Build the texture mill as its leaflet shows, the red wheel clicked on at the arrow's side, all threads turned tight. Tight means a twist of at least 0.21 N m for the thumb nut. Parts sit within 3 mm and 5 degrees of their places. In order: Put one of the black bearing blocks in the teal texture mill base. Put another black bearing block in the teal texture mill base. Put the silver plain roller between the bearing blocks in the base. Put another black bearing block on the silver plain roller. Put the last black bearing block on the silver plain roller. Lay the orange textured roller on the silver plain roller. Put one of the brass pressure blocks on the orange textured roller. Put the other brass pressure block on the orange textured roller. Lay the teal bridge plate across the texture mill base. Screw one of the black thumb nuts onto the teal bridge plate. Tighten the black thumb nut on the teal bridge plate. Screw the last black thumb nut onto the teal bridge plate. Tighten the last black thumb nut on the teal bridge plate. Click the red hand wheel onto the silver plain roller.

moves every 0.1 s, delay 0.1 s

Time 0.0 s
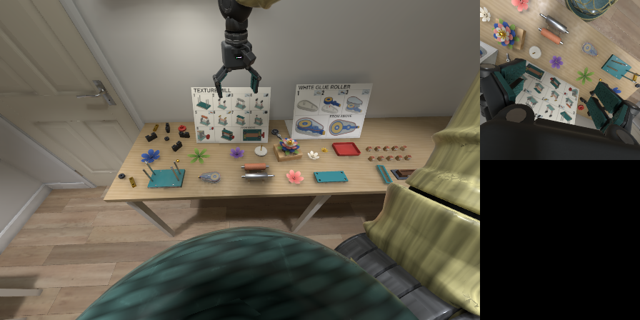C551 R501574386500600500403500475112e596478322

hold
R500497500
R500490500e500491500
R499482500e500482500
R499477499e499477500
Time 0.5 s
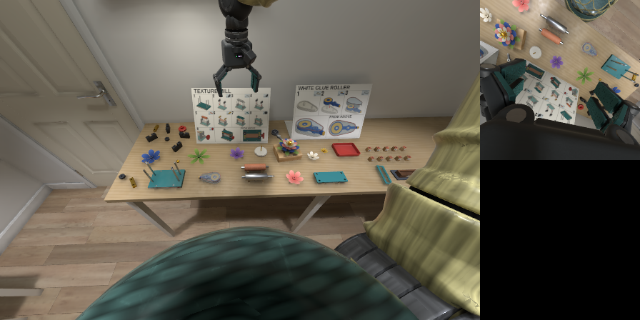C551 R501573386500600500403500475112e596479322

R499480499e500479501
R500487500e500485501
hold
hold
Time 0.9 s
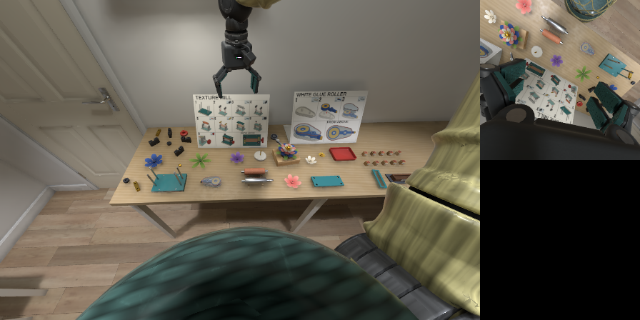C550 R501574386500600500403500475112e596478322

hold
hold
hold
B500500501
B500500507
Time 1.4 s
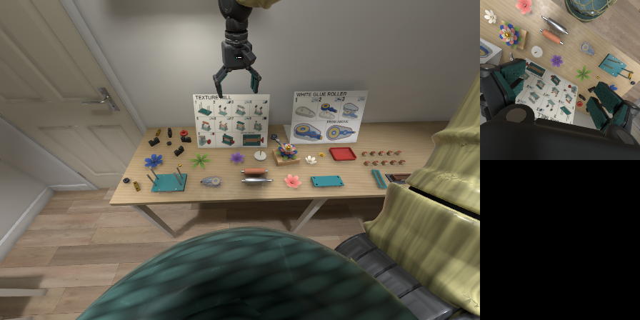C551 R501574386500600500403500475112e596478322

B500500516
B500500526
R497500500 B500500535
B500500544
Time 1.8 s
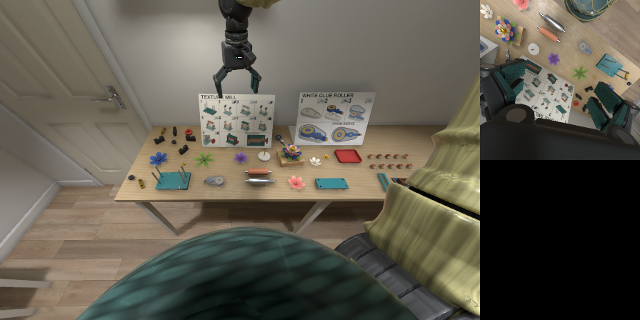C550 R501574386500600500403500475112e596478322

B500500552
B500500559
R498499499 B500500566
B500500572
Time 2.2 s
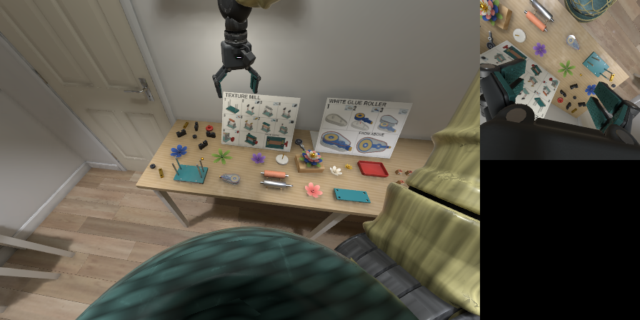C551 R501574386500600500403500475112e595478322

R498500500 B500500576
B500500579
B500500582
B500500583
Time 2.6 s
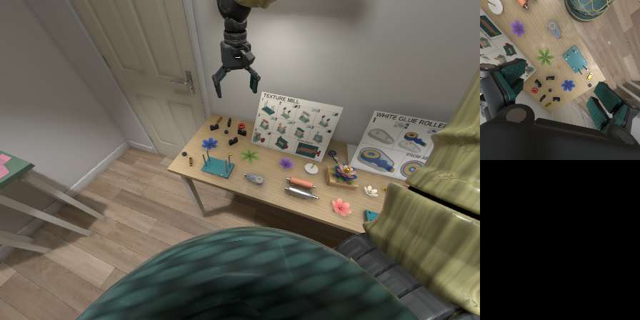C551 R500574386500600500403500475112e595478322

B500500583
B500500581
B500500578
B500500576
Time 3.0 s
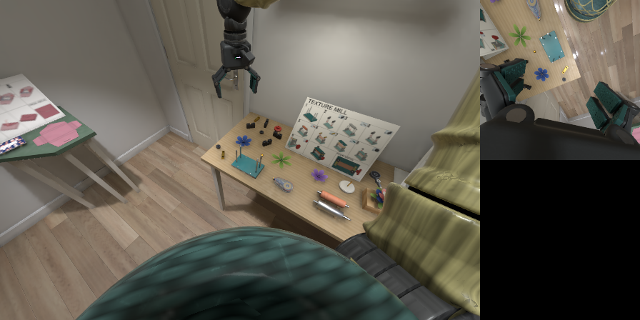C551 R501574386500600500403500475112e595478322

B500500572
B500500566
B500500559
R501499499 B500500552
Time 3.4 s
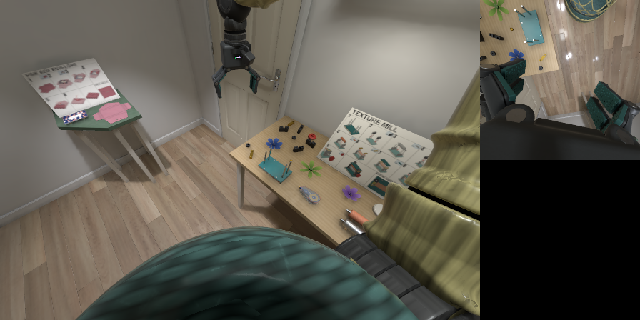C551 R501574386500600500403500475112e595478322

B500500543
B500500535
R501500499 B500500526
B500500516
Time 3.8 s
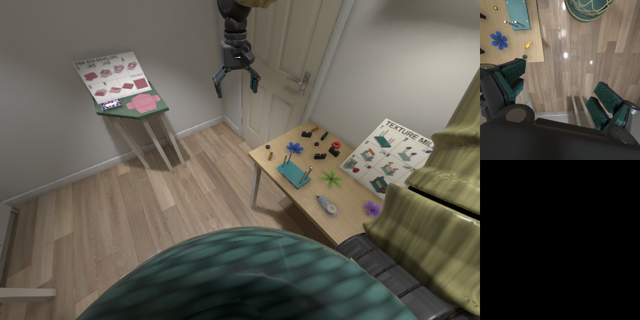C551 R501573386500600500403500475112e595478322

R502499500 B501500507
B507500501
B518500499
B530500499
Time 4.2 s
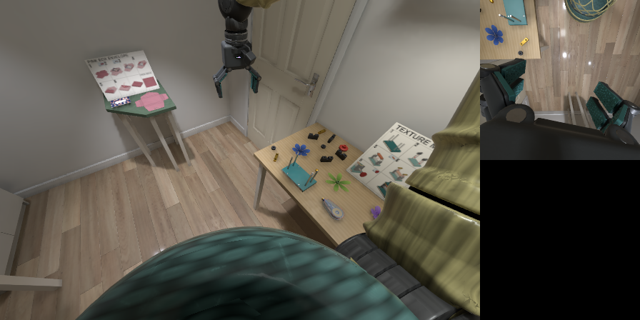C550 R501573386500600500403500475112e595478323

B541500500
R499502502 B550500500
B557500500
B561500500
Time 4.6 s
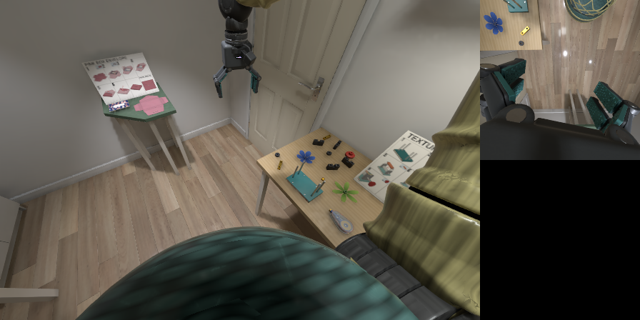C550 R501573386500600500403500475112e596478322

B561500500
B559500500
B554500501
B546500501
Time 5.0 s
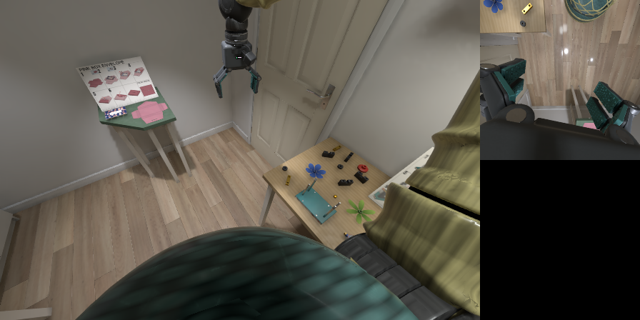C551 R501574386500600500403500475112e596478322

B534500500
B523500500
B510500500
B503500496
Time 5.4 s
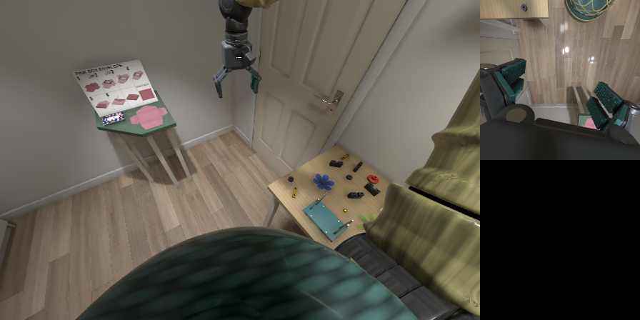C551 R501574386500600499403500475112e596478322

B500500489
B499500481
B499500473
B499500465
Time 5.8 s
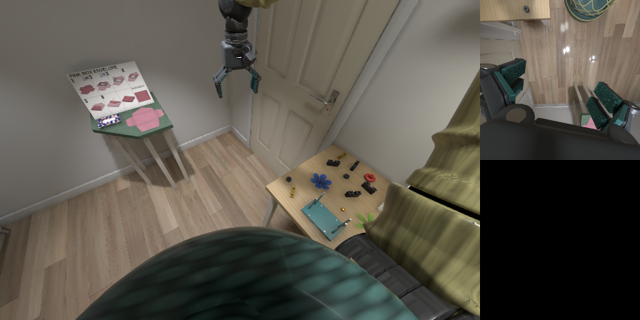C551 R501574386500600500403500475112e596478322

R501499499 B500500457
B500500451
R501500500 B500500444
B500500439
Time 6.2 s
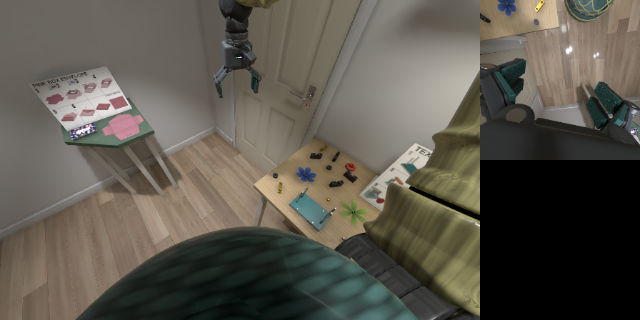C551 R501574386500600500403500475112e596478322

B500500432
R500499499 B499500427
R501499499 B500500424
B500500421
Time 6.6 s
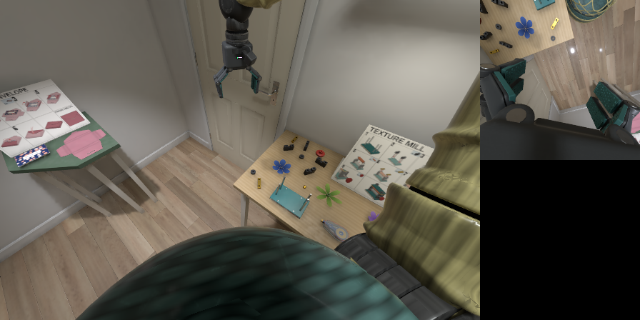C551 R502574386500600500403500475112e596478322

B500500419
B500500416
B500500416
B500500415
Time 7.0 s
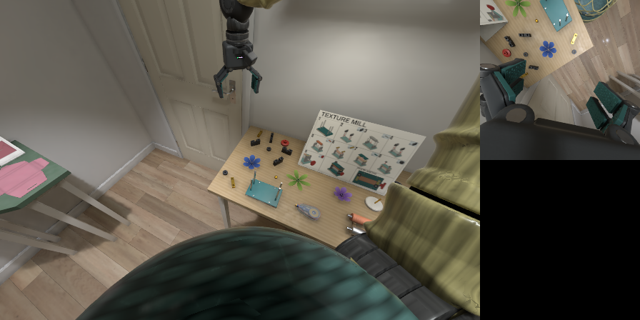C551 R502574386500600500403500475112e596478322

B500500416
B500500418
B500500419
B500500424
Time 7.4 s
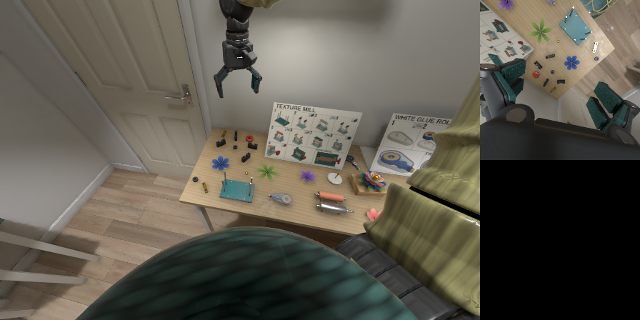C551 R502574386500600500403500475112e596478322

B500500427
B500500432
B500500436
R499500500 B500500442
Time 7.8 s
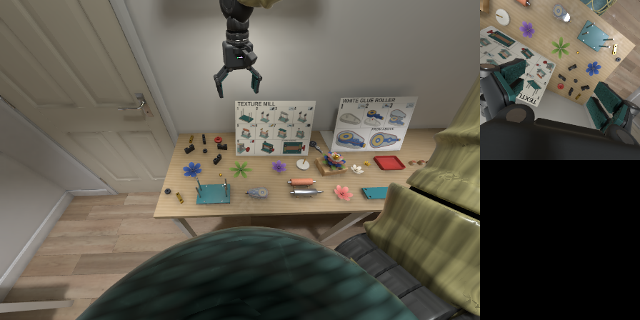C551 R502574386500600500403500475112e596478322

B500500449
R498500500 B500500455
B500500462
B500500470
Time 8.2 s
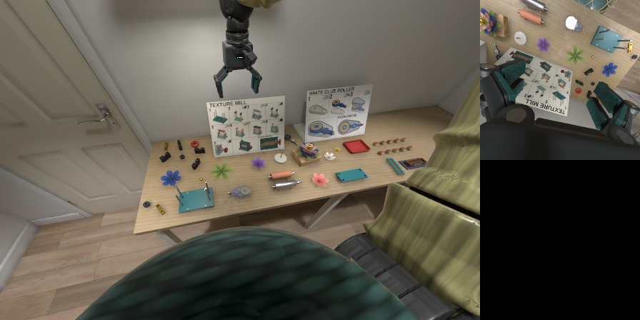C551 R502574386500600500403500475112e596478322

B500500479
R498500500 B500500487
R497500500 B500500495
hold
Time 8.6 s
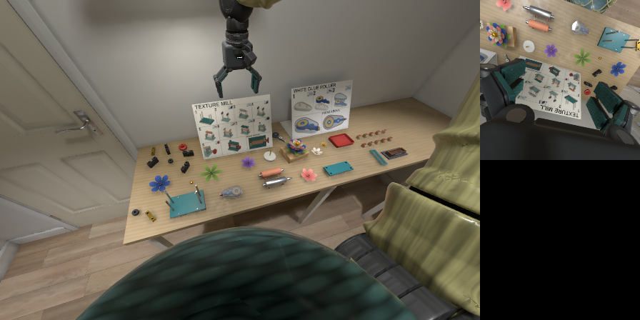C551 R502574386500600500403500475112e596478322

hold
hold
hold
R490500499500501500460
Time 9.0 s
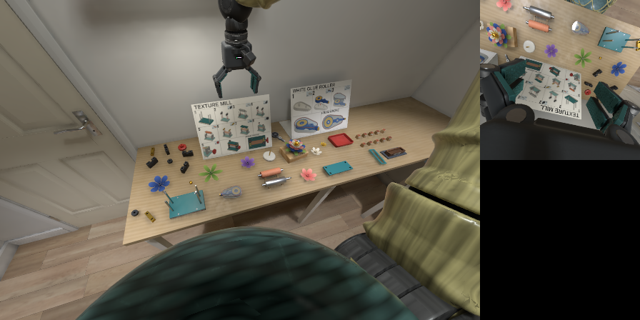C551 R501574386500600500403500475112e596478322

R478501498500502500460
R467502496500502500460
R459504495500503500460e466496509
R453507495500505500466e459497511
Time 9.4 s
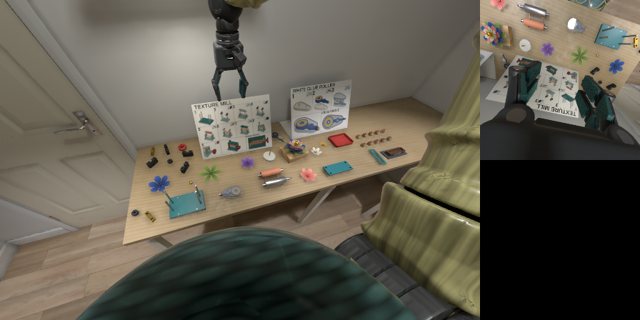C551 R493574385500600500403500477068e588476324

R449511495500506500500e453498511
R449516495500506500500e452499510
R449519495500507501500e451502510
R451524495501507501500e452505510
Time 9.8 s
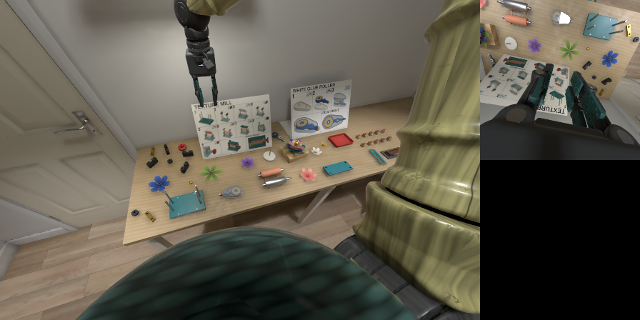C551 R472579383501600499401501485034e568475328

R454528496501507501500
R458534495500508501500
R461538496500508501500
R466542497500508501500e458515511
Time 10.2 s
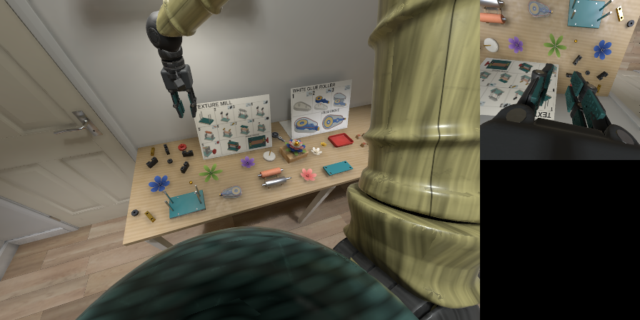C551 R452590381500600500400500496034e547478333

R470545497501508501500e461518512
R475549498501508501500
R478550498500508500500
R482551498500508500500e465522510
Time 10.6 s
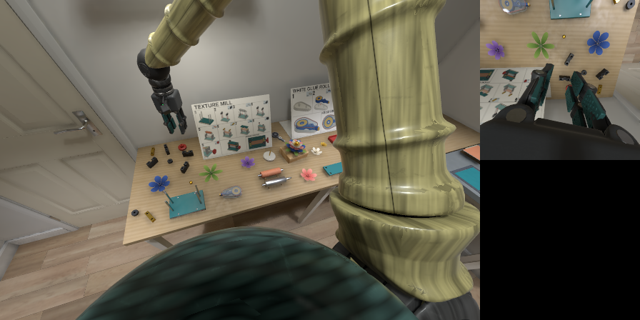C551 R440607380500600500400500506034e529486337

R486552498501507501500e469523511
R490553499501507501500e471525510
R492553500501507501500e471526510
R494553500500506501500e473527510
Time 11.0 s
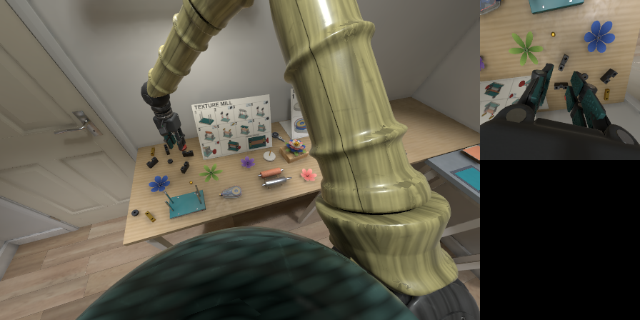C551 R432632379500600500402500519034e515496342

R496550500500505500500e476526509
R498543500501504500500e480524507
R500535500501503500500
R500524500501502501500
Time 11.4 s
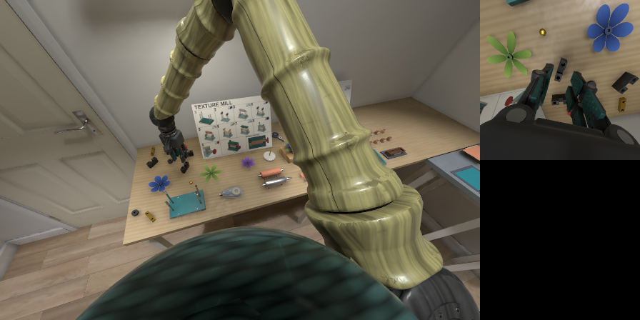C551 R430653379500600500404501527034e504508346

R501515500
R501506500500501500500
R500502499
hold
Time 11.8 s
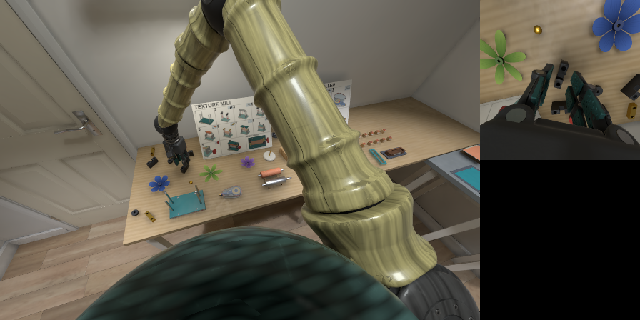C551 R430661379500600500404500529034e501512347

R500500500
hold
hold
hold
hold
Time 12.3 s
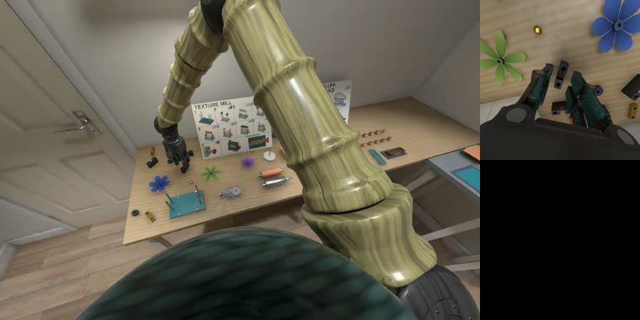C551 R430661379500600500404500529034e501512347

R499508502
R498517503
R499522502500501500500
R500520501
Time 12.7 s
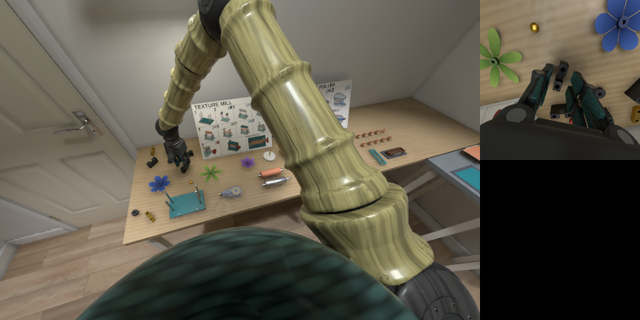C551 R429665380500600500404500529034e499515348

R500516500
R500511500
R500505500
hold
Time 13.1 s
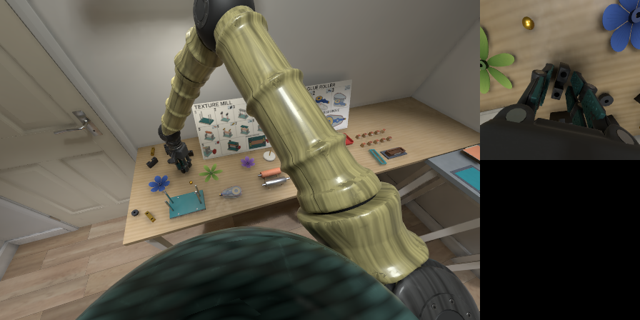C551 R429671380500600500405500530034e496519349

R499500499
hold
R500500500500500500473
hold
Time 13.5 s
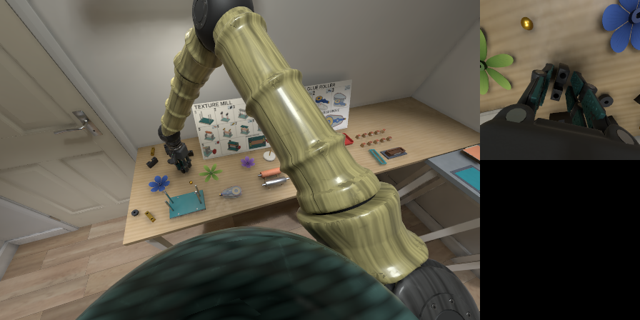C551 R429672380500600500405500530034e496519349

hold
hold
R500498500e504500502
R500490500
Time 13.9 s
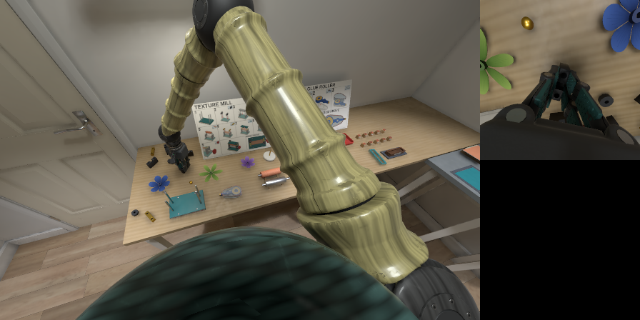C551 R429672380500600500405500530016e496519349

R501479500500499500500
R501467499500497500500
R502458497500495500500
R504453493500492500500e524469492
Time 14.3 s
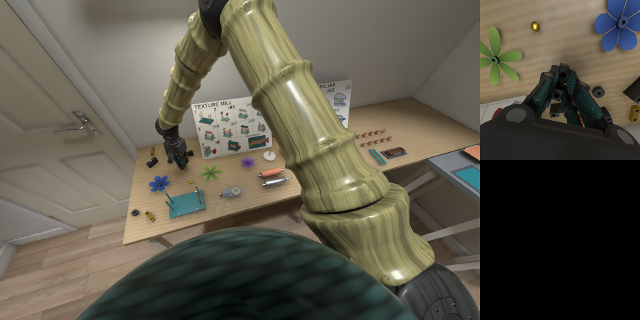C551 R430661380500600500404500527016e500514348

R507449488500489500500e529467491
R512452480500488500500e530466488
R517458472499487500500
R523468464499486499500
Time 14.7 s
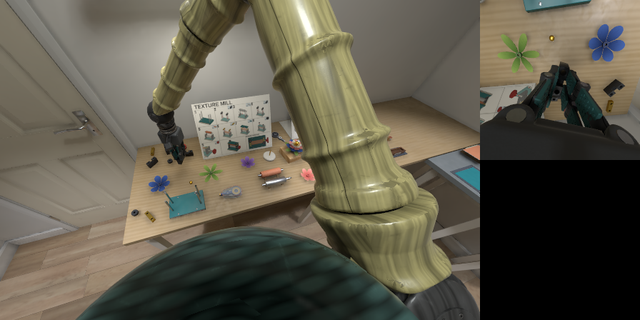C551 R433641373499600501401499511016e511499343

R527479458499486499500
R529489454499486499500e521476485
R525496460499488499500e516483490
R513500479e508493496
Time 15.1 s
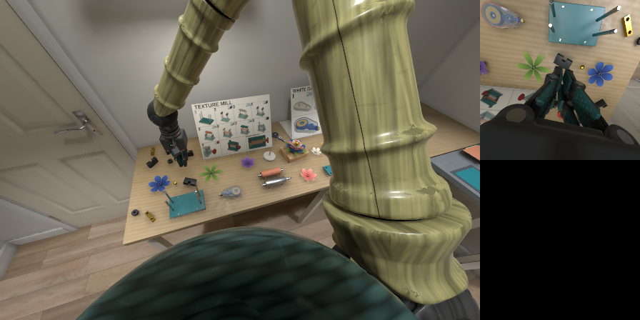C550 R443633358499600501400500493005e521486335

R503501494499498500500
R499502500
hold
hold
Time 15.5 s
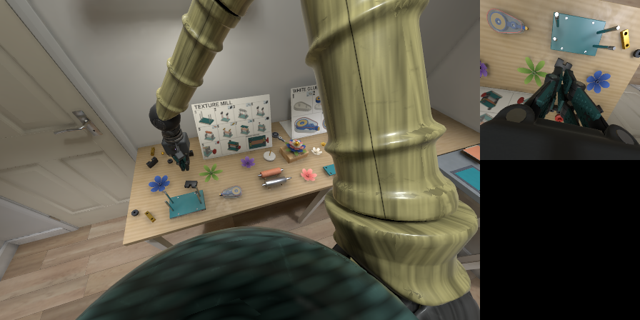C551 R446633352499600500401499487005e523484334

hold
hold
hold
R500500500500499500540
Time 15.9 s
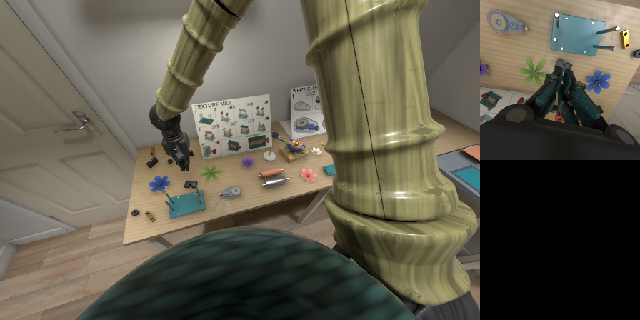C551 R446633352499600500401499487005e523485334

R499499500500495500540
R498500500500490500540
R498500501500486500533
R498500502500482500500
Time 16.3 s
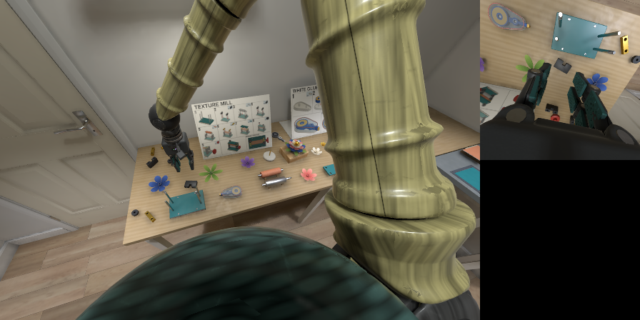C551 R446633353500600500403500477050e524485335

R497500502500478500500
R496501501500476500500e511512515
R496501501500476500500e511514516
R496501501500476500500e510513515
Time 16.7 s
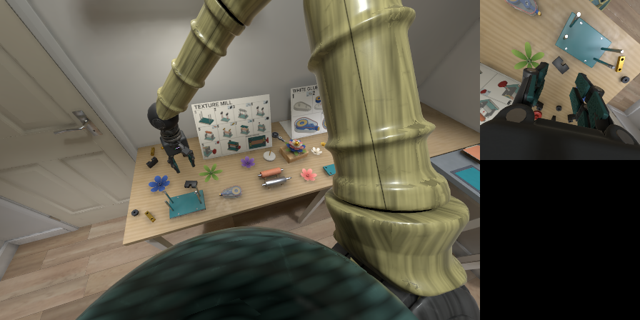C551 R445633353500600500415499447052e528489341

R496503501501475500500e508514515
R496503501501475500500e507514514
R496505502500475500500
R496505502500476500500
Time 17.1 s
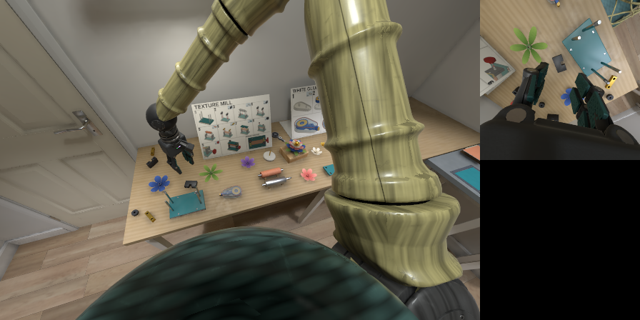C551 R443634354500600500440500420051e532496347

R497507502500476500500
R496509501500476500500
R496514501500476500500e502520515
R497519501500478500500e499522515
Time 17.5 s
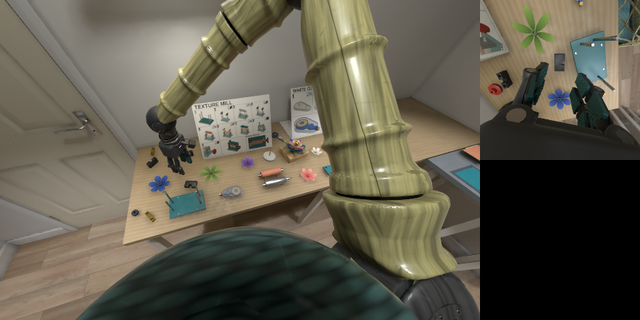C550 R441638355500600500473500404051e533502353

R498527501500483500500e493522513
R498534500500489500500e488522511
R498537500501495500500e485521509
R499536500e485518507
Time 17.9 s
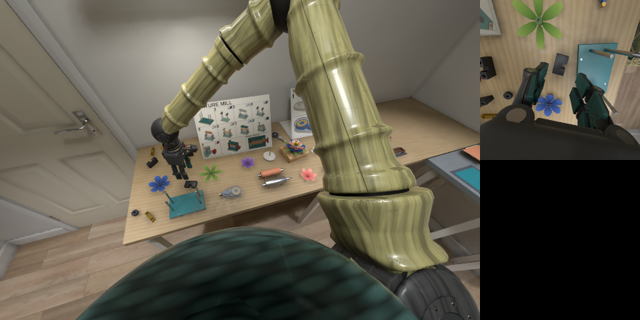C551 R441651355500600500495500400051e531512358

R500531500500500501500e486515505
R501525499e489513504
R500518499
R500512500
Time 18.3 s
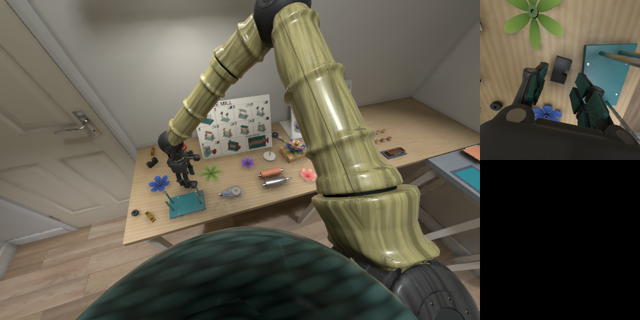C551 R441663355500600500495500400052e525519361

R500506500
R500502500500499500500
hold
hold
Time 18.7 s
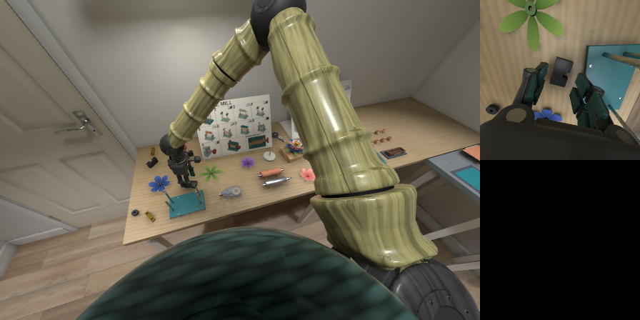C551 R441666355500600500496500400052e523521362

R500499499
hold
hold
hold
R500508500
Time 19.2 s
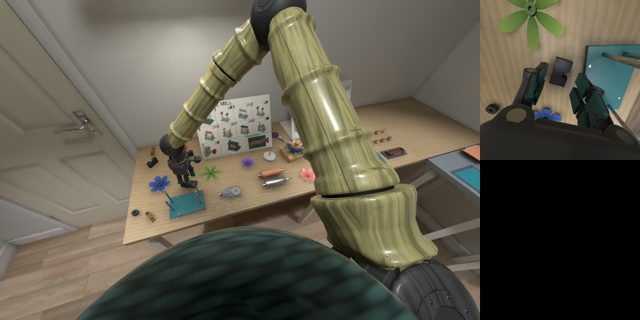C551 R441666355500600500496500400051e523521362

R499516500
R499519500500501500500
R500517501e493511503
R501514500e495510503
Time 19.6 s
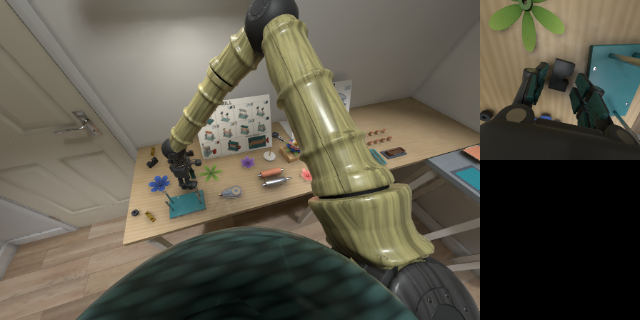C551 R440671355500600500496500400052e520524362

R500510499e495506501
R500505499e497503500
Re499502500
R500500500
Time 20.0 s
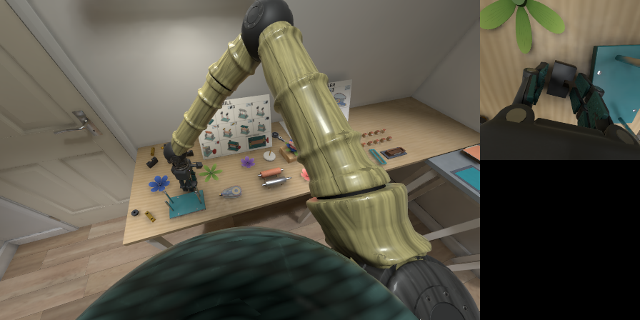C551 R441676355500600500495500400052e519527363

hold
R500500500500500500473
hold
hold
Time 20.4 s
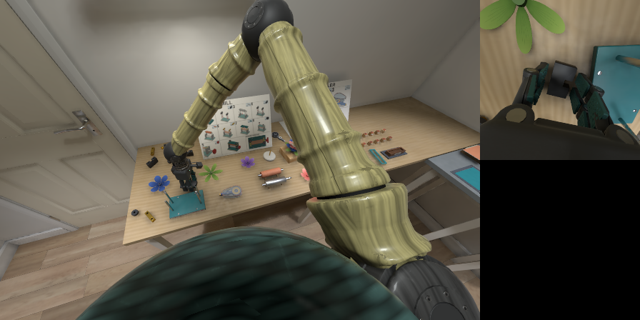C551 R441675355500600500495500400047e519527363

hold
R500499500
R500491500
R498483501500503500500
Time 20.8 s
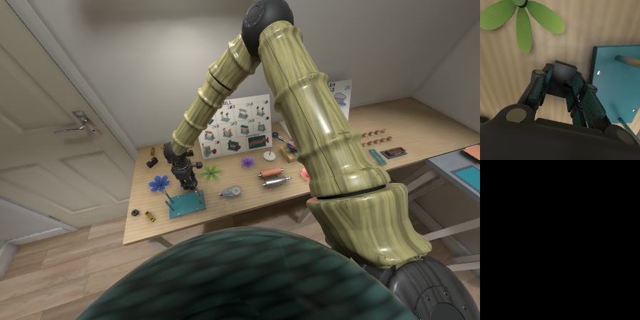C551 R441675355500600500495500400034e519527363

R492479508500511500500
R485483514500520499500e498494497
R482490518500524499500
R481496520500525500500
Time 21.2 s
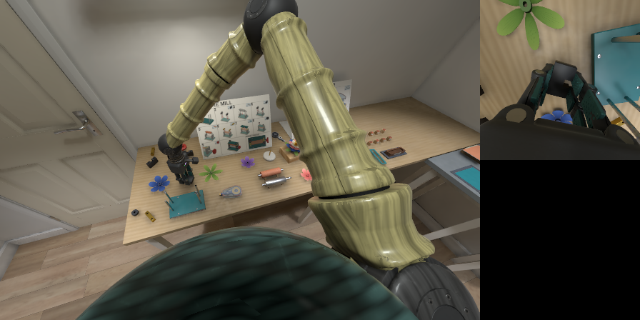C550 R436667360500600500475500403034e520523362

R482500519500525501500
R483504518501525500500e484506497
R484510516501524500500
R486514513500521500500
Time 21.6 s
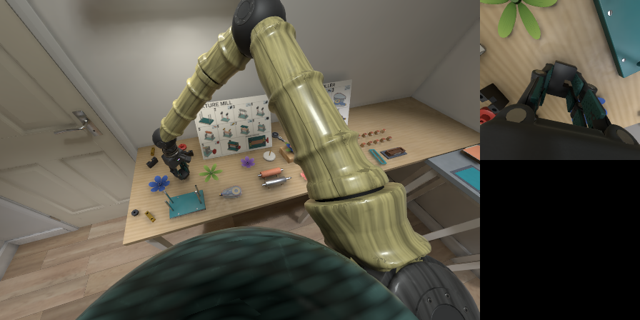C550 R429668368501600500442500419034e513524360

R492513508500515500500
R497511504501509500500
R500506501501504501500
R500502499
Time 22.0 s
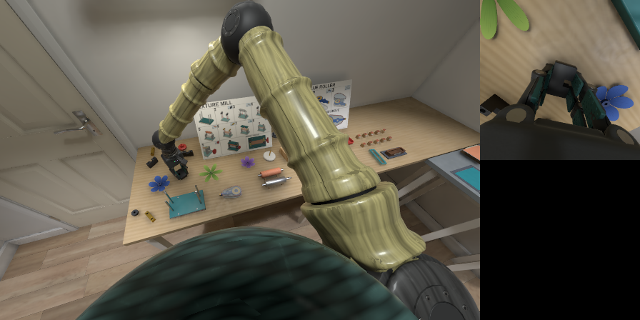C551 R426674371501600500427501432034e507528359

hold
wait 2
R500501500
R500503500
hold
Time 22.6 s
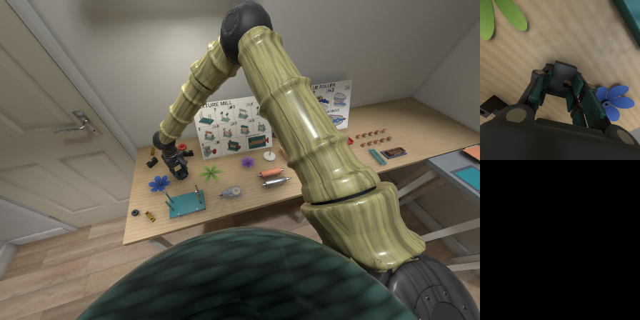C551 R426674371500600500427500432034e507528359

R500502500
R500501500
R500502500
hold
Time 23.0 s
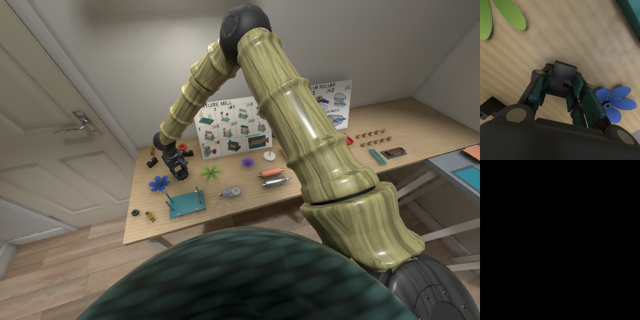C551 R426675371500600500427500432034e507529359

R500501499
R500500500
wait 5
R500500499500500500517
hold
hold
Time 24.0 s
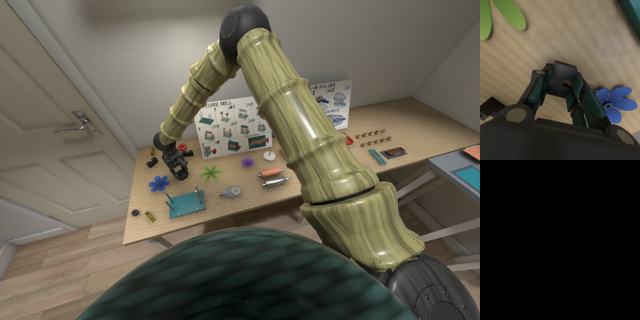C551 R426675371500600500427500432037e506529359

hold
R500496500
R500488500
R500480500
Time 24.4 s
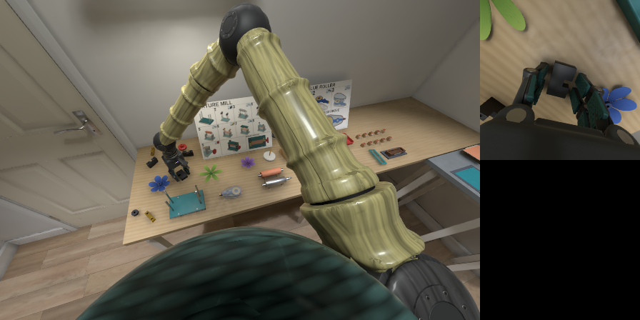C551 R426675370500600500427500432052e506529359

R500475500
R500476500
R500482500
R499490500e505496500
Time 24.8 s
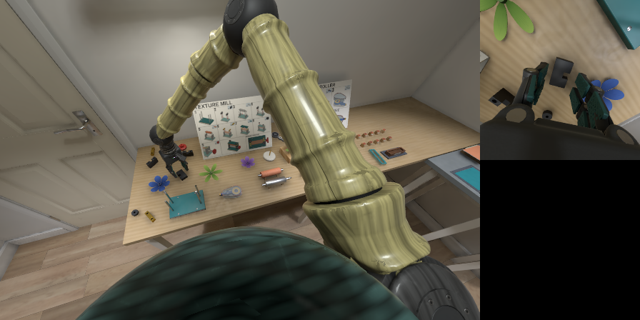C550 R426666371500600500427500432052e509522357

R500496500e503501502
hold
R500500500
hold
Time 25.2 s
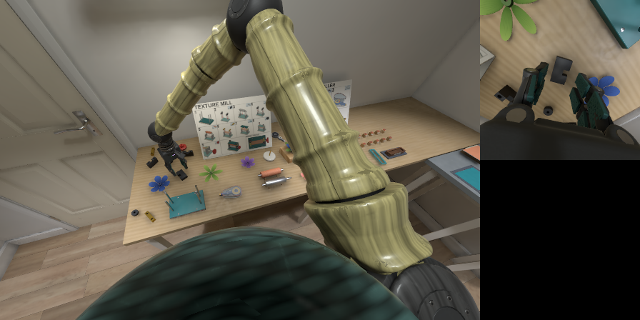C551 R426663371500600500427500432052e511521357

hold
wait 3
Re503504503
Re511512510
Re518518515
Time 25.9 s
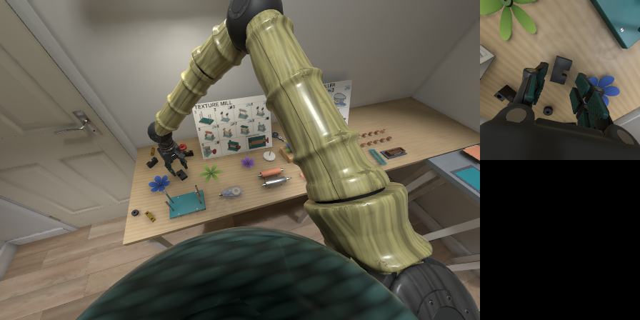C550 R426663371500600500427500432052e512522358

R500500500e520522517
Re520524517
Re520526517
Re519526515
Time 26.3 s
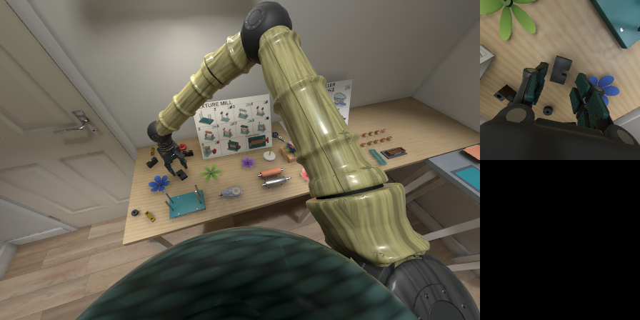C551 R426663370500600500427500432052e520530365

Re519526514
Re519529514
Re518531513
Re518533512
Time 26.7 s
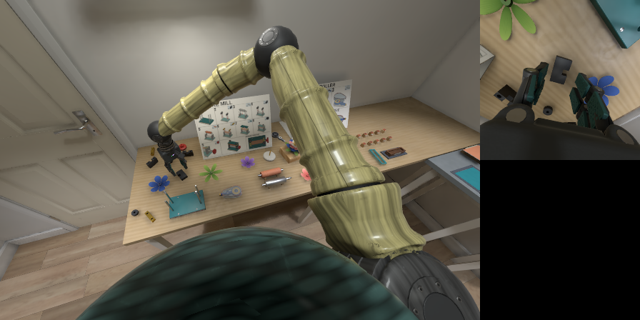C551 R426663370500600500427500432052e528542371

Re516532510
R499500499e514533509
Re514534508
Re514535507
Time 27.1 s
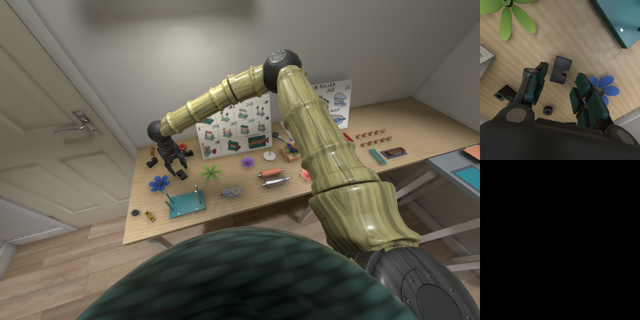C551 R426663370500600500427500432052e535556375

R500500500500500500523e511533505
R499500499498496498500e505525503
R498500497496491495500
R496500495494486492500
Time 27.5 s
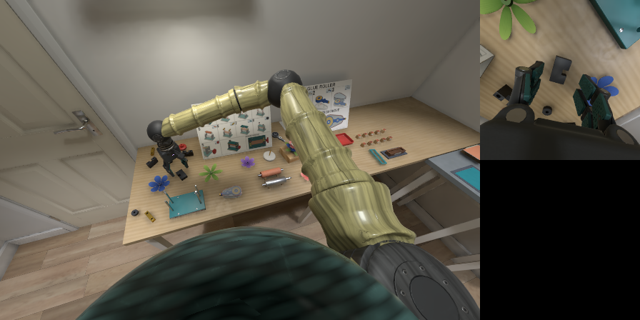C551 R426663370501600499428500430074e539569378

R496501494492482490500e475505496
R496500494492479488500e470505494
R496500494492479487500e466505493
R495499494493479486500e462501491
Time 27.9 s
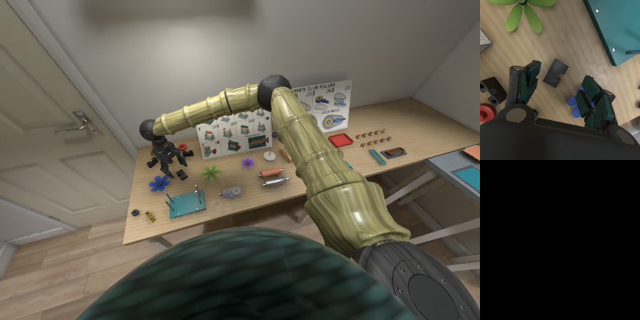C551 R425662368516598490448500415075e530570376

R495499494495479485500e460500489
R496501494497479485500e458501487
R496500495498479485500e460499486
R496499495498479485500e463502486
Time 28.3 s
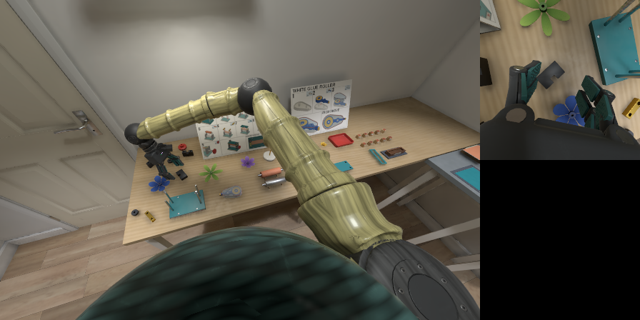C550 R423662366540591491477500403075e514571372

R495499494499479485500e463504485
R496501495501479485500e464503484
R496501496503480485500e467499483
R496499495504480485500e468495482
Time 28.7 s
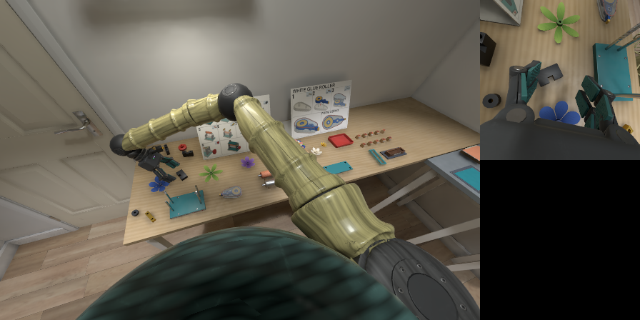C551 R421663364559580504508499400075e499573366

R495500495504480486500e469496482
R495500496505480487500e469492481
R495500496506480487500e471493481
R495500496507480487500e474492481
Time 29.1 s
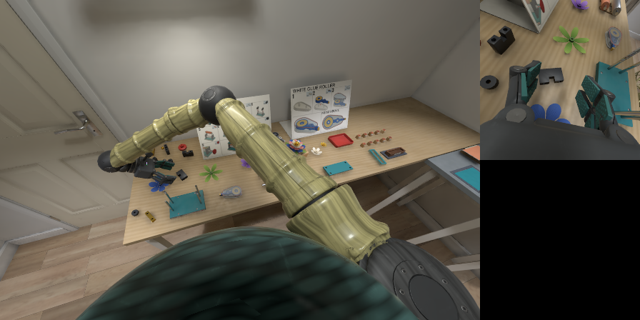C551 R419663362570566527536500407075e485571358

R495501496507481488500e476494482
R496503496507482490500
R496505497507484492500
R498508497505490495500
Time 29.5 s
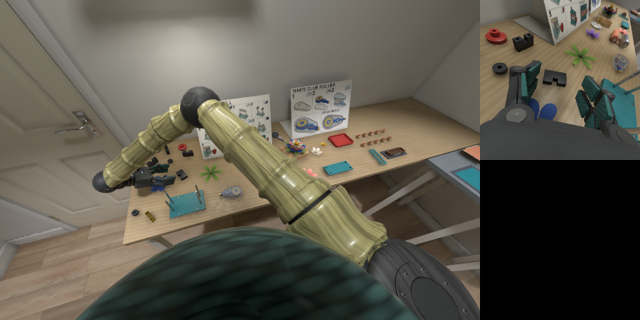C551 R417663361569549552561500420075e475568351

R499510499502496498500
R500508500
hold
hold
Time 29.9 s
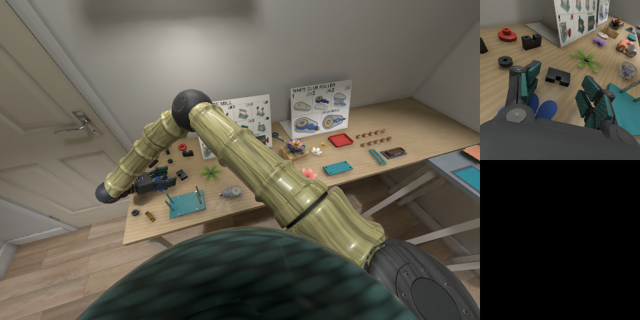C551 R416667360566544561568500426075e471568347

hold
hold
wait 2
R503501503e503503503
R506503506e505504505
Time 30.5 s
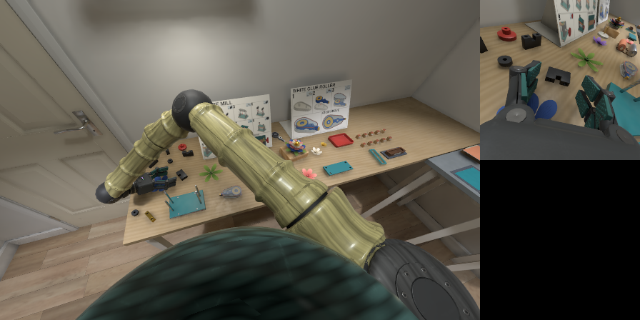C551 R416667360566544561568500426075e471569348

R509505508e507502506
R510505509e507501506
R509506508501500500500
R509505508
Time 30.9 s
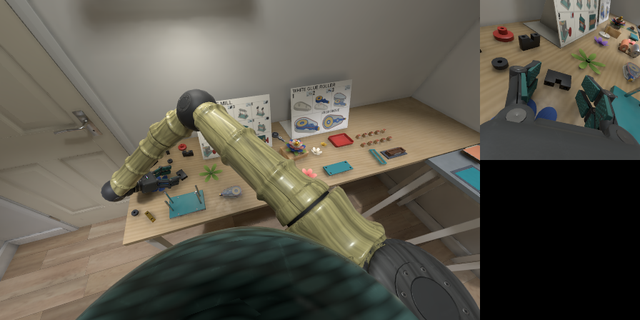C551 R420669363566544561568500426075e474569350

R509506508
R509506509
R508505507
R505503505
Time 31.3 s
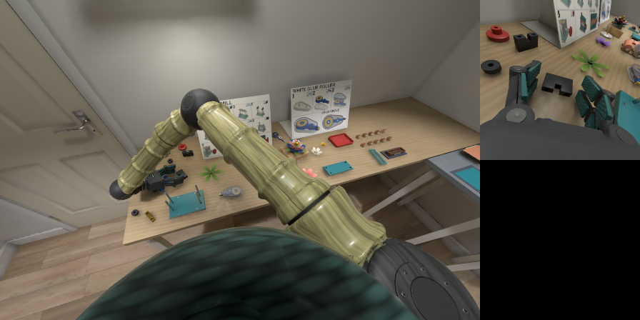C551 R424671367566543561568500426075e476570352

R502501502
hold
R500499500500500500474
hold
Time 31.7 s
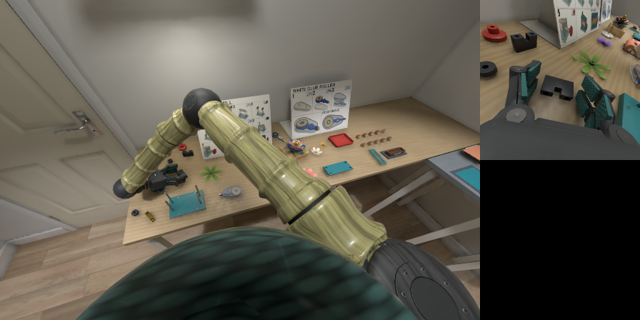C551 R425672368566543561568500426075e477570352

R500500500
hold
hold
hold
R500492500499500501500e506495504
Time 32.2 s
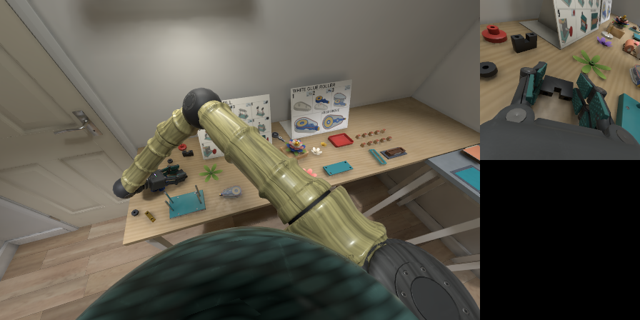C551 R425672368566543561568500426057e477570352

R500484500497500503500e513487508
R501482500492500508500e524482515
R502486500487500513500e534483521
R503487503484500517500e545484526
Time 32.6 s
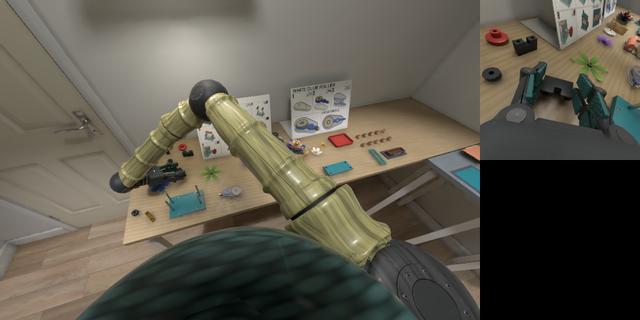C550 R425666368562553557568500427057e482565356

R505489504482501519500e555489529
R506492505481501520500e560495529
R507494506481500520500e563500527
R508498507481500520500e566508525
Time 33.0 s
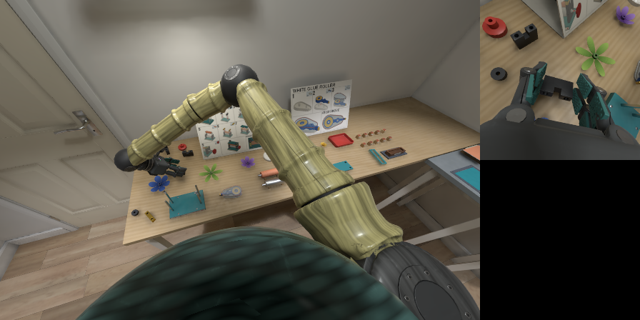C551 R427662370543581540568500426057e503560367

R508500507481500521500e566515522
R508502507481500521500e565520518
R507504506481500521500e563526514
R506508505480500520500e561534511
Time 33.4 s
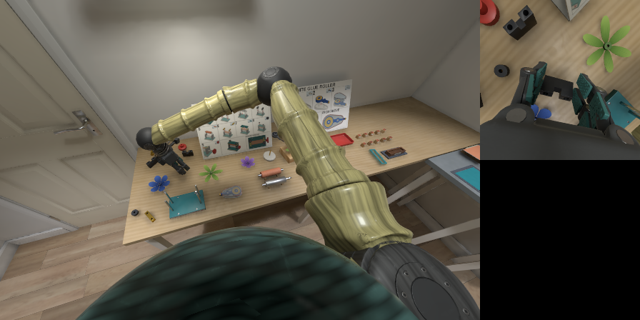C551 R430662373516598516568501427057e530565376

R505510504481500520500e558538507
R504512503481500520500e553541502
R502515501482500520500e549547499
R501512502484501518500
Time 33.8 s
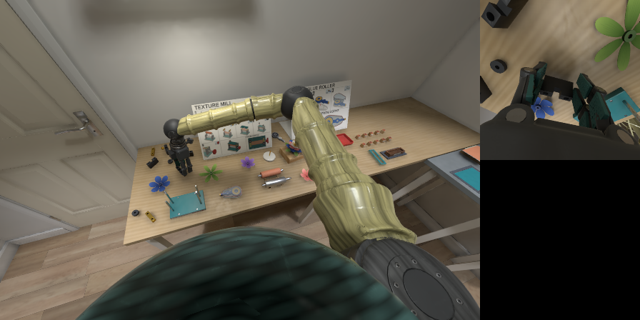C551 R432668374487598488568500427057e554582379

R501513499487500514500
R500508500491500510500
R500507499495500506500
R499504500497500503500
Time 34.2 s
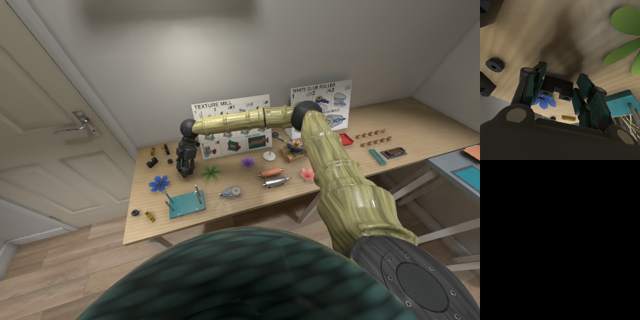C551 R432670374471592473568500426057e566594377

hold
hold
hold
hold
hold
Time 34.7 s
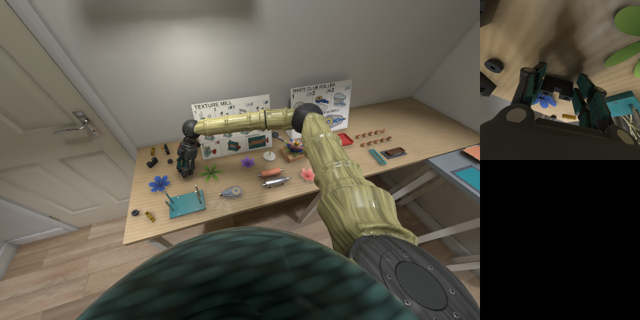C551 R432671374468590471568500426057e567596377

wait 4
R500500499
R499501498500501501500
hold
R500502499500500500500
R500502500
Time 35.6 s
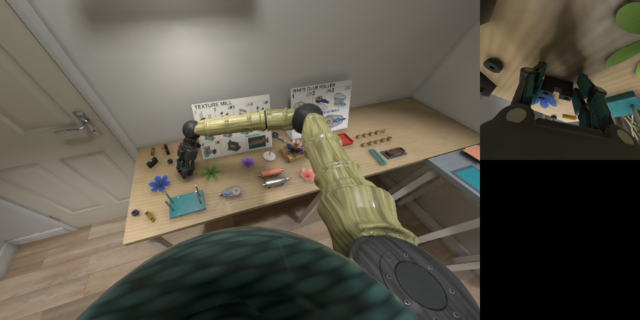C551 R432672374467590471567501426057e568597377

hold
R499501500
hold
R500502499
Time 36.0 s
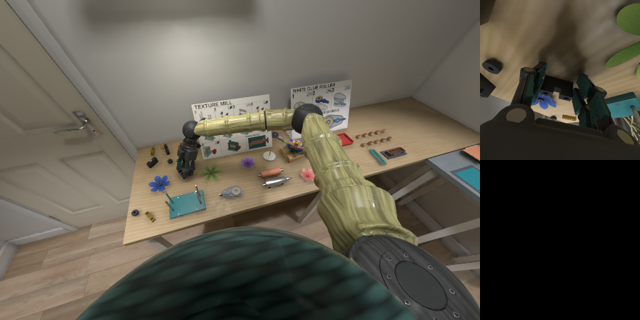C551 R432673374468590471567500426057e567597377

R500502499
R500502500e501506499
Re501506499
R500502500
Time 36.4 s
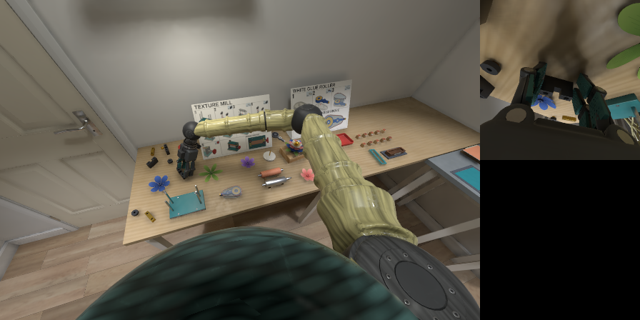C551 R432673374468590471567501426057e567598377

hold
R500500500
hold
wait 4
R500500499500500500517
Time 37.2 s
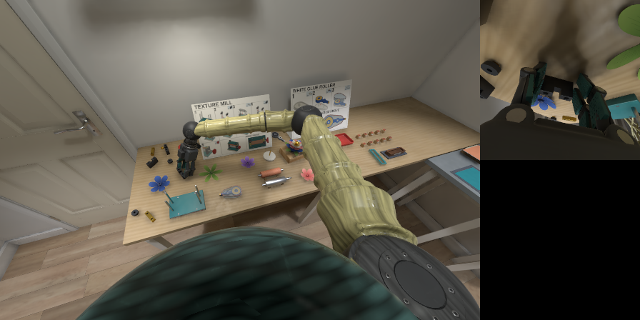C551 R432673374468590471567500426057e567598377

hold
hold
hold
R500498500
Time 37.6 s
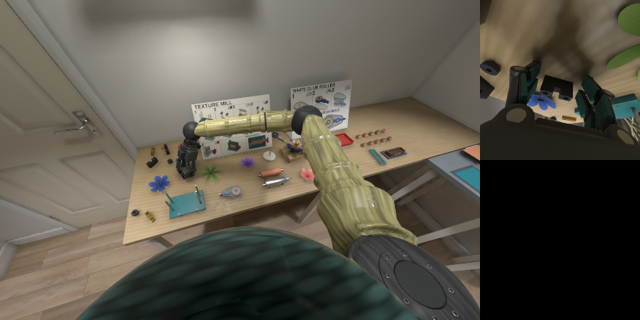C551 R432674374468590471567500426074e567598377

R502491502
R504484504
R505479505
R505479504e506490501
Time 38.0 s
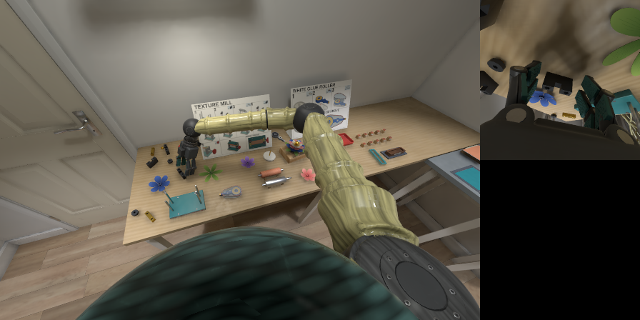C551 R433669375468590471567501426074e568596377

R504483504e506495500
R503490502
R501495501
hold
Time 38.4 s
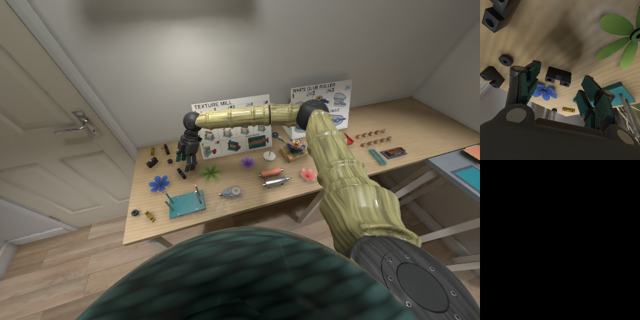C551 R435663376468590471567501426074e571593377

hold
hold
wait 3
R498499499501507499460
R497499498503514497500
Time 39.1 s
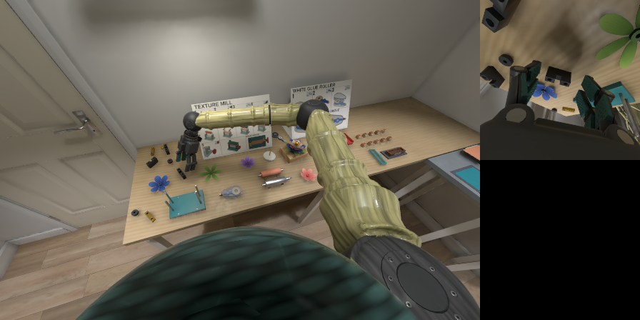C551 R435663376468590471567500426074e571593377

R496499497504519495500e496484502
R496500497503522494500e494484502
R495500496503524494500e492484502
R496500497503524494500e489483502
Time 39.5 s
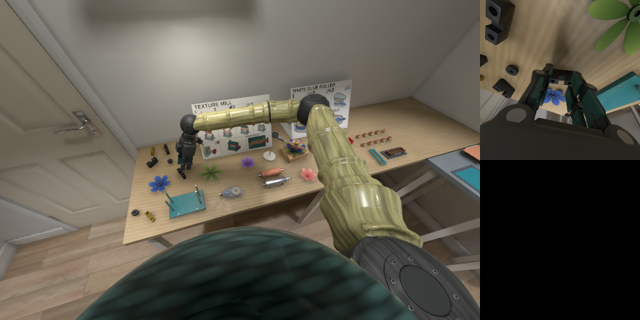C550 R433663376468593484546500411034e569587378

R496500496502524494500e487487502
R496500496501524493500e484487501
R496501496500523493500e481488502
R496499498500523493500e480487502
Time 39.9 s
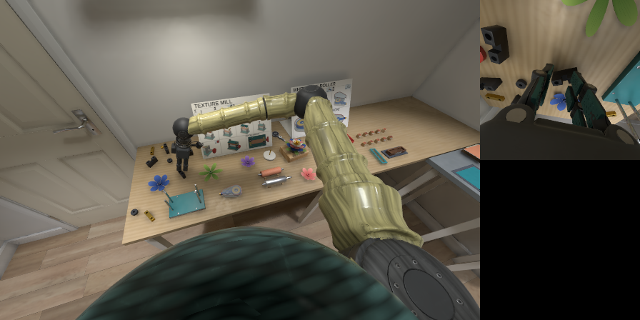C551 R432662374473596497512500401034e564581379

R497503496499523493500e480494501
R496499497499522494500e481493501
R496503495499521494500e481497500
R496501497499521494500e483497500
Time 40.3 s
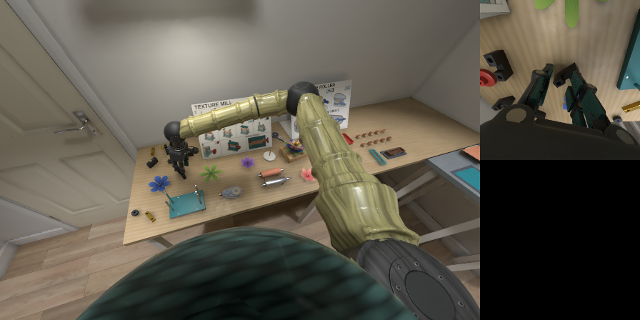C551 R430664373483598504478500403034e556578379

R497501497498520494500
R497502497497519495500
R497503496497518495500
R497503496497518495500e486503499
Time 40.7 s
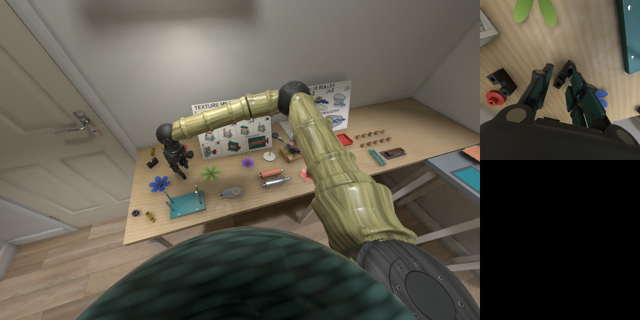C550 R429665372492600505450500413034e549577379

R497504497497517496500e488506499
R497507497497516497500e490505500
R498510499498511498500e493505500
R499515499499505499500
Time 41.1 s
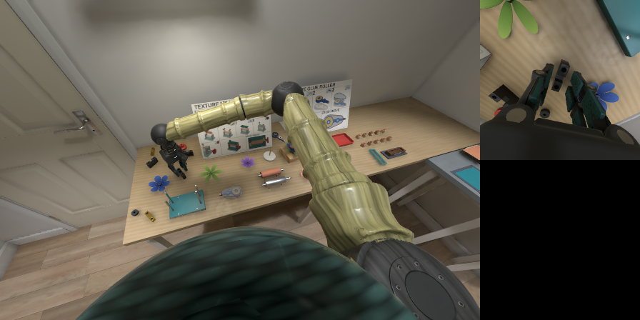C551 R428665370498600502432500427034e544577378

R500514499
R500511499e499508499
R500506499500500500500
hold
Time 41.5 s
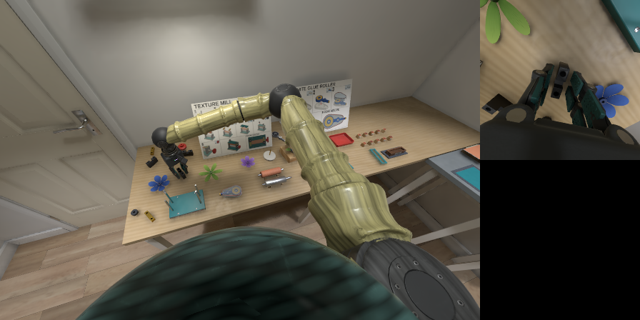C551 R427672370500600500426500432034e542581378

hold
hold
hold
hold
R500500500500500500474
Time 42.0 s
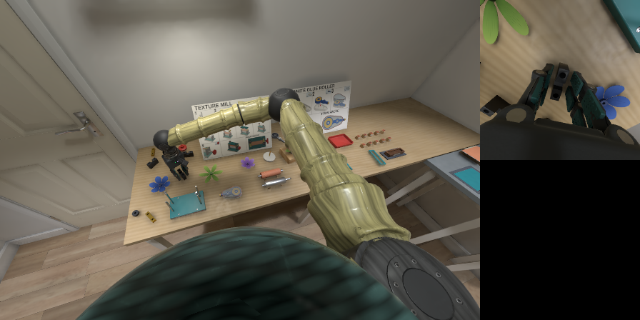C551 R427674370500600500426500432034e542583378

hold
hold
hold
hold
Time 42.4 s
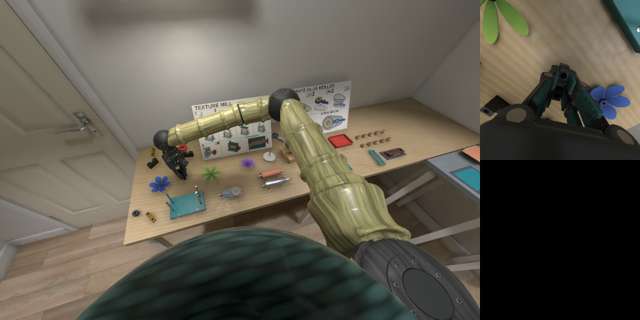C551 R427674370500600500426500432015e542583378

hold
R500495500
R500486500
R500475499500501500500e502486501
R500466499500503500500e504484501
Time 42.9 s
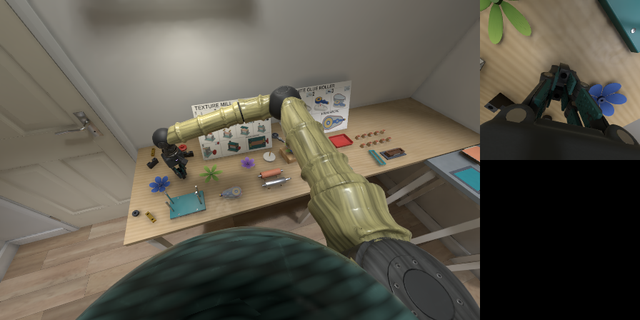C551 R427670370500600500426500433016e543581378

R502459497500505500500e505478500
R504452496500507500500e508472500
R509452489499509499500e512475500
R513452484500510499500e513471499
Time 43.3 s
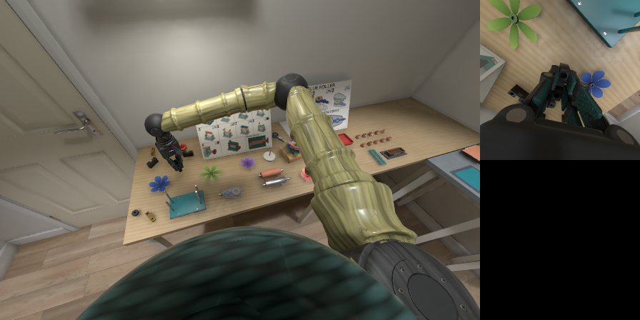C551 R429651368499600501421500439016e546572378

R519461476500511499500e516474498
R525468470499511500500e522479498
R530478465499511500500e526486499
R533489462499511499500e524490499
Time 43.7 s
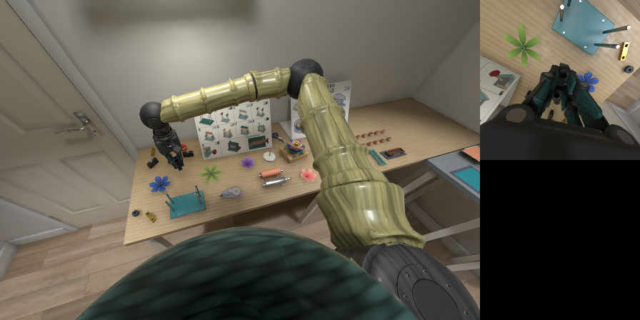C551 R437635357499600501412500453016e553561378

R533498461499511499500e520493498
R532502461499510499500e519495498
R529503465499508499500e517499499
R524505472499506500500e513501499
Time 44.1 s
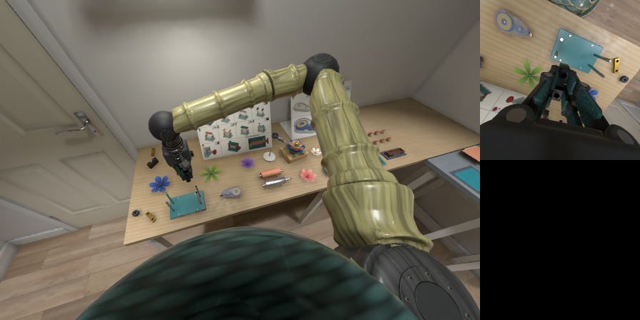C551 R451634341500600501406500467016e563557377

R517508480499504500500e510504500
R509510488
R503508494499501499500
R501504498
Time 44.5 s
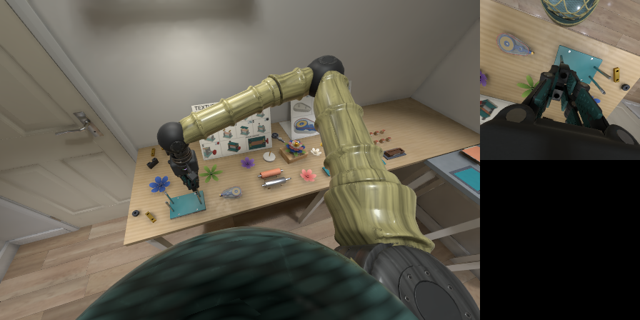C551 R457637334499600500404500471016e567558377

hold
hold
hold
hold
hold
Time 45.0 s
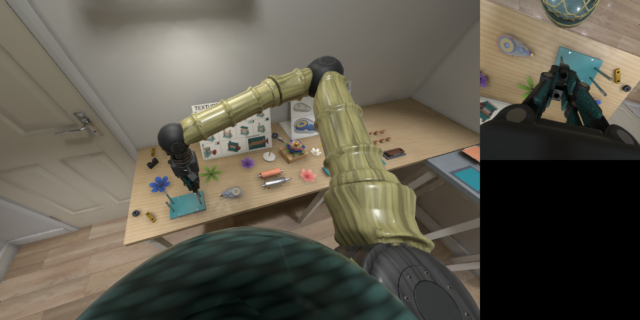C551 R457638334500600500404500472016e567559377

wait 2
R500501500501501501500
R500503500501502501500
R501503499500501501500
R501503499
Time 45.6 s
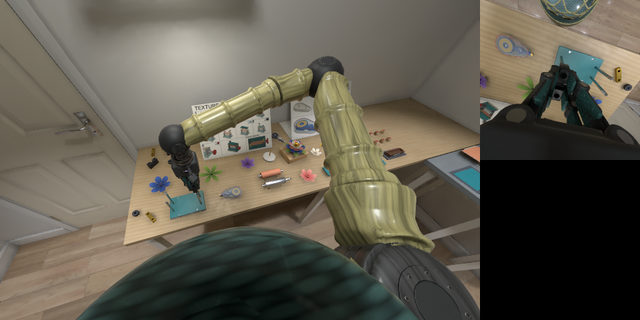C551 R457639334499600501404499473016e567559377

R500504500
R499505500
R499505500
R500504500
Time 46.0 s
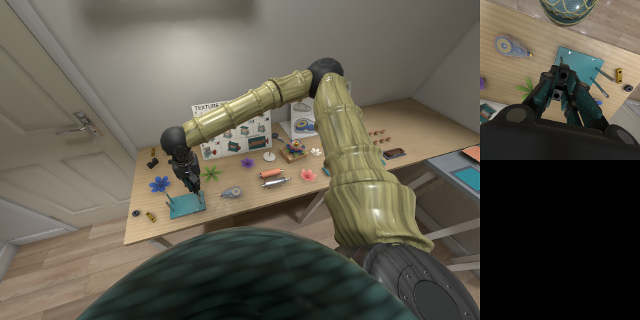C551 R457641333499600500404499473016e567560377

R500504500
R500505500e501507501
R500505500
R500505500
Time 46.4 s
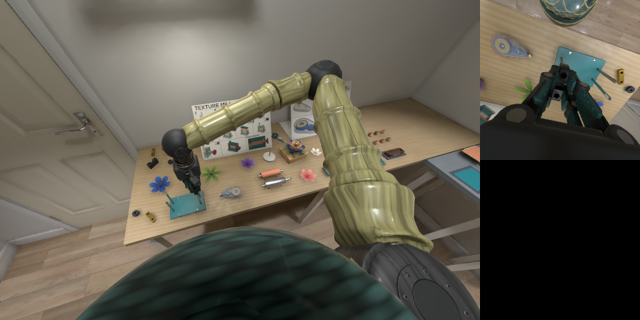C551 R458643334499600500404499473016e567561377

R499504499
R499504499
R500505500
R500505500
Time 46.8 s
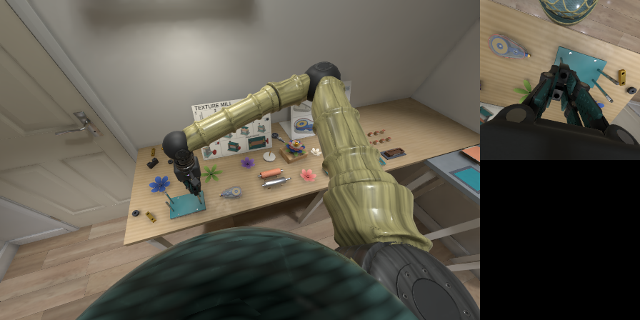C551 R457645334499600500404499473016e567562378

R500505500
hold
R500502500
hold
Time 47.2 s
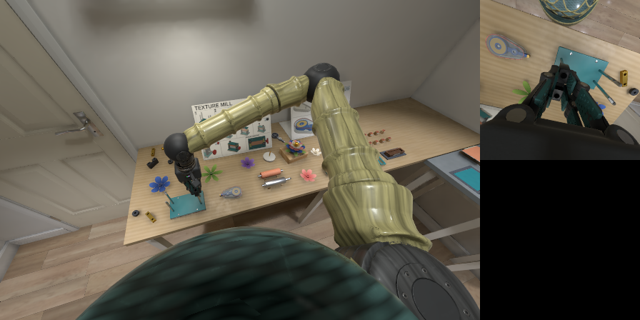C551 R457647334499600500404499473016e567563378

R500500499
hold
hold
R500507500
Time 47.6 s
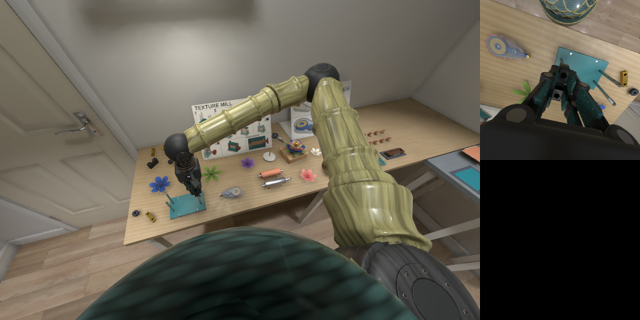C551 R458647333499600500404499473016e567563378

R500516500e498512501
R499526500e497518502
R499531500e496519502
R500532500e495519501
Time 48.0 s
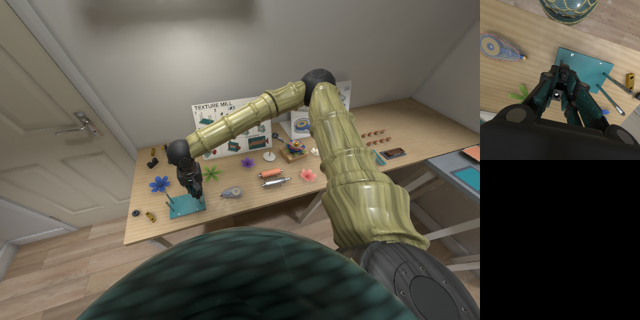C551 R457655334499600500404499473016e566568378

R500530500e497518501
R500524500e499515501
R500517500e498513501
R500511500
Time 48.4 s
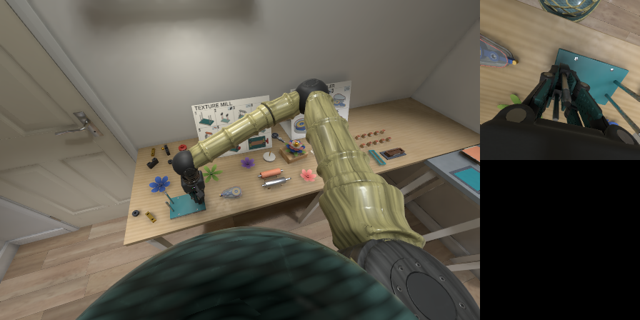C551 R457667334499600500404499473016e564575378

R500508499
R500504500
R500501500
hold
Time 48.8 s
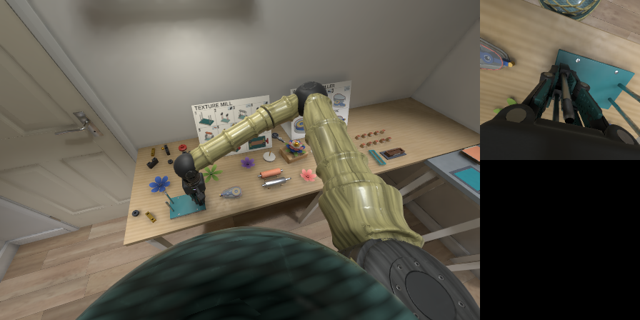C551 R457670334499600500404499473016e564578379

hold
R500500500500500500513
hold
hold
hold
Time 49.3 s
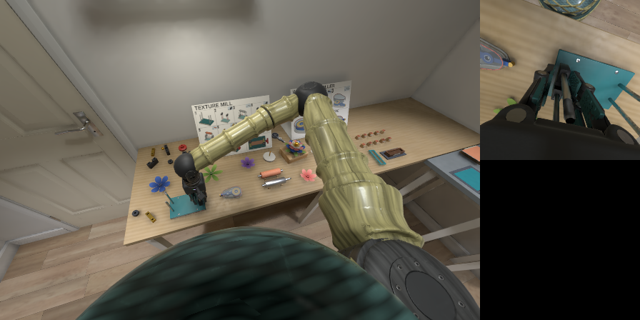C551 R457670334499600500404499473029e564578379

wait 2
R499490500
R500479500
R500468499e503480499
R500461499500500500505e504479498
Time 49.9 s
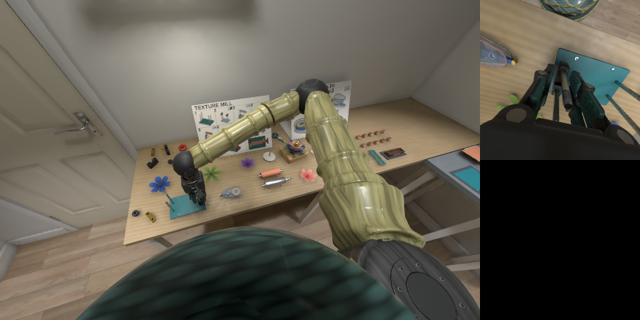C551 R457665334499600500404499473029e564574378

R499453500e507473498
R498452503e505472497
R486462517500499499500e498478499
R474478532500498499500e488490500
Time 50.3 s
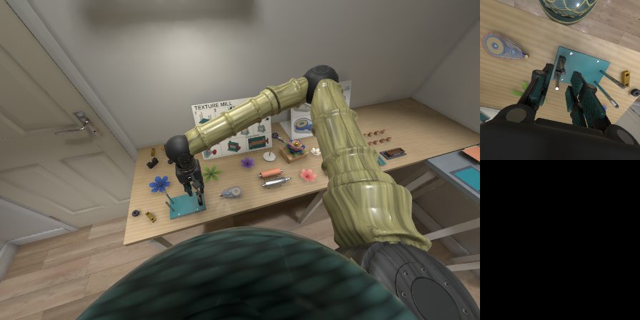C551 R457647334498600501404499473034e567563378

R466491540500498499500e480498501
R465497543500498500500e479502501
R466500542500497500500e477503501
R467500543501497500500e477505501
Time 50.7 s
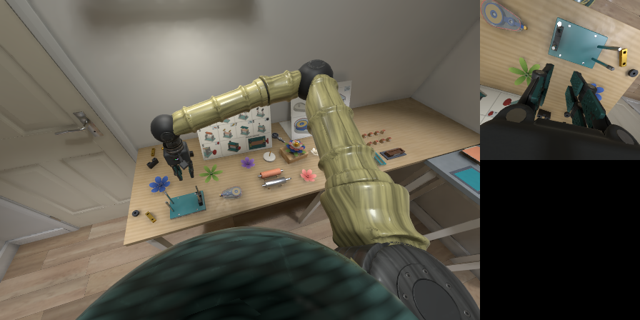C551 R445640350499600500405499470034e560561378

R465500543501497500500e473504500
R465501543501497501500e474506500
R465500543501497501500e472506499
R467500542501497500500e470506498
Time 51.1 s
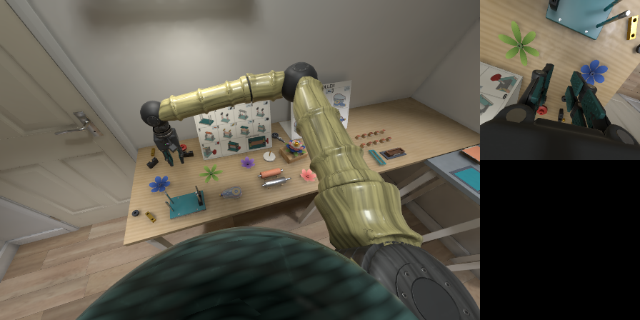C551 R430640368500600500406500466034e549564378

R466501542501497500500e468507497
R465500543502497501500e466506496
R465503543502497501500e465506494
R466506543501497500500e462509492
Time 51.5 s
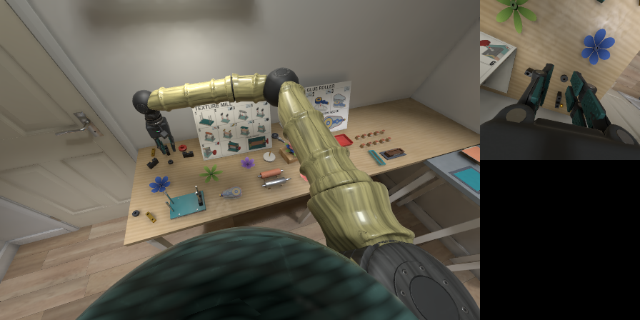C551 R416640386500600499408500462034e534567377

R467511542501497500500e460513491
R468517539e459518490
R472527534502498501500e463522489
R478535528502497501500
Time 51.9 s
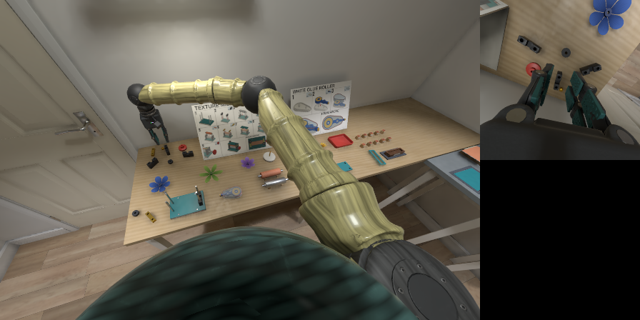C551 R404643402500600499409500458034e517572373

R486537519
R492531510502499500500e485520494
R497524503
R499516501
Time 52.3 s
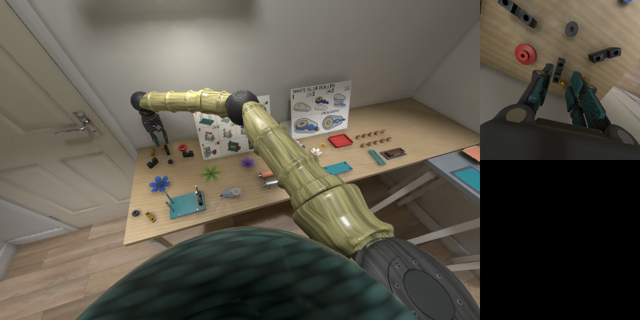C551 R395658413500600499410500455034e505581369

R500508501
hold
hold
hold
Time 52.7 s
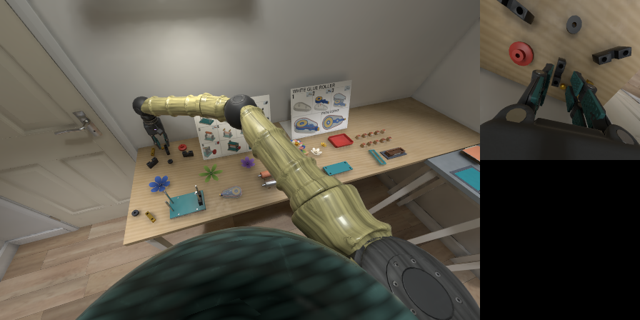C551 R395662413500600501411500455034e504583368

hold
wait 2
R502508500
R504517501499499500500
R503521501
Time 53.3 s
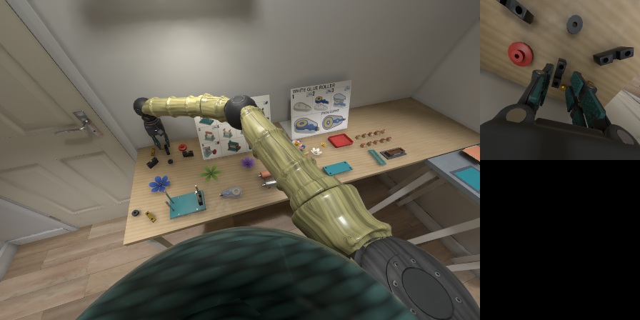C550 R395664414500600501411500455034e505584369

R501520501
R500516500e499512498
R500511500
R500506500
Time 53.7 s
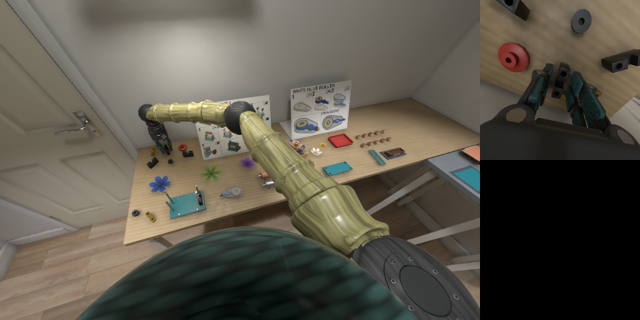C551 R396673414500600499411500455034e504589368

hold
hold
hold
R500500500500500500474
hold
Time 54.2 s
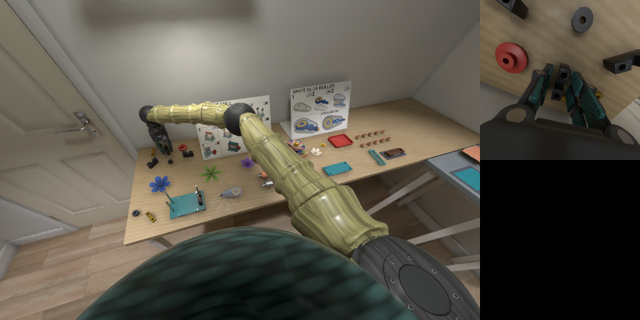C551 R396674414500600500411500455034e504590368

hold
hold
R500498500
R500489500
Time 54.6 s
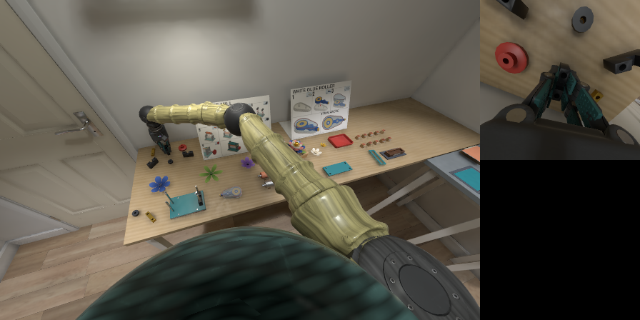C551 R396674414500600500411500455016e504590368

R500478500
R501466499500501500500e506483504
R502458496e508478505
R504451491500502500500
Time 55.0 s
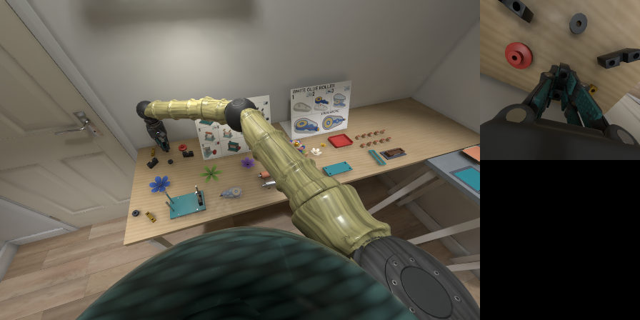C551 R396665414500600500411500455016e505585369

R505448484500502500500e516469507
R509453474499502500500e522473507
R513460465499503500500e526474508
R517473457499503499500e528479507
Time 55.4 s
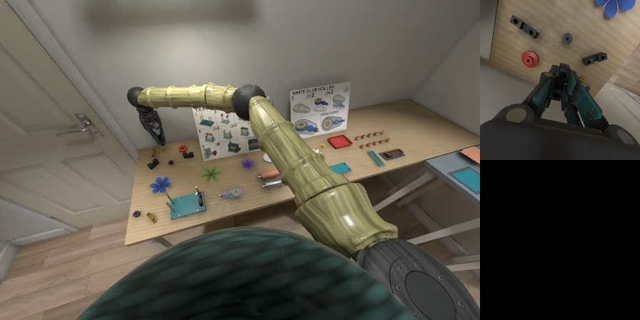C550 R398649409500600501410500457016e513574372

R519480451499503500500e528481507
R519492447499503500500e526489506
R520498447498503499500e523494505
R520501447498503499500e520495504
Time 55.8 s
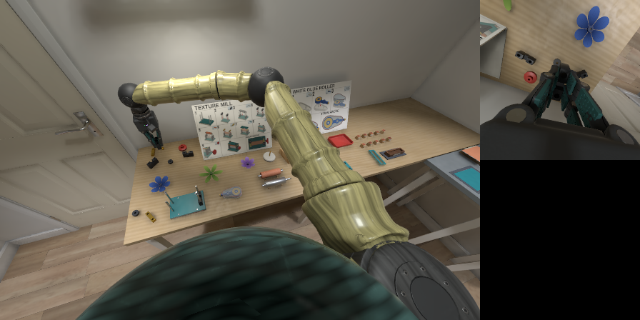C550 R406636387499600502408499462016e525565375

R520501445499503499500e518494503
R519500445499503499500e515494502
R519500445498503500500e511493501
R520501447498503500500e510495501
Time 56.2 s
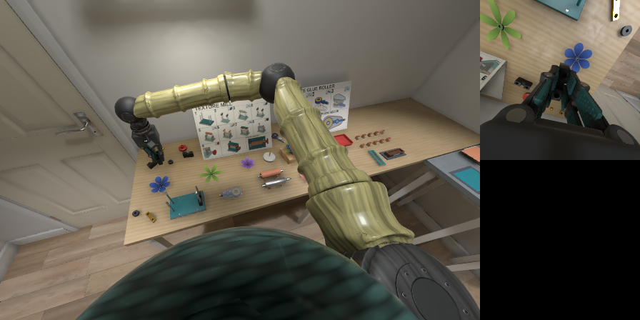C550 R414636364499600501406500466016e533562376

R520501447499503499500e505495500
R519500447499503499500e504495500
R518501448e502496500
R516504456499502500500e498498499
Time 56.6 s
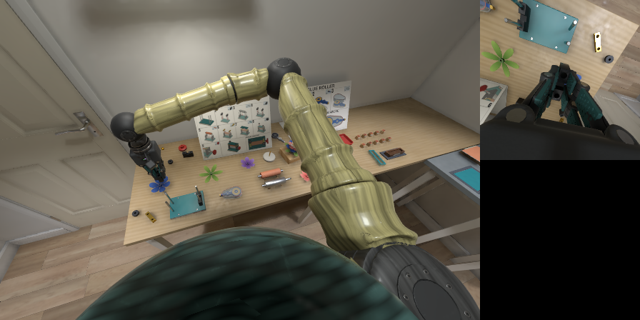C551 R422636342499600501405500470016e536559376

R513507466e496501499
R508510477499501499500e496504500
R504510488
R502507495
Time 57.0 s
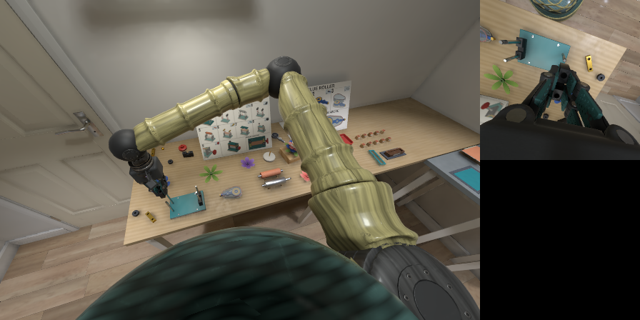C550 R428638327499600501404500472016e535559376

hold
hold
hold
hold
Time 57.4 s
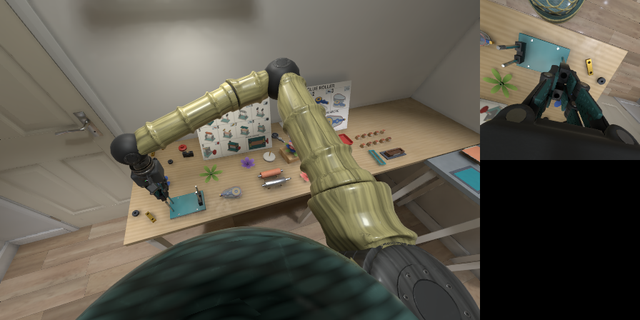C551 R428640326500600500404500472016e535559376

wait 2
R499500499
R498501499500501501500
R498502499
R499503499
R499503499
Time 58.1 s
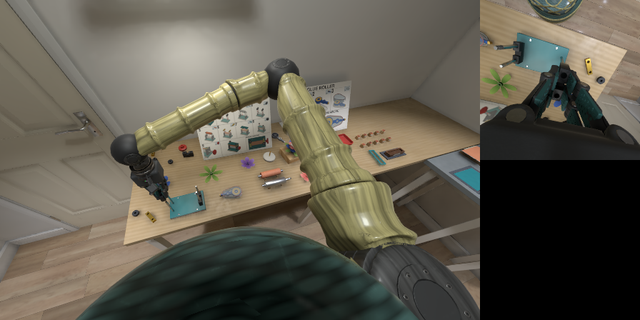C551 R428641325499600500404499473016e535560376

R499504499
R499505500
R500505500
R500505500
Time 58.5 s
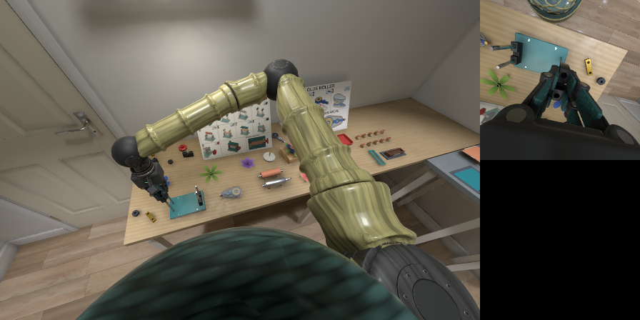C551 R427643325499600500404499473016e534560376

R500506500e500508501
R500505500e500508501
R500505500e499503500
R500505499e499502500
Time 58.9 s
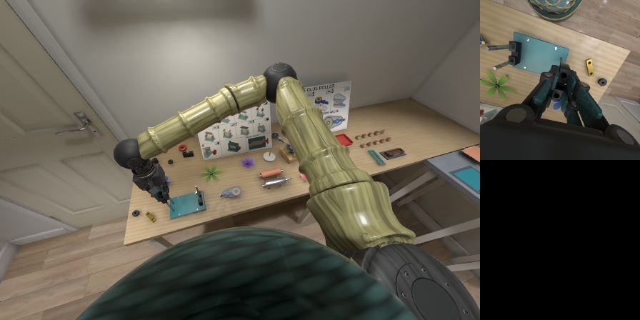C551 R427645325499600500404499473016e534563376

R500505499
R500504499
hold
hold
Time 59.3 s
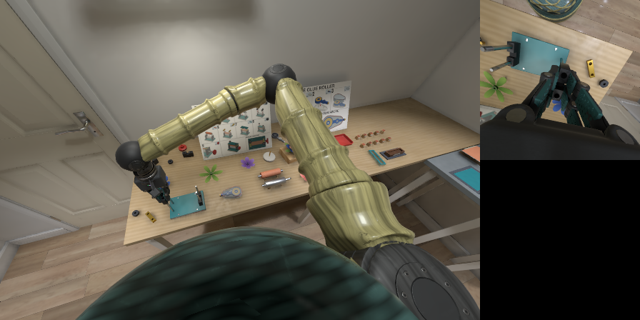C551 R427647325499600500404499473016e533563376

hold
hold
R500507500
R500516500
R499526500e497517501
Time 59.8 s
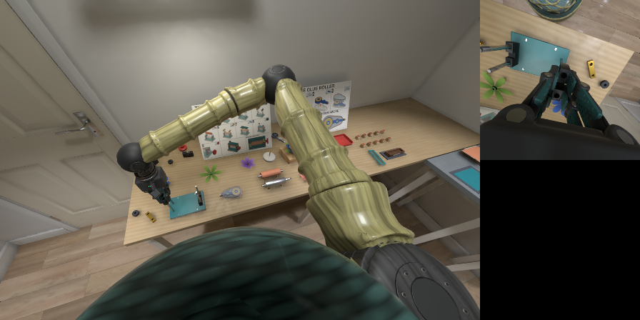C550 R428649325499600500404499473016e533564376

R499531500e496520501
R500532499e497520501
R500530499e499519501
R499525500
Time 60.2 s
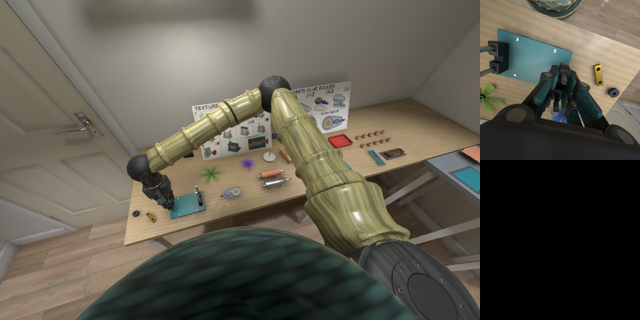C551 R428663325499600500404499473016e531572377

R499518500
R499511499
R500507499
R499503499
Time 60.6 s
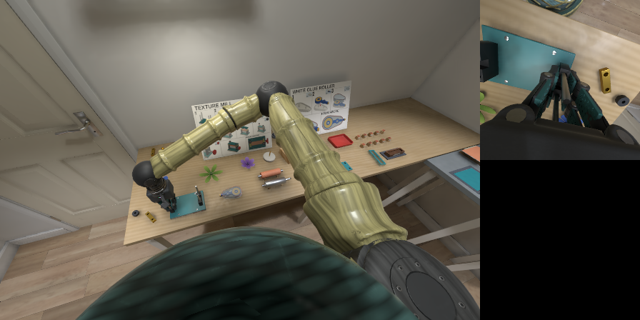C551 R427669325500600500404500473016e530576376

hold
hold
R499500500500500501513
hold
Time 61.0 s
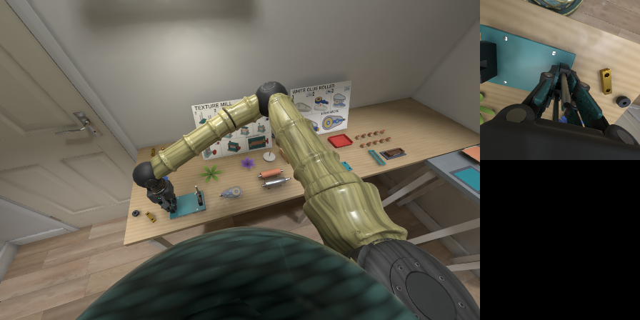C551 R427670325500600500404500473016e530576376

hold
hold
hold
hold
R500490499
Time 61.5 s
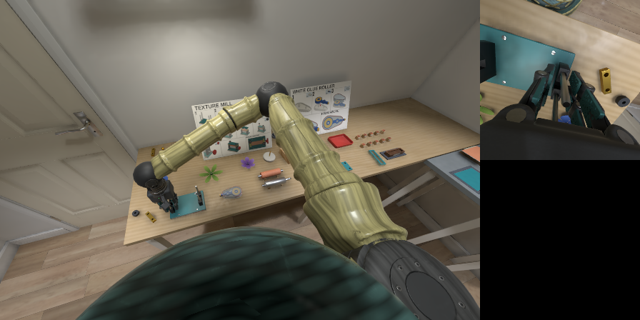C551 R427670325499600500404499473029e530576377

R500479499e503491502
R500468500e504485500
R501460501500500499503e505479500
R500452502e505473499
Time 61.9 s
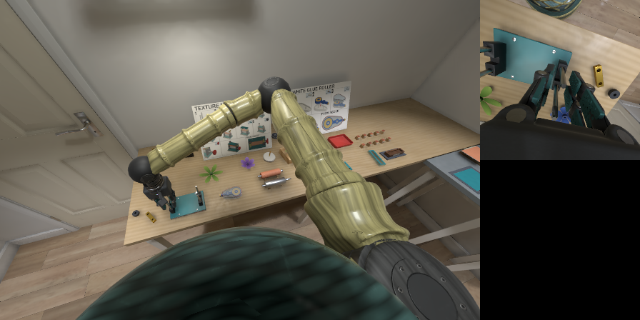C551 R427660325499600500404499473029e531573377

R498451504500501500500e508470499
R491462519e504479498
R483478537500501500500e501492499
R478492548500502499500e499499500
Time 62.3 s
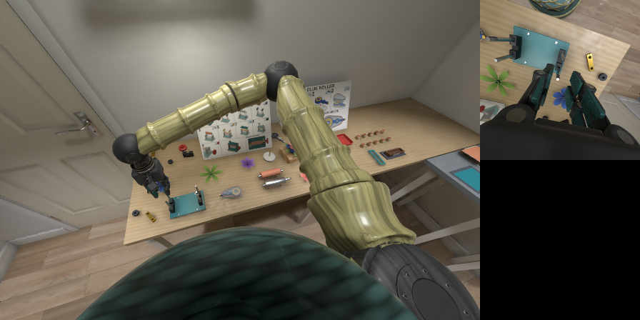C550 R425642331499600501403499474032e534561377

R476498551500502500500e494501499
R476500549501502500500e492503499
R477500550502503500500e491505499
R477501550502503500500e487505498
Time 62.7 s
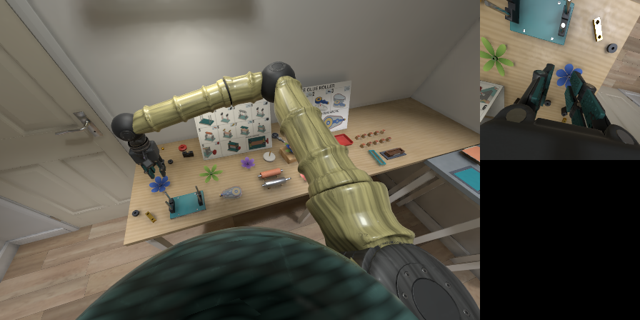C550 R415640352499600500403499477032e532562376

R477501551502503501500e487506498
R476500550502503501500e484506497
R477500550e481505496
R477501550502502500500e478507495
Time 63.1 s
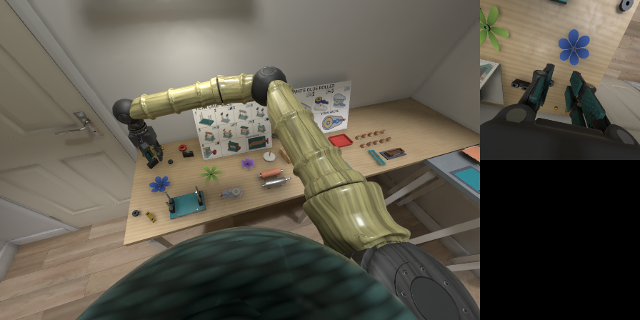C551 R406640373499600502402499481032e526564375

R477502551502503500500e476508494
R476505550502503501500e472510493
R476509550502503501500e469512491
R478516547502503501500e469514489
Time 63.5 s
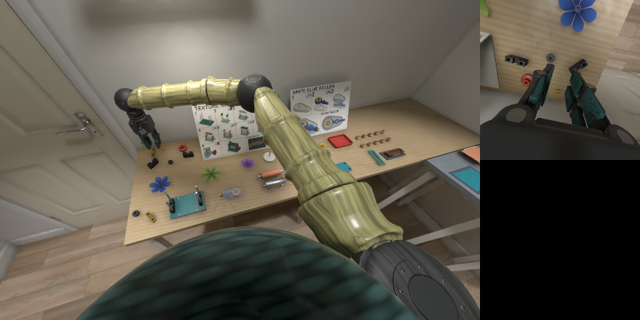C551 R396642395499600502401500485032e515569372

R480523544503503501500e468519488
R483532536
R486537528502502500500
R491538517e480525489
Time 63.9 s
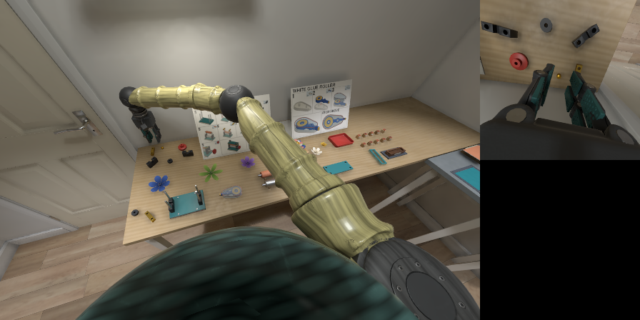C551 R388651412499600503401499488032e501575367

R495534509502501500500e487524493
R499526504
R499517501
R499507501
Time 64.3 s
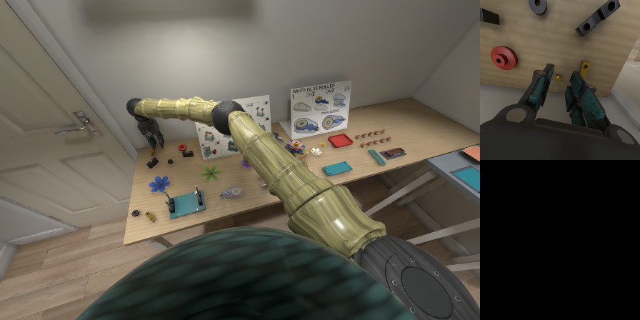C551 R387665416500600504401500490032e494585363

hold
hold
hold
hold
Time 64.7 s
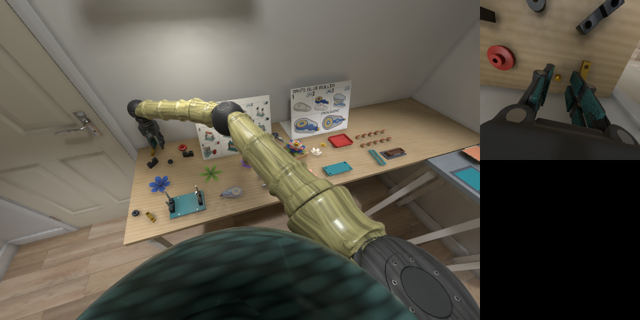C551 R386666416499600505401500490032e494586363

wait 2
R501509500
R501517500501501500500
R501521499
R500519500
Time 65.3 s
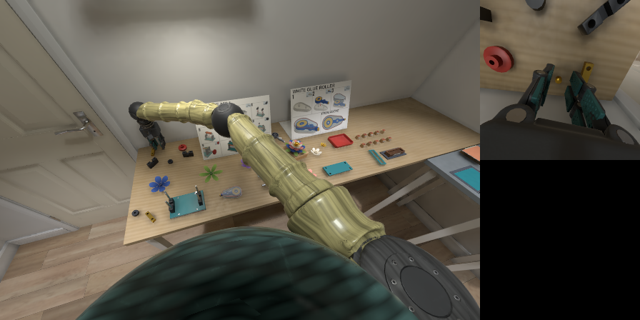C551 R387670416499600505400500490032e493588363

R500515500
R500510500
R500505500
hold
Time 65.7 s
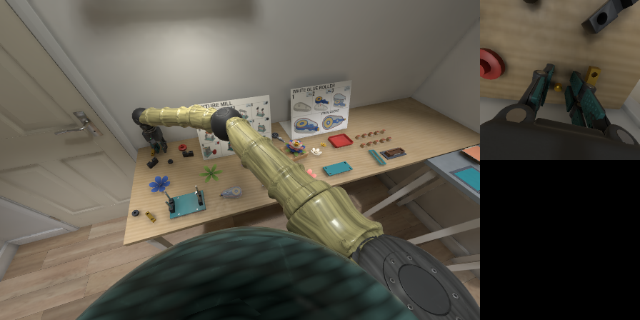C551 R387676416500600506400500491032e492591362

hold
R500502499500500501475
hold
hold
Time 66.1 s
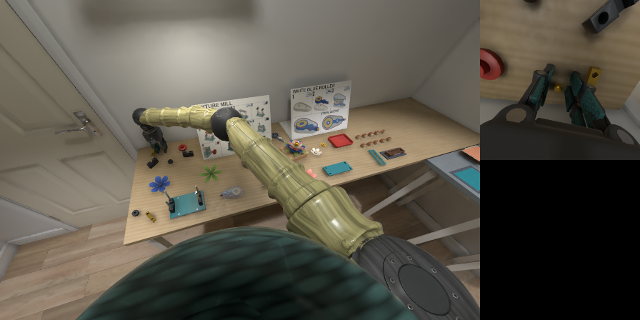C550 R387676417499600506400500491026e492591362

R499502500500500500500
R499502500
hold
R499496500e501502500
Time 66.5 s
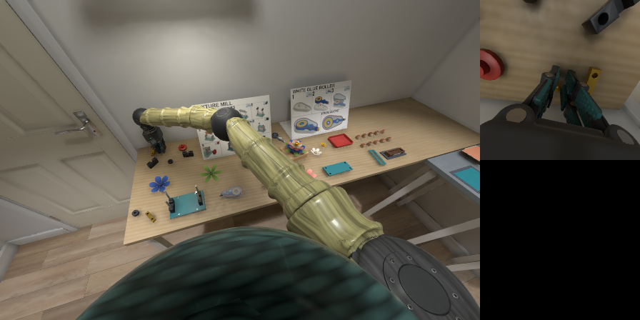C550 R387676416499600506400500491014e493591362

R500487500
R504476496
R510467490500501500500
R517470481500502500500e531478517
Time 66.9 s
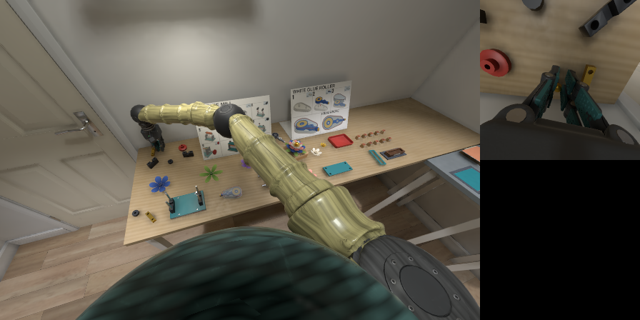C551 R388670415499600506400500491014e495589363

R525480471499503500500e540483519
R531490464499504500500
R534495462498505500500
R533499461498505499500e539491512
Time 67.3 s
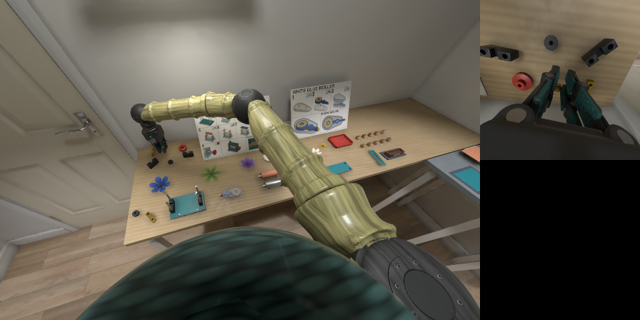C551 R399663402499600507400499496014e511580371

R533501461498505499500e537494510
R534501462499505499500e535494509
R534499463499505499500
R533501461499505499500e530492505
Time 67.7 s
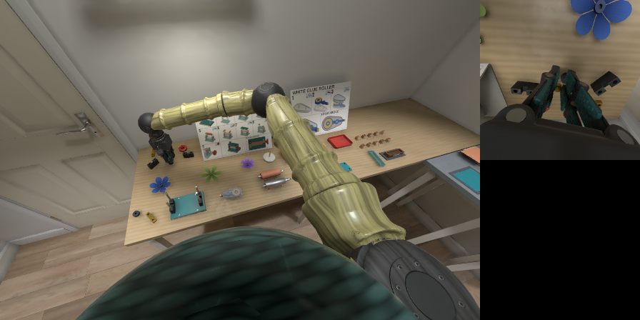C551 R413664386499600507400499503014e527577376

R533501461499505500500e530494505
R533501462498505500500e528496503
R534501462499505499500e527495503
R533510462499504499500e522503502
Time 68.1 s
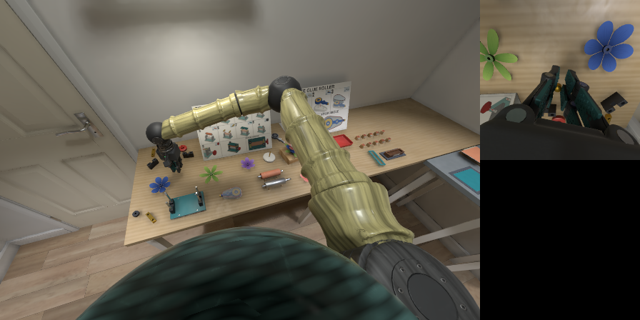C550 R426663370499600506401499511014e540571378

R531513465499504499500e521502502
R526521469499504499500e514509501
R518525478499503500500e508513501
R511525488499502500500e504515501
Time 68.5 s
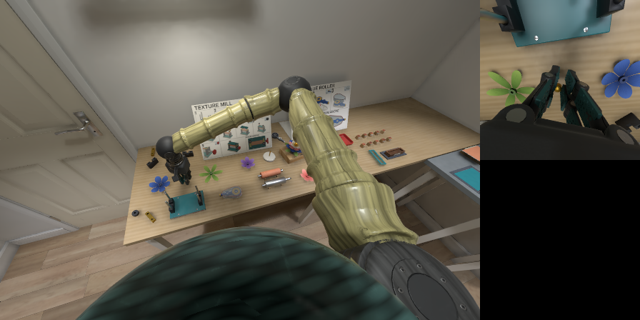C550 R438669356500600506401499516014e549572379

R504518495
R501514497
R500504500
hold
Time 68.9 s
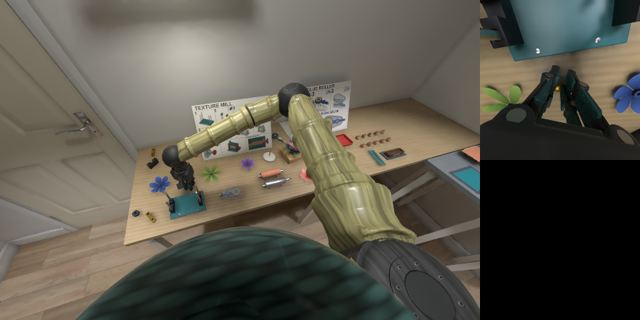C551 R440677354500600505402499518014e550578379

hold
hold
hold
R500501500
R500502500
R500500500
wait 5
R499500500500500500514
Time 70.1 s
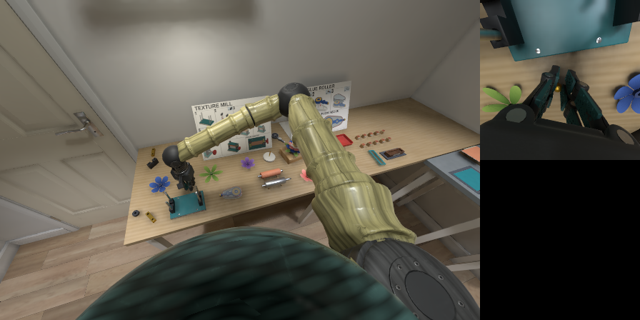C551 R441677354500600505402499518014e550578379

hold
hold
hold
hold
hold
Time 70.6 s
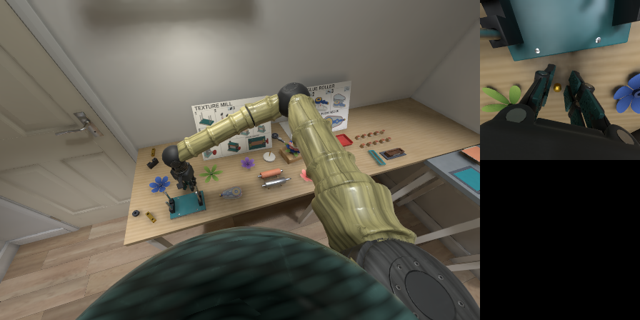C551 R440677354500600505402499518028e549578379

R500490500
R500479500
R500468499e505480500
R500461499e504479499
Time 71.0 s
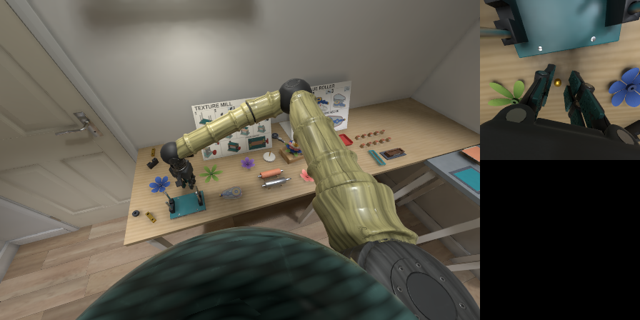C551 R440671354500600505402499518028e550575379

R500453500e505474498
R501448500500500499520e508471498
R508449500500497499500e516472498
R519457501500492500500e525476497
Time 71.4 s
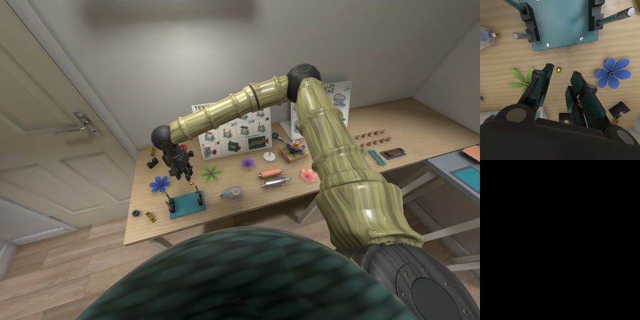C551 R441650354500600506401499517044e553564378

R535475501499486500500e538485496
R548489502499481499500e552494496
R554497502499477499500e559500494
R555499502499475499500e561501491
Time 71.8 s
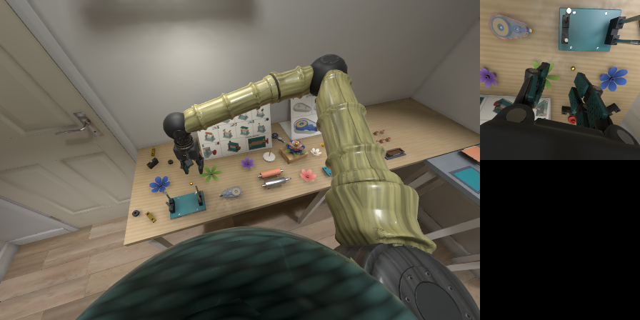C551 R457641354499600505400499494048e569558376

R555501502499473499500e559501487
R555501502499471499500e560502484
R555501501499470499500e560503481
R555500501499469499500e559505478
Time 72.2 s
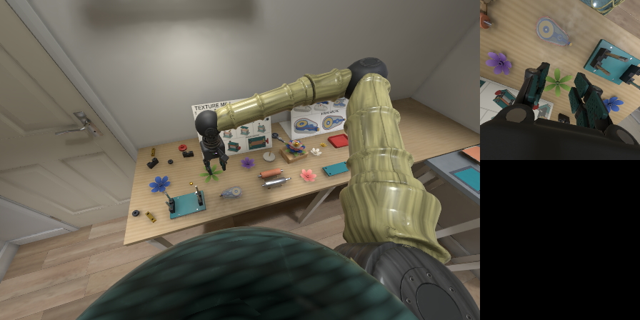C551 R481641355498600503411499455048e595558371

R554500502500469498500e559504475
R555500502500468498500e558504471
R555500502499468498500e557504468
R555500502499469498500e553506466
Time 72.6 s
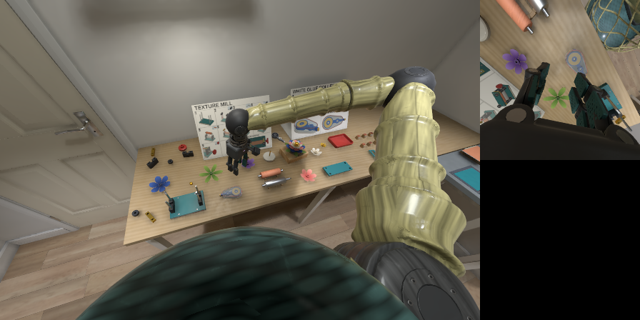C551 R504640356497600502441500419048e620560360

R554502501500470498500e552509463
R554504501500470499500e550511459
R553510502500472498500e546512459
R552515503500473498500e543514458
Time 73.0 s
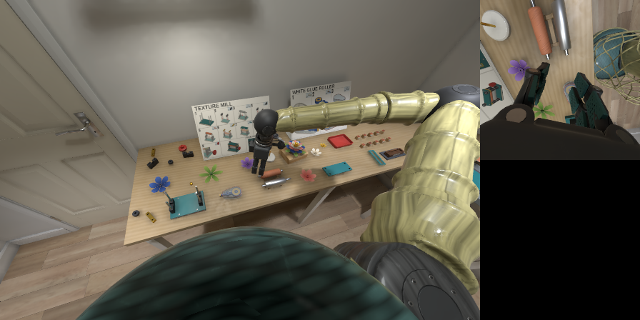C551 R527642356498600500482500402048e643564344

R545525502500475499500
R537532501500478499500
R524534500501483498500
R512531500501487499500
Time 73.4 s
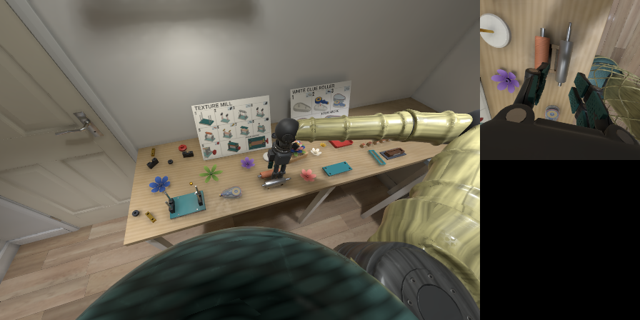C550 R544651357499600500514500401048e658570327

R504523500500491499500
R501515500500495499500
R500507500
hold
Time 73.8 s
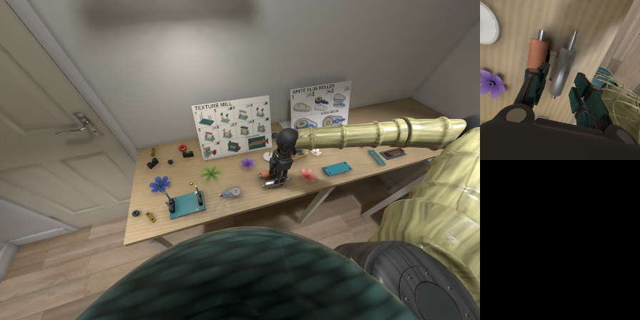C551 R548662357500600500528500404048e659573326

hold
hold
hold
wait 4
R499509498
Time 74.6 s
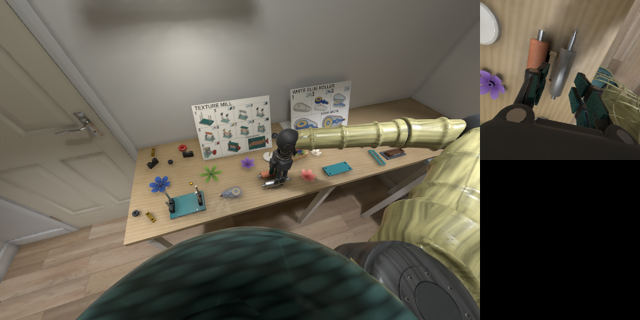C551 R548662357500600500528500404048e659573326

R499518497500500501500e500508501
R499522498e499510502
R500522499e496508504
R500518499e497507504
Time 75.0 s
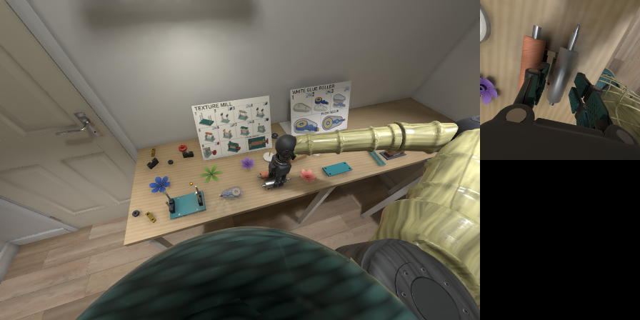C551 R548670356500600500528500404048e659576327

R499512499
R499506500
hold
hold
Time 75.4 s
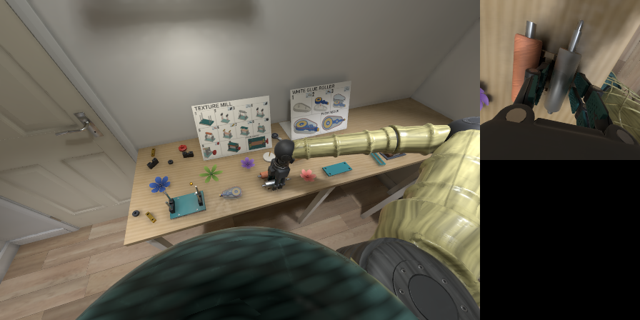C551 R548675356500600500528500404048e658578329

hold
hold
hold
R499499499
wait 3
R500499500500501500476
hold
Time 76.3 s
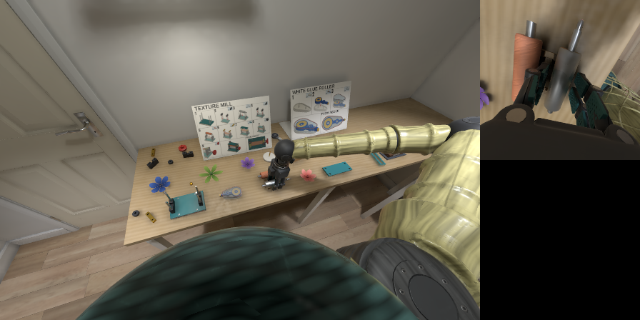C551 R548675356500600500528500404048e658578329

R499500500
hold
hold
hold
R500495500
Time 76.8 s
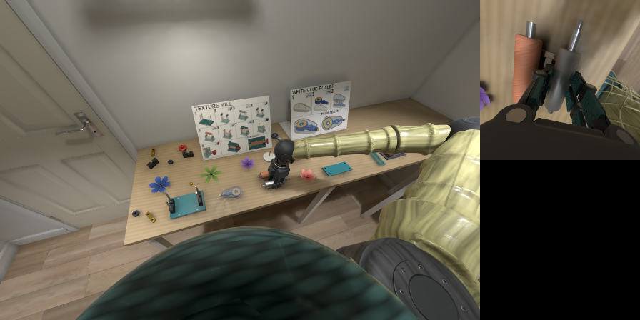C551 R548675356499600500527500404033e658578329

R500486500
R499474500
R498464499
R494456498
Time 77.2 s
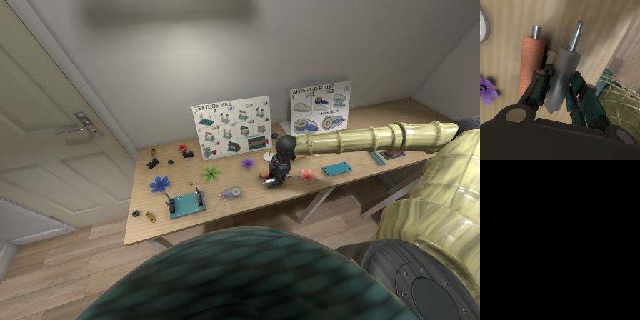C551 R547667356499600500527501404033e659576327

R489452497e497486502
R481452495e491485510
R472458492e482483520
R463465491e472481530
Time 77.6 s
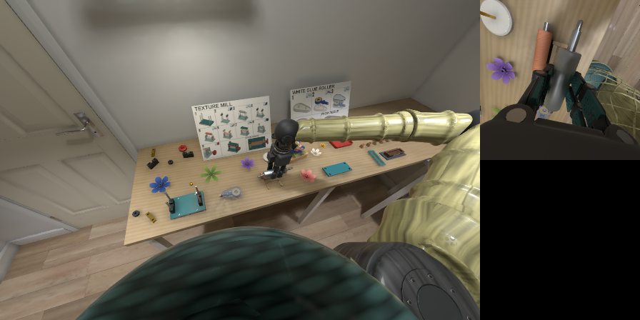C551 R542648354499600500527501404033e658570328

R455474489e463481538
R451484487e457483541
R449493486e451486542
R448497486e447488541
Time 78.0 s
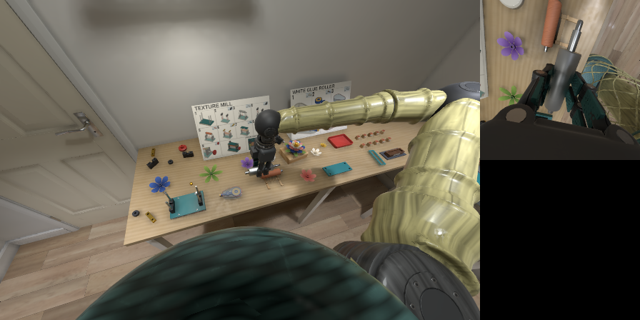C551 R523638350500600500527500404033e644561343

R448499486e444490538
R447499486e443492535
R448499486e441496532
R448499486e441496529
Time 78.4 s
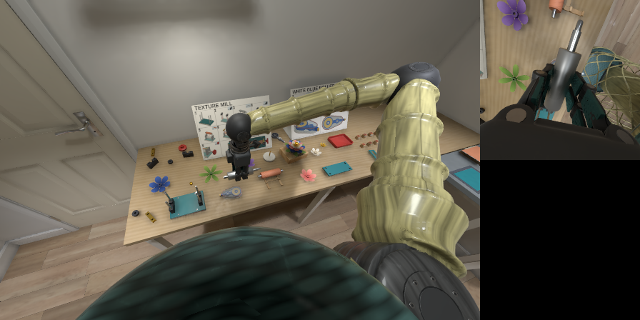C551 R501637344500600500527500404033e620557359

R448500486e440495525
R448500486e440496521
R447499486e439497518
R448499486e439497514
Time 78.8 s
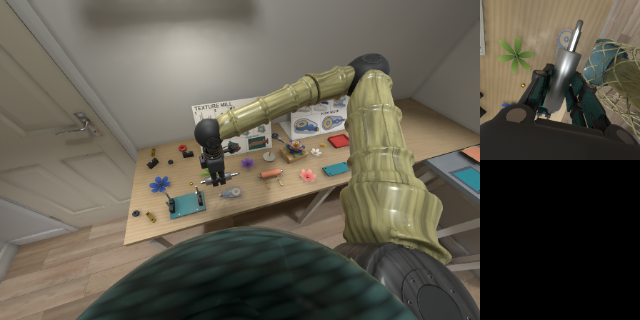C551 R479638338500600500527500404033e594555371

R448499486e440499511
R449499487e443501508
R450500487e444501505
R456502488e452502503
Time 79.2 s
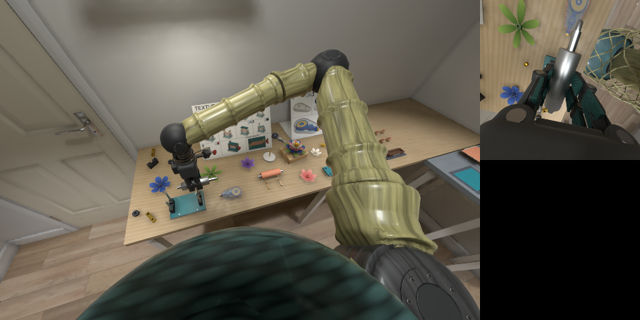C551 R457638333500600500527500404033e568554376

R464504491e460504501
R475507494e471506500
R486509497
R494507498
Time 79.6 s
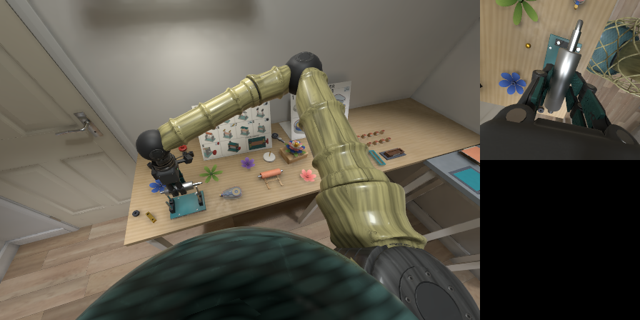C551 R443641329500600500527500404033e550556377

R498502500500500500500
R500499500
hold
hold
hold
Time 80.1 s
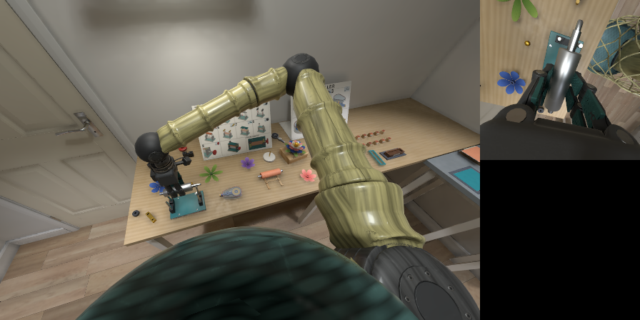C551 R442642329500600500527500404033e548557377

hold
R500499500
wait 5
R501508500e503509501
R501518501
R501528501499500501500
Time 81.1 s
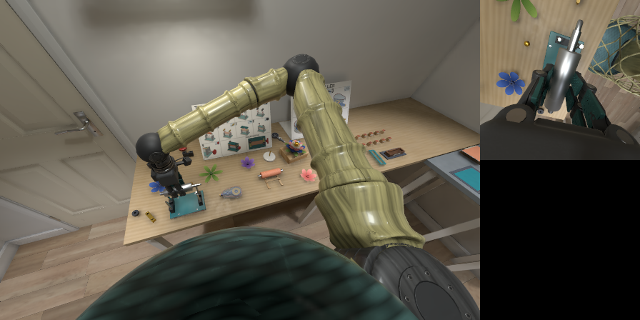C550 R442643329500600500527500404033e549556377

R500532501e500521503
R501532500e497523502
R500527500e495517501
R500520499e498512501
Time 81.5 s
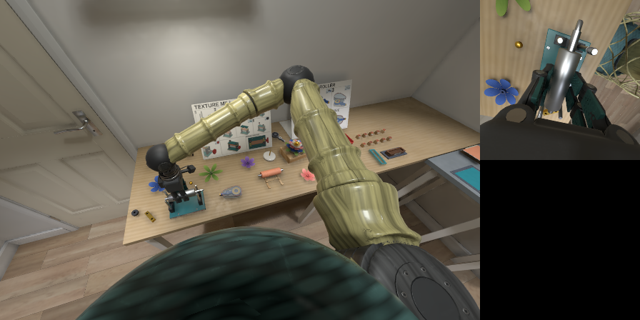C551 R442656330499600499527500404033e548565378

R500514499
R500510499
R500508500
R500508500
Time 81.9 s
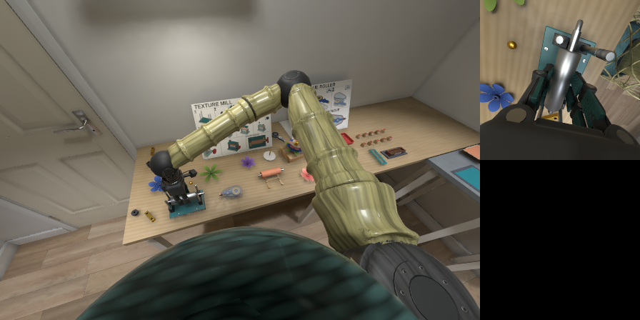C551 R442662329499600500527500404033e547569378

R500508500
R500508500e498506500
R500506500e499507500
R500503499
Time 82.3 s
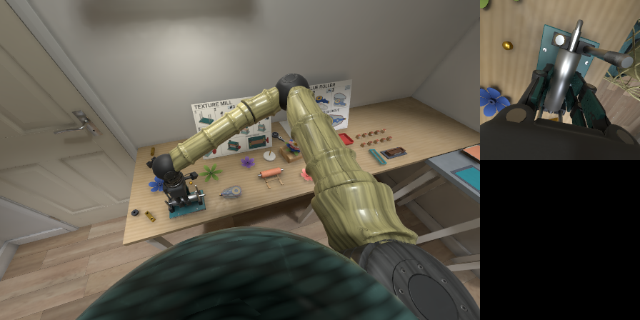C551 R442667330499600500527500404033e546571378

R500501499
hold
hold
R500501500500500500514
hold
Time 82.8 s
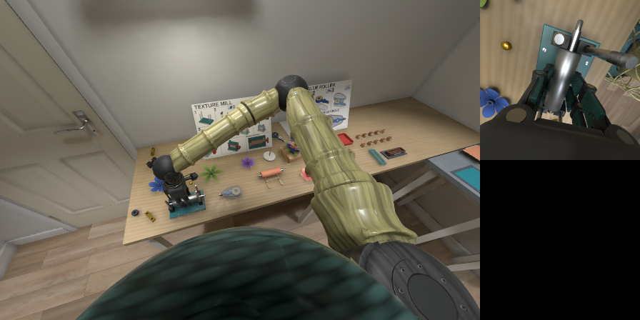C551 R442667330499600500527500404033e546572378

hold
hold
hold
hold
R500490500
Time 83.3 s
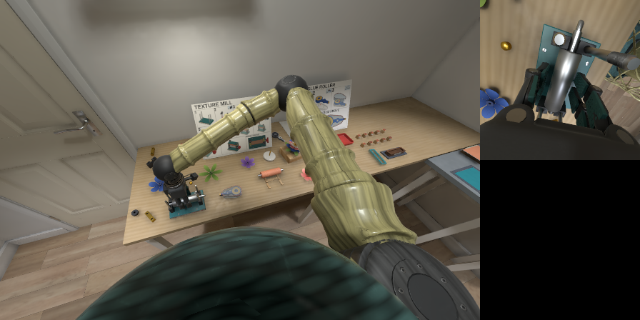C551 R442667330499600500527500404047e546572378

R500479500
R500468500e505483499
R499461500500501500487e507480499
R499455501500502500500e507475498
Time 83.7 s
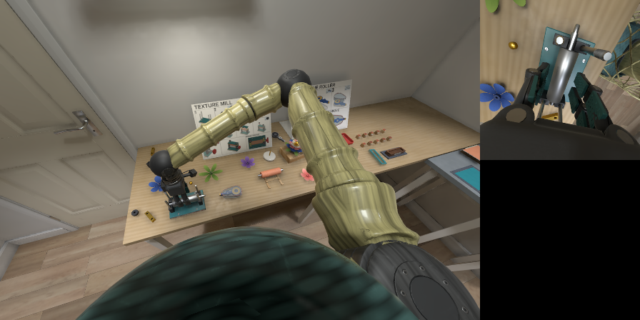C550 R443659330499600500527500404047e547567378

R496453504500505500500e505472497
R483465515500514500500e496480497
R470480529499523500500e485490497
R463493536499529499500e478498498
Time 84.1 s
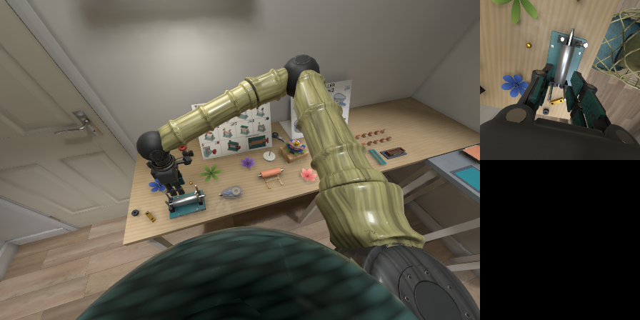C550 R439641333498600500517501402034e548557377

R463498536500532499500e476500498
R466500532500533500500e475501497
R467500531501533500500e477500497
R469500530501533500500e476499496
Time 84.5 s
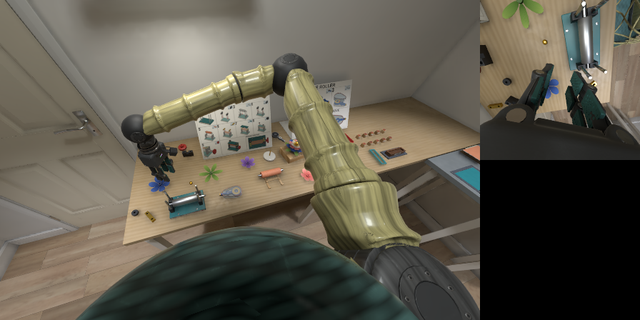C550 R425639347500600499472499404034e539557376

R470501529501533500500e477501496
R471501528501533501500e478502496
R471501528501533501500e476501495
R471501528500532500500e475501494
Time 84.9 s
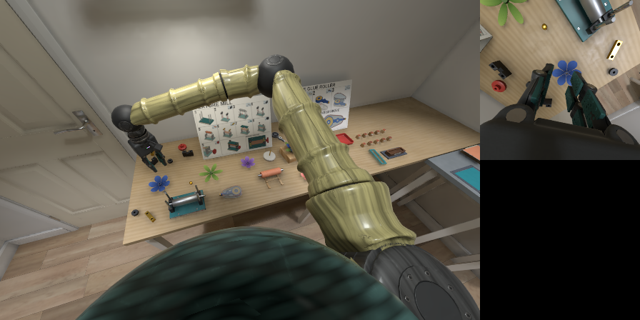C551 R412639360500600500430500429034e528557374

R471502528500533500500e474505494
R470504529501533500500e473507493
R470508529501533501500e471507492
R470513529501533501500e469511491
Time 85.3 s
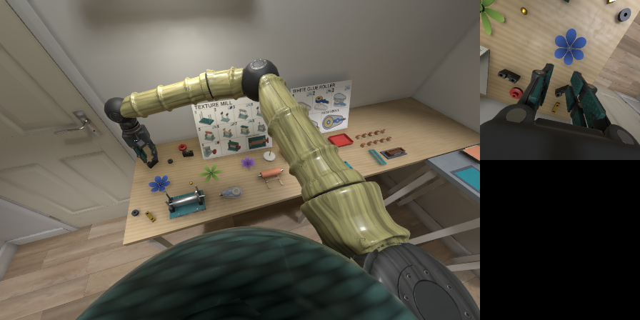C551 R399640372500600499405500469034e517559372

R470518528501533500500e468513489
R473528525501532500500e468519489
R477534521501529501500e472522490
R485535514501524501500e480523493
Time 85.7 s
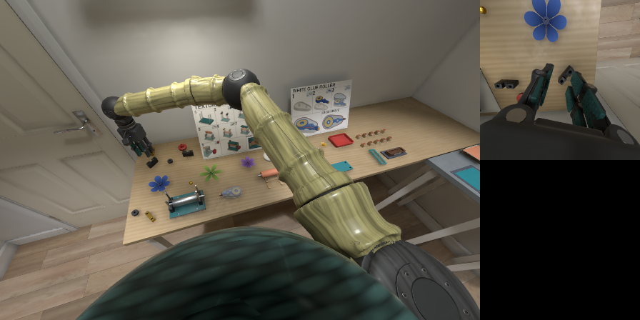C551 R388645383501600499401501512034e503565367

R492532509501518501500e488521496
R497524503501512501500
R500517500501507500500
R500508500
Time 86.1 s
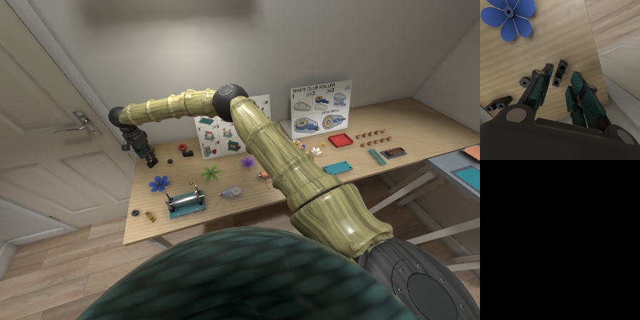C551 R383659388500600499410500543034e497573365

hold
R500500500500500501500
hold
hold
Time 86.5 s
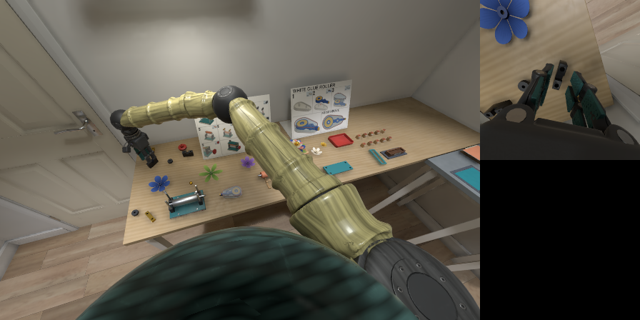C551 R383662388500600500411500547034e496574365

hold
hold
hold
R501507501500501499500
R501515502500502499500
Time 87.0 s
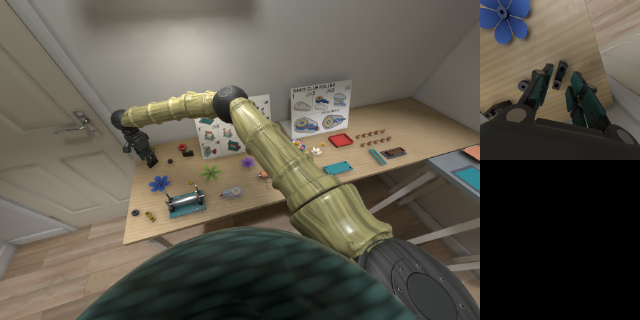C551 R383663389500600500412500547034e497574365

R501518501
R501517500
R500514500
R500511500
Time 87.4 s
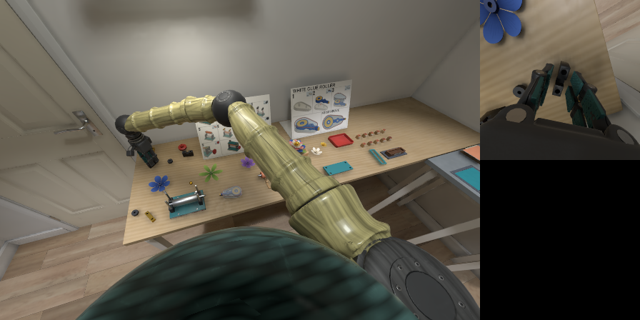C551 R383670389501600500412501548034e495577364

hold
R500501500e502504502
Re501504502
hold
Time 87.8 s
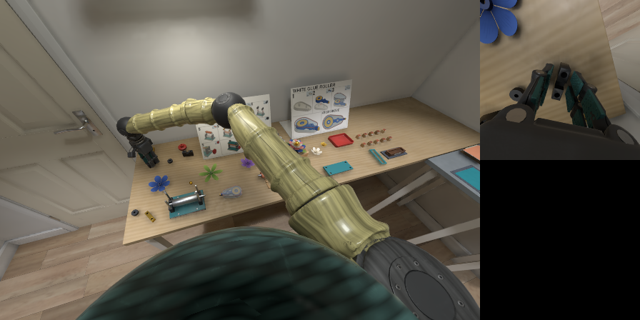C550 R383672389500600500412500548034e495579364

hold
hold
R500500500501500500473
R500500500
R500500499500500500500
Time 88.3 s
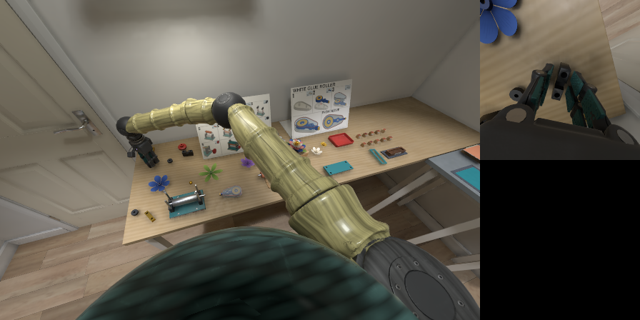C551 R383671389500600500412500548033e495579364

hold
hold
hold
R500494500
R500485500
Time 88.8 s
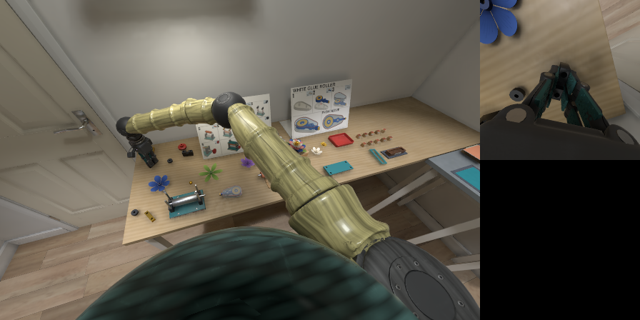C551 R383671389500600500412500548016e495579364

R500472500500499500500e506485502
R501462499500497500500e506481503
R505455496500494500500e510472504
R510450493500492500500e516469506
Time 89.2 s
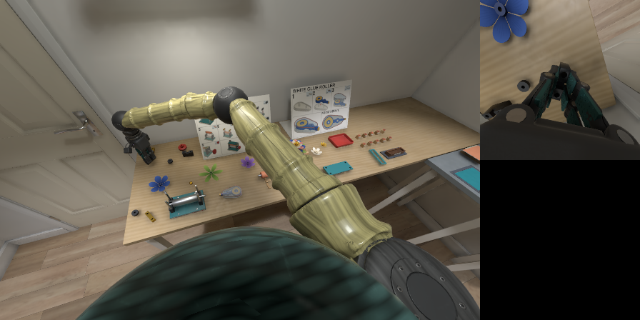C551 R383662389500600501411500546016e497574365

R518449488499490500500e524466508
R526455481499490499500e532468509
R534465475499489499500e538474511
R540477471499488499500e541479511
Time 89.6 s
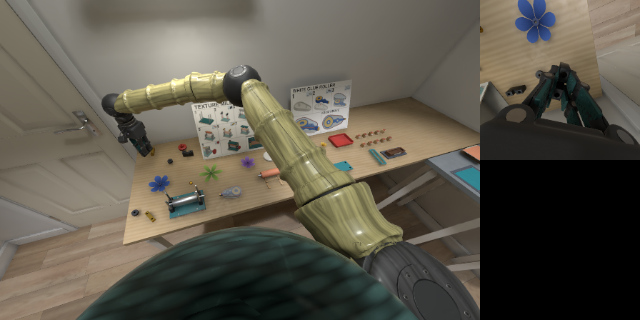C551 R390641384499600501406499534016e507559368

R543487469499487499500e542483510
R545495467499487499500e542488509
R546499466499487499500e541491508
R547501466499487499500e540494507
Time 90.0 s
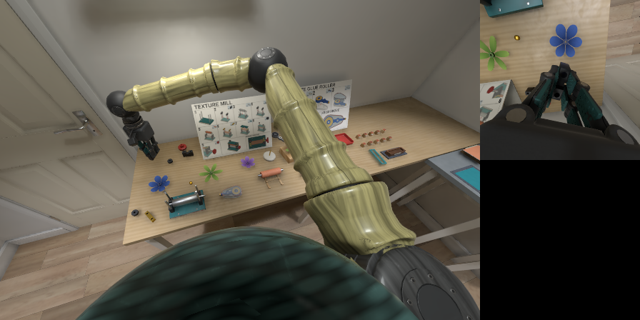C551 R405634372499600501402499518016e525551373

R547501467499487499500e539493505
R546500467498488499500e536493503
R546500466499488499500e536494502
R546501466499488499500e537497502
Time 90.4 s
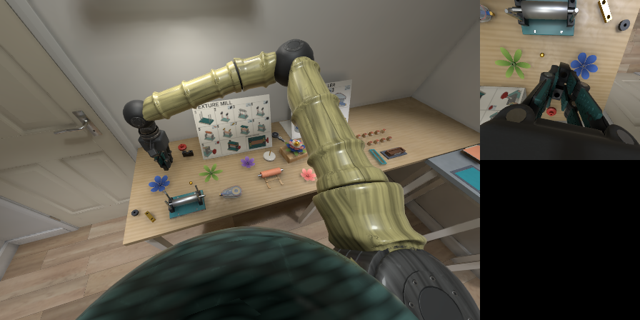C551 R427634356499600501400499497016e543547375

R546501467499489499500e536498501
R545501468499490499500e533496499
R540502471499491499500e527497498
R533505475499493499500e523500499
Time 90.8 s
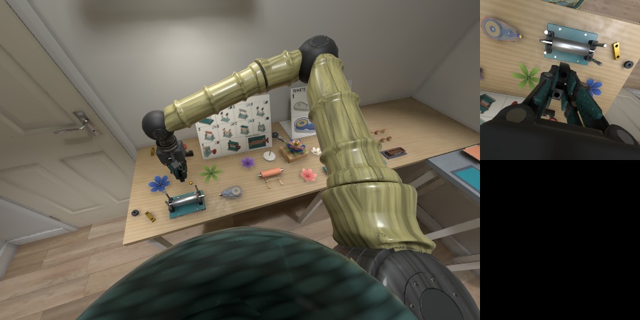C551 R446634342499600501402499481016e558546375

R524508482499496499500e515503500
R514510489499497499500e507505501
R507508495
R502505498
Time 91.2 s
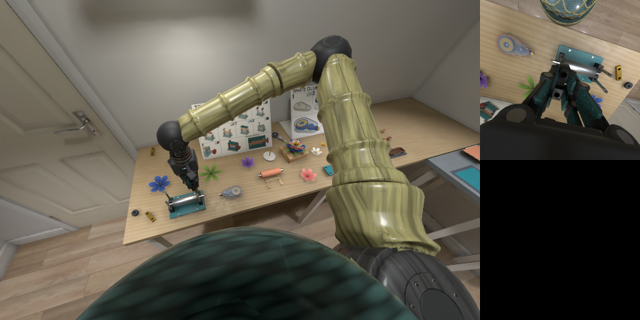C551 R457637334500600500404500474016e565546375

hold
hold
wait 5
R500501500501500501500
R500502500
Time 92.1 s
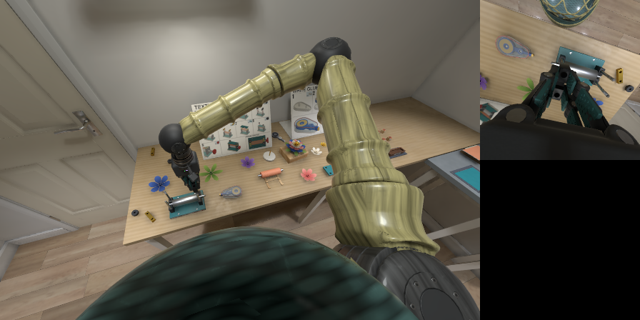C551 R458639334500600500404500473016e565547375

R499503500
R499503500
R499504500
R499505500
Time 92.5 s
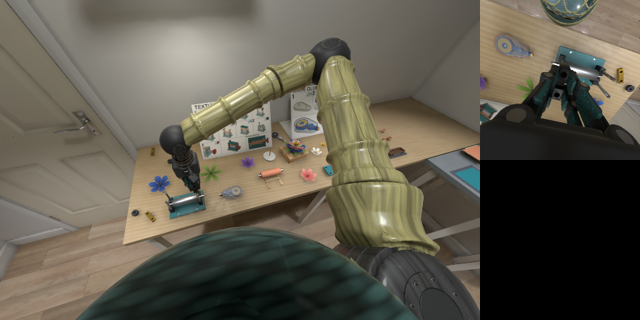C551 R458640334499600501404500473016e565547375

R500505500
R500505500
R500506499
R500506499e501507502
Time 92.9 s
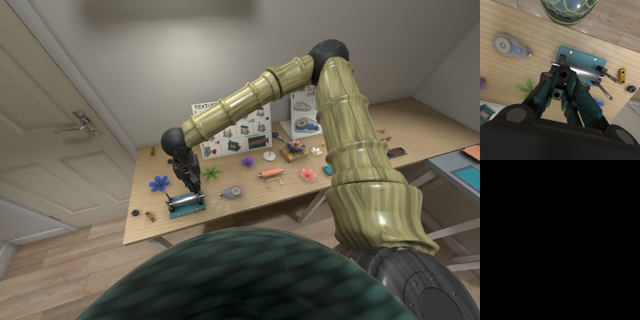C551 R458642334499600501404500473016e565548375

R500505500
R500505500
R500505500
R500504499
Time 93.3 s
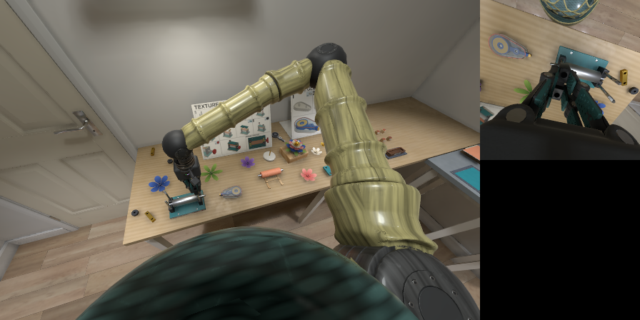C551 R458644334499600501404500473016e564550376

R500502500
hold
hold
hold
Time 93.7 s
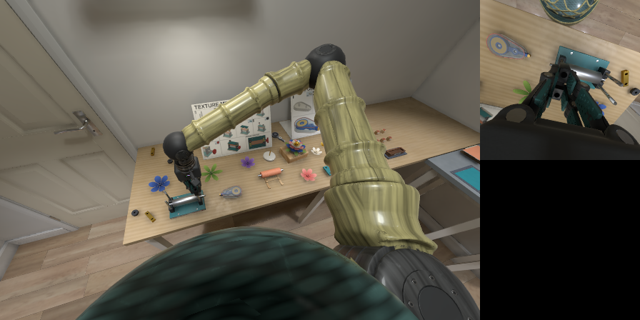C551 R458646334499600501404499473016e564551376

R500507499
R500515499
R500522500e496516503
R500524500
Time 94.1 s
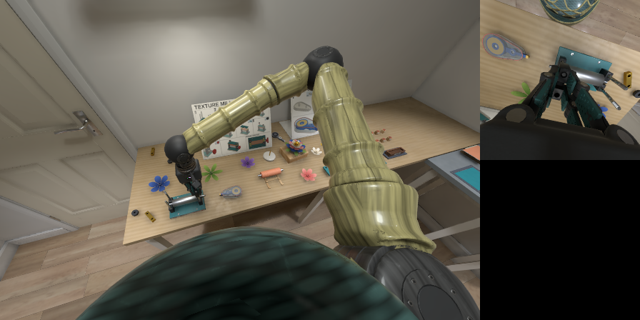C551 R458650334499600501404500473016e563552376

R500522500
R500516500
R500511500
R500507500
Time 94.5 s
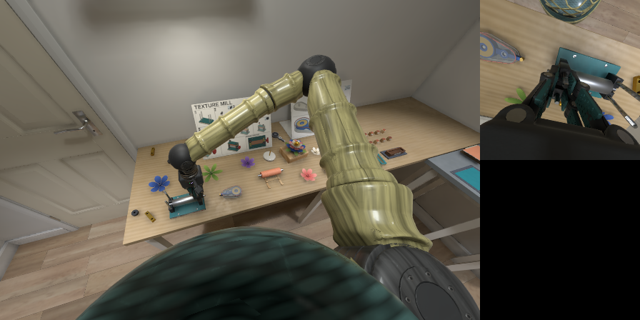C551 R458658334499600501404500473016e561558377

hold
hold
R500500500500500500513
hold
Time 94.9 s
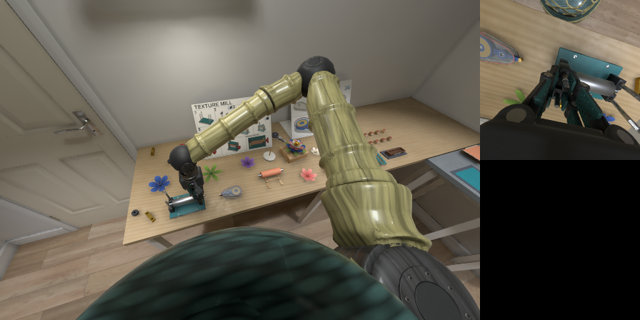C551 R458660334499600501404500473016e561559377

hold
hold
hold
hold
R500491500e505498500
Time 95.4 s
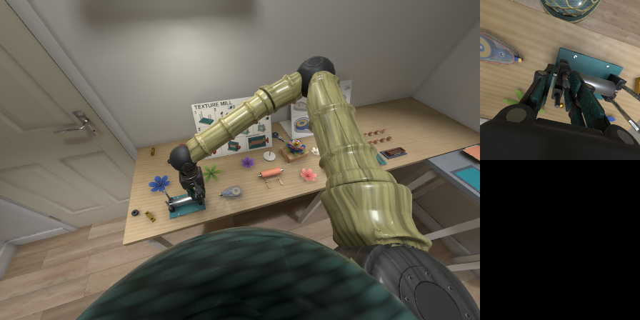C551 R458660334499600501404500473029e561559377

R500480500e505490498
R500469500e507482497
R499463500500502500505e508478496
R497467504500511500500e506480496
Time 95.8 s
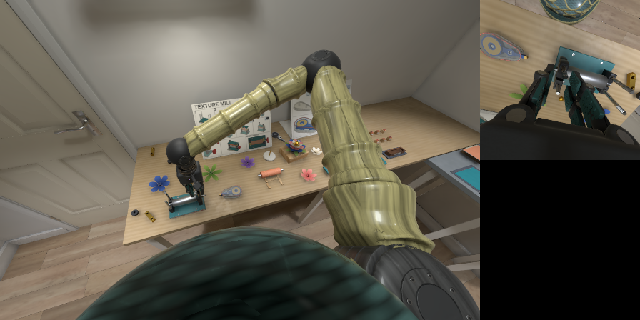C551 R458652334499600501404499473029e563555377

R496475508500521500500e502485496
R495484513500529500500e500490497
R494492514499532500500e499494498
R493496515499532500500e498496499
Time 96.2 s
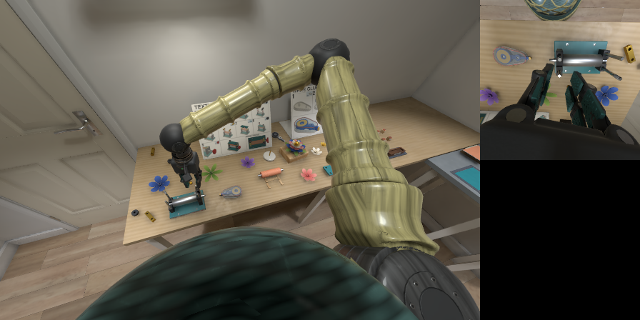C551 R456640338499600501400499506034e565548375

R493498515500532500500e496496499
R494499514500533500500e496497499
R494499513500532500500e498498500
R494499514500532500500e498499500
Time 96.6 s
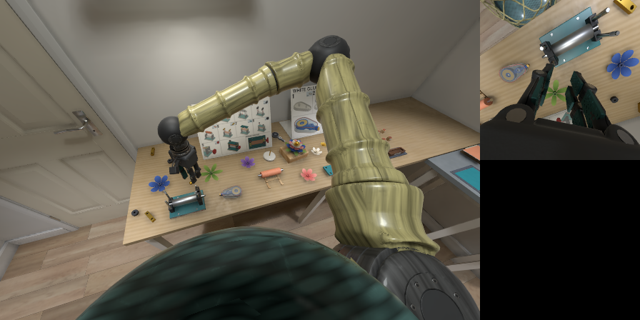C551 R453639344500600501415499553034e564546375

R494500514500532500500e496496499
R494501514500532500500e497495499
R494500513500530500500e495492498
R494500507499521500500e486467491
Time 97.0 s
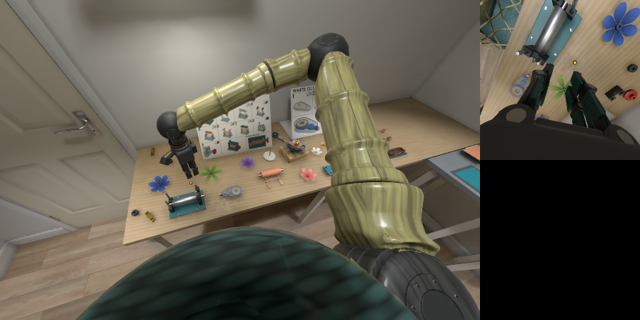C551 R451639350500600500449500586034e562545374

R496500504500511500500e475437480
R498498504501507500500e472430473
R500498505500507500500e476445475
R500499506500506500500e479459478
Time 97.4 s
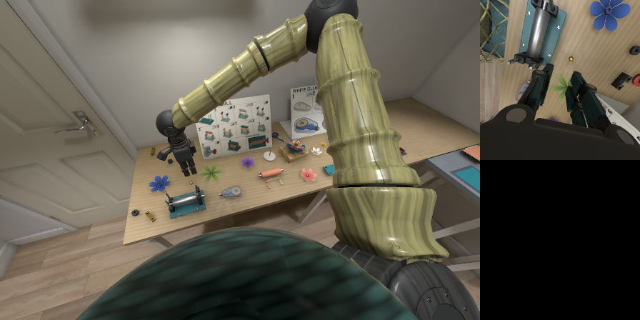C550 R450639353500600500466500594034e554524368

R500500505500506500500e480468481
R499500503500506500500e481472482
R498499503500506500500e481474482
R498499504500506500500e481478483
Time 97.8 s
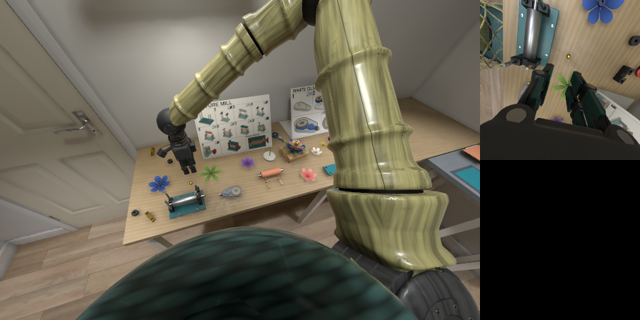C550 R449639355500600500474500597034e544509359

R498499505500506500500e483481485
R495500514500506500500e480484485
R488500530501505500500e473488486
R481500543e469493488
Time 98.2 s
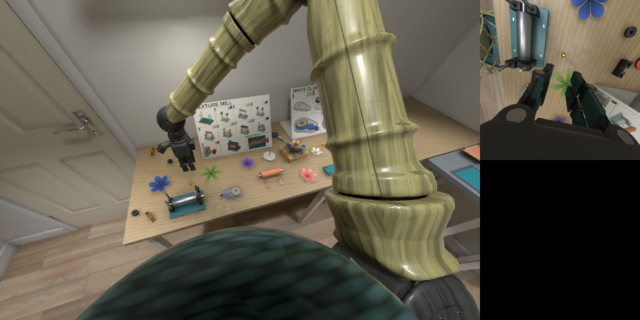C550 R447639360500600500483500599034e536501352

R479500549500501500500e467498490
R479501550e472508497
R479503549e482519508
R480508548e487528516
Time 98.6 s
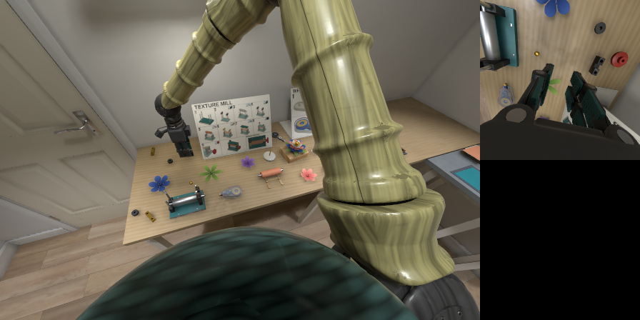C550 R439639381500600499485501599034e524501349

R481515547e487534519
R482524542e486537518
R485532535e484539517
R489535525e485535513
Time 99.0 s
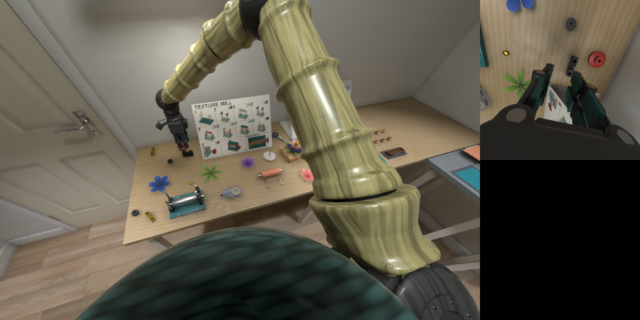C551 R431647399500600499485501599034e518515357

R494534515e488528509
R497528506e492520506
R499519501e495513504
R500510500
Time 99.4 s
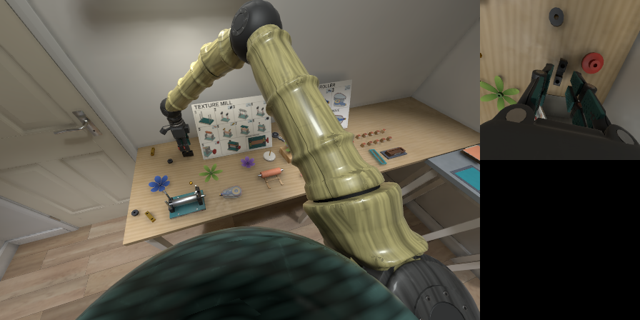C551 R428660405500600499485501599034e512528361

R500505499
hold
hold
hold
hold
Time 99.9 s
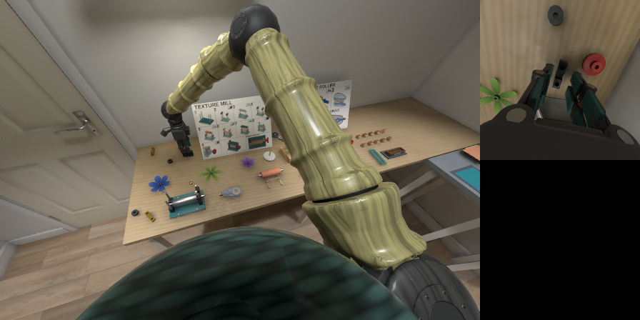C551 R428662405500600500485500599034e512530362

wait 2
R501508500
R501516500500501500500
R501520500
R500518500
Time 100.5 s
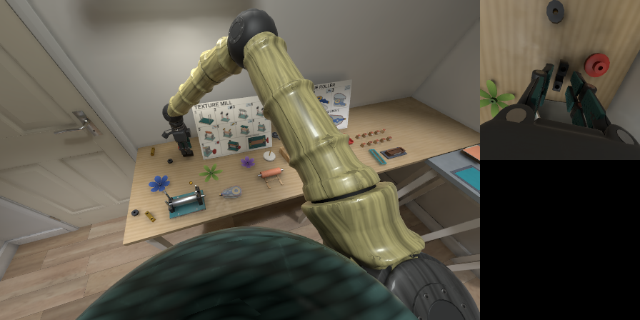C551 R429666405500600500486500599034e511532362

R500514499e498510503
R500510499e499507502
R500505500e500503501
R500502500e500501500
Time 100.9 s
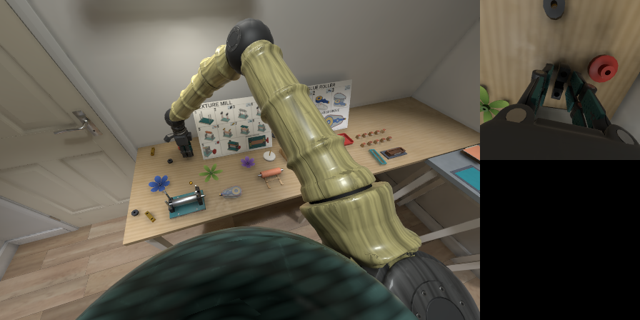C551 R429672405500600500486500599034e509536363

hold
hold
R500499500501500500474
hold
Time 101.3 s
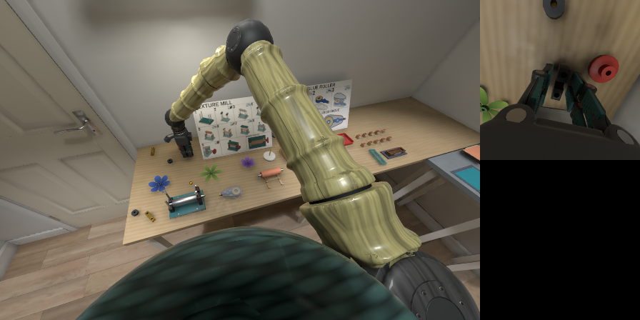C551 R429672405500600500486500599034e509536363

R500500500500500500500
R500500500
R500499500
R500490500
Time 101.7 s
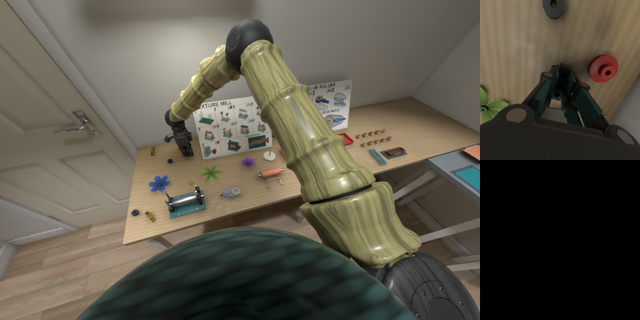C551 R429672405500600500486500599016e509536363

R500479499500499500500
R500466498500495500500e512480497
R500458496500489500500e517477497
R500452492500483500500e519473495
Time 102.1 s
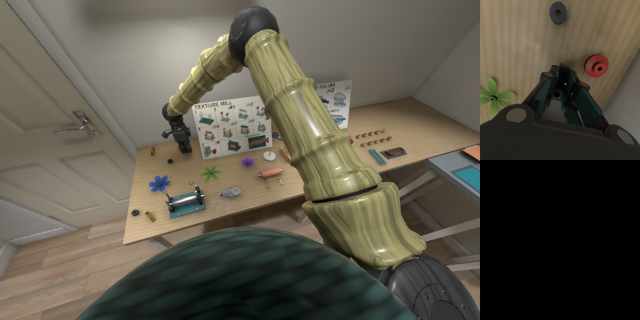C551 R429662405500600501481499598016e512530362

R500451484499478499500e520472493
R500453474500474499500e520471492
R500460463500472499500e519472491
R500472454499471500500e515476491
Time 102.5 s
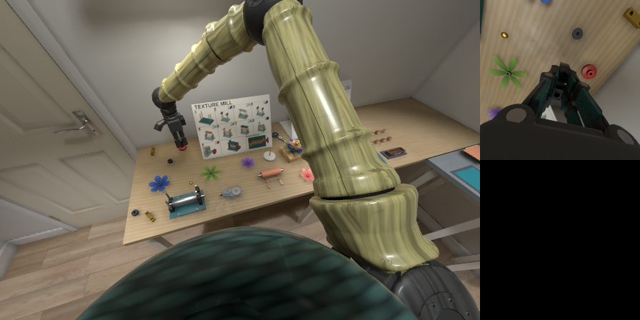C551 R429641396500600501449499586016e520518359

R499483449499470500500e512482493
R499492445499468499500e509488495
R500497444499468499500e505492496
R500500443499468499500e503494497
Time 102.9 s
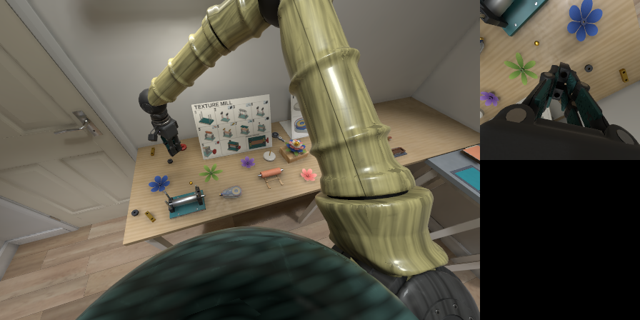C551 R428635378500600501420499559016e525509355

R500500443499468500500e500495497
R500500444499470500500e498496496
R500501444499471500500e495496496
R500501445500474500500e492497496
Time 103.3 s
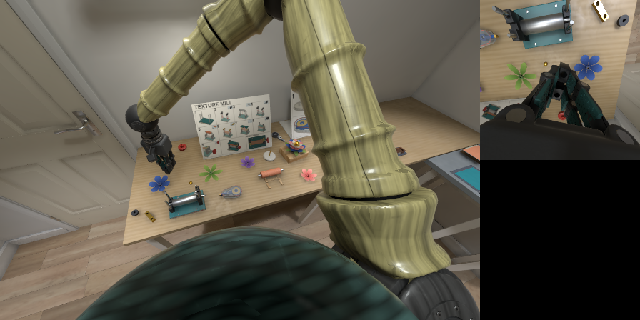C551 R428635353500600501401499517016e525506353

R500502447500476500500e490498495
R500504455499481499500e489500496
R500506465499487499500e488501497
R500508478499491500500
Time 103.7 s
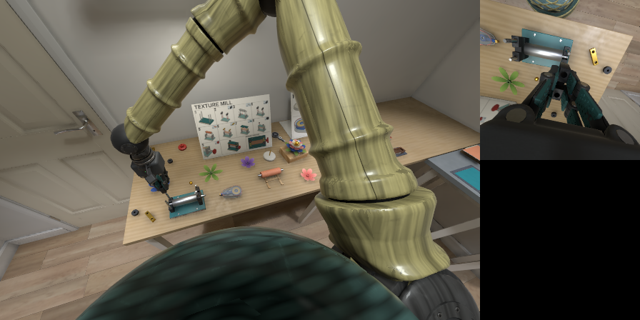C550 R428636330500600501402500479016e521504351

R500510488499495500500
R500506496499498500500
hold
hold
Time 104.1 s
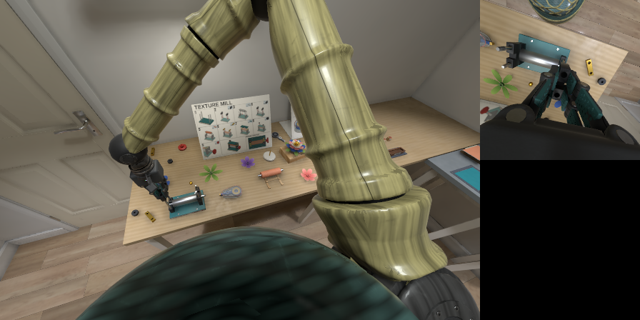C551 R428639325500600500404500473016e518506350

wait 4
R499500500
R498502500500500501500
R498503500
R498503500
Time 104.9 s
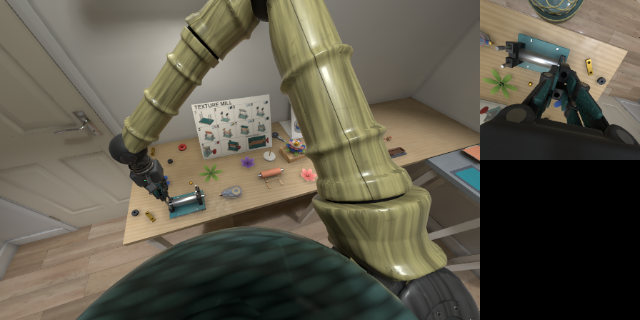C551 R428639325500600500404500473016e517506351

R499503500
R499504500
R500504500
R500504499
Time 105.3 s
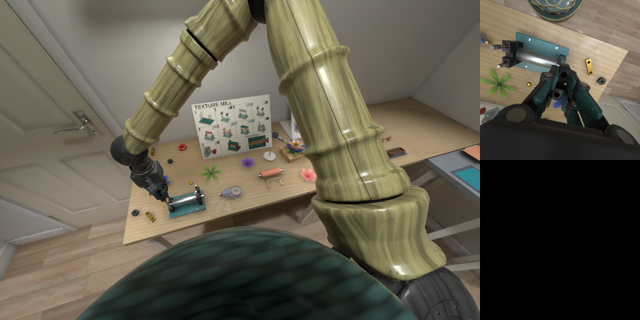C551 R427641325499600500404499473016e516507351

R500504499
R500504499
R500504500
R500505500
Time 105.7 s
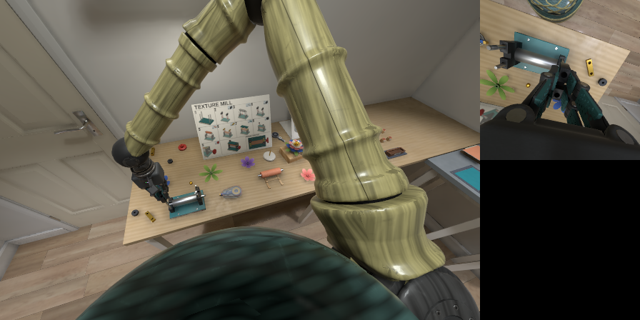C551 R427643325499600500404499473016e515507351

R500505500e499504502
R500504500e499504502
R500503500e499503501
hold
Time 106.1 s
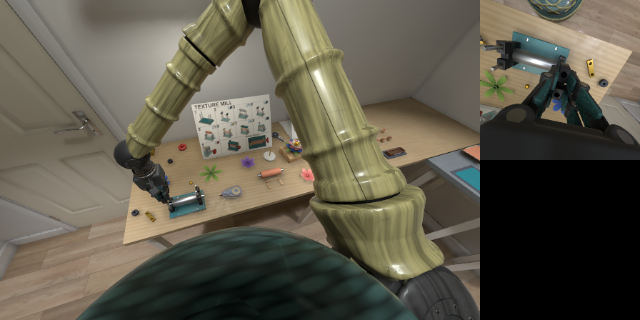C551 R427645325499600500404499473016e514508351

hold
hold
R500508500
R500516500
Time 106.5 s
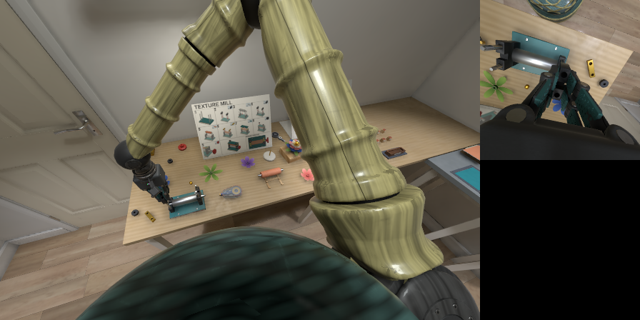C551 R427645325499600500404499473016e514509351

R500522500e489511503
R500523500e488512503
R500521500e489511502
R500516500e492508501
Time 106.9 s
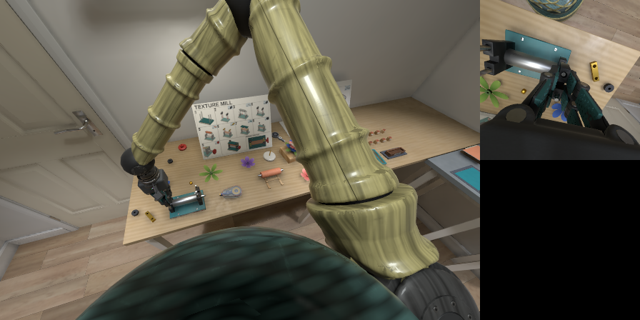C551 R427654325499600500404499473016e510513352

R500510499e494505500
R500507499e496503500
R500504500
hold
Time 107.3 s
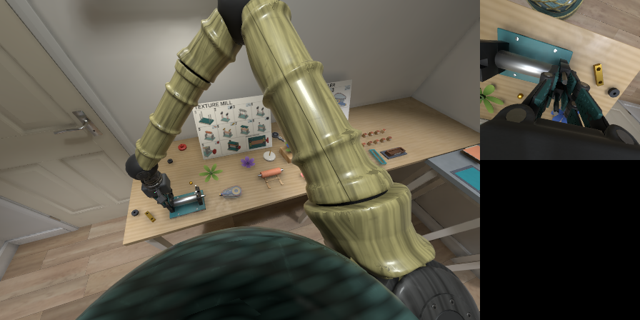C551 R427659325499600500404499473016e507516353

hold
R500501500500500500513
hold
hold
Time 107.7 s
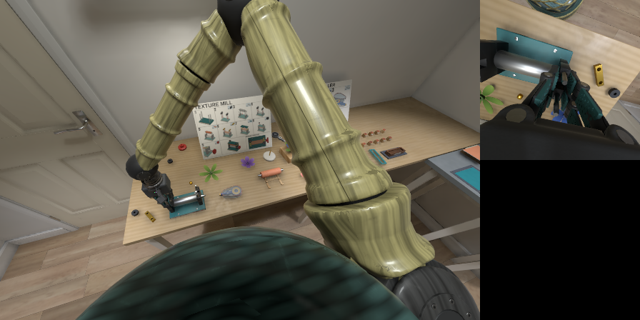C550 R427659325499600500404499473016e507516353

hold
hold
hold
R500490500
R500478500
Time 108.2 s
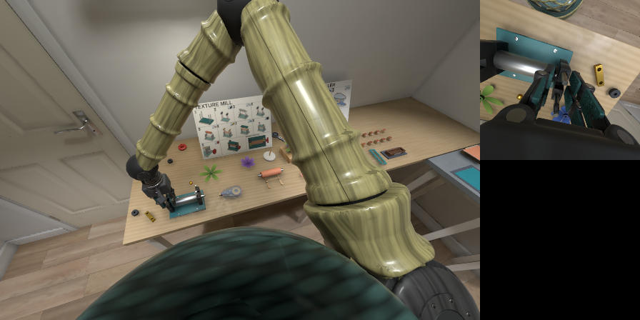C551 R427660325499600500404499473029e507516353

R500466500e517483497
R503461500500499500519e523481498
R516465506500496500500e534483502
R531472512500491500500e545486506
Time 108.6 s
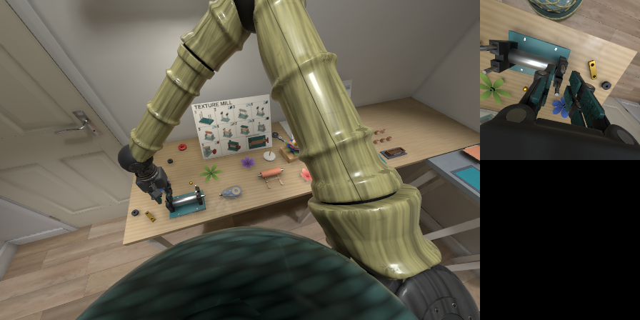C550 R428647326499600500404499472029e514509352

R543484517500488500500e552493511
R549494520500485500500e554499512
R552500521500483499500e555503512
R552500520500482499500e556504510
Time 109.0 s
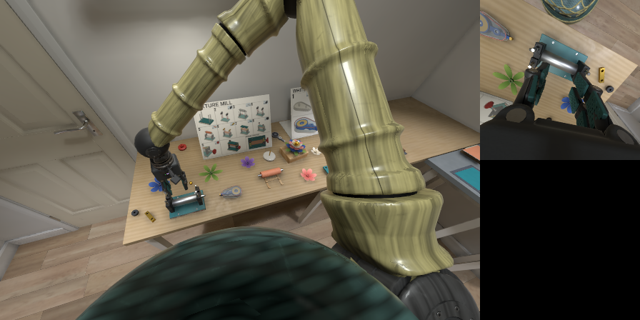C550 R444639332498600500410499457048e535505355

R551500520500482499500e557505508
R552500520500481499500e558507505
R551500520500480499500e559508502
R551500521501479499500e560509499
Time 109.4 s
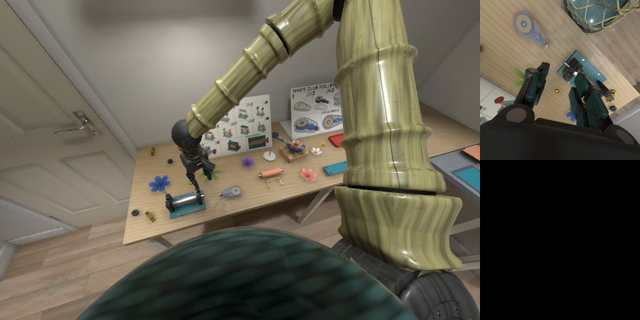C551 R466639340499600500425499434048e560508358

R552501520501478499500e561510496
R551500520501478499500e561512493
R551500521500479499500
R551500521500479499500
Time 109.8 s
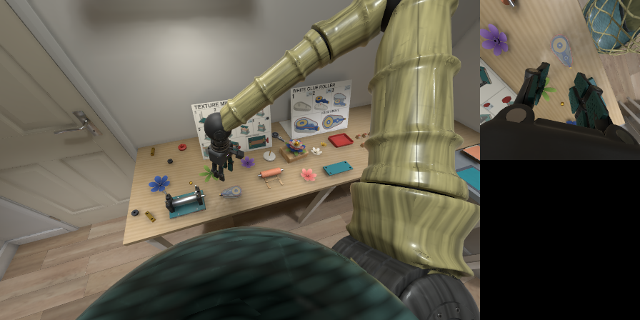C551 R489639349499600500450500413048e587512357

R552500521501478499500e559513482
R551500520501478499500e559516480
R551501521501480499500e556518478
R551503521501481499500e553518476
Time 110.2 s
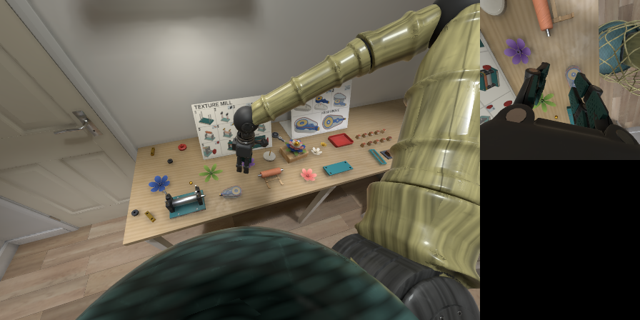C551 R508639357499600500476500403048e613519349

R550509521501481499500e549521476
R548516520501482499500e543523478
R542525518500484499500e532525485
R534532515500485499500e521523493
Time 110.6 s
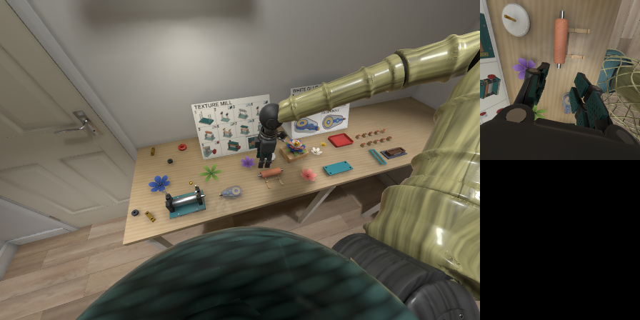C550 R532643366499600500508501400048e635528339

R522534510501488499500e508519501
R512531506501491499500e501514506
R505524502501495499500e497510507
R501516501501497499500
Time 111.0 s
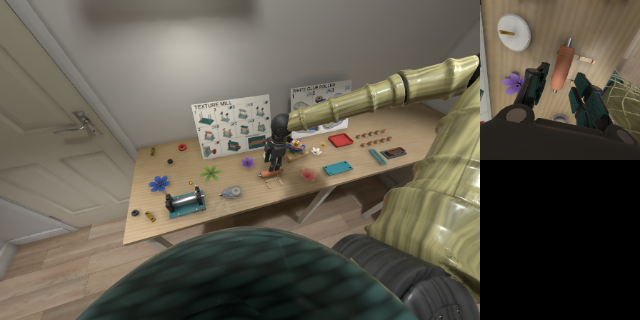C551 R543657370499600500526500403048e641537338

R500507500
hold
R500500500500500500500
hold
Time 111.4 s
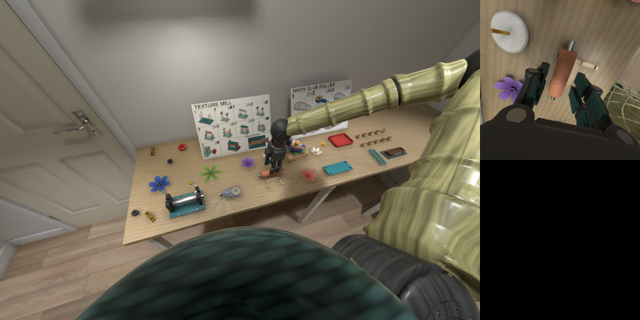C551 R544661371500600501529501404048e640538339

R499500500
hold
hold
R499499499
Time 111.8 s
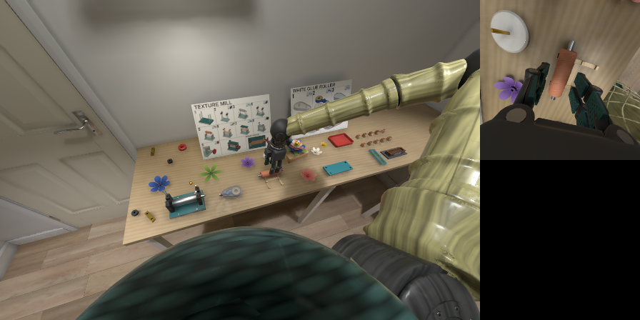C551 R544661371500600501529501404048e640538340

hold
R499499500
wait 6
R500509498500501500500
R500518497
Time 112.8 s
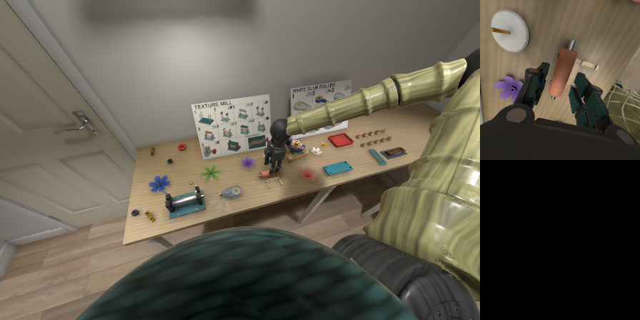C551 R543661371500600501529501404048e639538340

R500522498499501500500
R500521499e496511508
R500517499
R499512499
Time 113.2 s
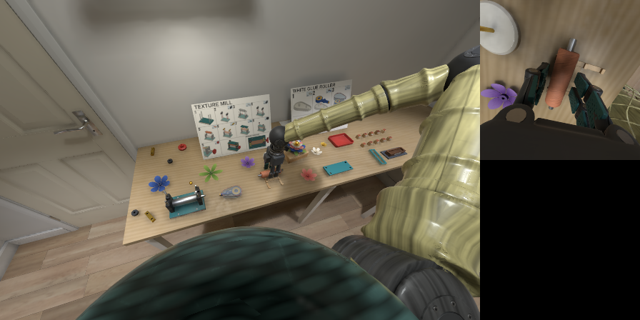C551 R544671370500600499527499404048e637541343

R499505500
hold
hold
hold
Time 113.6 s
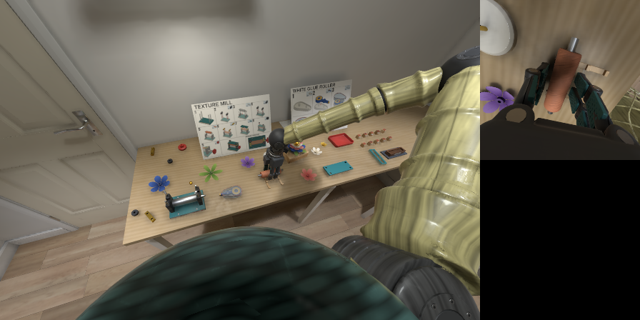C551 R544673370500600500527500404048e636543345

R500500500500500500476
hold
hold
hold
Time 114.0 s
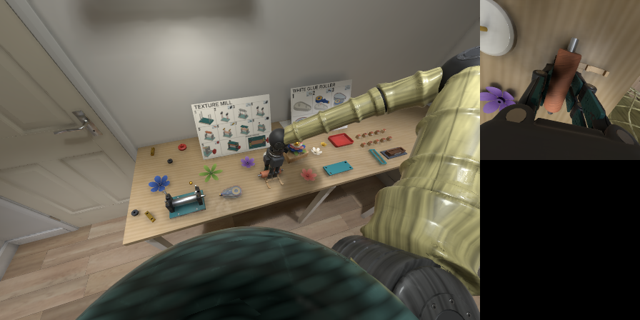C551 R544673370500600500527500404033e636543344

R499498499
R499490499
R499480500
R499468500e510488487
R497460498e513487484
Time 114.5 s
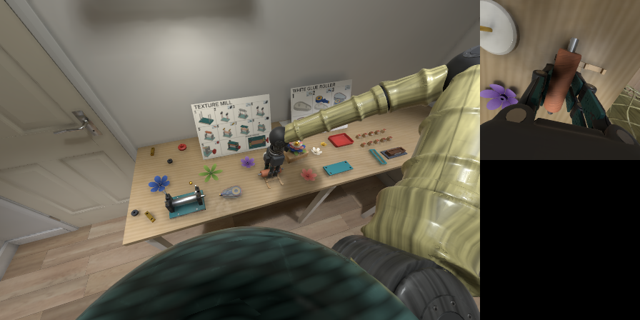C551 R544670370500600500527500404033e637541343

R493453497
R487450495
R476454491e491476497
R468460487e482475504
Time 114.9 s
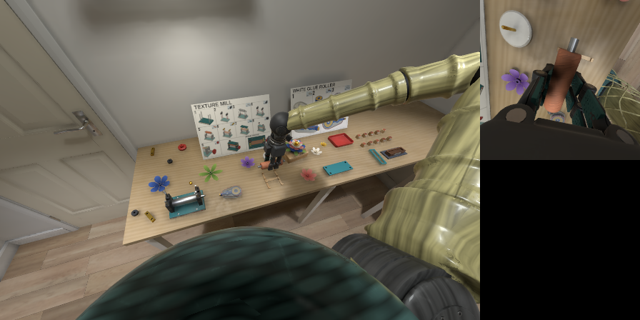C551 R541651369499600500527500404033e640533336

R460470484e470475513
R455480482500500500500e462477519
R452489481e455479522
R450495479e451483524
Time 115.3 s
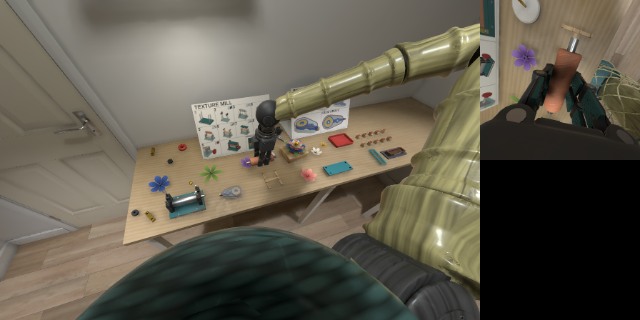C551 R527638363500600500527500404033e628523341

R449499479e448487524
R450499479e447488522
R450499479e446490520
R450499480e446491517
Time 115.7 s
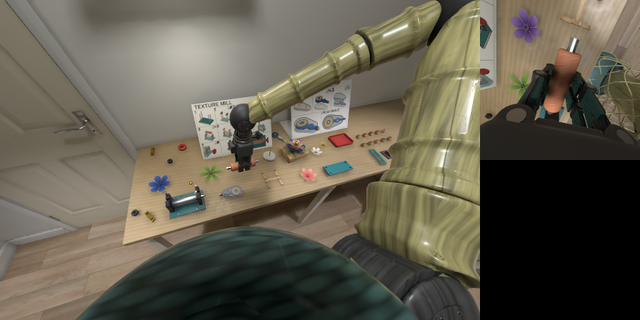C551 R504636354501600500527500404033e606516352

R450500480e445493515
R450499480e444494512
R450499479e444495510
R450499479e445497508
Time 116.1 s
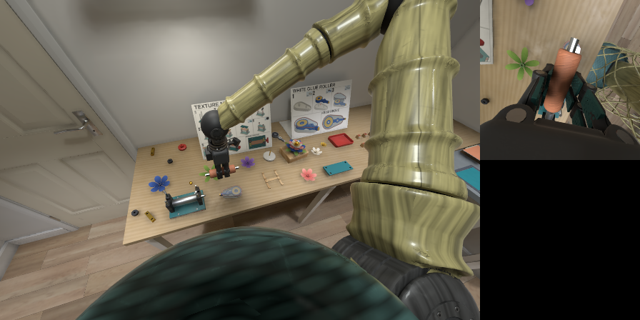C551 R483636345501600500527500404033e582512358

R450499480e445498505
R450500479e445500503
R451500480e448501501
R454501481e452502499
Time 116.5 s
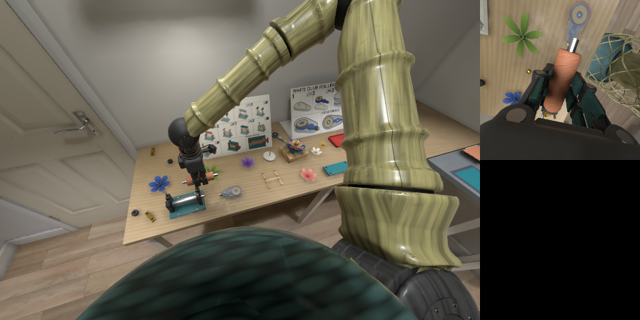C551 R461636337501600500527500404033e557511361

R461503484e458504499
R469505488e467506499
R480508493e478506500
R490508496
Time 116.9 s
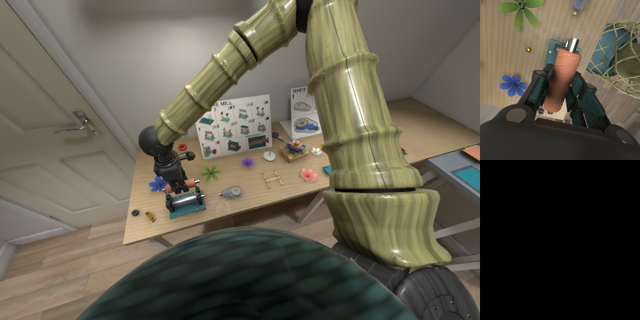C550 R445638330500600500527500404033e539513361

R496504498
hold
hold
hold
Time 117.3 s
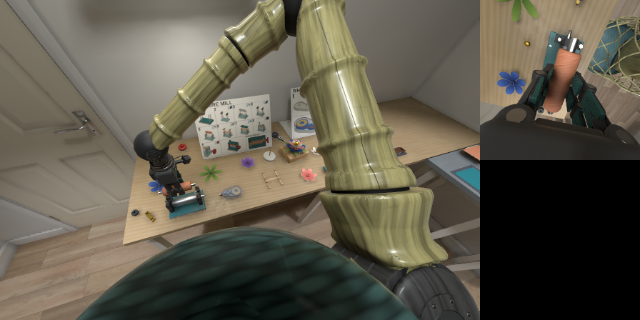C551 R442640329500600500527500404033e535514361

hold
hold
R501499500
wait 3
R500499500
hold
hold
R500508501
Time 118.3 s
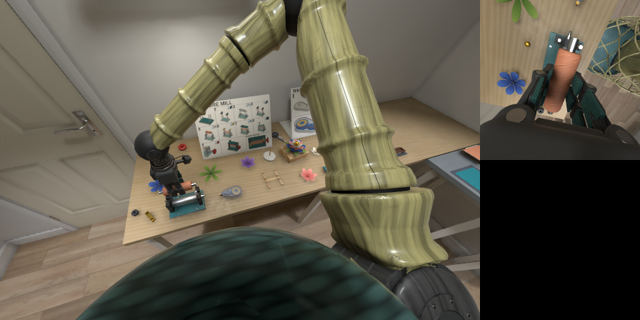C551 R442640329500600500527500404033e536514361

R500517501
R500523501499500500500
R500523500e492515507
R501518500e494513506
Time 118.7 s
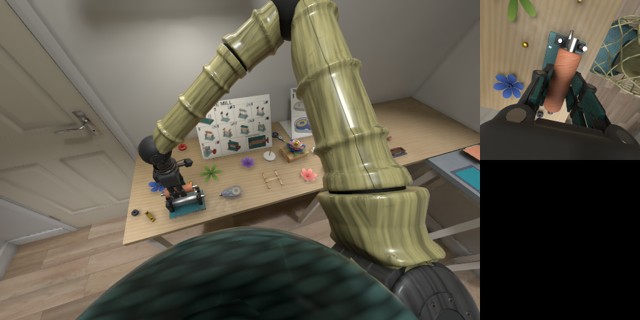C551 R442647329500600500527500404033e533517362

R501513499
R500510499
R499508499
R500508500
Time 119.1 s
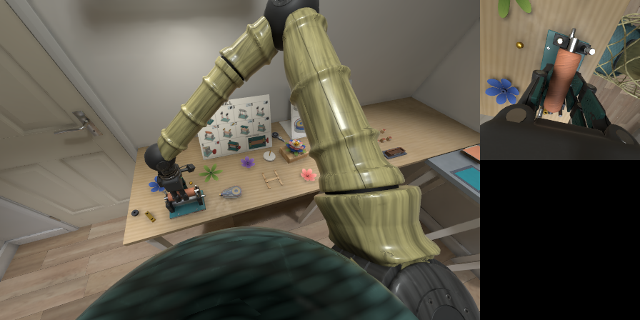C551 R442654330500600500527500404033e530522364

R500508500
R500508500
R500506500
R500503500
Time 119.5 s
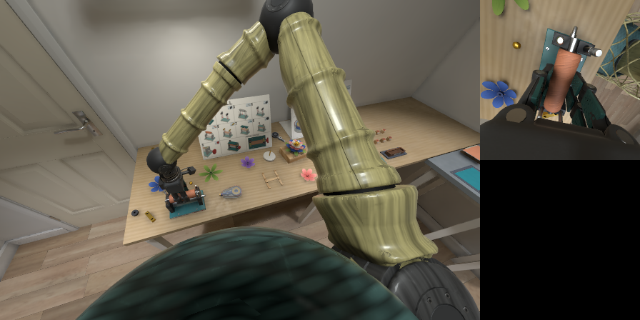C551 R442658330500600500527500404033e528523364

hold
hold
R500501499500501501514
hold
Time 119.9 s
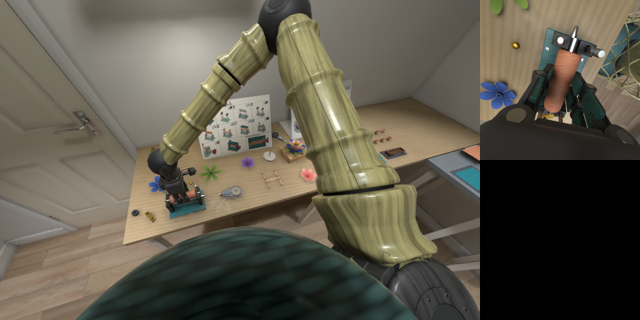C551 R442659330500600500527500404034e528524364

R500500500500500500500
hold
hold
hold
R500490500e505497499
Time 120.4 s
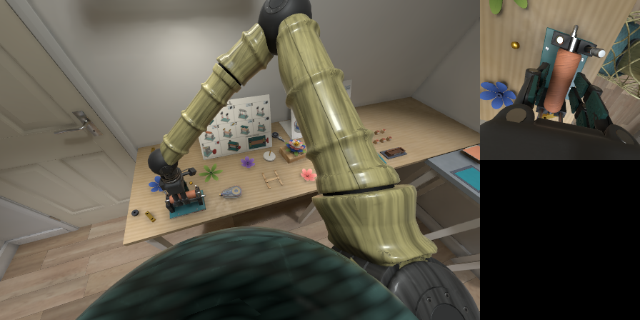C551 R442659330499600500527500404047e528524364

R500479500e511490498
R500466500e516483495
R497461498500499500527e515480493
R482466493500494500500e498487492
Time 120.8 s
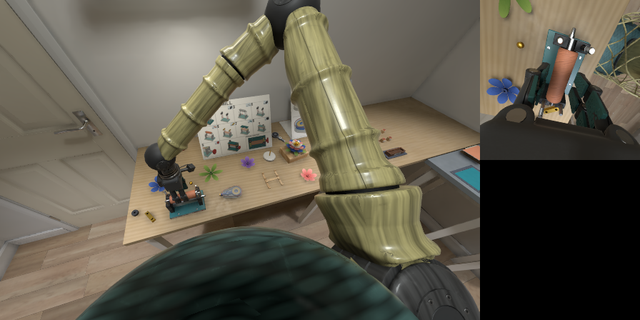C551 R442651330499600500527500404047e532520363

R465476488500489499500e478497494
R452489484500484499500e462508495
R448500482500481500500e455516496
R451514482500480500500e453524497
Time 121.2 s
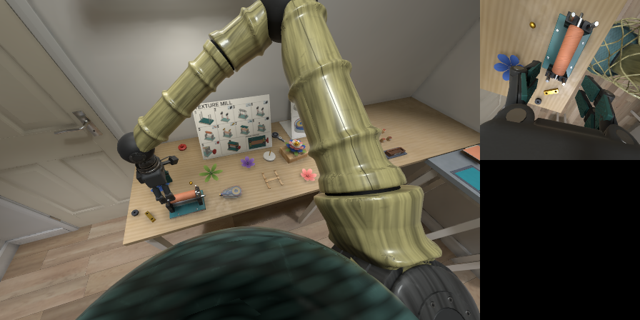C551 R430640325500600500541500409074e525517360

R456525484500480501500e453530497
R466537488500481501500e461534499
R476543492501482501500e468534500
R486542495501485501500e476531501
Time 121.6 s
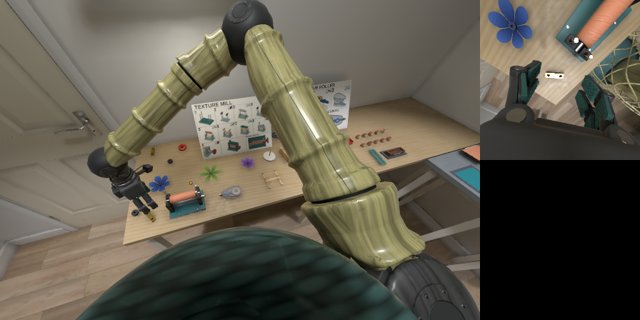C550 R411649319500600499565499424074e506529359

R493536497500489501500e484524501
R498527498500494501500e491517501
R500517500500497501500
R501507500
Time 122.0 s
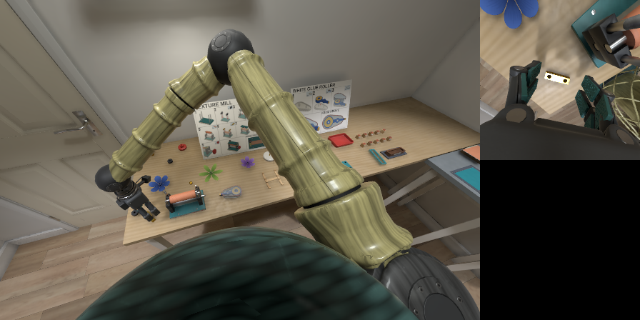C551 R407664317500600499577500437074e498540359

R500503500500499500500
hold
R500500500
hold
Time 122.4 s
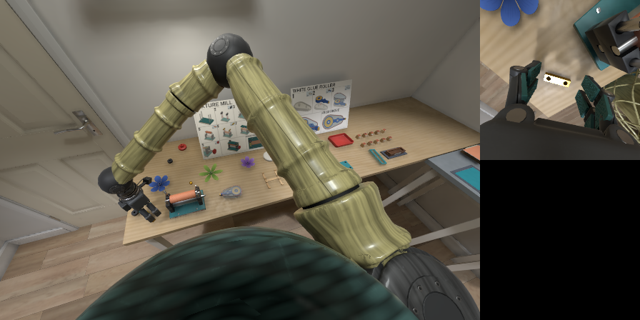C550 R407666317500600499578500438074e497542360

hold
hold
hold
R499508500501501500500
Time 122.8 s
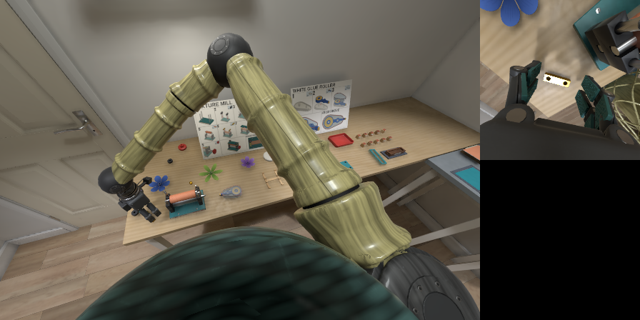C551 R407666317500600499578500438074e497541360

R498516500
R498519500e493512500
R499517500500501500500e495512501
R501514500e497508501
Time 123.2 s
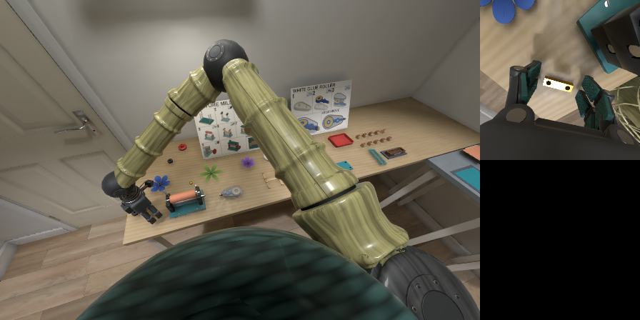C550 R406672318500600500578500437074e495544359

R501510500e497506500
R500506500e498504500
Re499501500
hold
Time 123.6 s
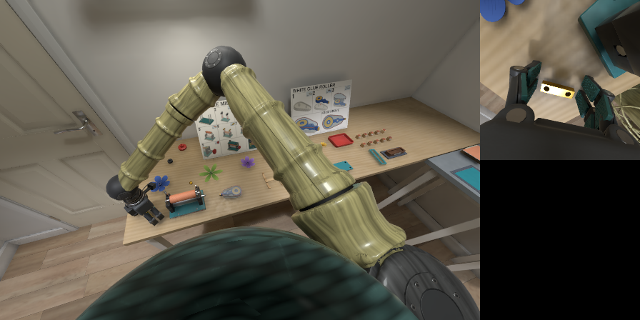C551 R407677318500600500577500437074e494548359

hold
R500500499500500500474
hold
hold
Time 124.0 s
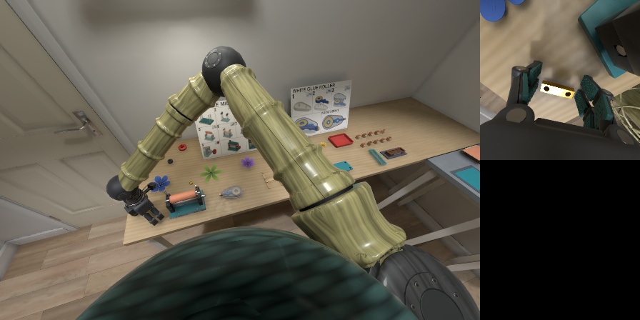C551 R407677317500600500577500437064e493548359

hold
R499500500
R499491500
R500480500e507488500
R501467500500503500500e513480501
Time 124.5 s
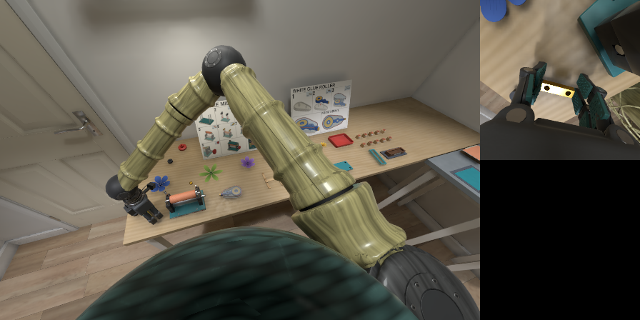C551 R407675317500600500577500436057e494546359

R503458501500506500500e515473499
R508451503500509500500e520468499
R514449504500511500500e527466500
R524452507500512500500e534465501
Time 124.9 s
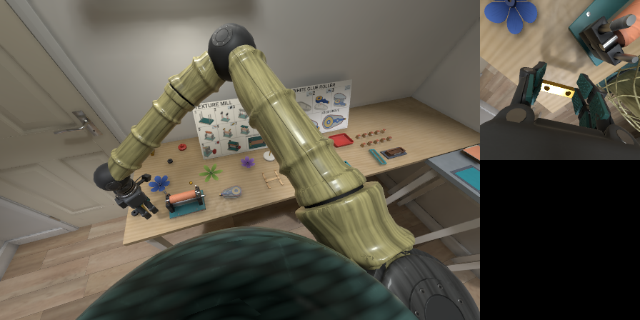C551 R408658318499600501572501431057e500535359

R533460510499513499500e539468502
R542470514499515499500e545472504
R548480516500515499500e549477505
R552490517500515499500e549482505
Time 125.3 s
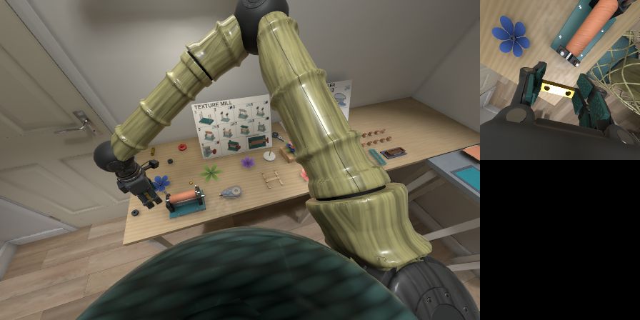C550 R421641322499600501557501418057e517521360

R553496517499514499500e549486504
R552500516499513499500e548489503
R550501516500512499500e547491502
R543504514500510500500e539495501
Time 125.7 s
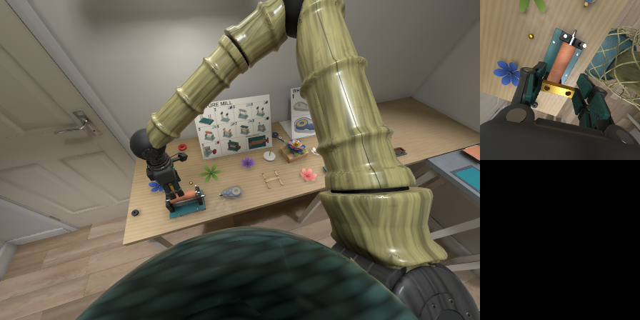C551 R443638329499600500539500408057e538514361

R533506511500507500500e529498501
R521509507500505499500e516502502
R511509503
R504506501
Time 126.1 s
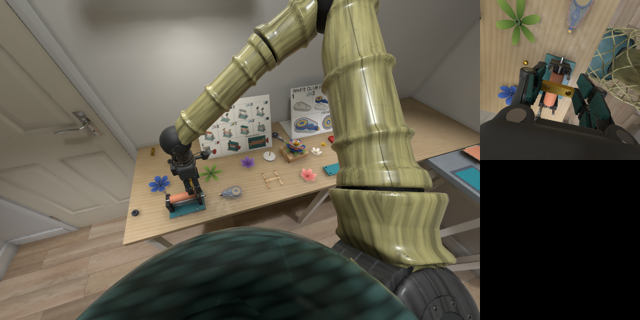C551 R458640334499600500528501404057e552513362

R501502500
hold
hold
hold
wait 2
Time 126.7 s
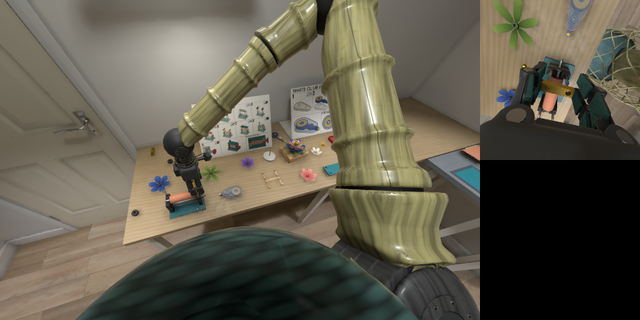C551 R459642334500600500527500404057e552514362

R500500500
R502501501
R503502502500501501500
R503503502
R502503501
R501504500
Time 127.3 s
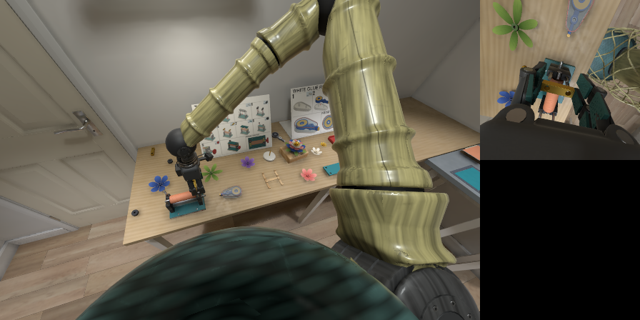C551 R460643335499600500527501404057e553514362

R500504500
R500505500
R500505500
R500505500
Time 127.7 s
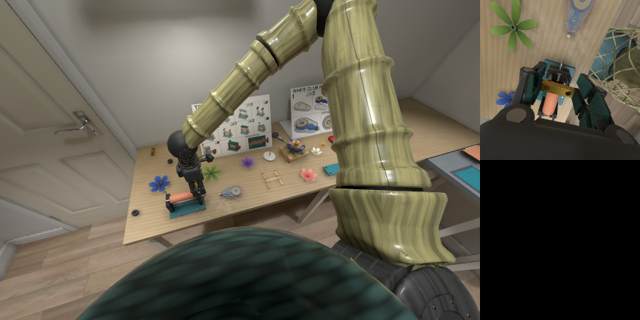C551 R461645335499600500526501404057e552515363

R500504500
R500504500
R500505500
R499505500e499506503
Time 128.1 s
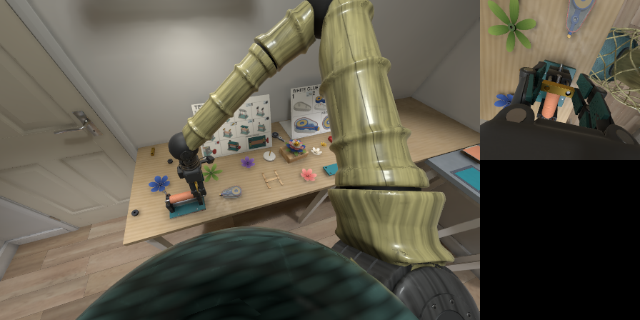C551 R461647335499600500527501404057e551516363

R499505499
R500505500
R500505500
R500505500
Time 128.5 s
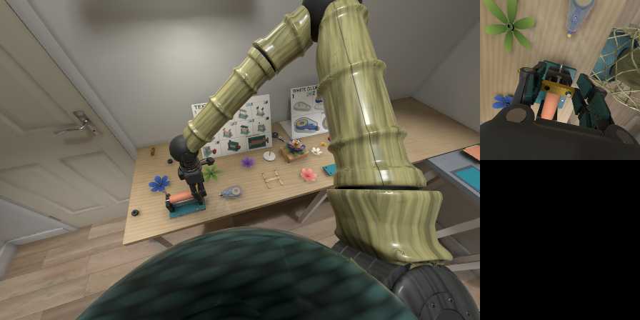C551 R460650335499600500526501404057e550518364

R500505500
R500504500
R500504500
R500505500
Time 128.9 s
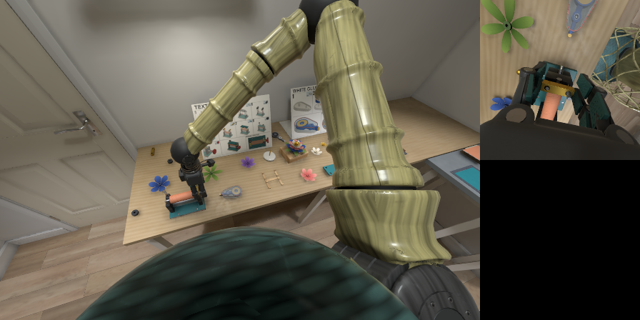C551 R461652335499600500527501404057e549519365

R500505500
R500505500
R500504500
hold
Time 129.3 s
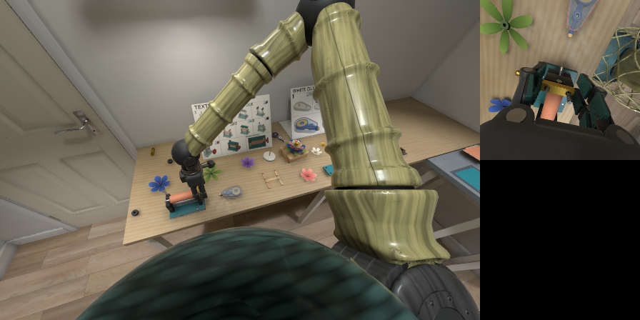C551 R461654335499600500527501404057e548520365

hold
hold
R499500500500500500513
hold
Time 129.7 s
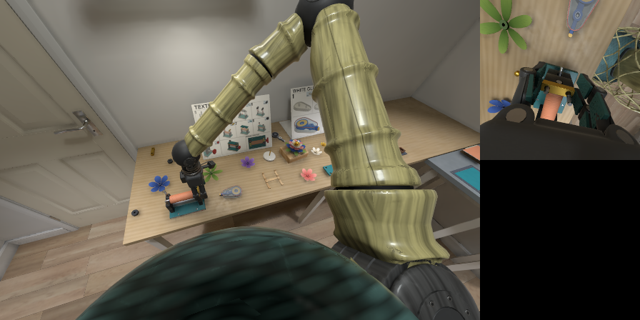C551 R461655335499600500527501404057e548520365

hold
hold
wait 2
R500490499e506497499
R500479500500500500497e511491496
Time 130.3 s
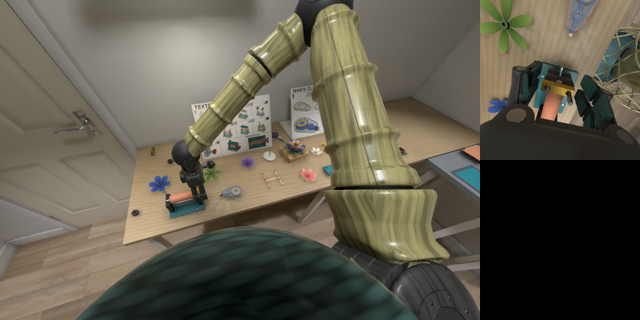C551 R460655335499600500527501404071e548520365

R497469503e513485493
R491466508e511485492
R478474520e500495497
R466486531e488507503
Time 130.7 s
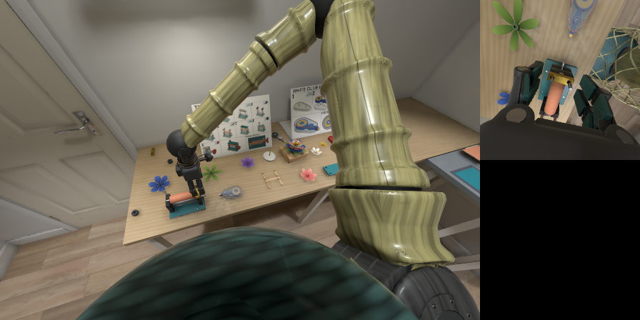C550 R459643336499600501527501404068e552515363

R460495537e479513506
R459499537e475515506
R460500537500501500500e474516505
R459500538e473517505
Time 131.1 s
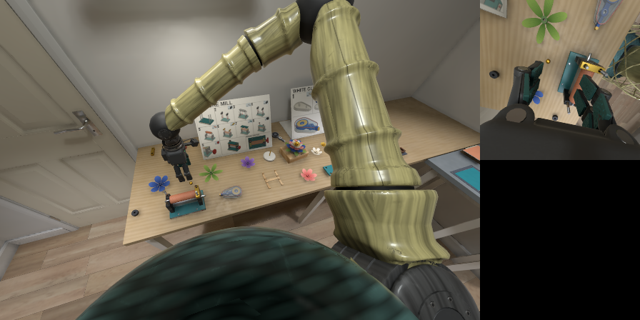C551 R444639351500600500527500404068e545519365

R459500538e472517504
R459501538e471518503
R460501537502501500500e470519502
R460500538e468520501
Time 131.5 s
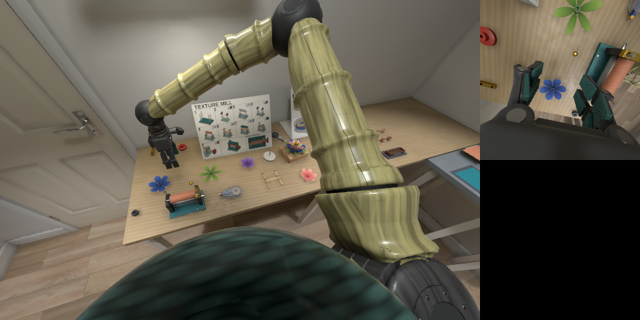C551 R426639367500600499526499403068e533527367

R459500538e467521500
R459501537e466521498
R459501537501501501500e464523497
R459502538e462526495
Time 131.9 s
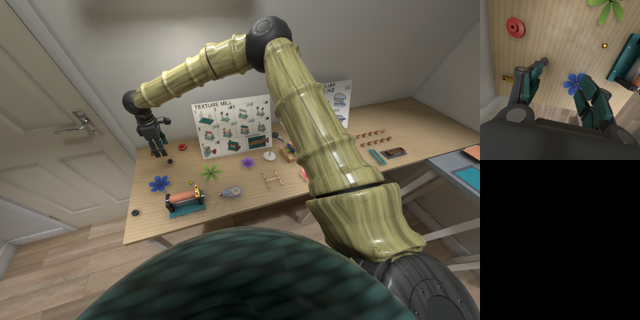C551 R409639383500600499525499403067e519536367

R459506538e459528492
R460510537e456533490
R462517535e455538488
R464525533502501500500e453545484
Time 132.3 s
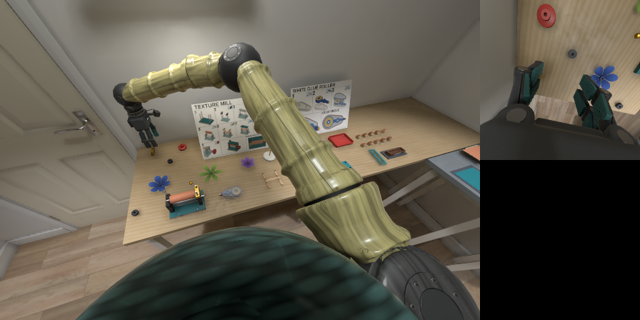C551 R392641399500600499524499403068e502549364

R470534527
R477540520
R486539513
R493535507
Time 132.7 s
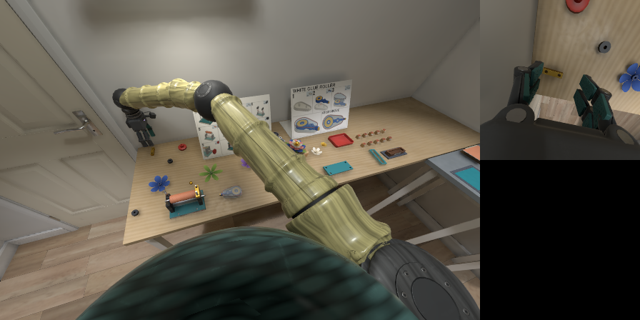C551 R380654411501600499523499403068e483569356

R497525503
R499517501
R499507501
R500503500
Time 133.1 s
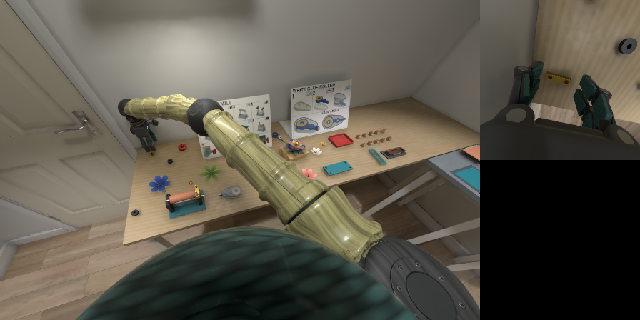C551 R378665413500600500523500403068e478578353

hold
hold
hold
hold
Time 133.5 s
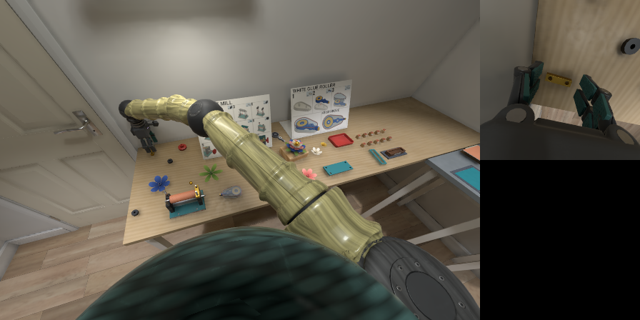C551 R378666413500600501523500403068e478579353

hold
R500501500
R500503500500501500500
R500505499
R500506499
R501506500
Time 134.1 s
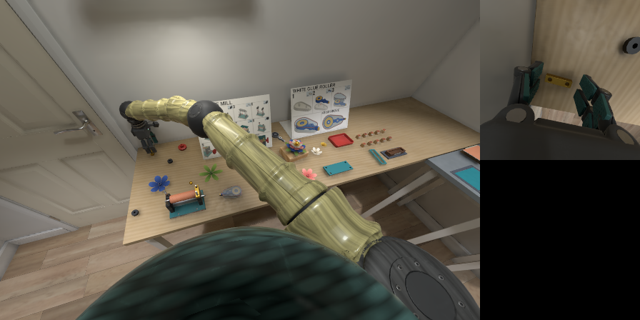C551 R378667413500600500522500403067e477579353

R501505500499500501500
R500505500
R500505500
R500506499
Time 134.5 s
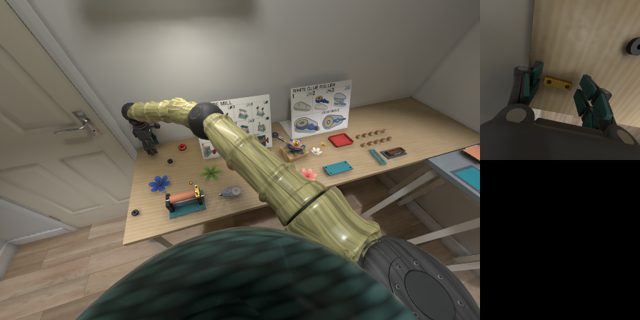C551 R378670413499600499523500403067e477581353

R500506499
R500506500
R500505500
R500505500
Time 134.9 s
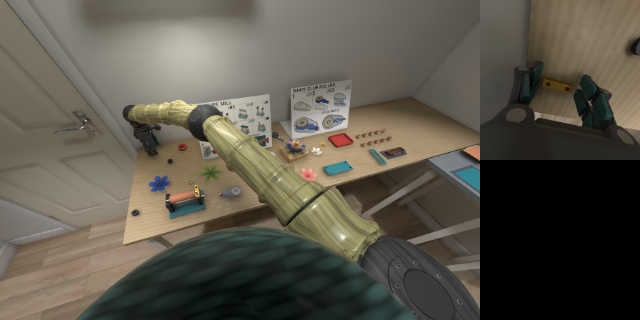C551 R378673413499600499522500403068e477583353

R500505500
R500506500
R500506500
R500504499
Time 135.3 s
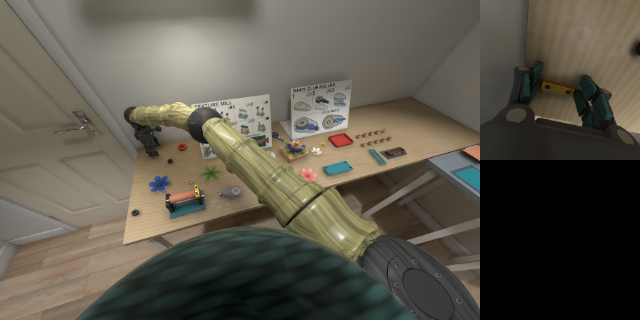C551 R378675413499600500522500403068e476585352

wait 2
R500500500
hold
R500500500500500500481
hold
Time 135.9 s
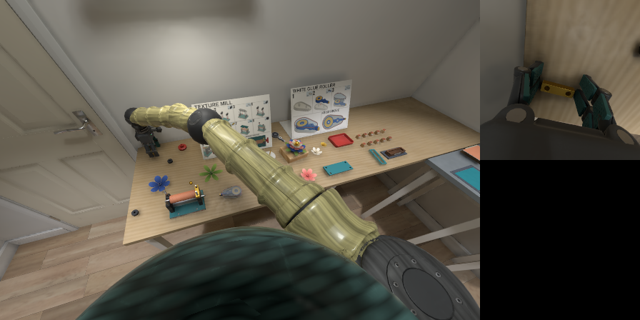C551 R378676413499600500522500403067e476585352

hold
hold
R500494500e504498502
R500485500e505492504
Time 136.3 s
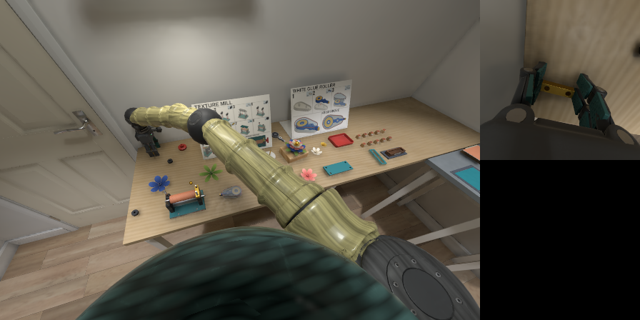C551 R378676413499600500522500403057e476585352

R501474500e505483506
R501463499e508474507
R503455495e513466510
R506450490e518458511
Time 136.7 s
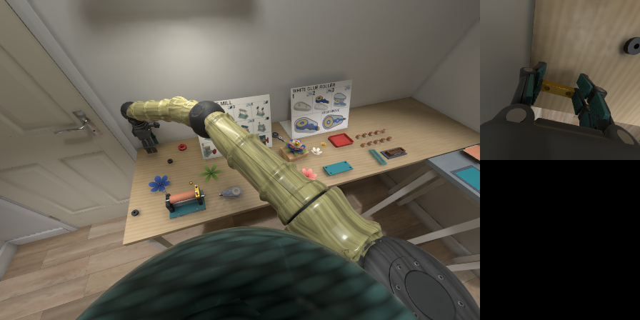C551 R378666413499600500522500403057e479578354

R511451483e525454513
R516455475e531454514
R521464467499499499500e535455512
R524474460e535459510
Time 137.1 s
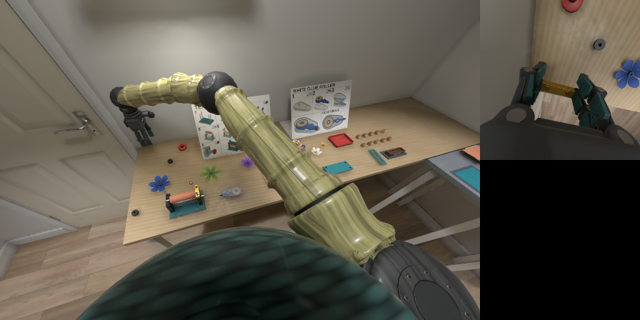C551 R382646406499600501522501403057e490559360

R526485455e534464508
R528493453499499500500e532469507
R529498453e529474505
R529499452e526476503
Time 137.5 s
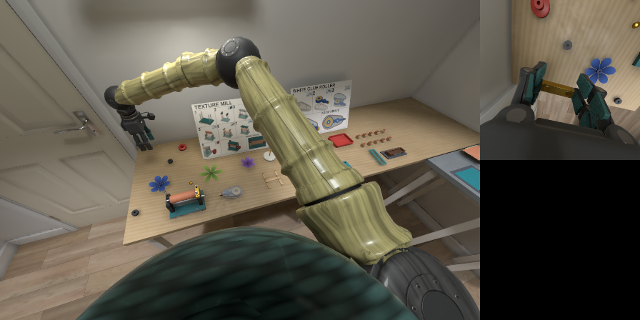C551 R393638388499600501524501403057e504542363

R528500452498499499500e523478501
R528500452e520480500
R528500453e518480498
R528500453499499500500e516480497
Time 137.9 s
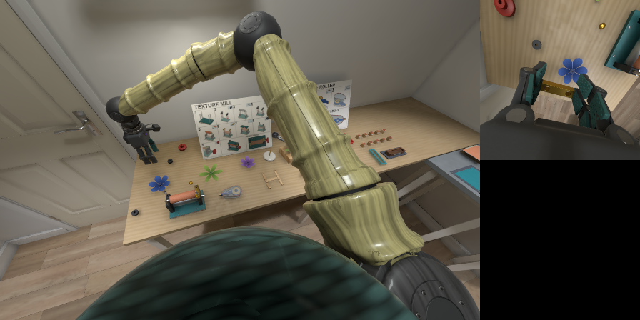C551 R403638370499600501525501403057e515532364

R529500451e515480496
R528500452e512481495
R528501453e510483495
R527501454499499499500e508484494
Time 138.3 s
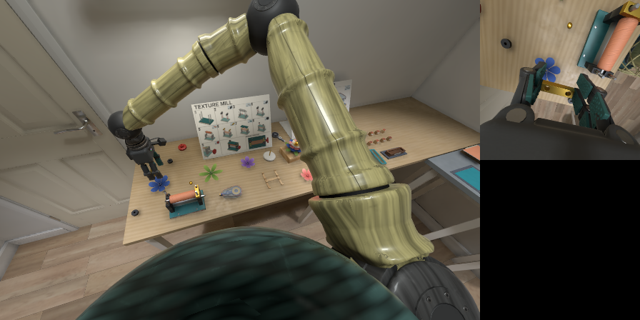C551 R417638347499600501526501403057e521522362

R525503458e504487494
R520505465e502491496
R514507476
R508509486
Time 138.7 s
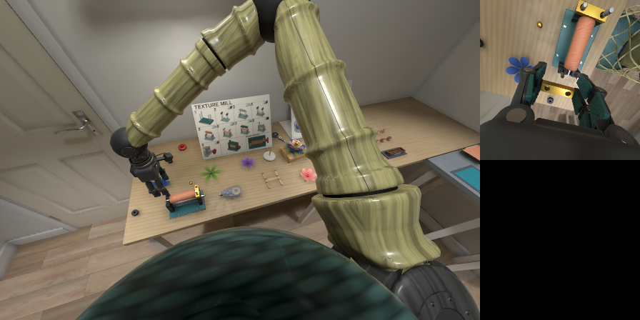C550 R427639330499600501527501404057e523516359

R504508493
hold
hold
hold
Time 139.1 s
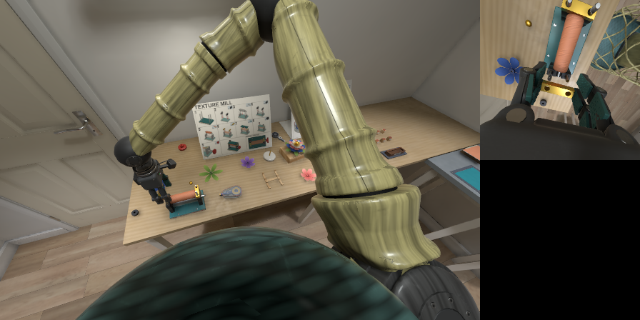C551 R429642325500600500527500404057e522516359

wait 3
R501501500
R502502501500499500500
R503502501
R504502501
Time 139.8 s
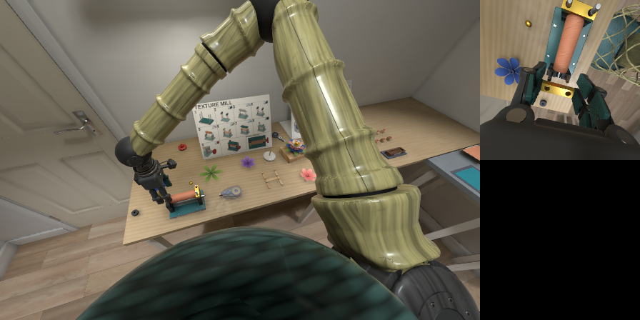C551 R430643326500600500527500404057e522516359

R504503501500500501500
R502504500
R500505500
R500505500
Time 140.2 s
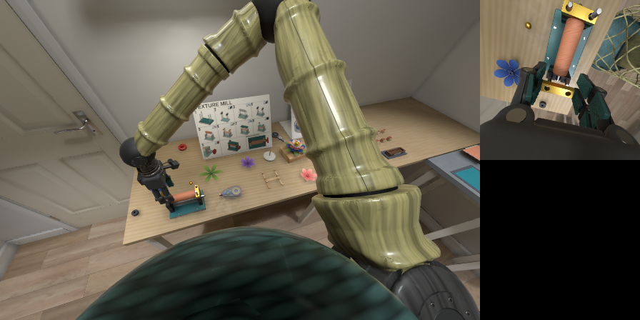C551 R431644326499600500528500404057e523517359

R500505500
R500506500
R500506500
R500505499
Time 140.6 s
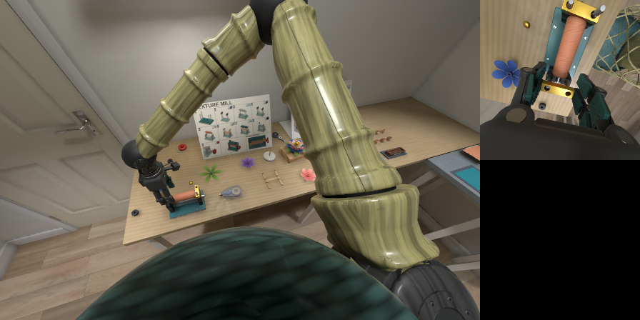C551 R431647326499600500528500404057e522518360

R500505499
R500505500e498505502
R499505500e499506503
R500505500
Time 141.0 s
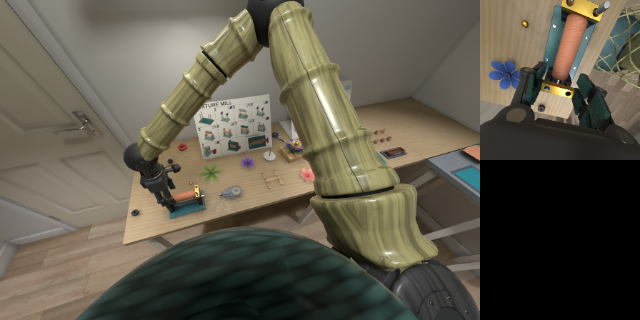C550 R431649326499600500528500404057e521519360

R500505500
R500505500
R500505500
R500505500
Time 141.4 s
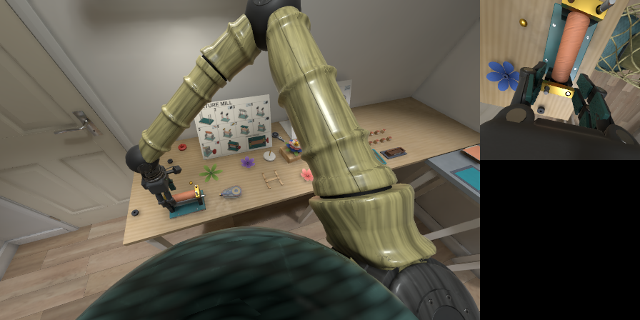C551 R431651326499600500528500404057e520521360

R500505500
R500506500
R500504500
hold
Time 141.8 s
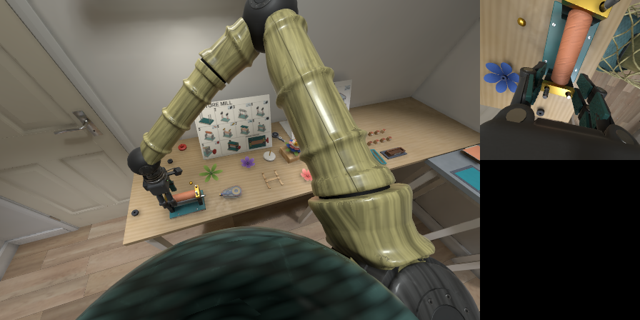C551 R431654326499600500528500404057e519522361

hold
R500500500500500500513
hold
hold
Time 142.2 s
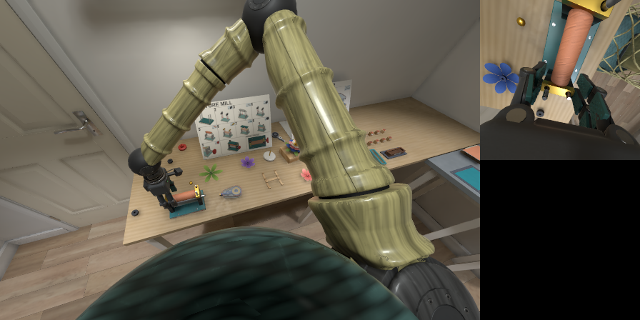C551 R431655326499600500528500404062e519522361

hold
hold
hold
R499490499
R500479499500500500504e510490498
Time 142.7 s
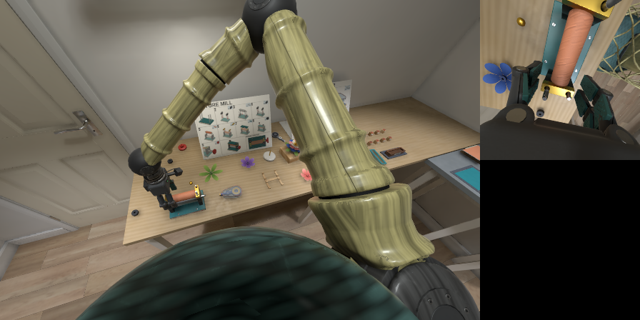C551 R431654326499600500528500404071e519522361

R505469501500502500500e518484497
R513466504500505500500e526480496
R529474508500510500500e536479497
R545486512500514499500e544482499
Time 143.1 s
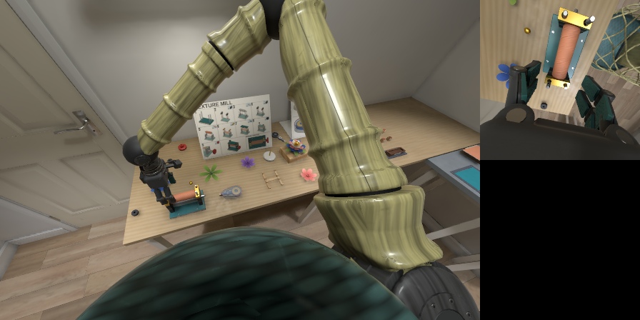C551 R435641327498600500522501403075e526515359

R553495514500516499500e547484499
R554499514499517500500e548487498
R554500514499518500500e549488496
R554500514500519499500e549489495
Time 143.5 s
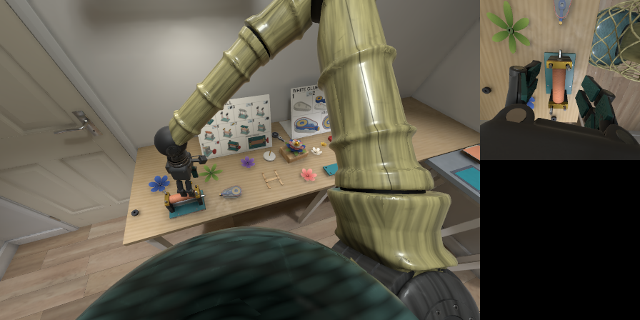C551 R457639333498600500498500400075e546508358

R554500514500521499500e549490493
R555500515500522499500e550491490
R555500515500522499500e550492488
R554500514500523499500e551493486
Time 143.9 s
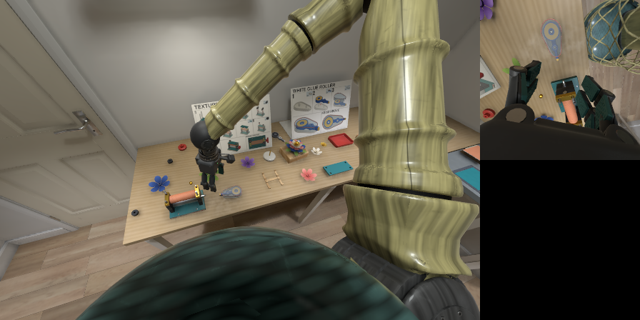C551 R480639339498600500468500405075e568504355

R553500514500524499500e550495485
R554500515500524499500e552497482
R554499515500524499500e552498480
R555500514500525498500e552500478
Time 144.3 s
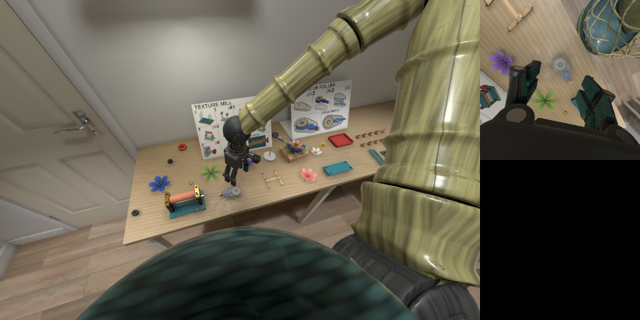C551 R503639345498600500438499422075e591502348

R555500514500526498500e551502475
R554500515500526499500e551503473
R553499515500526499500e550504471
R554500515500526499500e548506469
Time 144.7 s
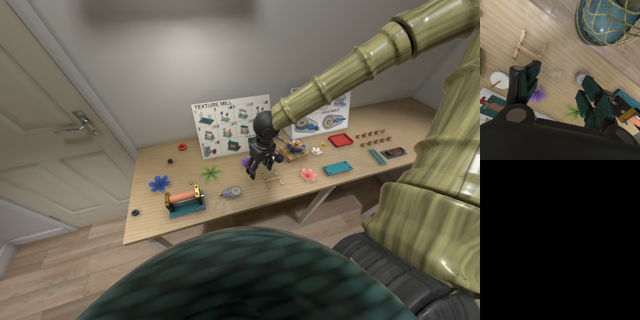C551 R526639351498600500413499451075e614503338

R554500515500526498500e546509467
R554499515500526498500e544510466
R554500515500526499500e541510465
R555500515500527499500e538510464
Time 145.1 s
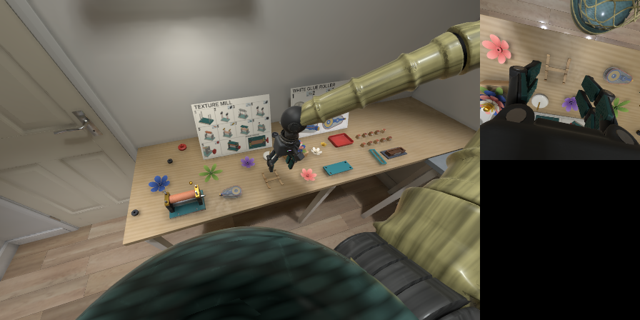C551 R546639356499600500402499482075e636508323

R554500515500526498500e534511464
R555499515500526498500e530510464
R554499515500525498500e525506466
R554499515500525498500e516499470
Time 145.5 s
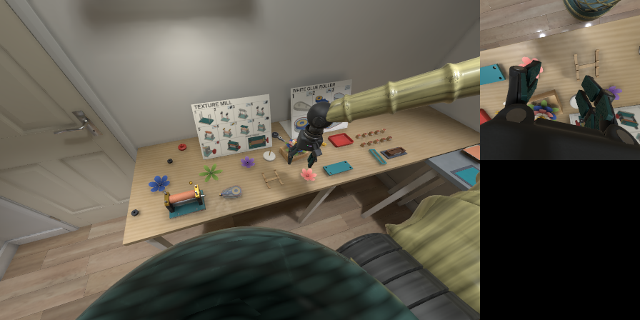C551 R572640362498600500403498525075e652514306

R553500515500524498500e496478479
R552500514500523498500e473454490
R553498515500522498500e464449496
R552498515500522499500e470462499
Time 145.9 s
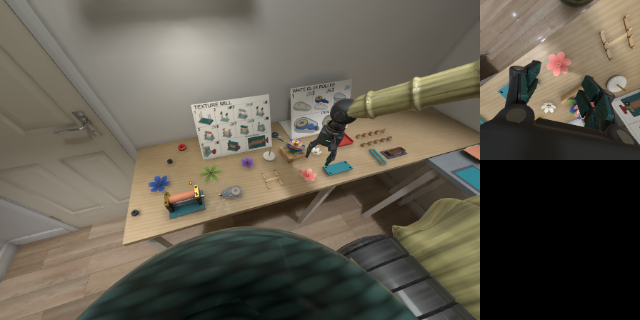C551 R595640368499600500418499557075e652506296

R554502514500522499500e473472505
R555508514500521499500e471478514
R552516514500520499500e470485524
R546522513500518499500e474495531
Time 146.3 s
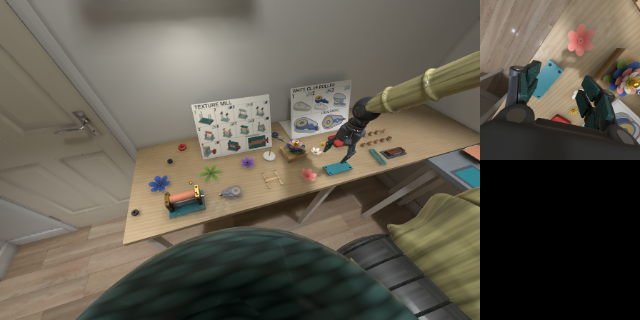C551 R618642375499600499440500580075e640493299

R539531510501517498500
R530538508501516499500
R520540505500513500500
R511536503500510499500
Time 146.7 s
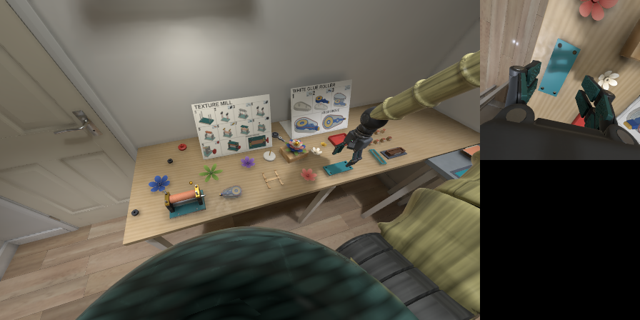C551 R634656379499600500462500592075e635496311

R503526500501507499500
R498515499501504499500e500510511
R496505498e503506504
Re502503501
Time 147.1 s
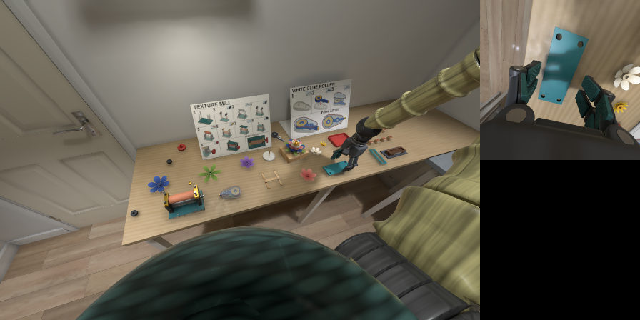C551 R635667379500600500471500596075e633503319

hold
hold
R501501500
hold
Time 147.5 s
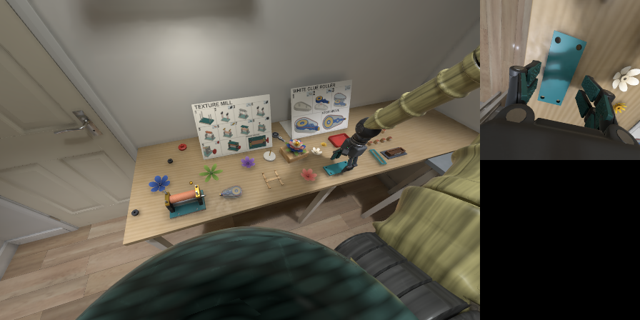C550 R636666379500600500470500596075e636504320

hold
hold
hold
hold
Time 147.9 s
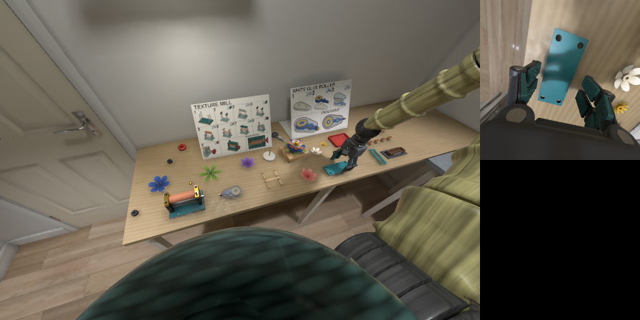C551 R635667379500600500470500596075e635504320

hold
hold
R500506498500501501500
R498511496
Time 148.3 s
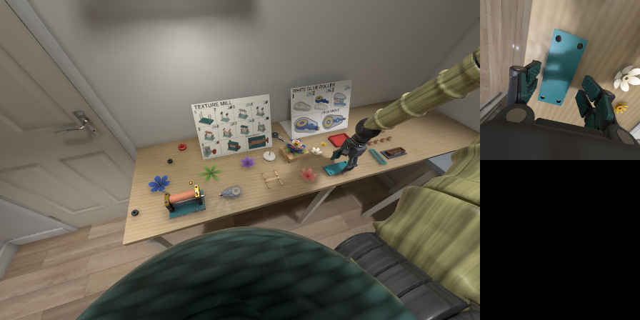C551 R636667379500600500471500596075e635504320

R498513497
R499512499
R500510499
R499507500
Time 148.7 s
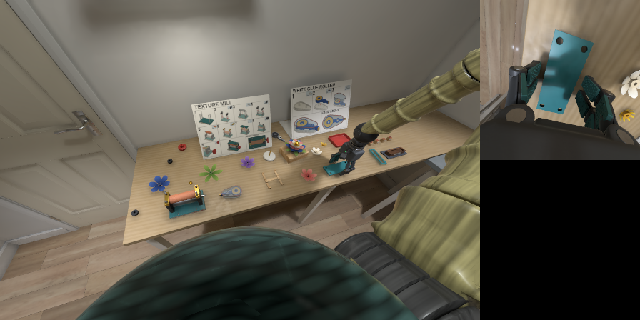C551 R635672378499600500471500596075e636507323

R499503500
hold
hold
hold
hold
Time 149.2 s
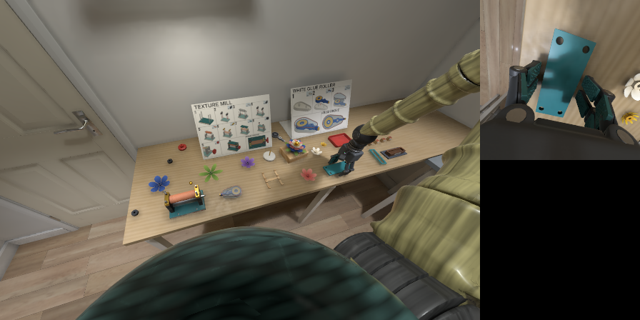C551 R635674378499600500471500596075e636509324

R499499500
hold
hold
R499499499
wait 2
R500499500500500500474
hold
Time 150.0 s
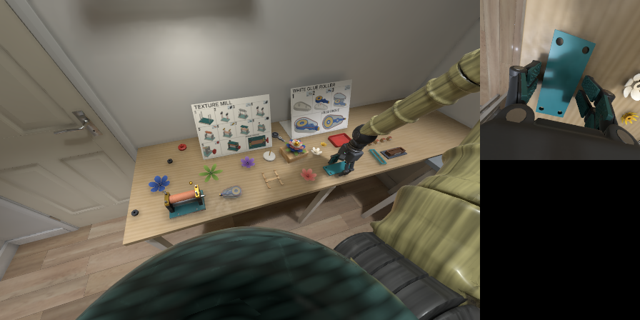C551 R635674378499600500471500596074e636508324

hold
hold
R499495499
R499485499
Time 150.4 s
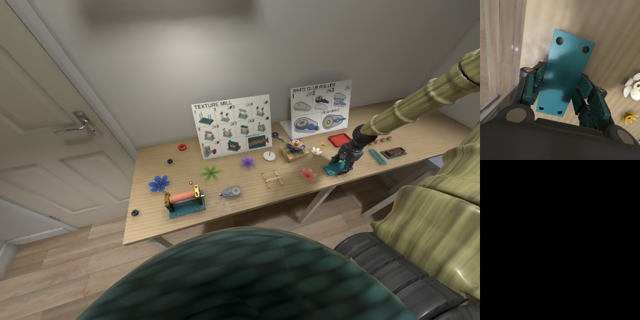C551 R635674378499600500471500596057e636508324

R499472500500498500500
R497461500500494500500e502477475
R492454498500490499500e501474470
R486450497500486499500
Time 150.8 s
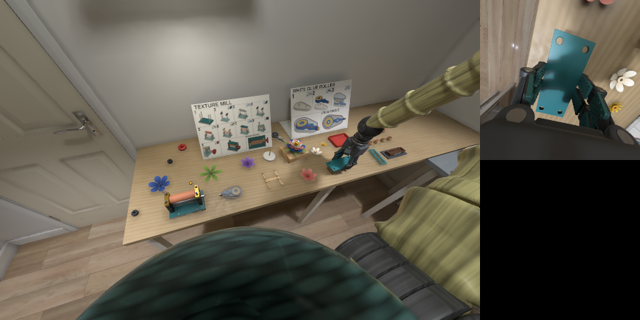C551 R635662378499600500466499594057e636502317

R476452495500483500500
R465459493499481500500e480470483
R456469492499480500500e473473493
R449480492499479500500e477481498
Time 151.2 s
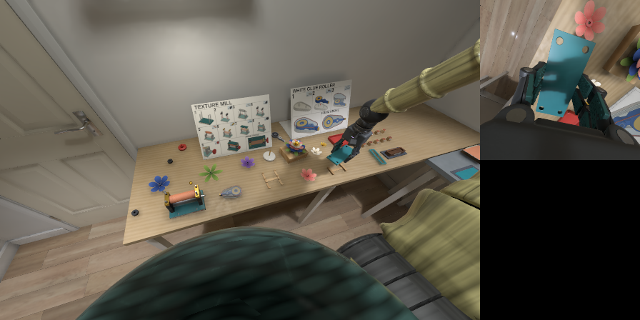C550 R625645376500600501446499584057e631489306

R445489490500478500500e483488501
R446496490500478501500
R445499490500477501500
R445500490500476501500e483496511
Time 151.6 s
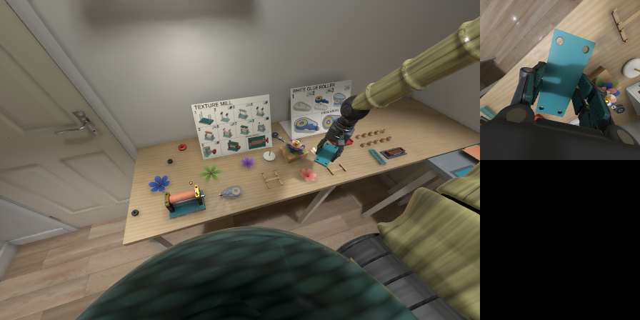C550 R600639372500600500420500560057e622482307

R444499490500475500500e484498512
R444499489500474500500
R444499490500474501500
R444500490500474501500e483501515
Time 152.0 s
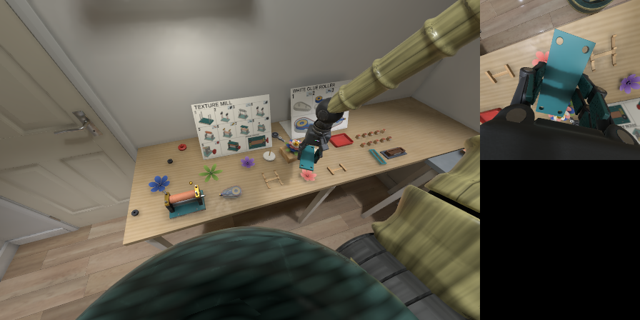C550 R577639368501600500403500526057e612480313

R445499491500474501500
R445499490500473501500
R445499490500473501500e480504518
R444500489499472501500e480506519
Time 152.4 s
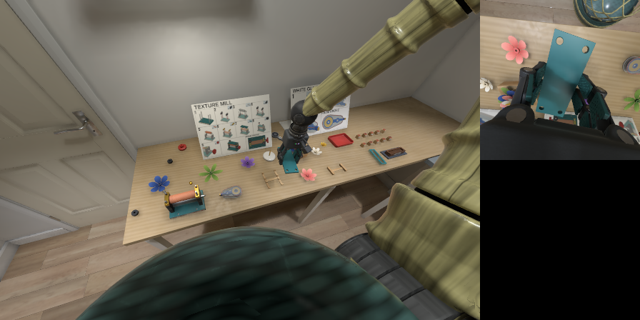C551 R557639365500600501400501492057e602479320

R445500490500473501500e478506519
R445499491500473501500
R444499490500473501500
R444499490500473501500e474509520
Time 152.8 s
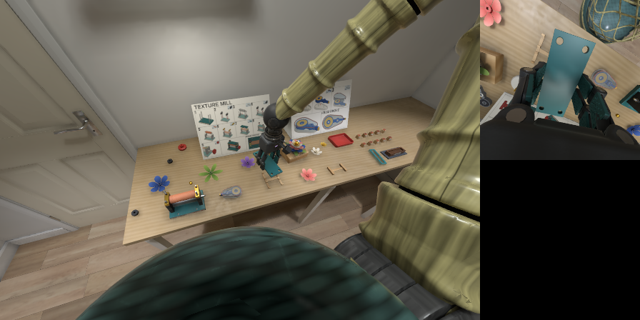C551 R530639360501600500414501449057e591481328

R445500491500474501500
R446500491499474501500
R445500490499474501500e471512519
R444499490500475501500e470512519
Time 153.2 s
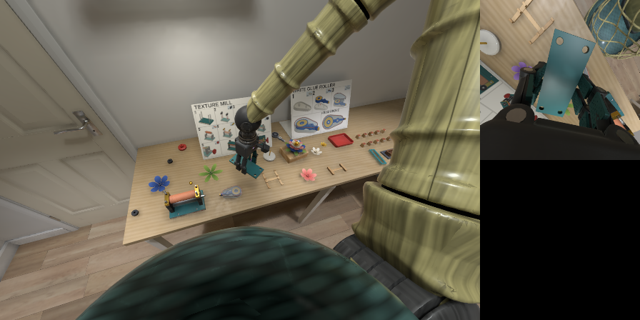C551 R510639356501600500436501423057e577484336

R444499491500476501500e468513518
R444500490500476501500e467513517
R444500490500476501500e466515515
R444499490500478501500e466515514
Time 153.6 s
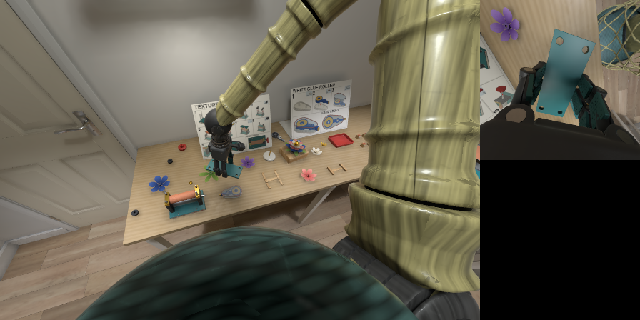C551 R484639352501600500472500404057e563489344

R445499490500479501500
R445500490500480501500
R445500491500481501500e463517511
R447500491500483501500e466518510
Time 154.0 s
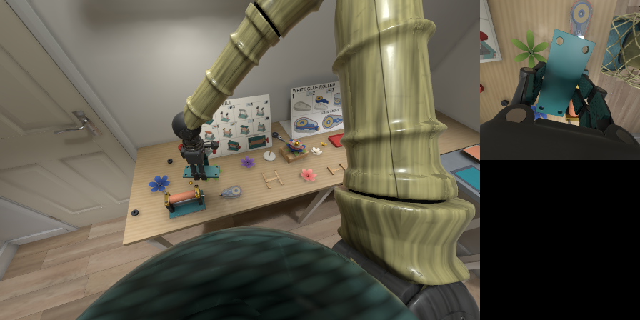C551 R460638348501600500503500400057e547495349

R453502492500485501500
R461505493500488501500
R472507495500492501500
R484508497500495501500
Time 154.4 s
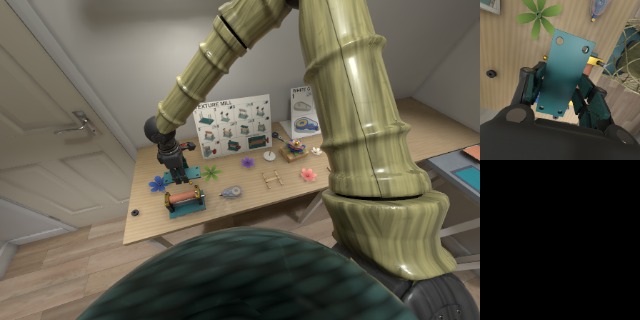C551 R442640345500600500524500403057e532502352

R494507499
R499503500
hold
hold
hold
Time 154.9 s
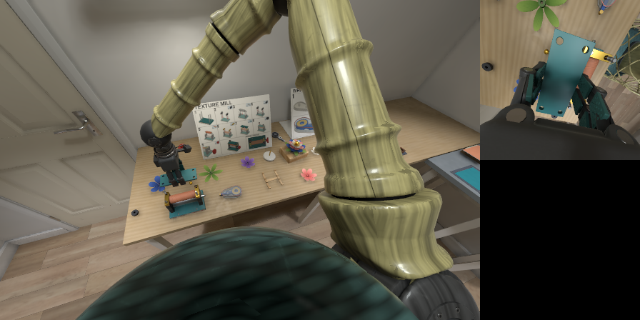C551 R439642344499600500527500404057e528504353

hold
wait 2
R501500493500499500500
R503501486e498498498
R505502480e496496496
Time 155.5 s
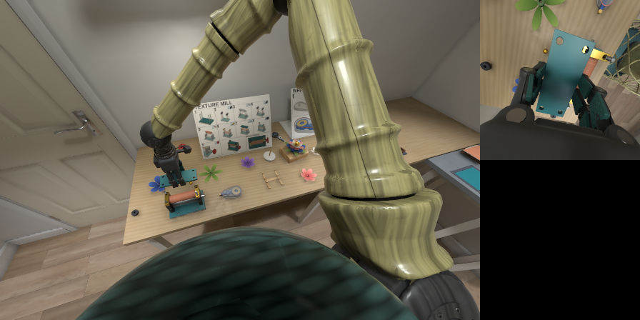C551 R439643342499600500527500404057e527504352

R507502477500500499500
R507501477
R505501479
R504501485499499500500
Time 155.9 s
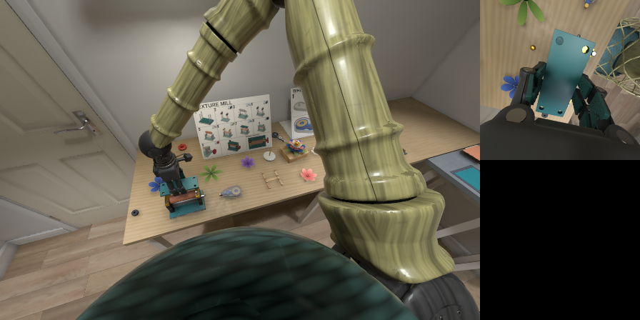C551 R442644333500600500527500404057e525501350

R502501491
R501500495
hold
R500499499
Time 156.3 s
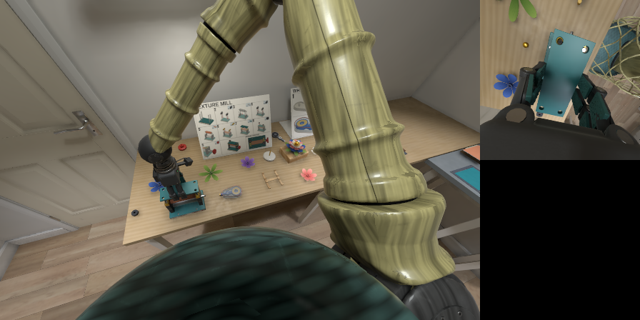C551 R442644329500600500528500404057e523500348

hold
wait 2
R500500500
R500501500
R500502500
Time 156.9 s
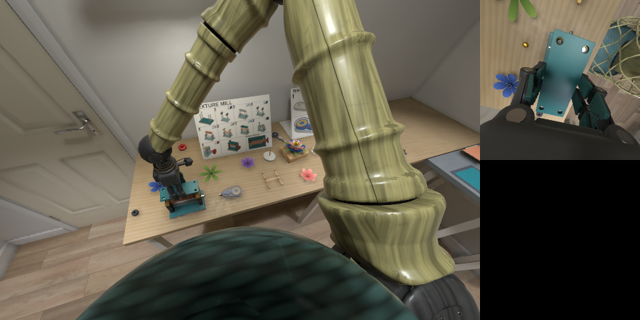C551 R443644329500600500528500404057e523500348

R500502500
R500503500
R500504500e498504502
R500504499e497504502
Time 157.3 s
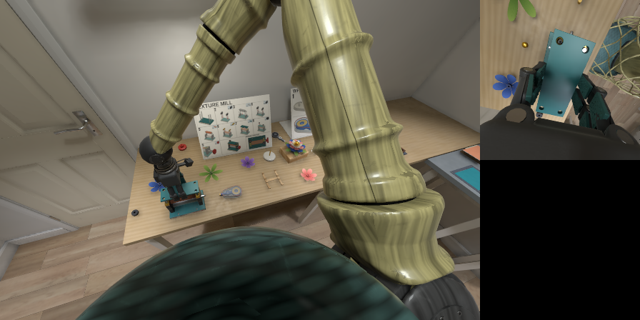C551 R443645330500600500528500404057e523500348

R500504499e497503501
R500505499e496503500
R500505500e496503500
R500504500e496503500
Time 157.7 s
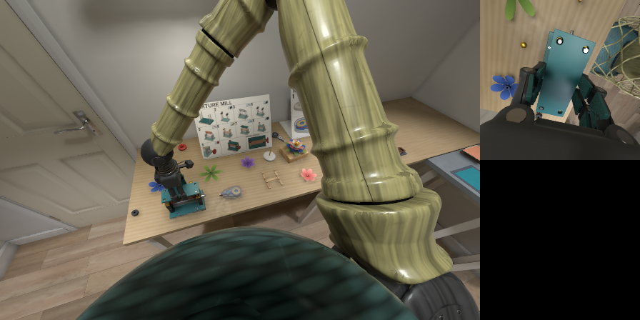C551 R443648329500600500528500404057e521502349

R500504500e497503501
R500504500e496503500
R500505500e496503501
R500505499e496503501
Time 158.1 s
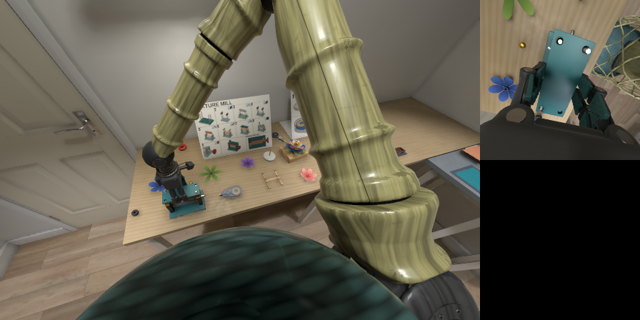C551 R443650330500600500528500404057e520503349

R500505500e496503500
R500503500e497502500
Re499501500
R500499500
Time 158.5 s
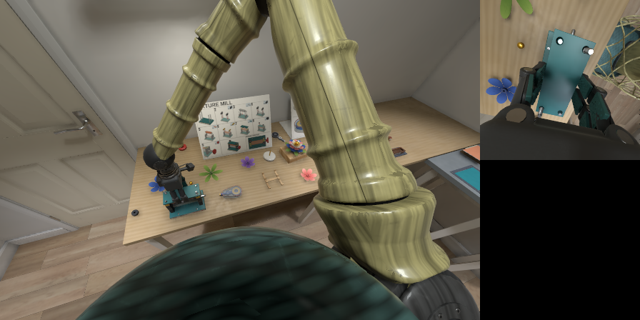C551 R442652330500600500528500404057e518504350

hold
hold
hold
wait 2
R500500500500500500513
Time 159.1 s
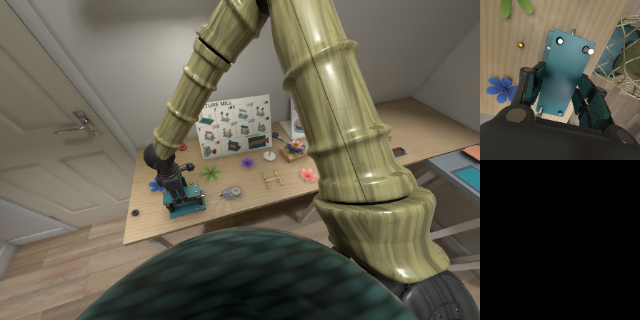C551 R442652330500600500528500404057e519504350

hold
hold
hold
hold
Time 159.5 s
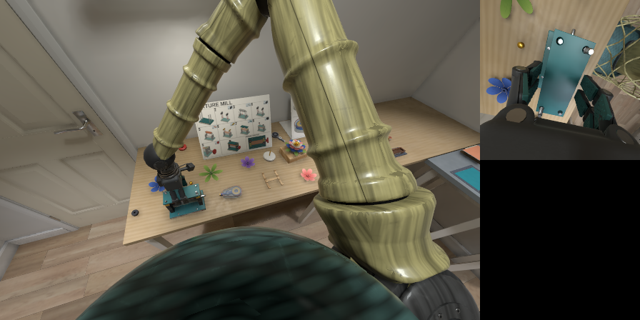C551 R442652330500600500528500404071e519504350

hold
R500490499
R499479499500499500473
R490472498500493500500
R478472495500484500500
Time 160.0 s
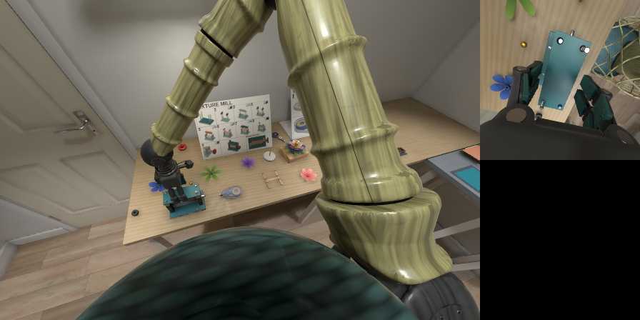C550 R442646329500600500530500405063e521501349

R464481493500475499500e491512506
R454492491500469500500e479523509
R453499490500467500500e473528510
R457501491500466500500e473528508
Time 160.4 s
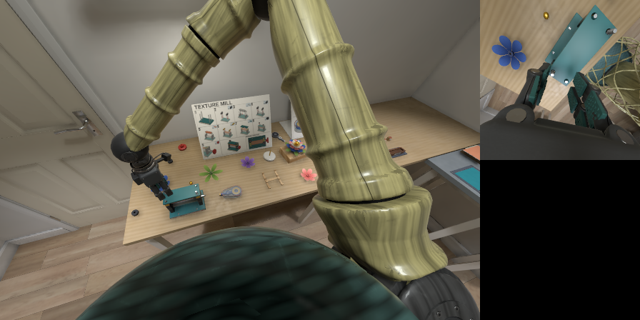C551 R426639326501600500563499423044e518505351

R459502491500465501500e473528506
R460505492500465501500e474529505
R461508492500466501500e473530504
R462512492500466501500e472531503
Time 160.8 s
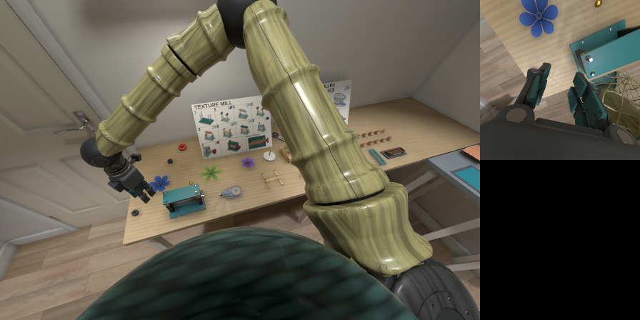C551 R409641323501600500593499464044e507517354

R464516493501466501500e472532501
R466522493501466501500e472534500
R470530493500466501500e473537500
R475535495500468501500e476537500
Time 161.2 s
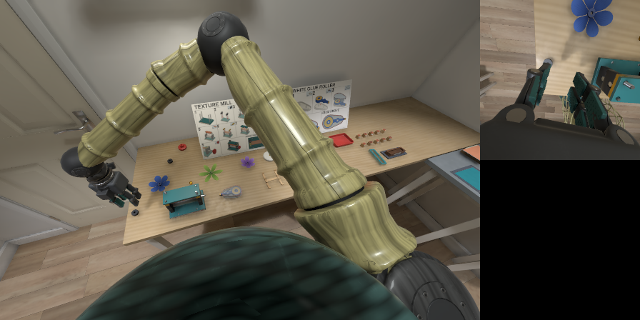C550 R394648320501600500599499514044e494532354

R484537497500473501500e482534501
R492533498501479501500e489528502
R497526499501486501500e494520502
R499517499500492501500e496510500
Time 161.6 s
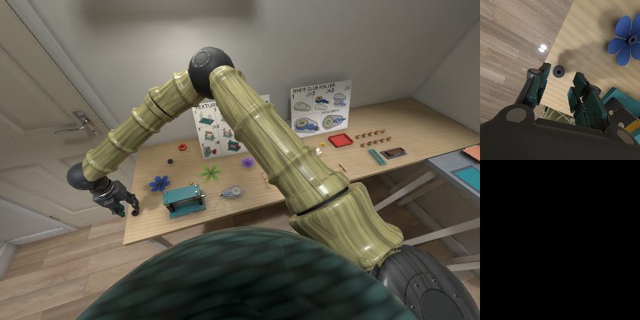C551 R387663319501600500587499549044e486547355

R500508500500496500500e498505500
hold
hold
hold
hold
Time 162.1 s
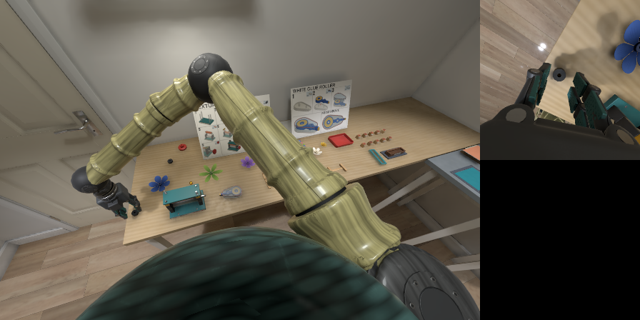C551 R387666319501600500584499554044e485550355

hold
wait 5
R500507499500500501500
R499513499
R499515500
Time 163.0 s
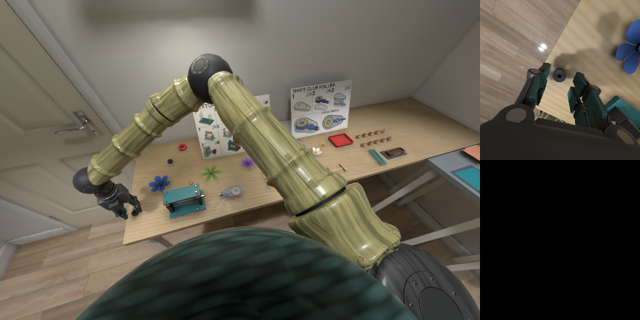C550 R387668319500600500584500554044e485550355

R499513500
R500511500
R500508500
hold
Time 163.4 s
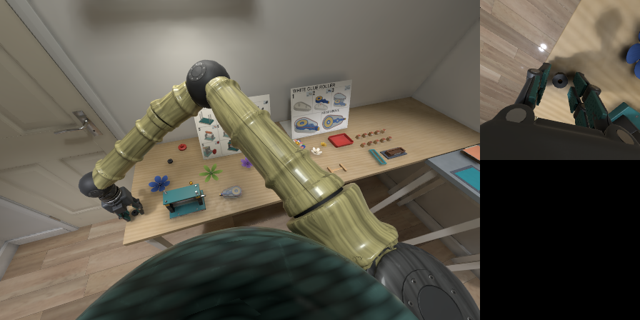C551 R387674319500600500584500554044e483553354

R500501500
hold
hold
R500500500500500500471
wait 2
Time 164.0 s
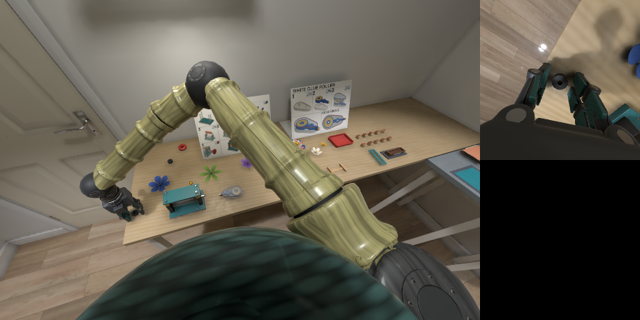C551 R387674319500600500584500554040e483554354

hold
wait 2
R500495500
R500485500e505494502
R501474500500499500500e509488503
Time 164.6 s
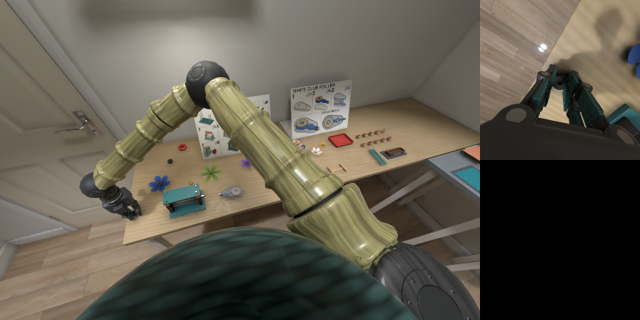C551 R387674319500600500584500554023e483553354

R502465500500497500500e512481503
R505457501500494500500e515475503
R510452501500491500500e520472504
R519452502500489499500e527472507
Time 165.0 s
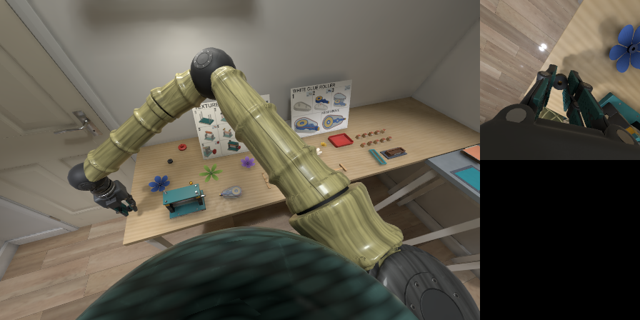C551 R388660319499600501582500558023e488546355

R529456503499488499500e534474510
R538465505499488499500e540477512
R545475506500487499500e544482514
R550485507500486499500e547487515
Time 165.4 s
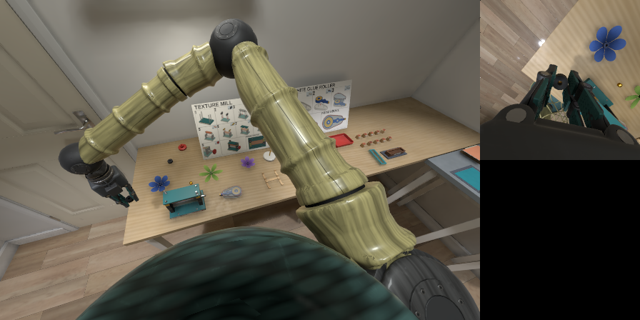C550 R400641320499600500571500571023e502534359

R553494507499485499500e548492515
R554499507499485499500e549495514
R554500507500486499500e548497512
R554501507500486499500e549497510
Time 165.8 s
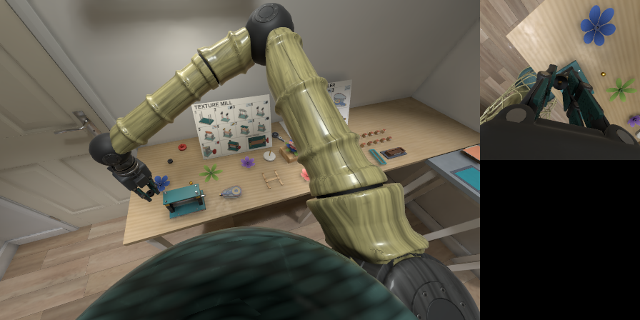C551 R421637323499600500554500584023e523529365

R555501507500487499500e551498508
R554501507500488499500e552499507
R552502506500489499500e551500505
R546503505499490499500e546501503
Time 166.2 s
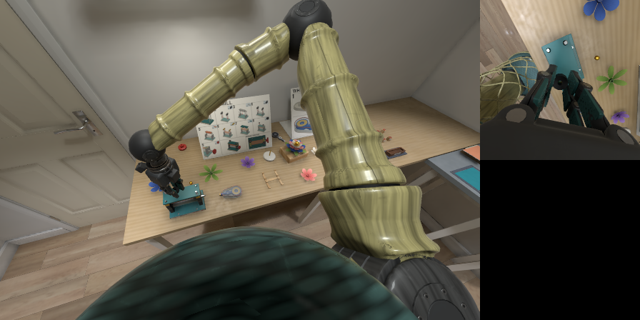C551 R444637326499600501537500593023e544528369

R538506504499493499500e537503501
R527508504500495499500e525504501
R516510502
R506508500500498500500
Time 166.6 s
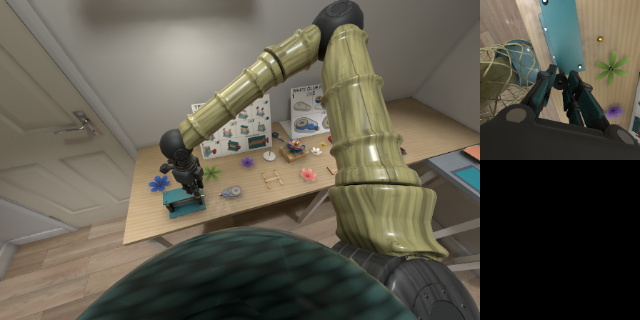C551 R461639328499600500526500597023e561529370

R501504500
hold
hold
hold
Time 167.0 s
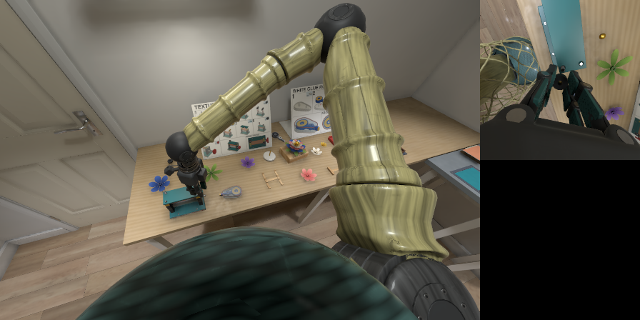C551 R463641328499600500524500597023e562530370

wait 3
R499500500
R497501501
R496502501
R496502501
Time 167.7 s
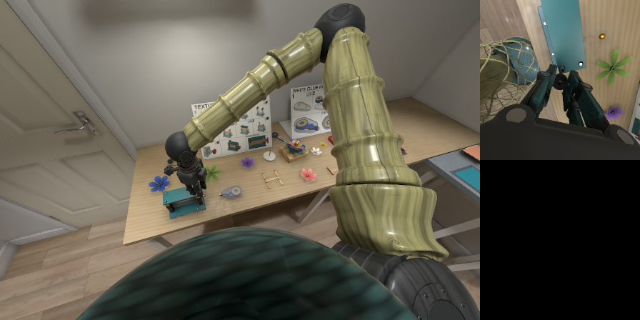C551 R462641328499600500524500597023e562531370

R496501500
R495501500
R495501501
R495501502
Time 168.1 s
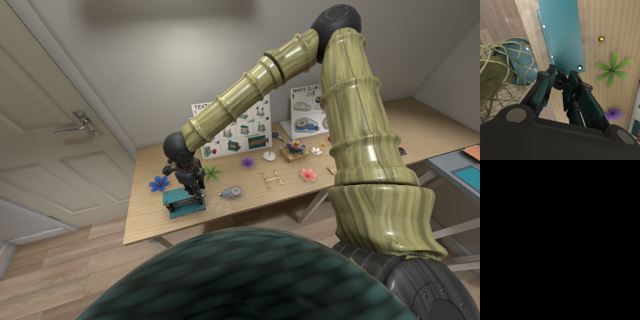C551 R460642329499600500524500597023e560531370

R496502501
R498504500
R500505500
R500505500
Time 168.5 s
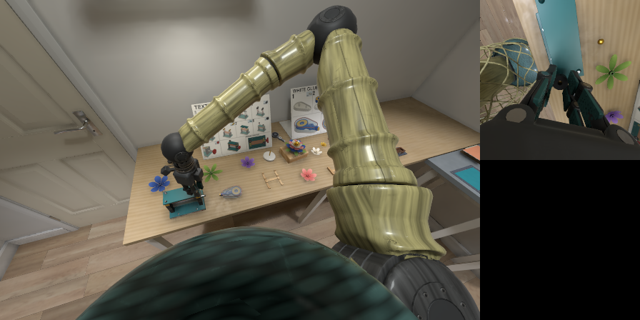C551 R459643329499600500524500597023e558531370

R500505500e497505501
R500506500e497504501
R500506500e497505501
R500505499e497504501
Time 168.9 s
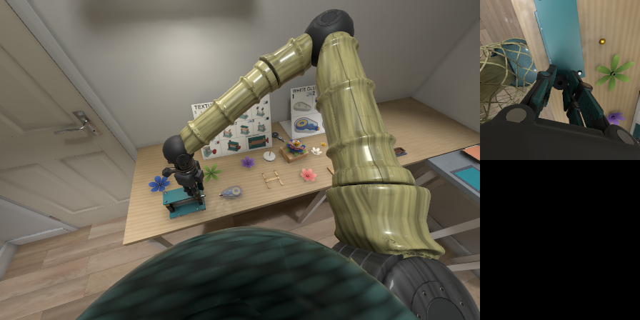C551 R459646329499600500524500597023e557533371

R500504500e497502500
Re498502500
R500500500
hold
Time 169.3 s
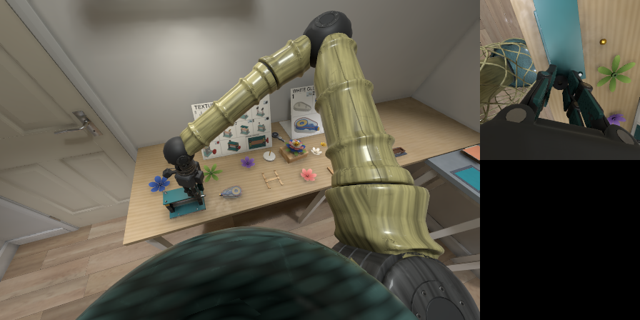C550 R459647329499600500524500597023e557534372

hold
hold
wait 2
R500500500501506499500
R500500500501515499500
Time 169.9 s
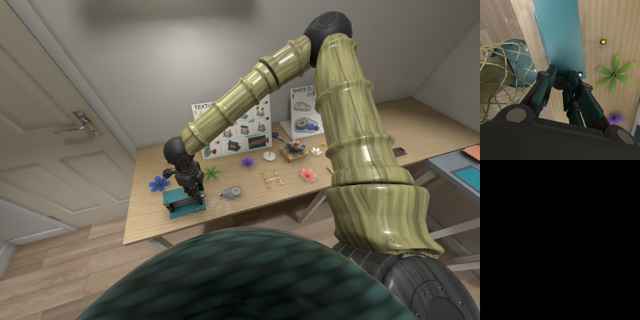C551 R459647329499600500524500597023e557534371

R501500500500530500500e497493497
R501500500500543500500e498495498
R501500500500549499500
R501500500500551500500e497492497
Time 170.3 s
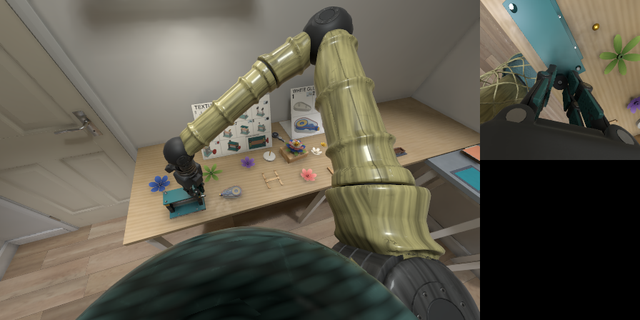C550 R459647329499600500561500579023e556532371

R501500500500551500500
R501500500500551499500e496492497
R501500500500552499500
R501500500499551500500e496492496
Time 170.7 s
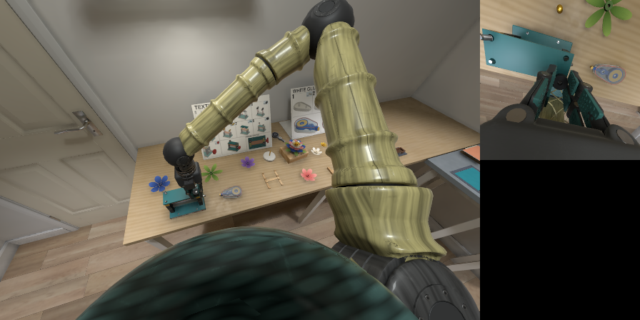C551 R459647329499600501597500525023e554528369

R501500500499551500500e496491496
R501500500500552500500e496491496
R501500500500551499500
R501500500499551500500e495490495
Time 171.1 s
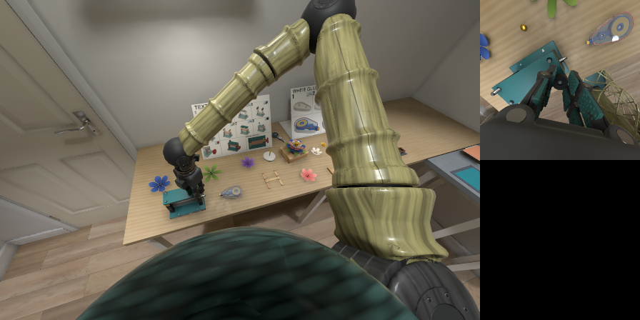C551 R459647329499600501582501443023e552524367

R501500500500551500500e495490495
R501500500500552499500
R501500500499554499500e492487493
R501500500499554500500e493488493
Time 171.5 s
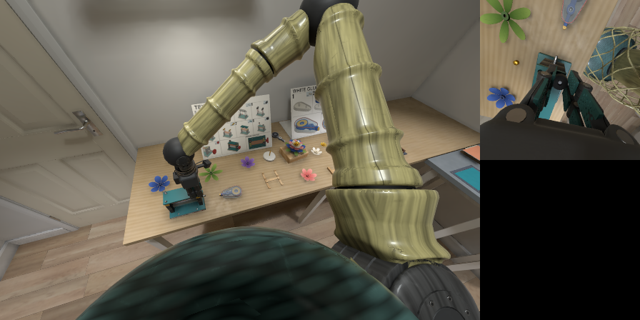C551 R458647329499600501520501402023e549519365

R501500500499553500500e493487493
R501500500499554500500e492487492
R501500500499554499500e491485491
R501500500499554499500e490484489
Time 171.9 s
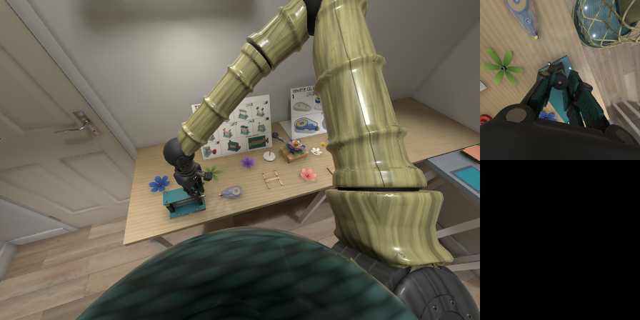C551 R459647329499600501444500417023e546513362

R501500500500553500500e489483488
R501500500500553500500
R501500500500553500500e486481486
R501500500500545500500
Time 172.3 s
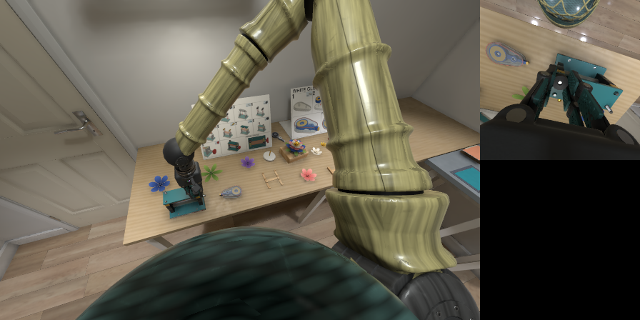C551 R459647329499600500401499483023e540505356

R501500500500526500500
hold
hold
R501500500500494500513
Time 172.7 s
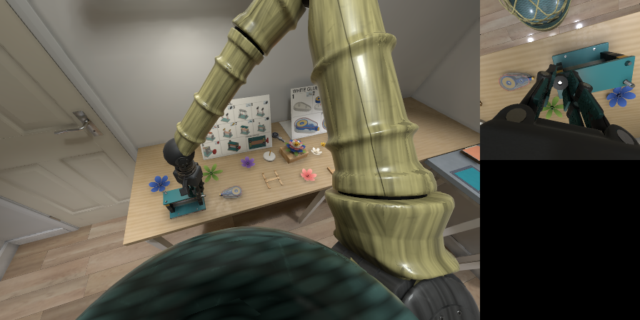C550 R459647329499600501403499525023e537501353

R501500500500485500500e507508507
R501500500500469500500
R500501500500455499500e513518514
R499500500500447500500
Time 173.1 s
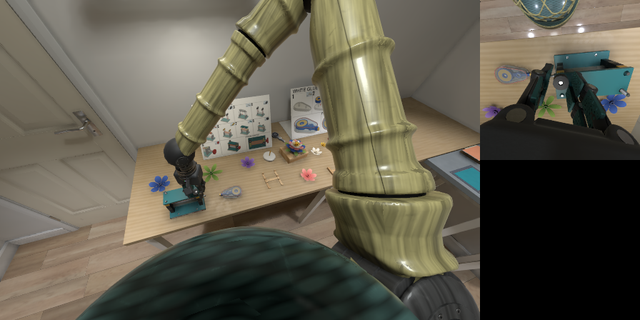C551 R459647329499600500400499502036e539504355

R499500500500446500500e513519514
R500499499500446500500e512518513
R500500499501446500500e510517511
R500500500501447500500
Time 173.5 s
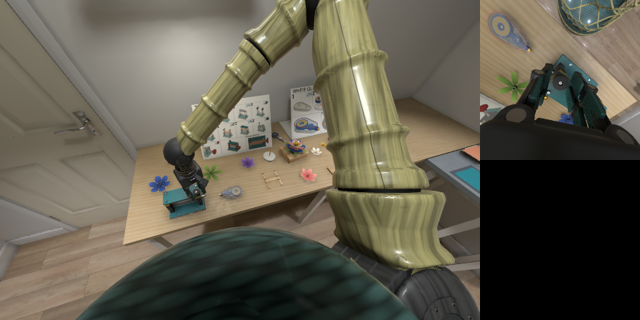C550 R459647329500600500428500430036e545512361

R500501500500447500500e509515509
R499500500500447500500e509516509
R500500500500448500500e509515508
R500500500500448500500
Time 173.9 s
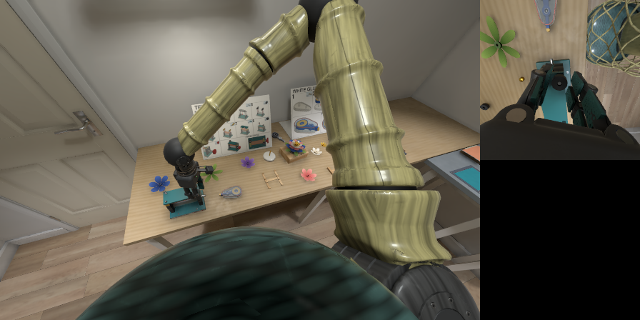C550 R459647329500600500489500401036e549518365

R500500499501448500500e506512506
R499500499501449500500
R500500500500449500500e505511505
R500500500500449500500e506512505
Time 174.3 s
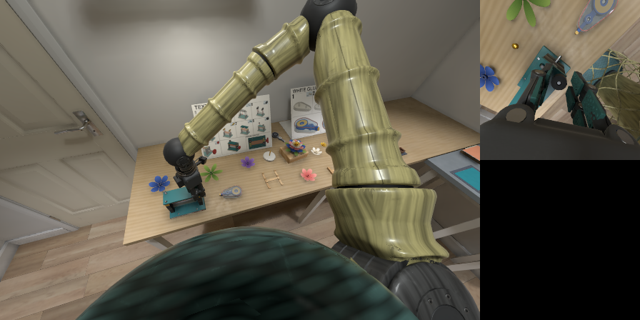C551 R459647329500600501569501427036e551523367

R500500500500449500500
R500500500500449500500e504509504
R499500500500449500500e505511505
R499500499500449500500e505511505
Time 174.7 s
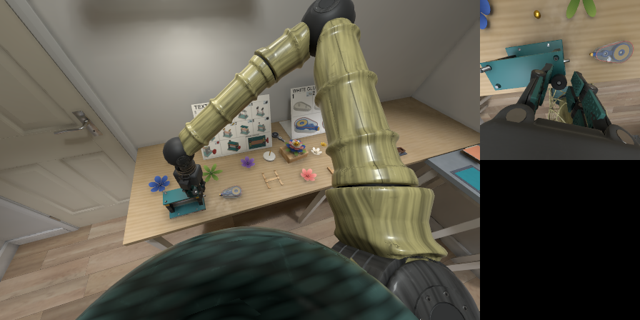C551 R459647329500600500599500485036e553527369

R500500500501449500500
R500500500501449500500e504507503
R500500499500448500500
R500500500500449500500e504509503
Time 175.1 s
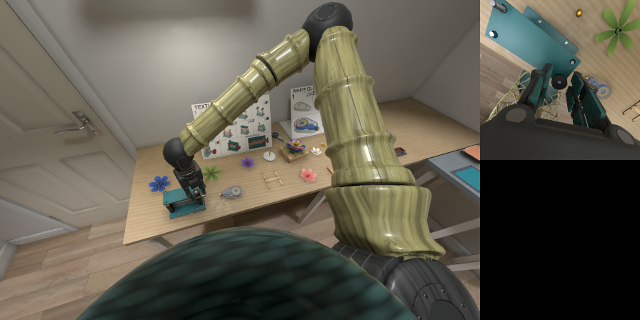C550 R459647329500600501576500565036e555531370

R500500500500457500479
R500500500500481500500
R499500500500508500500e499500500
R500500500500532500500
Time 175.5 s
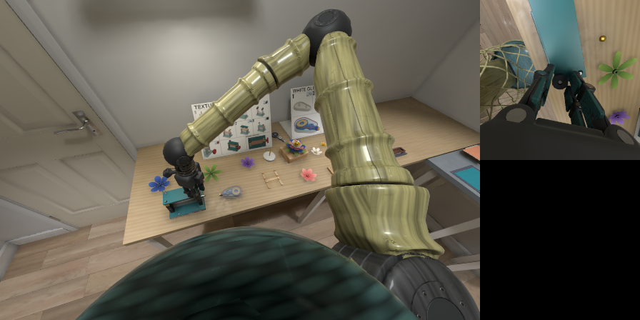C551 R459647329500600500529500596024e556533371

R500500500500546500500e498494498
R500500500500551500500
R501500500500551500500e498493498
R501500500500551500500
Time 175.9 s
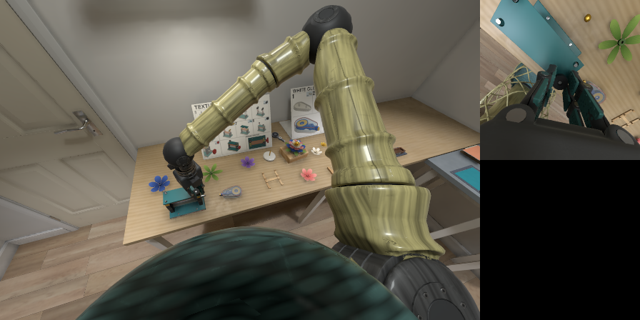C551 R459647329500600500577500563023e555530370

R501500500499552500500e497493497
R501500500499552500500e498493497
R501500500500551500500e497492496
R501500500500551500500e496491496
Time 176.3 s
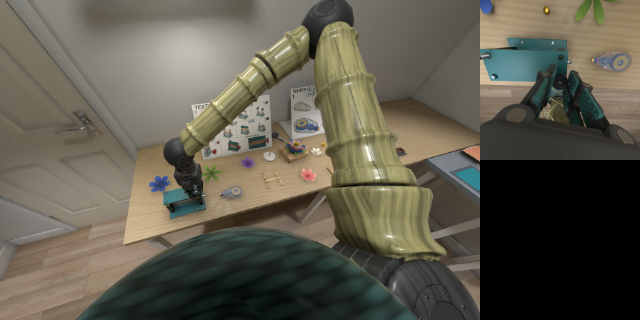C551 R459647329500600500600500492023e554528369

R501499500500552500500
R501499500500551500500e495489495
R501499500500551499500
R501499500500551500500e495489495
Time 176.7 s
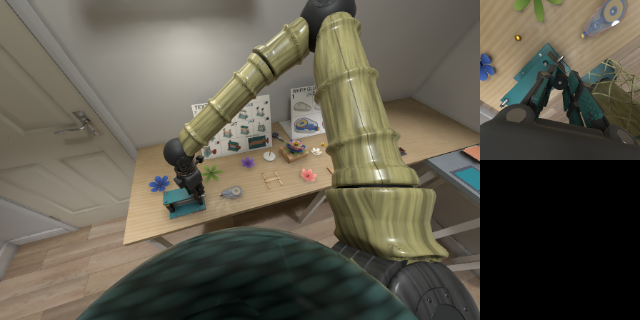C550 R459647329499600500567501426023e552523367

R501499500500552500500
R501499500499552500500e494488493
R501499500499552499500e494488493
R501499500499553499500e493487493
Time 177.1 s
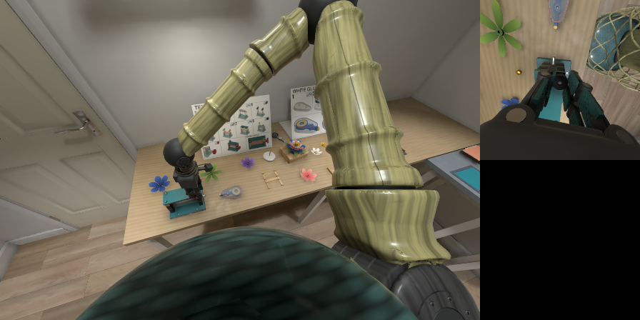C550 R459647329499600501498501400023e549518364

R501499500499554500500e492485491
R501499500500554500500e491485491
R501499500500554500500
R501499500499554500500e490483488
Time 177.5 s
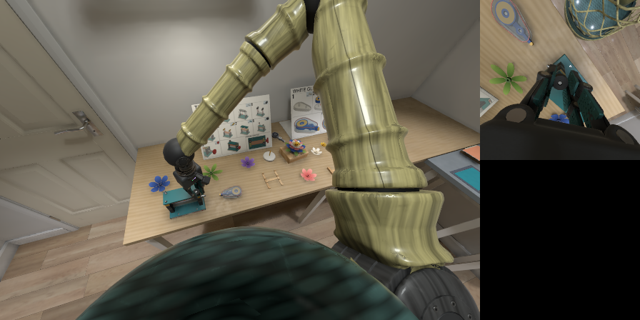C550 R459647329499600501427500432023e545512361

R501499500499554500500e489483487
R501499500500554500500e488482487
R501499500500543500500
R501499500500523500500
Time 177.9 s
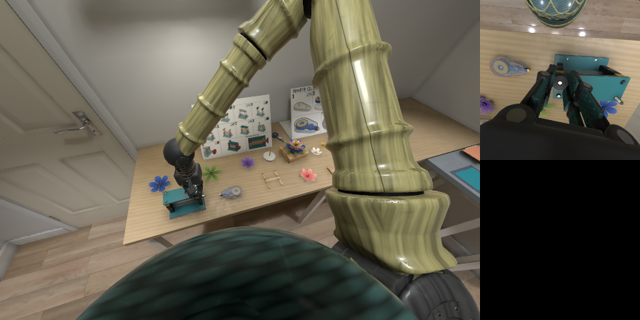C551 R459647329499600500400499505023e539505356

hold
hold
R500500500500500500500
hold
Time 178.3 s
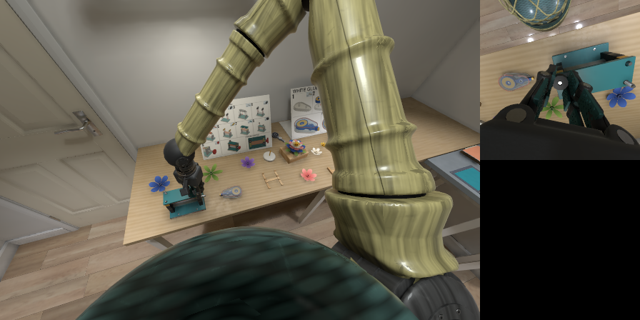C551 R459647329499600500403499525023e538503354

hold
hold
R501500500500494500513
R501500500500485499500
R501500500500469500500e509512509
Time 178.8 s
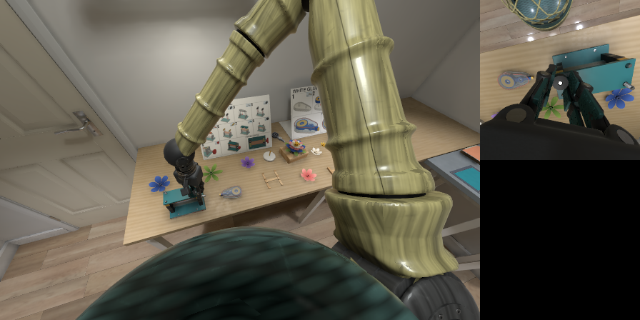C550 R459647329499600500402499522024e538503354

R500500500500455500500e514517514
R500500500500448500500e514519514
R500500499501447500500e512518512
R499500499501447500500
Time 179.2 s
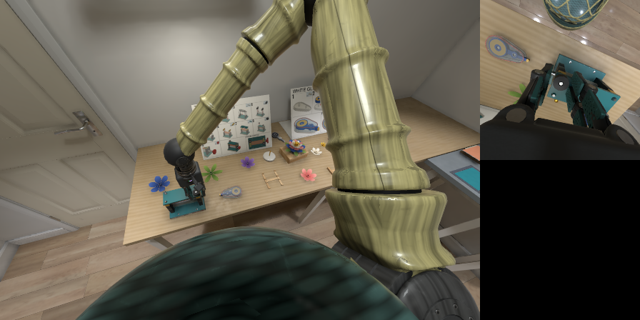C551 R459647329500600500407500464036e542509359

R500500499500446500500e510516510
R499499500500447500500e511517511
R500500501500446500500
R500500500500447500500e507513507
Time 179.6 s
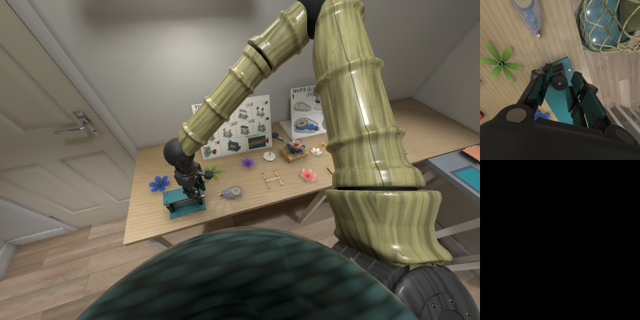C551 R459647329500600500470500405036e547516363

R500500499501447500500e508514507
R500500500501448500500
R500500500500449500500e506511506
R499500500500449500500e506513506
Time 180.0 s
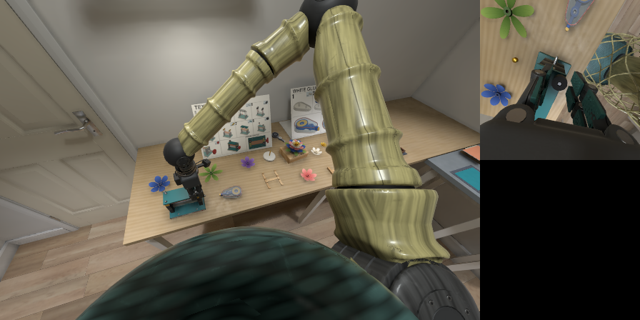C551 R459647329500600501546501411036e550521366

R499500500500449500500e506512506
R500500500500449500500e506511505
R500500499500448500500
R500500499501448500500e504509504
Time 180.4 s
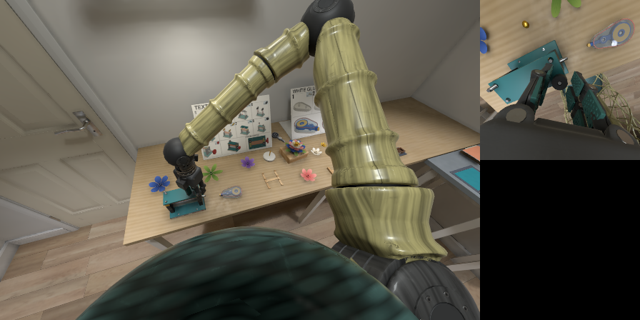C551 R459647329500600500594500467036e553526368

R500500499501449500500
R500500500500449500500e505510504
R500500500500449500500
R500500500500449500500e504509503
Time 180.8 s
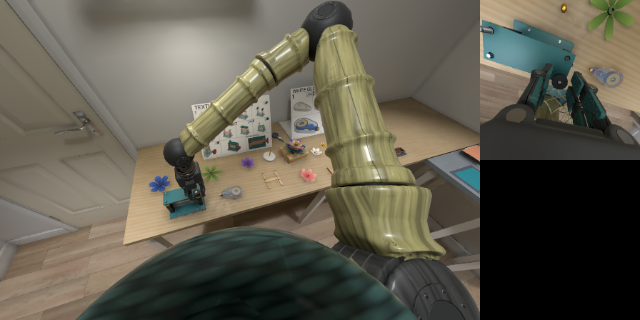C551 R459647329500600500591500541036e554529370

R499500500500449500500e504509504
R499500500500449500500e505509504
R500500500500457500478
R500500499500481500500
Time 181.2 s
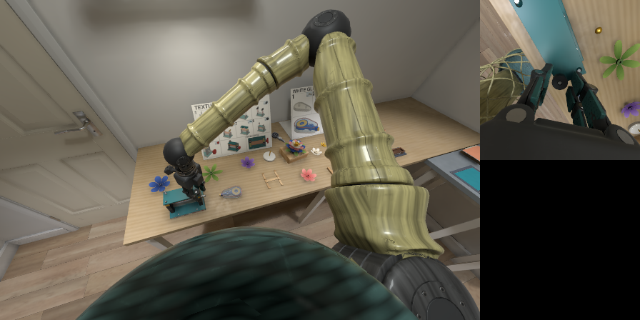C551 R459647329500600500539500592036e556533371

R500500500500508500500e500499500
R500500500500531500500e499497499
R500500500500546500500e498494498
R500500500500551500500e497493497
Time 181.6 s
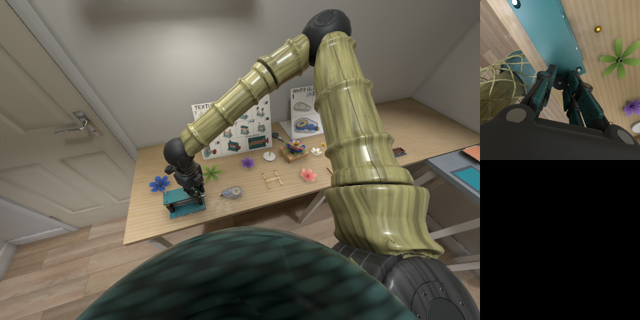C551 R459647329500600500556500583023e556533371

R500500500500551500500e497493497
R500500500500551500500
R501500500500551500500e496491497
R501500500500552500500
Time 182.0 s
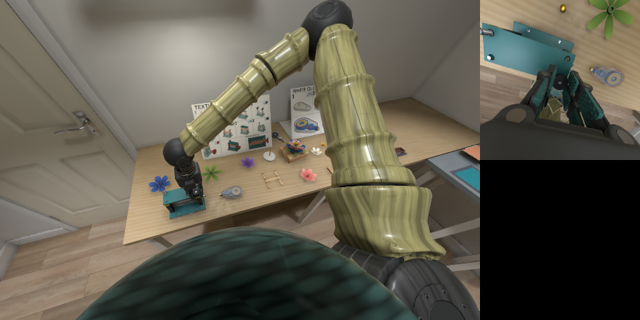C551 R459647329500600501598500521023e554529370

R501500500499552500500e498493497
R501500500499551500500e497493496
R501500500500551500500e496492496
R501500500500551499500
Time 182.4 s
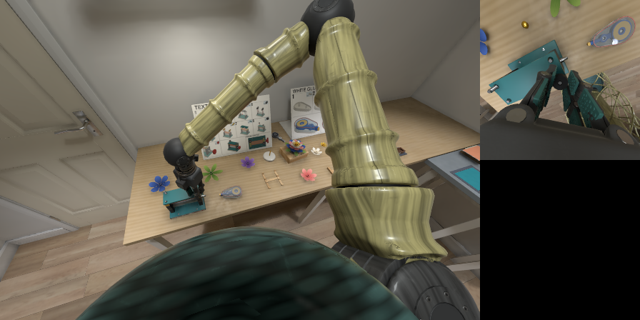C551 R459647329499600500585501448023e553526368

R501500500500551500500e495489495
R501500500500552500500
R501499500500551499500e494489495
R501499500500551499500
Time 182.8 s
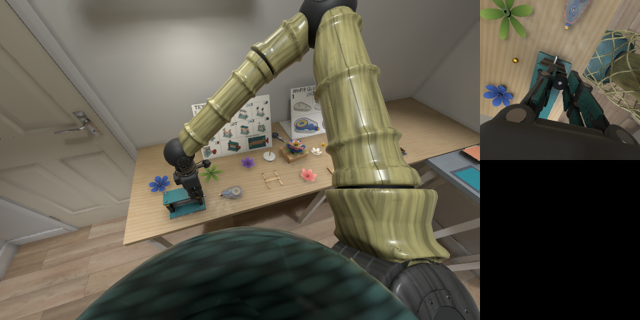C551 R458647329499600500526501403023e550521366

R501499500499553500500e494488493
R501499500499553500500e493488493
R501499500499554500500e493487492
R501499500499554499500e491486491
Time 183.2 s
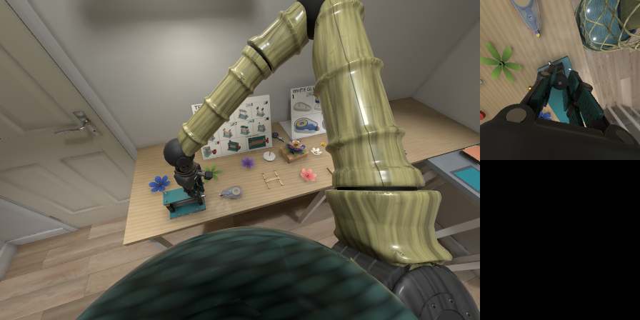C551 R459648329499600501450500413023e547516363

R501499500499553499500e491485490
R501499500500554500500e490484489
R501499500500553500500
R501499500500553500500e487481486
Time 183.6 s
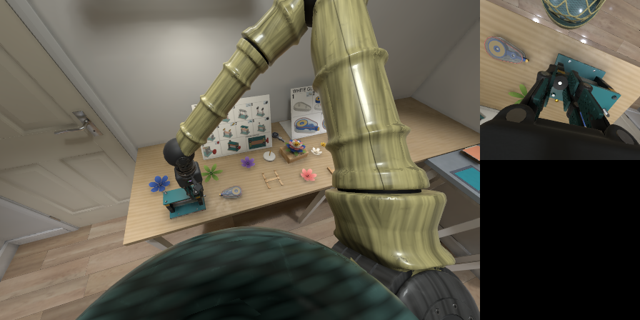C551 R459647329499600500403500475023e543510359

R501499500500544500500
R501499500500523500500
hold
R501499500500501500500
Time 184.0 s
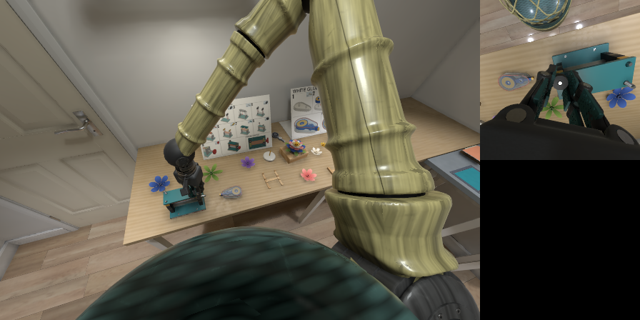C550 R459647329499600500403499525023e538503354

hold
hold
R500500500
hold
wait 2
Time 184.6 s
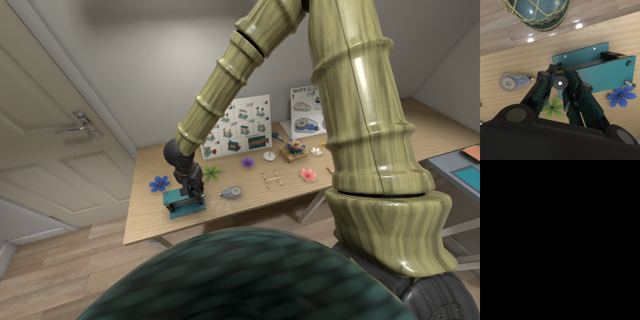C551 R458647329499600500403499525023e538503354

R501500500500494500513
R501500500500485499500
R501500500500469499500e509512510
R500500500500454500500e514518514
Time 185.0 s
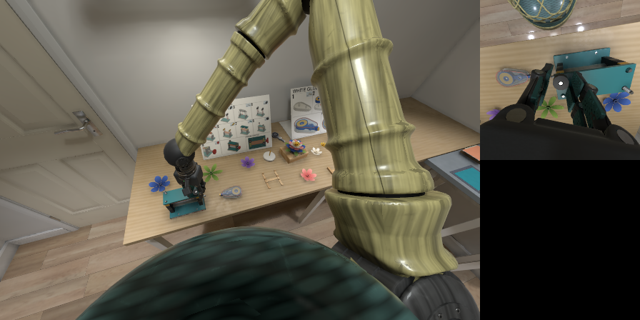C551 R459648329500600500400500510036e538504355

R500500500500447500500e514519514
R500500499500447500500e512517512
R499500499500447500500e511516511
R499500500500447500500e509515509
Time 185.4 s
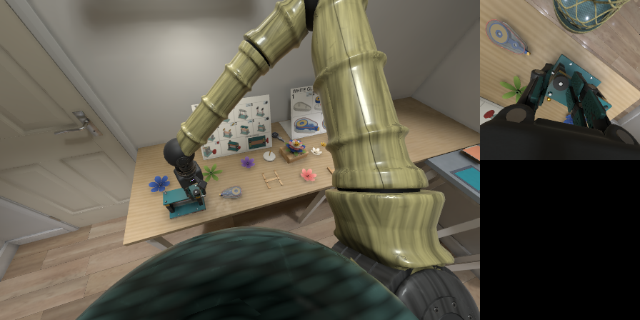C551 R459647329500600500422500438036e544511360

R500500500501446500500e509515509
R500500500501447500500
R500500499500448500500e507513507
R499500500500448500500
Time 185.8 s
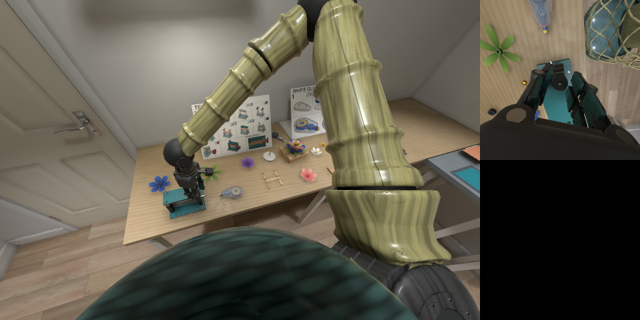C551 R459647329500600501480501402036e548517364

R500500500500449500500e508514507
R500500500500449500500
R500500499500449500500e506511505
R499500500500449500500
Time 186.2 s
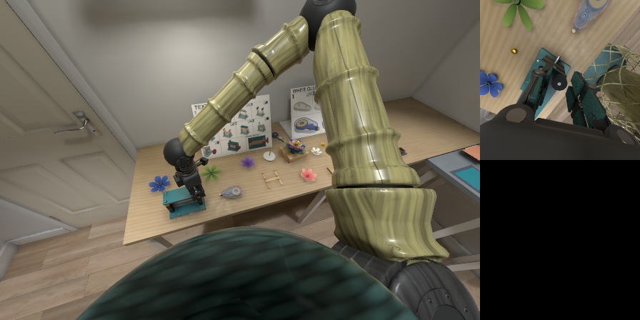C551 R459647329500600500562500421036e551523367

R500500500500449500500e505510505
R500500500501449500500e506512506
R500500500501449500500
R500500499500449500500e504508503
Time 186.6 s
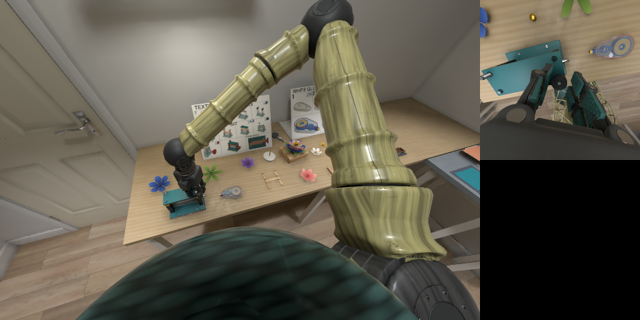C551 R459648329500600501599500485036e553527369

R499499499500449500500
R500500500500449500500e505510504
R500500500500449500500
R500500500500449500500e504509503
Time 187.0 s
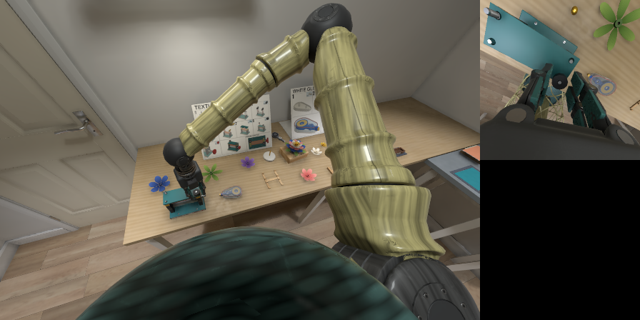C550 R459647329500600500582500558036e555530370

R500500500500449500500
R500500500500457500478e504508503
R500500500500481500500
R500500499500508500500
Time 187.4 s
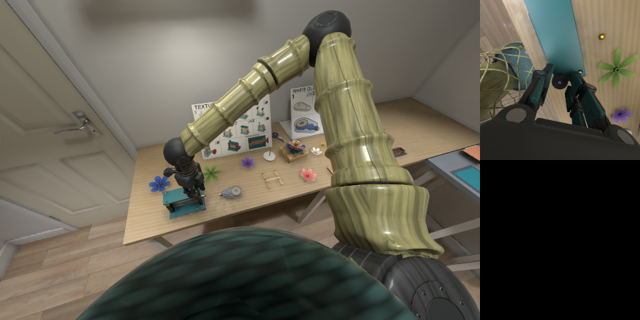C551 R459647329500600500529500596025e556534371

R500500500500531500500e497495498
R500500500500545500500e497494498
R500500500500552500500
R500500500500552500500e497492497
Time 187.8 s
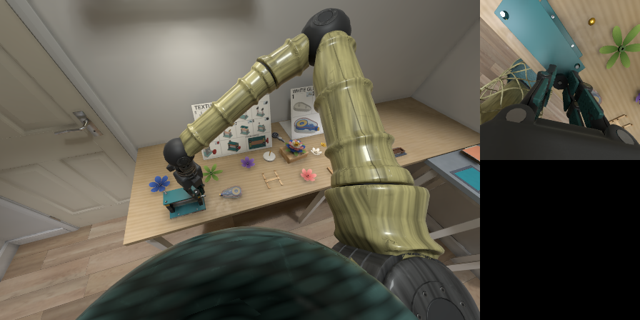C550 R459648329500600500571500571023e555533371

R500500500500552500500
R501500500500551500500e497493497
R501500500500551500500
R501500500499551500500e497491496
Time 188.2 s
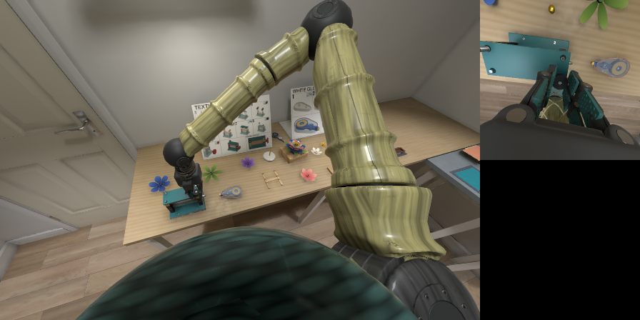C550 R459647329500600501600500502023e554529369

R501500500499551500500e497493497
R501500500500551500500e496493497
R501500500500551499500
R501500500500551499500e495489495
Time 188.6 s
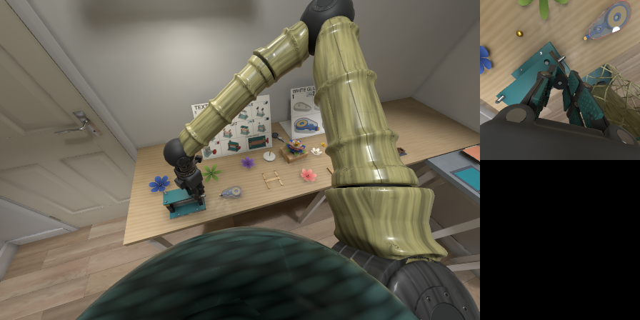C551 R459648329499600500574501432023e552525368

R501500500500551500500
R501500500500551500500e494489494
R501500500499551499500
R501500500499553499500e493488494
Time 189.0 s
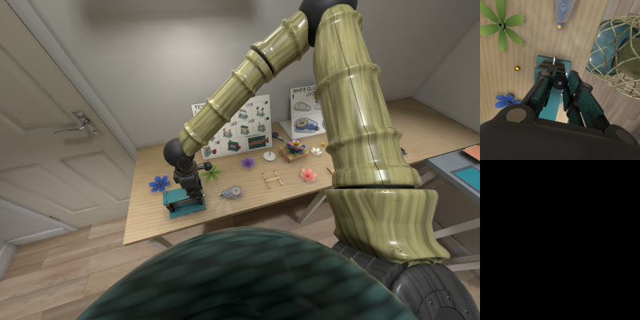C551 R459647329499600501507501400023e550520366

R501500500500554499500e493488494
R501500500500553500500
R501500500500553500500e491485491
R501500500499554500500
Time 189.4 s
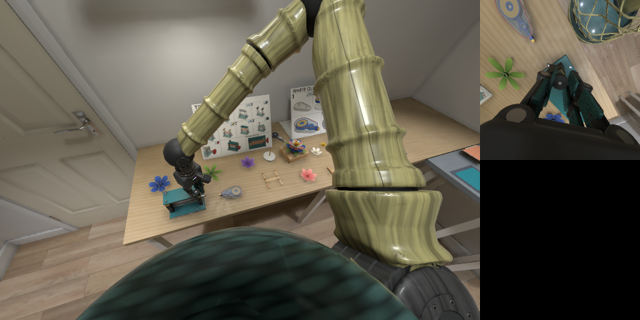C551 R459647329499600501442500419023e546515362

R501500500499554500500e490484489
R501500500500554499500e487483488
R501500500500554499500e487483488
R501500500500543500500
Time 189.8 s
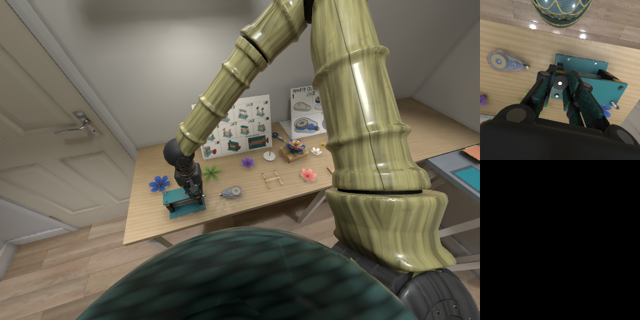C550 R459647329499600500400499495023e542508358

R501500500500523500500
hold
hold
R500500500500500500500
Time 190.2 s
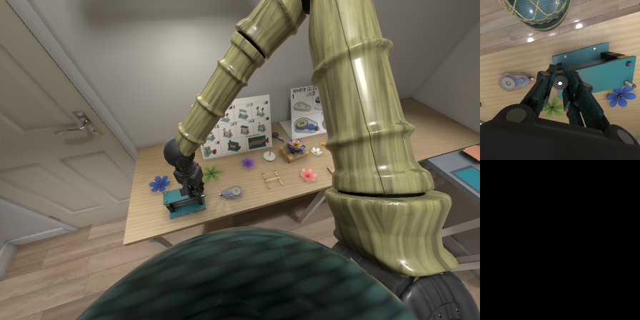C551 R459647329499600501403499525023e539504355

hold
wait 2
R501500500500493499513
R501500500500485499500
R501500500500469500500e510512510
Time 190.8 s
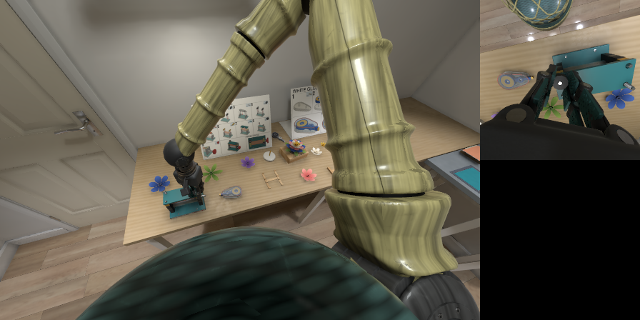C550 R459648329500600501402500519028e539504355

R500500499500454500500e514518514
R500501500500448500500
R499500500500447500500e511517511
R500500499500447500500e511518511
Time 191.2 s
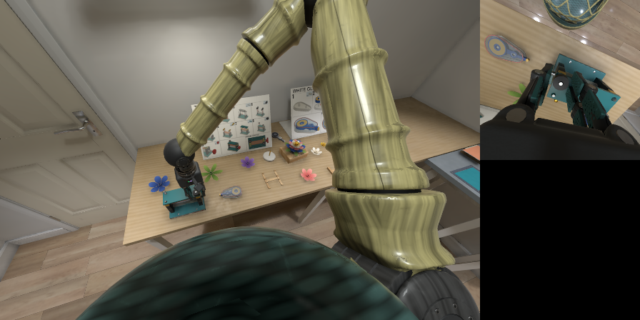C551 R459648329500600500411500455036e543510359

R500500499500446500500e510517510
R500500500500447500500e508515509
R500500500501447500500e507514508
R499500500501447500500
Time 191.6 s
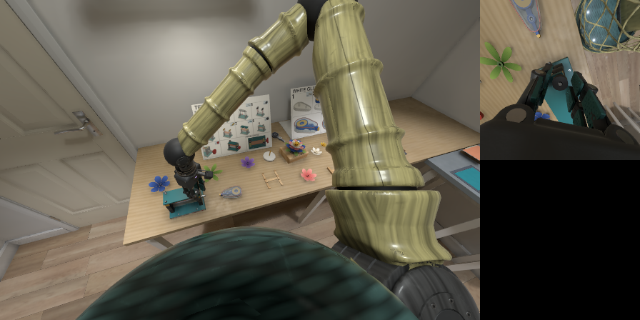C551 R459648329500600500470500405036e548517364

R500500500500448500500e506511505
R500500500500448500500e508513506
R500501500500449500500e507513506
R500500500500449500500e505511505
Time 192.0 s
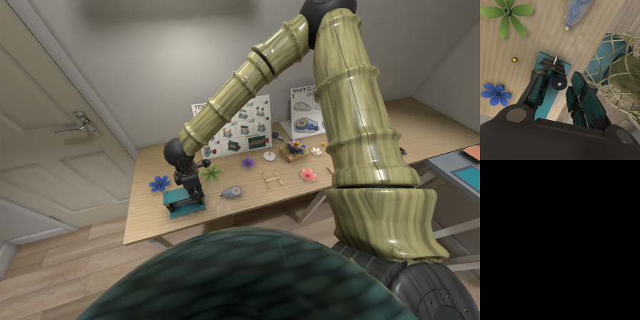C551 R459647329500600500545500411036e551522366

R499500499501449500500e506510506
R499500499501449500500
R500500500500449500500e504509504
R500500500500449500500e506510504
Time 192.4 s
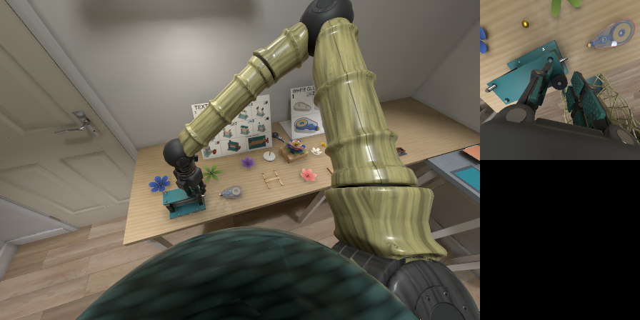C551 R459648329500600501594500467036e552526368

R500500500500449500500e505510504
R500500500500448500500
R500499500500448500500e504508503
R500500499500449500500
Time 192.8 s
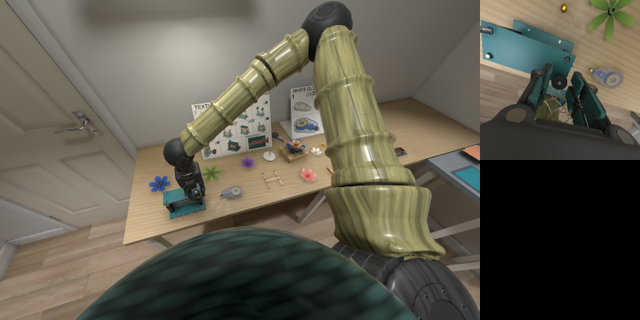C551 R459648329500600500591500542036e554530370

R500500500500450500500e503508503
R499500500501449500500e504509504
R500500500500457500478
R500500499500481500500
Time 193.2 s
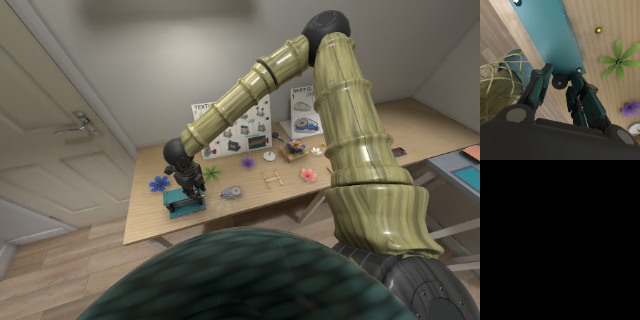C551 R459648329500600501538499592036e556533371

R500500499500508500500
R500500500500532500500e499497499
R500500500500546500500
R500500500500550500500e497494498
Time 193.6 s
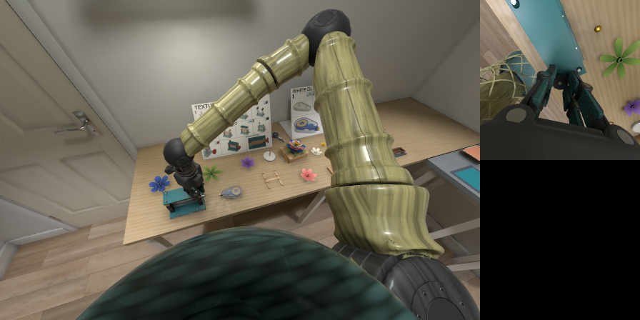C550 R459648329500600500557500582023e556533371

R500500500500552500500
R501500500500552500500e498493497
R501500500500551500500
R501500500500551500500e497493497
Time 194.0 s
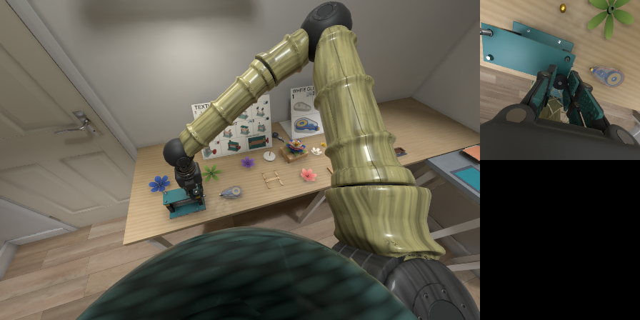C550 R459647329500600501598500520023e554530370

R501500500500551500500
R501500500499552500500e497492497
R501500500500552500500e497492497
R501500500500551500500
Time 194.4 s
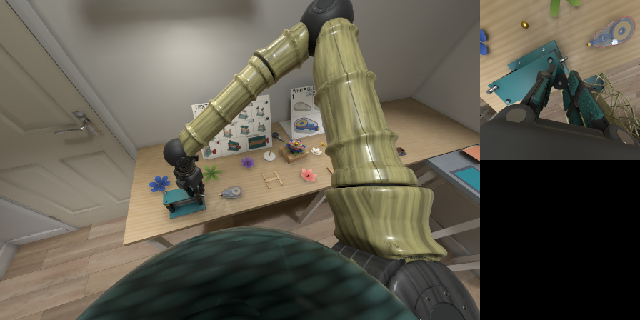C550 R459648329500600500585500447023e553526368

R501500500500551500500e495490495
R501500500500551500500
R501500500500551500500e494489495
R501500500499552499500
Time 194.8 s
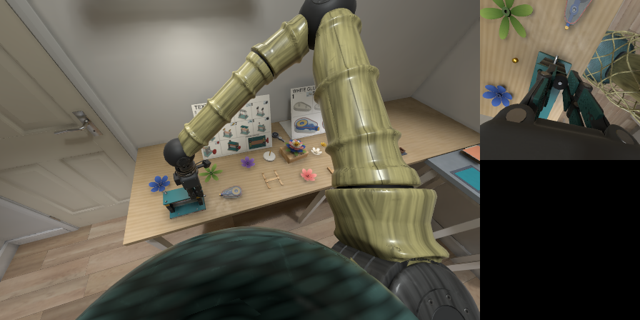C551 R459648329499600501535501406023e550522366

R501500500499552499500e494488494
R501500500500553500500e494488493
R501500500500554500500
R501500500499553500500e491485491
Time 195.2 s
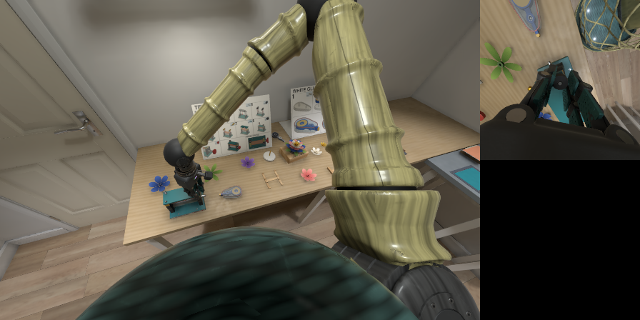C551 R459648329499600501450500413023e548517364

R501500500499554500500e492486491
R501500500499554500500e491486491
R501499500499554500500e489484489
R501499500500553500500e488483488
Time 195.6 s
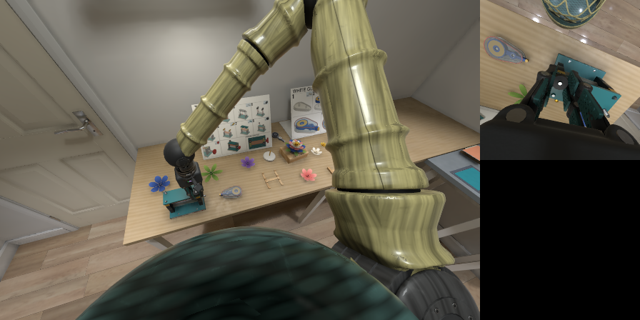C551 R459648329499600500403499475023e543511360

R501499500500543499500
R501499500500523499500
R501499500500507500500
hold
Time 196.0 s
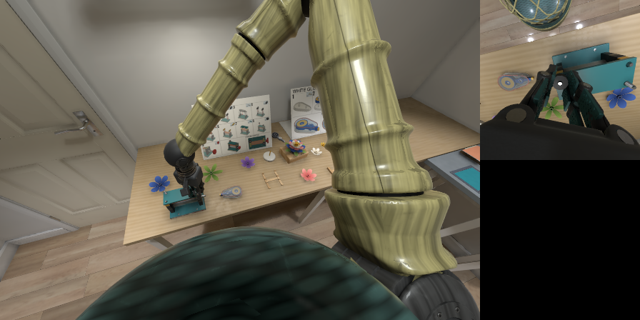C550 R459648329499600501403499524023e539505356

hold
R500500500500500500500
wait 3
R501500500500493500513
R501500500500485499500
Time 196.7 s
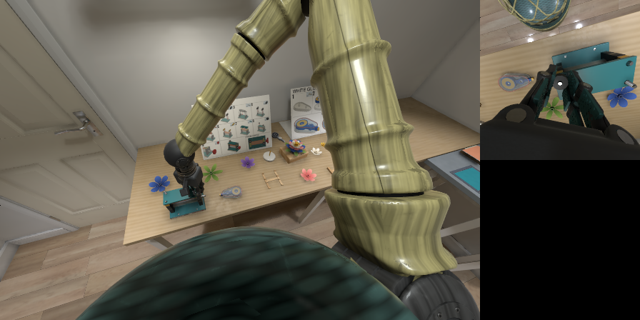C551 R459648329499600501403499525023e539505355

R500500500500469499500e509512510
R500500499500455500500
R501500500500448500500e513517512
R500499500500447500500e512518512
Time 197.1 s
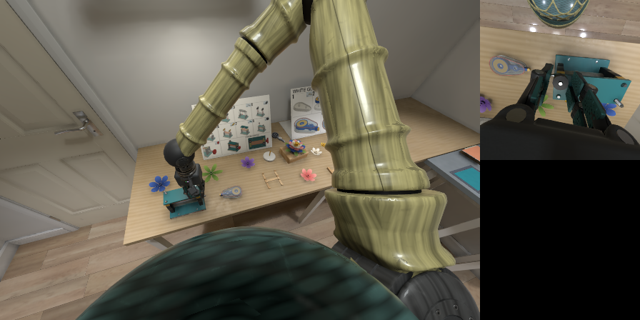C551 R459648329500600500402500482036e542509358

R499500500500446500500e511517511
R499500500500447500500e509515509
R500500500500446500500e509514508
R500500499500446500500e508513507
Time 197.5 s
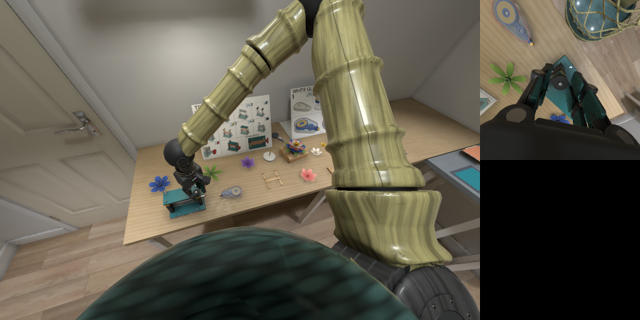C551 R459648329500600500443500418036e547516363

R500501499501447500500e507513507
R499500500501448500500
R499500500500448500500e506511506
R500500500500448500500
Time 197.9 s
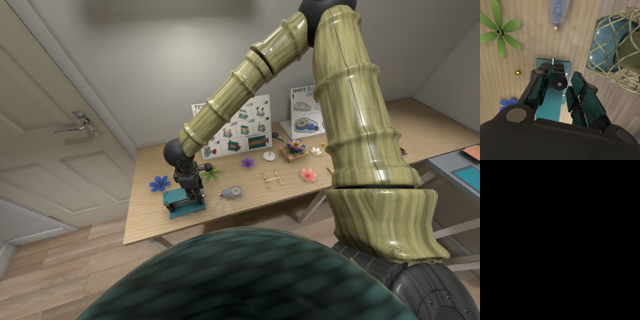C551 R459648329500600501518501402036e549521366

R500500500500449500500e507511506
R500500499500449500500
R500500499500450500500e505510505
R500500500500449500500e505509504
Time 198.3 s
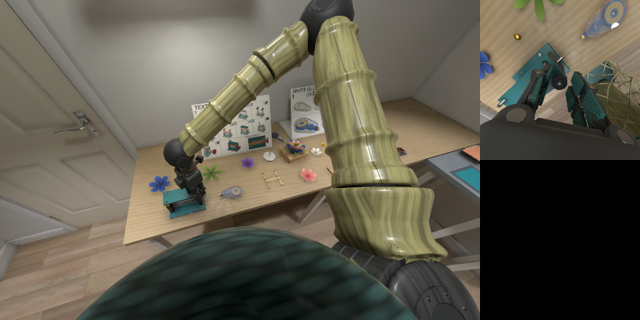C551 R459648329500600500581500442036e552525368

R500500500500450500478e505510504
R500500500500470500500
R499500500500497500500
R501500500500523500500e499495498
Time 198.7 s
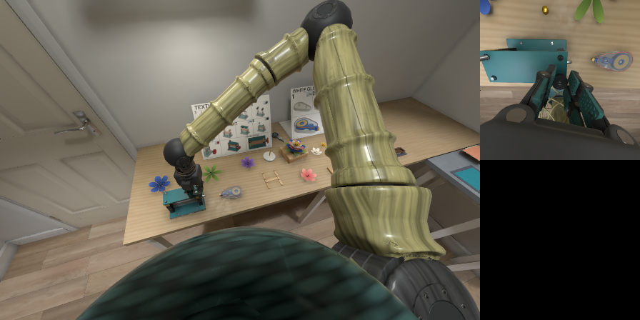C551 R459648329500600500600500502023e554529369

R501500500500542500500e497493497
R501500500500550500500e496491496
R501500500500552500500e496491496
R501500500500552500500e496491496
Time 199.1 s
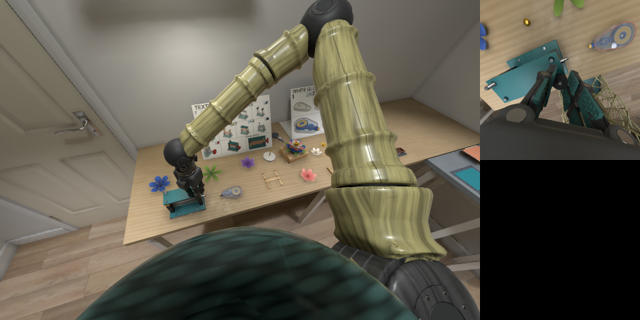C551 R459648329500600500588500453023e553526368

R501500500500552500500e495490495
R501500500500549500500
R501500500500541500500e495491495
R501500500500533500500
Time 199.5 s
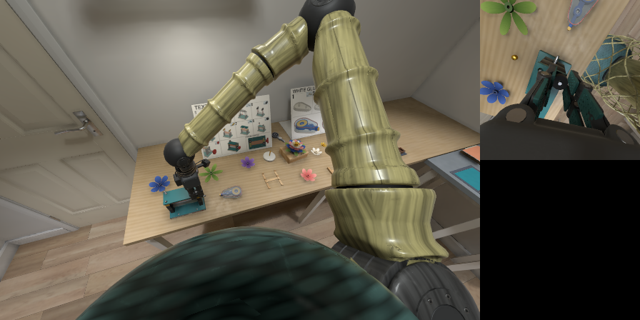C551 R459648329499600500533501406023e550522366

R501500500500530500500e497494497
R501500500500529499500
R501500500500528499500e496494497
R501500500499529500500
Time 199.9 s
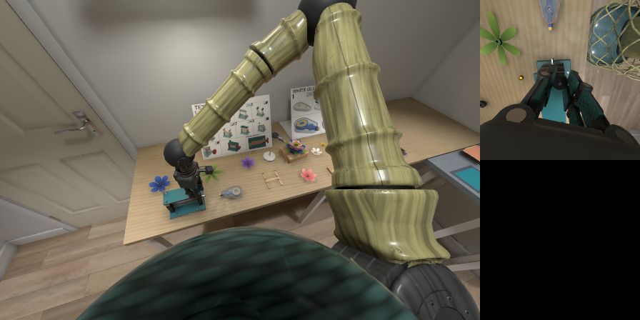C551 R459648329500600501489501401023e549519365

R501500500499530500500e497493496
R501499500500529500500e496493496
R501499500500529499500
R501499500500527499500
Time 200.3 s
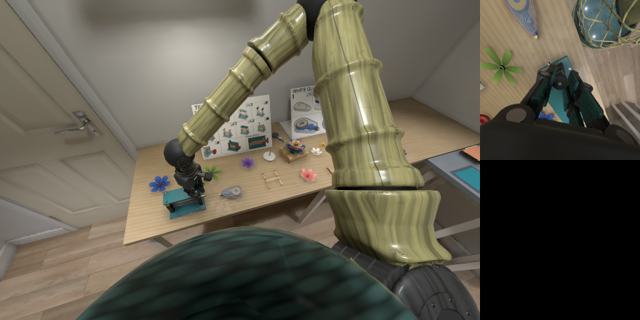C551 R459648329499600500449500414023e547517364

R501500500500520500500e497495497
R501500500500514500500
R500500500500499500500
hold
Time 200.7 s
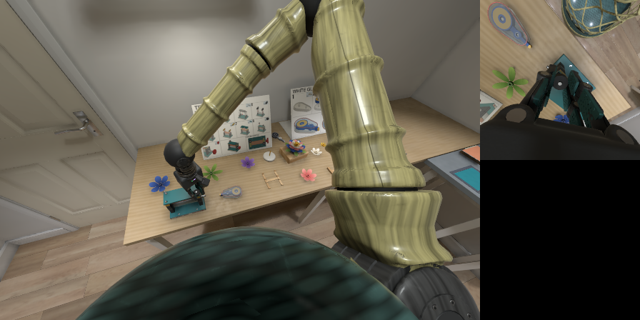C551 R459648329499600501427500432023e546514362

hold
hold
hold
R500500500500506500500
R500500500500511500500
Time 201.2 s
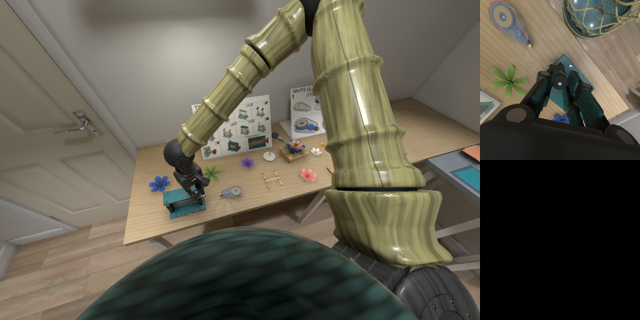C551 R459648329500600501430500428023e545514362

R500500500500510500500
hold
hold
R500500500500501500515
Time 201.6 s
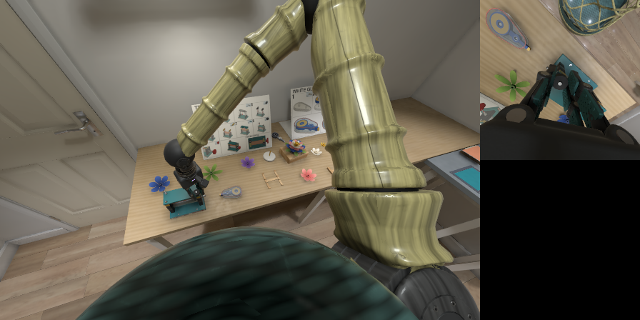C550 R459648329499600501423500436023e545513361

hold
hold
hold
hold
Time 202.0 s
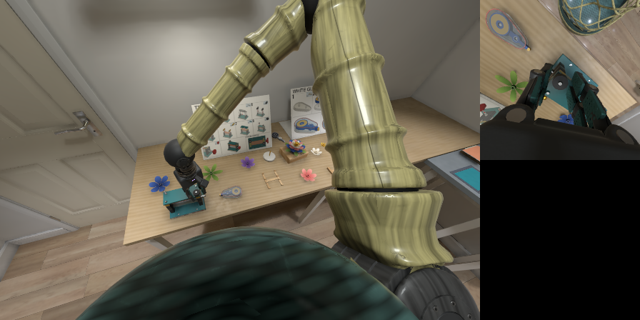C551 R459648329499600501423500437038e545513361

hold
R499490501500498500506e507498499
R497481503500495500500e511495498
R488480514500486500500e509501501
R479486525500477500500e504511507
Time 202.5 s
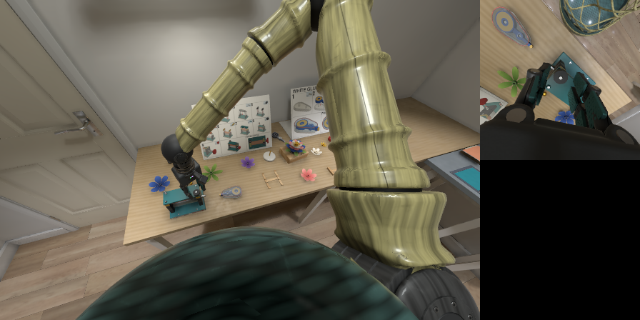C550 R458643330499600501427500432044e547512361

R473493532500470500500e498520510
R471498533500467500500e495523512
R473500531500465500500e493524511
R474499529501465500500e492523510
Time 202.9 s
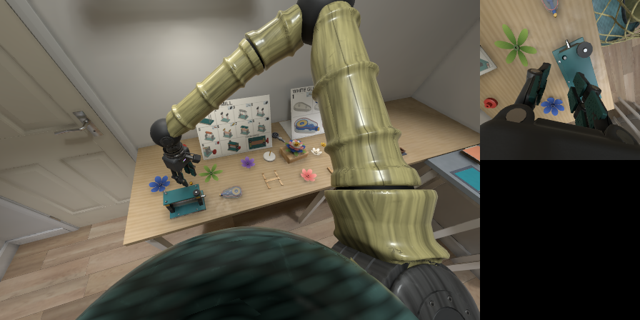C551 R446640344500600500464499407044e547519365

R476500527501466500500e492522509
R477500527501466501500e491521508
R478501526501466501500e491520507
R477500526501465501500e490520507
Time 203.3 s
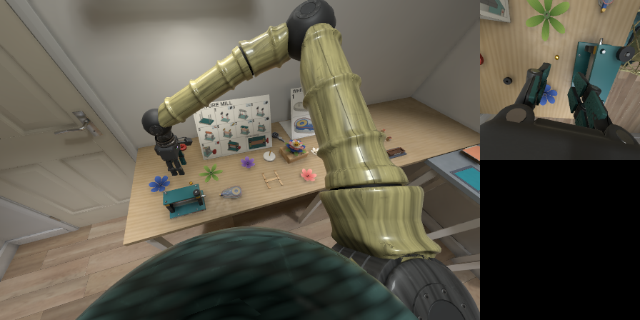C551 R437640356500600500514500401044e544529369

R478500525501465500500e489520506
R478500525501465500500e488519505
R479501524501466500500e487519504
R478502524500466500500e486519504
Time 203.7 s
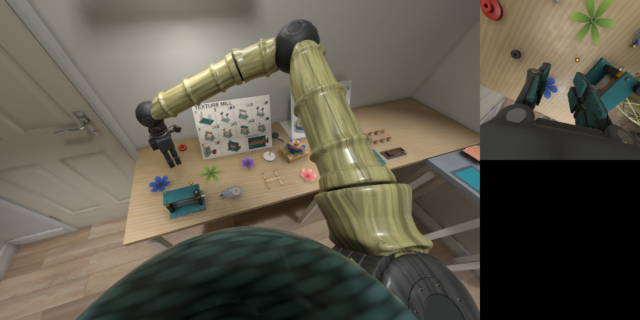C551 R427640367500600500561500421044e539537372

R478503525500465500500e484519503
R478506525501465501500e485520503
R478508525501466501500e483521502
R479511525501466501500e482524502
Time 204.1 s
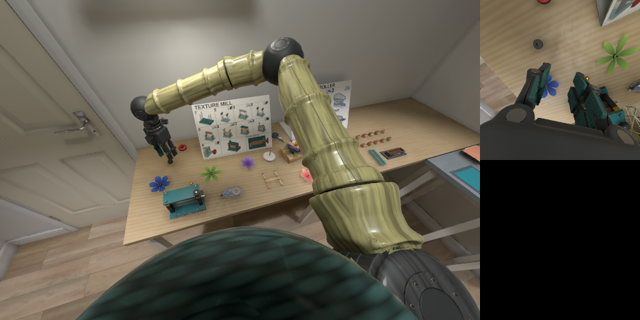C551 R418642377500600499592499461044e533546373

R479516524501465500500e481525501
R479521524501465501500e480525500
R482528520501466501500e481529500
R485534516501467501500e483532500
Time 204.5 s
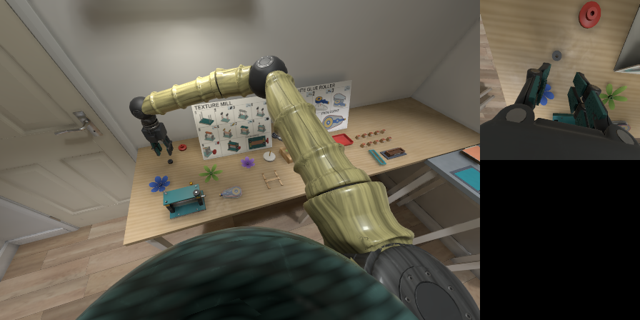C551 R410648387500600499600500505044e524557373

R490534511501472500500e487526499
R494532507501477500500e491522499
R498524503501484501500
R499517500501490501500
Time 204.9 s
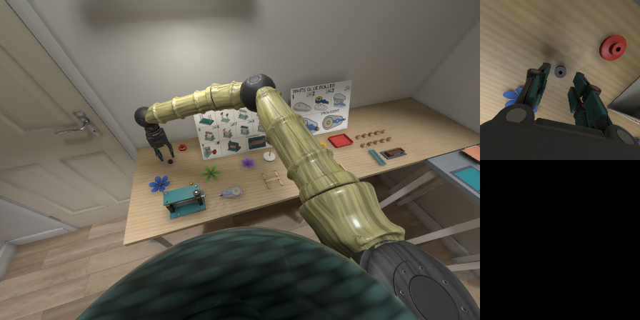C551 R406664393501600499587500549044e518569373

R500507500
hold
hold
R500500500500500500500
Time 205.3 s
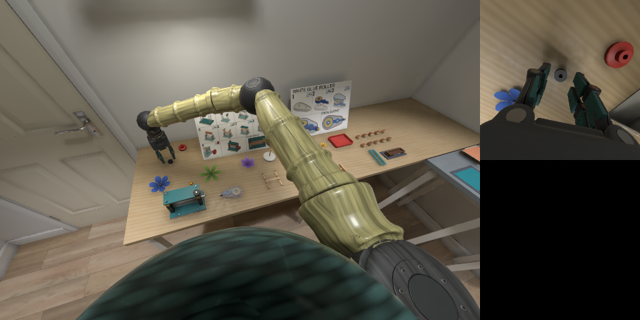C551 R405667393500600500584500554044e518572373

hold
hold
hold
R501506500500499500500
R501513500
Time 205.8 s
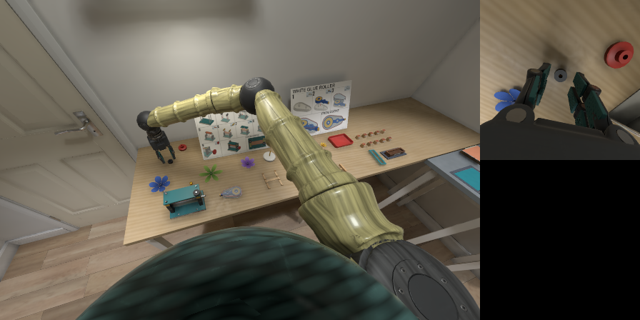C551 R405667393500600500584500554044e518572373

R501516500
R500514500e501511500
R500511500
R501508500
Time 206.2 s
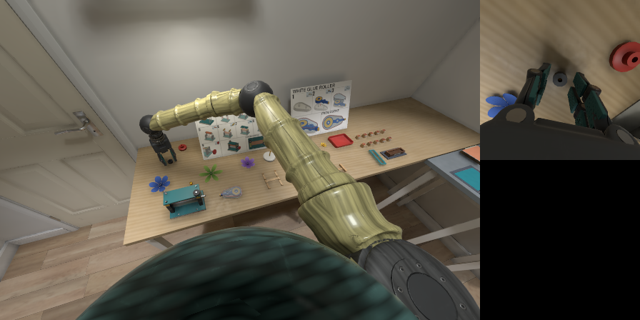C551 R406672393500600500584500555044e517575373

R500504500
hold
hold
hold
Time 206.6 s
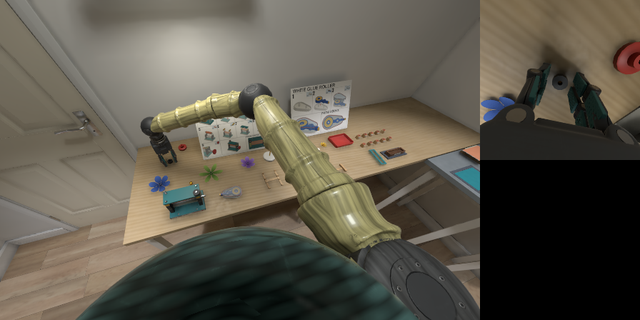C551 R406674393500600500584500554044e517576373

R501500500500500500470
hold
hold
hold
hold
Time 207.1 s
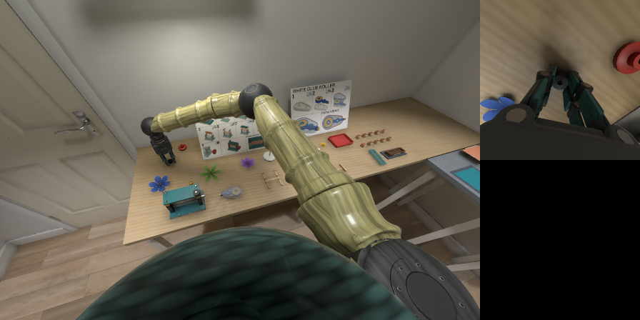C551 R406674393500600500584500554024e517576373

hold
R500495499
R500485499
R500473499500498500500
R500462499500495500500e507480501
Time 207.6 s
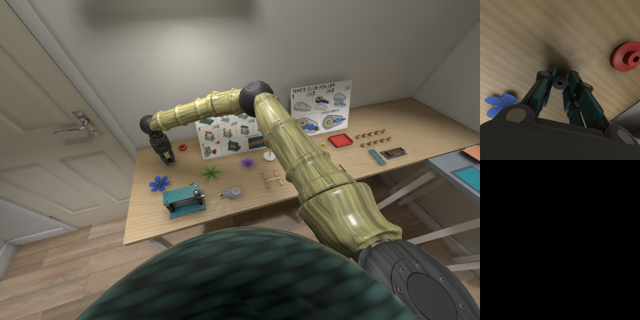C551 R406670392500600500584500555024e518574373

R502455495500493500500e510476501
R504450489500490500500e512472501
R508451480500488500500e515471501
R511454470499486500500e517472501
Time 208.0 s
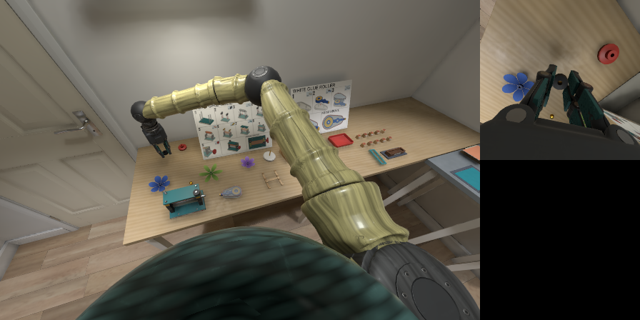C551 R407651389499600501576500565024e522564374

R515466460499485499500e519477501
R518477454499485499500e518482501
R519488450499485499500e515485500
R520495448499484499500e513489500
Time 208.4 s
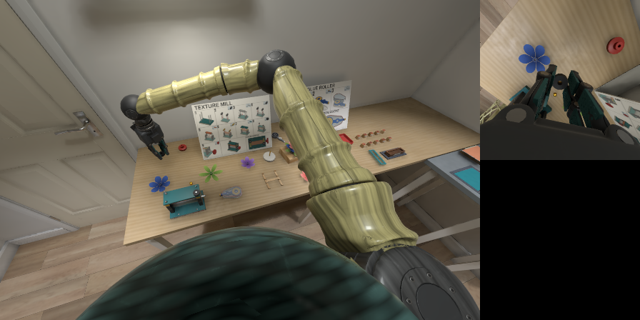C551 R414638372499600501561500579024e530553374

R520499447499484499500e512493501
R520501447499485500500e511495501
R520501448499486500500e507495500
R519501449499487499500e505496500
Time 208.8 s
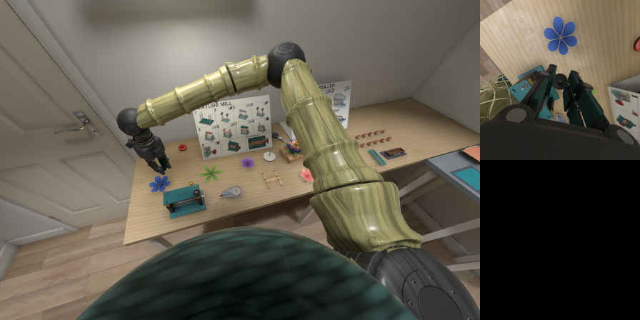C551 R422638350499600501541499591024e535549374

R517502454499489499500e502498500
R515506461499491499500e499500500
R511508472499494500500e498502500
R506510483499496500500e499504501
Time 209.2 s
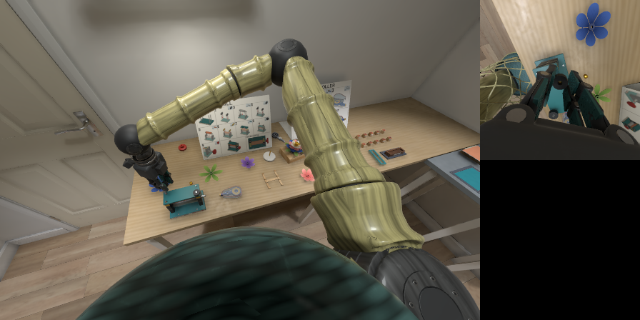C550 R429639332500600501527499596024e536548374

R503508492e499505501
R501504497
hold
hold
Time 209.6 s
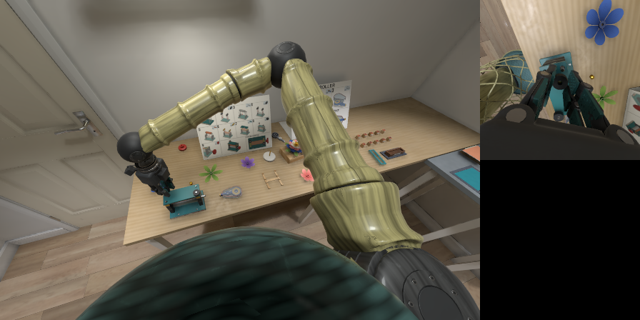C551 R430642329500600500525500597024e536549374

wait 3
R499500500
R497501501
R495501501
R495501501
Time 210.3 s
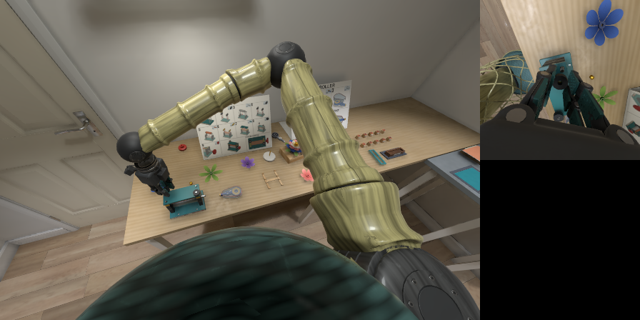C551 R429642329500600500525500597024e535549374

R496501500
R496501501
R495501501501500500500
R495501501
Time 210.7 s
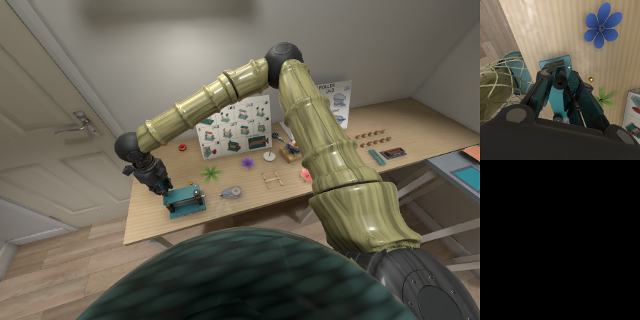C551 R428642329500600500525500597024e533549374

R497502501
R499504501
R500505500
R500505500
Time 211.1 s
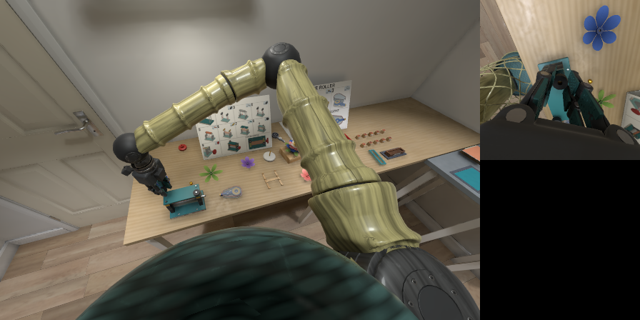C551 R426643330500600501525499597024e532550374

R500505500
R500505500e499507501
R500505500
R500505500
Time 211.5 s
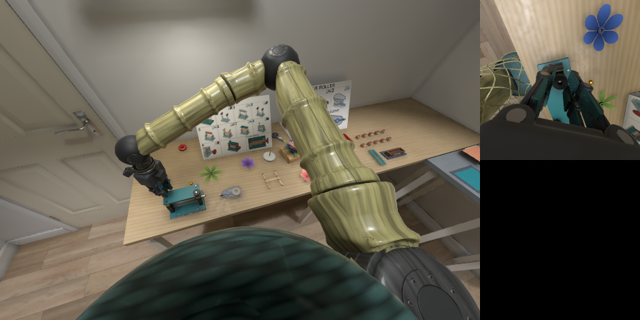C550 R426646330500600501525499597024e531551374

R500504500
hold
hold
R499501500500506500500
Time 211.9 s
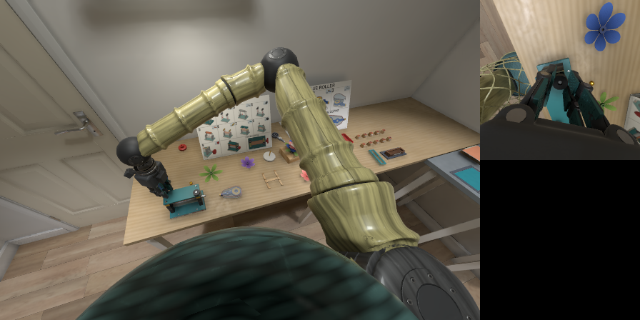C550 R426647330500600500525500597024e531552374

R499501500500514500500
R499501500500529500500e498498499
R499501500500544500500e498498499
R500501500500550500500
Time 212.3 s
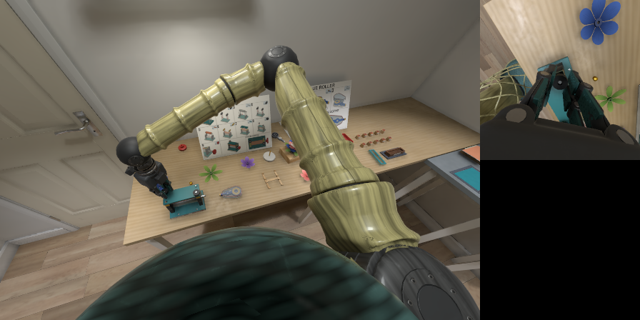C550 R426647330500600500546500589024e531551374

R500501500500552500500e498492498
R499501500500552500500
R500501500500551500500e498493498
R500501500500552500500e498494498
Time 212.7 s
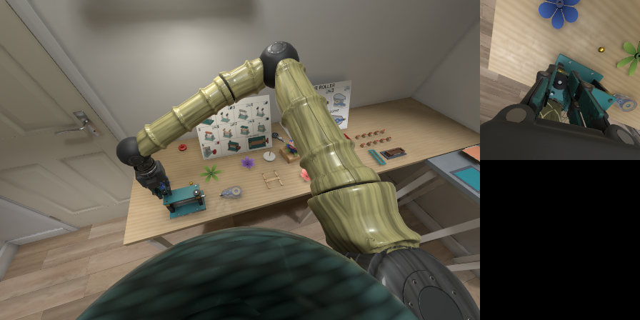C551 R426647330500600500594500534024e530548373

R500501500500551500500e498493498
R500501500500552500500
R500501500500552500500e498490497
R500501500500551500500e497493497
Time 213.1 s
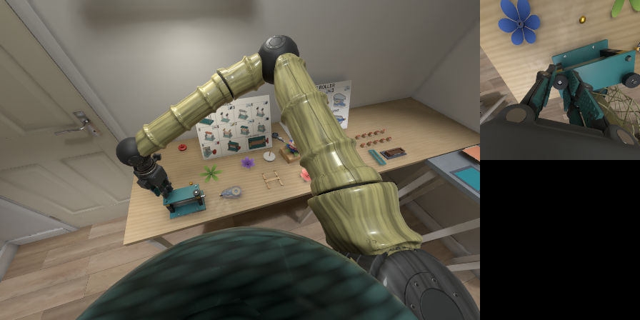C551 R426647330500600500595500469024e529544372

R500501500500551501500e498492497
R500501500500552500500
R500501500500552500500e495488495
R500501500500552500500e495489495
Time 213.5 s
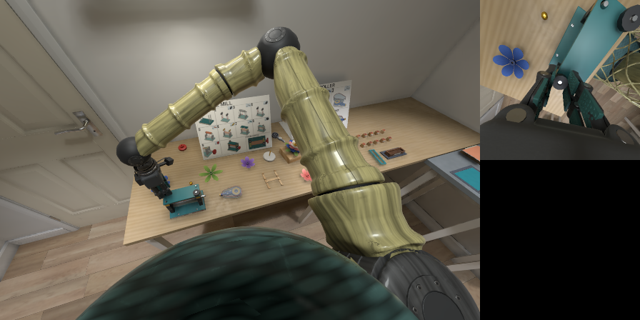C551 R426647330500600500547500412024e527540370

R500501500500551500500e495489495
R500501500500552500500e494487494
R500501500500553500500e494486493
R500501500500554500500e493485492
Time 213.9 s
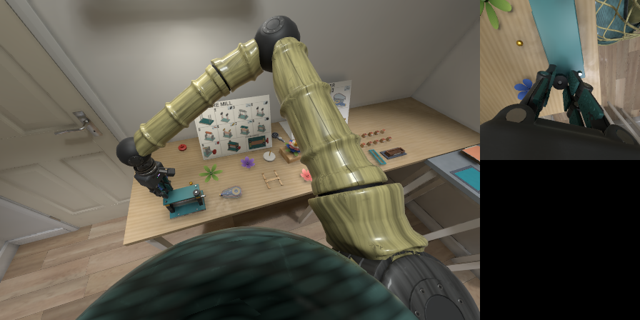C551 R426647330500600500463500407023e526535368

R500501500500554500500e493484492
R500501500500553500500e492483491
R500501500500554500500e492483490
R500501500500554500500
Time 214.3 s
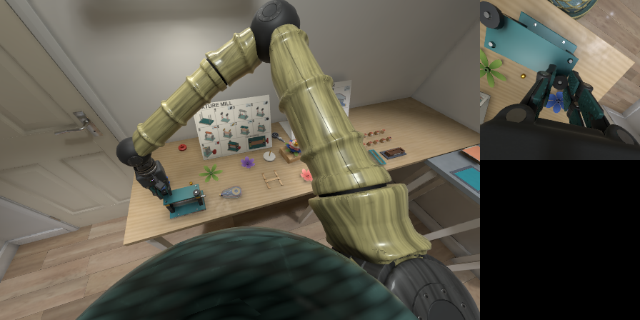C550 R426647330500600500408500462023e523528365

R500501500500547500500e492484490
R500501500500526500500
R500501500500508500500
hold
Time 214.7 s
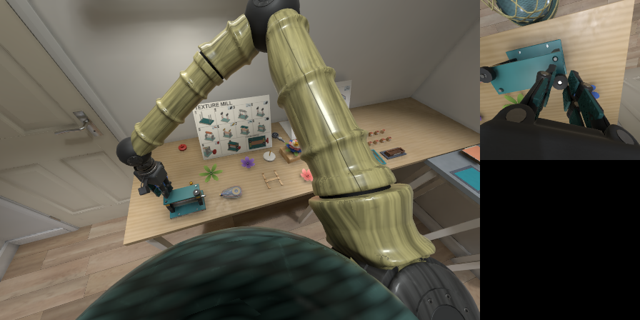C550 R426647330500600500403500524023e520521361

hold
R500500500500500500500
hold
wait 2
R500501500500494500512
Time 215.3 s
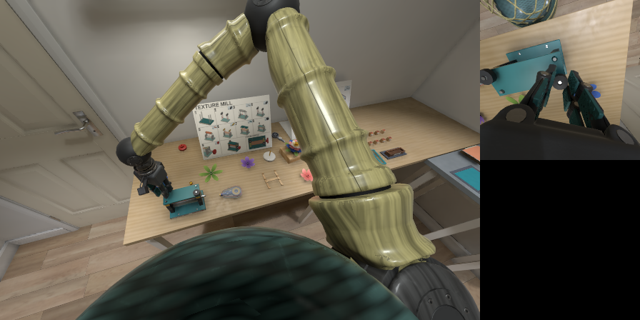C551 R426647330500600500403500525023e520521361

R500501500500485500500
R500501500500469500500e506512508
R500500500500455500500e509518511
R500501500500447500500e509519511
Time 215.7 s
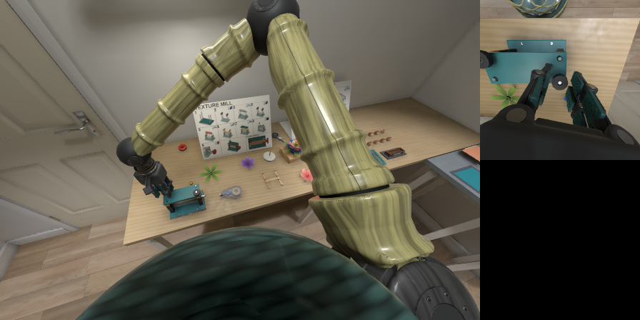C550 R426647330500600500400500492036e521523362

R499500500500446500500e507518510
R499500500501447500500e506517509
R500500499500447500500
R500500499500446500500e506515507
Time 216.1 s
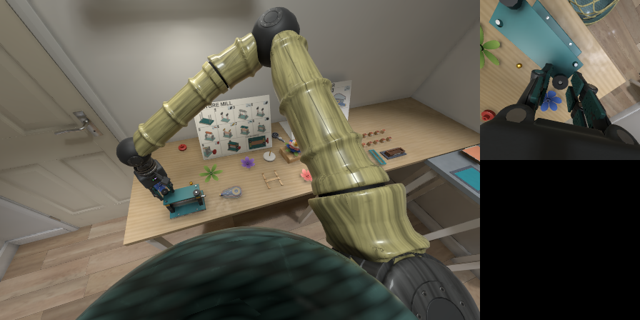C550 R426647330500600501435501424036e524531367

R500500500500446500500e506516507
R500501500500447500500e506516507
R500500500500449500500
R500500499500450500500e503510504
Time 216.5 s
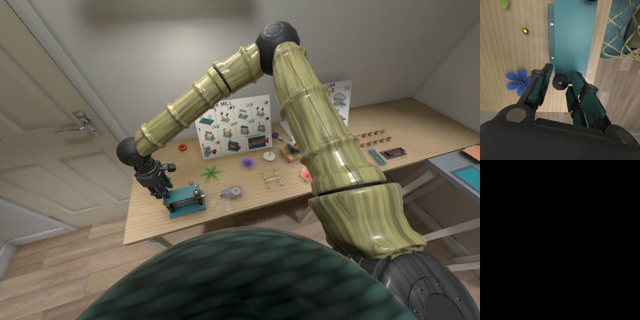C551 R426647330500600500509500400036e527538369

R499499500500448500500e504512505
R500500500500449500500e505513505
R500501500500449500500e504511504
R500500499501449500500e502510503
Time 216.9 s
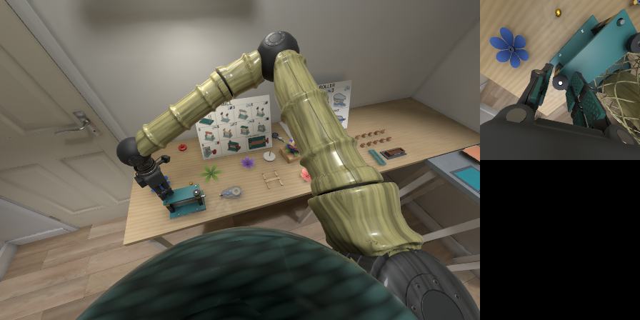C551 R426647330500600500575500434036e528543371

R500500499501449500500
R500500500500449500500e503509503
R500500500500448500500e505511504
R500500500500448500500
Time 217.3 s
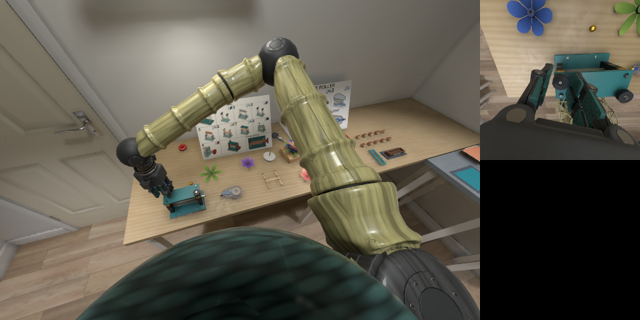C550 R426647330500600501600500495036e529546373

R500500500500449500500e502508502
R499500500500449500500e503510503
R500500500500449500500e501509502
R500500500500449500500e502507502
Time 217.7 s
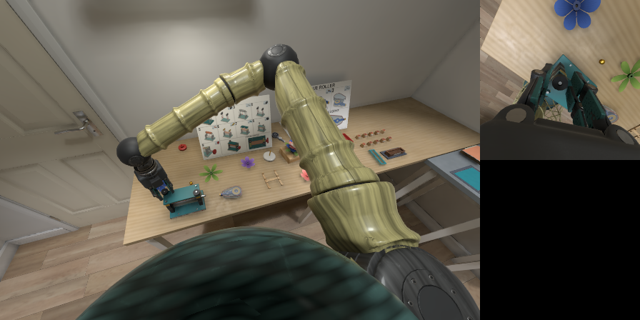C551 R426647330500600500569500572036e531550374

R500500499500457500479
R500500499500482500500
R500500500500508500500e500500500
R500500500500531500500e500500500
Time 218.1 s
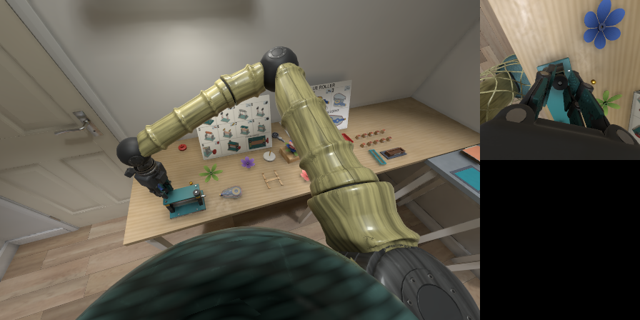C551 R426647330500600500532500595024e531552374

R499500500500545500500
R499500500500551500500e498492498
R500500500500551500500e500494499
R500500500500552500500e498494498
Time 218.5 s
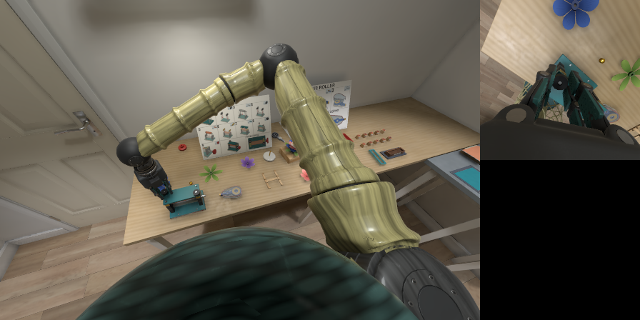C550 R426647330500600500583500556024e530550374

R500500500500551500500e498493498
R500500500500551500500
R500500500500551500500e497490497
R500500500500551500500e499492498
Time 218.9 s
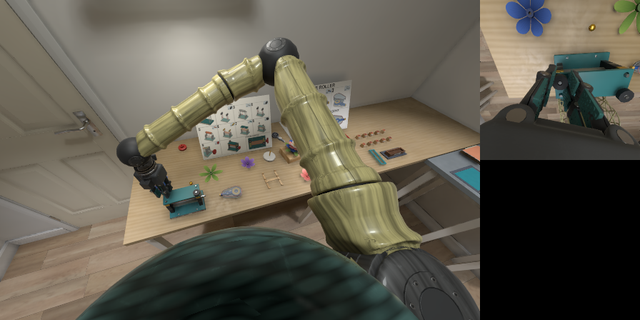C551 R426647330500600500599500483024e529546373

R500500500500551500500e497492497
R500500500500552500500e496489496
R500500500500551500500e496490496
R500500500500551500500e496490496
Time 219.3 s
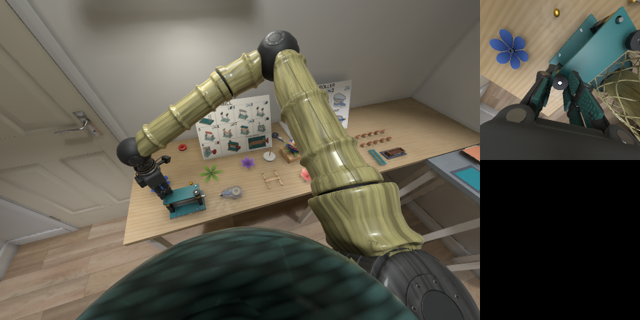C551 R426647330500600500567500426024e528543371

R500500500500552500500e497489496
R500500500500552500500
R500500500500552500500e496487495
R500500500500553500500e496488495
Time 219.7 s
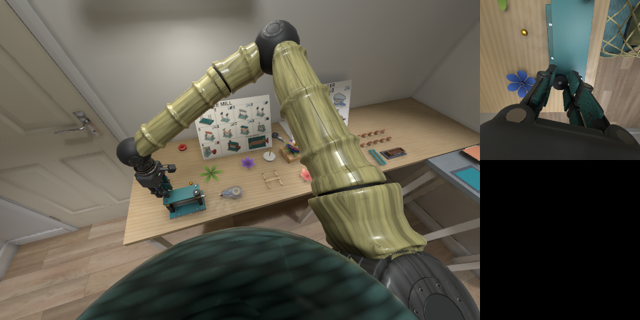C551 R426647330500600500488500401024e526537369

R500500500500553500500e495487494
R500500500500554500500e495485493
R500500500500554500500e494484492
R500500500500554500500e494484492
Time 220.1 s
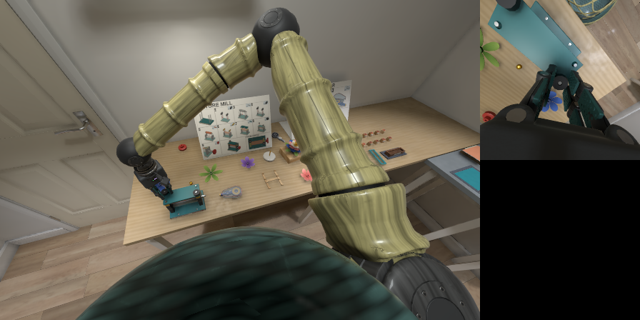C550 R426647330500600500420500440024e524532367

R500500500500553500500
R500500500500553500500e492481489
R500500500500543500500e494486492
R500500500500523500500
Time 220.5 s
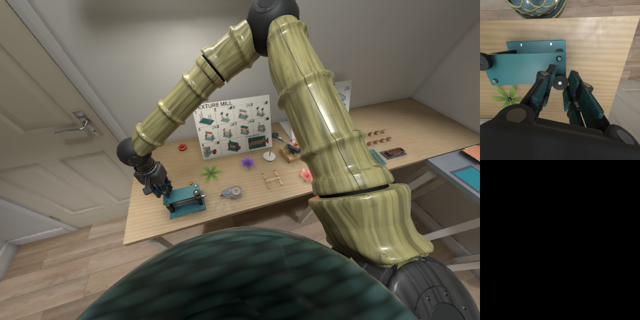C550 R426647330500600500401500513024e521524363

hold
hold
R500500500501494500512
R500500500501486500500e502506503
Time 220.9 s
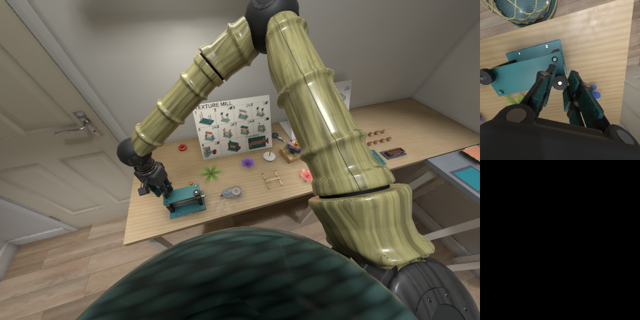C551 R426648330500600500403500524024e520522361

R500500500500470500500
R500500500500455500500e509518511
R500500500500448500500
R500501500500447500500e507517509
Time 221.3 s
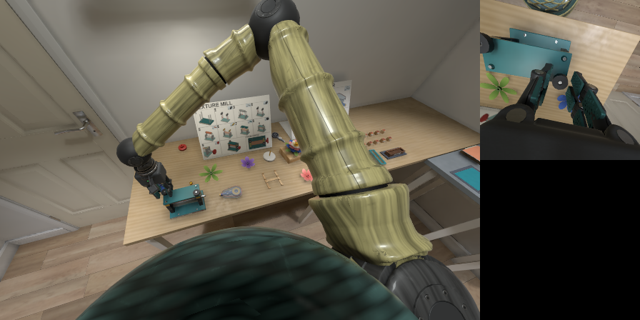C551 R426647330500600501404500473036e522527364

R500500500500446500500e508518509
R500500500500447500500e506518508
R500500500500447500500e505515507
R500500499500448500500e504514506
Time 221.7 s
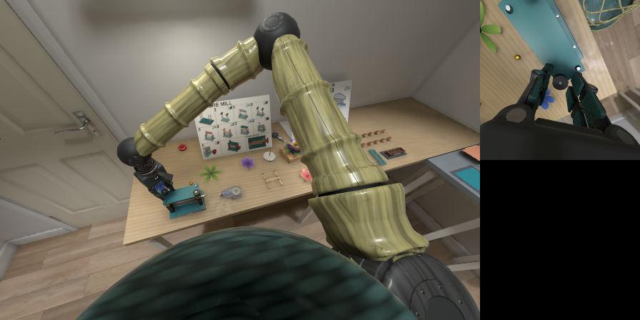C551 R426647330500600500444500417036e525534368

R499500499500448500500e504513505
R500500500501449500500e505512505
R500500500501450500500
R500500500500450500500e503511504
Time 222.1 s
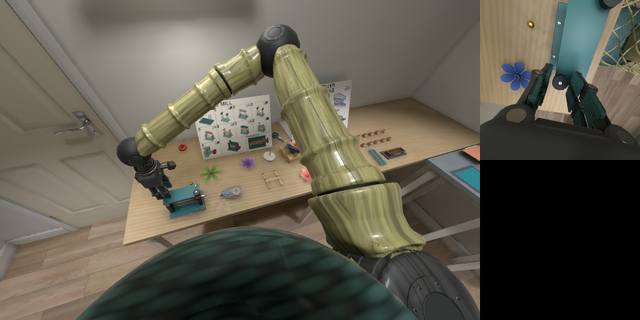C551 R426647330500600501527501404036e527540370

R499500499500449500500e504514505
R500500500500449500500e503512504
R500500500500449500500e503509503
R500500500500449500500e503509503
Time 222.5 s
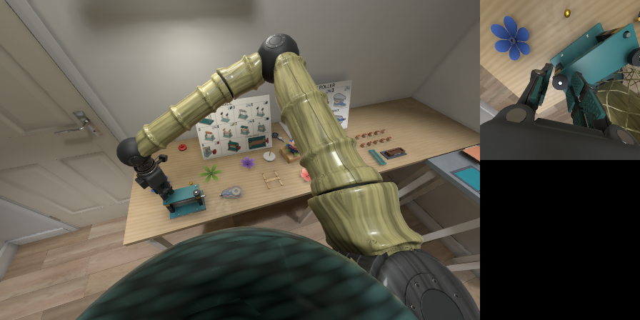C551 R426647330500600500580500440036e529544372

R500500500501449500500e503509503
R500500500501449500500e503508503
R500500499500449500500e501509502
R499500500500449500500e502508502
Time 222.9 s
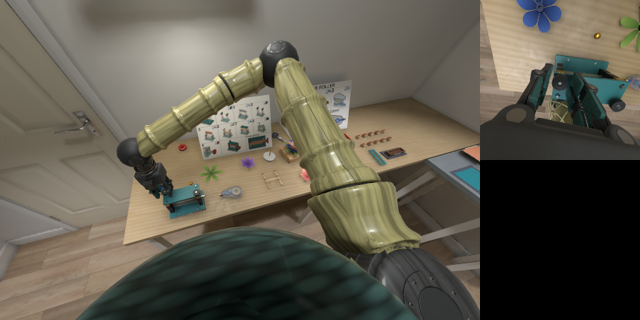C551 R426648330500600501598500521036e530548373

R500500500500449500500e502508502
R500500500500449500500e502507502
R500500499500449500500e502506502
R500500499500455500478e500507501
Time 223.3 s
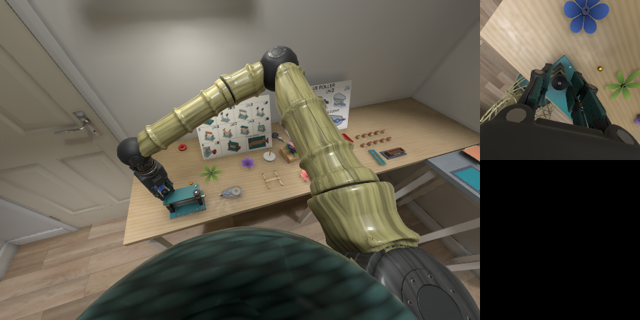C551 R426648330500600500556500583036e531551374

R500500500500478500500
R500500500500505500500
R500500500500529500500e499496499
R500500500500545500500e499495499
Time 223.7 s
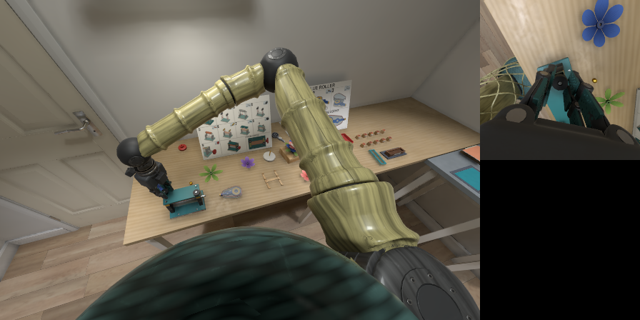C551 R426648330500600500534500594025e531552374

R500500500500551500500e497495498
R500500500500551500500
R500500500500551500500e499491498
R500500500500551500500e498494498
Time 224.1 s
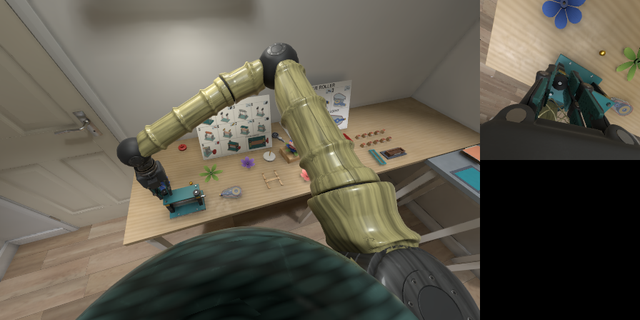C551 R426648330500600500591500541025e530550373

R500500500500551500500e498493498
R500500500500551500500e498493498
R500500500500551500500
R500500500500551500500e497491497
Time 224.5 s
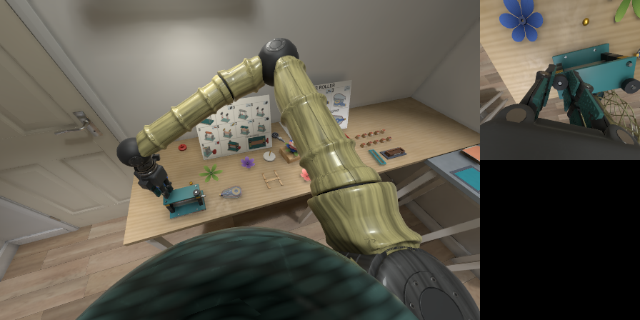C551 R426648330500600500594500467025e529547373

R500500500500552500500
R500500500500552501500e497490496
R499500500500552500500e496490496
R499500500500551500500e496490496
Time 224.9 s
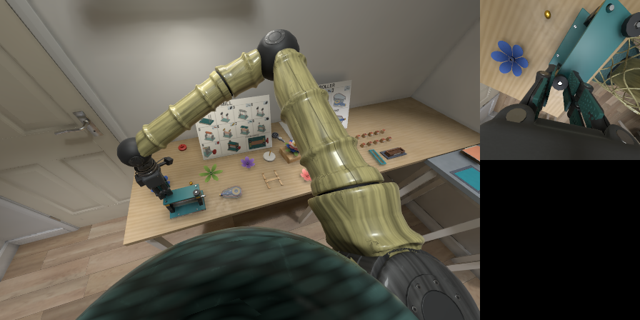C550 R426648330500600500545500411025e528542371

R499500500500551500500e497488496
R499500500500551500500e496488495
R499500500500553500500e496487495
R499500500500554500500e495486494
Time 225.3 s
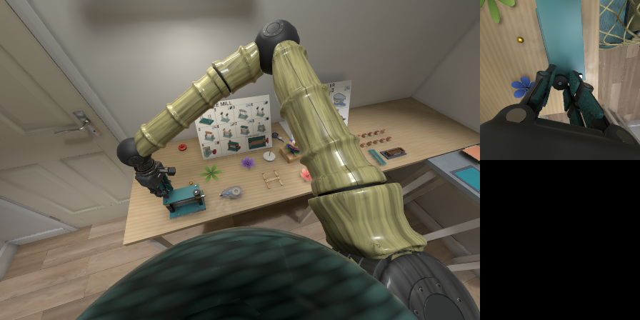C551 R426647330500600500470500404025e526537369

R499500500500553500500e494485493
R499500500500554500500e495485493
R500500500500554500500e494484492
R500500500500553500500e493483491
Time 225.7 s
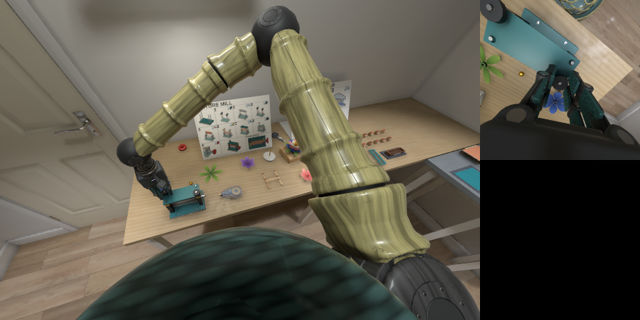C550 R426648330500600500411500455025e524531366

R500500500500554500500e493482490
R500500501500546500500
R500500501500525500500e496491495
hold
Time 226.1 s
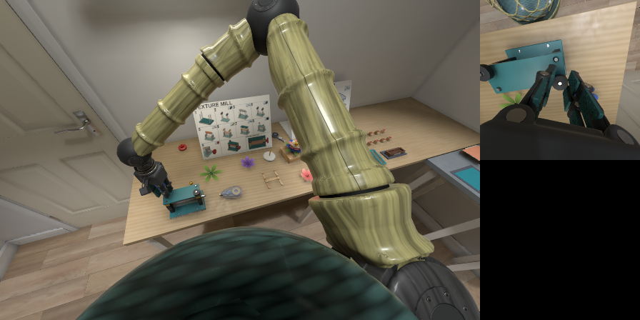C550 R426647330500600500403500522025e521523362

hold
R500499501501500500500
hold
hold
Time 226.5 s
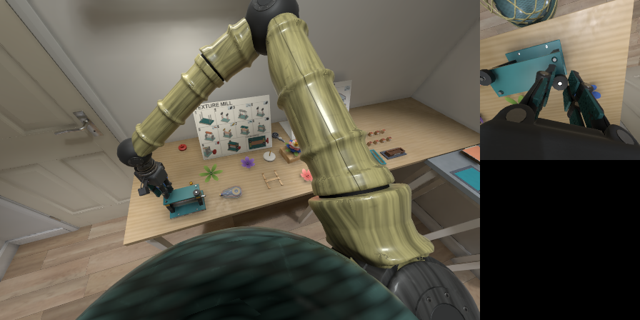C550 R426648330500600500403500525025e520523362

R500500501500494500511
R500500501500485500500e503507504
R500500501501469500500e506512507
R500500500501455500500e507516509
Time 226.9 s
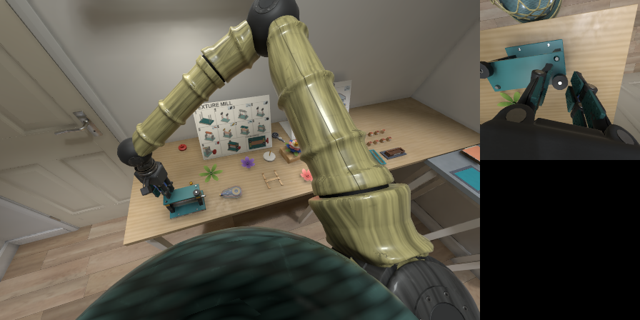C551 R426648330500600500400500510036e521524363

R500500499500447500500
R500500499500446500500e507517509
R500501499500447500500e507518509
R500500500500446500500e506517508
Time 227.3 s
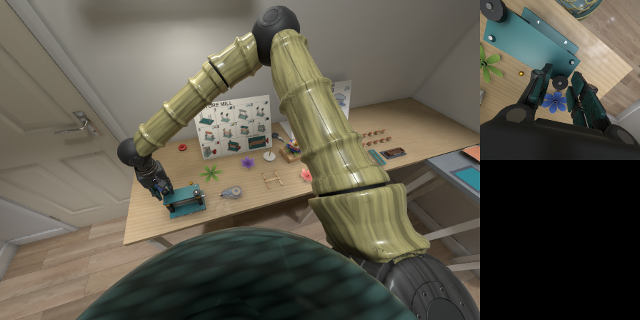C550 R426648330500600500422500438036e524531366

R500500500500447500500e505514506
R499500500501448500500e503513505
R499500500501449500500e504513505
R500500500500449500500e504512505
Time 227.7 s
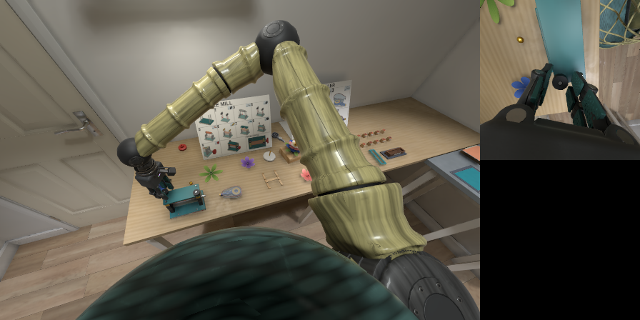C551 R426648330500600501488501401036e526537369

R500500500500448500500e505512505
R500500499500449500500e503511504
R500500499500449500500e502511503
R500499500501449500500e503509503
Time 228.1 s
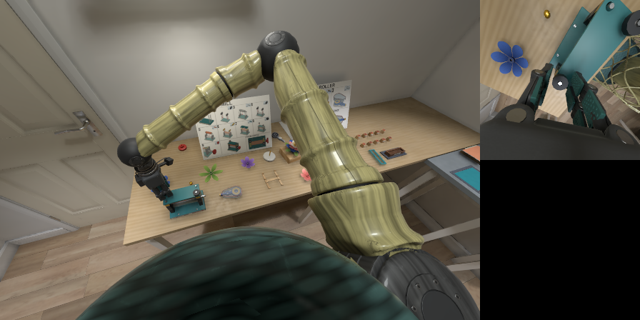C551 R426648330500600500560500420036e528543371

R500500500501449500500e502510503
R500500500500448500500e502510503
R500500500500449500500e503510503
R500500500500449500500
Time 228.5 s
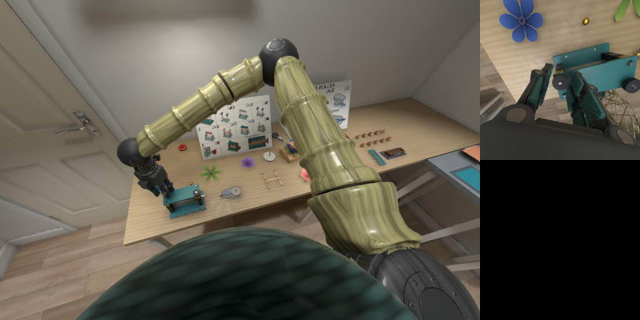C551 R426648330500600500597500475036e529547373

R500500499500448500500e502507502
R499500499500449500500e503509503
R500501500501449500500e501509502
R500500501501449500500e502507502
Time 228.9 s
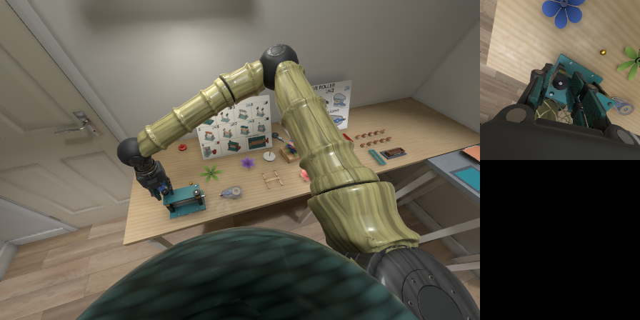C551 R426648330500600500583500556036e530550374

R500500499500449500500e502507502
R500500499500454500479e501506501
R500500500500478500500
R500500500500505500500
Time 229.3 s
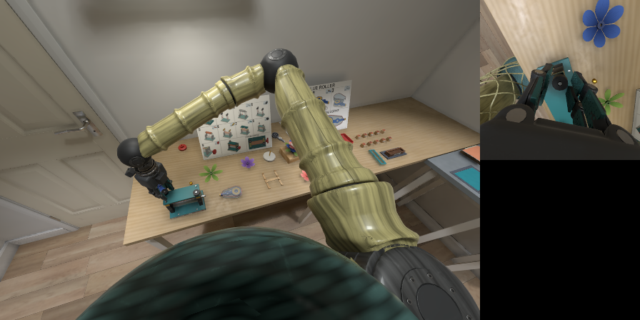C551 R426648330500600500529500596031e531553374

R500499500500529500500e499496499
R500499500500545500500e499496499
R500499500500551500500
R500499500500551500500e498492498
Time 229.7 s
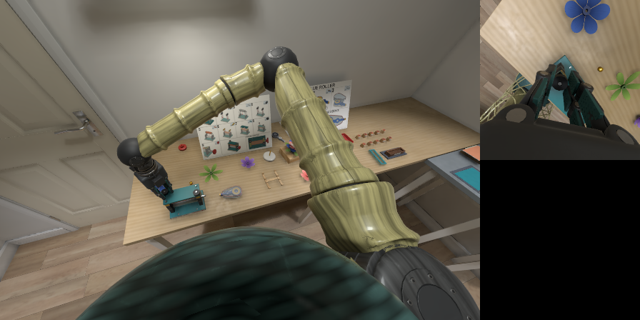C551 R426648330500600501570500571025e531552374

R500499500500551500500e499495499
R500499500500551500500
R500499500500551500500e499491498
R500499500500551500500
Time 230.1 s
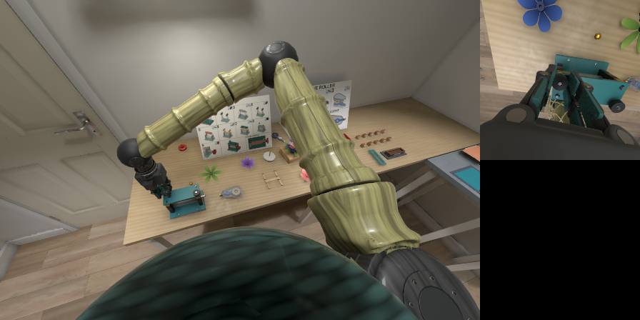C551 R426648330500600501600500505025e530548373

R499499500500552500500e498492498
R499499500500551501500
R499499500500552501500e498491497
R499499500500552500500e498491497
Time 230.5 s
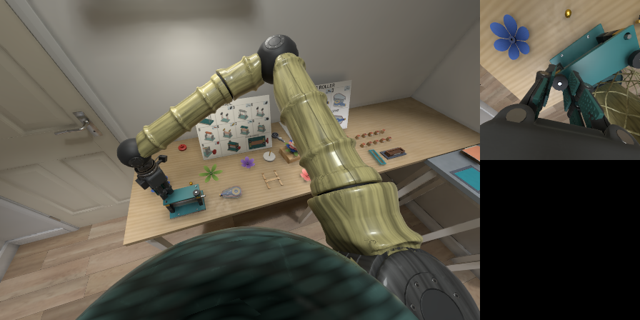C551 R426648330500600500575500434025e528545372

R499499500500551500500e498491497
R499499500500551501500e497489496
R499499500500551501500e498488496
R499499500500551500500e497489496
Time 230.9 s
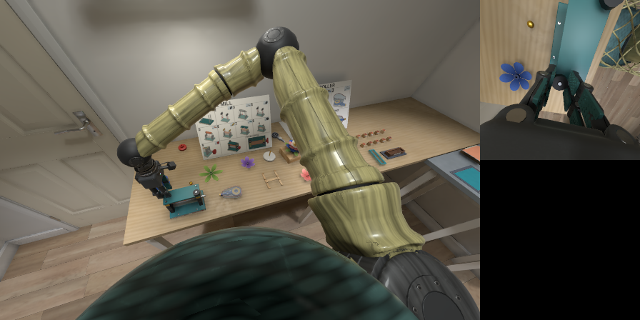C551 R426648330500600500509500400025e527541370

R499499500500551500500
R499499500500552500500e495485494
R499499500500553500500e496486494
R500499500500553500500e495486493
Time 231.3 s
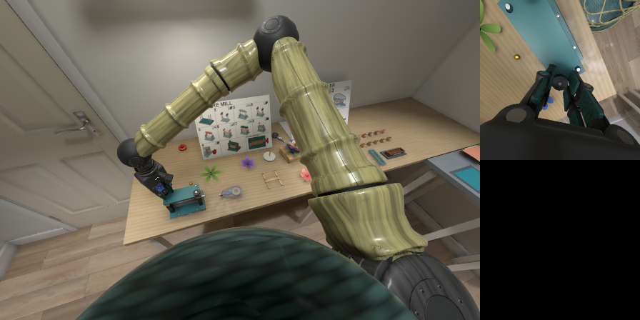C550 R426648330500600500437500422025e525535368

R500499500500554500500e494484492
R500499500500554500500e494483492
R500499500500554500500e493482491
R500499501500547500500
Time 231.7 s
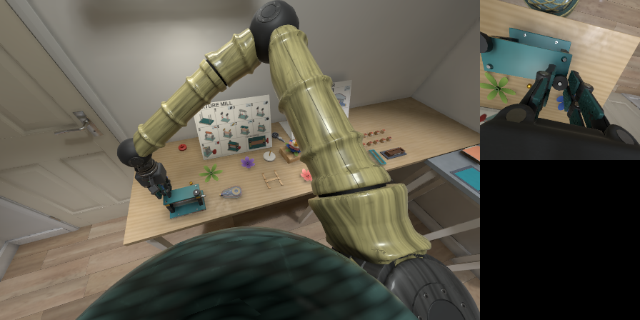C551 R426648330500600500400500491025e523529365

R500499501500527500500e497490494
hold
hold
hold
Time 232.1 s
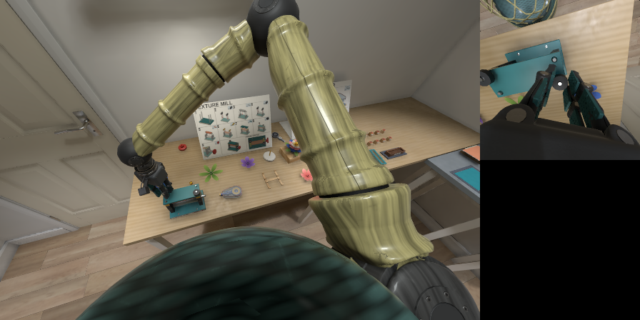C551 R426648330500600500403500525024e521524362

R500500500500500500500
hold
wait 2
R500500500501494500511
R500500500501485500500
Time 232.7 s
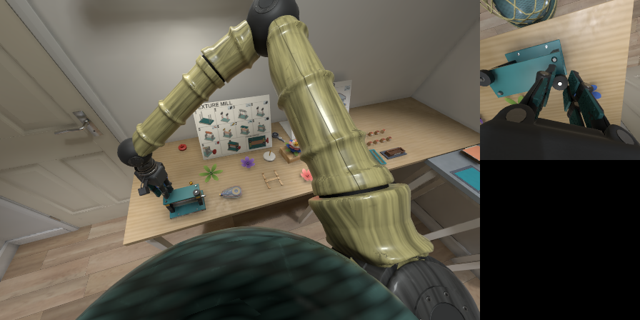C551 R426648330500600500403500524024e521524363

R500500500500469500500e505511506
R500500500500455500500e508518510
R500500500500447500500e508518510
R500499500500446500500e507517509
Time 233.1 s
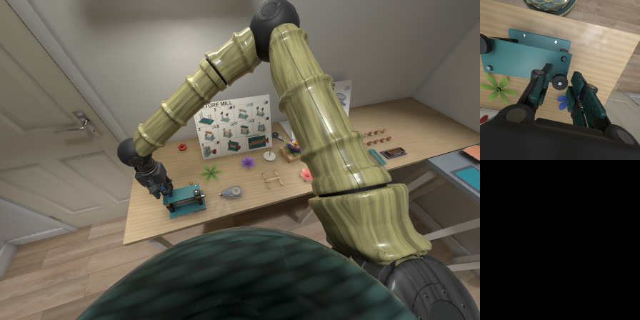C551 R426648330500600500404500473035e523528365

R500500499500446500500e506517508
R499500500500447500500e505515507
R500501500501447500500e504515506
R500500500501448500500e505513506
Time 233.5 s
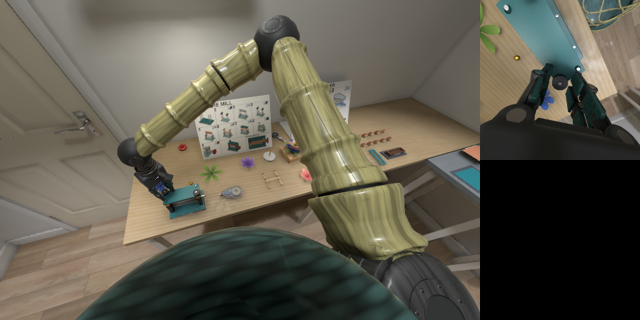C551 R426648330500600500452500412035e526535368

R500500499500448500500e504513505
R500499500500449500500e503512504
R500500500500449500500e504511504
R500500499500449500500e503511504
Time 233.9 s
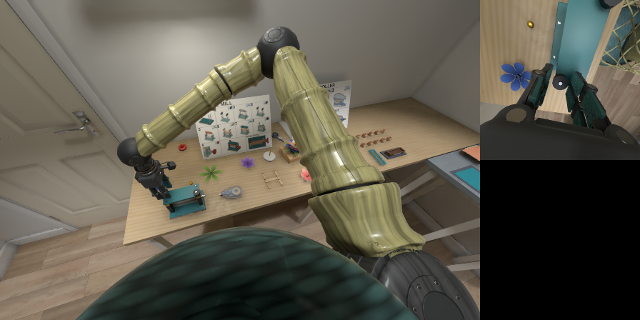C551 R426648330500600500526500404035e528541370

R500500499500449500500e504511504
R500500500501449500500e502510503
R500500500501449500500e503509503
R499500500500449500500e503508503
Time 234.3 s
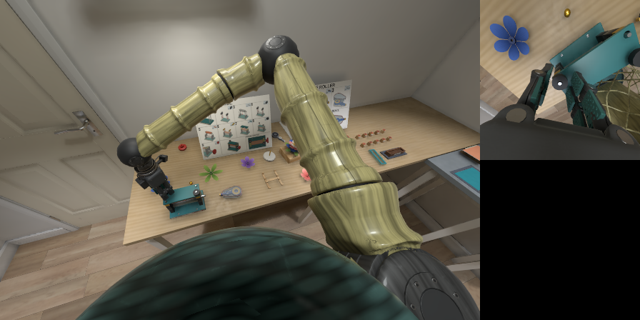C551 R426648330500600501586500448035e529545372

R500500500500449500500e503510503
R500500500500449500500
R500500499500449500500e502507502
R499500499500448500500e501509502
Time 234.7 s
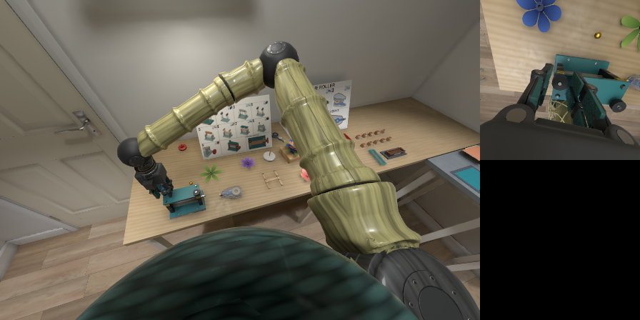C551 R426648330500600500598500521035e530549373

R500500500501448500500e501510502
R500500501501449500500
R500500499500450500500e503505502
R500499499500455500479e503507502
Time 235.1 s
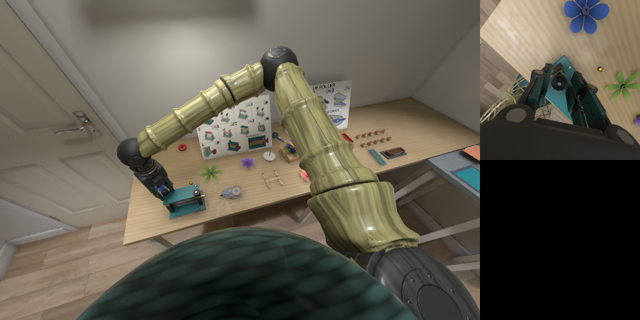C551 R426648330500600501563499577035e531552374

R500500500500478500500
R500500501500505500500
R500500500500530500500e499496499
R500500500500545500500e499496499
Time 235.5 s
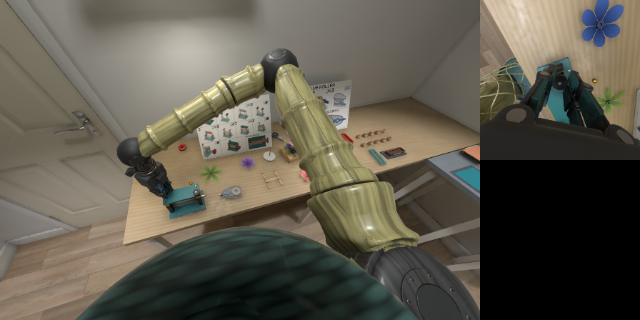C551 R426648330500600500534500594024e531553374

R500500500500550500500
R500500500500551500500e497493498
R499500500500551500500
R500500500500551500500e498494498
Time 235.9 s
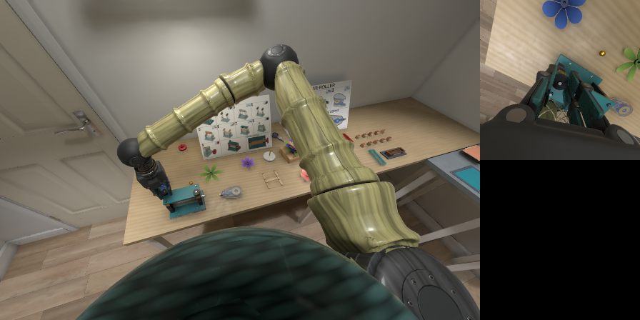C550 R426648330500600501591500541024e531550374

R500500500500551500500
R500500500499551500500e499492498
R500500500500551500500e498493498
R500500500500551500500e498493498
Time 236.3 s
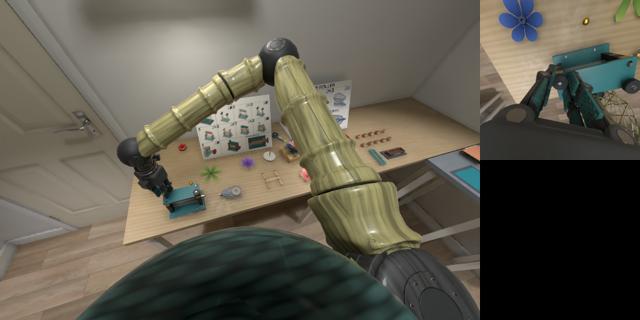C550 R426648330500600500594500467024e529547373

R500500500500552500500e497491497
R500500500500552500500e497490497
R500500500500551500500
R500500500500551500500e497489496
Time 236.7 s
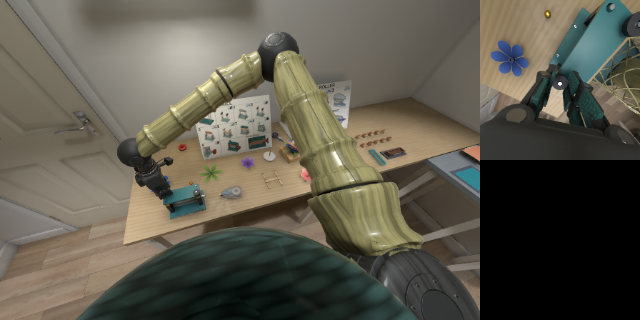C550 R426648330500600500545500411024e528543371

R500500500500551500500e497491496
R500500500500551500500e495489495
R500500500500552500500e495488495
R500500500500552500500
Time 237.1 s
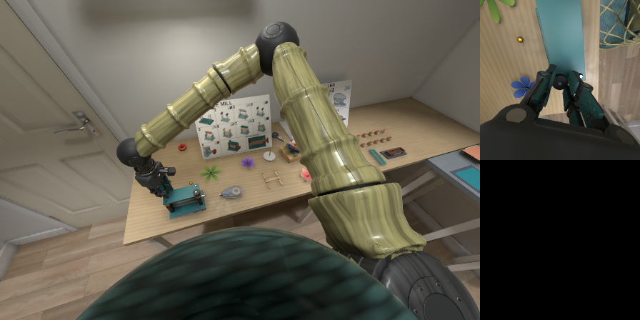C551 R426648330500600500471501404024e527538369

R500500500500552500500e495486494
R500500500500553500500e495488494
R500500500500554500500e495486493
R500500500500553500500e494484492
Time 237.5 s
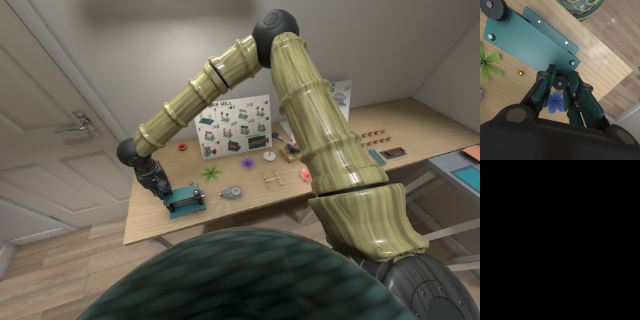C551 R426648330500600500412500453024e524532367

R500500500500553500500e493483491
R500500500500547500500
R500500500500528500500e497490495
hold
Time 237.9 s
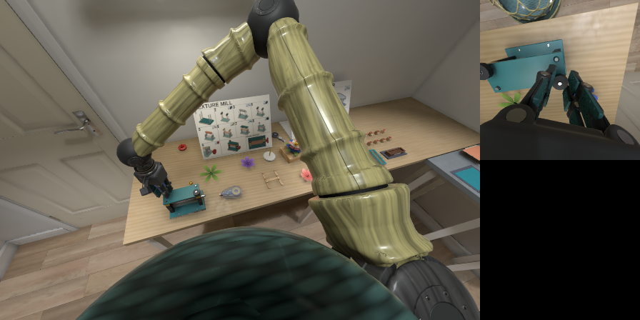C550 R426648330500600500402500522024e521525363

hold
R500500500500494500512
R500500500500485500500
R500500500500470500500e506511507
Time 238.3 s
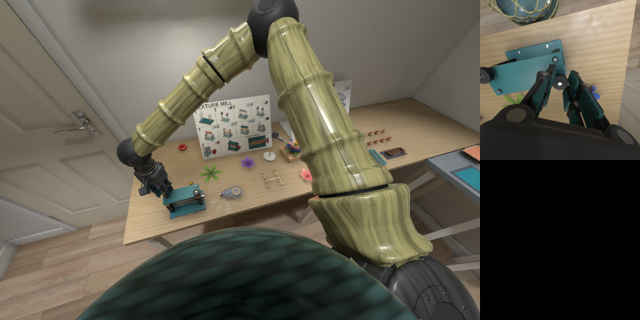C550 R426648330500600500402500519024e521525363

R500500500500455500500e508517510
R500500500500448500500e507517509
R500500500500446500500e507516508
R500500500500447500500e507516508
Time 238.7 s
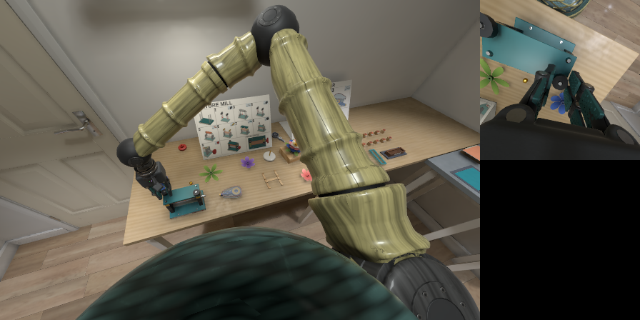C551 R426648330501600500411501455034e523531366

R500500500500446500500e506516507
R499500500500447500500e505514506
R499500500500448500500e505513506
R500500499500449500500e506512506
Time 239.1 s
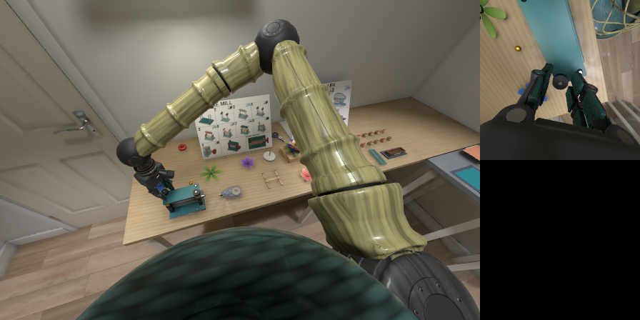C551 R426647330500600500470500405036e526537369

R500500499500449500500
R500500500500449500500e503511504
R500500500500449500500e505513505
R500501500500448500500e504512504
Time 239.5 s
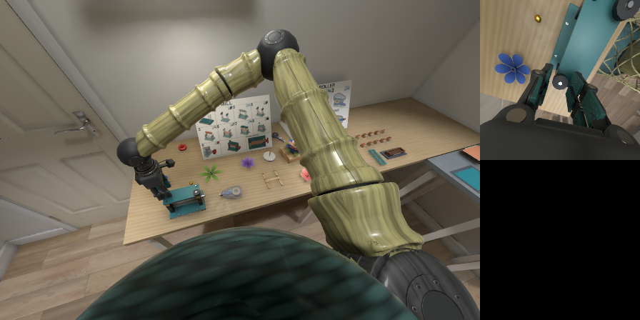C550 R426648330500600500543500410036e528542371

R500500500500448500500e503509503
R500499500501449500500e503509503
R500500500501449500500
R500500499500449500479e503509503
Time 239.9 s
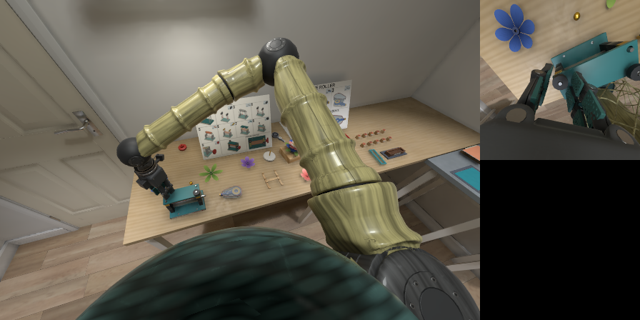C551 R426648330500600500590500456036e529546373

R499500499500468500500
R500500500500495500500
R500500500500521500500e499496499
R500500500500540500500e498494498
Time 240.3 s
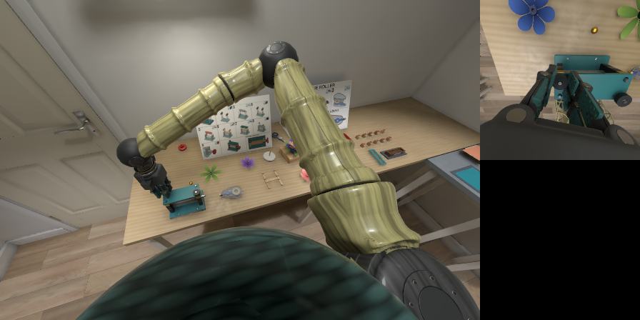C551 R426648330500600500600500496023e530549373

R500500500500549500500e497491497
R500500500500551500500e497491497
R500500500500552500500e498491497
R500500500500552500500e498490497
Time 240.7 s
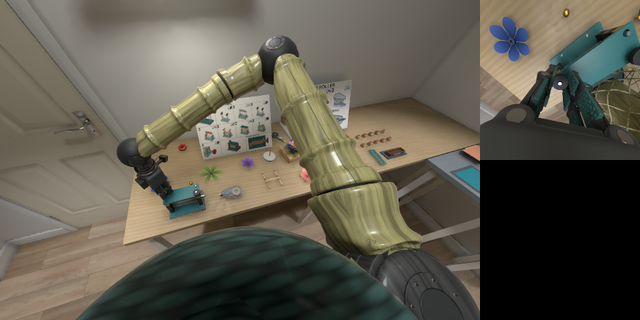C551 R426648330500600500573500431023e529545372

R500500500500549500500e498490497
R500500500500541500500
R500500500500533500500e499493498
R500500500500529500500
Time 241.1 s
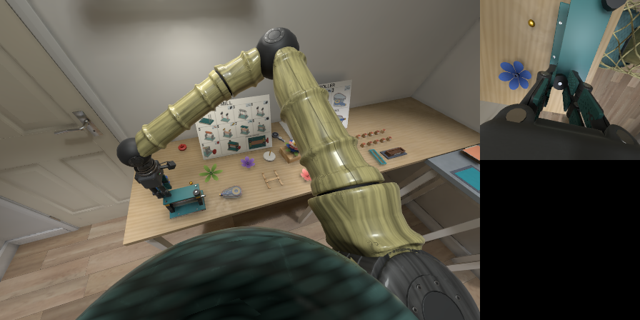C551 R426648330500600500521500402023e527541371

R500500500500528500500e498495498
R500500500500527500500
R500500500500528500500e499494498
R500500500500528500500
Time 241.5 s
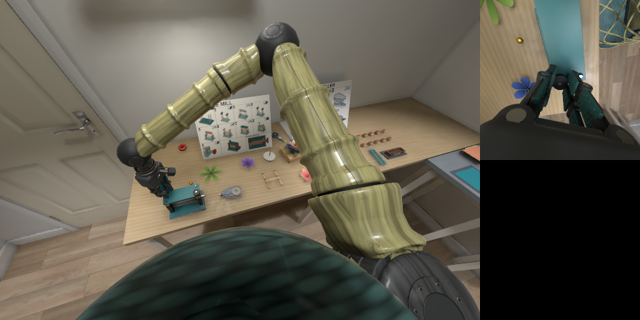C551 R426648330500600500479500402023e527538370

R500500500500528500500e497494497
R500500500500528500500
R500500500500528500500e497494497
R500500500500528500500
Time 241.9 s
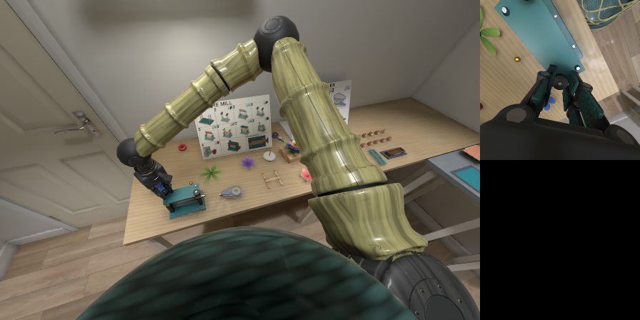C551 R426648330500600500437501423023e525535368

R500500500500528500500e498493497
R500500500500528500500
R500500500500527500500e498493497
R500500500500520500500
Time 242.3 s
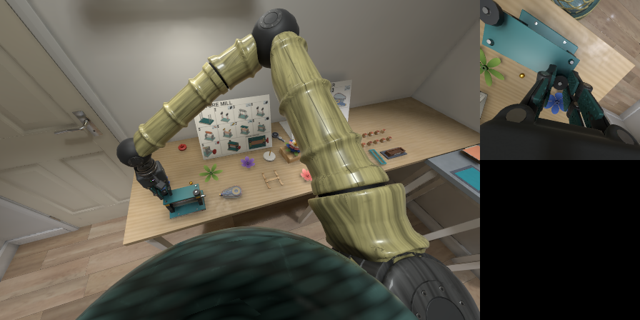C551 R426648330500600500411500455023e524532367

R500500500500513500500
R500500500500511500500
R500500500500500500500
hold
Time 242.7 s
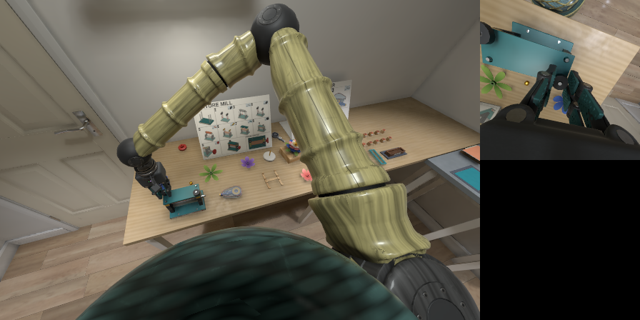C551 R426648330500600500404500471023e523530366

hold
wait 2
R500500500500500500500
R500500500500506500500e500500500
R500500500500511500500
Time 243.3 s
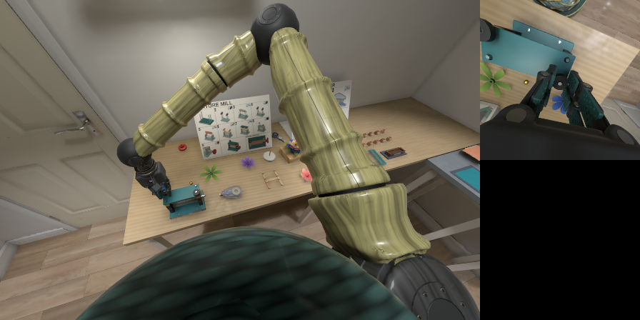C551 R426648330500600500405500468023e523530366

R500500500500509500500
hold
hold
R500500500500502500515
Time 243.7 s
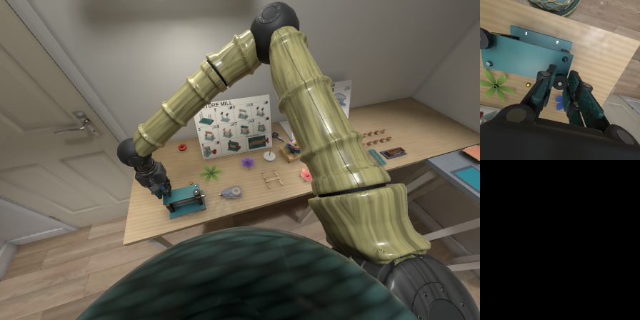C550 R426648330500600500403500477023e523529365

hold
hold
hold
hold
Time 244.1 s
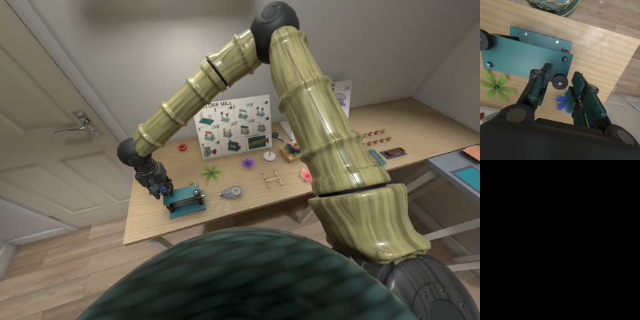C551 R426648330500600500402500479038e523529365

hold
R500490500500500500506
R499481504501501500500e507491498
R497480518502504500500e510493500
R494485534502506500500e510496501
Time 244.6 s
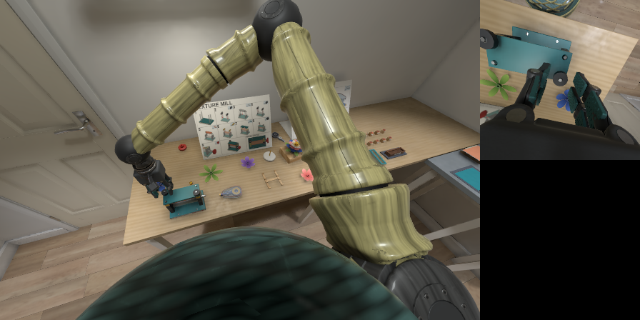C551 R426644330500600501402500479044e525527365

R492491547503509500500e508498501
R492497553504511500500e505502502
R491499555504512501500e502503502
R491500555505513501500e499503501
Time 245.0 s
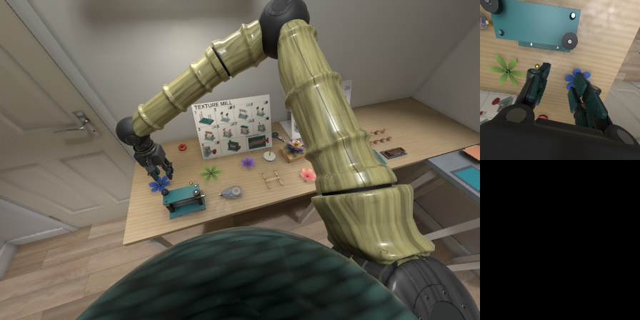C551 R423639349501600505400501492044e528527365

R492500555506514500500e495503500
R491500555506514500500e493504500
R491500555506515500500e489504499
R491501556506515499500e486507499
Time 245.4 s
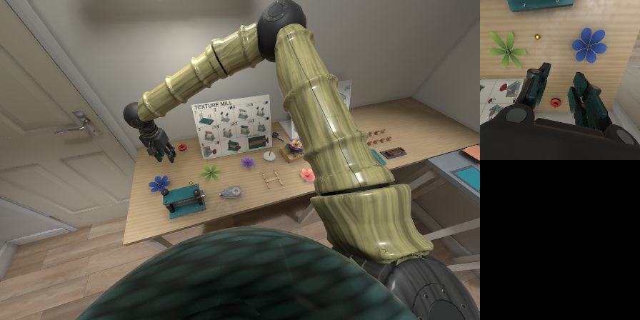C551 R420639372502599511401500512044e526529366

R491504556506515499500e482510499
R491508555506514499500e479513499
R491514552506514499500e478519500
R492522549505513498500e475525500
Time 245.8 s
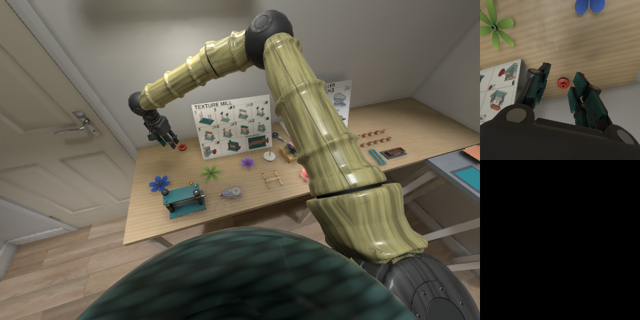C551 R417641396507598517406501533044e520533366

R494532542505512498500e474531501
R495539533505511499500e475531500
R496539520504508499500e479530500
R497534511503506499500e485524499
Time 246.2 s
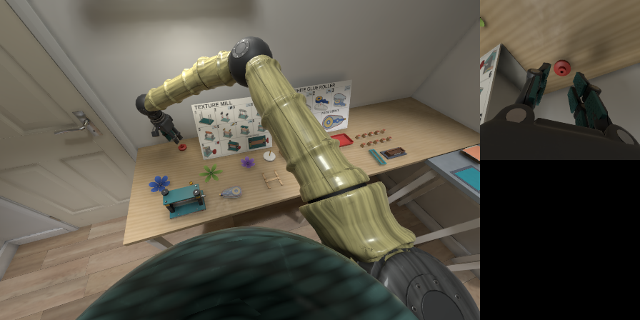C551 R414653414513597521413501550044e509546366

R499526504503504500500e489515499
R499516501502502500500e494509499
R499507499501501500500
R500503499
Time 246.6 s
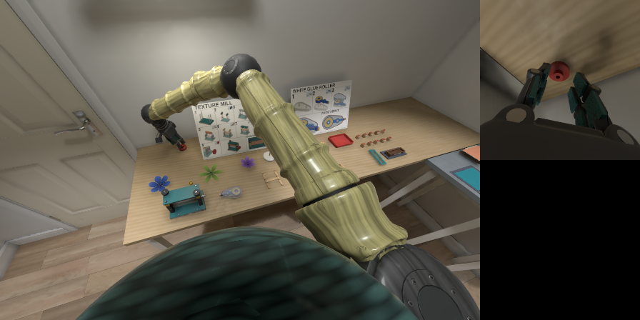C551 R414665418515596523417500556044e504554366

hold
hold
hold
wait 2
R502508500500501500500
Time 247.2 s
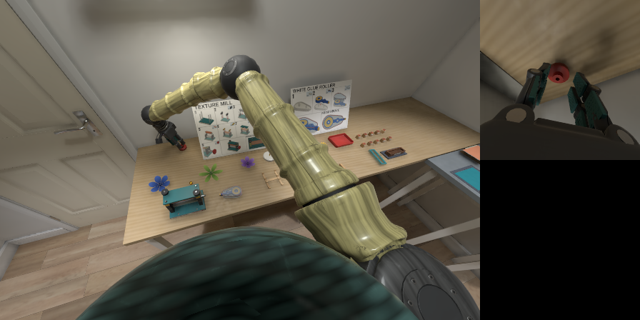C551 R414665418515596523417500556044e504554366

R503515500500503500500
R502517499
R500512500
R500506500
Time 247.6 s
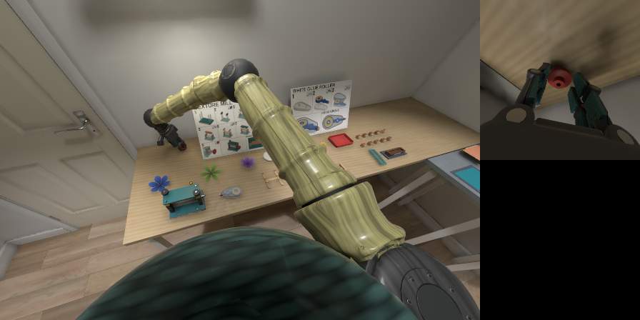C551 R414670417516596522419500558044e503557366

hold
hold
R500500500500500500467
hold
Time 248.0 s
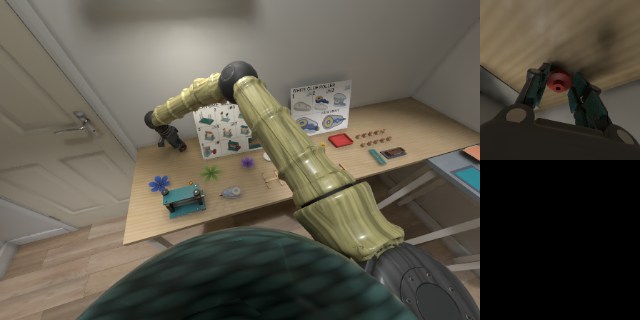C551 R414672418516596522419500558044e503558366

hold
hold
R500498500
R500490500e505495501
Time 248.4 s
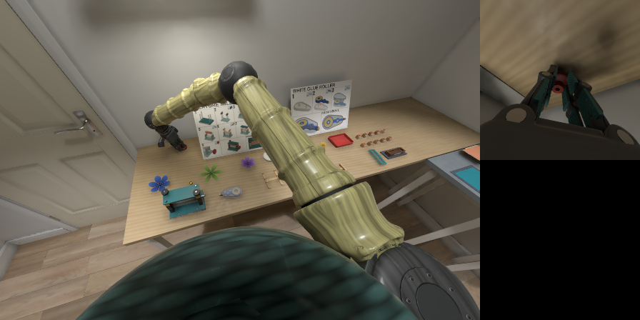C551 R414672418516596522419500558020e503558366

R500480500e507490501
R500468499497498502500e514482502
R500460496493496505500e523482506
R502453492488495508500e534482509
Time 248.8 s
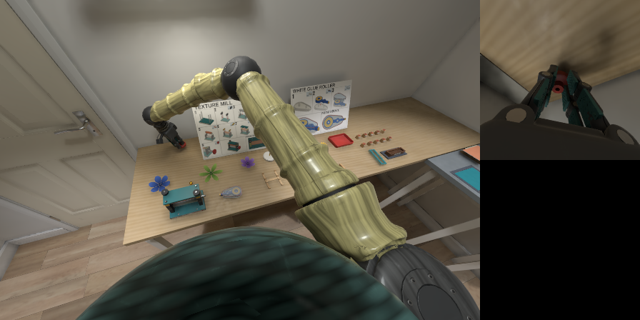C551 R414664417515597521418500557020e506554367

R505449488484493509500e540484510
R507451479481492510500e544490511
R509457470480491511500e546498512
R513467460478490511500e547508513
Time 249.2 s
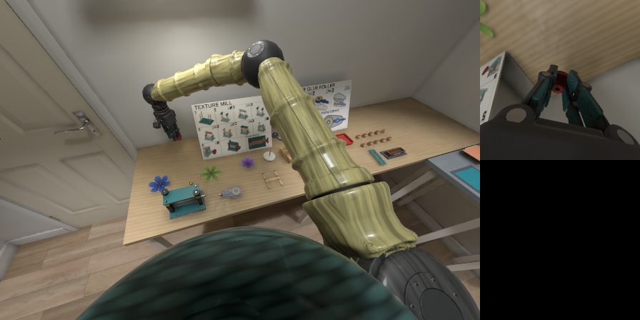C551 R415646413503600506414500551020e521547371

R516476453476490510500e545515512
R518486449474489509500e540524511
R519494446473489509500e536534511
R519499446472489508500e532539509
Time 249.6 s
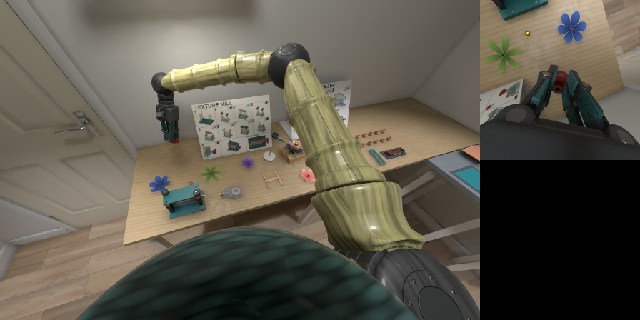C551 R421633396489596474407499538020e540551375

R519499446472489507500e525540507
R519499445472489506500e521540505
R519499446473489505500e515542504
R519500446474489504500e513542503
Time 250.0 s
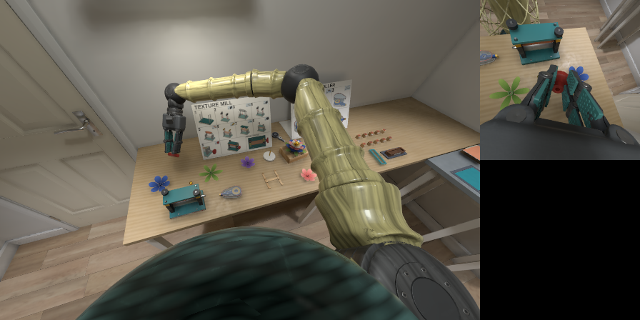C551 R429632373485577439403500523020e552566378

R519501446475490503500e510540501
R519506448477491502500e508540499
R518510453479492501500e507540498
R513516464484493500500e502535497
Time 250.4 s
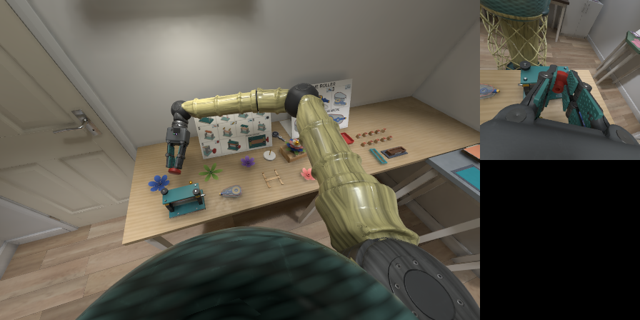C551 R438632348494547412400500507020e558582379

R508523474488495499500
R504519487492497500500
R502515494495498500500
hold
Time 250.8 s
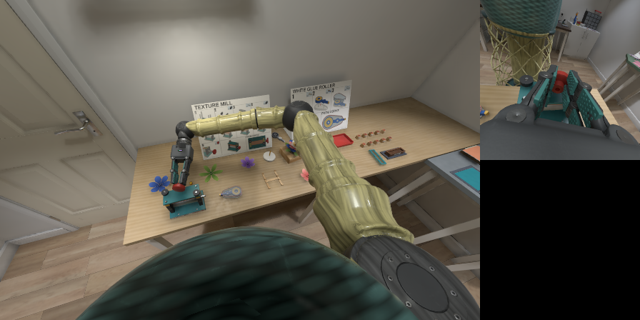C551 R442641337500530405400500499020e558595377

R500502499
R500500500500500500500
hold
hold
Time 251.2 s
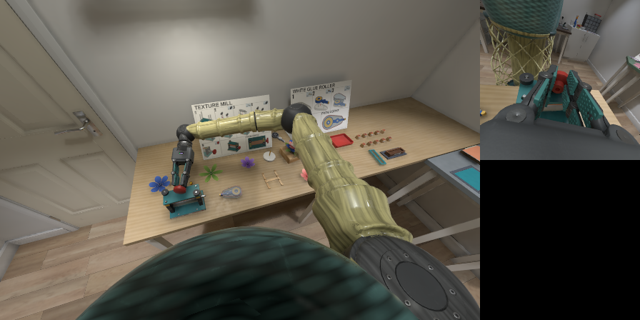C551 R443642336501528404400500499020e557597377

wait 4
R499501499
R499502499499500500500
R499502500
R500502500
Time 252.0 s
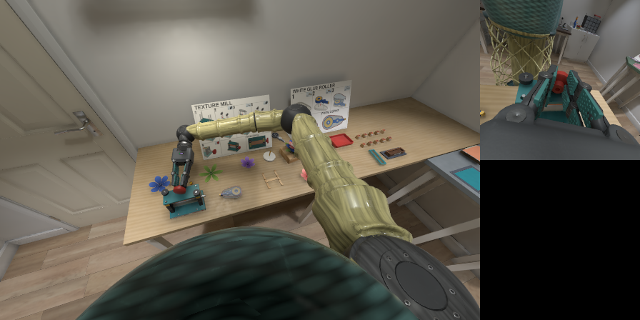C551 R442643336501527404400500499020e557597377

hold
R500502499
hold
R500500500
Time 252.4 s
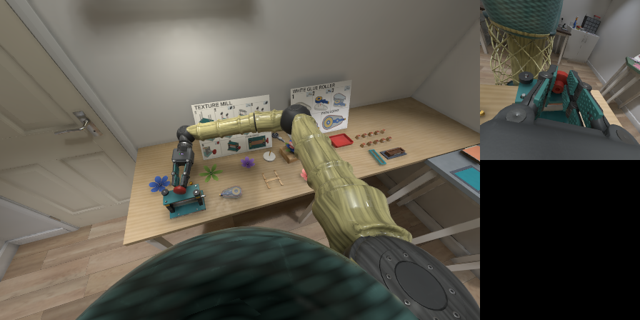C551 R442644336501527404400500499020e557598377

hold
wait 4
R499500499500500500540
R499500499500500500540
R500500500500500500540
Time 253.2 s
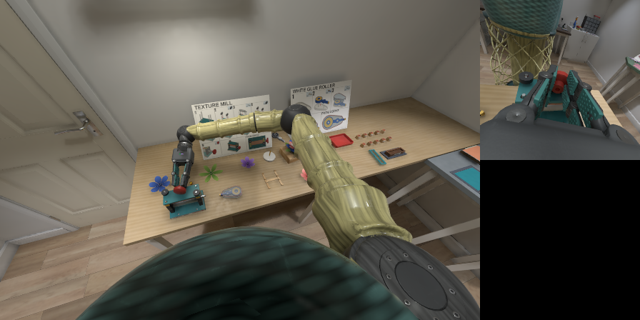C551 R442643336501527404400500499021e557598377

R500500500501500500536
hold
R500499500500500500500
R500499500500500500500
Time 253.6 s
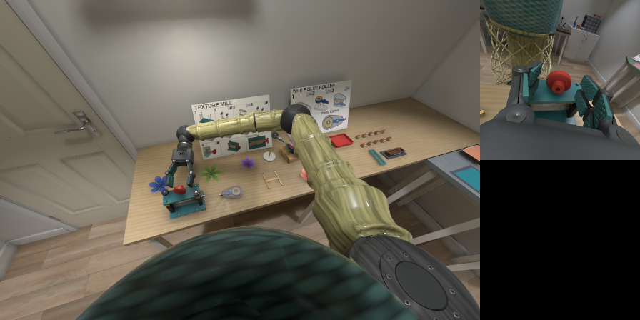C551 R442644336501528404400500499070e557597377

R500499498505500500500
R500498496511500500500
R499496494518500501500
R500496492523500501500e504462503
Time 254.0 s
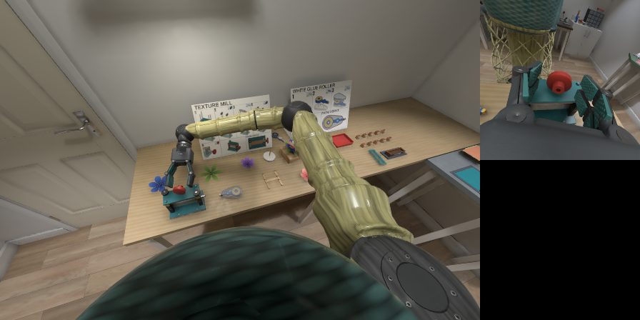C551 R442643335501535406400500499070e557593378

R500497491526500500500
R500498491527500500500
R500499491527500501500e498451499
R500500491527500501500e494450496
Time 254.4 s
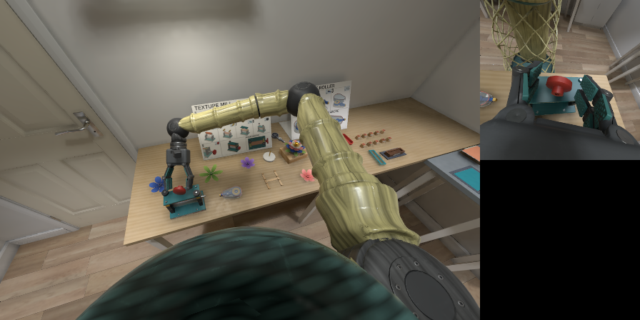C551 R442643332501566425400500499070e557575379

R500502491527500501500e489448494
R501503492527500501500e484445491
R500503493527500501500e479444488
R500505493527500500500e472446485
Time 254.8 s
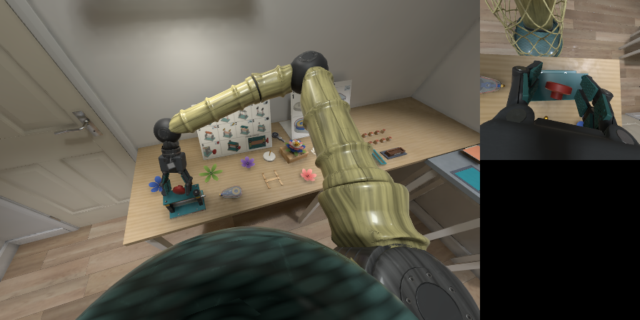C551 R442643328500590457400500498070e553552376

R500505494525500500500e468451483
R500504496521500500500e470458483
R500503498515500501500e477471486
R500502499510500500500
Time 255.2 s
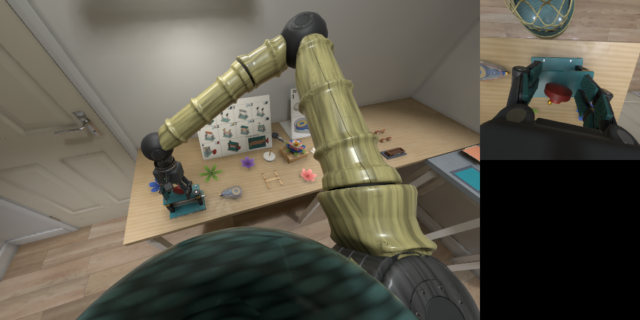C550 R442646326500600491400500498070e541532370

R500501500505500500500
R500500500
hold
hold
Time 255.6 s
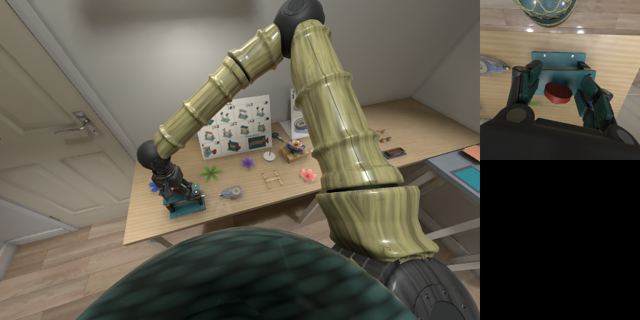C551 R442646326500600501400500499070e537527367

hold
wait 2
R499500500
R498501501500500500469
hold
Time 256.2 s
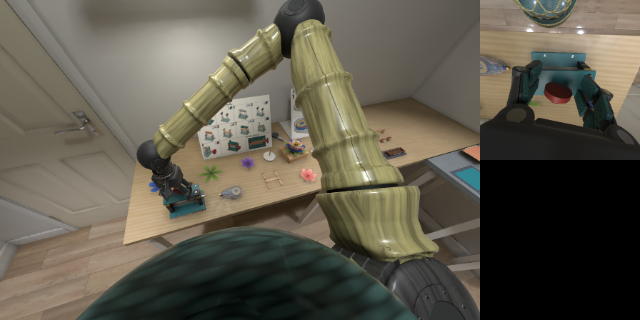C551 R442646326500600500400500498070e536527367

hold
hold
hold
hold
R500492500500495500500
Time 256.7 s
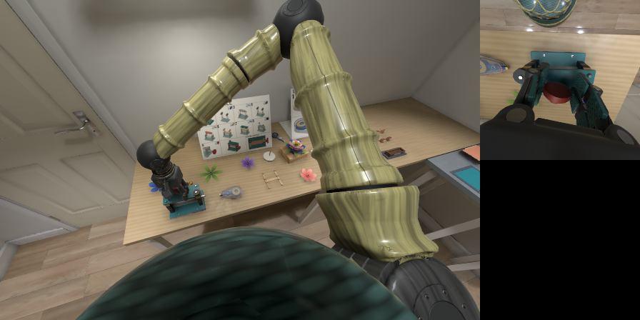C551 R442646326500600500400500498048e536527367

R501483500500488500500e509496500
R505479502500482500500e516497501
R511482504500478500500e520498501
R521488509500476500500e529500502
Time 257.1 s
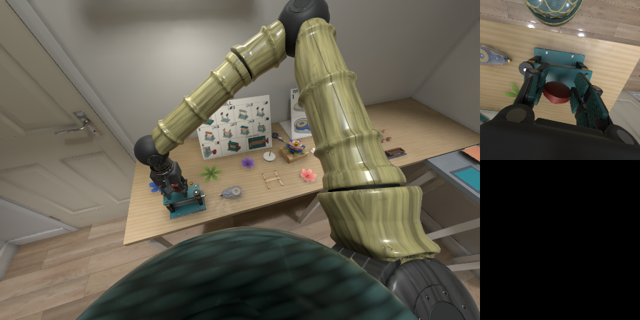C550 R443641326500600500401500483048e540526367

R530494512500475499500e537503504
R534498513500474500500e541506504
R534499513500474500500e541507503
R534500513500474499500e540506501
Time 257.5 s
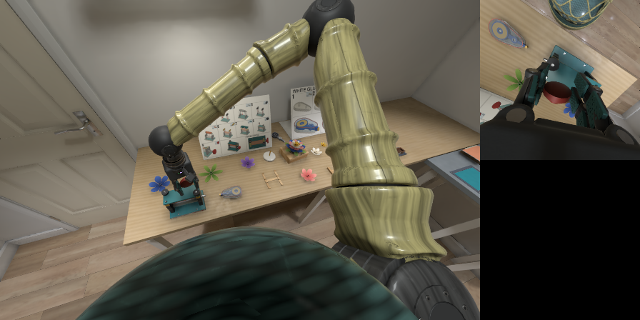C551 R454637331499600500415500448048e555527369

R533501513500474499500e540507500
R530502512500474500500e537509499
R525506511501475500500e529508499
R519513508501475499500e520512502
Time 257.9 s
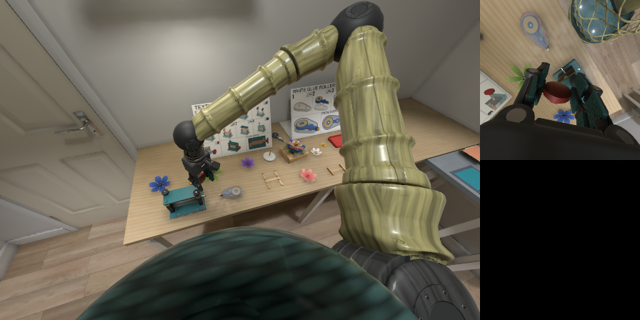C551 R467638336499600500437499422048e573530369

R513521505500474499500e510516504
R507530503500474500500e500520506
R503536501501475500500e495523509
R501537500501475500500e492524509
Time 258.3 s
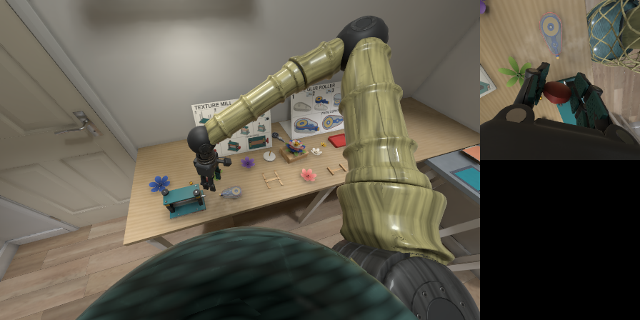C551 R475647339500600500476500403048e578537370

R500536500500475500500e491522508
R500532500500477500500e492519507
R500526499500480501500e493516505
R500519499500486501500e495511503
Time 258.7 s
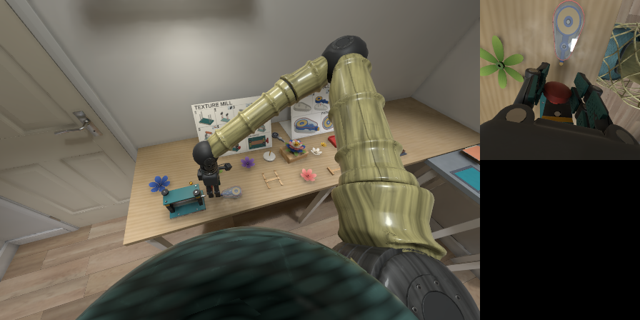C551 R475662339500600500512500401048e574547374

R500513500500491500500e496507502
Re498504501
R500501500501499500500
hold
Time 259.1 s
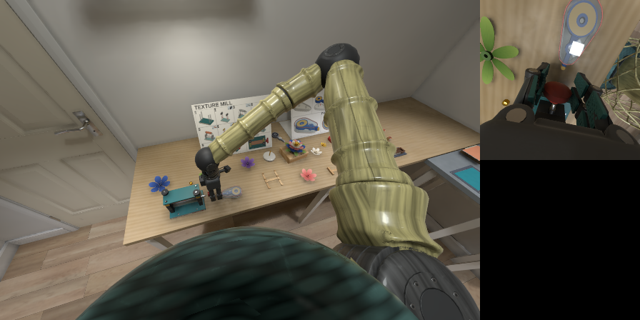C551 R475668339500600500527500404048e573550375

hold
hold
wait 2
R498499499
R497500498499499500500
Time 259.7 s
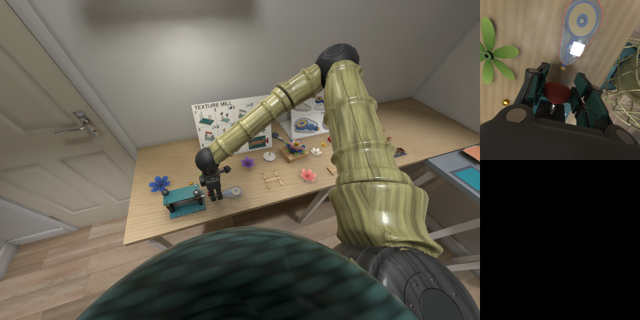C551 R475668339500600500527500404048e572550375

R496500497
R496500498
R496499498
R496500499
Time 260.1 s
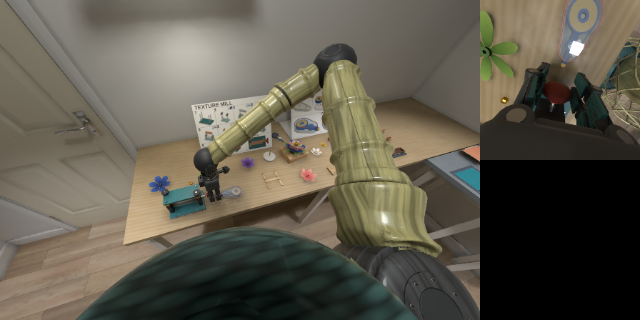C551 R474668338500600500528500404048e571550375

R496500499
R497500499
R496499498
R495499498
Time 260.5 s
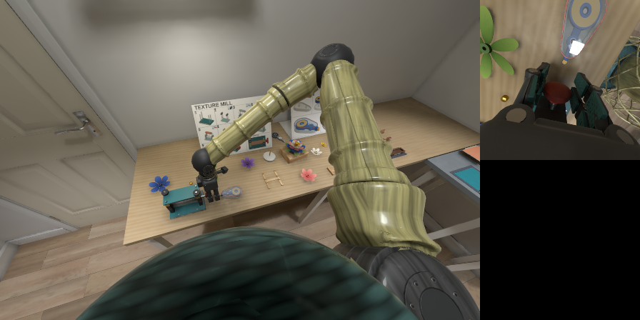C551 R472668338500600500528500404048e569550375

R495500498
R495500498500500501500
R496500499
R497499499
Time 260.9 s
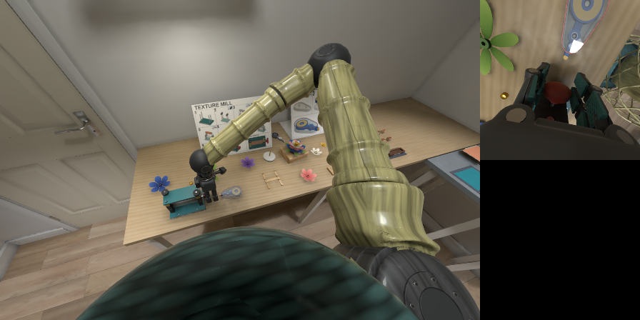C551 R470668337500600500528500404048e567550375

R496499499
R496500499
R496499499e497503500
R500500500500500500500
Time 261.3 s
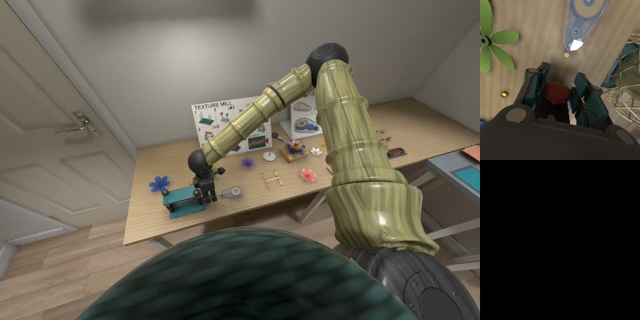C551 R469669337500600500528500404048e565550375

hold
hold
hold
hold
hold
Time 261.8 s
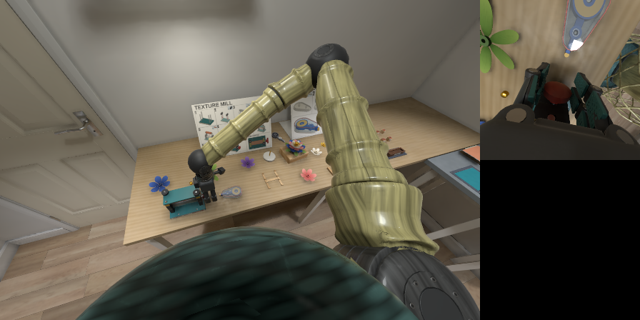C551 R469668337500600500528500404048e566550376

hold
R500499500
R501499500
R502499500
R502499500
R502499500
R502499500
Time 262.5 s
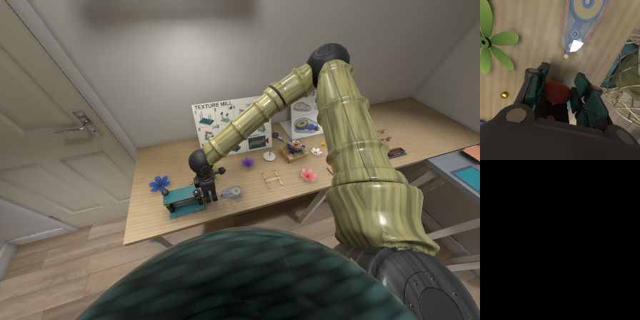C551 R470668337500600500528500404048e566550375

R500500500
hold
hold
hold
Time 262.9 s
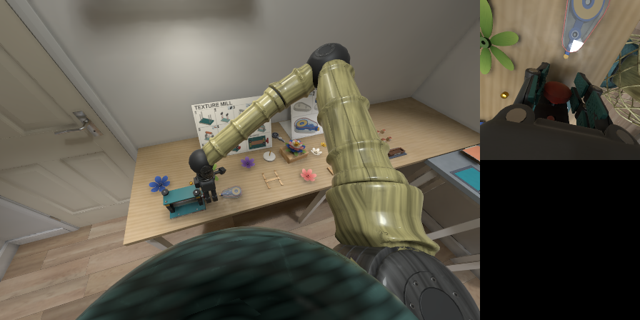C551 R470668337500600500528500404048e566550375

hold
hold
R500499500500500500518
hold
hold
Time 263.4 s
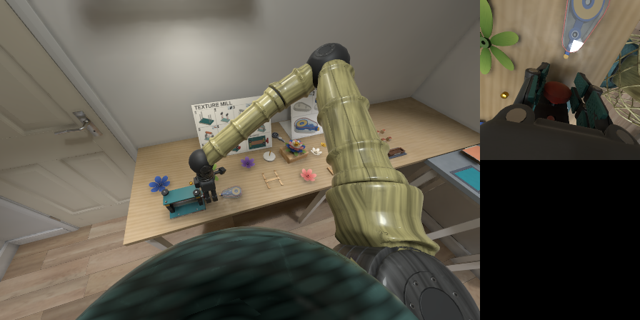C551 R470668337500600500528500404051e566550375

hold
hold
R500494500
R500485500
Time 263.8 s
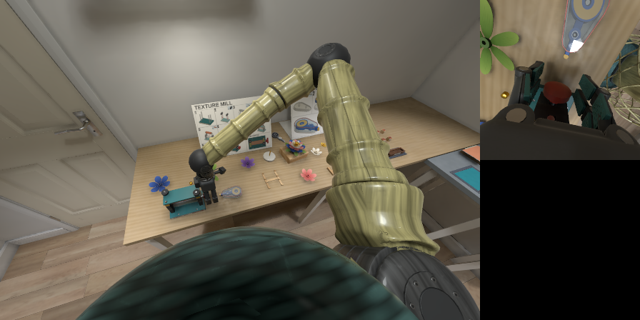C551 R470668337500600500528500404066e567550375

R500473499e508483495
R500464499e510478493
R501457500e514474491
R503451501e518471489
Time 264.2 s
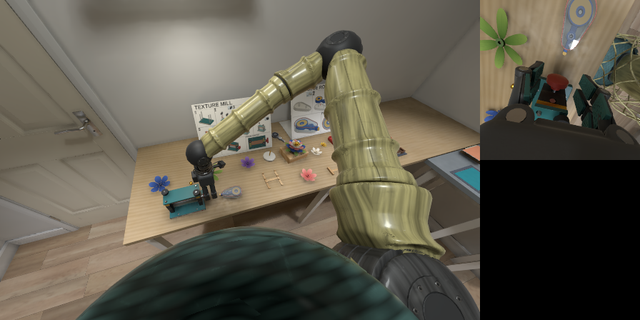C551 R470658337500600500528500404066e570543373

R507450502e523471487
R512451504e527472485
R517460505e532480486
R521471506e533488487
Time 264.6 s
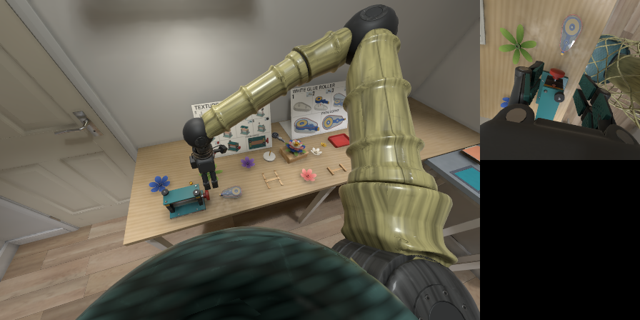C550 R474635338499600500528500404066e579531368

R520484506e528495491
R515494505
R508498503
R503500501
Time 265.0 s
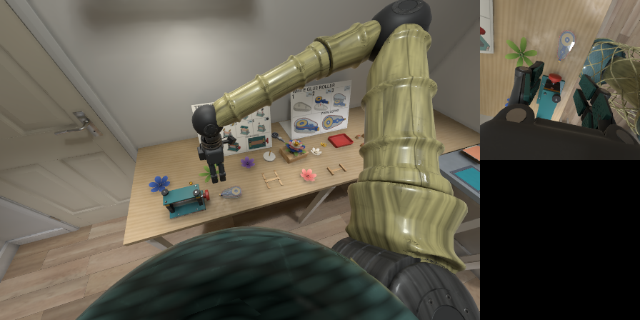C551 R482629340499600499528500404066e591528363

hold
R500500500
hold
hold
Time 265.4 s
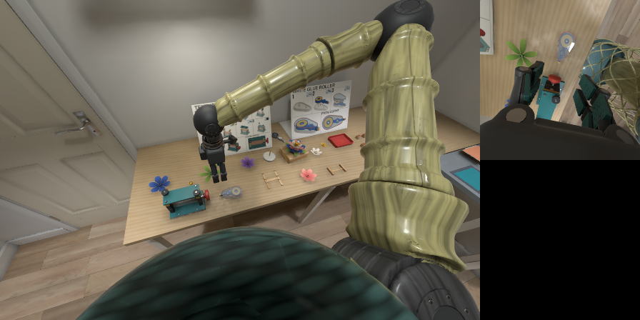C551 R482629341500600499528500404066e592528363

hold
hold
hold
hold
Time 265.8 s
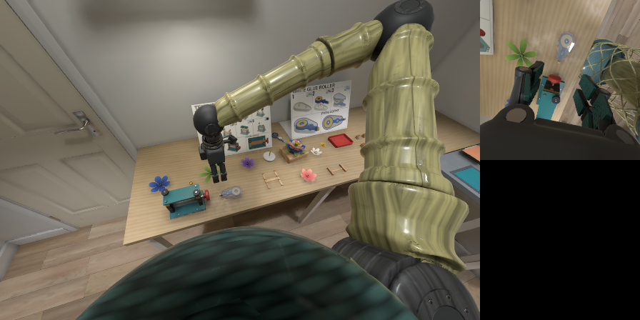C551 R482628341500600499528500404066e592528363

done
